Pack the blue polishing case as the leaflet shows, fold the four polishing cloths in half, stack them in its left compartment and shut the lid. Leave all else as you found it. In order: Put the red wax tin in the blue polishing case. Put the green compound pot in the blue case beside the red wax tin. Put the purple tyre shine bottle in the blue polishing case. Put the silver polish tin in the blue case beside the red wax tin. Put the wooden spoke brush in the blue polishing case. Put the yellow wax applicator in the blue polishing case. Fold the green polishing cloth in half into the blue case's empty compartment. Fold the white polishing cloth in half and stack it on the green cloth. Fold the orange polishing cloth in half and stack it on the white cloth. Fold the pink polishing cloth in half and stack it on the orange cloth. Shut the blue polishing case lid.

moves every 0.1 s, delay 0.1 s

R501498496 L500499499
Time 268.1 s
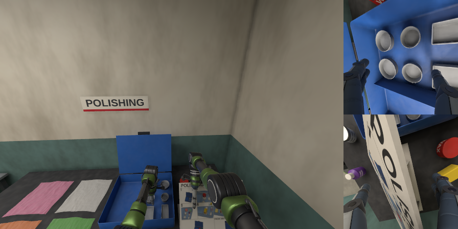C520 R537685383500600500514500599126t500425646i512574647m488574647e548596321 L470706404507588548488548413126t500575645i512426647m488426647e457647307 E508519

E497510
E491536
E483568
E476595
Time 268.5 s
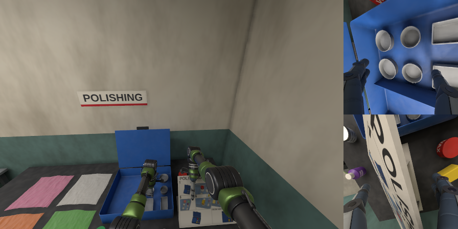C526 R532682384500600499511501599126t500425646i512574647m488574647e545593322 L464703403505588548491548413126t500575645i512426647m488426647e454644306 E506526

E474603
E478589
E486558
hold
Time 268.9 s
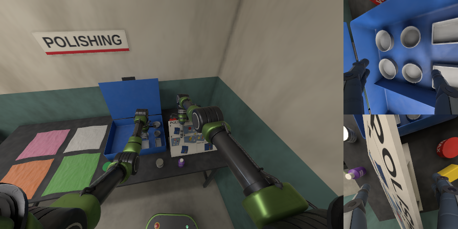C548 R517673390500600499501501600126t500425646i512574647m488574647e535584329 L448695402501588548499548412126t500575645i512426647m488426647e447635304 E501548

hold
hold
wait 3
L501498498
R501495496e501501499 L501495498e500494502
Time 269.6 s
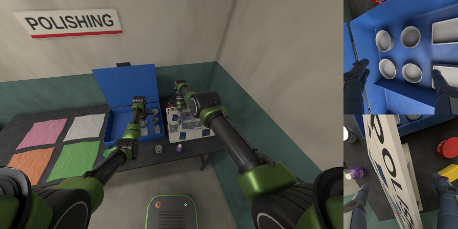C551 R516672390500600499500501600126t500425646i512574647m488574647e535583330 L446694402500588548500548412126t500575645i512426647m488426647e446635304 E500550

R501488496e501495499 L501489498e500487502
R501480496e501487499 L500480499e500478503
R501472496e500477500 L500473499e500473503
R501466496e500473500 L500466498e500472503
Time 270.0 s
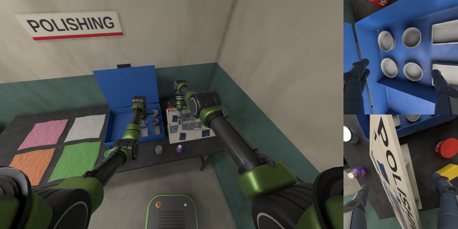C551 R516672390500600499500501600126t500425646i512574647m488574647e534583330 L446693402500588548500548412126t500575645i512426647m488426647e446635303 E500550

R501467496e500474500 L501467498e500471503
R502471493e501478499 L501469499e500470503
R502475492e501480499 L501473499e500470503
R502476492e501480499 L500474499e500470503
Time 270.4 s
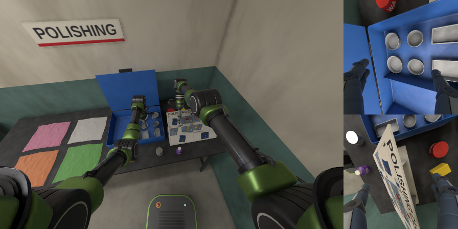C551 R515670391500600500500500600126t500425646i512574647m488574647e534581330 L446692402500588548500548412126t500575645i512426647m488426647e446635304 E500550

R502474492e501479499 L500472499e500470503
R502474492e501479499 L500471499e500470503
R502473492e501479499 L501471499e500470503
R502475492e501480499 L501472498e500470503
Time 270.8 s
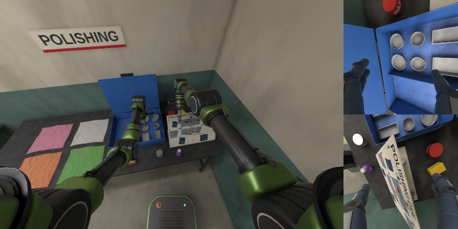C551 R515670391500600500500500600126t500425646i512574647m488574647e534581330 L446692402500588548500548412126t500575645i512426647m488426647e446635303 E500550

R502478492e501481499 L501475498e500470503
R503484492e501490497 L500481498e500473503
hold
L500496499
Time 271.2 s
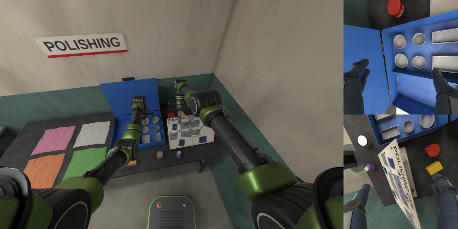C551 R516672390500600499500501600126t500425646i512574647m488574647e534583330 L446693402500588548500548412126t500575645i512426647m488426647e446636304 E500550

hold
hold
hold
hold
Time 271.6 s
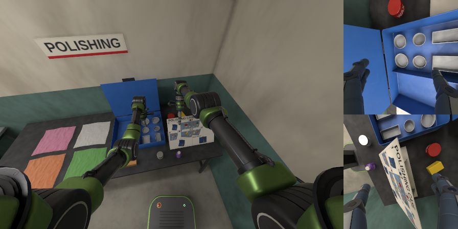C551 R516673390500600499500501600126t500425646i512574647m488574647e535584329 L446694402500588548500548412126t500575645i512426647m488426647e446635303 E500550

R500497497501502500500 L495498493500496499500t500496500i500504500m500504500
R498497497501504500500 L489497488501491497500t500488500i500512500m500512500
R497497498501507501500 L480497482501485495500t500488500i500512500m500512500
R495497498500509501500 L474497478501481493500t500489500i500511500m500511500
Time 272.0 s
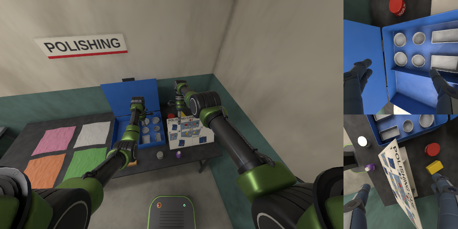C551 R515672390500600500504500600126t500425646i512574647m488574647e534583329 L443693399499587549509548413112t500565646i512436647m488436647e444638300 E500550

R495497499500510501500 L470497475501479492500t500498500i500501500m500501500
R495498499500511501500 L470497474502478492500t500488501i500509501m500509501
R496498499501511501500 L470497474502478492500t500496500i500504500m500504500
R496498498501511501500e502508499 L470497474501478492500
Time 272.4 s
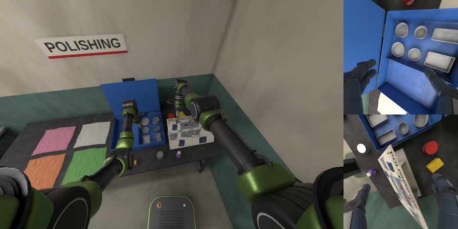C551 R513672392499600500517500599126t500425646i512574647m488574647e535588328 L432693391494587549535548420094t500555646i512444647m488444647e440644292 E500550

R496498498501511501500e502512498 L469497475501478492500t500496500i500503500m500503500
R496498499501511501500e502518497 L469497475501478493500t500485500i500511500m500511500
R496498499500511501500e502512496 L470498474501478493500t500497500i500502500m500502500
R495498499500511501500e502507498 L470497474501478493500t500505499i500497499m500497499
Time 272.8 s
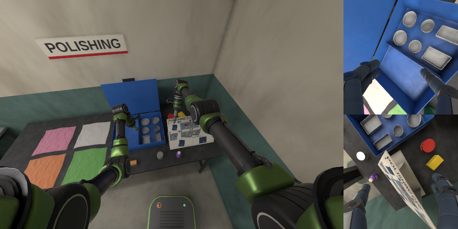C551 R511672393498600501530500595126t500425646i512574647m488574647e536593328 L421692383490587548560544433079t500547646i512451647m488451647e436648284 E500550

R495497499500511501500e501505498 L470497475501478492500
R495498499501511501500 L470497475501478492500
R496498499501511501500 L470497475502478492500
R496498499501510501500 L471498474501478493500
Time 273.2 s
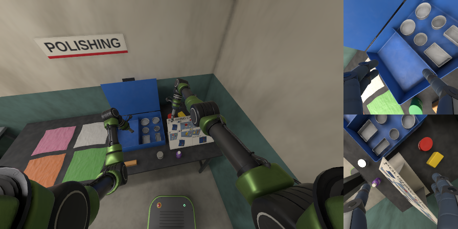C551 R508672394498600501542500591126t500425646i512574647m488574647e537597326 L411691374486588546579538452094t500556645i512445646m488445646e433651276 E500550

R496497500501510501500 L472499475501478493500
R496497501501510501500 L474500476500478493500
R496498503501511502500 L477502477500477493500
R497498504502511502500 L479503477500477493500
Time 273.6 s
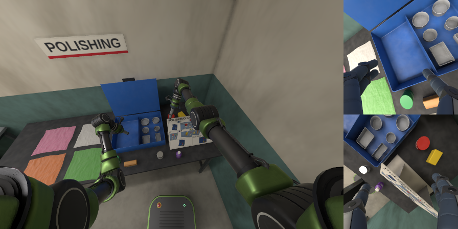C551 R507671396497600502553500585126t500425646i512574647m488574647e537599326 L401691366482589542592530475094t500556645i512445646m488445646e432653270 E500550

R497497506503511503500 L480505477500477494500
R497497507503510503500 L480505477500478494500
R497496509503510503500 L481504477499478494500
R497496510503510503500 L481504477499478493500
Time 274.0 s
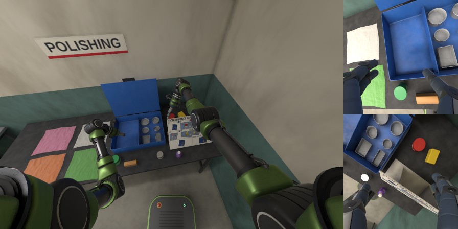C551 R505671399494600506563499577126t500425646i512574647m488574647e538600325 L394694358478591536597523501094t500556645i512445646m488445646e432655265 E500550

R497497510504510503500 L480504478499477494500
R497497510504510503500 L480505478500477494500
R498497510504509503500 L480505478500477494500
R498496510504509504500 L480505478500478494500
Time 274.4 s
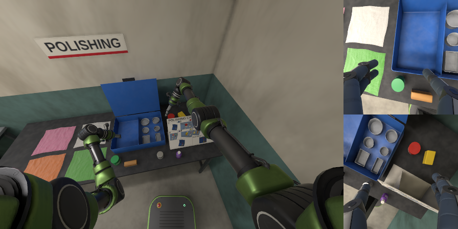C551 R503670404492599511572498569126t500425646i512574647m488574647e539600326 L386696351477593529595515528094t500556645i512445646m488445646e432656260 E500550

R498496510504510504500 L481505477499478493500
R497497510504510504500 L481505477499478493500
R497497510504510503500 L480504478499477494500
R498496511504510503500 L480504478499477494500
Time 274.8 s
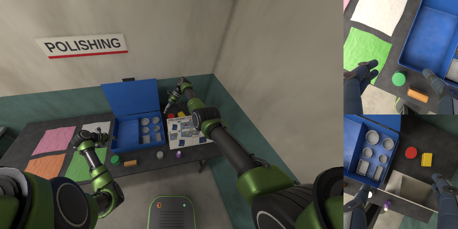C551 R502669408490598516579499561126t500425646i512574647m488574647e539601326 L380697344478595523587509549094t500556645i512445646m488445646e432657258 E500550

R498496511504510503500 L480504478499477494500
R498496510504510503500 L480505478500478494500
R498497509503509503500 L481504479500479494500
R498497508503508503500 L483504480500481495500
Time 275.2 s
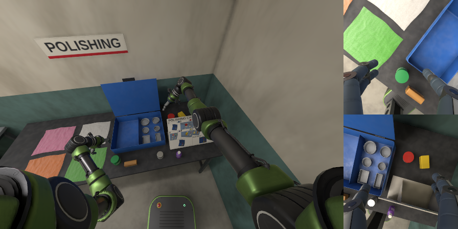C551 R501668413488597522587499550126t500425646i512574647m488574647e540602325 L372700336481597516569502573094t500556645i512445646m488445646e432657254 E500550

R498497507503506503500 L487503484499485496500
R499498504502505502500 L490502488499489497500
L494500493500493498500
R501499499 L498499496
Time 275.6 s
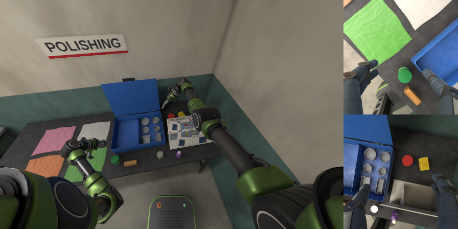C551 R500668416488596524590500544126t500425646i512574647m488574647e540601325 L368701331483598512557500582094t500556645i512445646m488445646e432657253 E500550

L501499498500499500500
R501498498501500500500
hold
L501499499
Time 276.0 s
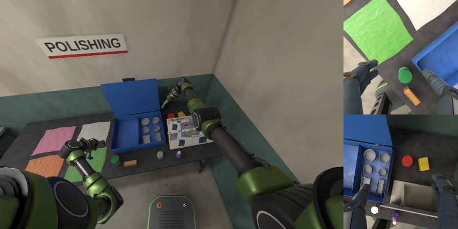C551 R500668416488596525590500544126t500425646i512574647m488574647e540601325 L368701331483598512556500583094t500556645i512445646m488445646e432657253 E500550

R502499497
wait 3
L502498498
hold
hold
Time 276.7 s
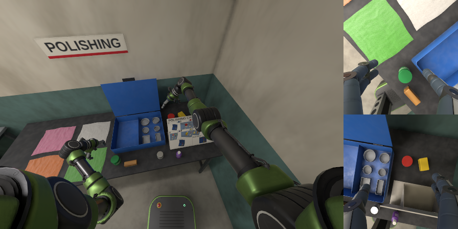C551 R500668416488596525590500544126t500425646i512574647m488574647e540602325 L368701331483598512556500583094t500556645i512445646m488445646e432657253 E500550

hold
hold
R502499500502501501500
R504497511508502504500
R508494524516505508500
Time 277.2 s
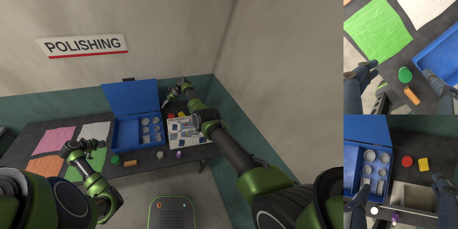C551 R500668417487595528590500543126t500425646i512574647m488574647e540603325 L368701331483598512556500583094t500556645i512445646m488445646e432657253 E500550

R512490534522506510500
R514488532523507510500
R512489522517505507500
hold
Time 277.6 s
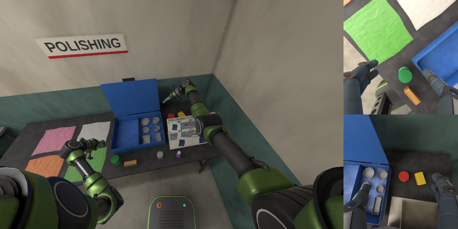C551 R504665429480584551593500537126t500425646i512574647m488574647e544612321 L368701331483598512556500583094t500556645i512445646m488445646e432657253 E500550

R503496502
L500499499
hold
hold
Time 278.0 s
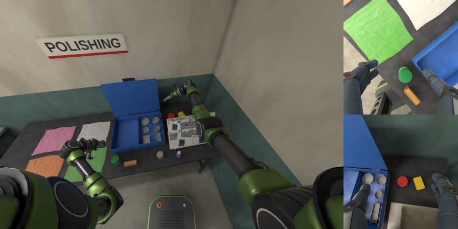C551 R504664430479582553593500536126t500425646i512574647m488574647e545612321 L368701331483598512556500583094t500556645i512445646m488445646e432657253 E500550

R501499498
hold
R501499497
R502499496 L502499498 B501500500
R503499495 L502499497 B502500501
R504499495 L503499497 B503501502
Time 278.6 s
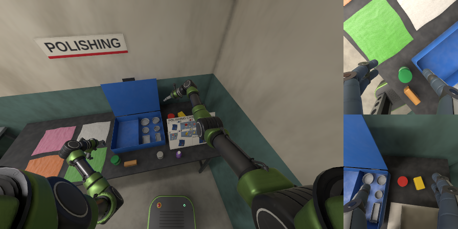C551 R504664430479582553593500536126t500425646i512574647m488574647e545613321 L368701331483598512556500583094t500556645i512445646m488445646e432658253 E500550

R505499494501501500500 L503499496 B504501502
R506499493 L504499495 B505501502
R506499491 L504499495500501500500 B506501502
R508499490 L505499494 B507501503
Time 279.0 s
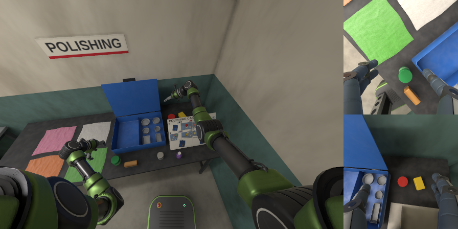C551 R505664428480582554593500535126t500425646i512574647m488574647e546616319 L369701330483598512556500583094t500556645i512445646m488445646e433658252 E500550

R509499489500501500500 L505498494 B508501504
R510499489 L506499493500501500500 B509502504
R510499487 L506499492 B509502504
R510499486500501500500 L507500491500501500500 B510502504
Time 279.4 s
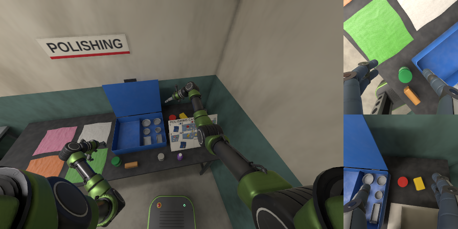C551 R508664425480582554594500535126t500425646i512574647m488574647e547621315 L370700328483598512557500582094t500556645i512445646m488445646e434658251 E500550

R510499485 L507499490 B511502505
R511499484500501500500 L508499490500501501500 B512502505
R512500484500501500500 L508499490500502500500 B512502505
R513500482500502500500 L508499489 B513502506
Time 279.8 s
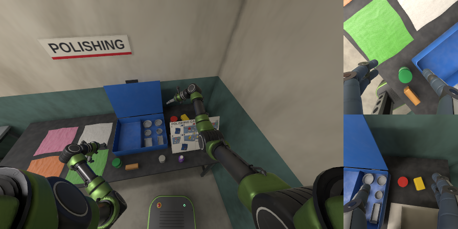C551 R511664420481582554594500534126t500425646i512574647m488574647e549629310 L373701325483598512558500582094t500556645i512445646m488445646e437659249 E500550

R514499481 L508499488 B513503506
R514499480 L509499488500501500500 B514503506
R514499480500501500500 L509499487500502500500 B515503506
R514499480500502501500 L509499487 B515502507
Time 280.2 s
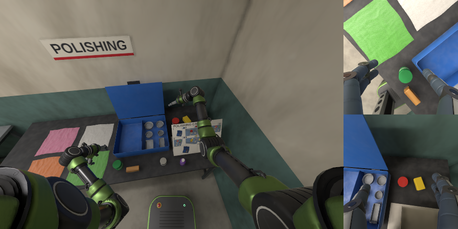C551 R516664414482582555595499532126t500425646i512574647m488574647e551635304 L375700321483598512559500581094t500556645i512445646m488445646e440659246 E500550

R514500479 L510499487500502500500 B515503507
R515500478500502500500 L511500487 B516503507
R515499477500502500500 L510499486500502500500 B517503508
R515499477 L509500486 B517503508
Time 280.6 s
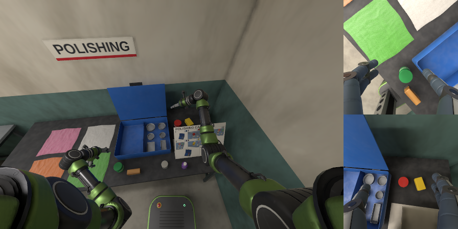C551 R521664407483582555595500530126t500425646i512574647m488574647e552641298 L378700317484598513561500579094t500556645i512445646m488445646e444659243 E500550

R515500477500502500500 L509499485500502500500 B517503508
R515500476 L510499485 B517503507
R516499476500502500500 L510499485500502500500 B517503507
R516499475 L510499485 B517503508
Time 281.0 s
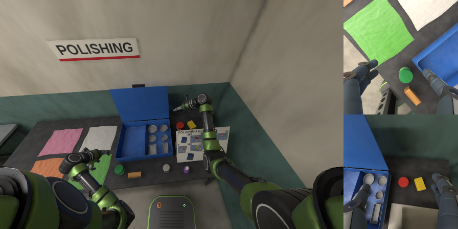C551 R526664399484582555596500528126t500425646i512574647m488574647e555645291 L382700312484598513563500578094t500556645i512445646m488445646e448659240 E500550

R516499475500502500500 L510500484500502500500 B518503508
R515500475 L510500484500502500500 B518503508
R515500476499502500500 L510500485500502500500 B517504507
R514500476499502500500 L509500485500502500500 B517504508
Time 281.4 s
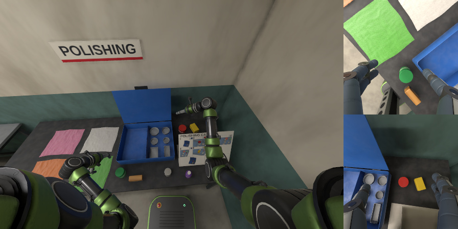C551 R531664391485582556597500526126t500425646i512574647m488574647e556649284 L385700307484598514564500577094t500556645i512445646m488445646e452659237 E500550

R514499475 L509499485 B517503508
R514499475500502500500 L509499484500502500500 B517503508
R514499476 L509499485 B517503507
R514500477500502500500 L509499485500502500500 B517503507
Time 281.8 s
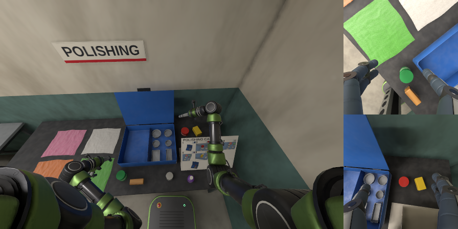C551 R536664383486582556597500524126t500425646i512574647m488574647e558653277 L388700303484598514566500575094t500556645i512445646m488445646e456659235 E500550

R513500478 L508500486 B516503507
R513500478500502500500 L508500486500502500500 B515503507
R511499477 L508500486 B515503507
R510498478500502500500 L507499486500502500500 B515502506
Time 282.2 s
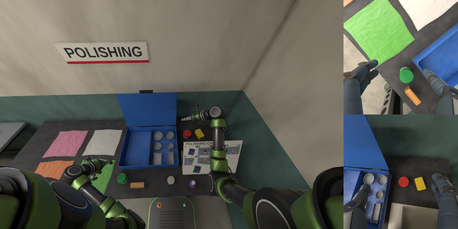C551 R540664375487582556598500522126t500425646i512574647m488574647e558655270 L390700298485598515568500574094t500556645i512445646m488445646e460658233 E500550

R511499479 L507499487 B514502506
R511500480 L507499488 B513502506
R510500481500501500500 L507500488500501500500 B513503506
R509499481 L506500488500501500500 B512503505
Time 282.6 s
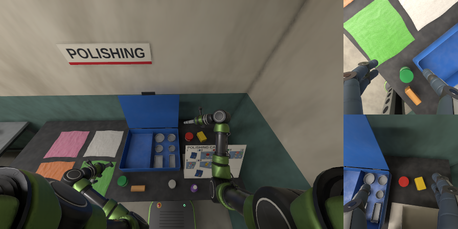C551 R544664368488582556598500520126t500425646i512574647m488574647e559657264 L393700294485598515569500573094t500556645i512445646m488445646e464657232 E500550

R509499483500502500500 L505500489 B511502505
R508499484 L504500490500501500500 B511502505
R507500484 L505499489500501500500 B510502505
R507500486500501500500 L505499491 B509502504
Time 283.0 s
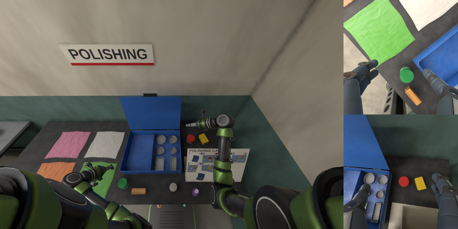C551 R547664364489582556598500519126t500425646i512574647m488574647e559658259 L395700291485598515569500572094t500556645i512445646m488445646e467656230 E500550

R506500487 L504500492500501500500 B508501504
R506499488 L504500492500501500500 B508501503
R505499489500501500500 L503500493 B507501503
R504499490 L503499494500501500500 B506501502
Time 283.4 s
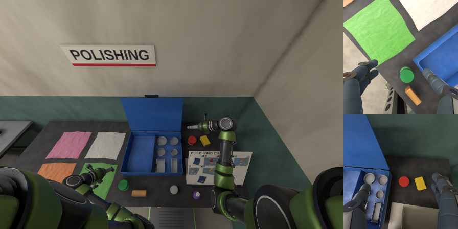C551 R549664359490582556598500518126t500425646i512574647m488574647e559658255 L396700288485598515570500571094t500556645i512445646m488445646e469656230 E500550

R503499492 L502499495 B505501502
R503499493 L502499495 B504501502
R502499494
L501500497 B501500501
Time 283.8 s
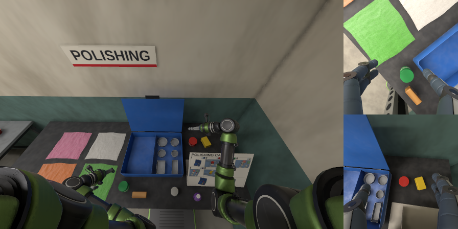C551 R550664356490582557599500517126t500425646i512574647m488574647e559659253 L397700286485598515571500570094t500556645i512445646m488445646e470655230 E500550

R501500496
hold
R501500499
hold
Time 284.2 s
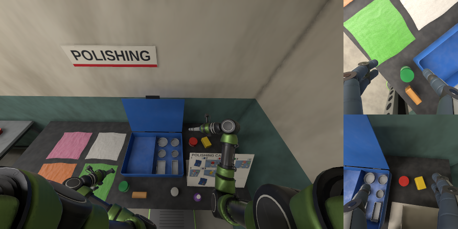C551 R550664356490582557599500517126t500425646i512574647m488574647e558659253 L397700286485598515571500571094t500556645i512445646m488445646e471655230 E500550

hold
hold
hold
R500507501498498499500t500505500i500495500m500495500 L503502498500503500500
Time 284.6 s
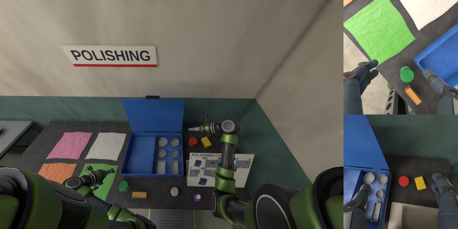C551 R550664356490582556599500517126t500425646i512574647m488574647e559659253 L397700286485598515571500571094t500556645i512445646m488445646e471655230 E500550

R500516505495497499500t500512500i500488500m500488500 L507505497499505499500
R500528510492495498500 L512510496499509499500
R500536514490493497500t500502500i500499500m500499500 L516513495498511499500
R500540516489492497500t500512502i500491502m500491502 L518515494498513499500
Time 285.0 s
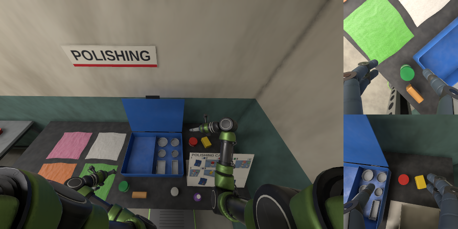C550 R550670358489585551598500521109t500436646i512562647m488562647e559658256 L400703286487598515576500565094t500556645i512445646m488445646e471655230 E500550

R500542516488492496500t500502500i500498500m500498500 L518515494498514499500
R500542515488492496500t500513501i500489501m500489501 L518515494498514498500
R499542514488492496500t500521501i500484501m500484501 L518514494498514498500
R499542512489493497500t500500499i500501499m500501499 L518515494497514499500
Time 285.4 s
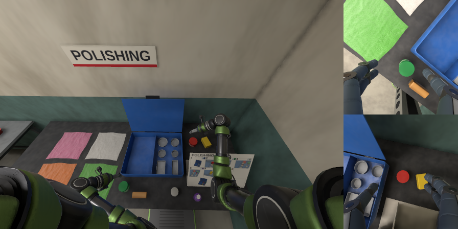C551 R550685364489592537595499531095t500444647i512556648m488556648e560656265 L406708284491599515585500552094t500556645i512445646m488445646e473654228 E500550

R499543511490494497500t500490498i500507498m500507498 L518515494498514499500
R500544508491495496500 L517517494498513499500
R500544507491495496500 L516519494498513498500
R500544505492495496500 L513522495498511499500
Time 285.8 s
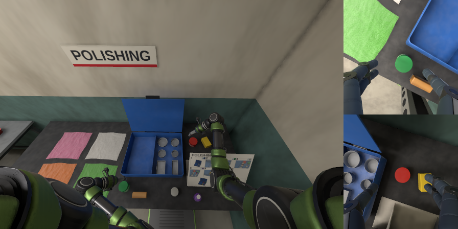C551 R550703368491597523592500538103t500440646i512559647m488559647e561652276 L413715282495599513593500536094t500556645i512445646m488445646e474654225 E500550

R499544505492496496500 L509525496499509499500
R499544504493496497500 L505528498499506500500
R500544503494497497500 L502529499
R500545502496498498500 L500529499500502500500
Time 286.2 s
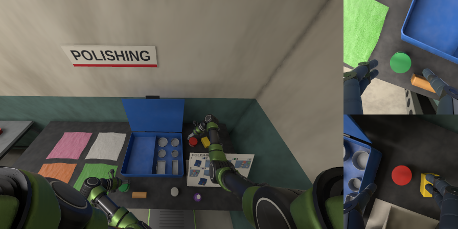C551 R550717369493599514591500543104t500439646i512560646m488560646e561649283 L415723281496599512596500528094t500556645i512445646m488445646e473654224 E500550

R500545500 L500529499500502500500
R500542499 L500527499500502500500
R500537499 L500524499500502500500
R500530499500500500500 L500519499
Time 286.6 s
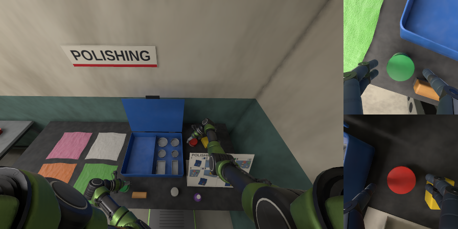C551 R550734370494599511590500544104t500439646i512560646m488560646e561644292 L416734281497599511597500525094t500556645i512445646m488445646e470655226 E500550

R500522499 L500515499
R500513499
L500504499
hold
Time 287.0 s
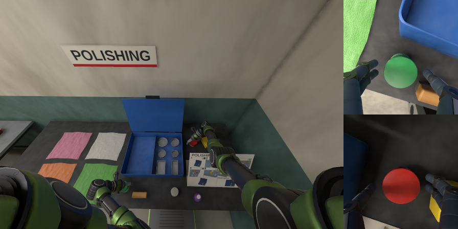C551 R550740369494599511590500544104t500439646i512560646m488560646e562640297 L416738281497599512597500525094t500556645i512445646m488445646e469655226 E500550

hold
hold
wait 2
R500498499 L499500499
hold
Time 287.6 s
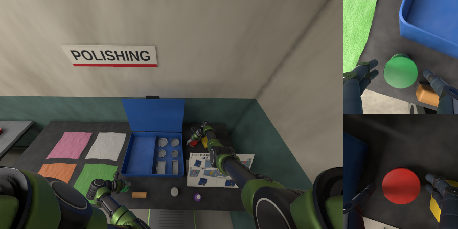C551 R550740370494599511590500544104t500439646i512560646m488560646e562640297 L415738281497599512597500525094t500556645i512445646m488445646e469655226 E500550

hold
hold
Rt500504500i500495500m500495500 Lt500496500i500505500m500505500
Rt500505500 L500500500t500495500i500506500m500506500
Ri500494500m500494500 Lt500495500i500506500m500506500
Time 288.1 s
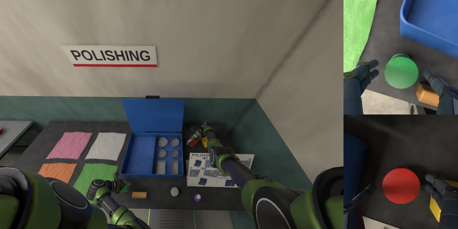C551 R550740370494599511590500544098t500442646i512557646m488557646e562640297 L415738281497599512597500525088t500553645i512448646m488448646e469655226 E500550

Rt500505500i500494500m500494500 Lt500495500i500506500m500506500
Rt500505500i500494500m500494500 Lt500495500i500506500m500506500
Rt500505500i500494500m500494500 Lt500495500i500506500m500506500
Rt500505500i500494500m500494500 Lt500495500i500506500m500506500
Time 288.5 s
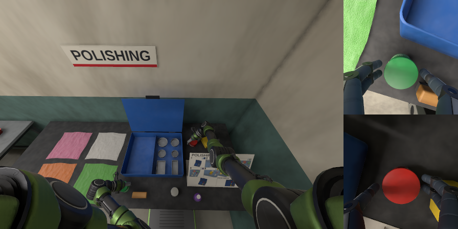C551 R550740370494599511590500544086t500447646i512550646m488550646e562640297 L415738281497599512597500525076t500548645i512455646m488455646e469655226 E500550

Rt500505500i500494500m500494500 Lt500495500i500506500m500506500
Rt500505500i500495500m500495500 Lt500495500i500505500m500505500
Rt500505500i500494500m500494500 Lt500495500i500505500m500505500
Rt500505500i500495500m500495500 Lt500495500i500505500m500505500
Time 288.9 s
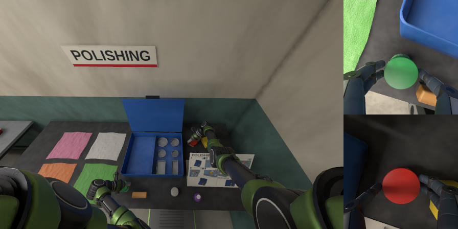C551 R550740370494599511590500544074t500453646i512544646m488545646e562640297 L415738281497599512597500525064t500542645i512461646m488461646e469655226 E500550

Rt500505500i500495500m500499500 Lt500495500i500505500m500505500
R499499498t500501500i500499500m500499500 Lt500495500i500505500m500505500
Rt500506500i500495500m500495500 Lt500500501i500505500m500505500
Rt500513499i500491500m500489500 Lt500497500i500502500m500502500
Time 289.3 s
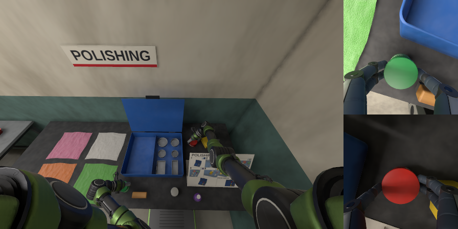C551 R550740369494599511590500544071t500455646i512542646m488543646e562641297 L415738281497599512597500525057t500539646i512465646m488465646e469655226 E500550

Rt500517498i500487499m500486499 Lt500491498i500506499m500506499
Lt500484497i500510499m500510499
Rt500517498i500487499m500486499 Lt500483496i500511498m500511498
Li500513498m500513498
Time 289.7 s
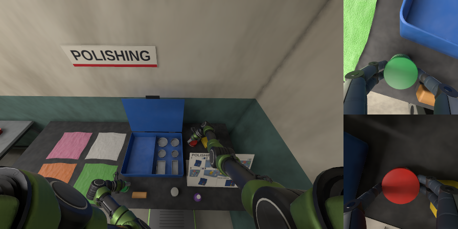C551 R550740369494599511590500544068t500456645i512541647m488542647e562641297 L415738281497599512597500525054t500537645i512465646m488465646e469655226 E500550

Lt500484497
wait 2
R500490499 L500495499
R500480499 L500491499
R500467499 L500485499
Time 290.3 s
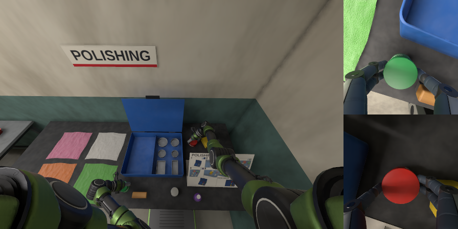C551 R550739369494599511590500544068t500456645i512541647m488542647e562641296 L415737281497599511597500525054t500536645i512465646m488465646e469655226 E500550

R500458498 L500481498
R498453498500503500500 L500477498
R494452497500507500500 L500476498
R489453496500513500500 L500477499
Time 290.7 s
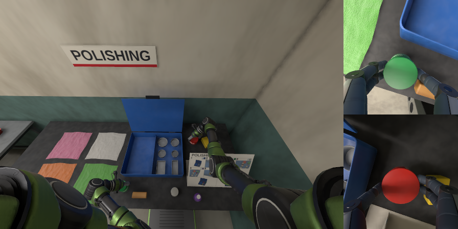C551 R549723369495599511591500541068t500456645i512541647m488542647e560648286 L415730281497599512597500525054t500536645i512465646m488465646e471655225 E500550

R484456495500518500500 L499478500
R477463495500521500500 L499478500
R469471495500522500500 L500477501
R461482496500521500500 L500478502500499500500
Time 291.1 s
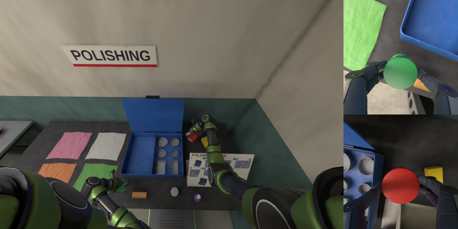C551 R542710368498599512598500519068t500456645i512541647m488542647e558652278 L415722281497599512597500525054t500536645i512465646m488465646e472654224 E500550

R456491497500520500500 L500478504500498500500
R454497497500520500500 L500479506501497500500
R453499497500520500500 L500479508501496500500
R452499497501520501500 L500480510500495500500
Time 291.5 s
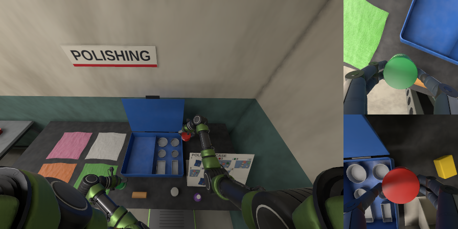C551 R527708367502599512600499494068t500456645i512541647m488542647e553653274 L415715283496599512596500528054t500536645i512465646m488465646e472654224 E500550

R452499497501519501500 L500481511500495500500
R453499497501519501500 L499483513500495500500
R453499497500519500500 L499485515501495499500
R452499497500519500500 L499487517501494499500
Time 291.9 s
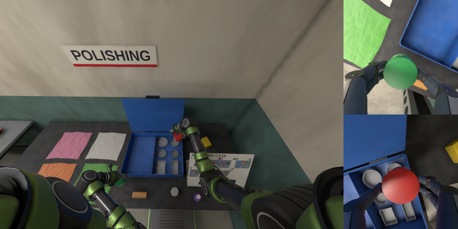C551 R511708367504599511596499471068t500456645i512541647m488542647e548654272 L415709288496599511594500534054t500536645i512465646m488465646e469655223 E500550

R452499497501519500500 L499489518501494500500
R453499498501519500500 L499491519500494500500
R454501498501519501500 L498493520500494500500
R456508501501519501500 L498494520500494500500
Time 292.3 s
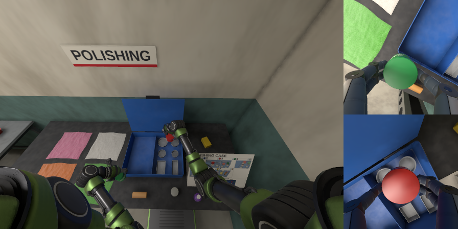C551 R494708366507599510587499450068t500456645i512541647m488542647e542652273 L415706295495599511591500540054t500536645i512465646m488465646e465656224 E500550

R461519504500518501500 L498495521501495500500
R469529507500515500500 L499496521501495500500
R478536507500511500500 L498496521501495500500
R488538505501507500500 L499496519500495500500
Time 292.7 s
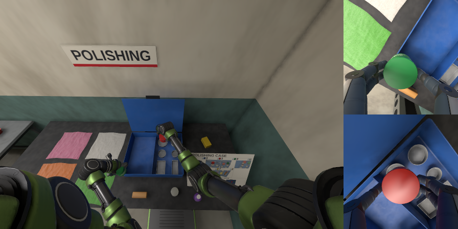C551 R482717369509599509576499435068t500456645i512541647m488542647e534649278 L414705303495599511589500546054t500536645i512465646m488465646e461657226 E500550

R494536502 L499496517500495500500
R499530500 L500496513
R501523499 L500497509501497500500
R501512499 L501497505
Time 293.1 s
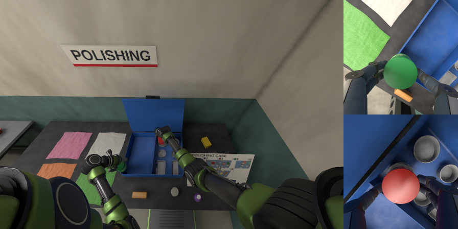C551 R480729369509599509574499432068t500456645i512541647m488542647e531646282 L413704308494599511586500550054t500536645i512465646m488465646e457658228 E500550

hold
R501500499
L501499499
hold
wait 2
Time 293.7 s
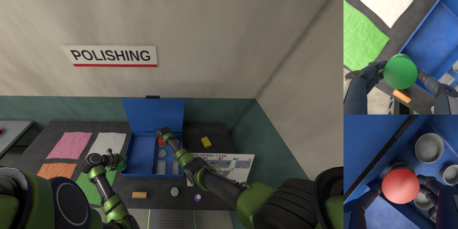C551 R481730369509599509574500432068t500456645i512541647m488542647e531645283 L413704309494599511586499551054t500536645i512465646m488465646e457658228 E500550

R502498499
L502498498
hold
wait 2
R501502498
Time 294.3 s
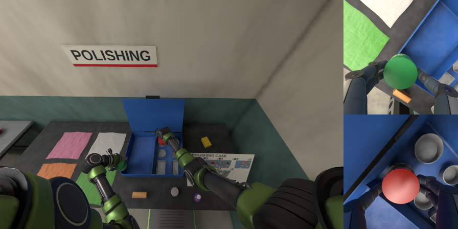C551 R481730369509599509574500432068t500456645i512541647m488542647e531646282 L414704309494599511586499551054t500536645i512465646m488465646e457658228 E500550

R501505499500501500500
R501509499
R500512499500501501500
R500514499
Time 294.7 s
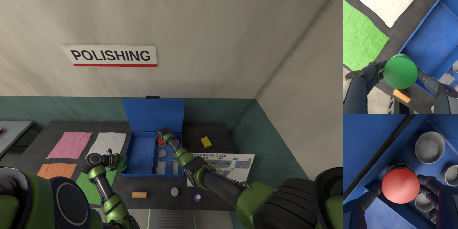C551 R481733369509599509573500432068t500456645i512541647m488542647e531645283 L414704309494599511586499551054t500536645i512465646m488465646e457658228 E500550

R501514499
R501511499
R501508499
hold
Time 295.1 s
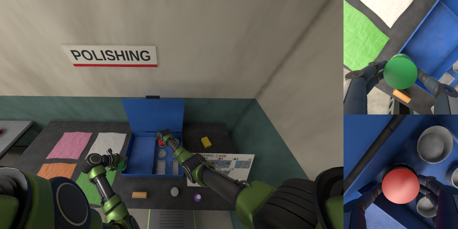C551 R481738369508599509573500432068t500456645i512541647m488542647e529642286 L414704309494599511586499551054t500536645i512465646m488465646e457658228 E500550

hold
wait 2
R502502498t500508499i500493499m500493499
Rt500501500i500500501m500500501
Rt500499500i500502500m500502500
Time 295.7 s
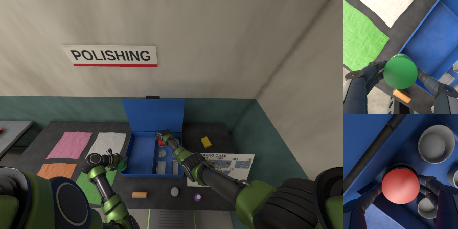C551 R481738370508599509573500432070t500455645i512541647m488543647e528642287 L414704309494599511586499551054t500536645i512465646m488465646e457658228 E500550

Rt500498500i500503500m500503500
Rt500497500i500504500m500504500
Rt500494500i500507500m500506500
hold
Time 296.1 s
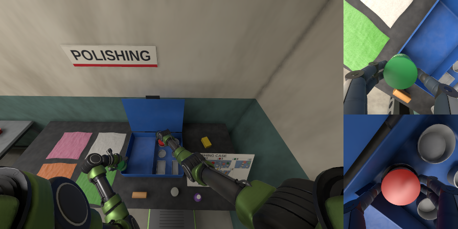C551 R481739369508599509573500432078t500452645i512546647m488547647e528642287 L414704309494599511586499551054t500536645i512465646m488465646e457658228 E500550

Rt500497500
hold
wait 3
R501487499
R501475498
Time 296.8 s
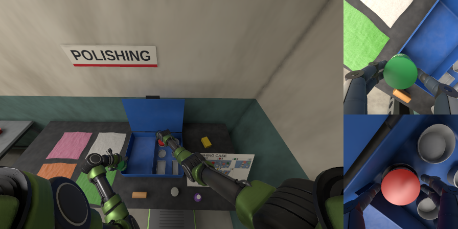C551 R481739369508599509573500432084t500449645i512550647m488550647e529643287 L414704309494599511586499551054t500536645i512465646m488465646e457658228 E500550

R502459495
R503450491500499500500
R508449481499495501500
R513454469499492501500 L502499500
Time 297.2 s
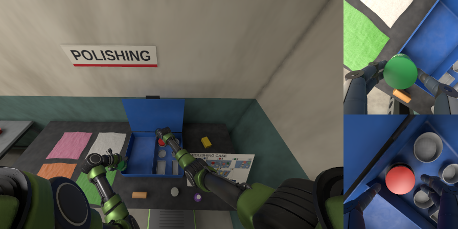C551 R481725368508599509573500432084t500449645i512550647m488550647e534649278 L414704309494599511586499551054t500536645i512465646m488465646e457658228 E500550

R518462458498488501500 L508499506500499501500
R519468452498486501500 L515499514500498501500
R520474448497485501500 L525499524500497500500
R519480446497484501500 L532500532500496500500
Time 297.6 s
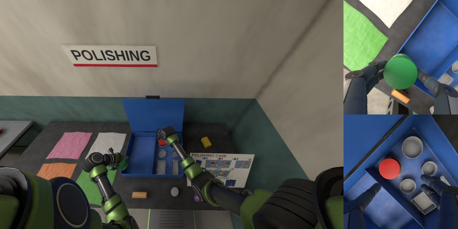C551 R486712354505599509582501443084t500449645i512550647m488550647e543656263 L416704312494599511585500552054t500536645i512465646m488465646e456658227 E500550

R517486443497483501500 L537501537500496500500t500485498i500514497m500514497
R515491441497482501500 L538500538500496500500
R513494440497481500500 L538500539501495500500
R513494440497481500500 L538500538501495500500
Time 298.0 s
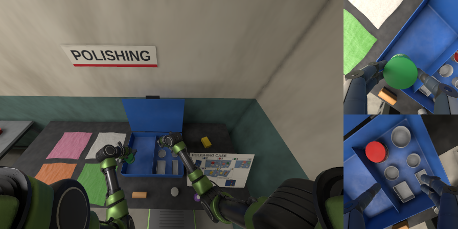C551 R492707335503600507592500461084t500449645i512550647m488550647e552659248 L428705324493599509583501556054t500537645i512466646m488466646e450659230 E500550

R513494440497481500500 L538500538501495500500
R513495440496481501500 L539500537500496500500
R513495441496481501500 L541500535500496500500
R514495441496481501500 L543500532501496500500
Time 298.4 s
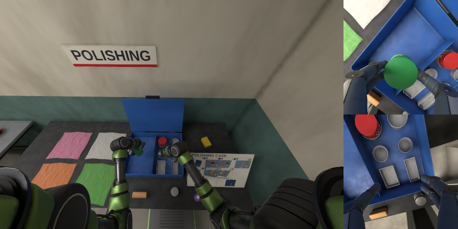C551 R496705314501600504598499483084t500449645i512550647m488550647e560659235 L441706338492599509579501561054t500537645i512466646m488466646e446659239 E500550

R516495442497481501500 L546500527501496500500
R519497442497482500500 L548501523501496500500
R525500446497483500500 L550501520501497499500
R532503450496485500500 L550501519501497499500
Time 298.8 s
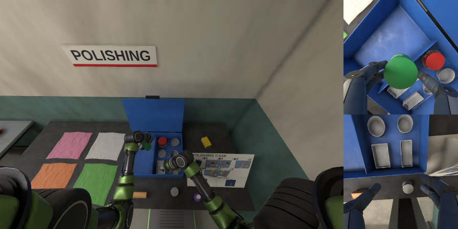C551 R501704294500600501600500505084t500449645i512550647m488550647e569657222 L457707348491599509576501565054t500537645i512466646m488466646e446659246 E500550

R538506454496486500500 L550501518501497499500
R540507455496487499500 L550501518500497500500
R541507456497487499500 L550501518500497500500
R542508457497487499500 L550501519501497500500
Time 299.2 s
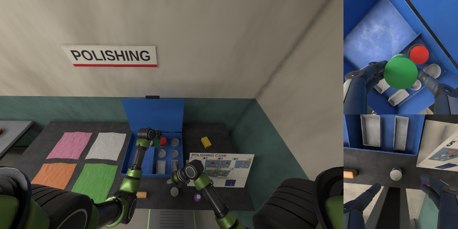C551 R514706278500600497598500522084t500449645i512550647m488550647e575651207 L474708355491599508574501568054t500537645i512466646m488466646e449658255 E500550

R544512463497488499500 L550501518501497499500
R547517470497489499500 L550501518501497499500
R548523482498492499500 L549504519500497499500
R548528492498494499500 L547509520500497500500
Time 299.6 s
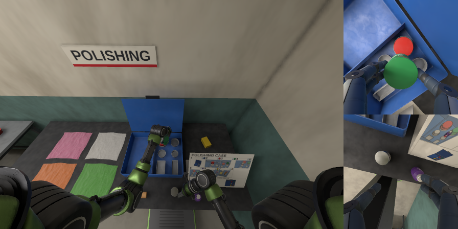C550 R530710267502600494593501536084t500449645i512550647m488550647e568645193 L492708361491599508571501570054t500537645i512466646m488466646e455656265 E500550

R541537499498496499500 L541520519
R533544501498497498500 L533530517
R521549501499498498500 L522537512
R511547500 L513538507
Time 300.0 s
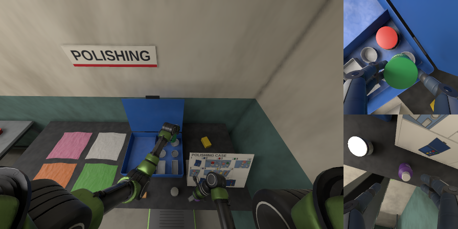C551 R543721266502600492592501540084t500449645i512550647m488550647e554646193 L505715367490599508569501572054t500537645i512466646m488466646e461653273 E500550

R503540499 L506533502
R500530499 L502526500
R499518499 L500514499
L499506499
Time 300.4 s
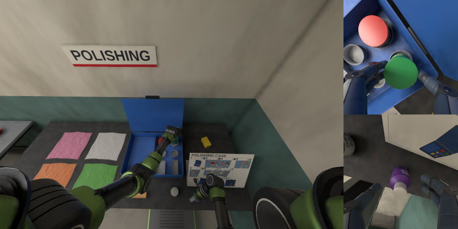C551 R545736265503600491591500541084t500449645i512550647m488550647e552649197 L508727369490599508569501572054t500537645i512466646m488466646e464650277 E500550

hold
hold
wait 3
L498498499
R499500499
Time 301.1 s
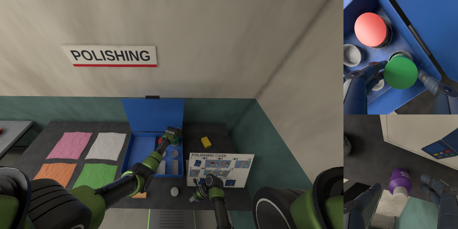C551 R545738266504600492591500541084t500449645i512550647m488550647e552649198 L508729370490599508569501572054t500537645i512466646m488466646e464650278 E500550

hold
hold
R499499499
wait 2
Rt500506501i500496500m500496500 L500502499t500486498i500512498m500512498
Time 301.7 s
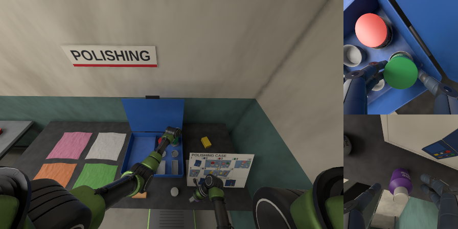C551 R545738266504600492591500541084t500449645i512550647m488550647e552649198 L508729370490599508569501572054t500537645i512466646m488466646e464650278 E500550

Rt500506501 L500505499t500487498i500511498m500511498
Rt500505500i500496500m500496500 L500508499
Rt500504500i500496500m500496500 L500510499501500499500t500488498i500510498
Rt500504500i500496500m500496500 L500512499m500510498
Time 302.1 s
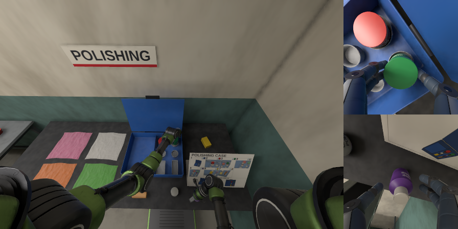C551 R545738266504600492591500541075t500455646i512546647m488546647e552649198 L508731370490599508569501572054t500537645i512466646m488466646e464650278 E500550

Rt500504500i500496500m500496500 L500512499
Rt500505500i500495500m500495500 L500510499
Rt500505500i500495500m500495500 L500506500
Rt500505500i500495500m500495500 L500503500
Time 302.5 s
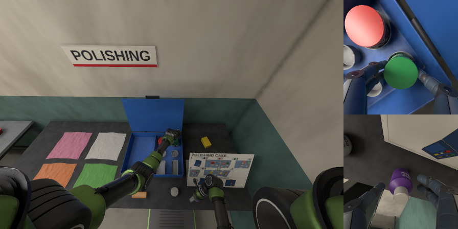C551 R545738266504600492591500541065t500459646i512541647m488541647e552649198 L508735369491599509569500572054t500537645i512466646m488466646e465649280 E500550

Rt500505500i500495500m500495500
Rt500505500i500495500m500495500
Rt500505500i500495500m500495500
Rt500506500i500495500m500495500
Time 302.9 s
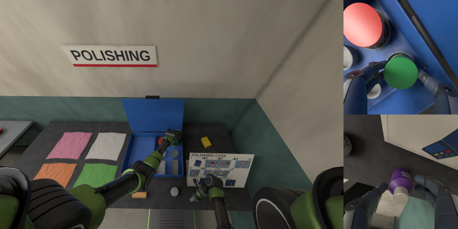C551 R545738266504600492591500541053t500465646i512536647m488536647e552649198 L508736370491599509569500572054t500537645i512466646m488466646e465649280 E500550

Rt500506500i500495500m500495500
Rt500506500i500494500m500494500
Rt500501500i500494500m500494500
Ri500494500m500494500 L499499499t500492499i500507499m500507499
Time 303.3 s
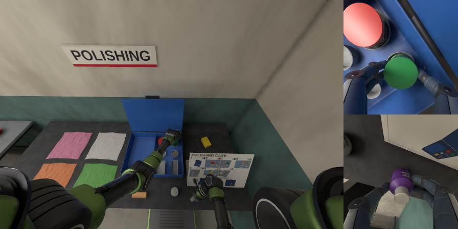C551 R545738266504600492591500541042t500471646i512530647m488530647e552649198 L508736370491599509569500572054t500537645i512466646m488466646e465649280 E500550

Rt500504499i500498499m500498499 Lt500497500i500502500m500502500
Rt500510498i500497499m500497499 Lt500501500i500499500m500499500
Rt500514496i500494498m500495498 Lt500502500i500498500m500498500
Rt500513496i500492498m500492498 Lt500503500i500497500m500497500
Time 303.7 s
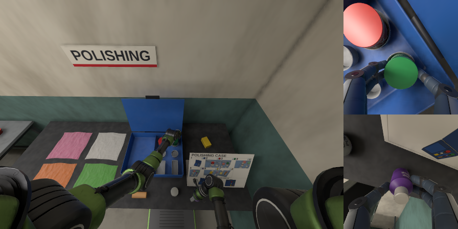C551 R545738266504600492591500541039t500473646i512529647m488529647e552649198 L508736370491599509569500572057t500539646i512465646m488465646e465649280 E500550

Ri500490498m500490498 Lt500504500i500496500m500496500
Lt500506500i500492500m500493500
Lt500504500
Lm500495500
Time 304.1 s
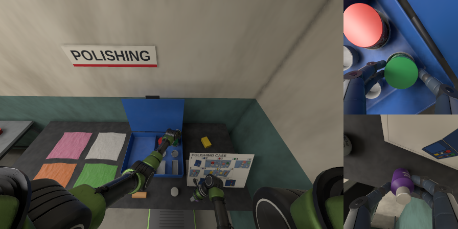C551 R545738266504600492591500541038t500474645i512529647m488529647e552649198 L508736370491599509569500572067t500544646i512459646m488459646e465649280 E500550

hold
hold
hold
L500489498
L499478498
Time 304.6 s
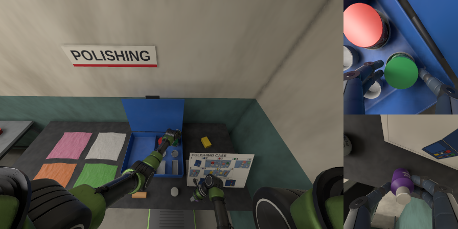C551 R545738266504600492591500541038t500474645i512529647m488529647e552649198 L508735370491599509569500572072t500545646i512456646m488456646e465649280 E500550

L499463496
L498454494500501500500
L494453484500505500500
L488458473500509500500
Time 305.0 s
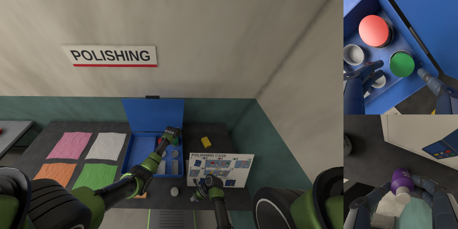C551 R545738266504600492591500541038t500474645i512529647m488529647e552649198 L507721368492599509571499571072t500545646i512456646m488456646e462652274 E500550

L482468462500513500500
L479475455499515500500
L478480452499517500500
L479482451499518500500
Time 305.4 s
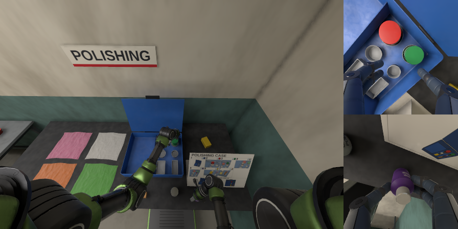C551 R545738266504600492591500541038t500474645i512529647m488529647e552649198 L502712356493599510580499560072t500545646i512456646m488456646e456656263 E500550

L482486452500520500500
L486489453500521500500
L491494455500522500500
L496497458500523500500
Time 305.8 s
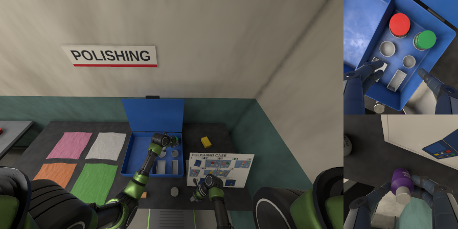C550 R545738266504600492591500541038t500474645i512529647m488529647e553649198 L496707338496599512593499536072t500545646i512456646m488456646e448659246 E500550

L498499461500523500500
L499500462500523500500
L499500462499523500500
L499500461499523500500
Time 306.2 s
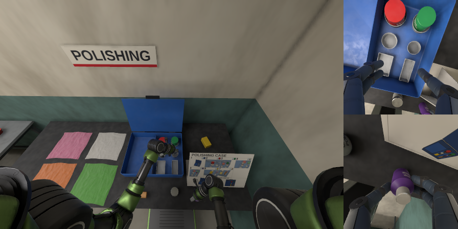C550 R545738266504600492591500541038t500474645i512529647m488529647e552649198 L496707325500599513600499509072t500545646i512456646m488456646e444659237 E500550

L499500461500523500500
L499500461500522500500
Rt500510498i500489497 L499500462500522500500
L499500462500523500500
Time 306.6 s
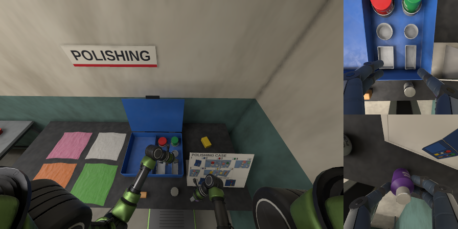C550 R545738266504600492591500541038t500474645i512529647m488529647e553649199 L495707311503599513598499482072t500545646i512456646m488456646e440659229 E500550

L499500462500523500500
L499501462500523500500
L501504460500523500500
L504508460500522500500
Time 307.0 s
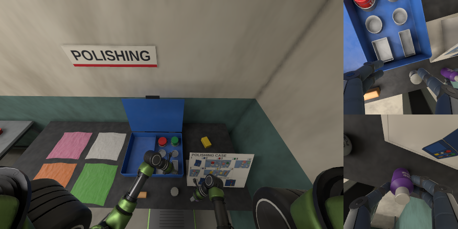C550 R545738266504600492591500541038t500473645i512528646m488528647e553649199 L495708298506599513590500456072t500545646i512456646m488456646e436657223 E500550

L510516459500521500500
L516524459499519500500
L520530460499518500500
L521534462499516500500
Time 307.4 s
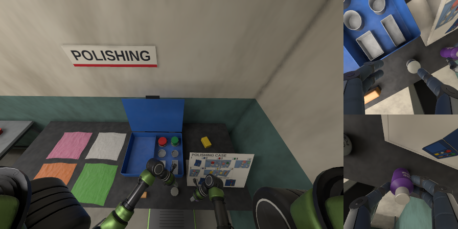C550 R545738266504600492591500541038t500473645i512528646m488528647e553649199 L500715284509599511576500436072t500545646i512456646m488456646e430656221 E500550

L518539468500514500500
L514543474500511499500
L509545484500507499500
L504544492
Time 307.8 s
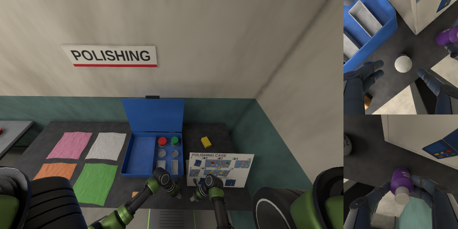C550 R545738266504600492591500541038t500473645i512528646m488528647e553649199 L506729274510599509566500425072t500545646i512456646m488456646e427656224 E500550

L501537498
L500528499
L500516500
Ri500491498
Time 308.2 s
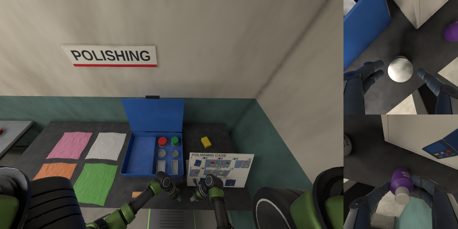C550 R545738266504600492591500541038t500473645i512528646m488528647e553649199 L506740274511599509566500425072t500545646i512456646m488456646e429657226 E500550

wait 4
L500500500
hold
hold
L500500500t500495500i500505500m500505500
hold
Lt500495500i500505500m500505500
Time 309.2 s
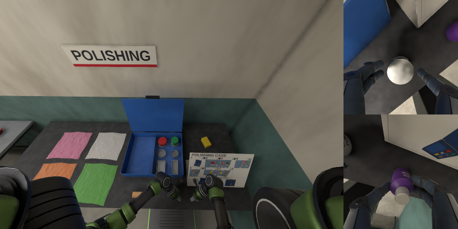C550 R545738266504600492591500541038t500473645i512528646m488528647e553649199 L506741274511599509566500425065t500542646i512459646m488459646e429657226 E500550

Lt500495500i500505500m500505500
Lt500495500i500505500m500505500
Lt500495500i500505500m500505500
Lt500495500i500505500m500505500
Lt500495500i500505500m500505500
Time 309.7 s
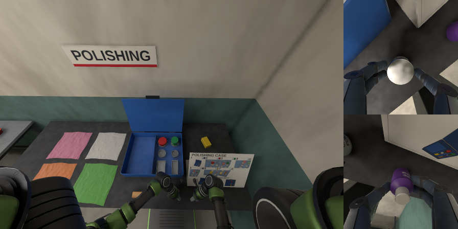C550 R545738266504600492591500541038t500473645i512528646m488528647e553649199 L506741274511599509566500425053t500536646i512465646m488465646e429657226 E500550

Lt500495500i500505500m500505500
Lt500501500i500505500m500505500
L500500500t500497499i500502500m500502500
Lt500491498i500505499m500505499
Lt500485496i500508498m500508498
Lt500485497i500509498m500509498
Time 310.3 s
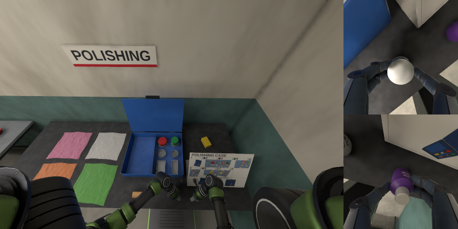C550 R545738266504600492591500541038t500473645i512528646m488528647e553649199 L506741274511599509566500425047t500533645i512469647m488468647e429657226 E500550

Li500510498m500511498
hold
hold
L500490500
L500479500
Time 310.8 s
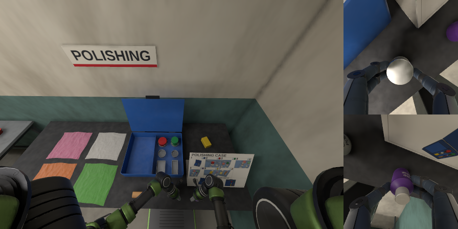C550 R545738266504600492591500541038t500473645i512528646m488528647e553649199 L506740274511599509566500425046t500532645i512469646m488468647e429657226 E500550

L500465500
L498456502500499500500
L496452508500496500500
L492454516500492500500
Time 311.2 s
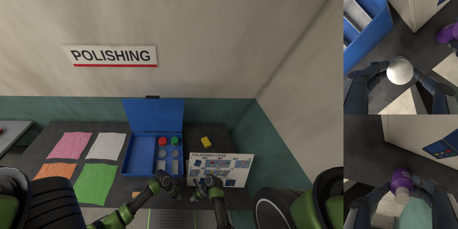C550 R545738266504600492591500541038t500473645i512528646m488528647e553649199 L506727275511599510567500426046t500532645i512469646m488468647e427656224 E500550

L488459524500487501500
L485464531500485501500
L483472537500487501500
L482480542500490500500
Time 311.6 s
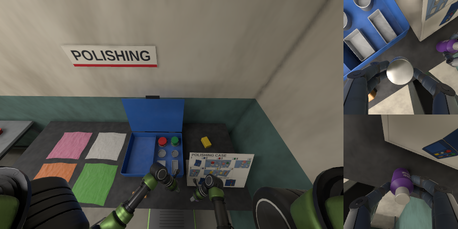C550 R545738266504600492591500541038t500473645i512528646m488528647e553649199 L502715283509599511576500436046t500532645i512469646m488468647e429656222 E500550

L482489545
L481495547
L481499548500499501500
L481500548
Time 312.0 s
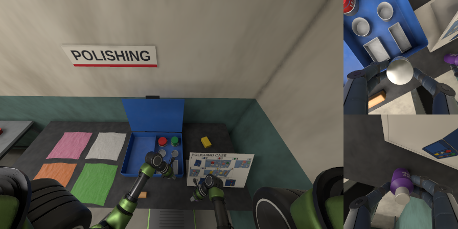C550 R545738266504600492591500541038t500473645i512528646m488528647e553649199 L494711301509599511581499441046t500531645i512469646m488468647e439658227 E500550

L481501548500501501500
L482503548500503500500
L483506547500507500500
L485510547501510500500
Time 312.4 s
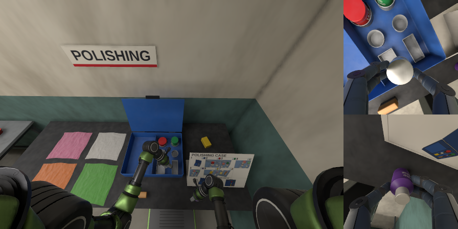C550 R545738266504600492591500541038t500473645i512528646m488528647e553649198 L488712317509599510579499438046t500531645i512469646m488468647e445659240 E500550

L486513547501513501500
L486515547501514501500
L487518545500516500500
L487522541500516500500
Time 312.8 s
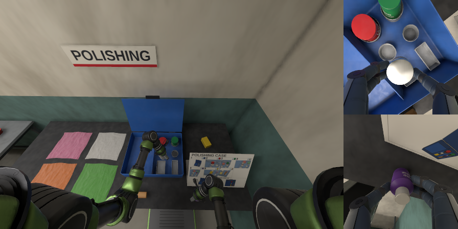C550 R545738266504600492591500541038t500473645i512528646m488528647e553649198 L484717332510599509569500428046t500531645i512469646m488468647e448659253 E500550

L489527533500515500500
L491530523500512501500
L494528513501508500500
L497523505501504500500
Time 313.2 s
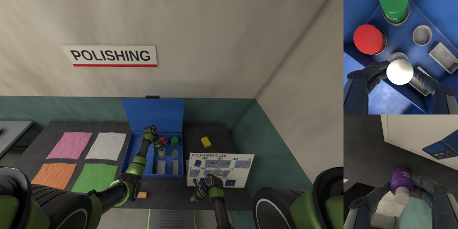C551 R545738266504600492591500541038t500473645i512528646m488528647e553649198 L480728343512599507555499417046t500531645i512469646m488468647e451654271 E500550

L499516500
L500511499
L500510499
L500511499
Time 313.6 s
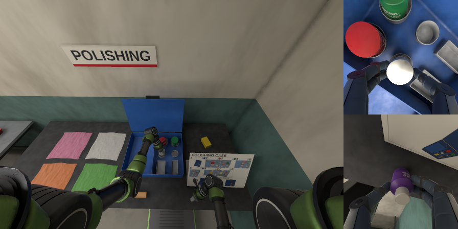C551 R545738266504600492591500541038t500473645i512528646m488528647e553649198 L480733344512599507554500416046t500531645i512469646m488468647e451654273 E500550

L500513499
L500513499
L499511499
L499507499
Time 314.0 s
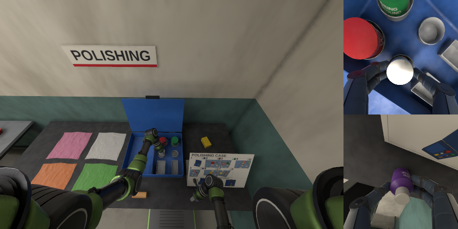C551 R545738266504600492591500541038t500473645i512528646m488528647e553649198 L480738344512599507554500416046t500531645i512469646m488468647e451653274 E500550

L500503499
hold
hold
hold
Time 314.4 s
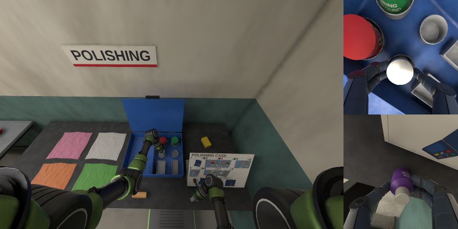C551 R545738266504600492591500541038t500473645i512528646m488528647e553649198 L480739344512599507554500416046t500532645i512469646m488468647e451653275 E500550

Lt500491498i500508498m500508498
Lt500497500i500503500m500503500
Lt500501500i500499500m500499500
Lt500502500i500498500m500498500
Lt500503500i500496500m500496500
Lt500504500i500495500m500496500
Lt500506500i500494500m500495500
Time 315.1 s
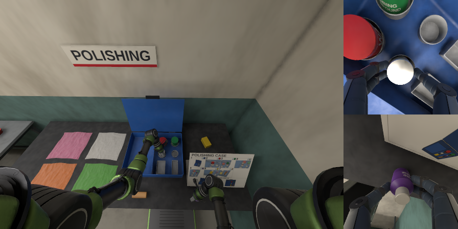C551 R545738266504600492591500541038t500473645i512528646m488528647e553649198 L480739344512599507554500416052t500535645i512466647m488465647e451653275 E500550

Rm500490497 Li500496500
Lt500503500
hold
hold
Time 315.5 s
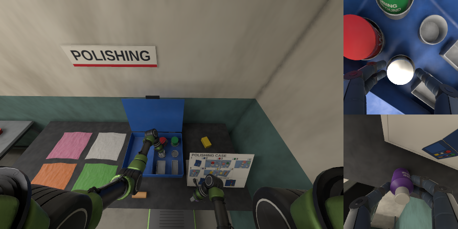C551 R545738266504600492591500541038t500473646i512528646m488528646e553649198 L480739344512599507554500416061t500540645i512462647m488462647e451653275 E500550

hold
L499490499502500500500
R500498499 L499479499504500500500
R498490500501500501500 L499464498506500500500
R496480500 L498455495508500500500
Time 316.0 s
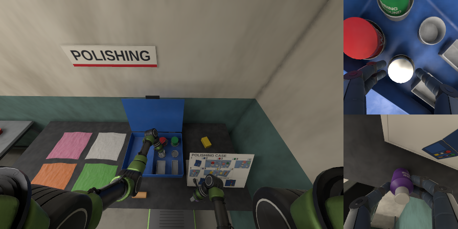C551 R545738266504600492591500541038t500473646i512528646m488528646e552649198 L480736344512599509554502416061t500540645i512461647m488462647e451654272 E500550

R493467502502500501500 L491454486510501500500
R489459505503500501500 L483459476512501500500
R481458509503500501500 L476467467513501500500
R472462513 L472474461513502500500
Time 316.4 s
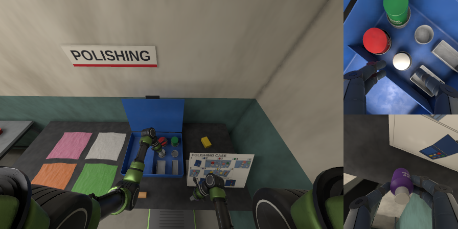C551 R542727267502600494591500540038t500473646i512528646m488528646e556647194 L476720339512597522554512416061t500540645i512461647m488461647e447659254 E500550

R465468516502499501500 L470479458513503501500
R462473518 L470483456512504502500
R460475519502500502500 L472489455509505504500
R460476521501500502500 L473495453506507506500
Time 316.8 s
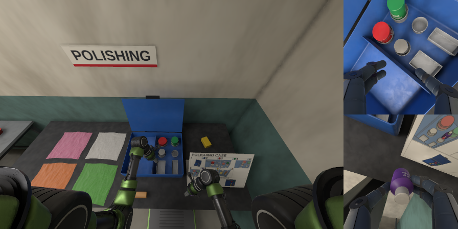C550 R531716273502600496591500541038t500473646i512528646m488528646e568650201 L466712326512592536550526418061t500540645i512461647m488461647e445659232 E500550

R461479525501499502500 L475500452504508508500
R464483530502497502500 L475502452503509509500
R469489536502495502500 L476503452502510509500
R474494541502494501500 L475503452501510509500
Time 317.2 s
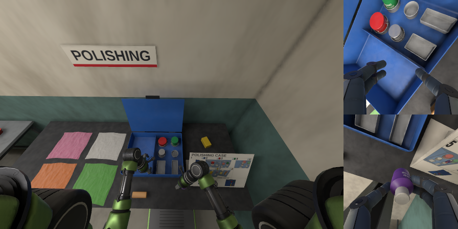C550 R517709282500600498590501543038t500473646i512528646m488528646e569655214 L457712310508591540539534415061t500540645i512461647m488461647e446655214 E500550

R478497545502493501500 L476503451500509509500
R479498547502492501500 L476504451498509509500
R480499547502492501500 L479508452496510509500
R482500547502491500500 L483513453494512508500
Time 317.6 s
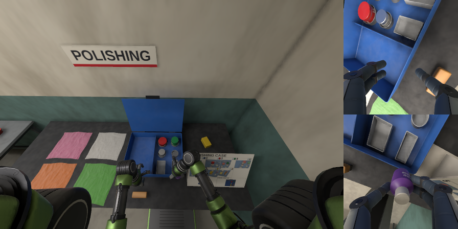C550 R510708298499600500586501551038t500473646i512528646m488528646e561659231 L449713293503592539525537411061t500540645i512461647m488461647e449649199 E500550

R486503547502488500500 L490521456491513507500
R492505547503486499500 L494528458488513505500
R497508546504483499500 L498535463486512505500
R501509544505482499500 L499538468485511504500
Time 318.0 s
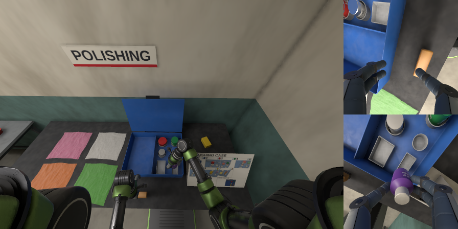C550 R505710315499600503578499562038t500473646i512528646m488528646e554659247 L445721278501596529509529405061t500540645i512461647m488461647e449646194 E500550

R503510542505482499500 L500540478485508503500
R504510541506482499500 L500540487485504501500
R504512540506482499500 L500535494487502500500
R504513538505481498500 L500527497490500500500
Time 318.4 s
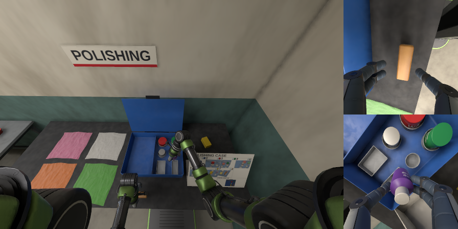C550 R506713330499600509563494578038t500473646i512528646m488528646e549657260 L445735270500599511499511401061t500540645i512461647m488461647e447650201 E500550

R504517531502481497500 L501515499494500500500
R504520524499482496500 L501507499
R503523516496484495500
R502524511494487494500
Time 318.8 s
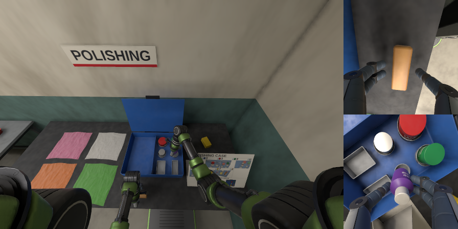C551 R507720340500599510544491590038t500473646i512528646m488528646e545653271 L445741269500600504499504400061t500540645i512461647m488461647e446652204 E500550

R501522506493490495500 L500499499
R501519503493494495500
R501514500494497497500
R500511499495499497500
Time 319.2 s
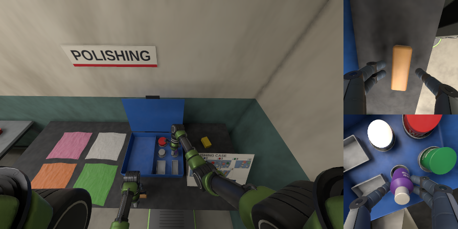C551 R508728343506600502533496594038t500473646i512528646m488528646e541649281 L445741269500600504499504400061t500540645i512461647m488461647e447652204 E500550

R500510499
R500511499498500499500
R501513499
R501512499
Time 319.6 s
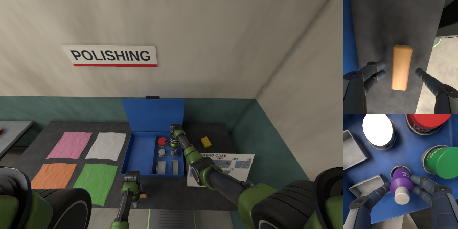C551 R508732343508600498532500595038t500473646i512528646m488528646e539646285 L445741269500600504499504400061t500540645i512461647m488461647e447652204 E500550

R501510499
R500507499
hold
R500501500
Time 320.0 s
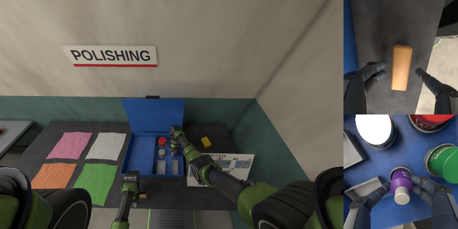C551 R508736343508600497532500595038t500473646i512528646m488528646e538645287 L445741269500600504499504400061t500540645i512461647m488461647e447652204 E500550

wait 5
R501499499
hold
hold
Rt500506499i500496499m500495499 Lt500495500i500505500m500505500
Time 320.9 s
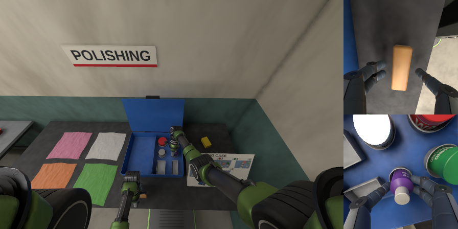C551 R508736343508600498532500595038t500473646i512528646m488528646e538645287 L445741269500600504499504400061t500540645i512461647m488461647e447652204 E500550

Rt500499500i500499500m500499500
Rt500499500i500502500m500502500 Lt500495500i500505500m500505500
Rt500498500i500503500m500503500 Lt500495500i500505500m500505500
Rt500497500i500504500m500504500 Lt500495500i500505500m500505500
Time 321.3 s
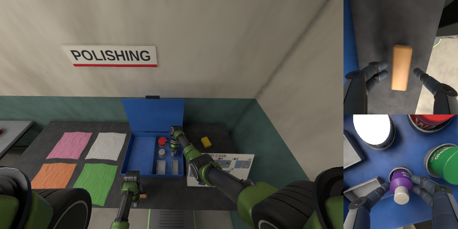C551 R508736343508600498532500595042t500471646i512530647m488530647e538645287 L445741269500600504499504400051t500535645i512467647m488467647e447652204 E500550

Rt500491500i500508500m500508500 Lt500495500i500505500m500505500
Rt500483500i500515500m500515500 Lt500495500i500505500m500505500
Ri500512500 Lt500495500i500505500m500505500
Ri500508500 Lt500495500i500505500m500505500
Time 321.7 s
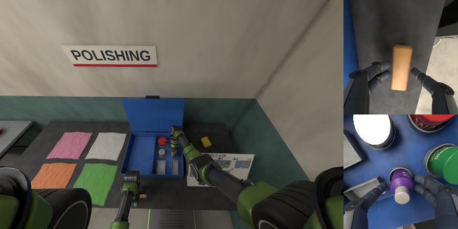C551 R508736343508600498532500595068t500457646i512542647m488542647e538645287 L445741269500600504499504400039t500528645i512472647m488472647e447652204 E500550

Lt500495500i500505500m500505500
Lt500495500i500505500m500505500
Lt500498499i500502499m500502499
Lt500494498i500505498m500505498
Lt500489496i500509497m500509497
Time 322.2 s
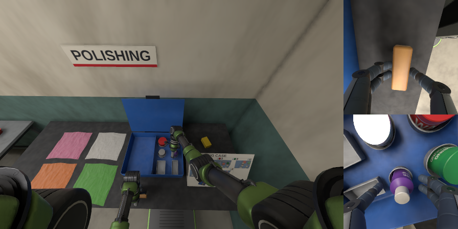C551 R508736343508600498532500595075t500453646i512545647m488545647e538645287 L445741269500600504499504400033t500526646i512475647m488475647e447652204 E500550

Lt500487496i500510497m500510497
hold
hold
R501491499505500502500
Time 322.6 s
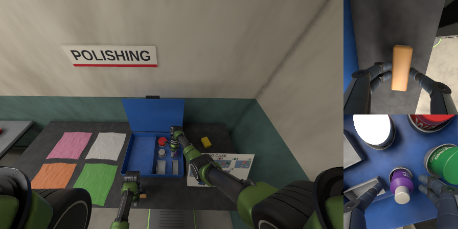C551 R508736343508600498532500595075t500453646i512545647m488545647e538645287 L445741269500600504499504400031t500524645i512476646m488476646e447652204 E500550

R501481498510500504500
R501468497513500505500
R502459497514500506500
R504455500513503506500
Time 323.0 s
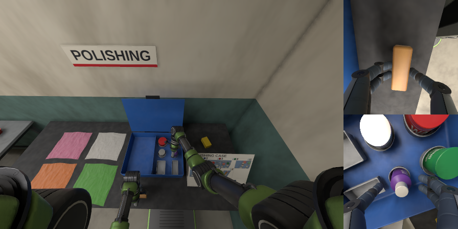C551 R508729343503600508532491594075t500453646i512545647m488545647e543652274 L445741269500600504499504400031t500524645i512476646m488476646e447652204 E500550

R507457504510507506500
R511465510507511506500
R514474514504514506500
R515481515502516506500
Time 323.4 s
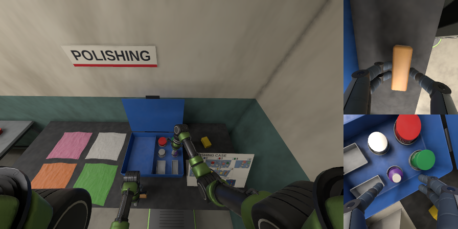C550 R510715345498598520541483589075t500453646i512545647m488545647e547655268 L445741269500600504499504400031t500524645i512476646m488476646e447652205 E500550

R516484516500517506500
R520485517499517506500
R525487518497518505500
R531490520496518504500
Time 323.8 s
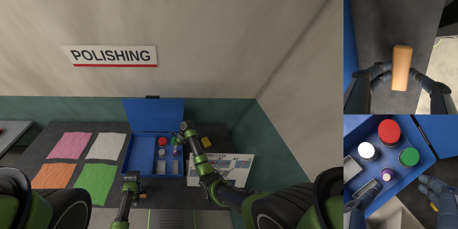C551 R516710351495598521560486579075t500453646i512545647m488545647e550655270 L445741269500600504499504400031t500524645i512476646m488476646e447652204 E500550

R537493521495517504500
R540494522495516503500
R542495521495516503500
R542495521496516503500
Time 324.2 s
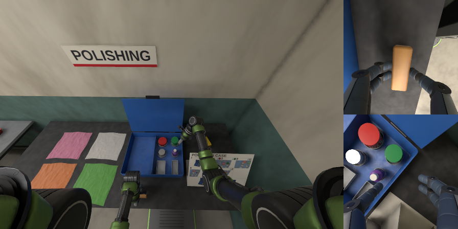C551 R529707359494599516575494566075t500453646i512545647m488545647e554653276 L445741269500600504499504400031t500524645i512476646m488476646e446652204 E500550

R543497520497516503500
R543500517499515503500
R544504513500513502500
R544508509501511501500
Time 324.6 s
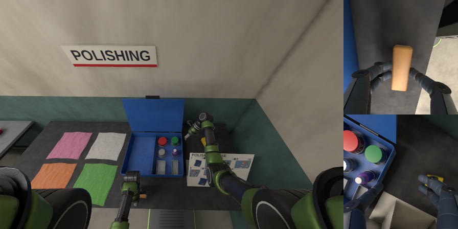C551 R543707365493599514586499551075t500453646i512545647m488545647e559651281 L445741269500600504499504400031t500524645i512476646m488476646e446652204 E500550

R544511506501509501500
R544513504502509501500
R544515503502508500500
R544517503502507500500
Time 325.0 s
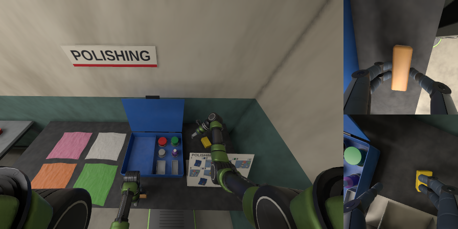C551 R559711368493598516591500540075t500453646i512545647m488545647e564650282 L445741269500600504499504400031t500524645i512476646m488476646e446652204 E500550

R542519502501507500500
R538524501501505500500
R533530500501504500500
R526536500
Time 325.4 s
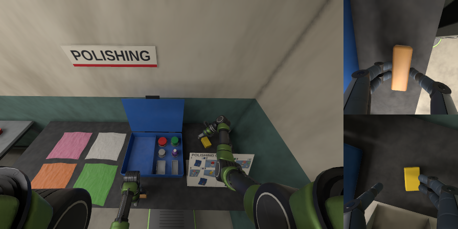C551 R573719369493598517594500534075t500453646i512545647m488545647e569648284 L445741269500600504499504400031t500524645i512476646m488476646e446652204 E500550

R520539499
R513540498
R507538498
R503531499500500499500
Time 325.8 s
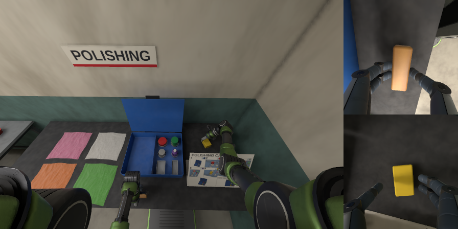C551 R580732369493598518595500532075t500453646i512545647m488545647e574643291 L445741269500600504499504400031t500524645i512476646m488476646e446652204 E500550

R501523499
R500512499
hold
hold
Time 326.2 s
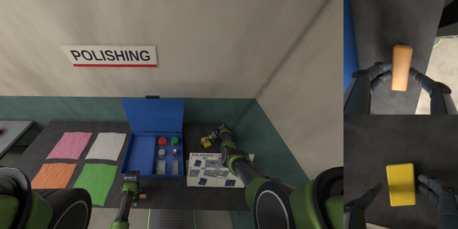C551 R580740369494598518595500533075t500453646i512545647m488545647e576639296 L445741269500600504499504400031t500524645i512476646m488476646e446652204 E500550

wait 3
R499499499
hold
R498499499
hold
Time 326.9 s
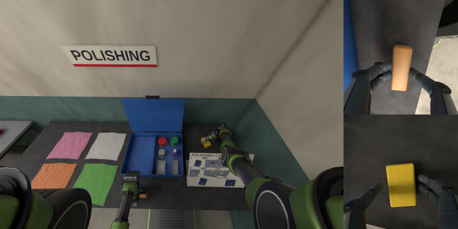C551 R580740369494598518595500532075t500453646i512545647m488545647e576639296 L445741269500600504499504400031t500524645i512476646m488476646e446652204 E500550

R499499499
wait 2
Rt500504500i500495500m500495500
hold
Rt500504500i500495500m500495500
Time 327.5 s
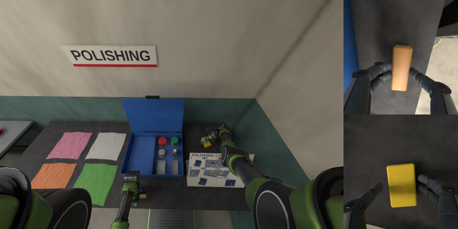C551 R580740369494598518595500532069t500456646i512542647m488542647e575639296 L445741269500600504499504400031t500524645i512476646m488476646e446652204 E500550

Rt500505500i500495500m500495500
Ri500495500m500495500
Rt500505500i500495500m500495500
Rt500505500i500495500m500495500
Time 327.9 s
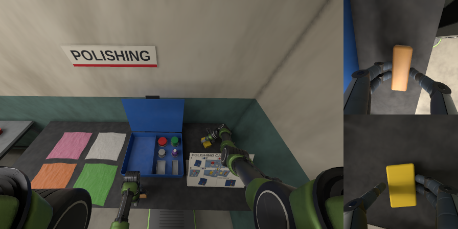C551 R580740369494598518595500532059t500461646i512537647m488537647e575639296 L445741269500600504499504400031t500524645i512476646m488476646e446652204 E500550

Rt500505500i500495500m500495500
Rt500505500i500495500m500495500
Rt500501500i500499500m500499500
Rt500504499i500498500m500498500
Rt500508498i500495499m500495499
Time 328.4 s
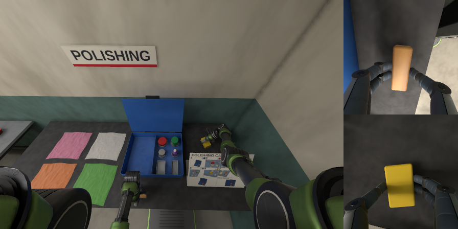C551 R580740369494598518595500532054t500464646i512534647m488534647e575639296 L445741269500600504499504400031t500524645i512476646m488476646e446652204 E500550

Rt500510498i500493499m500493499
hold
Ri500491498m500492498
hold
Rm500492499
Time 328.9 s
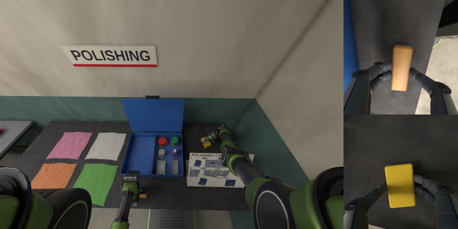C551 R580740369494598518595500532052t500465645i512534647m488534646e575639296 L445741269500600504499504400031t500524645i512476646m488476646e446652204 E500550

hold
hold
R500490499
R499479499
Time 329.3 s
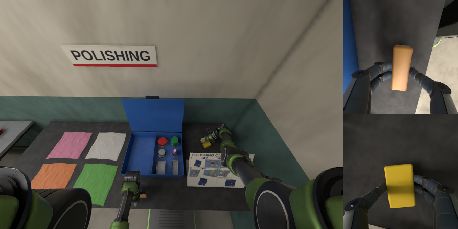C551 R580740369494598518595500532051t500465645i512533647m488534647e575640295 L445741269500600504499504400031t500524645i512476646m488476646e446652204 E500550

R498466499
R495457499
R486455498
R477457498
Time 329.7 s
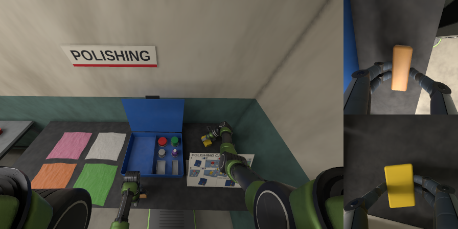C551 R579729369494598518595500532051t500465645i512533647m488534647e572646287 L445741269500600504499504400031t500524645i512476646m488476646e446652204 E500550

R468461498
R463464499
R460468498
R459471496
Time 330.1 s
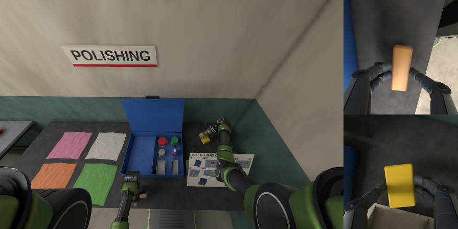C551 R568715369495598518595499532051t500465645i512533647m488534647e566650281 L445741269500600504499504400031t500524645i512476646m488476646e446652204 E500550

R457477495500502500500
R454484492500504501500
R451491491500505501500
R450496490500505501500
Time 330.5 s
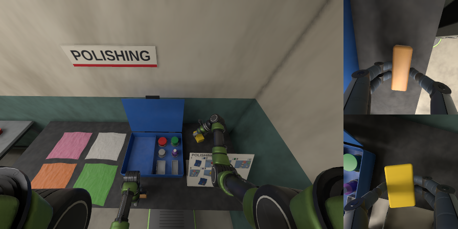C551 R553708367495598518595499530051t500465645i512533647m488534647e560652276 L445741269500600504499504400031t500524645i512476646m488476646e446652204 E500550

R450497490500505500500
R450498489500506500500
R451498489501506500500
R451498489501506501500
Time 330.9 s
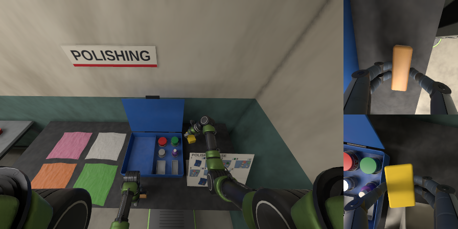C551 R536707364497598518597499523051t500465645i512533647m488534647e555654271 L445741269500600504499504400031t500524645i512476646m488476646e446652204 E500550

R451498489501506501500
R451499487500506501500
R453499482500506500500
R457500476500505500500
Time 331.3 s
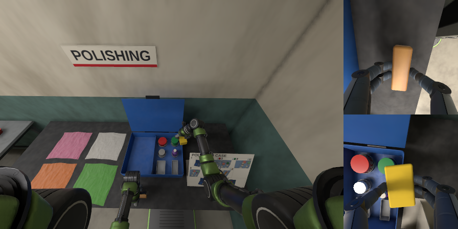C551 R519707360498598519599499516051t500465645i512533647m488534647e551656267 L445741269500600504499504400031t500524645i512476646m488476646e446652204 E500550

R461502469500505501500
R464503465500506501500
R465504462500506501500
R465504462500506500500
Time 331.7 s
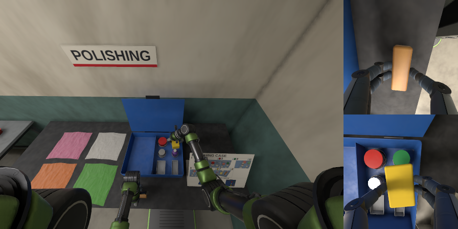C551 R505708350499598519600499509051t500465645i512533647m488534647e550658258 L445741269500600504499504400031t500524645i512476646m488476646e447652204 E500550

R466504463500506500500
R466504463500506500500
R466504462500506501500
R467505462500505501500
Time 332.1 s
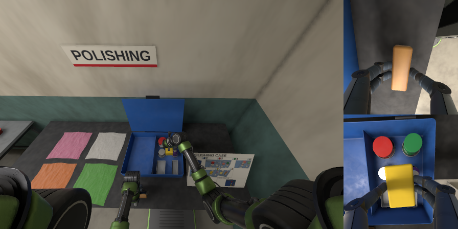C550 R493709338501598519600499502051t500465645i512533647m488534647e551659251 L445741269500600504499504400031t500524645i512476646m488476646e447652205 E500550

R471511462500504501500
R476518462
R481525462500502500500
R486531465
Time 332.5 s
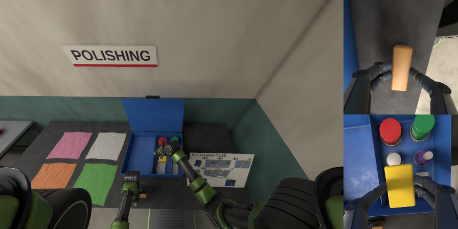C550 R483714325501598519600499497051t500465645i512533647m488534647e553659245 L445741269500600504499504400031t500524645i512476646m488476646e447652205 E500550

R491535473
R496536481
R499532489
R500525494
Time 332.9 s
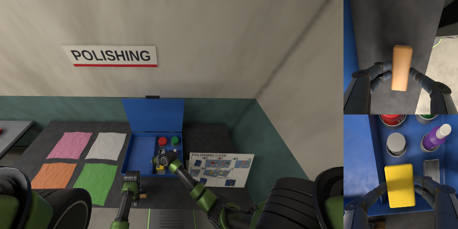C550 R480726316502598518600499496051t500465645i512533647m488534647e555659243 L445741269500600504499504400031t500524645i512476646m488476646e447652205 E500550

R500517497
R500512499
R500510500
R501512500
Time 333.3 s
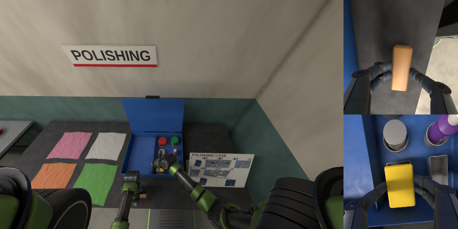C550 R480732315501598518600499496051t500465645i512533647m488534647e555659243 L445741269500600504499504400031t500524645i512476646m488476646e447652205 E500550

R501513500
R501513499
R500510499
R500508499
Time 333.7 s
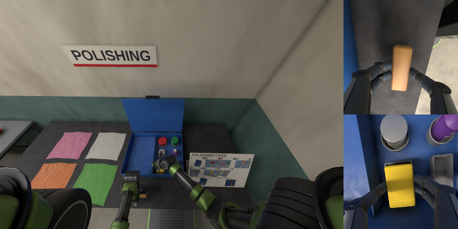C550 R480737315501598518600499496051t500465645i512533647m488534647e554659244 L445741269500600504499504400031t500524645i512476646m488476646e447652205 E500550

hold
hold
hold
hold
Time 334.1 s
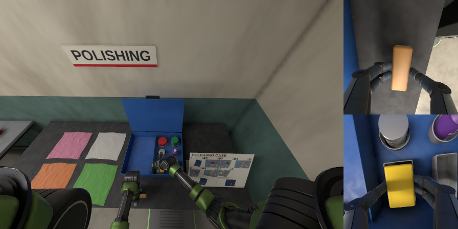C550 R480738315501598518600499496051t500465645i512533647m488534647e554659244 L445741269500600504499504400031t500524645i512476646m488476646e447652205 E500550

hold
hold
R501500499
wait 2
R501500500t500505499i500496499m500496499
Rt500501500i500499500m500499500
Rt500499500i500501500m500502500
Rt500497500i500503500m500503500
Rt500496500i500504500m500504500
Rt500494500i500506500m500506500
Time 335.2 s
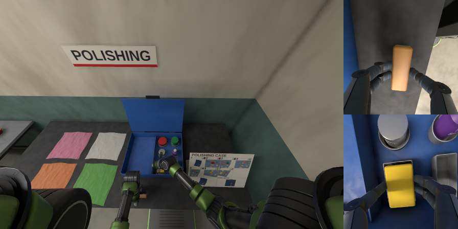C550 R480738315501598518600499496056t500462645i512535647m488536647e554659244 L445741269500600504499504400031t500524645i512476646m488476646e447652205 E500550

Rt500496500
hold
hold
hold
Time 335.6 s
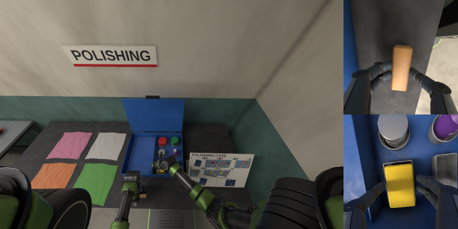C550 R480738315501598518600499496066t500458645i512540647m488541647e554659244 L445741269500600504499504400031t500524645i512476646m488476646e447652205 E500550

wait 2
R501489499 L500490499504500500500
R501478499 L501479499508500500500
R501463498 L501465498512498500500
R503454496 L502457499515496499500
R509452489500499501500 L504457501514491498500
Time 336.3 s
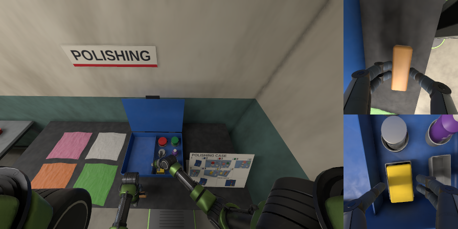C551 R480730315501598518600499496066t500458645i512541647m488541647e556659242 L445733269500599514500514401031t500524645i512476646m488476646e447648195 E500550

R518456480 L506463505512487497500
R526465471 L508469508510483496500
R531473466499499500500 L509473509509482495500
R535481463 L509474509508481495500
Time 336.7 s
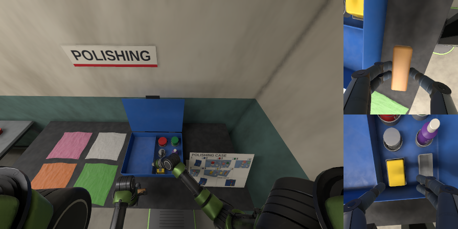C550 R486716308500598519600501497066t500458645i512541647m488541647e564659233 L447720272500596528516528405031t500524645i512476646m488476646e449643188 E500550

R537486462499498500500 L509475509507481495500
R539492461 L511478512506481495500
R539496462499499500500 L514483515503481494500
R540499463498499500500 L518489519500481494500
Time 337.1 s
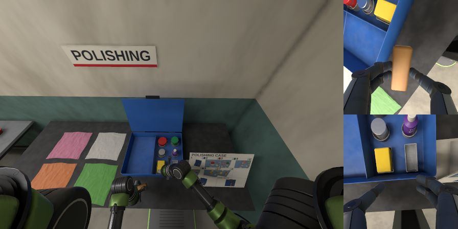C550 R499711295499598518600501499066t500458645i512541647m488541647e576655219 L450712276498593536539533414031t500524645i512476646m488476646e448641186 E500550

R541500463 L521494523497481494500
R541500463498499500500 L524497524496481494500
R540501464499499499500 L524498525495481494500
R537500466499499499500 L524498524495480494500
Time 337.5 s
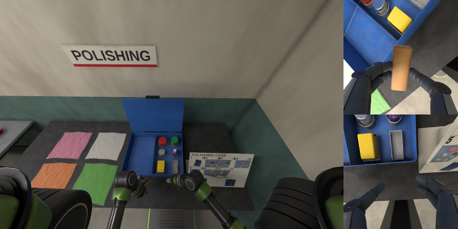C550 R513711282499599516600501500066t500458645i512541647m488541647e585647204 L457710283497595532560527425031t500524645i512476646m488476646e441647194 E500550

R534500468499499499500 L524498524494481494500
R528500474499499500500 L524498524494481494500
R521500481499499500500 L524499525495481493500
R512501489 L524499525495480493500
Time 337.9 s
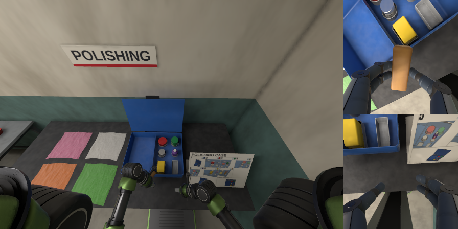C550 R524711272499599515600501502066t500458645i512541647m488541647e586639191 L466709292497597525577518439031t500524645i512476646m488476646e439652205 E500550

L524499525495481493500
R501500499 L524498525495481494500
L524498525495481494500
L528500525494481494500
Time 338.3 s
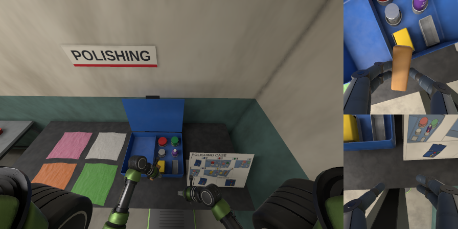C550 R527711270499599514600500502066t500458645i512541647m488541647e586638189 L474709300499598518591508458031t500524645i512476646m488476646e439655215 E500550

L532502524494481495500
L538506524493483496500
L543509523493484497500
L546511522492485498500
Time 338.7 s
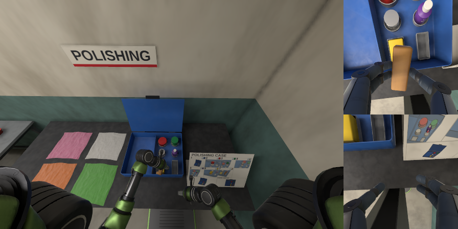C550 R526711270499599514600500502066t500458645i512541647m488541647e586638189 L486710308501599510598501479031t500524645i512476646m488476646e440658227 E500550

L546514520493486498500
L541521516494488499500
L535529511496491499500
L524536504
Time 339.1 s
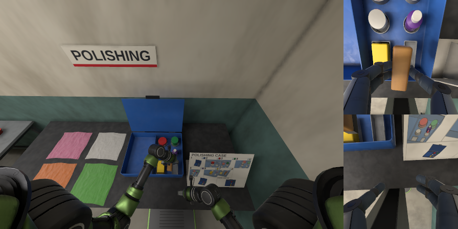C550 R526711270499599514600500502066t500458645i512541647m488541647e586638189 L501716315501600502600499495031t500524645i512476646m488476646e444659239 E500550

L515538499499498500500
L506534497500499500500
L502526498
L500515498
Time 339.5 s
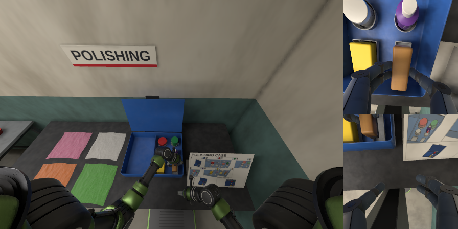C550 R526711270499599514600500502066t500458645i512541647m488541647e585638189 L507729315501600500600499499031t500524645i512476646m488476646e446659242 E500550

hold
hold
L499500499
hold
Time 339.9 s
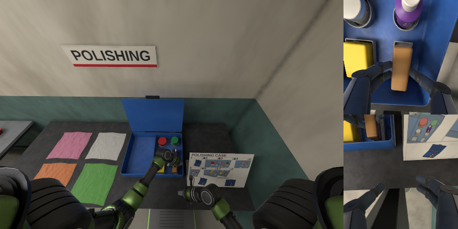C550 R526711270499599514600500502066t500458645i512541647m488541647e585638189 L507732315501600500600499499031t500524645i512476646m488476646e446659242 E500550

hold
L499502500
L499504500
L499508500
L499510499
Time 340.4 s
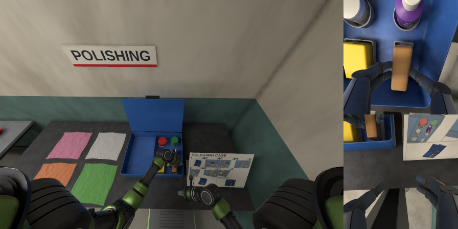C550 R526711270499599514600500502066t500458645i512541647m488541647e586638189 L506733315501600500600499499031t500524645i512476646m488476646e446659242 E500550

L499512499
L499512499
L499510499
L499508499500500499500
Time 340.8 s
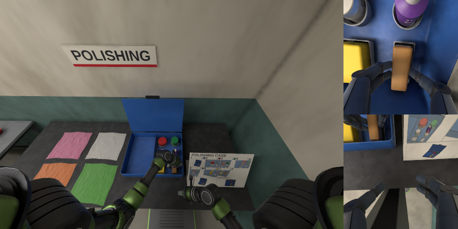C550 R526711270499599514600500502066t500458645i512541647m488541647e586638189 L506737315501600500600499499031t500524645i512476646m488476646e446659243 E500550

hold
hold
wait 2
Lt500494499i500505499m500505499
Lt500499500i500501500m500501500
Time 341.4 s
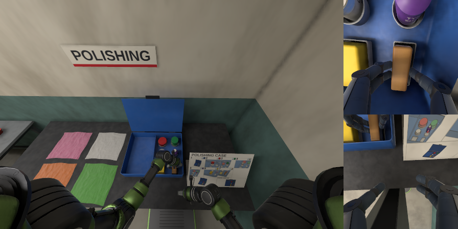C550 R526711270499599514600500502066t500458645i512541647m488541647e586638189 L506739315502600500600498499031t500524645i512476646m488476646e446659243 E500550

Lt500501500i500498500m500498500
Lt500502500i500497500m500497500
Lt500504500i500496500m500496500
Li500496500m500496500
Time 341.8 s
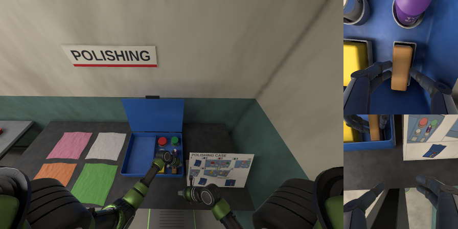C550 R526711270499599514600500502066t500458645i512541647m488541647e585638189 L506739315502600500600498499036t500527645i512473646m488474646e446659243 E500550

hold
Lt500502500
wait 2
Lt500501500
hold
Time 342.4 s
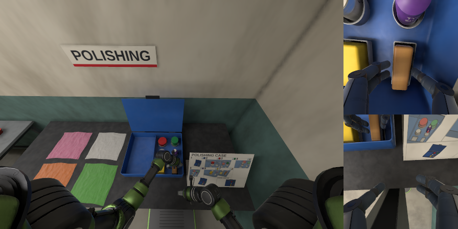C550 R526711270499599514600500502066t500458645i512541647m488541647e586638189 L506738315502600500600498499043t500530645i512470646m488470647e446659243 E500550

hold
R493499502499499500500t500505500i500495500m500495500 L499492500t500501500
R485498504498498500500 L499483500
R475497508496497500500t500505500i500495500m500495500 L498472500
R468497510495497499500t500505500i500495500m500495500 L497464501
R463496512494496499500i500497500m500497500 L494460503500499501500
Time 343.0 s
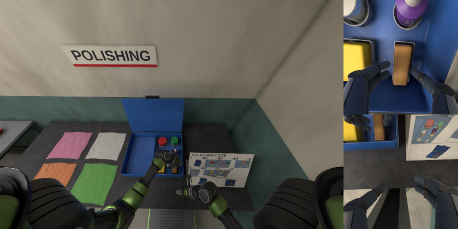C550 R521711272499599511600500504056t500463645i512536647m488536647e587643198 L506732315502600500600498499044t500531645i512470646m488470647e445659241 E500550

R461496512494496499500m500497500 L491459506500498501500
R461495512494496500500t500503500i500497500m500497500 L487462510500496501500
R463496511494496500500t500501500i500499500m500499500 L482466514500494501500
R470496509495496500500t500499500 L480471516499492501500
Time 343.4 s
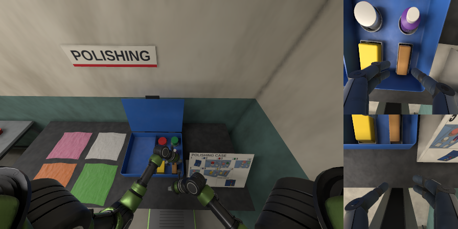C550 R508709275500600504600500509049t500467645i512533647m488533647e582651212 L503719317502600500600498502044t500531645i512470646m488470647e445659240 E500550

R478497506496497500500t500499500 L481474516499492501500
R488498503 L484479514500494501500
L488484510500496502500
R498499499500500500500
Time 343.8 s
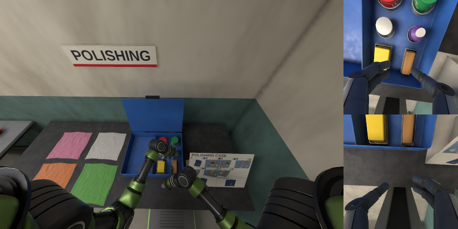C551 R501709278500600500599500512050t500466645i512533647m488533647e579654218 L497710322501600500599499510044t500531645i512470646m488470647e446659241 E500550

R500499499 L497496502500499501500
hold
hold
hold
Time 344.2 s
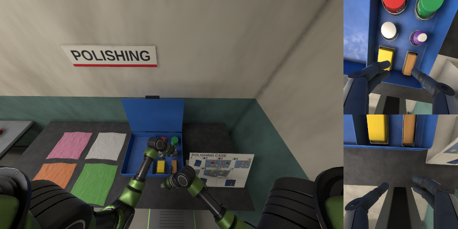C550 R501708278500600500599500512050t500466645i512533647m488533647e578654218 L495709324500600500599500511044t500531645i512470646m488470647e446659242 E500550

hold
B499503499
B499509498
B498516497
B496523496
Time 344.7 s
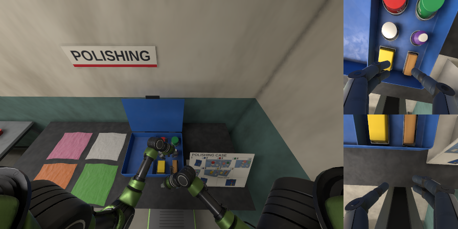C551 R500708278499600500599501512050t500466645i512533647m488533647e577654218 L494709324499600500599501511044t500531645i512470646m488470647e444659242 E500550

B495530495
L497499498 B494536494
B494542493
B493547492
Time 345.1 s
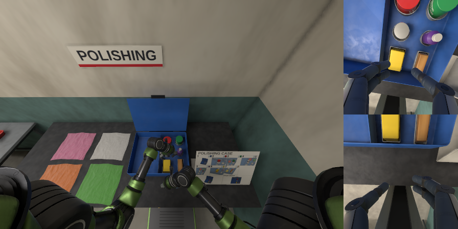C550 R500708278500600500599500512050t500466645i512533647m488533647e578654218 L495709324499600500599501511044t500531645i512470646m488470647e445659242 E500550

R499500499 B492552491
B491556490
B491560490
B491563489
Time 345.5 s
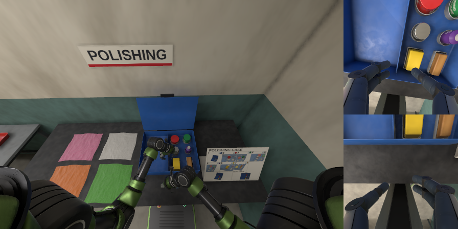C551 R500709278500600500599500512050t500466645i512533647m488533647e578654218 L495709324499600500599501511044t500531645i512470646m488470647e445659242 E500550

B490567489
B489569488
B489571488
B490572487
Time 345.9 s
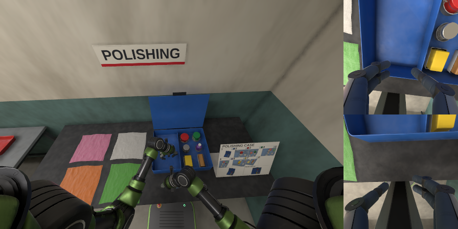C550 R501709278500600500599500512050t500466645i512533647m488533647e578654218 L495709324500600500599500511044t500531645i512470646m488470647e446659242 E500550

B490573487
B489572487
B489571488
B490569488
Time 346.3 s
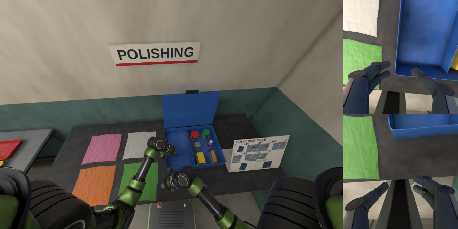C551 R501709278500600500599500512050t500466645i512533647m488533647e579654218 L495709324500600500599500511044t500531645i512470646m488470647e446659242 E500550

B490567488
B490564489
B491561490
B491558490
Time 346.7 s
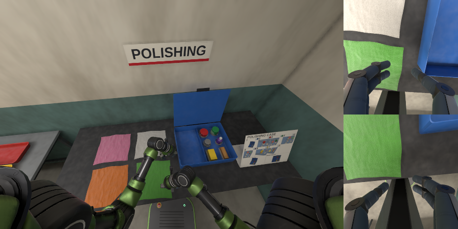C550 R501708278500600500599500512050t500466645i512533647m488533647e579654218 L496709324500600500599500511044t500531645i512470646m488470647e446659242 E500550

B492553491
B493548492
B494542493
B494537493
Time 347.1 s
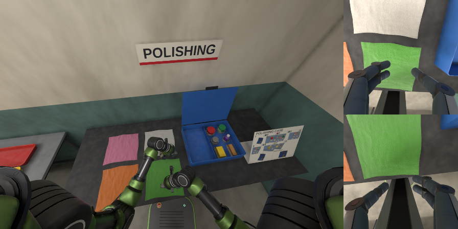C550 R501708278500600500599500512050t500466645i512533647m488533647e579654218 L496709324500600500599500511044t500531645i512470646m488470647e447659242 E500550

B495531494
B496525496
B497518497
B498511498
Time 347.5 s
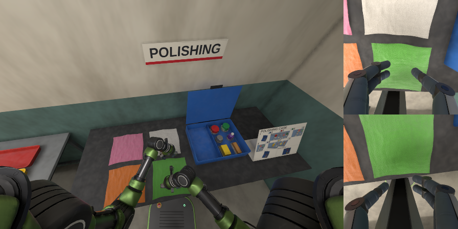C550 R501708278500600500599500512050t500466645i512533647m488533647e579654218 L496709324500600500599500511044t500531645i512470646m488470647e447659242 E500550

hold
hold
hold
hold
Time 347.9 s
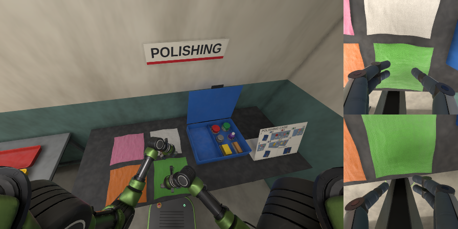C551 R501709278500600500599500512050t500466645i512533647m488533647e578654218 L495709324500600500599500511044t500531645i512470646m488470647e446659242 E500550

hold
hold
hold
R500504499e500505500 L500504499e500505500
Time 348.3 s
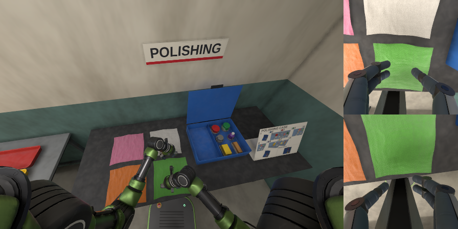C550 R501709278500600500599500512050t500466645i512533647m488533647e578654218 L495709324500600500599500511044t500531645i512470646m488470647e446659242 E500550

R500512499e500512500 L500512499e500512500
R501522499e500520500 L501521499e500520500
R500529499e500524500 L500528499e500524500
R500531499e500526500 L500531499e500526500
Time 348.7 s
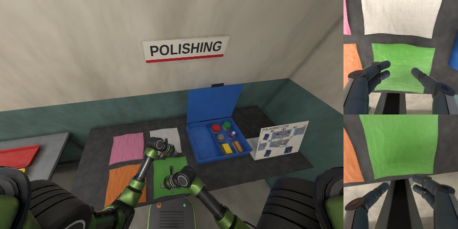C550 R501709278500600500599500512050t500466645i512533647m488533647e578654218 L495709324500600500599500511044t500531645i512470646m488470647e446659242 E500550

R499529499e500526500 L499529499e500526500
R499526499e500526500 L499526499e500526500
R500524499e500526500 L500524499e500526500
R500523499e500526500 L500523499e500526500
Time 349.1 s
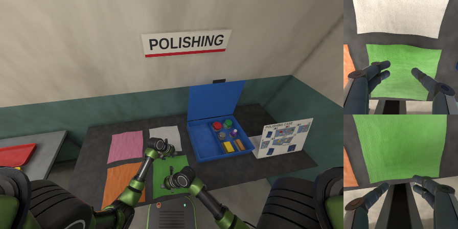C551 R501710278500600500599500512050t500466645i512533647m488533647e578653218 L495710324500600500599500511044t500531645i512470646m488470647e446658242 E500550

R500519499e500526500 L500519499e500526501
R500511499e500518500 Le500518501
L500504500
hold
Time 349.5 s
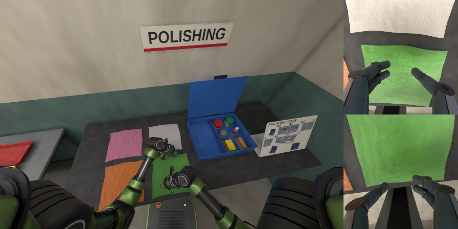C551 R501708278500600500599500512050t500466645i512533647m488533647e578654218 L495708324500600500599500511044t500531645i512470646m488470647e446659242 E500550

hold
R500501499
hold
R500501500 L500501499t500503500i500497500m500497500
R501508500 L502509499
R503518500 L504518499
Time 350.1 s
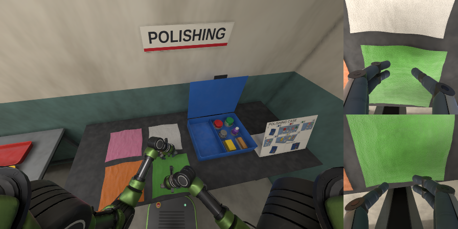C550 R501709278500600500599500512050t500466645i512533647m488533647e578654218 L495709324500600500599500511046t500532645i512469646m488469647e446659242 E500550

R505525500500501500500 L505525500
R506528501 L505527500
R505529501 L505528500
R503528501 L504527500
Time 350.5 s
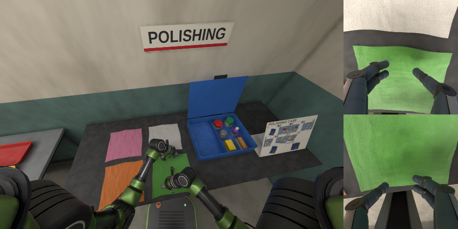C550 R502717278500600500599500511050t500466645i512533647m488533647e578654217 L497717324499600500599501511049t500534645i512467646m488467647e446659243 E500550

R501522500 L502521500
R500514500 L500514500
R500509499 L500509499
R500507499 L500507499
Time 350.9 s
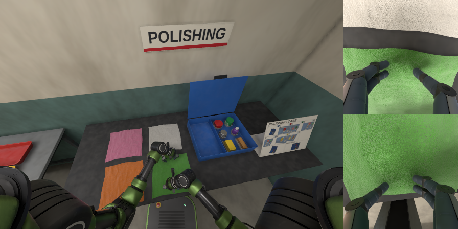C551 R503724279500600500599500511050t500466645i512533647m488533647e577654217 L498724324499600500599501511049t500534645i512467646m488467647e447659244 E500550

hold
hold
hold
R500501499 L500501499
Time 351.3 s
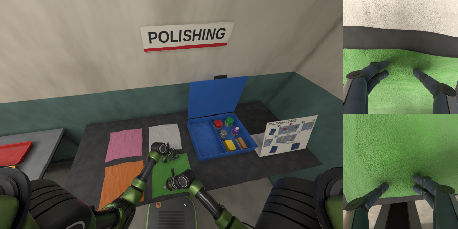C550 R503726279500600500599500511050t500466645i512533647m488533647e577654218 L498726324500600500599500511049t500534645i512467646m488467647e447659244 E500550

R500502499
R500503499 L500502499
R500503499 L499502499
hold
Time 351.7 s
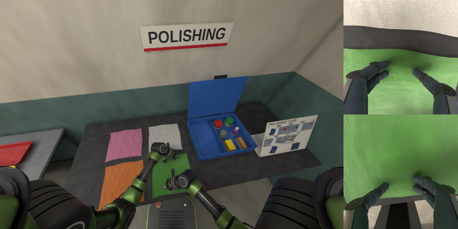C550 R503726279500600500599500511050t500466645i512533646m488533646e577654218 L498726324500600500599500511049t500534645i512467646m488467646e447659244 E500550

hold
hold
Rt500505500i500495500m500495500 L500502499t500495500i500505500m500505500
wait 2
Rt500505500i500495500 Lt500495500i500505500
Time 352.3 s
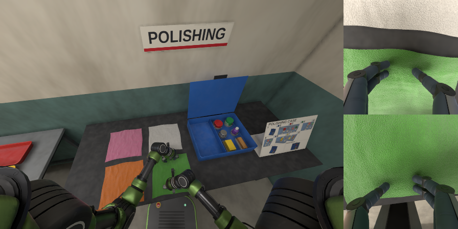C550 R503726279500600500599500511047t500468646i512532647m488533647e577654218 L498726324500600500599500511045t500532645i512471646m488468647e447659244 E500550

Rt500505500i500495500m500495500 Lt500495500i500505500m500501500
Rt500505500i500495500m500499500 Li500505500
Rt500505500 Lt500500499i500505500
Rt500506500i500494500 Lt500501500i500505500
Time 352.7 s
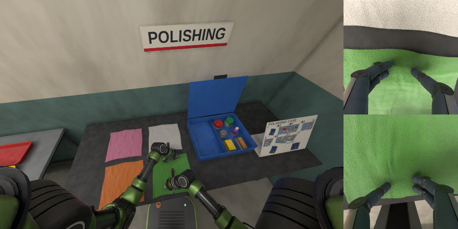C550 R503726279500600500599500511044t500471646i512531647m488532647e577654218 L498726325500600500599500511041t500530645i512475647m488468647e447659244 E500550

Rt500502500i500498500m500499500 L498503499500500500500i500505500
Rt500512497i500490498m500491499 Li500505500
Rt500521492i500482495m500483496 Li500505500m500499500
Rt500527488i500476493m500478494 Li500505500m500499500
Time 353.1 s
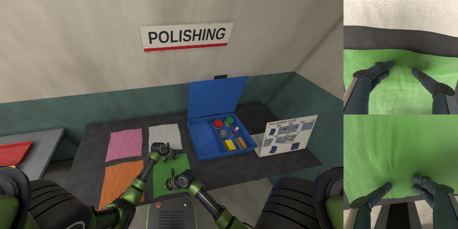C550 R503726279500600500599500511028t500481643i512527646m488526646e577654218 L498726325500600500599500511042t500532646i512477647m488469646e447659244 E500550

Rt500521491i500478494m500480494 Lt500494499i500505499m500504500
Rt500513495i500486496m500485496 Lt500484496i500512496m500512498
Rt500486509i500508505m500507505 Lt500474491i500520493m500520495
Rt500487510i500506506m500506506 Lt500475490i500521492m500522494
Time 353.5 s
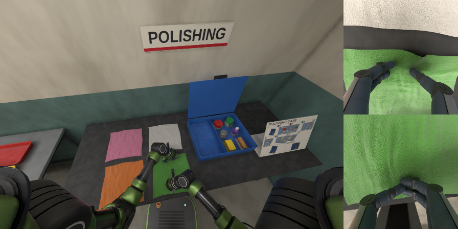C550 R503727279500600500599500511000t500498637i512509642m488509642e577654218 L498726324499600500599501511020t500518642i512487644m488475645e447659244 E500550

Rt500490508i500504505m500504505 Lt500483493i500516495m500520494
Rm500500502 Lt500490497i500511497m500514497
Rt500501501i500498501m500498501 Lt500493498i500510497m500509498
R500500499t500503501i500497501m500497501 Lt500492498i500511496m500508498
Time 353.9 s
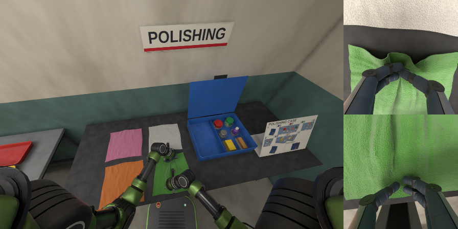C550 R503726279500600500599500511005t500489645i512512646m488511646e577654218 L498727324500600500599500511000t500505638i512496642m488492641e447659244 E500550

Ri500496501m500497501 Lt500490497i500512496m500508498
Rt500504500i500495500m500496500
Rt500505500i500494500m500494500 Lt500489495i500514495m500509497
Rt500505500i500498499m500494500 Lt500488494i500514494
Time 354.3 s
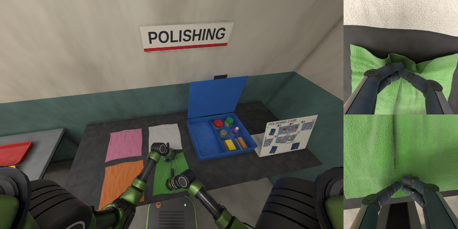C550 R503726279500600500599500511000t500493645i512510647m488508647e577654218 L498726324500600500599500511000t500504639i512497643m488494642e446659244 E500550

Rt500505500m500495500 Lm500509496
Rt500504500m500494500 Li500514493m500509496
Rt500510495i500490496m500491496 Lt500487494
Rt500518488i500482492m500483491
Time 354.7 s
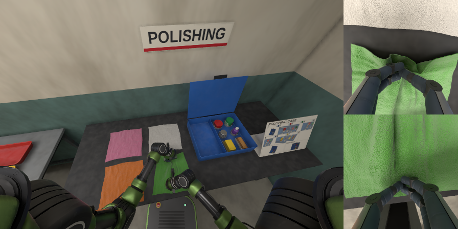C550 R503726279500600500599500511000t500498646i512508646m488506648e577654218 L498726324500600500599500511000t500505640i512499644m488495642e446659244 E500550

Rt500524483i500478489m500477487 Lm500509496
R499501500t500522485i500480490m500479488 Li500515493
Rt500520487m500480489 Lt500487493
Lm500510496
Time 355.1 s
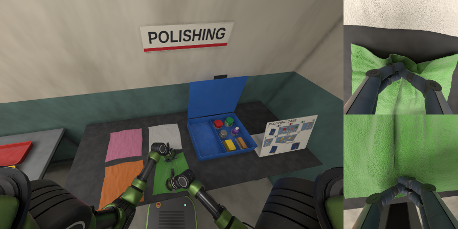C550 R503726279500600500599500511000t500501643i512502645m488502646e577654218 L498726324500600500599500511000t500504641i512499645m488496643e447659244 E500550

Ri500483491 Lt500486493i500515492
hold
Rm500482490
Lt500485492i500516492m500510495
hold
hold
hold
Li500516491
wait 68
R499498500t500518488i500484492m500483491
R499495500t500504496i500497497m500497496
R499494501t500479503i500520502m500515501
R499494501t500466503i500527502m500530501
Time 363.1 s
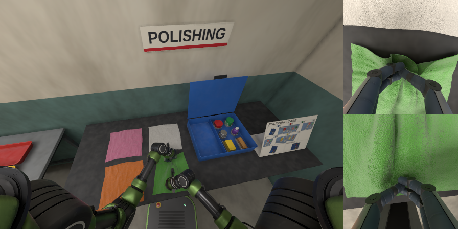C550 R502725279500600500599500511000t500498642i512505645m488504645e577654218 L498726324500600500599500511000t500504641i512499645m488496643e447659244 E500550

R499496501i500532502
Rt500476500i500522500m500525500
Rm500514500
Rt500493500
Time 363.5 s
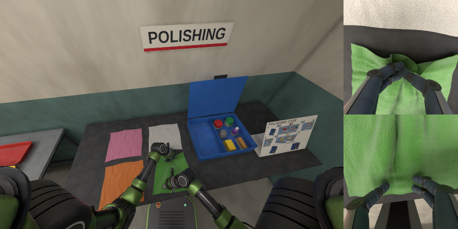C550 R502724279500600500599500511052t500465646i512535647m488533647e577654218 L498726324500600500599500511000t500504641i512499645m488496643e447659244 E500550

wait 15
R499499500
hold
hold
hold
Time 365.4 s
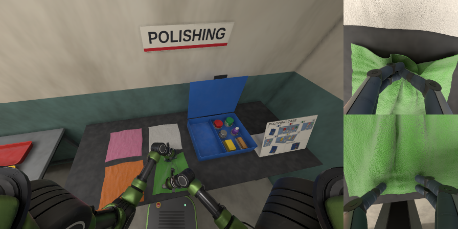C550 R502724279500600500599500511060t500461646i512538646m488538647e577654218 L498726324500600500599500511000t500504641i512499645m488496643e447659244 E500550

R499501499
R500502499
R500504499
R500505500
R500505500
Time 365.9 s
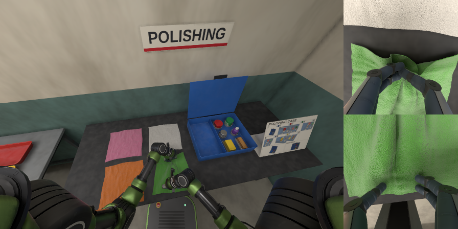C550 R502725279500600500599500511060t500461646i512538646m488538647e577654218 L498726324500600500599500511000t500504641i512499645m488496643e447659244 E500550

R500505500500501500500
R500504500
R500503499
hold
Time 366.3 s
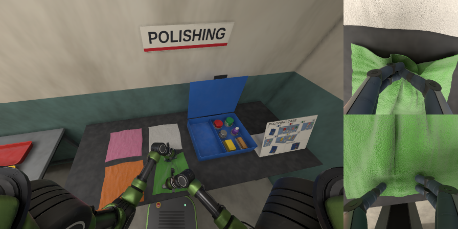C550 R502726280500600500599500510060t500461646i512538646m488538646e576654219 L498726324500600500599500511000t500504641i512499645m488496643e447659244 E500550

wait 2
Rt500508500i500492500m500492500
Rt500512500i500488500m500488500
Rt500512500
Rt500512500i500488500m500501500
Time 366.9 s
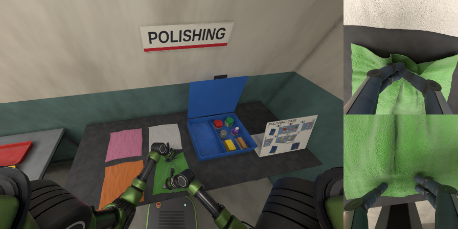C550 R502726280500600500599500510053t500465646i512534647m488537647e576654219 L498726324500600500599500511000t500504641i512499645m488496643e447659244 E500550

Rt500504499i500498500m500496500 Lm500511495
Rt500506498i500496499m500491499
Rt500508498i500495499m500488499
Rt500507498
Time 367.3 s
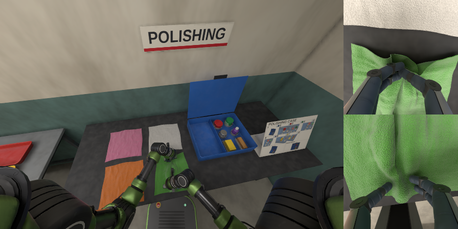C550 R502726280500600500599500510040t500474645i512526646m488535647e577654219 L498726324500600500599500511000t500504641i512499645m488496643e447659244 E500550

hold
Rt500503499i500497499m500488499
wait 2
Ri500499500
Rt500501500i500499500m500489499
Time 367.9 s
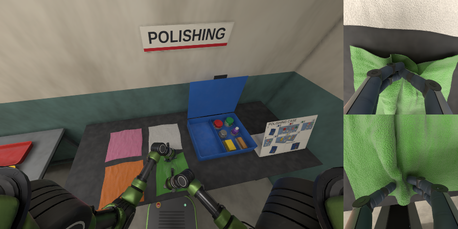C550 R502726279501600500599499511026t500483643i512519645m488532647e576654219 L498726324500600500599500511000t500504641i512499645m488496643e446659244 E500550

Rt500502500m500488499
Ri500499500
R498501499i500498500
Rt500502500
Ri500498500m500489498
Rt500502500i500498500m500491499
Rt500502500i500498500m500491499
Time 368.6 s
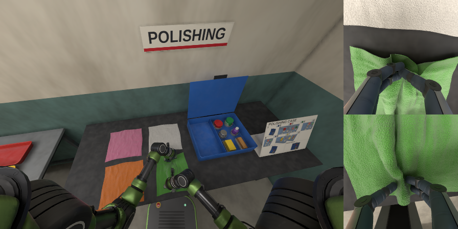C550 R502726279500600500599500511019t500485643i512517645m488524646e576654219 L498726324500600500599500511000t500504641i512499645m488496643e446659244 E500550

Rt500502500i500498500
Rt500503500i500497500m500493499
hold
Rt500503499i500497500m500494499
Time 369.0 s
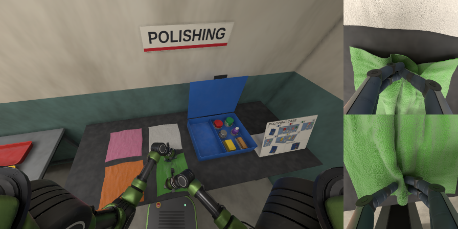C550 R502726279500600500599500510013t500487643i512515645m488520646e577654219 L498726324500600500599500511000t500504641i512499645m488496643e446659244 E500550

Rt500503499i500497500m500494499
hold
Rt500502500
Rt500502500i500498500m500496500
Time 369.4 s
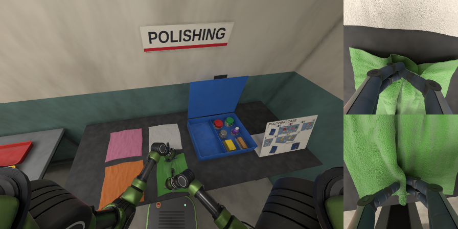C550 R502726279500600500599500510006t500491643i512511645m488516645e577654219 L498726324500600500599500511000t500504641i512499645m488496643e447659244 E500550

hold
Rt500502500i500498500m500496500
Rt500502500i500498500m500496499
Rm500495499
Rt500502500i500498500
Ri500498499m500496499
Rt500502499i500497499m500496499
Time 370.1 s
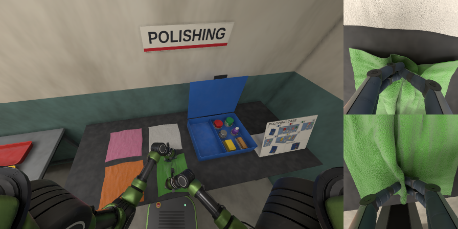C550 R502726279500600500599500510001t500493643i512509645m488513645e577654219 L498726324500600500599500511000t500504641i512499645m488496643e447659244 E500550

Rt500502499
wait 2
R500496500 L499497499
R500490500 L499491499
R500483500 L499484499
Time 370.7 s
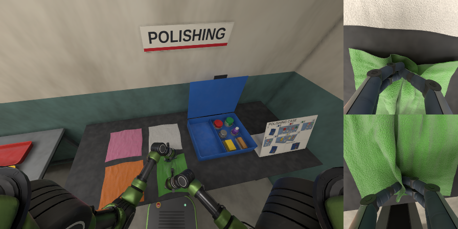C550 R502726279500600500599500510000t500494643i512508645m488510645e577654218 L498726324500600500599500511000t500504641i512499645m488496643e447659244 E500550

R500479499t500502500 L500478499t500485492i500517491
R500476499 L500476499
R500475499 L500475499
R499475499i500498500m500498500 L500475500i500518490
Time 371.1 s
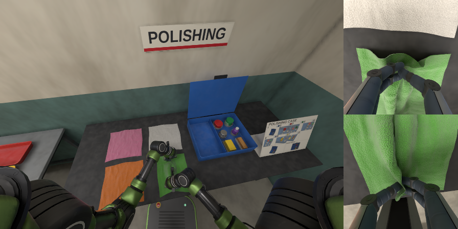C550 R502718279500600500599500510000t500494643i512508645m488510645e578654217 L498719324500600500599500511000t500503640i512499645m488498643e446659243 E500550

R499475499t500502499i500497500 L500474500m500510495
R500475499 L500474499
R500475500t500503499i500497499m500498500 L500475499
R500476500 L500477499
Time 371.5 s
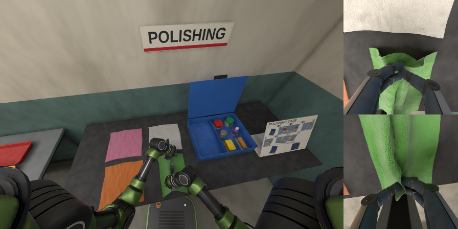C551 R502710279500600500599500510000t500494643i512507645m488509645e578654217 L498710324500600500599500511000t500503640i512499645m488498643e446659243 E500550

R499478499i500497499 L500479499
R500483499m500498499 L500482499
R500487499 L500486499
hold
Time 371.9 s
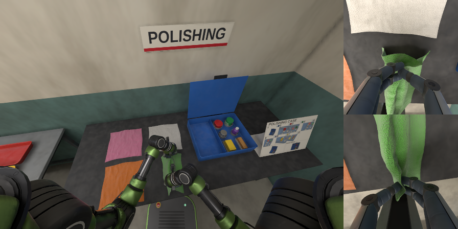C550 R502703279500600500599500510000t500494643i512507645m488509645e578654217 L498704324500600500599500511000t500503640i512499645m488498643e447659244 E500550

hold
R499499499
hold
hold
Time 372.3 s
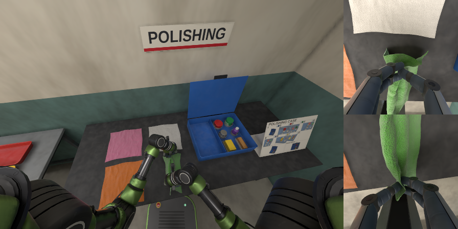C551 R502701279500600500599500510000t500494643i512507646m488509645e577654217 L498702324500600500599500511000t500503640i512499645m488498643e447659244 E500550

hold
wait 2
R500491500 L499491500
R500482501 L499481502
R499470505 L499469506
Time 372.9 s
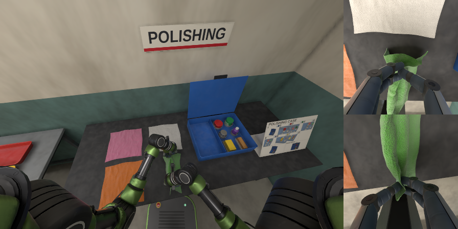C550 R502699280500600500599500510000t500494643i512507646m488509645e577654218 L498699324500600500599500511000t500503640i512499645m488498643e447659245 E500550

R498464510 L498463510501500500500
R497463519500499500500 L496463518502499501500
R497466527500498499500 L494466526503499501500
R496470533500498499500 L493471532503498501500
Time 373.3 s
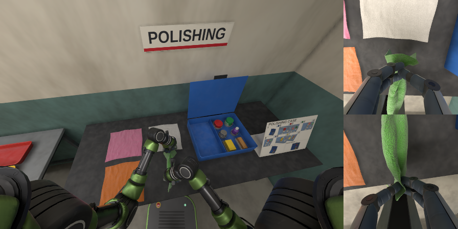C550 R501688284500600500599500511000t500494643i512507646m488509645e573656221 L497688329499600502599500512000t500503640i512499645m488498643e449659249 E500550

R496473536500498499500 L492474535504498500500
R496475538500498500500 L492475537504498501500
R496476538500498500500 L492475537505498501500
R496476538501498500500 L493475537505498501500
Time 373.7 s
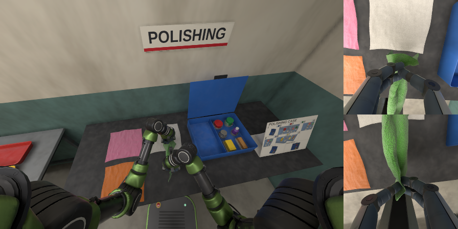C551 R500679296500600500599500513000t500494643i512507646m488509645e562659232 L494679341499600506599500514000t500503640i512499645m488498643e452658259 E500550

R496476537501498500500 L493476536505498501500
R496478535500498499500 L493477534504499500500
R496480531500498499500 L494479531504499500500
R497483525 L495482525503499500500
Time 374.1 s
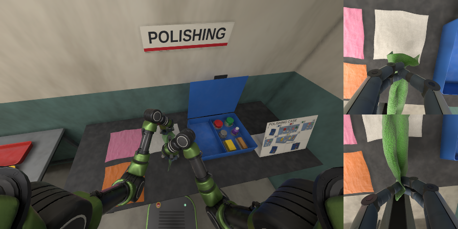C551 R499670311500600500599500516000t500494643i512507646m488509645e552659249 L492671355498599511599500516000t500503640i512499645m488498643e454654272 E500550

R498487519501499500500 L496487518503499501500
R499492510 L498492510
hold
hold
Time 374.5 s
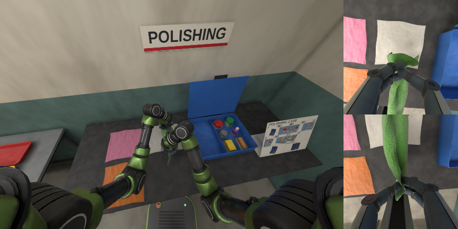C551 R498667316501600500599499517000t500494643i512507646m488509645e549658254 L491667360497599514599501517000t500503640i512499645m488498643e455652275 E500550

hold
hold
hold
hold
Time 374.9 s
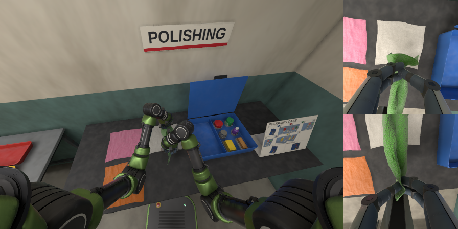C551 R498667316501600501599499517000t500494643i512507646m488509645e549658254 L491667360497599514599501517000t500503640i512499645m488498643e455652276 E500550

hold
B501497500
B505488500
B510476501
L504500500500500500500 B515464501
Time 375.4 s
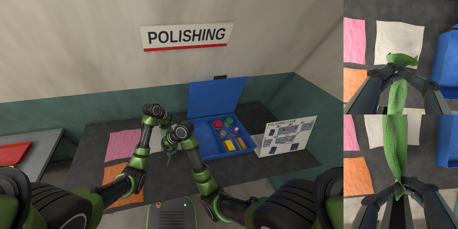C550 R500667316501600501599499517000t500494643i512507646m488509645e552658255 L492667361498599514599500517000t500503640i512499645m488498643e458652277 E500550

R506500502499500501500 B519454501
R505500501 B523447501
B525442502
L499499499 B525441502
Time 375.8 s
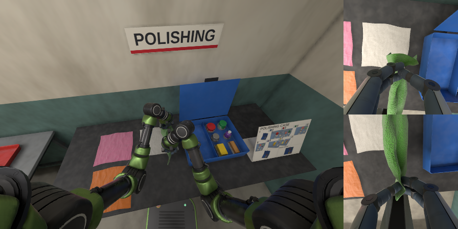C551 R498667316500600500599500517000t500494643i512507646m488509645e549658254 L491667360497599514599500517000t500503640i512499645m488498643e455652276 E500550

B524442502
B523445501
B520451501
B517459501
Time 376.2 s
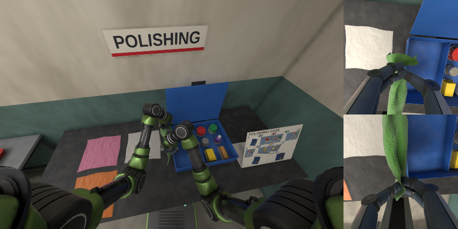C551 R498667316500600500599500517000t500494643i512507646m488509645e548658254 L490667360497599514599500517000t500503640i512499645m488498643e454652275 E500550

B513469501
B508481501
hold
hold
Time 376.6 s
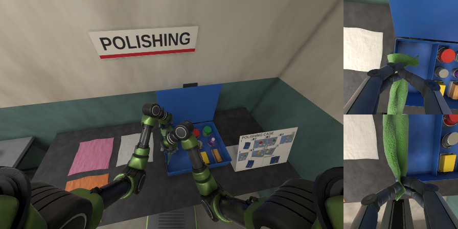C551 R497667315500600500599500517000t500494643i512507646m488509645e546658253 L489667360497599514599501517000t500503640i512499645m488498643e452652274 E500550

hold
hold
hold
hold
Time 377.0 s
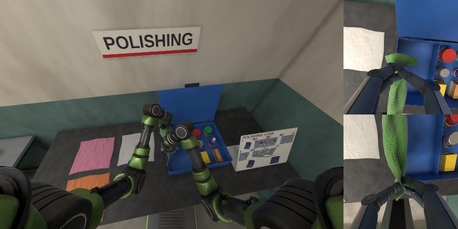C551 R499667316501600500599499517000t500494643i512507646m488509645e550658255 L491667360498599514599500517000t500503640i512499645m488498643e456652276 E500550

hold
hold
hold
hold
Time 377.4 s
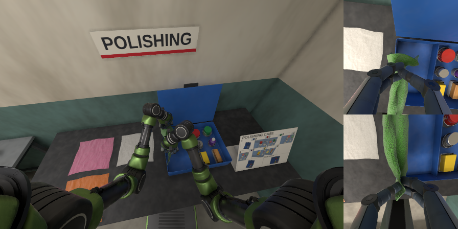C551 R498667316500600500599500517000t500494643i512507646m488509645e549658254 L491667360497599514599500517000t500503640i512499645m488498643e455652276 E500550

hold
hold
hold
hold
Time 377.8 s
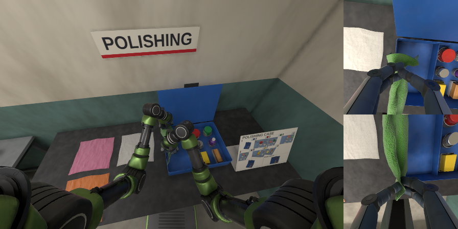C551 R498667316500600500599500517000t500494643i512507646m488509645e549658254 L491667360497599514599500517000t500503640i512499645m488498643e455652276 E500550

hold
hold
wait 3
R494500498 L494500498500500499500
R486500497 L486500497501500497500
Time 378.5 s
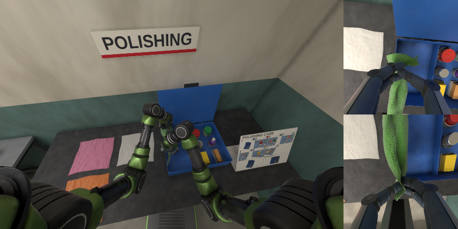C551 R498667316500600500599500517000t500494643i512507646m488509645e549658254 L491667360498599514599500517000t500503640i512499645m488498643e455652276 E500550

R477501495 L476500495501500495500
R470501493 L469501493501500494500
R466501493 L465501493501500493500
R465501493 L464502492501500493500
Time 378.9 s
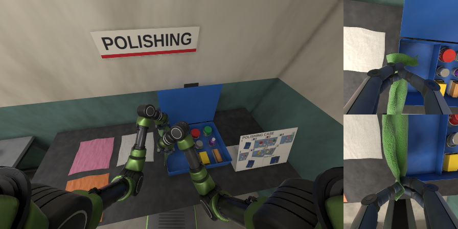C551 R492668315500600500599500517000t500494643i512507646m488509645e547658255 L484667359502599515598495517000t500503640i512499645m488498643e452654273 E500550

R465502493 L465502493501500493500
R467504493 L466505493501500493500
R469511494 L469510494501500495500
R473518494 L473517494501500497500
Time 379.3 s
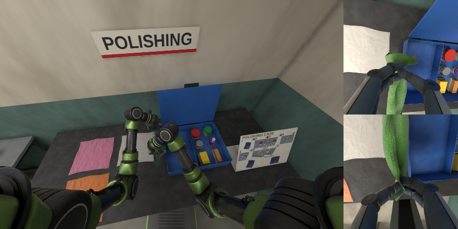C551 R478669312501600500599499517000t500494643i512507646m488509645e542657258 L471669357512598516597485517000t500503640i512499645m488498643e446656267 E500550

R479524495 L479525495
R485528496 L484529496500500501500
R493532498 L493532497499500503500
R501532499 L501531499499500505500
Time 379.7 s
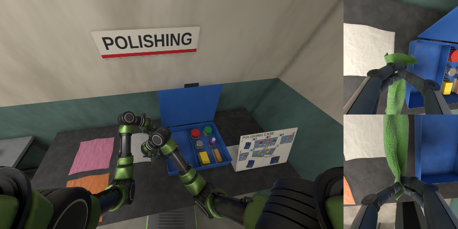C551 R471677311501600500599499517000t500494643i512507646m488509645e542657256 L463678356513598516597484517000t500503640i512499645m488498643e445657263 E500550

R512529501 L513529501499500505500
R521525502 L522524502500500505500
R527521503 L528520503500500505500
R531518504 L531517504500500506500
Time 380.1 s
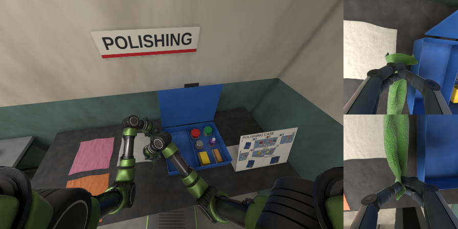C551 R475688312500600500599500517000t500494643i512507646m488509645e547658252 L467688356508599515598490517000t500503640i512499645m488498643e446657261 E500550

R532515504501500501500 L532515505500500505500
R532514505 L533514505499500505500
R533513504500500501500 L533512504499500504500
R533511505500500501500 L534510504500500504500
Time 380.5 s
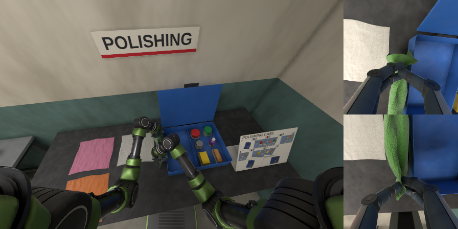C551 R484693314499600500599500517000t500494643i512507646m488509645e551659249 L477693358502599514598496517000t500503640i512499645m488498643e448657263 E500550

R534510504500500502500 L534510505500500504500
R534510505 L534510505500500504500
R533512504499500502500 L533512505500500504500
R532515505499500502500 L532514504500500504500
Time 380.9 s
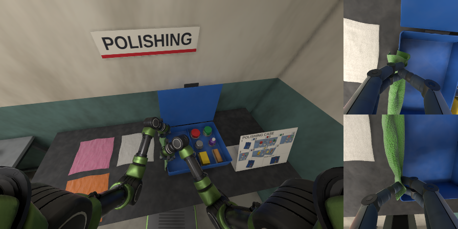C551 R497697316497600500598503517000t500494643i512507646m488509645e555659243 L490697360496599513599502517000t500503640i512499645m488498643e453655268 E500550

R530518504499500502500 L530517504499500504500
R527519504500500502500 L527518504499500503500
R518514502500500502500 L518513502500500502500
L509506500
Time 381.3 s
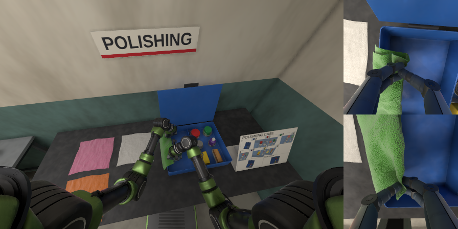C551 R506702317494600499598506517000t500494643i512507646m488509645e556659241 L499702362492599512598506517000t500502640i512499645m488498643e457654271 E500550

R502501499
hold
hold
hold
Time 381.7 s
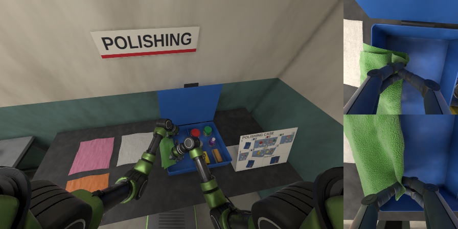C551 R508704318493600499598507517000t500494643i512507646m488509645e556659240 L501704362491599513598507517000t500502640i512499645m488498643e458654271 E500550

hold
hold
R503502500 L503502500
R507505501500500501500 L507505500
R512509501 L512509501500500501500
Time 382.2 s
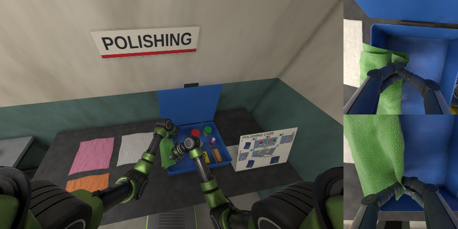C551 R509705318493600499598507517000t500494643i512507646m488509645e556659239 L502705362491599513598507517000t500502640i512499645m488498643e458653272 E500550

R515511502500501502500 L515511502
R518513502 L517513503500500502500
R518513503500500502500 L518513503500501502500
R518514502499500502500 L518513502500501502500
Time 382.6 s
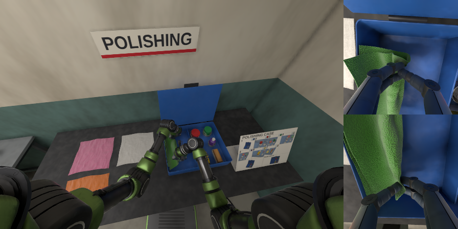C551 R514709319491600499598509516000t500494643i512507646m488509645e557659238 L506709363489599512598509517000t500502640i512499645m488498643e460652274 E500550

R518513502 L518513502500500502500
R518513502500500502500 L518513502
R518513502 L518513502500500502500
R518513502500500502500 L518512503
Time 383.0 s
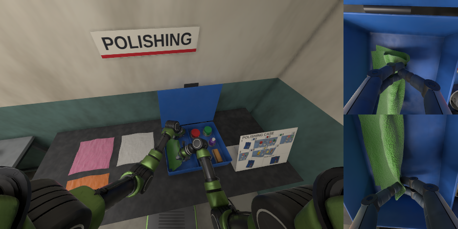C551 R520713320489599498598512516000t500494643i512507646m488509645e556659238 L513714364487598512598511517000t500502640i512499645m488498643e464650277 E500550

R518513502 L518512502500500502500
R517512502 L517512502
R515512502500500500500 L515511501
R512510501 L512509501500500500500
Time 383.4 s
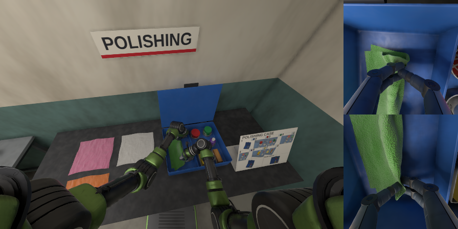C551 R526718321487599498598513516000t500494643i512507646m488509645e556659238 L519718365485598512598513517000t500502640i512499645m488498643e468648281 E500550

R508507501500500500500 L508507500
L505503500
hold
R500500499
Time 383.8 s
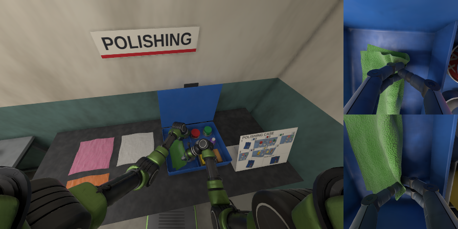C551 R529721321487599498598513516000t500494643i512507646m488509645e556659239 L522721366485598511598513517000t500502640i512499645m488498643e470646283 E500550

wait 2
Lm500509495
Rt500497501i500502500m500503501 Lt500495497i500508495m500502498
Rt500486502i500512501m500512501 Lt500512503i500489500m500487502
Rt500479502i500519501m500517501 Lt500523505i500483501m500477504
Rt500481501i500517501m500515501 Lt500524505i500476502m500480504
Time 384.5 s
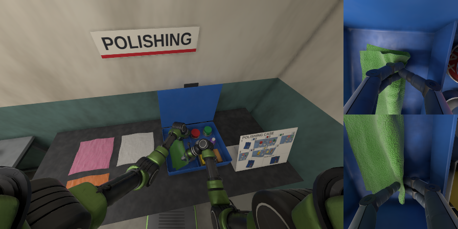C551 R529721321487599498598513516017t500483645i512516646m488518646e556659239 L522721366485598511598513517005t500512643i512492645m488488644e470646283 E500550

Li500481502m500485502
hold
Li500495500
hold
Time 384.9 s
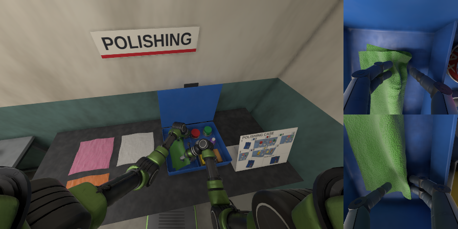C551 R529721321487599498598513516038t500472645i512527647m488526647e556659239 L522721366485598511598513517037t500528646i512474647m488473647e470646283 E500550

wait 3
R497496498500500498500 L496497498498500497500
R494492497501500495500 L492493496495500494500
R490488496502500492500 L486489494493499490500
R487487495502500490500 L482487492491499489500
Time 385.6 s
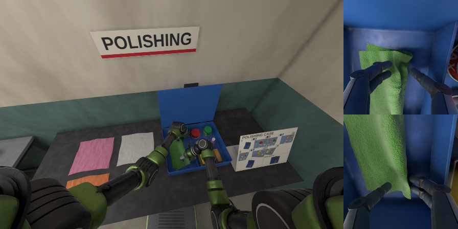C551 R528719321490599498598510516038t500472645i512527647m488526647e556659238 L520720365489599508598510516038t500528646i512473647m488473647e468647282 E500550

R483490494502500492500 L479489491493499490500
R481494493501500494500 L476494490495500493500
R480499492 L475499490
R480502493 L475502490
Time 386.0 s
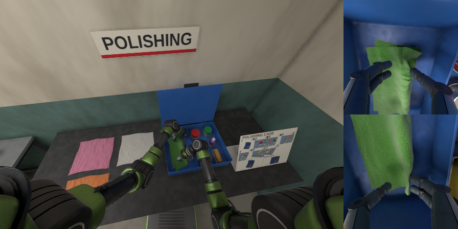C551 R523716319500600500599500517038t500472645i512527647m488526647e557659237 L514716362500600500599500517038t500528646i512473647m488473647e462650279 E500550

R483507494 L480506492
R487511495 L484511493
R493512497 L491512496
R497511498 L496512498
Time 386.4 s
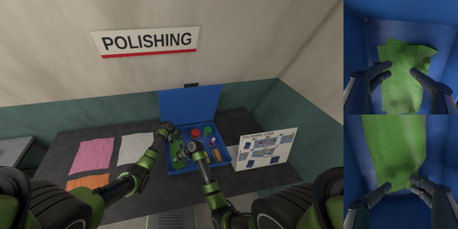C551 R518719318500600500599500517038t500472645i512527647m488526647e557659237 L507719359500600500599500516038t500528646i512473647m488473647e459652276 E500550

R499508499 L499508499
R499505499 L500505499
R500504499 L500503499
R500504499 L500504499
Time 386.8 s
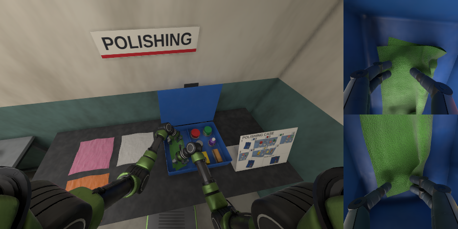C551 R517722317500600500599500516038t500472645i512527647m488526647e557659237 L506722359500600500599500516038t500528646i512473647m488473647e459651276 E500550

R500505499 L500504499
R500505500 L500505499
hold
R500502499 L500502499
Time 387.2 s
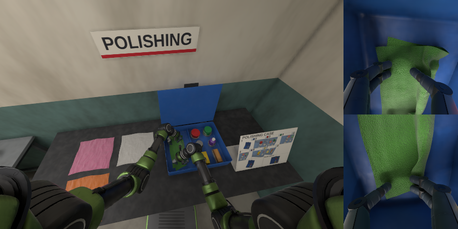C551 R517724317500600500599500517038t500472645i512527647m488526647e557659237 L507724359500600500599500516038t500528646i512473647m488473647e459651277 E500550

hold
hold
Rm500501500
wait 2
R499500500500501500500 L500500500500501500500
R498500500500502500500 L500500501500502500500
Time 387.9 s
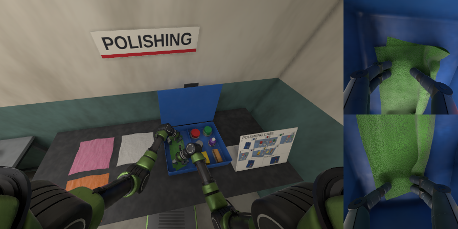C551 R517724317500600500599500517038t500472645i512527647m488527646e557659237 L507724359500600500599500516038t500528646i512473647m488473647e459651277 E500550

R496500501500503500500 L501499502500503500500
R495500501500504500500 L502499502500504500500
R495499501500504500500 L502499503500505500500
R495499501500505501500 L502499503500505500500
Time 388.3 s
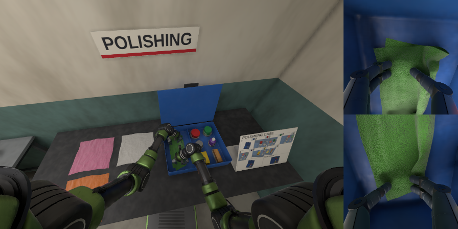C551 R516724318500600500599500513039t500472645i512527647m488528646e557659237 L507724360500600500599500513038t500528646i512473647m488473647e460650279 E500550

R496499501 L502499502500504500500
R497500500500503500500
Rm500499501 L501499500
hold
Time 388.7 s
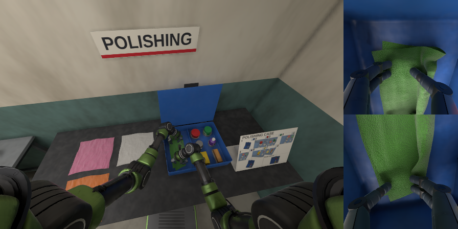C551 R515724318500600500600500509039t500472645i512527647m488528646e557659237 L508724361500600500600500508038t500528646i512473647m488473647e461649281 E500550

hold
R502500500m500498500
R505500500 L500500499
R508499501 L500501499
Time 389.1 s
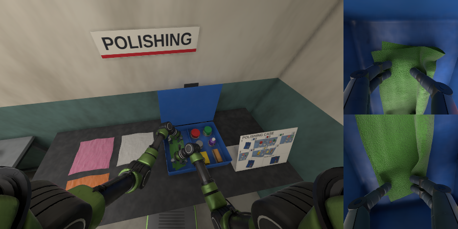C551 R516724319500600500600500508038t500472645i512527647m488526647e557659237 L508724361500600500600500508038t500528646i512473647m488473647e461649281 E500550

R511499501
R512499501m500501500
R513499501
R512498502
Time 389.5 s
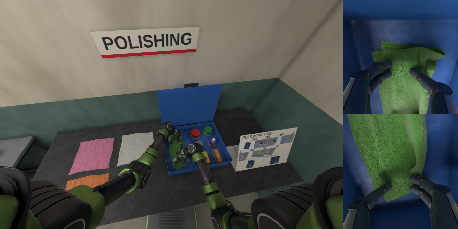C551 R519724319500600500600500508037t500472645i512527647m488526647e557659237 L508725361500600500600500508038t500528646i512473647m488473647e461649281 E500550

R512497502
R512496501m500502500
R512495501
R512494501 Lt500501500
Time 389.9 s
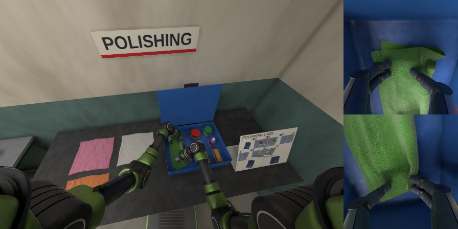C551 R524723320500600500600500508038t500472645i512527647m488527647e557659237 L508725361500600500600500508038t500528646i512473647m488473647e461649281 E500550

R510493501
R508491501
R506489500
R504488500
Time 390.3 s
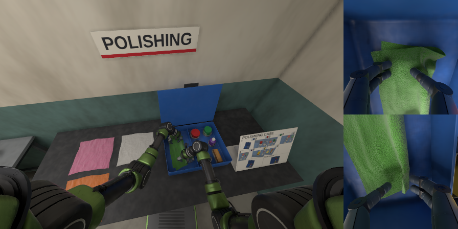C551 R527720320500600500600500508038t500472645i512527647m488527647e557659236 L508725361500600500600500508038t500528645i512473647m488473647e461649281 E500550

R502487500
R501488499
R500488499
R500491499
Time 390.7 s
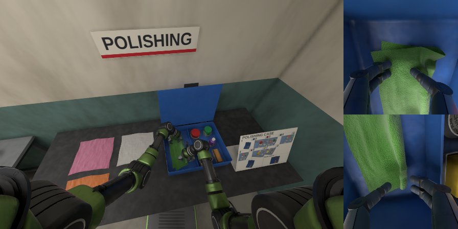C551 R528716320500600500600500508038t500472645i512527647m488527647e557659236 L508725361500600500600500508038t500528645i512473647m488473647e461649281 E500550

R500493499
hold
hold
R500499500
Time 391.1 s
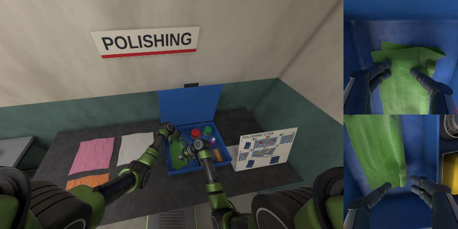C551 R528714321500600500600500508038t500472645i512527647m488527647e557659236 L508725361500600500600500508038t500528645i512473647m488473647e461649281 E500550

hold
hold
Li500500499
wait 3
R496496498t500503501i500496500m500495500 Li500500501
R492492497t500504501i500495500
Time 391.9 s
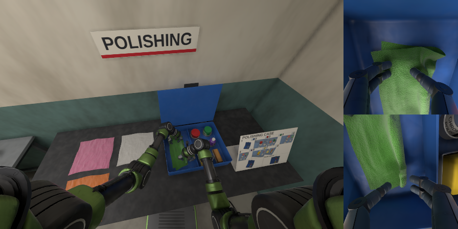C551 R527714321500600500600500508037t500472645i512526647m488527647e557659236 L508725361500600500600500508038t500528645i512473646m488473647e461649281 E500550

R485491495501498500500t500504500i500495500m500495500
R479493494501496500500t500501500i500499500m500499500
R474496493500495500500t500505498i500497499m500496499
R473500492500494500500t500503500i500498500m500497500
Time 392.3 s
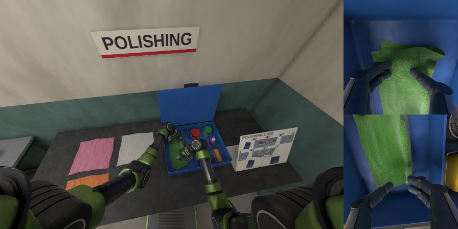C551 R522712319500600500599500511030t500475646i512522647m488523647e557659236 L508725361500600500600500508038t500528645i512473647m488473647e461649281 E500550

R478508493500495501500t500503499m500498499
R484516495t500505499i500496499m500496499
R492521497500498501500t500501500i500499500m500499500
R496521498500499500500t500503499i500497499m500497499
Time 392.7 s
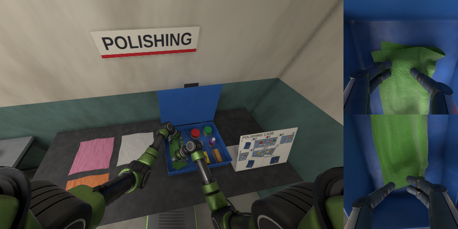C551 R515716317500600500599500516021t500481644i512519646m488519646e557659237 L508725361500600500600500508038t500528645i512473647m488473647e461649281 E500550

R499518499t500498501i500501501m500501501
R500514499
R500509499m500502501
R500506499i500501500
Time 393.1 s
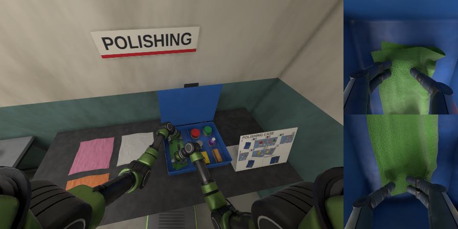C551 R515721317500600500599500517023t500479645i512519647m488519647e557659237 L508725361500600500600500508038t500528645i512473647m488473647e461649281 E500550

R500505499
R500505500
R500505500
R500505500
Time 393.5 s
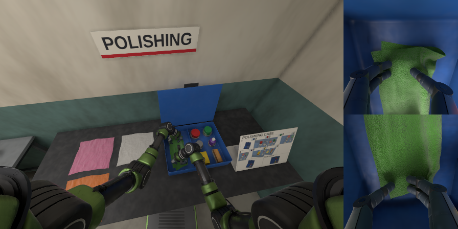C551 R515723317500600500599500517024t500479645i512520647m488520647e557659238 L508725361500600500600500508038t500528645i512473647m488473647e461649281 E500550

R500504499
R499503499
hold
hold
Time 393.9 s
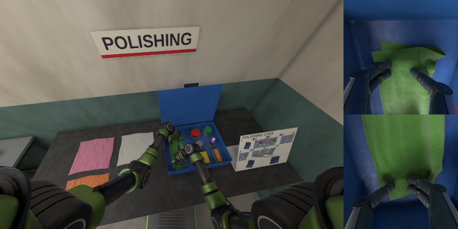C551 R515725317500600500599500517024t500479645i512520647m488520647e557659238 L508725361500600500600500508038t500528645i512473647m488473647e461649281 E500550

R500500499
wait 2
R499500499 L500500500
R498500500 L501500501
R497500501 L502500502i500499500
R496500502 L503500503
R495500503 L503500504t500501501
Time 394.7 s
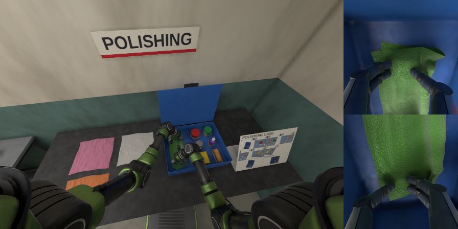C551 R514725318500600500599500517024t500479645i512520647m488520647e557659239 L508725362500600500600500508038t500528645i512473647m488473647e461649282 E500550

R495501503t500499501 L503500504
R496501502 L502500503
R497500501 L502501502
L501501501i500501500
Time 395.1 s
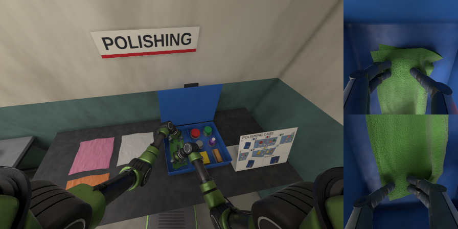C551 R513725319500600500599500517024t500480646i512520647m488520647e556659240 L509725363500600500600500508038t500528646i512472647m488473647e462648284 E500550

hold
R499501500t500498500 Lt500502500
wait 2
Lt500502500
hold
L500500500500501500500
R499500500
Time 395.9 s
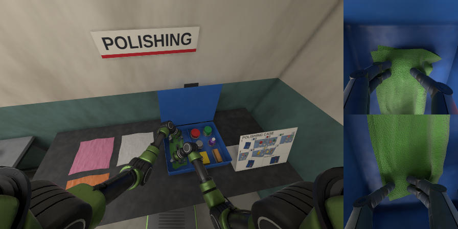C551 R512725319500600500599500517024t500479645i512520647m488520647e556659240 L510725364500600500600500508038t500528645i512473647m488473646e462647284 E500550

R498500501 L501500501
R497500501 L502500502500501500500
R496500502t500498500 L503500503500502500500
R495501502 L503500503500503500500
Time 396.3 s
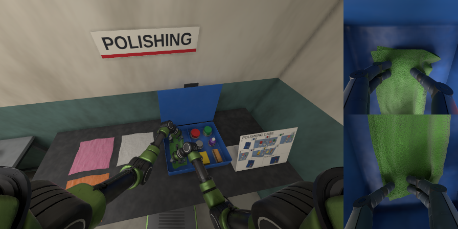C551 R512725320500600500599500517024t500479645i512520647m488520647e556659241 L510725364500600500600500507039t500529645i512473647m488473646e463647285 E500550

R495501502 L504500503i500501500
R495500502 L504500503500502500500
R495500502t500498501 L504500503500502500500
L503500503
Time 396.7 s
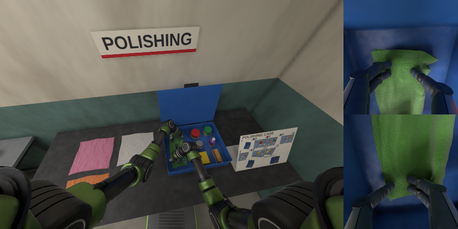C551 R510725321500600500599500516024t500479645i512520647m488520647e555659242 L511725365500600499600500504039t500529645i512473647m488473646e464645288 E500550

R497500501
Rt500499501 L501500501501501500500
hold
Lt500501500
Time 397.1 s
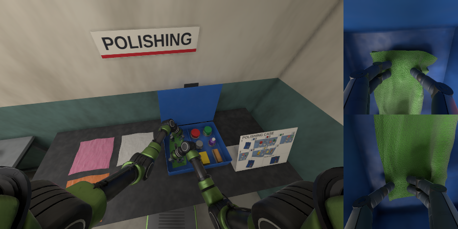C551 R509725321500600500599500517024t500479646i512520647m488520647e555659243 L512725366500600500600500503039t500529646i512473647m488473646e464644288 E500550

L500500499t500499500
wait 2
R500496499 L500496498
R500491499 L500491497
R501484498t500499500 L500484496
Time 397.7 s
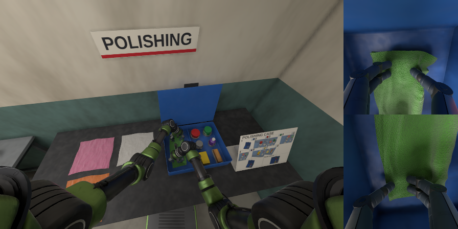C551 R509724321500600500599500517025t500478646i512520647m488520647e555659242 L512724366500600500600500503038t500528646i512473647m488473646e464645287 E500550

R502479498t500500499 L500478495
R502476498t500501499 L500475494
R502476498 L500476494i500499500
R501480498 L501480496
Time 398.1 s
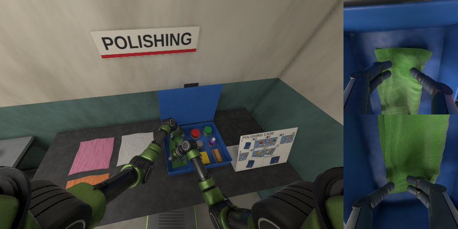C551 R510717321500600501599500517025t500478645i512520647m488520647e556659241 L512717364500600500600500503038t500528646i512474647m488473646e463647284 E500550

R501486498 L500485497
R501492499
hold
L500498499
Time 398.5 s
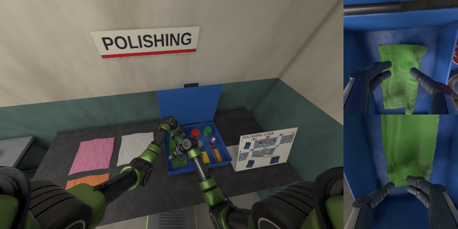C551 R510712320500600500599500517024t500479645i512520647m488520647e556659241 L512713364500600500600500503038t500528646i512473647m488473646e463648283 E500550

hold
L500499499
hold
hold
R499492499t500491500i500509500m500509500 L500492499t500508500i500492500m500492500
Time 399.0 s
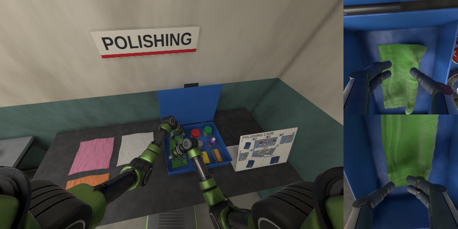C551 R510712320500600500599500517024t500479645i512520647m488520647e556659241 L513712364500600500600500503038t500528646i512473647m488473646e463648283 E500550

R499485499t500483500i500517500m500517500 L499485499t500511500i500489500m500489500
R496476498t500484500i500517500m500517500 L493476499501499500500
R492473496500501500500i500511500m500511500 L486472498501498500500
R487474495500502500500 L477473498503496500500
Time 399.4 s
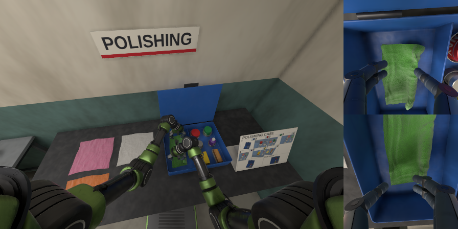C551 R509706320500600500599500516057t500463645i512536647m488536647e556659241 L511706363500600501600500503058t500538646i512463647m488463646e462649282 E500550

R484477494 L471477498504495500500
R482480494500502500500 L467481497505495500500
R482482494500502500500 L467483498504495500500
R485486494500502500500 L473486498503495500500
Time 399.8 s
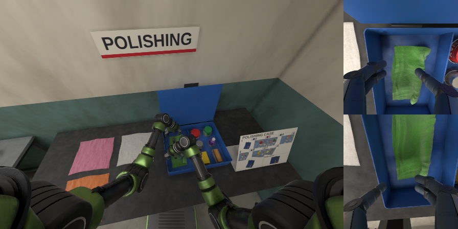C551 R504699318500600500599500514059t500461645i512538647m488538647e555659243 L500699363500600506600499509060t500539646i512462647m488462646e457652276 E500550

R489490495 L480490498503496501500
R494494497500501500500 L489494498
hold
L499498499500500500500
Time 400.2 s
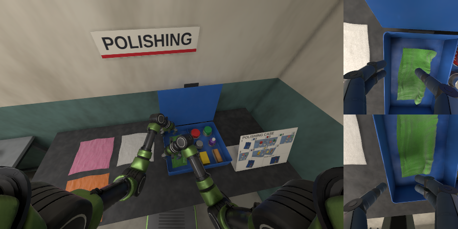C551 R501696317500600500599500513059t500461645i512538647m488538647e555659243 L495696363499600509599500513060t500539646i512462647m488462646e455653274 E500550

hold
hold
hold
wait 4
B500503500
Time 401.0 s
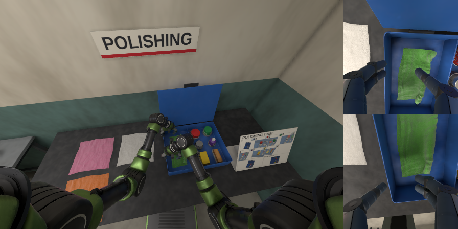C551 R501696317500600500599500512059t500461645i512538647m488538647e555659243 L495696363499600508599500513060t500539646i512462647m488462646e455653274 E500550

B498511500
B495523500
R497499498 B493536500
B491547500
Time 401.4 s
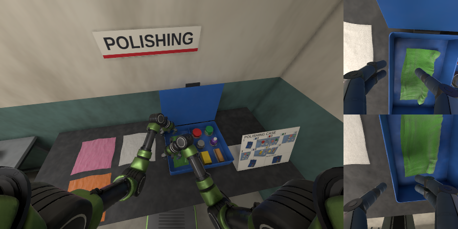C551 R499696317499600500599501513059t500461645i512538647m488538647e552659243 L493696363499600508599500513060t500539646i512462647m488462646e452653273 E500550

B490556501
B489561501
B488564500
B488563500
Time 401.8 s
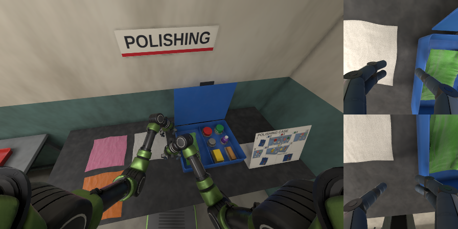C551 R501696317500600500599500513059t500461645i512538647m488538647e555659243 L495696363499600508599500513060t500539646i512462647m488462646e455653274 E500550

B488560500
B489555501
B491548500
B493539500
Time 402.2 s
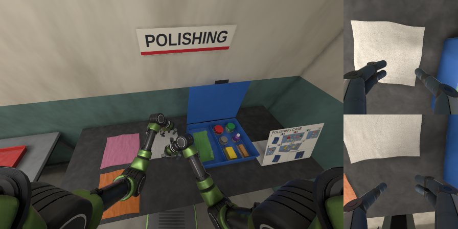C550 R502696317500600500599500512059t500461645i512538647m488538647e556659244 L496696363500600508599499513060t500539646i512462647m488462646e456653274 E500550

B495528500
B497515501
hold
hold
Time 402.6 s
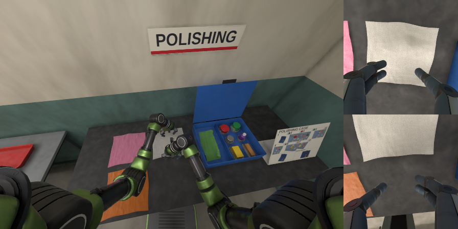C551 R502696317500600500599500512059t500461645i512538647m488538647e557659243 L496696363500600508599499513060t500539646i512462647m488462646e457653274 E500550

hold
hold
hold
hold
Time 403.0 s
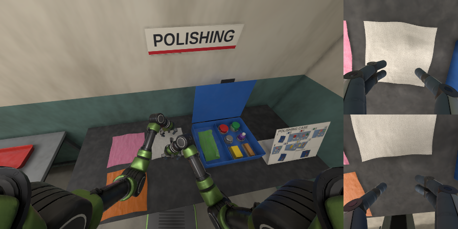C551 R501696317500600500599500513059t500461645i512538647m488538647e554659243 L495696363499600508599500513060t500539646i512462647m488462646e454653274 E500550

hold
hold
hold
R500505505 L500505505
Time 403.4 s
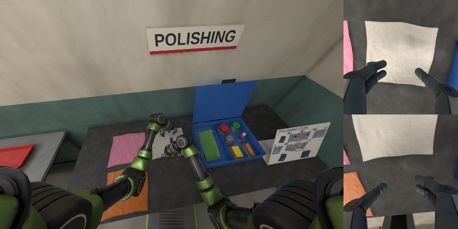C551 R501696317500600500599500512059t500461645i512538647m488538647e555659243 L495696363499600508599500513060t500539646i512462647m488462646e455653274 E500550

R498512512 L497511512499500500500
R495520521 L494519521498500500500
R494525528 L493525528497501500500
R494528532500501499500 L492528532497501500500
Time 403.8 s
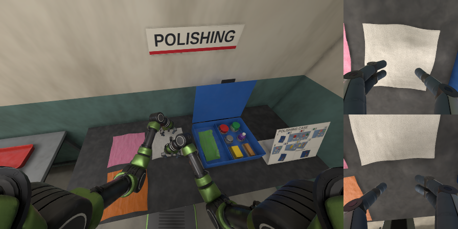C551 R500702324500600500599500512059t500461645i512538647m488538647e553659248 L494702369499600506599500512060t500539646i512462647m488462646e456650280 E500550

R494530533 L493530532496501500500
R495530532 L493529532497500500500
R495530531 L493529531497500500500
R496530525 L494529526498501500500
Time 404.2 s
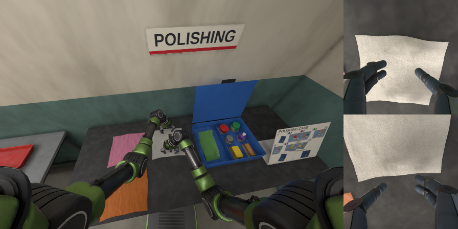C551 R498712335501600500599499512059t500461645i512538647m488538647e549658257 L491713380499600501599501512060t500539646i512462647m488462646e457642294 E500550

R496530519 L496530519
R498527511 L497526510499500501500
R499521504 L499521502
R500513500 L499513499
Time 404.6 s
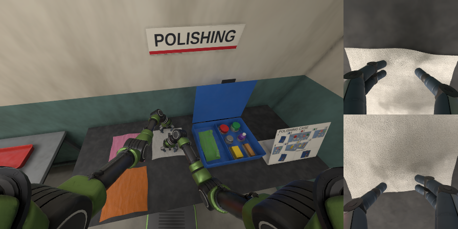C551 R497721340501600500599499512059t500461645i512538647m488538647e547656262 L490721386499600499599501511060t500539646i512462647m488462646e458634303 E500550

R500507498 L500507497
R500505499 L500503498
R500504499 L500504498
R500505499 L500504499
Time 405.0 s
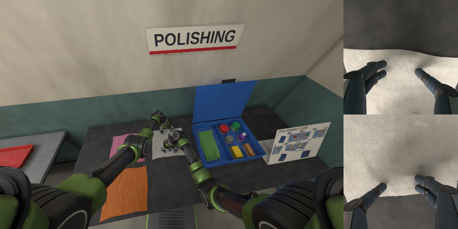C551 R497725340501600500599499512059t500461645i512538647m488538647e547656263 L490725386498600499599502511060t500539646i512462647m488462646e459631307 E500550

R500505499 L500504499
R500504499 L500503498
R500502499
hold
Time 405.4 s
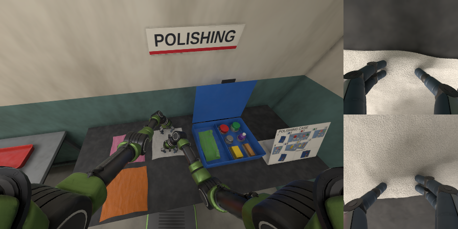C551 R497726340501600500599499512059t500461645i512538647m488538647e547656263 L490726386499600500599501511059t500538645i512462647m488462646e459628310 E500550

L499501498500500500500
hold
Rt500499501 Lt500501500
L500501498
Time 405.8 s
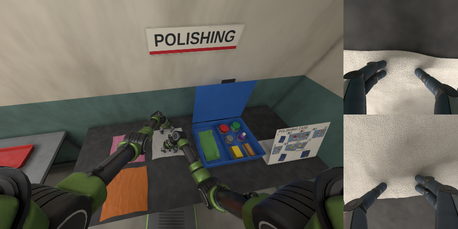C551 R497726341501600500599499512059t500462645i512538647m488538647e547656264 L490726386499600500599501511059t500539645i512462647m488462646e459628310 E500550

hold
Rt500498500
Rt500504500i500496500m500496500 Lt500497500i500504500m500504500
Rt500512500i500488500m500488500 Lt500488500i500512500m500512500
hold
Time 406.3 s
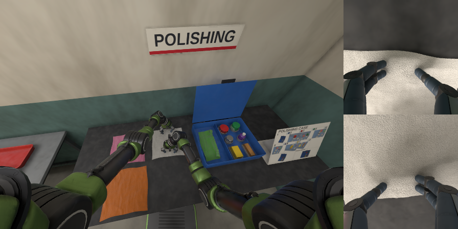C551 R497726341501600500599499512058t500462646i512537647m488538647e547656264 L490726387499600500599501511058t500538645i512463647m488463647e459627311 E500550

Rt500499500i500488500m500488500 Lt500492500i500512500m500512500
R501502499500501499500t500504499i500498499m500498499 Lt500498500i500502500m500501500
Rt500508498i500497499m500496499 Lt500494499i500504499m500503499
Rt500512498i500496499m500495499 Lt500490498i500506498m500505498
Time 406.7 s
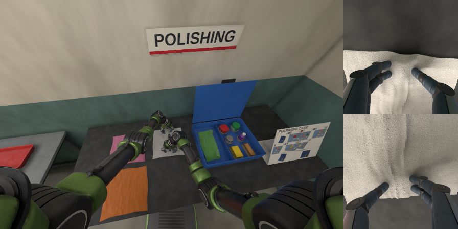C551 R497726341501600500599499511044t500466646i512526646m488528647e546656264 L490726387499600500599501511042t500532645i512472647m488474647e459627311 E500550

R501502499i500496499 Lm500505499
Rt500508499i500496499m500494499
Rt500505499i500496499m500493499 Lt500494499i500503500m500503500
Rt500504499 Lt500495499i500503500m500503500
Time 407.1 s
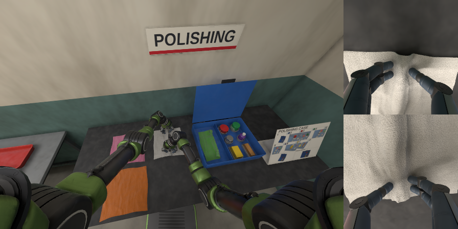C551 R497726340501600500599499511030t500477644i512522645m488527646e546656263 L490726386499600500599501511029t500524644i512477645m488478645e459627311 E500550

Rt500504499i500497500m500493499 Li500503500m500503500
Rm500493499 Lt500496500i500504500m500503500
Rt500502500i500498500m500493499 Lt500496500
Rt500502500i500498500m500493499 Li500504500m500503500
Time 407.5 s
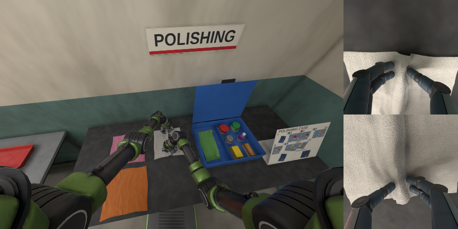C551 R497726340502600500599498511023t500481643i512519645m488524646e547656263 L490726386499600500599501511022t500520644i512479645m488482645e459627311 E500550

Ri500498500 Lt500496500
Rt500502500i500498500m500493499 Lt500498500
Rt500501500 Lt500500501i500502500
Rt500499501m500496500 Lt500501501m500500501
Rt500498501i500501501
Rt500498501m500498500 Lt500502501
Rt500500501i500500501m500496500 Lt500499500i500502500m500501500
Rt500503499i500497499m500494499 Lt500496499i500505499m500503499
Rt500504499i500496499m500493499 Lt500495499i500506499m500504499
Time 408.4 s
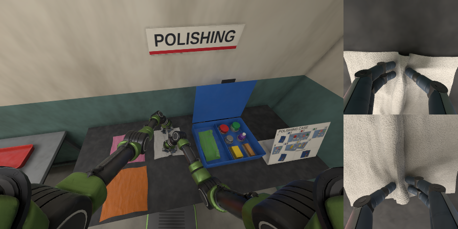C551 R497726341502600500599498511020t500482644i512517646m488521646e546656263 L490726386499600500599501511018t500518644i512482646m488484646e459627311 E500550

Rt500504499i500496499m500492499 Lm500505499
R499500499 Lt500495499i500504499
Rt500502500i500498500 Lm500503499
Rt500502500i500498500m500494499 Lt500496499i500503500m500503499
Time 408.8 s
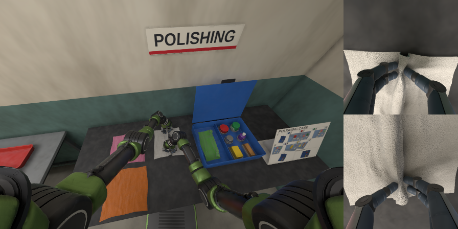C551 R497726340502600500599498511012t500486643i512513645m488517646e546656263 L490726386499600500599501511010t500514644i512487645m488488645e459627310 E500550

Rt500503500i500498500m500495499
Ri500497500m500495499 L499499497t500497499
R500500499t500503499 Li500502500m500502500
Ri500497499m500496499 Lt500497500i500502500
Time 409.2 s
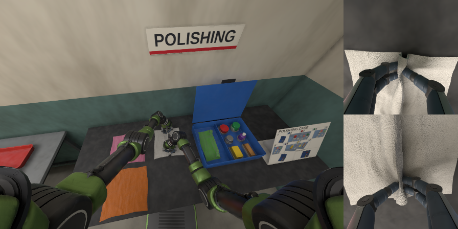C551 R497726340501600500599499511006t500489643i512511645m488513645e547656263 L490726386499600500599501511005t500511643i512489645m488490644e459628310 E500550

Rt500503499m500496499
Rt500502500i500498500 Lt500498500i500502500m500502500
Lt500498500i500503500m500502500
Rt500501500m500498500 Li500503499m500502500
Rt500502500i500498500m500498500 Lt500498499i500504499m500502500
Rm500498500 Lt500497499m500502500
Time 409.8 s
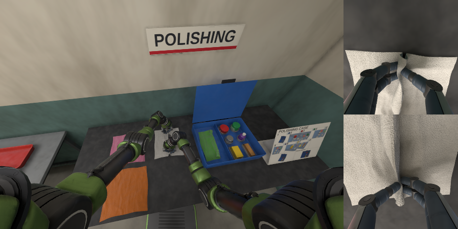C551 R497726340501600500599499511001t500491643i512508645m488510645e547656263 L490726386499600500599501511000t500509643i512490645m488492645e459628310 E500550

Rm500497500
Rt500502499i500497499
Rm500497499 Li500502500m500503499
Rt500503499
Rm500497499
Lm500504499
Lt500497499
Li500502499
R500498499 L500497498
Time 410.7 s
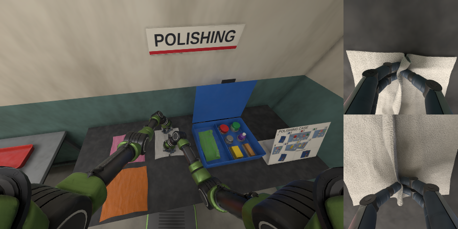C551 R497726340501600500599499511000t500493643i512507645m488508645e547656263 L490726386499600500599501511000t500508643i512493645m488493645e459628310 E500550

R500492498 L500491497
R500484497 L500483497
R500475496 L499474496
R500469495 L499468495
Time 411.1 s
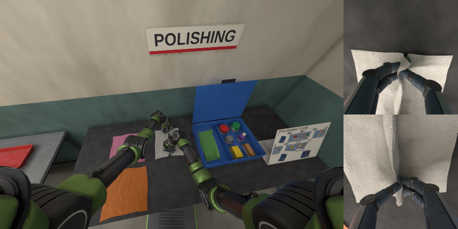C551 R497723340501600500599499511000t500493643i512507645m488508645e547656262 L490723385499600500599501511000t500507643i512493645m488493645e459631306 E500550

R500466495 L499465494
R500465495 L500465494
R500466494 L500465494
R501467492500499500500 L500467492501500500500
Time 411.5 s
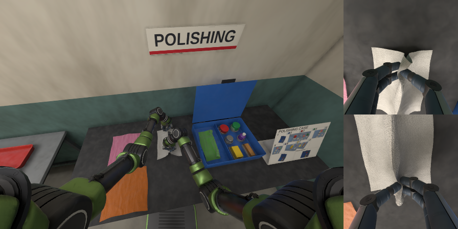C551 R497710338501600500599499511000t500493643i512507645m488508645e548657260 L490710384499600500599501511000t500507643i512493645m488493645e457639298 E500550

R501469488 L500469487502499500500
R501472482500498500500 L500472482503499500500
R501476476 L500476475504498501500
R501480472500498500500 L499480471505498501500
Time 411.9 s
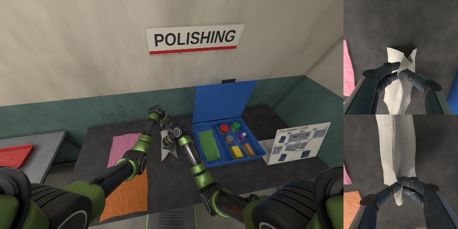C551 R497700333501600501599499513000t500493643i512507645m488508645e549658256 L490700379499600503599501512000t500507643i512493645m488494645e456645289 E500550

R501483469499497500500 L499483468505497501500
R501485470499497501500 L499485469505497500500
R501487471499497501500 L500486470505498500500
R501489475 L500488474505498500500
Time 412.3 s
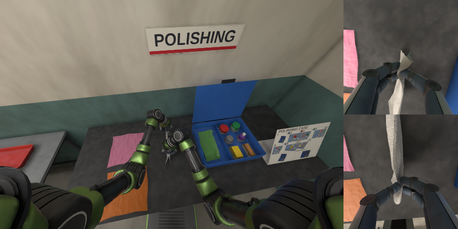C551 R498695323500600500599500516000t500493643i512507645m488508645e552659250 L490695369498600510599500516000t500507643i512493645m488494645e454652277 E500550

R501491479500498500500 L500491479504498500500
R501493485 L500494485503499500500
R500496492
L500498496
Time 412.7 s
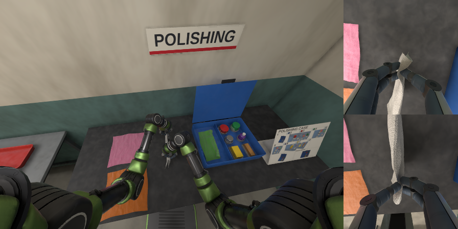C551 R498692318500600500598500517000t500493643i512507645m488508645e553659247 L490692363498599514599500517000t500507643i512493645m488494645e453655270 E500550

hold
hold
hold
L500499499
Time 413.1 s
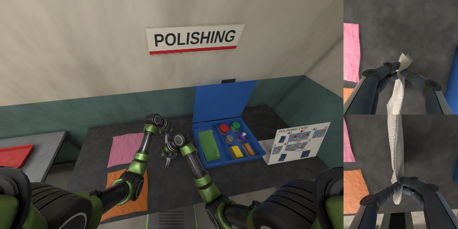C551 R498692318500600500598500517000t500493643i512507645m488508645e553659246 L490692363498599514599500517000t500507643i512493645m488494645e453655270 E500550

hold
hold
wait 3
B500498500
B502490500
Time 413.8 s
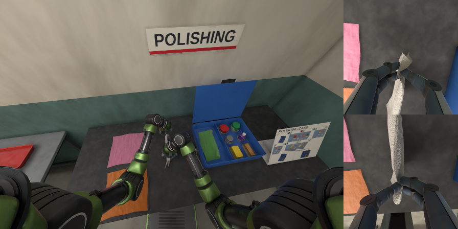C551 R498692318500600500598500517000t500493643i512507645m488508645e553659246 L490692363498599514599500517000t500507643i512493645m488494645e453655270 E500550

B504478500
B506466499
B508455499
B509446499
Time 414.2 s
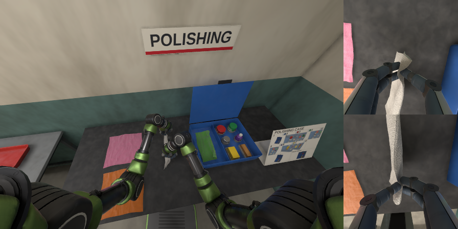C551 R499692318501600500598499517000t500493643i512507645m488508645e555659247 L491692363498599514599499517000t500507643i512493645m488494645e455654271 E500550

B510440499
B511437499
R499499498 B511436499
B511437499
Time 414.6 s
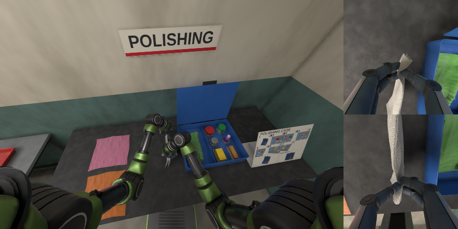C551 R498692318500600500598500517000t500493643i512507645m488508645e553659247 L489692363498599514599500517000t500507643i512493645m488494645e453655270 E500550

B510441498
B509448498
B507457499
B506467500
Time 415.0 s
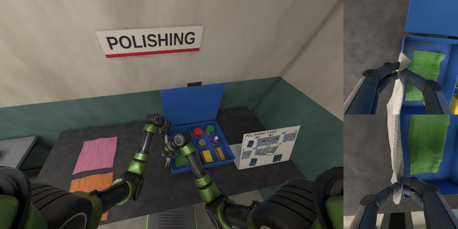C551 R497692317500600500598500518000t500493643i512507645m488508645e551659246 L489692362497599514599500517000t500507643i512493645m488494645e451655269 E500550

B504478500
B502490500
hold
hold
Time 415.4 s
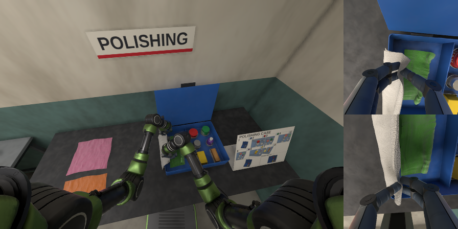C551 R497692317500600500598500518000t500493643i512507645m488508645e552659246 L489692363498599514599500517000t500507643i512493645m488494645e452655270 E500550

hold
hold
hold
hold
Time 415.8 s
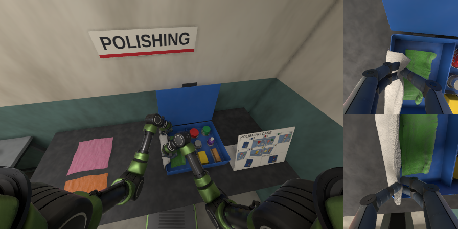C551 R498692318500600500598500517000t500493643i512507645m488508645e554659246 L490692363498599514599500517000t500507643i512493645m488494645e454655270 E500550

hold
hold
hold
hold
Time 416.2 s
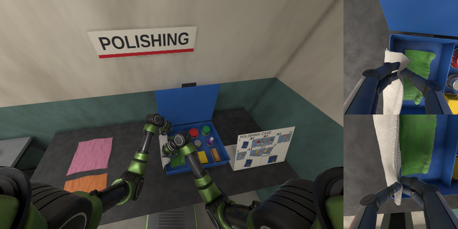C551 R498692318500600500598500517000t500493643i512507645m488508645e553659246 L490692363498599514599500517000t500507643i512493645m488494645e453655270 E500550

R503503499500500501500 L504503500500500501500
R508507500500500502500 L508507500500500502500
R513512501500500503500 L513512501500500503500
R516515502499500503500 L516515502499500503500
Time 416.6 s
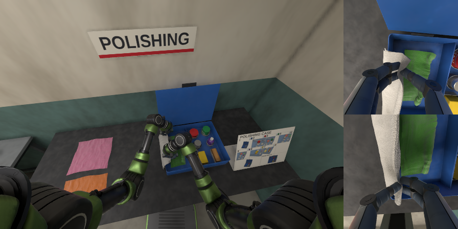C551 R500694318498600500598502518000t500493643i512507645m488508645e554659245 L492694363496599513599502517000t500507643i512493645m488494645e454654270 E500550

R517517502499500504500 L518517503499500504500
R518518502499500504500 L519518503499500504500
R519518502500500504500 L519518503500500504500
R519518502500500504500 L519518502500500504500
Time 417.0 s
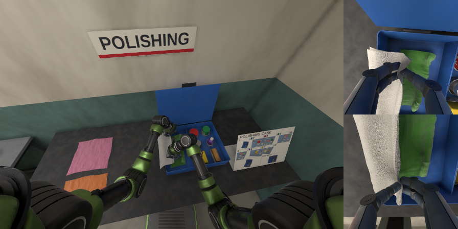C551 R506701319494600499598507517000t500493643i512507645m488508645e555659242 L498701364491599512598507517000t500507643i512493645m488494645e457653273 E500550

R519517502500500504500 L519517503500500504500
R520518502499500504500i500497499 L520517503500500504500
R520518502499500504500 L520517503500500504500
R520518502499500504500 L520516503500500504500
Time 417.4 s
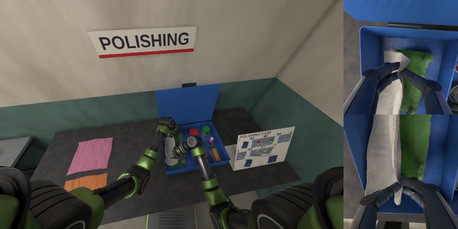C551 R512707320488599498598512517000t500493643i512507645m488508645e556659240 L505707366486598512598512517000t500507643i512493645m488494645e461651277 E500550

R519517502499500505500 L519517502500500505500
R519518502499500505500 L519517502499500505500
R519518503500500504500 L519518502499500504500
R519517503500500504500 L519517503500500504500
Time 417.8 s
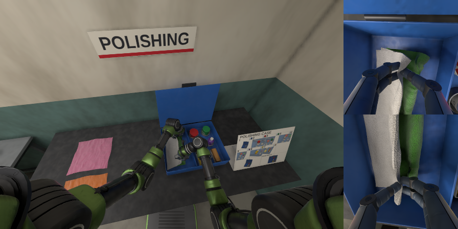C551 R519713321482598497597518517000t500493643i512507645m488508645e556659240 L511713367480598510597518517000t500507643i512493645m488494645e466648281 E500550

R518515503 L518515502500500503500
R517513502500500502500 L517513502500500502500
R514510501500500501500 L514509502500500501500
R511507501 L511506501
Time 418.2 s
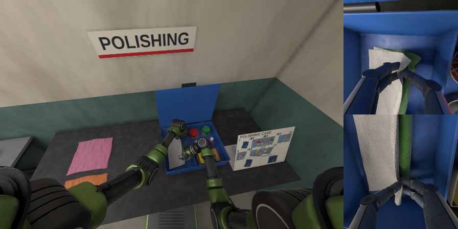C551 R525718322479598497596521517000t500493643i512507645m488508645e556659241 L517718368477597510596521517000t500507643i512493645m488494645e471644285 E500550

hold
hold
hold
R500499499
hold
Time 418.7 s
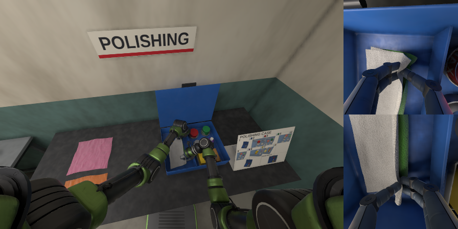C551 R527719323479598497596521517000t500493643i512507645m488508645e556659241 L519719368477597510596521517000t500507643i512493645m488494645e472644286 E500550

hold
hold
R499500499
R498499499 L499499499
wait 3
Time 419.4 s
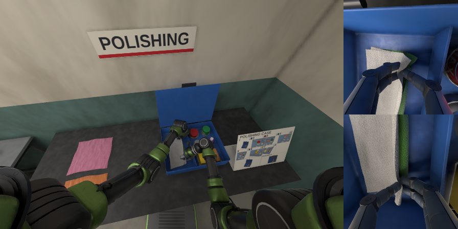C551 R526719323479598497596521517000t500493643i512507645m488508645e556659241 L519719368477597510596521517000t500507643i512493645m488494645e472644286 E500550

R500499499 L500499499
R501499499t500498500i500501500m500501500 L501498499t500502500i500498500m500498500
R502498499t500491502i500509501m500508501 L502498499t500509502i500491501m500491501
R503498499t500486503i500513502m500513502 L502497500t500514503i500487502m500486502
R503498500i500512501 L502498500
R503498500t500492501i500508501 L502497500t500508501i500493501
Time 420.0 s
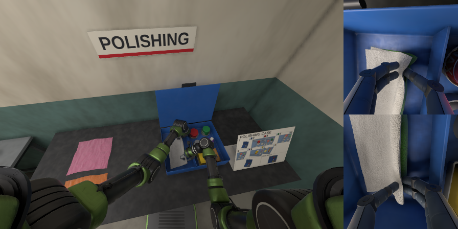C551 R527719323479598497596521517016t500483645i512516646m488516646e556659241 L519719368477597510596521517016t500517645i512484646m488484646e472643286 E500550

R502497500m500503500 L502498499
R502497499 L502497499m500498500
R501498499
hold
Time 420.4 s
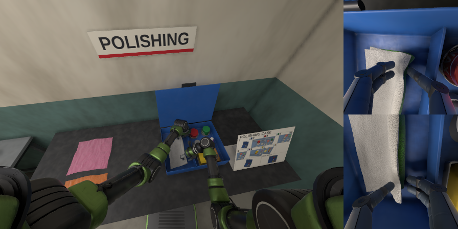C551 R528718323479598497596521517026t500478645i512521647m488521647e556659241 L520718368477597510596521517026t500522646i512479647m488479647e473643286 E500550

hold
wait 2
R499494499 L500492499
R499488499 L499484499
R498481499 L499474499
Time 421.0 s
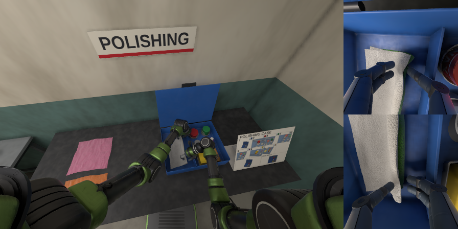C551 R528717323479598497596521517026t500478645i512521647m488521647e556659241 L521717368477597510596521517026t500522646i512479647m488479647e473643286 E500550

R497476499500500499500 L496468498
R492477497500500495500 L488468496500500498500
R487481497501500491500 L480473494499500496500
R488489497502500492500 L481484494
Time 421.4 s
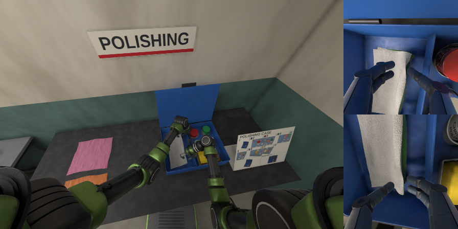C551 R528711323481598497597519517026t500478645i512521647m488521647e556659241 L519708368478597511596520517026t500522646i512479647m488479647e471645284 E500550

hold
L496497498
hold
hold
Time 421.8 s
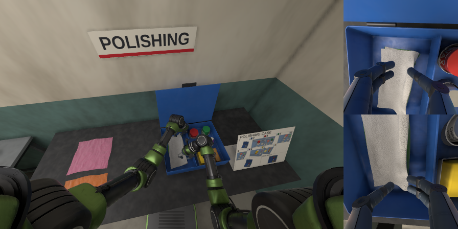C551 R525708322488599498598512517026t500478645i512521647m488521647e556659240 L515704367481598510597517517026t500522646i512479647m488479647e468647282 E500550

hold
hold
R495499497500500496500t500508500i500495500m500495500 L492497497500500498500t500508500i500491500m500492500
R490500496501500491500t500510500 L484495495500500497500t500516500i500483500m500484500
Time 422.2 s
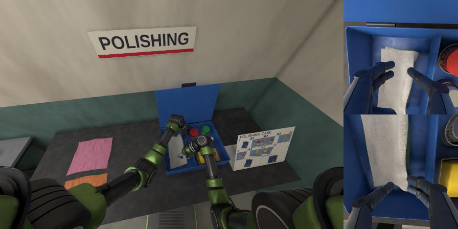C551 R525708322488599498598512517026t500478645i512521647m488521647e556659240 L515704367481598509597518517026t500522646i512479647m488479647e468647282 E500550

R483500495502500486500t500505500i500495500m500495500 L473492492500500495500t500515500i500484500m500485500
R479500494503500483500t500505500i500494500m500495500 L466490490500500494500
R478502494503500482500i500495500m500495500 L462489488500499493500
R479507494504500482500t500502499i500499499m500499499 L460488488500499492500
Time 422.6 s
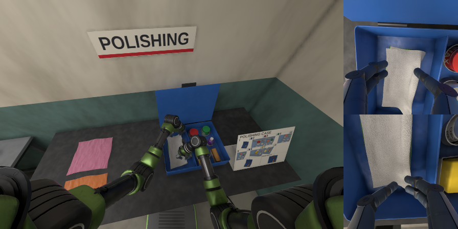C551 R520708321504600500598496517011t500486646i512514647m488515647e556659240 L506701364487599510598512517057t500538646i512463647m488464647e460651276 E500550

R483513495503500483500t500505498i500496499m500496499 L460488488500500492500
R487517496503500484500t500502500i500498500m500499500 L462488489500500493500
R489519496503500485500t500504499i500496499m500497499 L469490490499500494500
R491520496503500486500t500505498i500495498m500495498 L478493492
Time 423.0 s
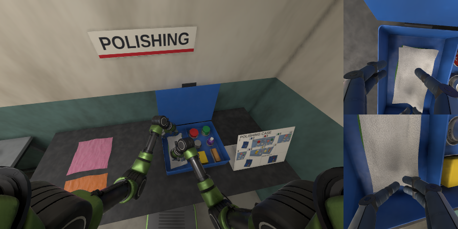C551 R515713320525597504595475517004t500490645i512511646m488512646e555659243 L493697360496599510599502517059t500539646i512462647m488463647e454655270 E500550

R496519497502500488500t500498501i500500501m500499501 L488496495499500498500
R502517499502500491500i500502501
R506512500501500494500 L499499499
R507508501501500496500m500501500
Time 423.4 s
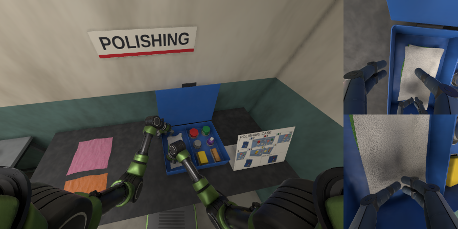C551 R514720319538592506591461516004t500489645i512510646m488510647e554659245 L489696359499600509599500517059t500539646i512462647m488463647e453655268 E500550

R510504501t500499500
R513502501
R515501501
R516500501
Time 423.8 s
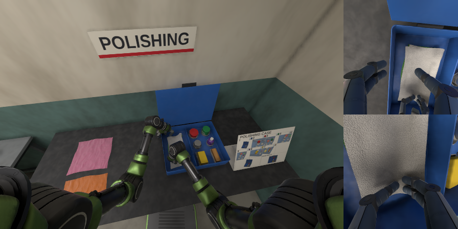C551 R518721320541591507590459516006t500488645i512511647m488511646e554659244 L489696359499600509599500517059t500539646i512462647m488463647e452655268 E500550

R516500502
R517500502
R516500502
R516499502
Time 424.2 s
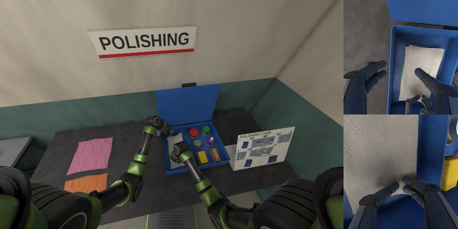C551 R523721321540591507590459516006t500488645i512511646m488511646e555659243 L489696359499600509599500517059t500539646i512462647m488463647e452655268 E500550

R516499502
R516499502
R516500502
R515500502
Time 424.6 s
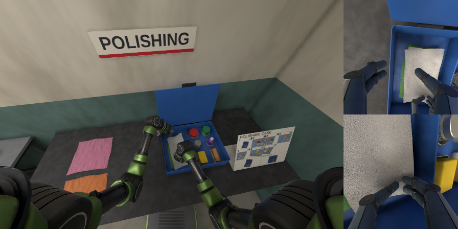C551 R529721322540591506590459516006t500488645i512511646m488511646e556659241 L489696359499600509599500517059t500539646i512462647m488463647e452655268 E500550

R511500501
hold
hold
hold
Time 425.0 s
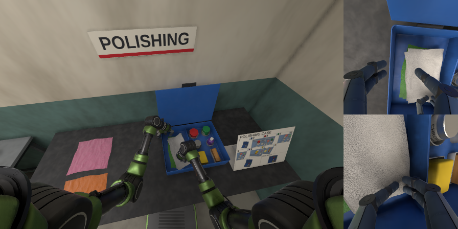C551 R532722322541591507590459516006t500488645i512511646m488511646e556659241 L489696359498600509599500517059t500539646i512462647m488463647e452655268 E500550

R500492499
R500484499
R498474499500500501500
R496469498500500502500
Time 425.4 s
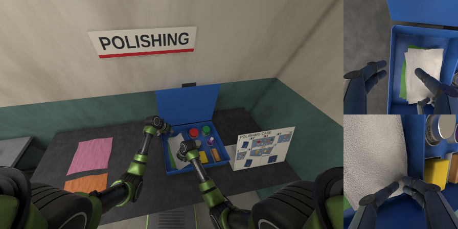C551 R532717322540591507590459516006t500488645i512511646m488511646e556659240 L489696359498600509599500517059t500539646i512462647m488463647e452655268 E500550

R489468496499500505500
R482470495499500508500
R476474493498500510500
R472477492498500512500
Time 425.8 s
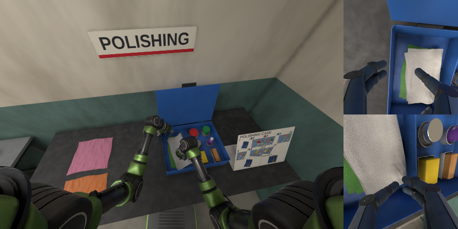C551 R527707321533594506593467516006t500488645i512511646m488511646e556659241 L489696359498600509599500517059t500539646i512462647m488463647e452655268 E500550

R470480492498500513500
R469481492498500513500
R468483492498500512500
R467486491498500511500
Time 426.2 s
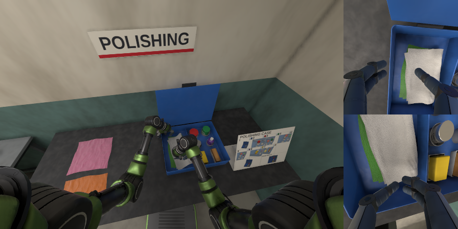C551 R518701319520598504596479517006t500488645i512511646m488511646e556659241 L489696359498600509599500517059t500539646i512462647m488463647e452655268 E500550

R466489491498500510500
R466491491498500510500
R468492491498500509500
R471493492499500508500
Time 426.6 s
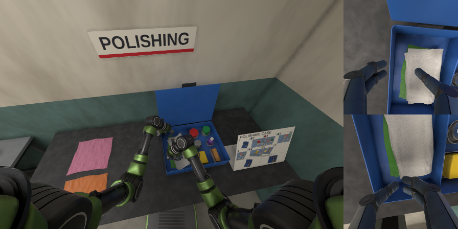C551 R504697316507600501598493517006t500488645i512511646m488511646e555659243 L489696359498600509599500517059t500539646i512462647m488463647e452655268 E500550

R476494493499500507500
R482495495499500505500
R489497496
hold
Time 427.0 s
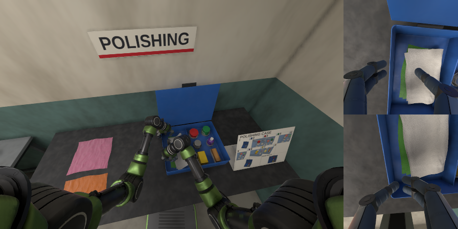C551 R497695314501600500598499517006t500488645i512511646m488511646e555659243 L489696359498600509599500517059t500539646i512462647m488463647e452655268 E500550

R499500499500500501500
hold
hold
hold
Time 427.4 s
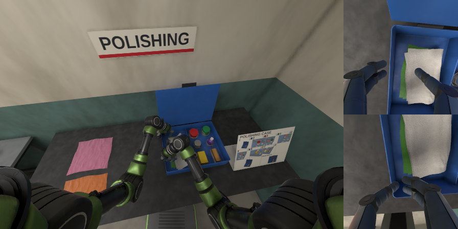C551 R497695314500600500598500517006t500488645i512511646m488511646e555659243 L489696359498600509599500517059t500539646i512462647m488463647e452655268 E500550

B500501500
B498504500
B495509500
R499499498 B492516500
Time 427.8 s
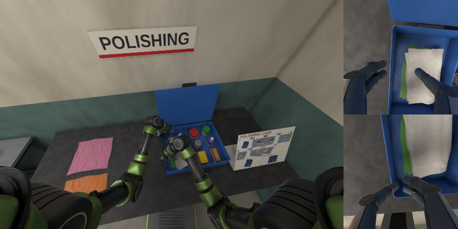C551 R496696313500600500598500517006t500488645i512511646m488511646e554659242 L488696359498600508599500517059t500539646i512462647m488463647e451655268 E500550

B488523500
B485529500
B482535500
B479540500
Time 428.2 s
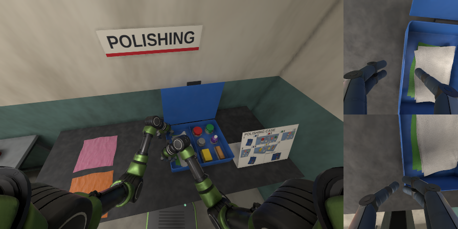C551 R496695313500600500598500517006t500488645i512511646m488511646e556659244 L488696359498600509599500517059t500539646i512462647m488463647e453655269 E500550

B476545500
B474550500
B472554500
B470557500
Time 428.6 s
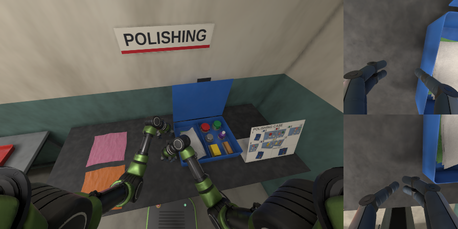C551 R496695313500600500598500517006t500488645i512511646m488511646e554659243 L488696359498600508599500517059t500539646i512462647m488463647e452655268 E500550

B469560500
B467563500
B466565500
B466565500
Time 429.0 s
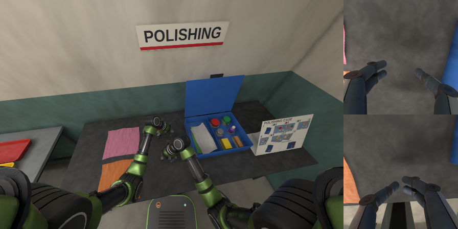C551 R497695313500600500598500517006t500488645i512511646m488511646e555659243 L489696359498600508599500517059t500539646i512462647m488463647e452655268 E500550

B466565500
B466565501
B467564501
B468562500
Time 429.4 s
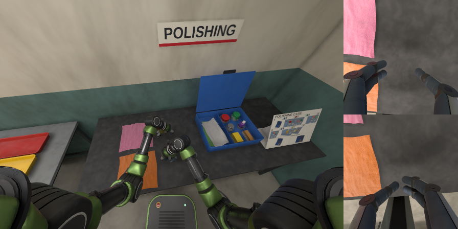C551 R497695314500600500598500517006t500488645i512511646m488511646e555659243 L489696359499600509599500517059t500539646i512462647m488463647e453655269 E500550

B469559500
B471556500
B473553500
B475549500
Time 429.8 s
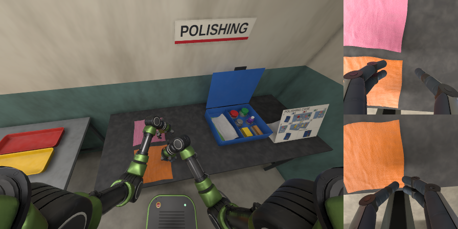C550 R497695314500600500598500517006t500488645i512511646m488511646e555659244 L489696359499600509599500517059t500539646i512462647m488463647e453655269 E500550

B477544500
B480538500
B483532500
B486526500
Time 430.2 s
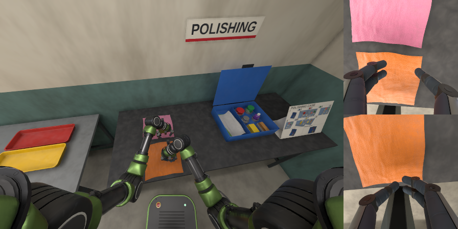C550 R497695314500600500598500517006t500488645i512511646m488511646e556659244 L489696359499600509599500517059t500539646i512462647m488463647e454655269 E500550

B490520500
B493514500
B496507500
hold
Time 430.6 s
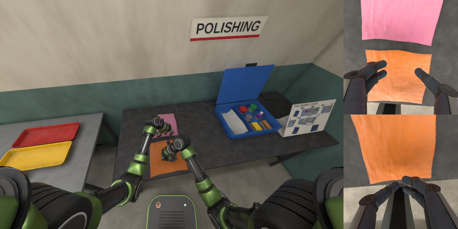C551 R497695314500600500598500517006t500488645i512511646m488511646e556659244 L489696359499600509599500517059t500539646i512462647m488463647e453655269 E500550

hold
hold
hold
hold
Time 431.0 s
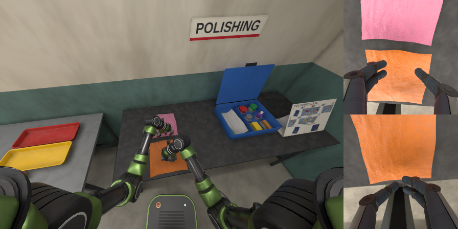C551 R496695314500600500598500517006t500488645i512511646m488511646e554659243 L488696359498600509599500517059t500539646i512462647m488463647e452655268 E500550

Rt500499500i500501500m500501500
R499503498t500490500i500509500m500510500 L499503498
R500508498t500482500i500518500m500518500 L499507498499500500500
R500514498t500476500i500524500m500524500 L499513498
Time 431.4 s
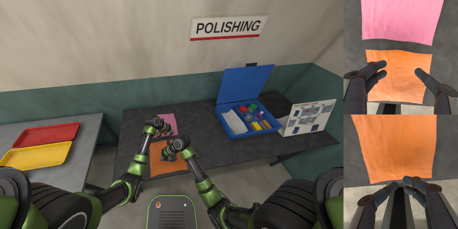C551 R497696314500600500598500517022t500480646i512518647m488519646e555659243 L489697359499600508599500517059t500539646i512462647m488463647e452655268 E500550

R499517497t500481500i500520500m500519500 L498516497498500500500
R498520497500500499500m500512500 L498519497498500500500
R498520496 L497520496497500500500
R499521496 L497520496
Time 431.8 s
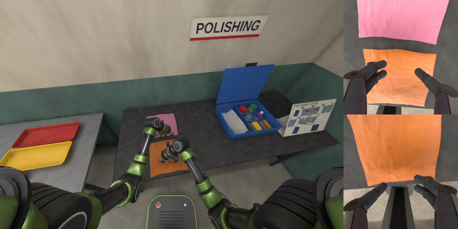C551 R496703313501600500598499517059t500461646i512537647m488537647e555659242 L488703358499600506599501517059t500539646i512462647m488463647e452655268 E500550

R499520496 L497519496498500500500
R499520496501500500500 L498520496498500500500
R499520496 L498519497498500500500
R499521496 L498520497498499500500
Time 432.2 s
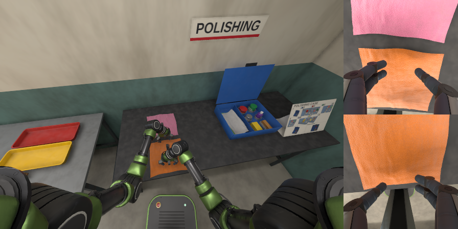C551 R496710312501600500598499517060t500461646i512538647m488538647e556659240 L487710357499600503599501517059t500539646i512462647m488463647e452655268 E500550

R499521497 L498519497498499500500
R499520498500500499500 L499520497498500500500
R499520498 L499519497
R499519498 L499519498
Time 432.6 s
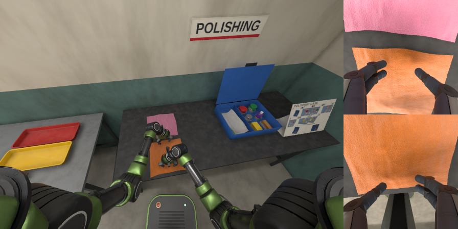C551 R495717311502600500598498517060t500461646i512538647m488538647e557659240 L486717357498600500598501518059t500539646i512462647m488463647e452655269 E500550

R499517498 L499517498
R500514499 L500513499
R500510499 L500510499
R500507499 L500506499
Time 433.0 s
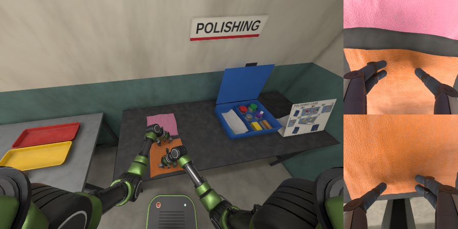C551 R495723311502600500598498517060t500461646i512538647m488538647e556659240 L486723356499600500598501518059t500539646i512462647m488463647e452655269 E500550

R500504499 L500504499
R500504499 L500503499
R500504499 L500504499
R500505499 L500505499
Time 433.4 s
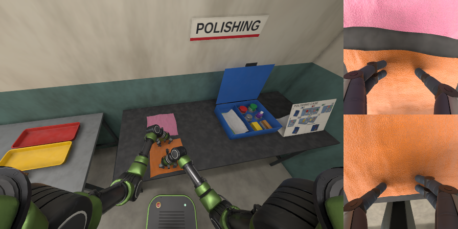C551 R495725311502600500598498517060t500461646i512538647m488538647e556659240 L486724356498600500598501517059t500539646i512462647m488463647e452655269 E500550

R500505500 L500505499
L500504499
R500502499
L500502499t500501500
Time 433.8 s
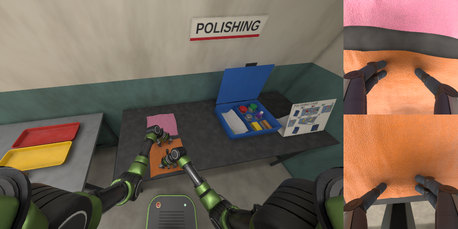C551 R495726311502600500598498517059t500461645i512538647m488538647e556659241 L486726356499600500598501518059t500538645i512462647m488463647e452655270 E500550

hold
hold
Rt500504500i500496500m500496500 Lt500496500i500504500m500504500
Rt500512500i500488500m500488500 Lt500488500i500512500m500512500
R501502500m500488500 Li500512500
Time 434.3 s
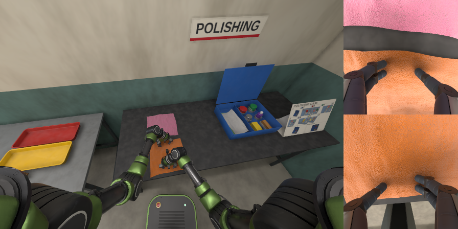C550 R495726311501600500598499517054t500463645i512534647m488535647e556659241 L486726357499600501598501517054t500537645i512466647m488465647e452655270 E500550

Rt500499500i500488500m500488500 Lt500501500i500512500m500513500
Rt500503499i500498499m500498499 Lt500497499i500502499m500503499
Rt500508499i500497499m500497499 Lt500493499i500503499m500505499
Rt500511499i500497499m500496499 Lt500489498i500504498m500506498
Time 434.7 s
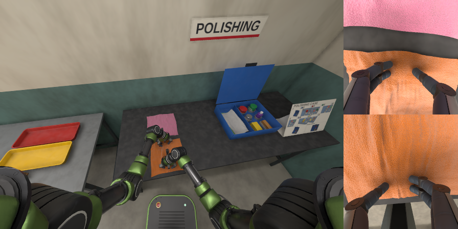C550 R495726311501600500598499518042t500467645i512526646m488526646e556659241 L486726357499600500598501517042t500532645i512475646m488472647e452655270 E500550

Rt500511498 Li500504499
Ri500496499m500496499 Lt500492499i500504500m500505499
Rt500507499i500496500m500496500 Lt500494500i500503500m500504500
Rm500496500 Lt500495500i500503500
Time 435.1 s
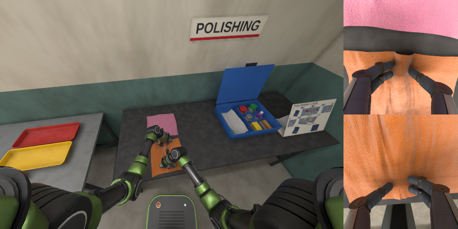C551 R495726311501600500598499517029t500476644i512522645m488522646e556659241 L486726356499600500598501518029t500524644i512478646m488478645e452655270 E500550

Rt500504500i500497500 Lt500495499i500504499m500503499
Rt500504499i500496499m500495499 L499501499499500500500t500495499i500504499m500504499
Rt500504499 Lt500495499
Ri500497500 Lm500502500
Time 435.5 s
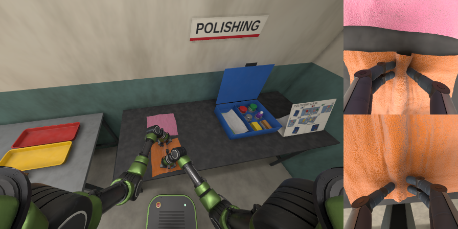C551 R495726311502600500598498517021t500481643i512518645m488520646e556659241 L486726356499600500598501518020t500520644i512482645m488482645e452655270 E500550

Rt500501501m500497500 Lt500498500i500501500
Rt500500501i500500501m500498500 Lt500500501i500500501m500499501
Rt500499501m500499500 Lt500501501
Rt500503500i500498500m500496500 L500500499t500498500i500502500m500501500
Rt500504499i500496499m500495499 Lt500495499i500504499m500504499
R500500499t500504499 Li500504499
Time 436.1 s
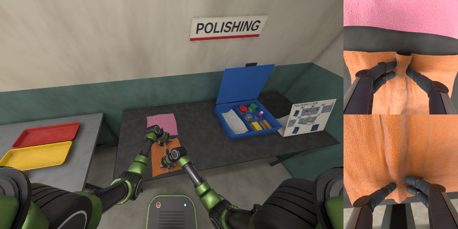C551 R495726311502600500598498517018t500482644i512516646m488517646e556659241 L486726357499600500598501518019t500519644i512483645m488483645e452655270 E500550

Rt500505499i500496499m500496499 Lt500495499m500504500
Lt500496499i500503500m500503500
Rm500497500 Li500503500
Rt500502500i500498500 Lt500497500i500503500m500502500
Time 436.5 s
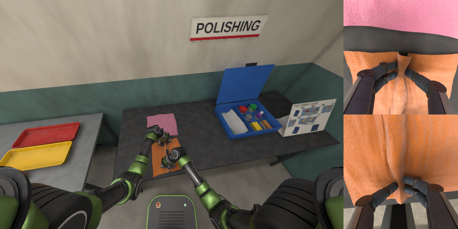C551 R495726311502600500598498517009t500487643i512512645m488513645e556659241 L486726356499600500598501518010t500514643i512487645m488487645e452655270 E500550

Rt500502500i500498500m500498500 Lt500497500i500503500m500502500
Rt500502500i500497500m500498500 Li500503500m500502500
Rt500502500m500498500 Lt500497499i500504499m500503499
Rt500502500i500498500m500497500 Lt500497499
Rt500503500i500498500 Li500504499
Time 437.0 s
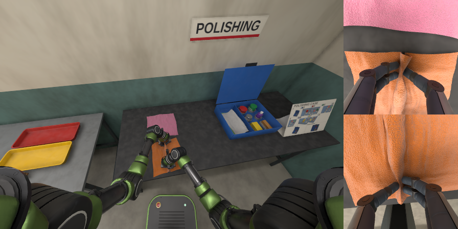C551 R495726311502600500598498517004t500489643i512510645m488510645e556659241 L486726356499600500598501518004t500511643i512490645m488490645e452655270 E500550

Rt500503499m500497499 L500499499m500502500
Ri500497499m500497499
Rt500502499 Lt500498500
Li500501500m500501500
Ri500498500 Lm500501500
Li500502500m500502500
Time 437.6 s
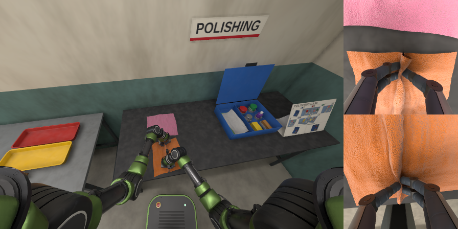C551 R495726311502600500598498517000t500492643i512507645m488507644e556659241 L486726356499600500598501518000t500508643i512493645m488492645e452655270 E500550

Lt500498500
Rt500502500
Rm500498500 Li500502500m500502500
Lt500497499m500503499
R501500499 L501500499i500503499
Rt500503499i500497499 Lm500503499
Rm500498499
L501500499
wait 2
R501495499 L501494500
R501488499 L500488500
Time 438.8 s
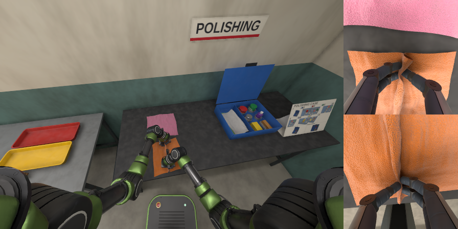C551 R495726311502600500598498517000t500492643i512507645m488506645e556659241 L487726356499600500598501518000t500508643i512494645m488493645e452655270 E500550

R501480500 L500479500t500497499
R500474500 L500473500
R500470500 L501470500
R500469500 L501469500m500503499
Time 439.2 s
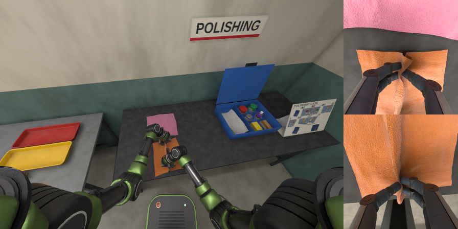C551 R496719311502600500598498517000t500492643i512507645m488506645e556659240 L487719356499600500598501518000t500507643i512494645m488493645e452655269 E500550

R500469500 L501469500
R501469500 L500469501
R501469501 L501469502501500500500
R502470503 L502469503503500500500
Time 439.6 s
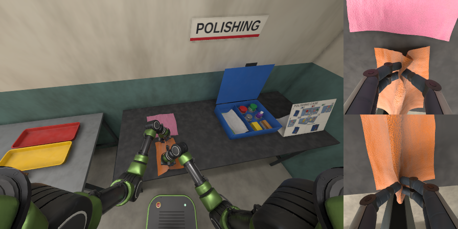C551 R496709312502600500598498517000t500493643i512507645m488506645e556659241 L487709357499600500598501517000t500507643i512494645m488493645e452655269 E500550

R502471505500500501500 L503470505504500501500
R503472507 L504471507506500501500
R504474508 L505474509507500501500
R504477510500500501500 L506477509508500501500
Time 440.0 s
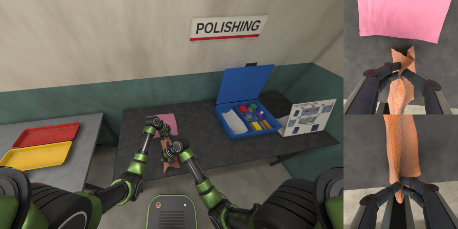C551 R496699314501600500598499517000t500493643i512507645m488506645e555659243 L488699359498600505598501517000t500507643i512494645m488493645e453655270 E500550

R504482509 L505482508507500500500
R503487506 L504486506506500500500
R501492503 L502492504
hold
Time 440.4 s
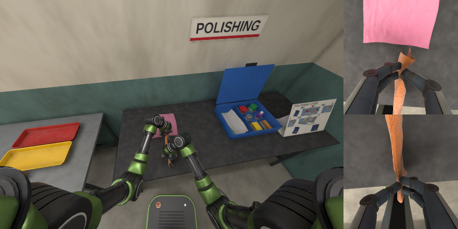C551 R498693317500600500598500517000t500493643i512507645m488506645e554659246 L490693362498599513598500518000t500507643i512494645m488493645e453655269 E500550

hold
hold
hold
hold
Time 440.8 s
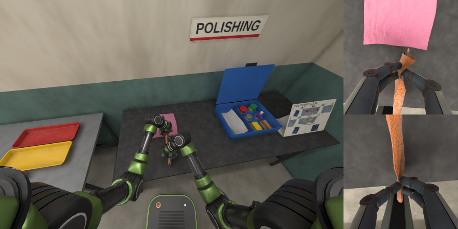C551 R498692317500600500599500517000t500493643i512507645m488506645e553659246 L490692362498599514598500517000t500507643i512494645m488493645e453655270 E500550

hold
hold
hold
hold
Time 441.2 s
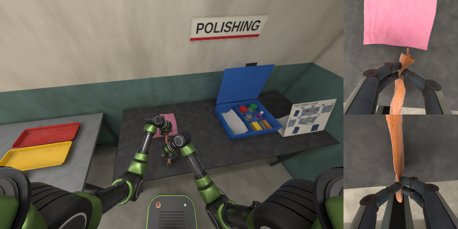C551 R498692317500600500598500517000t500493643i512507645m488506645e553659246 L490692362498599514598500517000t500507643i512494645m488493645e453655270 E500550

hold
hold
hold
hold
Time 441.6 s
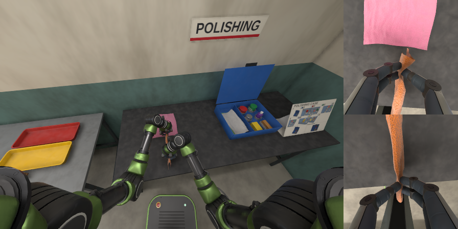C551 R498692317500600500598500517000t500493643i512507645m488506645e553659246 L490692362498599514598500517000t500507643i512494645m488493645e453655270 E500550

hold
hold
hold
hold
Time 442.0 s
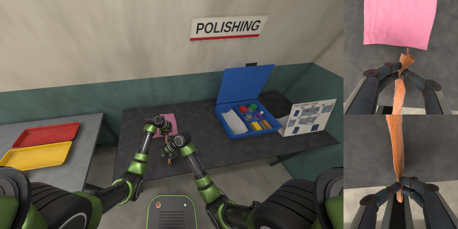C551 R498692317500600500598500517000t500493643i512507645m488506645e553659246 L490692362498599514598500517000t500507643i512494645m488493645e453655270 E500550

hold
B501498500
B503494500
B506488500
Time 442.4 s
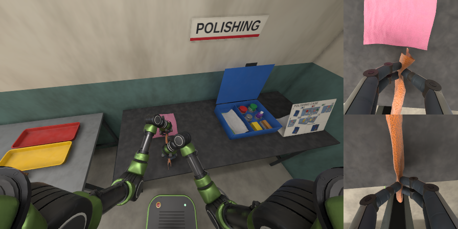C551 R498692317500600500598500517000t500493643i512507645m488506645e554659246 L490692363498599514598500517000t500507643i512494645m488493645e454655270 E500550

B510481500
B514474500
B517468499
B520462499
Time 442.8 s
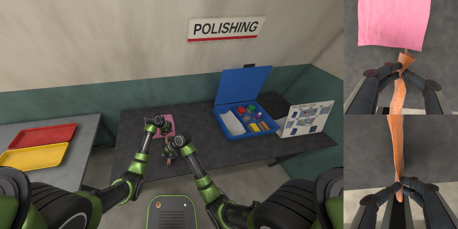C550 R498692318500600500599500517000t500493643i512507645m488506645e556659248 L490692363498599514598499517000t500507643i512494645m488493645e456655272 E500550

B522457499
B525452500
B527448500
B529444499
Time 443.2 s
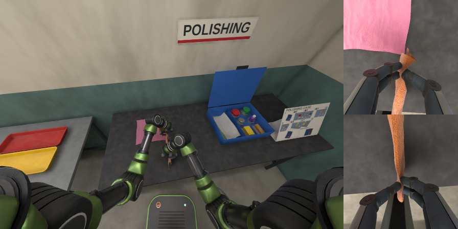C551 R498692317500600500599500517000t500493643i512507645m488506645e557659248 L490692363498599514598500517000t500507643i512494645m488493645e457655272 E500550

B530441499
B532439499
B533437499
R501499499 B534435499
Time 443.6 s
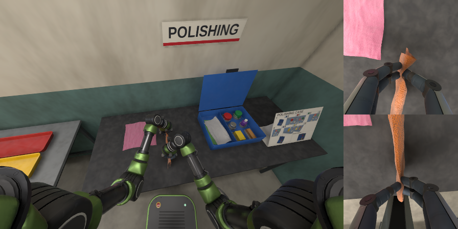C551 R498692317500600500598500517000t500493643i512507645m488506645e557659248 L490692363498599514598500517000t500507643i512494645m488493645e457655272 E500550

B534434500
B534435500
B534436499
B533437499
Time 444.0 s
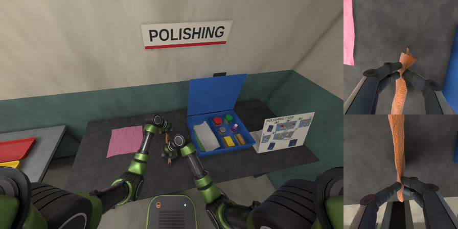C551 R498692317500600500598500517000t500493643i512507645m488506645e556659248 L490692362498599514598500518000t500507643i512494645m488493645e456655271 E500550

B531439499
B530443499
B528446499
B526450499
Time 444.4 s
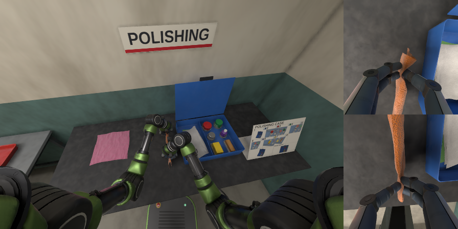C551 R497692317500600500598500517000t500493643i512507645m488506645e556659247 L489692362498599514598500518000t500507643i512494645m488493645e455655271 E500550

B523455500
B521460500
B518465500
B515471499
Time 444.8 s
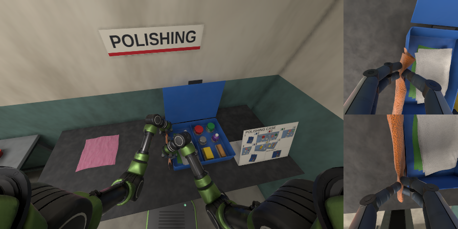C551 R497692317500600500598500517000t500493643i512507645m488506645e554659246 L489692362498599514598500518000t500507643i512494645m488493645e454655270 E500550

B512477499
B509484500
B505490500
hold
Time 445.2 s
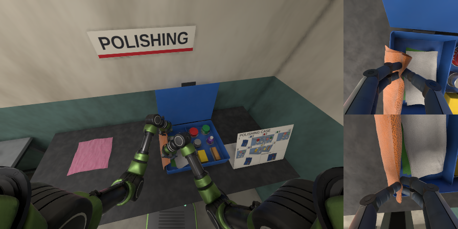C551 R497692317500600500598500517000t500492643i512507645m488506645e553659245 L489692362497599514598500518000t500507643i512494645m488493645e452655269 E500550

hold
hold
hold
hold
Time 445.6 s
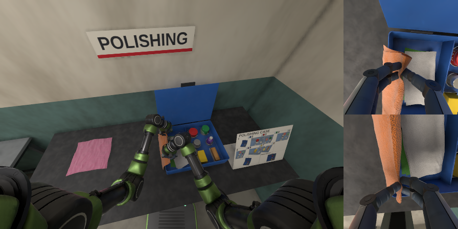C551 R498692317500600500598500517000t500492643i512507645m488506645e554659246 L490692362498599514598500518000t500507643i512494645m488493645e453655270 E500550

hold
hold
hold
hold
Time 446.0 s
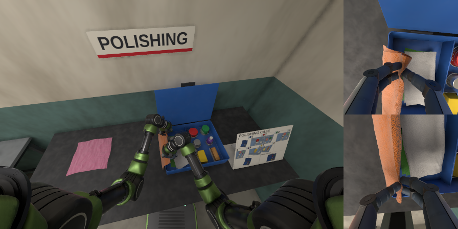C551 R498692317500600500598500517000t500492643i512507645m488506645e553659246 L490692362498599514598500518000t500507643i512494645m488493645e453655269 E500550

hold
hold
hold
R503503501500500501500 L503503501500500501500
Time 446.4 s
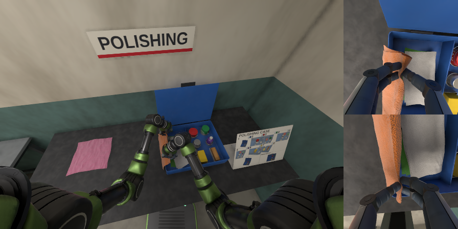C551 R498692317500600500598500517000t500492643i512507645m488506645e553659246 L490692362498599514598500517000t500507643i512494645m488493645e453655270 E500550

R507507502500500502500 L506507502500500502500
R511513503499500503500 L511513503500500503500
R514517504499499503500 L514517504500500503500
R517519505499499504500 L516518505500499504500
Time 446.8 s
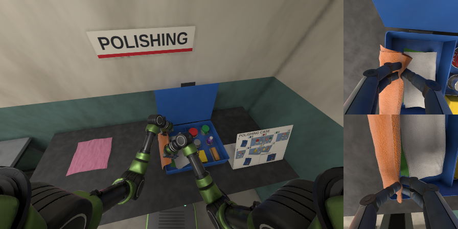C551 R501696318497600499598503517000t500492643i512507645m488506645e554659245 L493696364495599513598503518000t500507643i512494645m488493645e455654271 E500550

R518519505500499504500 L517518505499499504500
R519518505499500505500 L518517505499500505500
R519517504499500504500 L519517504500500505500
R520517504499500505500 L520516504500500505500
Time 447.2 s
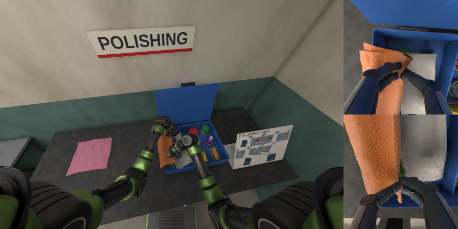C551 R507703321492600498598509518000t500492643i512507645m488506645e555659243 L499703366489599512598509518000t500507643i512494645m488493645e458652275 E500550

R520516503500500505500 L520516503500500504500
R520517503500500505500 L520516503499500504500
R519518502499500505500 L519518502499500505500
R518519502499500505500 L518519502499500505500
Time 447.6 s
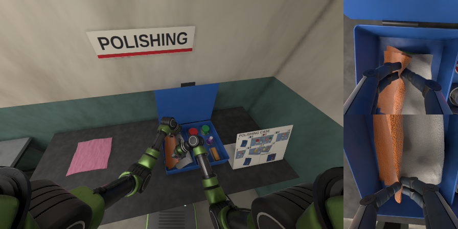C551 R514709322485599497597515518000t500492643i512507645m488506645e556659242 L505709367484598511597514518000t500507643i512494645m488493645e462650279 E500550

R517519502499500505500 L517519502500500505500
R517517502500500504500 L517517503500500504500
R516515502500500503500 L516515502500500503500
R514511502 L514510502
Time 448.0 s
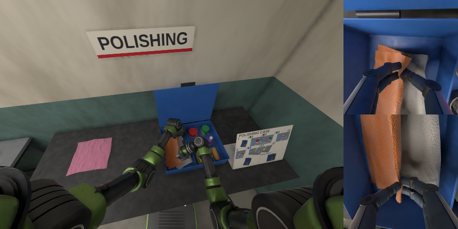C551 R519715323480598497596520518000t500492643i512507645m488506645e556659242 L511715368478597510596520518000t500507643i512494645m488493645e467647283 E500550

R510507501 L510507501
R506503500
L502501499
hold
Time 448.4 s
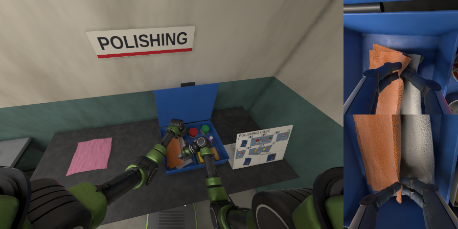C551 R522717323479598497596521518000t500492643i512507645m488506645e556659242 L514717368478597510596520518000t500507643i512494645m488493645e469645284 E500550

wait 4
R499499499 L499499499
hold
hold
R500499499t500501500i500499500m500499500 L500498500t500499500i500501500m500502500
R501498500t500495501i500505501m500505501 L501498500t500505501i500495501m500495501
R502498500t500488502i500512501m500512502 L502497500t500512502i500488502m500489501
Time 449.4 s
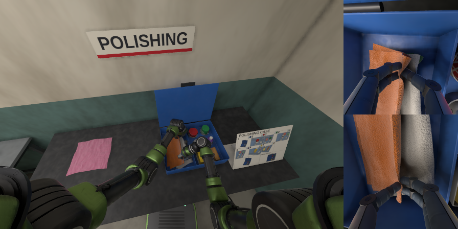C551 R522717323480598496596521518000t500492643i512507645m488507645e556659242 L514717368478597510596520518000t500508644i512494645m488493645e469645284 E500550

R502498500t500486502i500513501m500514502 Lt500514502i500486502m500487501
R502498500i500510501 L502497499i500489501m500490501
R502497500 L502497499
R502497500 L503497500
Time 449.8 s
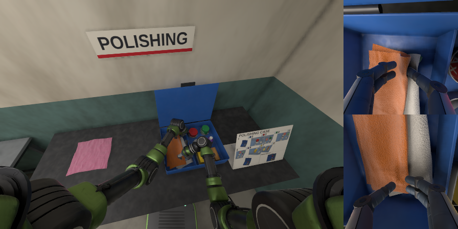C551 R523717324479598496596521518024t500479645i512520646m488520647e556659242 L515716369478597510596520518023t500521646i512481647m488481647e469645284 E500550

R502497500 L503498500
R502498499
R501499499 L500499499
hold
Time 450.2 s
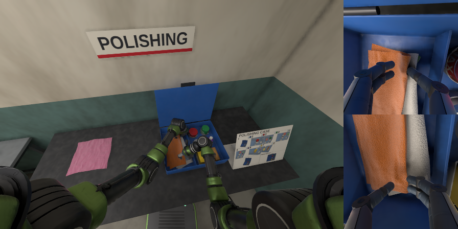C551 R524716324479598496596521518026t500478645i512521647m488521647e556659242 L516716369478597510596520518026t500522646i512479647m488480647e470645285 E500550

hold
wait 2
R500493499t500492500i500509500m500508500 L500492499t500508500i500492500m500492500
R500485499t500483500i500517500m500517500 L500485499t500516500i500484500m500483500
R500475499i500516500 L500475499t500516500i500484500m500484500
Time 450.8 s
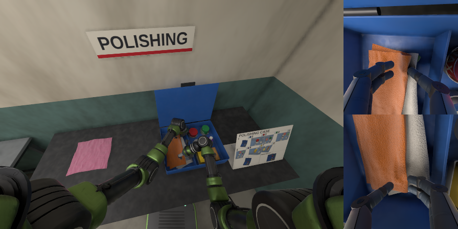C551 R524714324479598497596521518040t500471646i512528647m488527647e556659242 L516714369478597510596520518039t500529646i512473647m488473647e470645285 E500550

R498469499500500499500 L498469499
R492467498500500497500 L493467498499500498500
R485469497501500495500 L485468497498500495500
R478472496501500493500 L478472496497499493500
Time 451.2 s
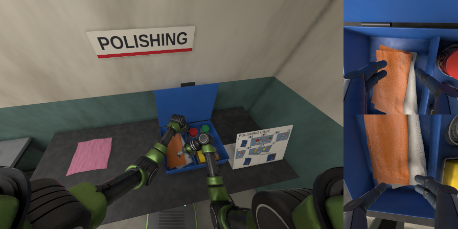C551 R522704323482598497597518518059t500461645i512538647m488537647e556659242 L514703369480598510597518518060t500539646i512462647m488463647e468646283 E500550

R473475495501500492500 L473476495497499491500
R469480494501500492500 L469481494498500492500
R466486493501500493500 L466486493499500493500
R465491492501500494500 L465490493500500494500
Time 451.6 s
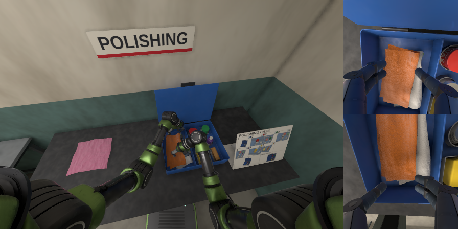C551 R513696322492600498598508518060t500461645i512538647m488538647e555659244 L505696367490599507598509518060t500539646i512462647m488463647e461650280 E500550

R465495492501500495500 L465494493500500495500
R467497493501500496500 L466497493501500496500
R470497493501500496500 L469498494501500496500
R475497494501500497500 L475498494
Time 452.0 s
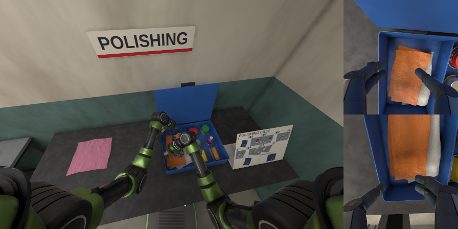C551 R501695320498600499598502518060t500461645i512538647m488538647e554659246 L493695365496600508598503518060t500539646i512462647m488463647e455653275 E500550

R481498495 L482498495500500498500
R489499497 L490498497
R495500499500500500500
hold
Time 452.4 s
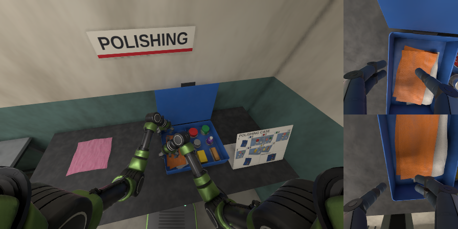C551 R497695319500600500598500518060t500461645i512538647m488538647e553659247 L489694364498600508598501518060t500539646i512462647m488463647e453653273 E500550

hold
R501499499
hold
B499504500
B499510500
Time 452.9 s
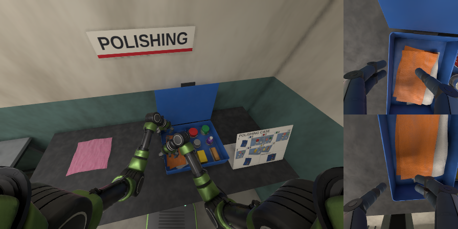C551 R497695319500600500598500518060t500461645i512538647m488538647e552659247 L488694364497600508598501518060t500539646i512462647m488463647e453653273 E500550

B498517500
B496524500
L496500499 B495531499
B494537499
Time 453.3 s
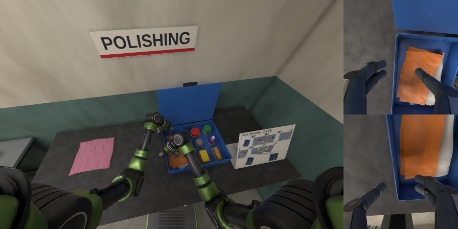C551 R496695319499600499598501518060t500461645i512538647m488538647e549659247 L488694364497600508598501518060t500539646i512462647m488463647e450653272 E500550

B494543499
B493549500
B492554500
R498500499 B491558499
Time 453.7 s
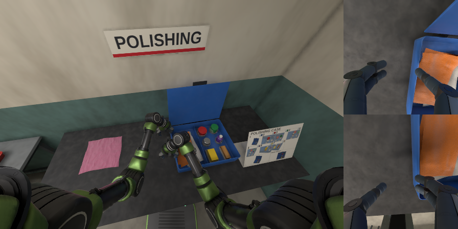C551 R496695319499600500598501518060t500461645i512538647m488538647e549659247 L488694364497600508598501518060t500539646i512462647m488463647e449653273 E500550

B490562499
B490565499
B490568499
B490570499
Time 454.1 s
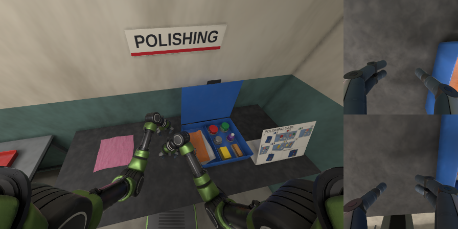C551 R496695319500600500598500518060t500461645i512538647m488538647e549659247 L488694364497600508598501518060t500539646i512462647m488463647e449653273 E500550

B489572499
B489572499
B489571499
B489570499
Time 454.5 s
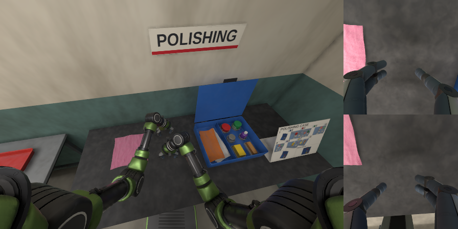C551 R497695319500600500598500518060t500461645i512538647m488538647e549659247 L488695364498600508598501518060t500539646i512462647m488463647e450653273 E500550

B489569499
B490567499
B491564500
B491560500
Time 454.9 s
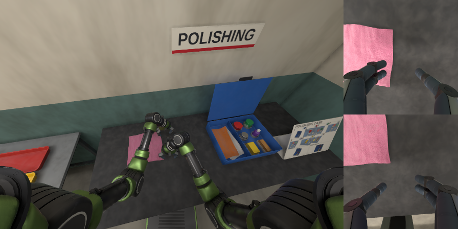C551 R497695319500600500598500518060t500461645i512538647m488538647e550659247 L488694364498600508598501518060t500539646i512462647m488463647e450653273 E500550

B491556499
B492551499
B493545499
B494539500
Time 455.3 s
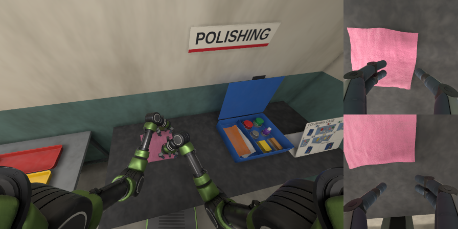C551 R497695319500600500598500518060t500461645i512538647m488538647e551659247 L489694364498600508598501518060t500539646i512462647m488463647e452653273 E500550

B495533500
B496527500
B497520499
B498513500
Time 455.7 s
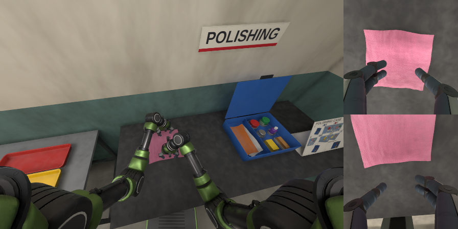C551 R497695319500600500598500518060t500461645i512538647m488538647e553659247 L489695364498600508598501518060t500539646i512462647m488463647e453653273 E500550

B499506500
hold
hold
hold
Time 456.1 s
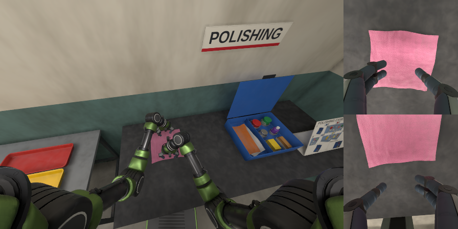C551 R497695319500600500598500518060t500461645i512538647m488538647e553659247 L489695364498600508598501518060t500539646i512462647m488463647e454653273 E500550

hold
hold
R499506503 L498505503
R499513509 L497512508499500500500
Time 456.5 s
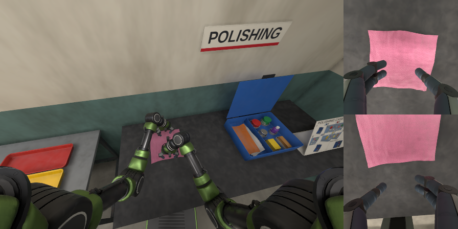C551 R496695319500600500598500518060t500461645i512538647m488538647e553659248 L488695364497600508598501518060t500539646i512462647m488463647e453653273 E500550

R500522516500499499500 L496522515498499500500
R499527521 L495528520497499499500
R499531523 L495532522496499499500
R499532524501499500500 L494532523497499499500
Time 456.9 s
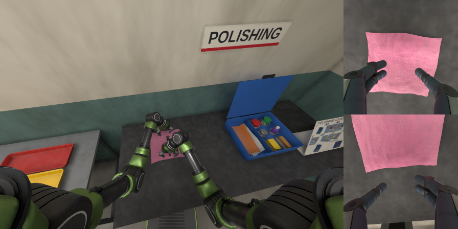C551 R496702325501600499598499519060t500461645i512538647m488538647e550659252 L487702369498600505598501519060t500539646i512462647m488463647e453651280 E500550

R499533523 L493532522497499499500
R499532522501499499500 L494532521497499499500
R499532517501499499500 L495531517
R499530512 L497530512499499500500
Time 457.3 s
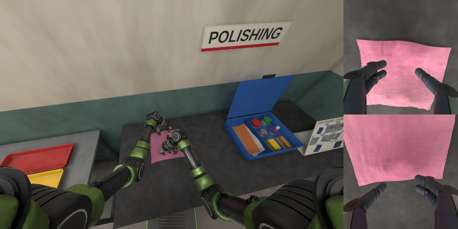C551 R496714333501600500598499520060t500461645i512538647m488538647e548657258 L485714377499600500598501520060t500539646i512462647m488463647e454645290 E500550

R500526506 L498526506
R500520502 L499520501
R501512500 L500512499
R500507499 L500506498500500500500
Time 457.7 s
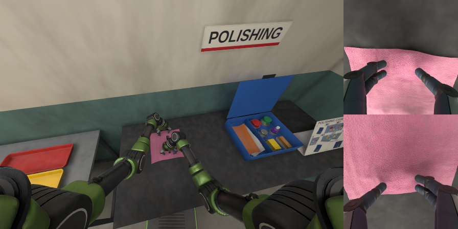C551 R496723335502600500598498520060t500461645i512538647m488538647e547657260 L484723380499600500598501520060t500539646i512462647m488463647e454642294 E500550

R500504499 L501503499
R500504499 L500504499
R500504500 L500504499
R500505499 L500504499
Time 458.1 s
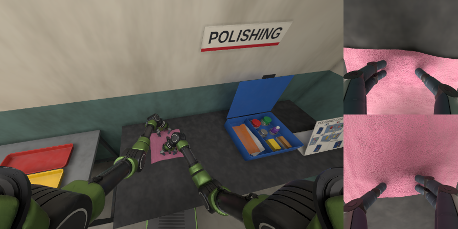C551 R496725335502600500598498521060t500461645i512538647m488538647e547657260 L484725380499600500598501520060t500539646i512462647m488463647e455642295 E500550

R500504499 L500503499
L500502499
hold
hold
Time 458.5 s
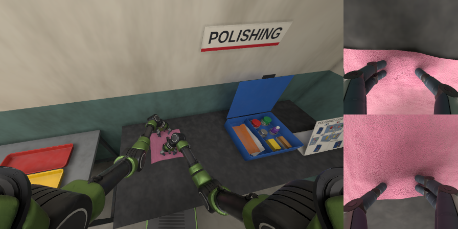C551 R496726336501600500598499520059t500461645i512538647m488538647e547657261 L484726380499600500598501520060t500539646i512462647m488463647e455641296 E500550

hold
Rt500508501i500492500m500491500 Lt500492500i500509500m500509500
Rt500512500i500488500m500488500 Lt500488500i500512500m500512500
Ri500488500m500488500 Lt500488500i500512500m500512500
Rt500502500i500499500m500499500 Lt500499500i500504500m500503500
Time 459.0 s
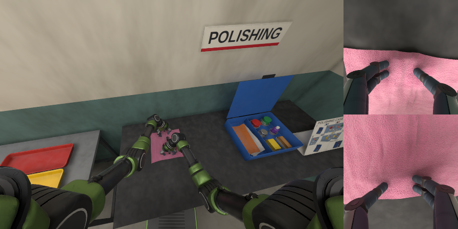C551 R495726336501600500598499520047t500466646i512530647m488530647e547657261 L484726380500600500598500520047t500534646i512469647m488470647e455641296 E500550

R502502499t500506499i500497499m500496499 Lt500495499i500504499m500504499
Rt500509498i500494498m500493498 Lt500491498i500506499m500506499
Rt500510498 Lt500489498
Li500505499m500505499
Rt500507499i500497500m500496500 Lt500493499i500505499m500505499
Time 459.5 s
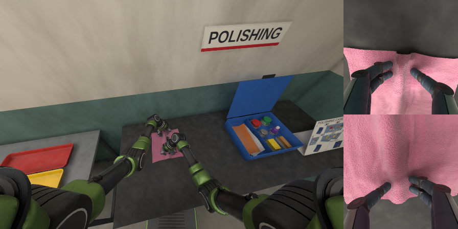C551 R496726336501600500598499520032t500473644i512523645m488523645e547657261 L484726380499600500598501520031t500525644i512476646m488477646e455641296 E500550

Ri500497500 Lt500495499i500505499m500505499
Rt500505499i500497500m500497500 Li500505499m500505499
Rt500505499i500497500m500497500 Lt500496499i500505499
Ri500497500m500497499 L501500499m500503500
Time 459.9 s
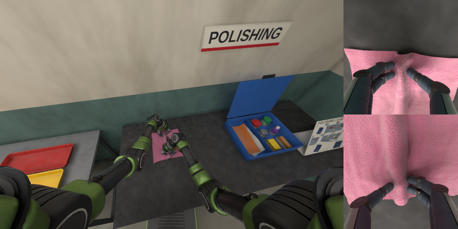C551 R496726336501600500598499520025t500478644i512519645m488520645e547657261 L484726380499600500598501520021t500520643i512480645m488482645e455641296 E500550

Rt500504500i500497500m500497500 Lt500499500i500502500
Rm500497500 Lt500501501i500501501m500500501
Li500500501
Rt500500501 Lt500502502
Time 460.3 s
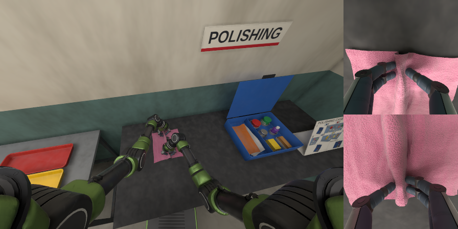C551 R496726335501600500598499520019t500481644i512517645m488517645e547657261 L484726380499600500598501520019t500519644i512482645m488483646e455641296 E500550

Ri500501501m500500501 Lt500502501
Ri500500501 Lt500501501
Rt500503499i500497500m500497499 Lt500498499i500503499m500503499
Rt500505499i500495499m500495499 Lt500495499i500505499m500505499
Rt500506499
R500500499t500505499i500497499 Lm500504499
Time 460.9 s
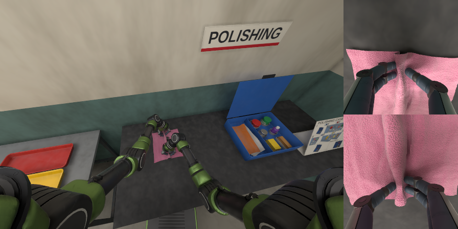C551 R496726335501600500598499520014t500483644i512514645m488514645e547657261 L484726380499600500598501520014t500516644i512485645m488486645e455641296 E500550

Rt500504499i500497499m500497499 Lt500496499i500503499m500503499
Rt500504499m500497499 Li500503499
Ri500497500 Li500503500m500502500
Rm500498500 Lm500502500
Rt500502500m500498500 Lt500498500i500502500
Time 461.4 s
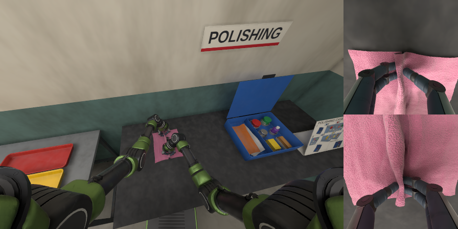C551 R496726335502600500598498520004t500489643i512510645m488510645e547657261 L484726380499600500598501520006t500512643i512488645m488490644e455641296 E500550

Ri500498500m500498500 L500499499i500502500m500502500
Rt500502500m500498500 Lt500498500i500503500
Ri500498500m500498500 Lt500498500m500502500
Rt500502500i500498500m500497500 Lt500498500
Rt500502499i500497499 Lt500498500i500503499m500502500
Rt500503499 Lt500498499i500503499m500502500
Ri500497499m500497499 Lt500498499i500503499
Lm500502500
Lt500498500i500502500
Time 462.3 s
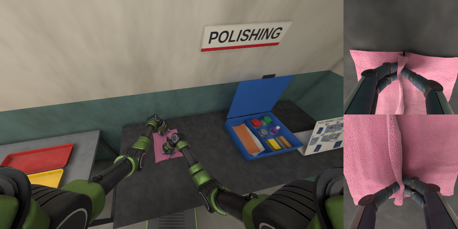C551 R496726335502600500598498520000t500491643i512508645m488508645e547657261 L484726380499600500598501520000t500509643i512493645m488493645e455641296 E500550

hold
hold
Lt500497499i500502499m500503499
R501500499
hold
Li500502500
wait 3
R501494499 L500494498
R501487498 L500487498
R501478497 L501478497m500503499
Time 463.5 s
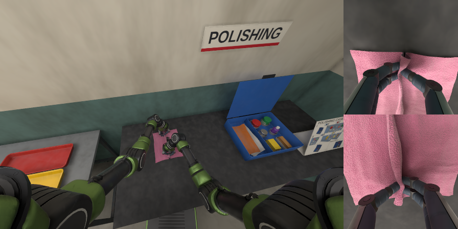C551 R496725335502600500598498521000t500491643i512508645m488507645e547657260 L484726379499600500598501520000t500508643i512494645m488493645e455642294 E500550

R500472496 L501472496
R500469496 L501468496t500497499i500502499
R501468496 L501467496
R501468496 L501467496m500503499
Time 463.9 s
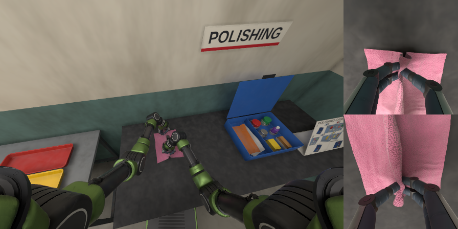C551 R496716334502600501598498520000t500491643i512508645m488507645e548657259 L484716379499600500598501520000t500508643i512494645m488494645e454645291 E500550

R501468495 L502468495
R501469493 L502469493501500500500
R501470489 L504470490502500500500
R502473484500501500500 L505473484503501501500
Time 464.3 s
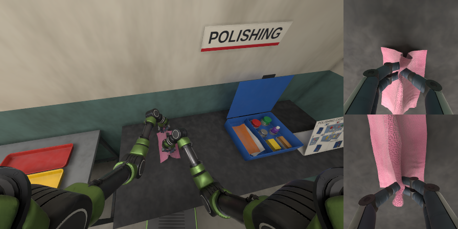C551 R496707333501600500598498520000t500491643i512507645m488507645e548657258 L485706377499600500598501520000t500508643i512494645m488494645e454646288 E500550

R503476479 L508476480504501501500
R505480475499502501500 L509480475506501501500
R505482473 L510483474507501501500
R505485474 L509485474506502501500
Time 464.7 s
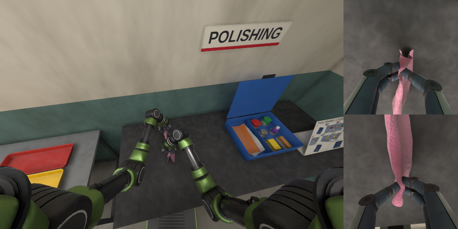C551 R498697326501600500598499519000t500491643i512507645m488507645e551659251 L488697371498600506598501519000t500508643i512494645m488494645e454651278 E500550

R504487476500501501500 L509487477505502500500
R503489481 L507489481504501500500
R502492485500501500500 L505492486503501500500
R501495491 L503495491
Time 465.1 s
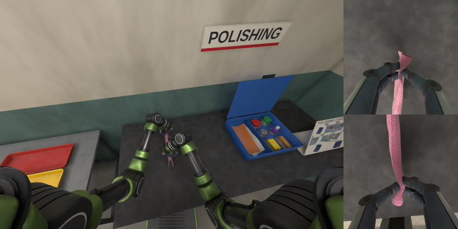C551 R499693319500600500598500518000t500491643i512507645m488507645e553659246 L490693363498599513598500518000t500508643i512494645m488494645e453654271 E500550

hold
hold
hold
hold
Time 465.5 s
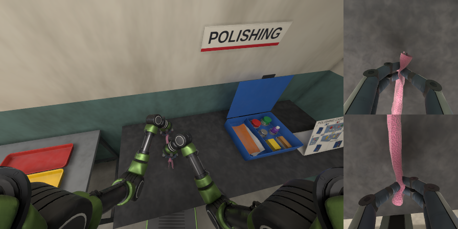C551 R499692317500600500598500517000t500491643i512507645m488507645e554659246 L491692362498599513599500517000t500508643i512494645m488494645e453655270 E500550

hold
L501499499501500500500
hold
hold
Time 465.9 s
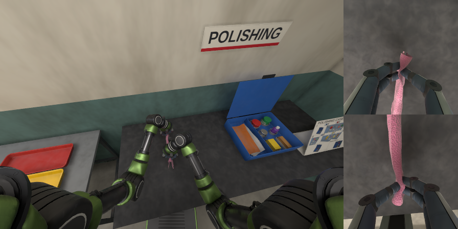C551 R499692317500600500598500517000t500491643i512507645m488507645e554659246 L491692362498599514599500517000t500508643i512494645m488494645e453655269 E500550

hold
hold
hold
hold
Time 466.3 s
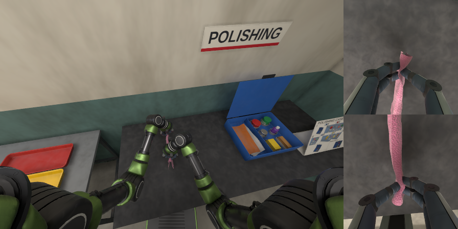C551 R499692317500600500598500517000t500491643i512507645m488507645e554659246 L491692362498599514599500517000t500508643i512494645m488494645e453655269 E500550

hold
hold
hold
hold
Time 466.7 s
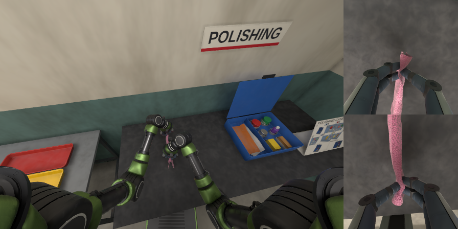C551 R499692317500600500598500517000t500491643i512507645m488507645e554659246 L491692362498599514599500517000t500508643i512494645m488494645e453655269 E500550

hold
B500499500
B501496500
B502490500
B503482501
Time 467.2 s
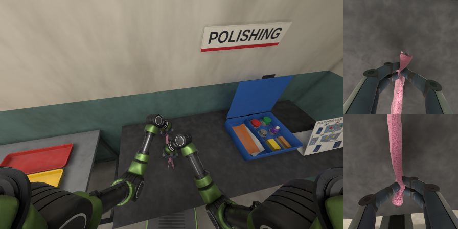C551 R500692317501600500598499517000t500491643i512507645m488507645e555659246 L492692362498599514599499517000t500508643i512494645m488494645e455655270 E500550

B504474501
B505468501
B506462501
B507456502
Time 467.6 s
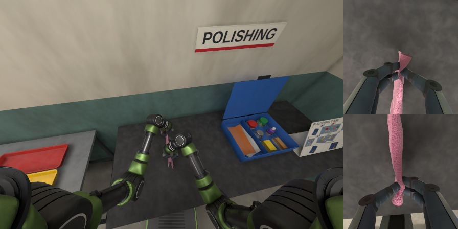C551 R499692317500600500598500517000t500491643i512507645m488507645e554659246 L492692362498599514599500517000t500508643i512494645m488494645e454655270 E500550

B508450502
B508445502
B509441502
B510437503
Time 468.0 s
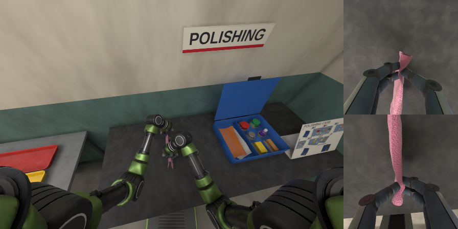C551 R499692317500600500598500517000t500491643i512507645m488507645e554659246 L492692362498599514599500517000t500508643i512494645m488494645e454655269 E500550

B511434503
B511431503
B511429502
B511428503
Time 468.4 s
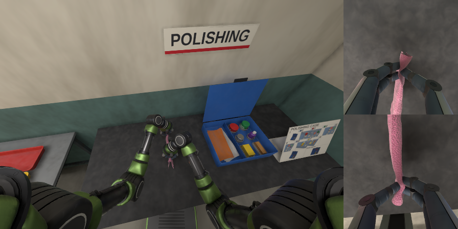C551 R499692317500600500598500517000t500491643i512507645m488507645e554659246 L491692362498599514599500517000t500508643i512494645m488494645e454655269 E500550

B511428503
B511429503
B511430502
B511431503
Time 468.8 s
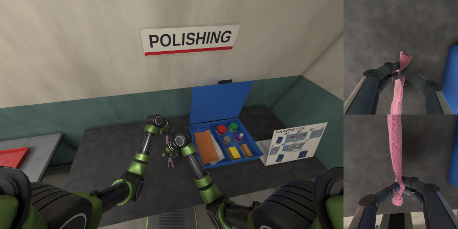C551 R499692317500600500598500517000t500491643i512507645m488507645e553659246 L491692362498599514599500517000t500508643i512494645m488494645e453655269 E500550

B511433503
B510437503
B510441502
B509446502
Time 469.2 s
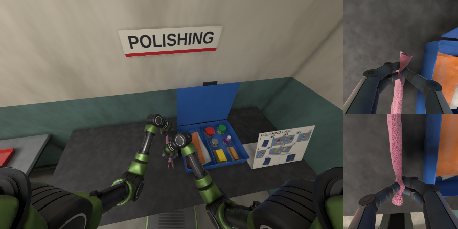C551 R499692317500600500598500517000t500491643i512507645m488507645e553659245 L491692362498599514599500517000t500508643i512494645m488494645e452655269 E500550

B508451502
L498500499 B506457502
B506462501
B505468501
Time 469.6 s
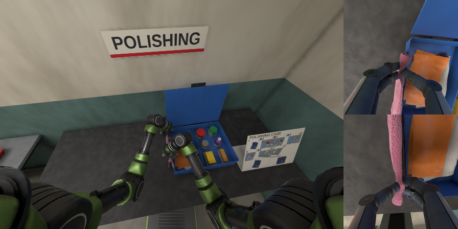C551 R499692317500600500598500517000t500491643i512507645m488507645e553659245 L491692362498599514599500517000t500508643i512494645m488494645e453655269 E500550

B504475501
B502483501
B502490500
hold
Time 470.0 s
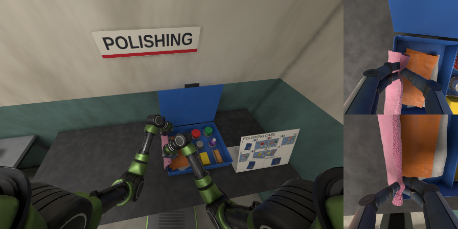C551 R498692317500600500598500517000t500491643i512507645m488507645e552659245 L490692362498599514599500517000t500508643i512494645m488494645e452655269 E500550

hold
hold
hold
hold
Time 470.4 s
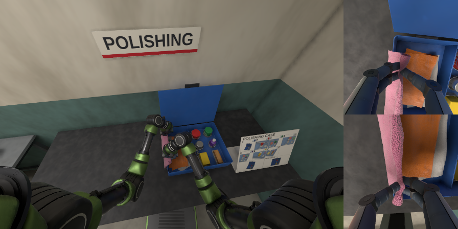C551 R499692317500600500598500517000t500491643i512507645m488507645e554659246 L491692362498599514599500517000t500508643i512494645m488494645e454655269 E500550

hold
hold
hold
hold
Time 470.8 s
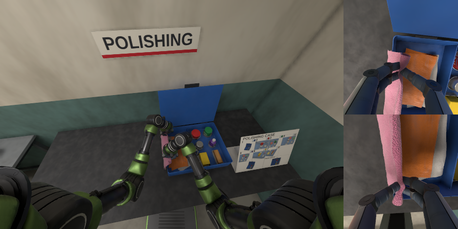C551 R499692317500600500598500517000t500491643i512507645m488507645e553659246 L491692362498599514599500517000t500508643i512494645m488494645e453655269 E500550

hold
hold
R504503499500500501500 L504503499500500501500
R509507499500500502500 L509507500500500502500
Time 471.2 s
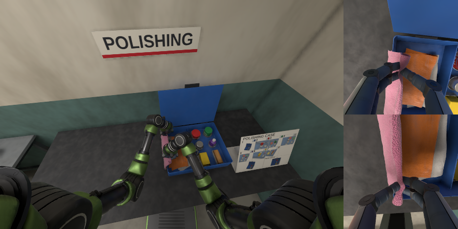C551 R499692317500600500598500517000t500491643i512507645m488507645e554659245 L491693362498599514599500517000t500508643i512494645m488494645e453655269 E500550

R514512500500501503500 L515511500500501503500
R518515500500501503500 L520514501500501503500
R520517500499501504500 L522517501499501504500
R522518500499501504500 L523517501499500504500
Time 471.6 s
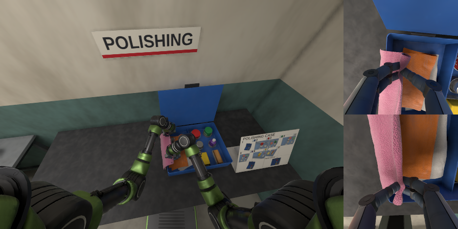C551 R505697317496600499599504517000t500491643i512507645m488507645e556659242 L497697362494599513599504516000t500508643i512494645m488494645e456654271 E500550

R522517501499501504500 L523517502499500504500
R523517501500501504500 L523516502500500504500
R523516502500500505500 L523515503500501505500
R524516502499500505500 L524515503500501505500
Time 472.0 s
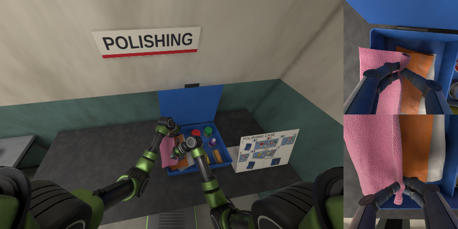C551 R512703318491600499598509516000t500491643i512507645m488507645e557659238 L505703363488599512598509516000t500508643i512494645m488494645e460652274 E500550

R524516502499500506500 L524515503499500505500
R523516502499500506500 L523516503499500505500
R523517503500500505500 L523517503499500505500
R522517502499500505500i500498500 L522517502500500505500
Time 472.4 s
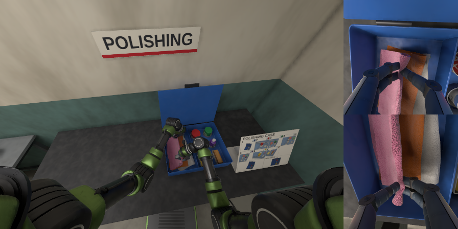C551 R519708319484599497597516515000t500491643i512507645m488507645e556659238 L512708365483598511598515515000t500508643i512494645m488494645e464650278 E500550

R521516502 L521515502500500504500
R519514502500500503500t500503500 L519513502500500503500
R515510502i500498499 L515510502500500502500
R511507501500500501500t500503499m500498499 L512507501
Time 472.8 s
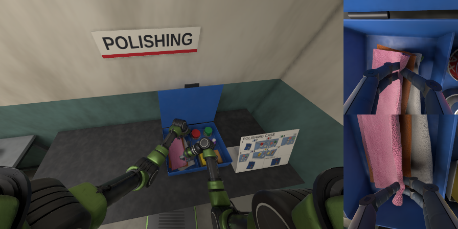C551 R527715320479598497597521515000t500492643i512507645m488507645e556659238 L520714366478597510597521515000t500508643i512494645m488494645e471645283 E500550

R507503500t500503499i500497499m500497500
hold
R500500499t500503499
Ri500497499 L500499499
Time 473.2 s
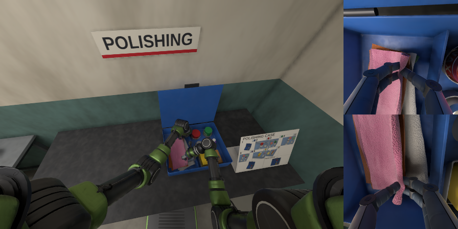C551 R529715321479598497596521515000t500492644i512507645m488506645e556659239 L522715366477597511597521515000t500508643i512494645m488494645e472644284 E500550

Rt500504499m500497499
Ri500497499
hold
R499499499t500504498i500496499m500496498 L499499499
L498499500
R498499499
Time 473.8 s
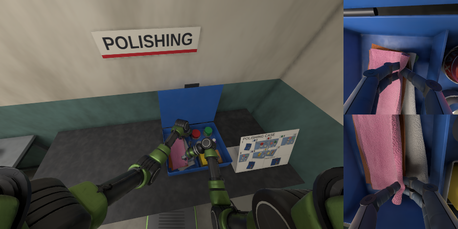C551 R529715321479598497597521515000t500492644i512506645m488506645e556659239 L522715366477597511597521515000t500508643i512494645m488494645e472644284 E500550

Rm500496499
hold
hold
R501499499 L500499499
R502498499t500500499i500501500m500501500 L501498499t500501500i500498500m500498500
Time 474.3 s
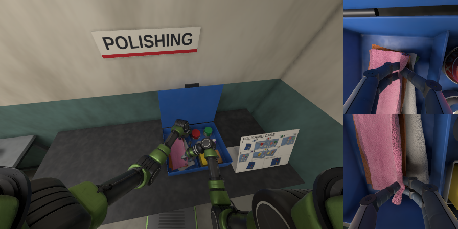C551 R528715321479598497597521515000t500492644i512506645m488506646e556659239 L522715366477597511597521515000t500508643i512494645m488494645e472644284 E500550

R503498499t500492501i500509501m500509501 L502498499t500509502i500491501m500491501
R502498499t500487502i500514501m500514501 L503498500t500514503i500486502m500486502
R502498500t500488502i500513501m500513501 L503498499m500487501
R502498500 L503498500t500507501i500492501
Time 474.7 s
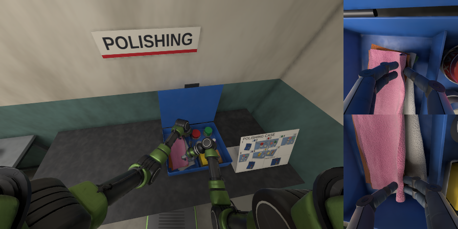C551 R529715321479598497597521515015t500483645i512515646m488515646e556659239 L522715366477597511597521515016t500517645i512485646m488485646e473644285 E500550

R503498500 L502497500t500503500
R503498499 L502497500
R502498500 L502497499
R502498500 L503498499
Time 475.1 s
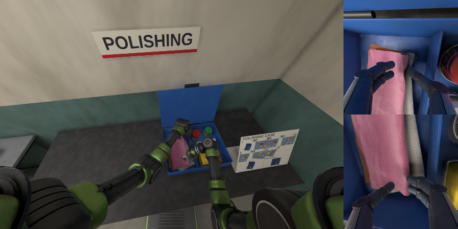C551 R531715321479598497596521515025t500478646i512521647m488521647e556659239 L523714366477597511597521515026t500522646i512479647m488479646e474643285 E500550

hold
hold
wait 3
R499497499 L499497499
R499492499e500493501 L499492499e500492501
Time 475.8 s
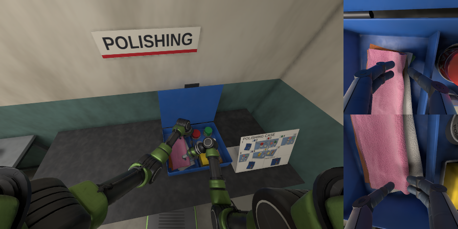C551 R531714321479598497597521515025t500478646i512521647m488521647e556659239 L524714366477597511597521515026t500522646i512479647m488479646e474643285 E500550

R499485499e500485501 L499484499e501484502
R500476499e500477501 L499476499e501476501
R500470499e500474501 L499469499e500473501
R500467499e500473501 L499467499e500473501
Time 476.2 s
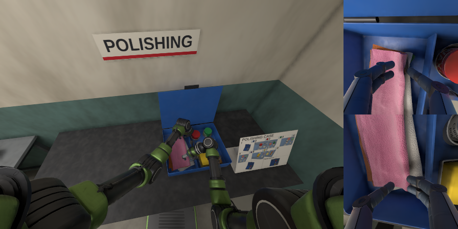C551 R531714321479598497597521515025t500478646i512521647m488521647e556658239 L524714366477597511597521515026t500522646i512479647m488479646e474642285 E500550

R499469499e500474501 L499469499e500473501
R499472499e500474501 L499473499e501473501
R499473499e500474501 L499473499e501473501
R499475499e500474501 L500474499e501473502
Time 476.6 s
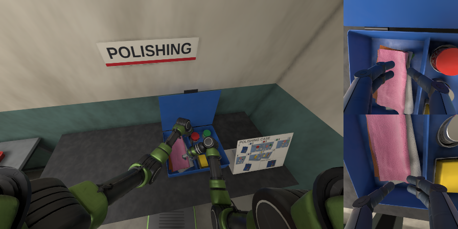C551 R531712321479598497597521515025t500478646i512521647m488521647e556659239 L524712367477597511597521515026t500522646i512479647m488479646e474643285 E500550

R499475499e500474501 L500474499e501473502
R499474499e500474501 L499474499e501473501
R499473499e500474501 L499473499e500473501
R499477499e500474501 L499477499e501473502
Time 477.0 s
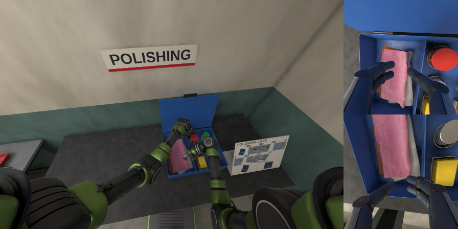C551 R531713321479598497597521515025t500478646i512521647m488521647e556658239 L524713367477597511597521515026t500522646i512479647m488479646e474642285 E500550

R499485499e500478501 L499484498e501477502
hold
R500497499
hold
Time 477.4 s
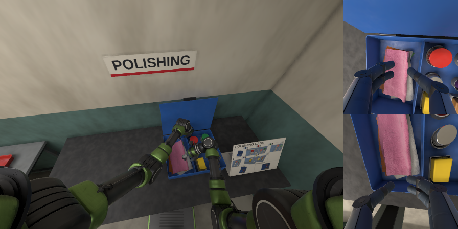C551 R531715321479598497596521515025t500478646i512521647m488521647e556659239 L524714366477597511597521515026t500522646i512479647m488479646e474643285 E500550

hold
hold
R509498497500504500500t500497500i500503500m500503500 L498493499502504499500t500503500i500497500m500497500
R521497496500508500500t500489500i500511500m500511500 L496486499504508498500t500512500i500488500m500488500
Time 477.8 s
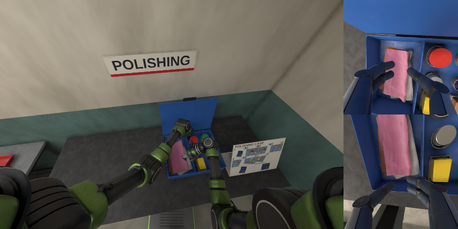C551 R532714321479598497597521514026t500478646i512521647m488521647e556659239 L524714366478597511597521514027t500523646i512479647m488478646e474644285 E500550

R537496494500513500500t500481500i500519500m500519500 L493477500507513497500
R547495492500517500500t500476500i500524500m500524500 L491471499510516497500
R553495491500519499500 L490467500511518496500
R555494491500520499500 L489466499511519496500
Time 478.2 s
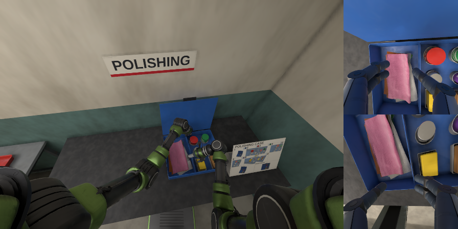C551 R544713319478598500598522500067t500457646i512541647m488541647e555659235 L522707367483596522599517502048t500534646i512468647m488468646e470647281 E500550

R555495491500520499500 L489466500511519496500
R555495490500520499500 L489466500511519496500
R555496487500520499500 L490467501511519496500
R555496484500521499500 L489466501511519496500
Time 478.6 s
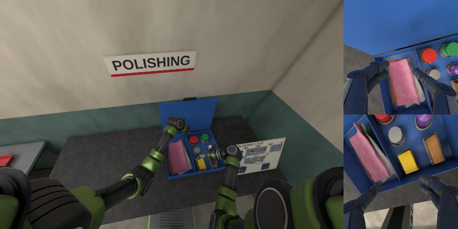C551 R566711316479598506594522474079t500451646i512547647m488547647e551659233 L519693368497592539597513478050t500534646i512467647m488467646e463652274 E500550

R554497481500521499500 L489467500511520496500
R553497479500521499500 L489466501511519496500
R553498478500521499500 L490465502511519496500
R553498478500521499500 L492463505511519496500
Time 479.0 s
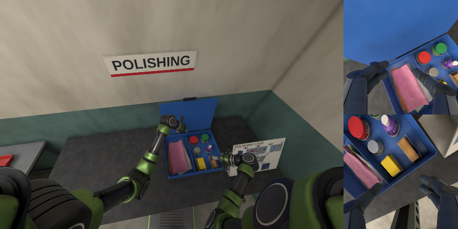C551 R585711310481597512584522451079t500451646i512547647m488547647e549659234 L516682369512586550590512458050t500534646i512467647m488467646e459653272 E500550

R553499477499521499500 L495458509511519497500
R552499477499521499500 L498454514511519497500
R552500476499521499500 L500450518510519498500
R551500475500520499500 L500449519510519498500
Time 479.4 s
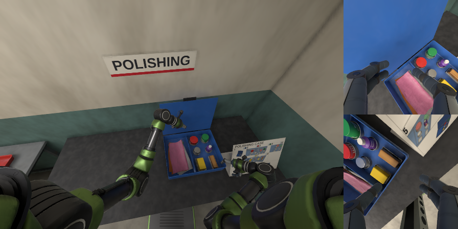C551 R603711302484598516569522431079t500451646i512547647m488547647e550659237 L515666373527578557579516440050t500534646i512467647m488467646e458652276 E500550

R551500474500519499500 L500449519510519498500
R551500474499519499500 L500449519510519498500
R551501474499518499500 L500449519510519498500
R551502475499518499500 L501449520510519498500
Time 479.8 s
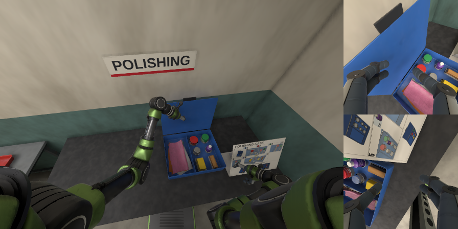C551 R621711294488598518552522417079t500451646i512547647m488547647e555659240 L516649380542570558563523426050t500534646i512467647m488467646e459646288 E500550

R551503476500516499500 L503455526507517498500
R550504477500515499500 L506463534504515499500
R548505479500513499500 L509476543499511500500
R544505482499511499500 L511487548495508501500
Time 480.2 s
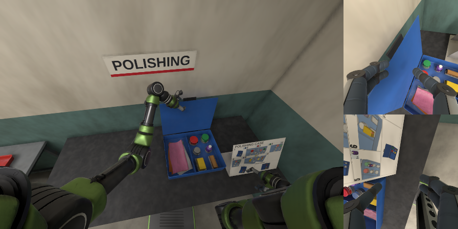C551 R639713286492598520536522409079t500451646i512547647m488547647e564659242 L518635392554566553549526417050t500534646i512467647m488467646e461635303 E500550

R535504485499509500500 L514498547492505501500
R526502489500507500500 L514504541491503501500
R514501493 L514509529492502501500
R506499496500502499500 L511510517493501501500
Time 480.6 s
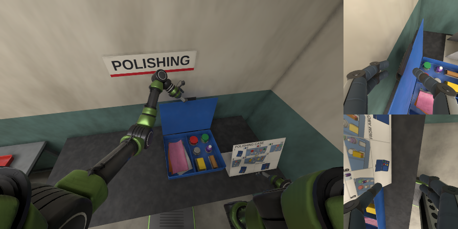C551 R649714281494598521527522406079t500451646i512547647m488547647e571658242 L523636406555572542544518412050t500534646i512467647m488467646e464617317 E500550

L507508506496500501500
hold
hold
hold
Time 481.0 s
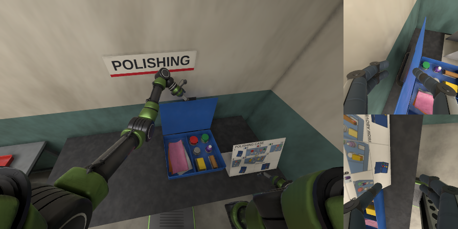C551 R650714281494598520527521406079t500451646i512547647m488547647e572658242 L525638408555574540544515411050t500534646i512467647m488467646e466613320 E500550

L499499499
hold
L500500499t500491500i500509500m500508500
L502502498t500488500i500512500m500512500
L505505497t500488500i500513500m500512500
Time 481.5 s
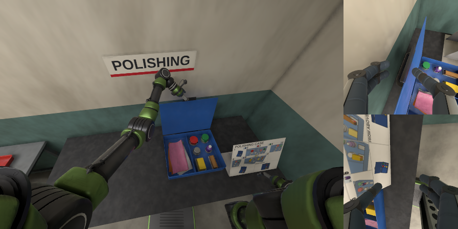C551 R650714281495598520527521406079t500451646i512547647m488547647e572658242 L526639408555574540544515411037t500528646i512473647m488473646e466612319 E500550

L508508495t500492500i500507500m500511500
L510510495501500500500t500494498i500505498m500504499
L511511495t500497500i500504500m500502500
L512511496t500496499i500504499m500503499
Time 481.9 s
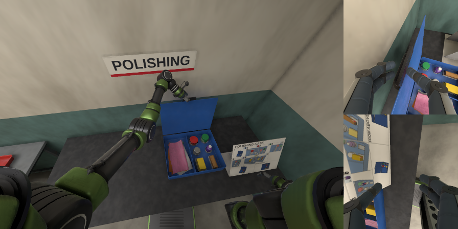C551 R650714281495598520527521406079t500451646i512547647m488547647e572658242 L529642407555573540544516411020t500519645i512482646m488481646e467614318 E500550

L512512497t500489497i500509498m500508498
L510511498t500499500i500501500m500501500
L506508499t500494498i500506499m500505499
L503504498t500505502i500497501m500498501
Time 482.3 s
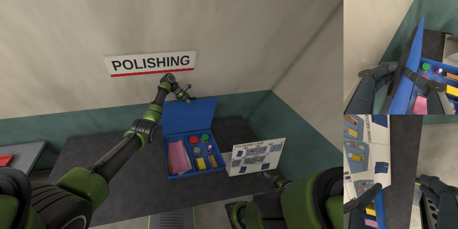C551 R649714281495598520527521406079t500451646i512547647m488547647e572658242 L533646407555573540544516412010t500513644i512486646m488485645e469614318 E500550

L501501498m500499501
Lt500505502
Lt500502501
hold
hold
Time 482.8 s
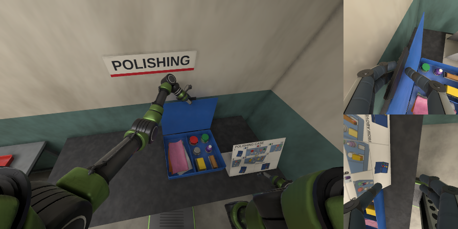C551 R649714281495598520527521406079t500451646i512547647m488547647e572658242 L534647407555573540544516412016t500518646i512484646m488484646e470613318 E500550

hold
hold
L498498498
hold
hold
L498499498
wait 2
L500498491502501501500
L501497483504501501500
L503496473507502501500
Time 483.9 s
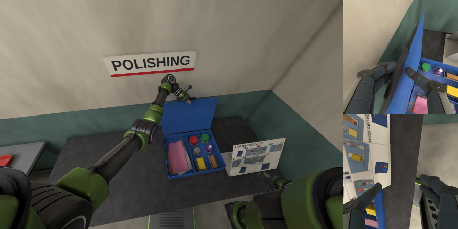C551 R649714281495598520527521406079t500451646i512547647m488547647e572658242 L534647406554573541543517412017t500518646i512484646m488484646e470617316 E500550

L504496466509501501500i500501500
R499499498 L504496462510502502500
L504498461510502502500m500501500
L505499461510502501500
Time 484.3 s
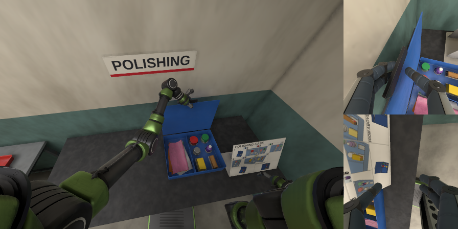C551 R649714281495598520527521406079t500451646i512547647m488547647e572658242 L535646397554570547542526413017t500518646i512483647m488483646e469627308 E500550

L505501462510501501500i500502500
L505502461510501501500
L504503462510502502500
L504504461510502502500
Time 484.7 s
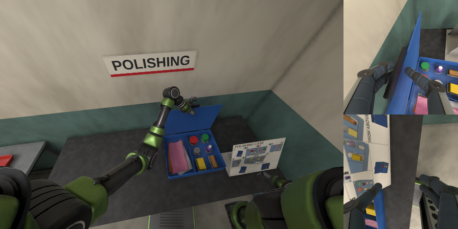C551 R649714281494598520527521406079t500451646i512547647m488547647e572658242 L538646382554564555539538416016t500518646i512484647m488484647e469640293 E500550

L504505462509502502500
L505507462509502502500
L505508463509502502500
L505510463508502503500i500500499
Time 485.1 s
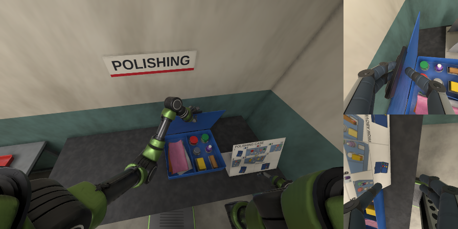C551 R649714282494598520527521406079t500451646i512547647m488547647e572658243 L539647371553560560537547420016t500518646i512484647m488484647e468646284 E500550

L504510464507503504500i500499500
L504512464507503505500i500499500
L504513465507503505500
L504513467507502505500
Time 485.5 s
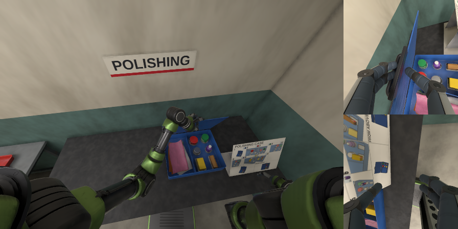C551 R649714282495598520527521406079t500451646i512547647m488547647e572658243 L541652358552556564531557424016t500518646i512484646m488484647e465653271 E500550

L503512471506502504500
L502510476505501504500
L501508482503501503500
L500504489t500499500
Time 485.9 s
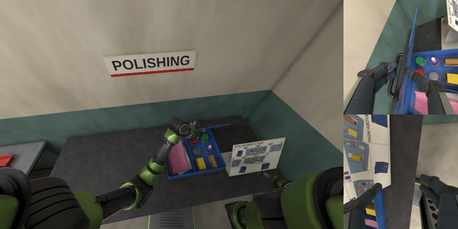C551 R649714282495598520527521406079t500451646i512547647m488547647e572658243 L543656348551554567527564428016t500518646i512484646m488484647e462655263 E500550

hold
L499500498
hold
Lt500498499
L499500497
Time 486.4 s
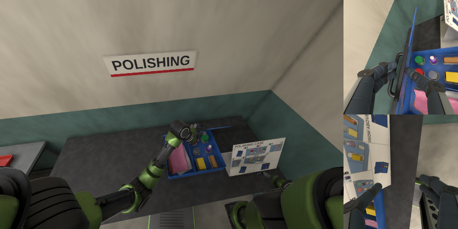C551 R649714282495598520527521406079t500451646i512547647m488547647e572658243 L543657347550554567526565428016t500518646i512484646m488484647e462655262 E500550

L501504492502500501500
L502508485504500502500
L504514476505501503500
L504518470506501504500
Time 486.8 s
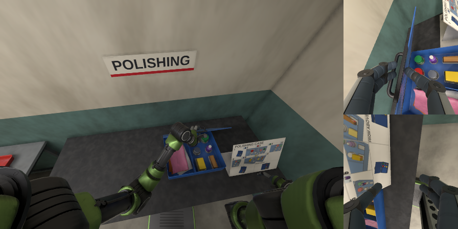C551 R649714282495598520527521406079t500451646i512547647m488547647e572658243 L544659344550554568525567430015t500516645i512484646m488484647e461656260 E500550

L505523466507501505500
L504525466507501506500
L504526467507502506500
L504527469506502506500t500501500
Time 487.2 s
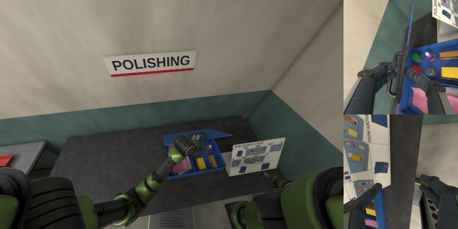C550 R649714282495598520527521406079t500451646i512547647m488547647e572658243 L546668332547551572518574436015t500517645i512484646m488484647e455658250 E500550

L504528470506502505500t500501500
L503530471505502505500t500499500
L503531472505502505500t500499500
L503532473505502506500t500498500
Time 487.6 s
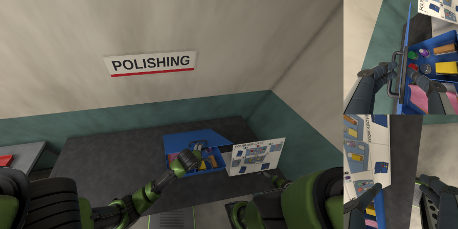C550 R649714282495598520527521406079t500451646i512547647m488547647e572658243 L548678322545549575512579441017t500518646i512484646m488484647e450659245 E500550

L503533474506502506500
L503533475506501506500
L502535477506501506500
L502535478505501505500
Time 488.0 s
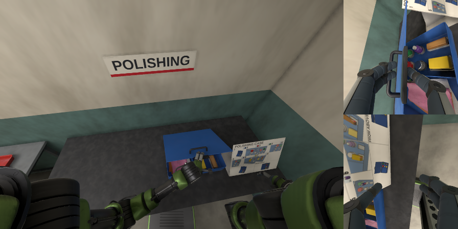C550 R649714282495598520527521406079t500451646i512547647m488547647e572658243 L549690314543547577505584446017t500518646i512484646m488484647e447659242 E500550

L502536480505501505500t500497499
L502537481505501506500
L501538483505501506500
L501538484505501506500
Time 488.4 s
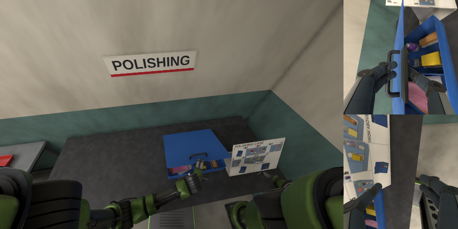C550 R649714282495598520527521406079t500451646i512547647m488547647e572658243 L550702308541545580499587451016t500518646i512484646m488484647e446659242 E500550

L501539486504501505500t500497499
L501539487504501505500
L500537489504501505500
L500533491504501505500
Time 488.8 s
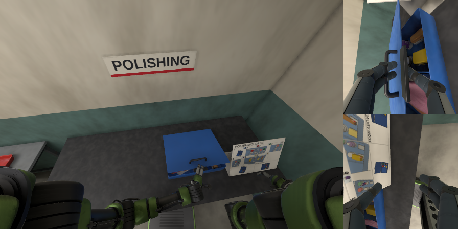C550 R649714282495598520527521406079t500451646i512547647m488547647e572658243 L551717303538543582493590457016t500517646i512484646m488484647e449659242 E500550

L500527494503501504500t500497498
L500520495502501503500
L499511497
hold
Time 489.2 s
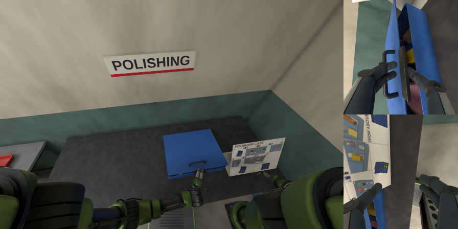C550 R649714282495598520527521406079t500451646i512547647m488547647e571658243 L551725302537542583489591460015t500516645i512484646m488484647e452659243 E500550

Lt500498500
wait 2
L499502498t500498500
L499506498500500501500
L499510497501500501500
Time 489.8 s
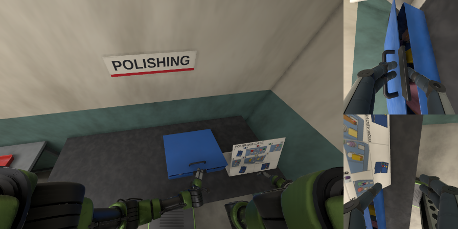C550 R649714282495598520527521406079t500451646i512547647m488547647e572658243 L551726302537542583488591459015t500517645i512484646m488484647e452659243 E500550

L499513497502500502500t500498499
L499515497502500502500
L499515498502500502500t500499499
L499513498501500502500t500501500
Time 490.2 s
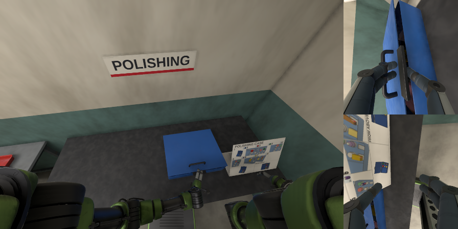C550 R649714282495598520527521406079t500451646i512547647m488547647e572658243 L551731301536541584486591461014t500515645i512484646m488484647e455659244 E500550

L499510499
L499507499t500502501
L499505500i500502500m500501500
L499505500i500503500
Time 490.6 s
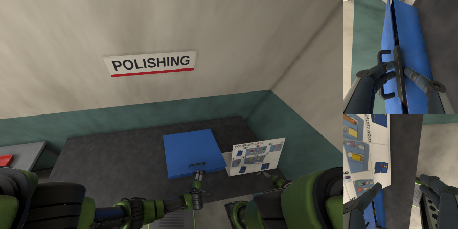C550 R650714282495598520527521406079t500451646i512547647m488547647e572658243 L551734301536541584485591462018t500517645i512481647m488482647e457659244 E500550

L499506500i500504499
L499506500500500501500i500505499m500503499
L499506500i500506499
Lm500504499
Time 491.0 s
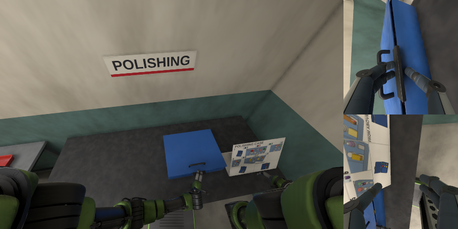C550 R650714282495598520527521406079t500451646i512547647m488547647e572658243 L551735301536540584485591462018t500517646i512481647m488482647e458659244 E500550

L499504500i500506499m500504499
Li500506499
Li500506499m500504499
Li500507499
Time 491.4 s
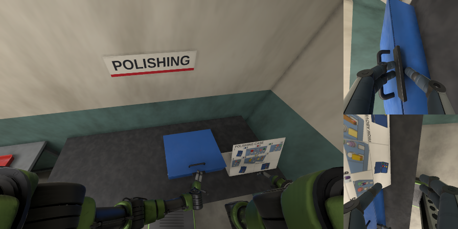C550 R650714282495598520527521406079t500451646i512547647m488547647e572658243 L551736301536540584485591463017t500517646i512483647m488483647e459658244 E500550

hold
Li500507498
Li500507498
Li500508498m500504499
Lt500504500i500504498m500500499
L498500498t500512500i500494499m500490499
L497498495t500520500i500483499m500480499
L495497491t500525500i500476500m500470499
L493496488t500527500i500468500m500470500
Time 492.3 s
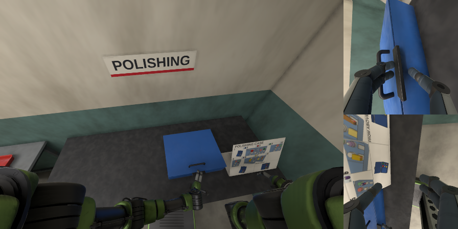C550 R650714282495598520527521406079t500451646i512547647m488547647e572658243 L551736300536541584484591462034t500528646i512477646m488475646e458659244 E500550

L492496486t500523499i500472500m500475500
L492494486t500515499i500482499m500486500
L492494486
L492495486
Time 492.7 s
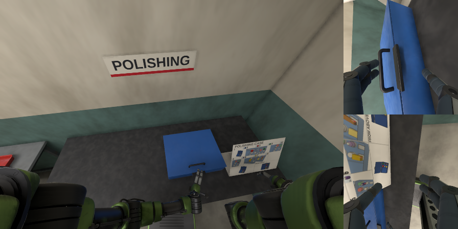C550 R649714282495598520527521406079t500451646i512547647m488547647e572658243 L548734296535541584484591462097t500557645i512443647m488443647e453659243 E500550

L493495487i500499500
L494496489
L495497491
L495496493
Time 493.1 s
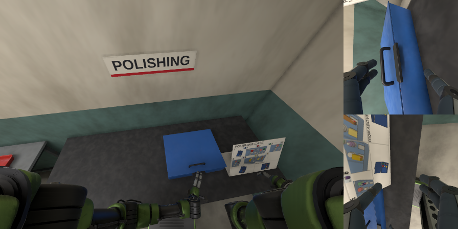C550 R649714282494598520527521406079t500451646i512547647m488547647e572658243 L546733291535541584484591462099t500559645i512442646m488443646e450659242 E500550

L492491494500499500500
L488485494500498500500
L483476493500496500500
L478469493501494500500
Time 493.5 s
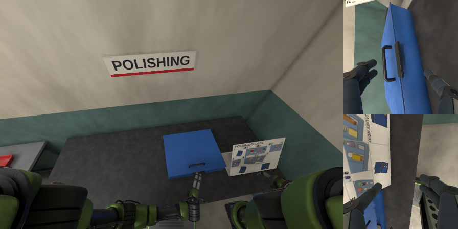C550 R649714282494598520527521406079t500451646i512547647m488547647e572658243 L543730289534541584484591462099t500559645i512442646m488443646e445659242 E500550

L474466493501493500500
L471466494500493499500
L468469495500492499500
L465472498500491500500
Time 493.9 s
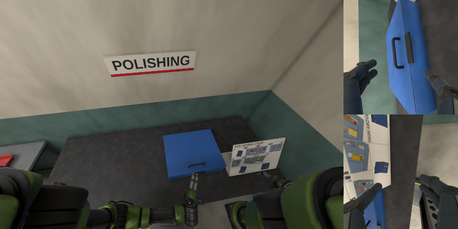C550 R649714282494598520527521406079t500451646i512547647m488547647e572658243 L534718287528541587488591461099t500559645i512442646m488443646e436659241 E500550

L462476500500490500500
L461478502499489500500
L460480502499489500500
L459480502499489500500
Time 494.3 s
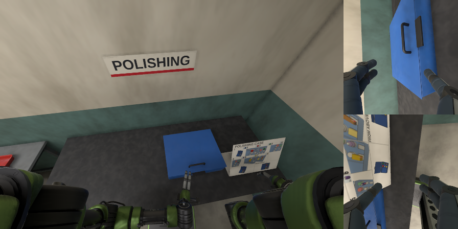C550 R650714282494598520527521406079t500451646i512547647m488547647e572658243 L522710287518542589493591458099t500559645i512442646m488443646e427658241 E500550

L459481503499489500500
L459481503499489500500
L459481503499489500500
L459481502499490500500
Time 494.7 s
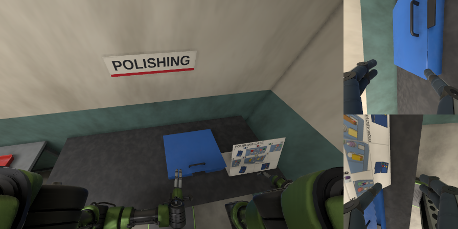C550 R650714282494598520527521406079t500451646i512547647m488547647e572658243 L508703288506544590498590456099t500559645i512442646m488443646e418655239 E500550

L462482502499490500500
L465484502500491501500
L472487502500493500500
L478490501500494500500
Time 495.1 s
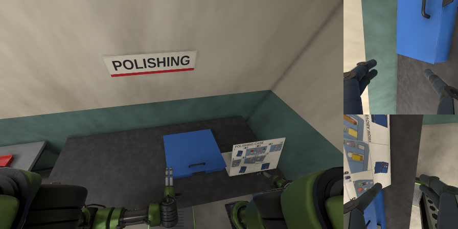C550 R650714282495598520527521406079t500451646i512547647m488547647e572658243 L495697289496545589503589455099t500559645i512442646m488443646e410652237 E500550

hold
L494497500
hold
hold
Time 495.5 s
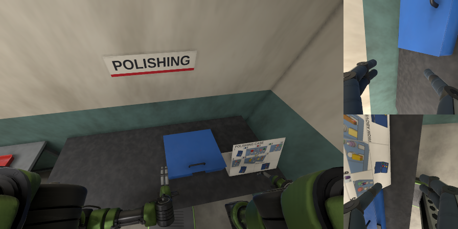C550 R650714282495598520527521406079t500451646i512547647m488547647e572658243 L490695290493545589505589455099t500559645i512442646m488443646e408652237 E500550

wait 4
L500501500
hold
hold
hold
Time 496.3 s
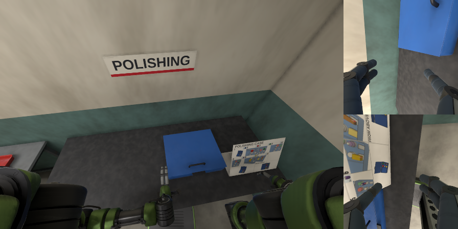C550 R650714282495598520527521406079t500451646i512547647m488547647e572658243 L490696290493545589505589455099t500559645i512442646m488443646e408652237 E500550

hold
hold
hold
hold
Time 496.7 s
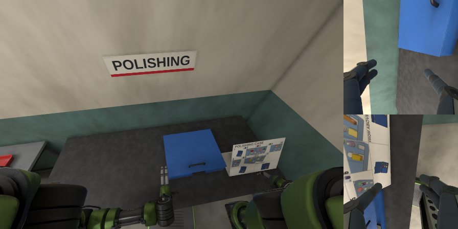C550 R650714282495598520527521406079t500451646i512547647m488547647e572658243 L490696290493545589505589455099t500559645i512442646m488443646e408652236 E500550

hold
hold
hold
hold
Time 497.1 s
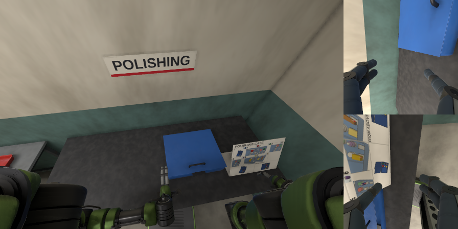C550 R650714282495598520527521406079t500451646i512547647m488547647e572658243 L490696290493545589505589455099t500559645i512442646m488443646e408652236 E500550

done
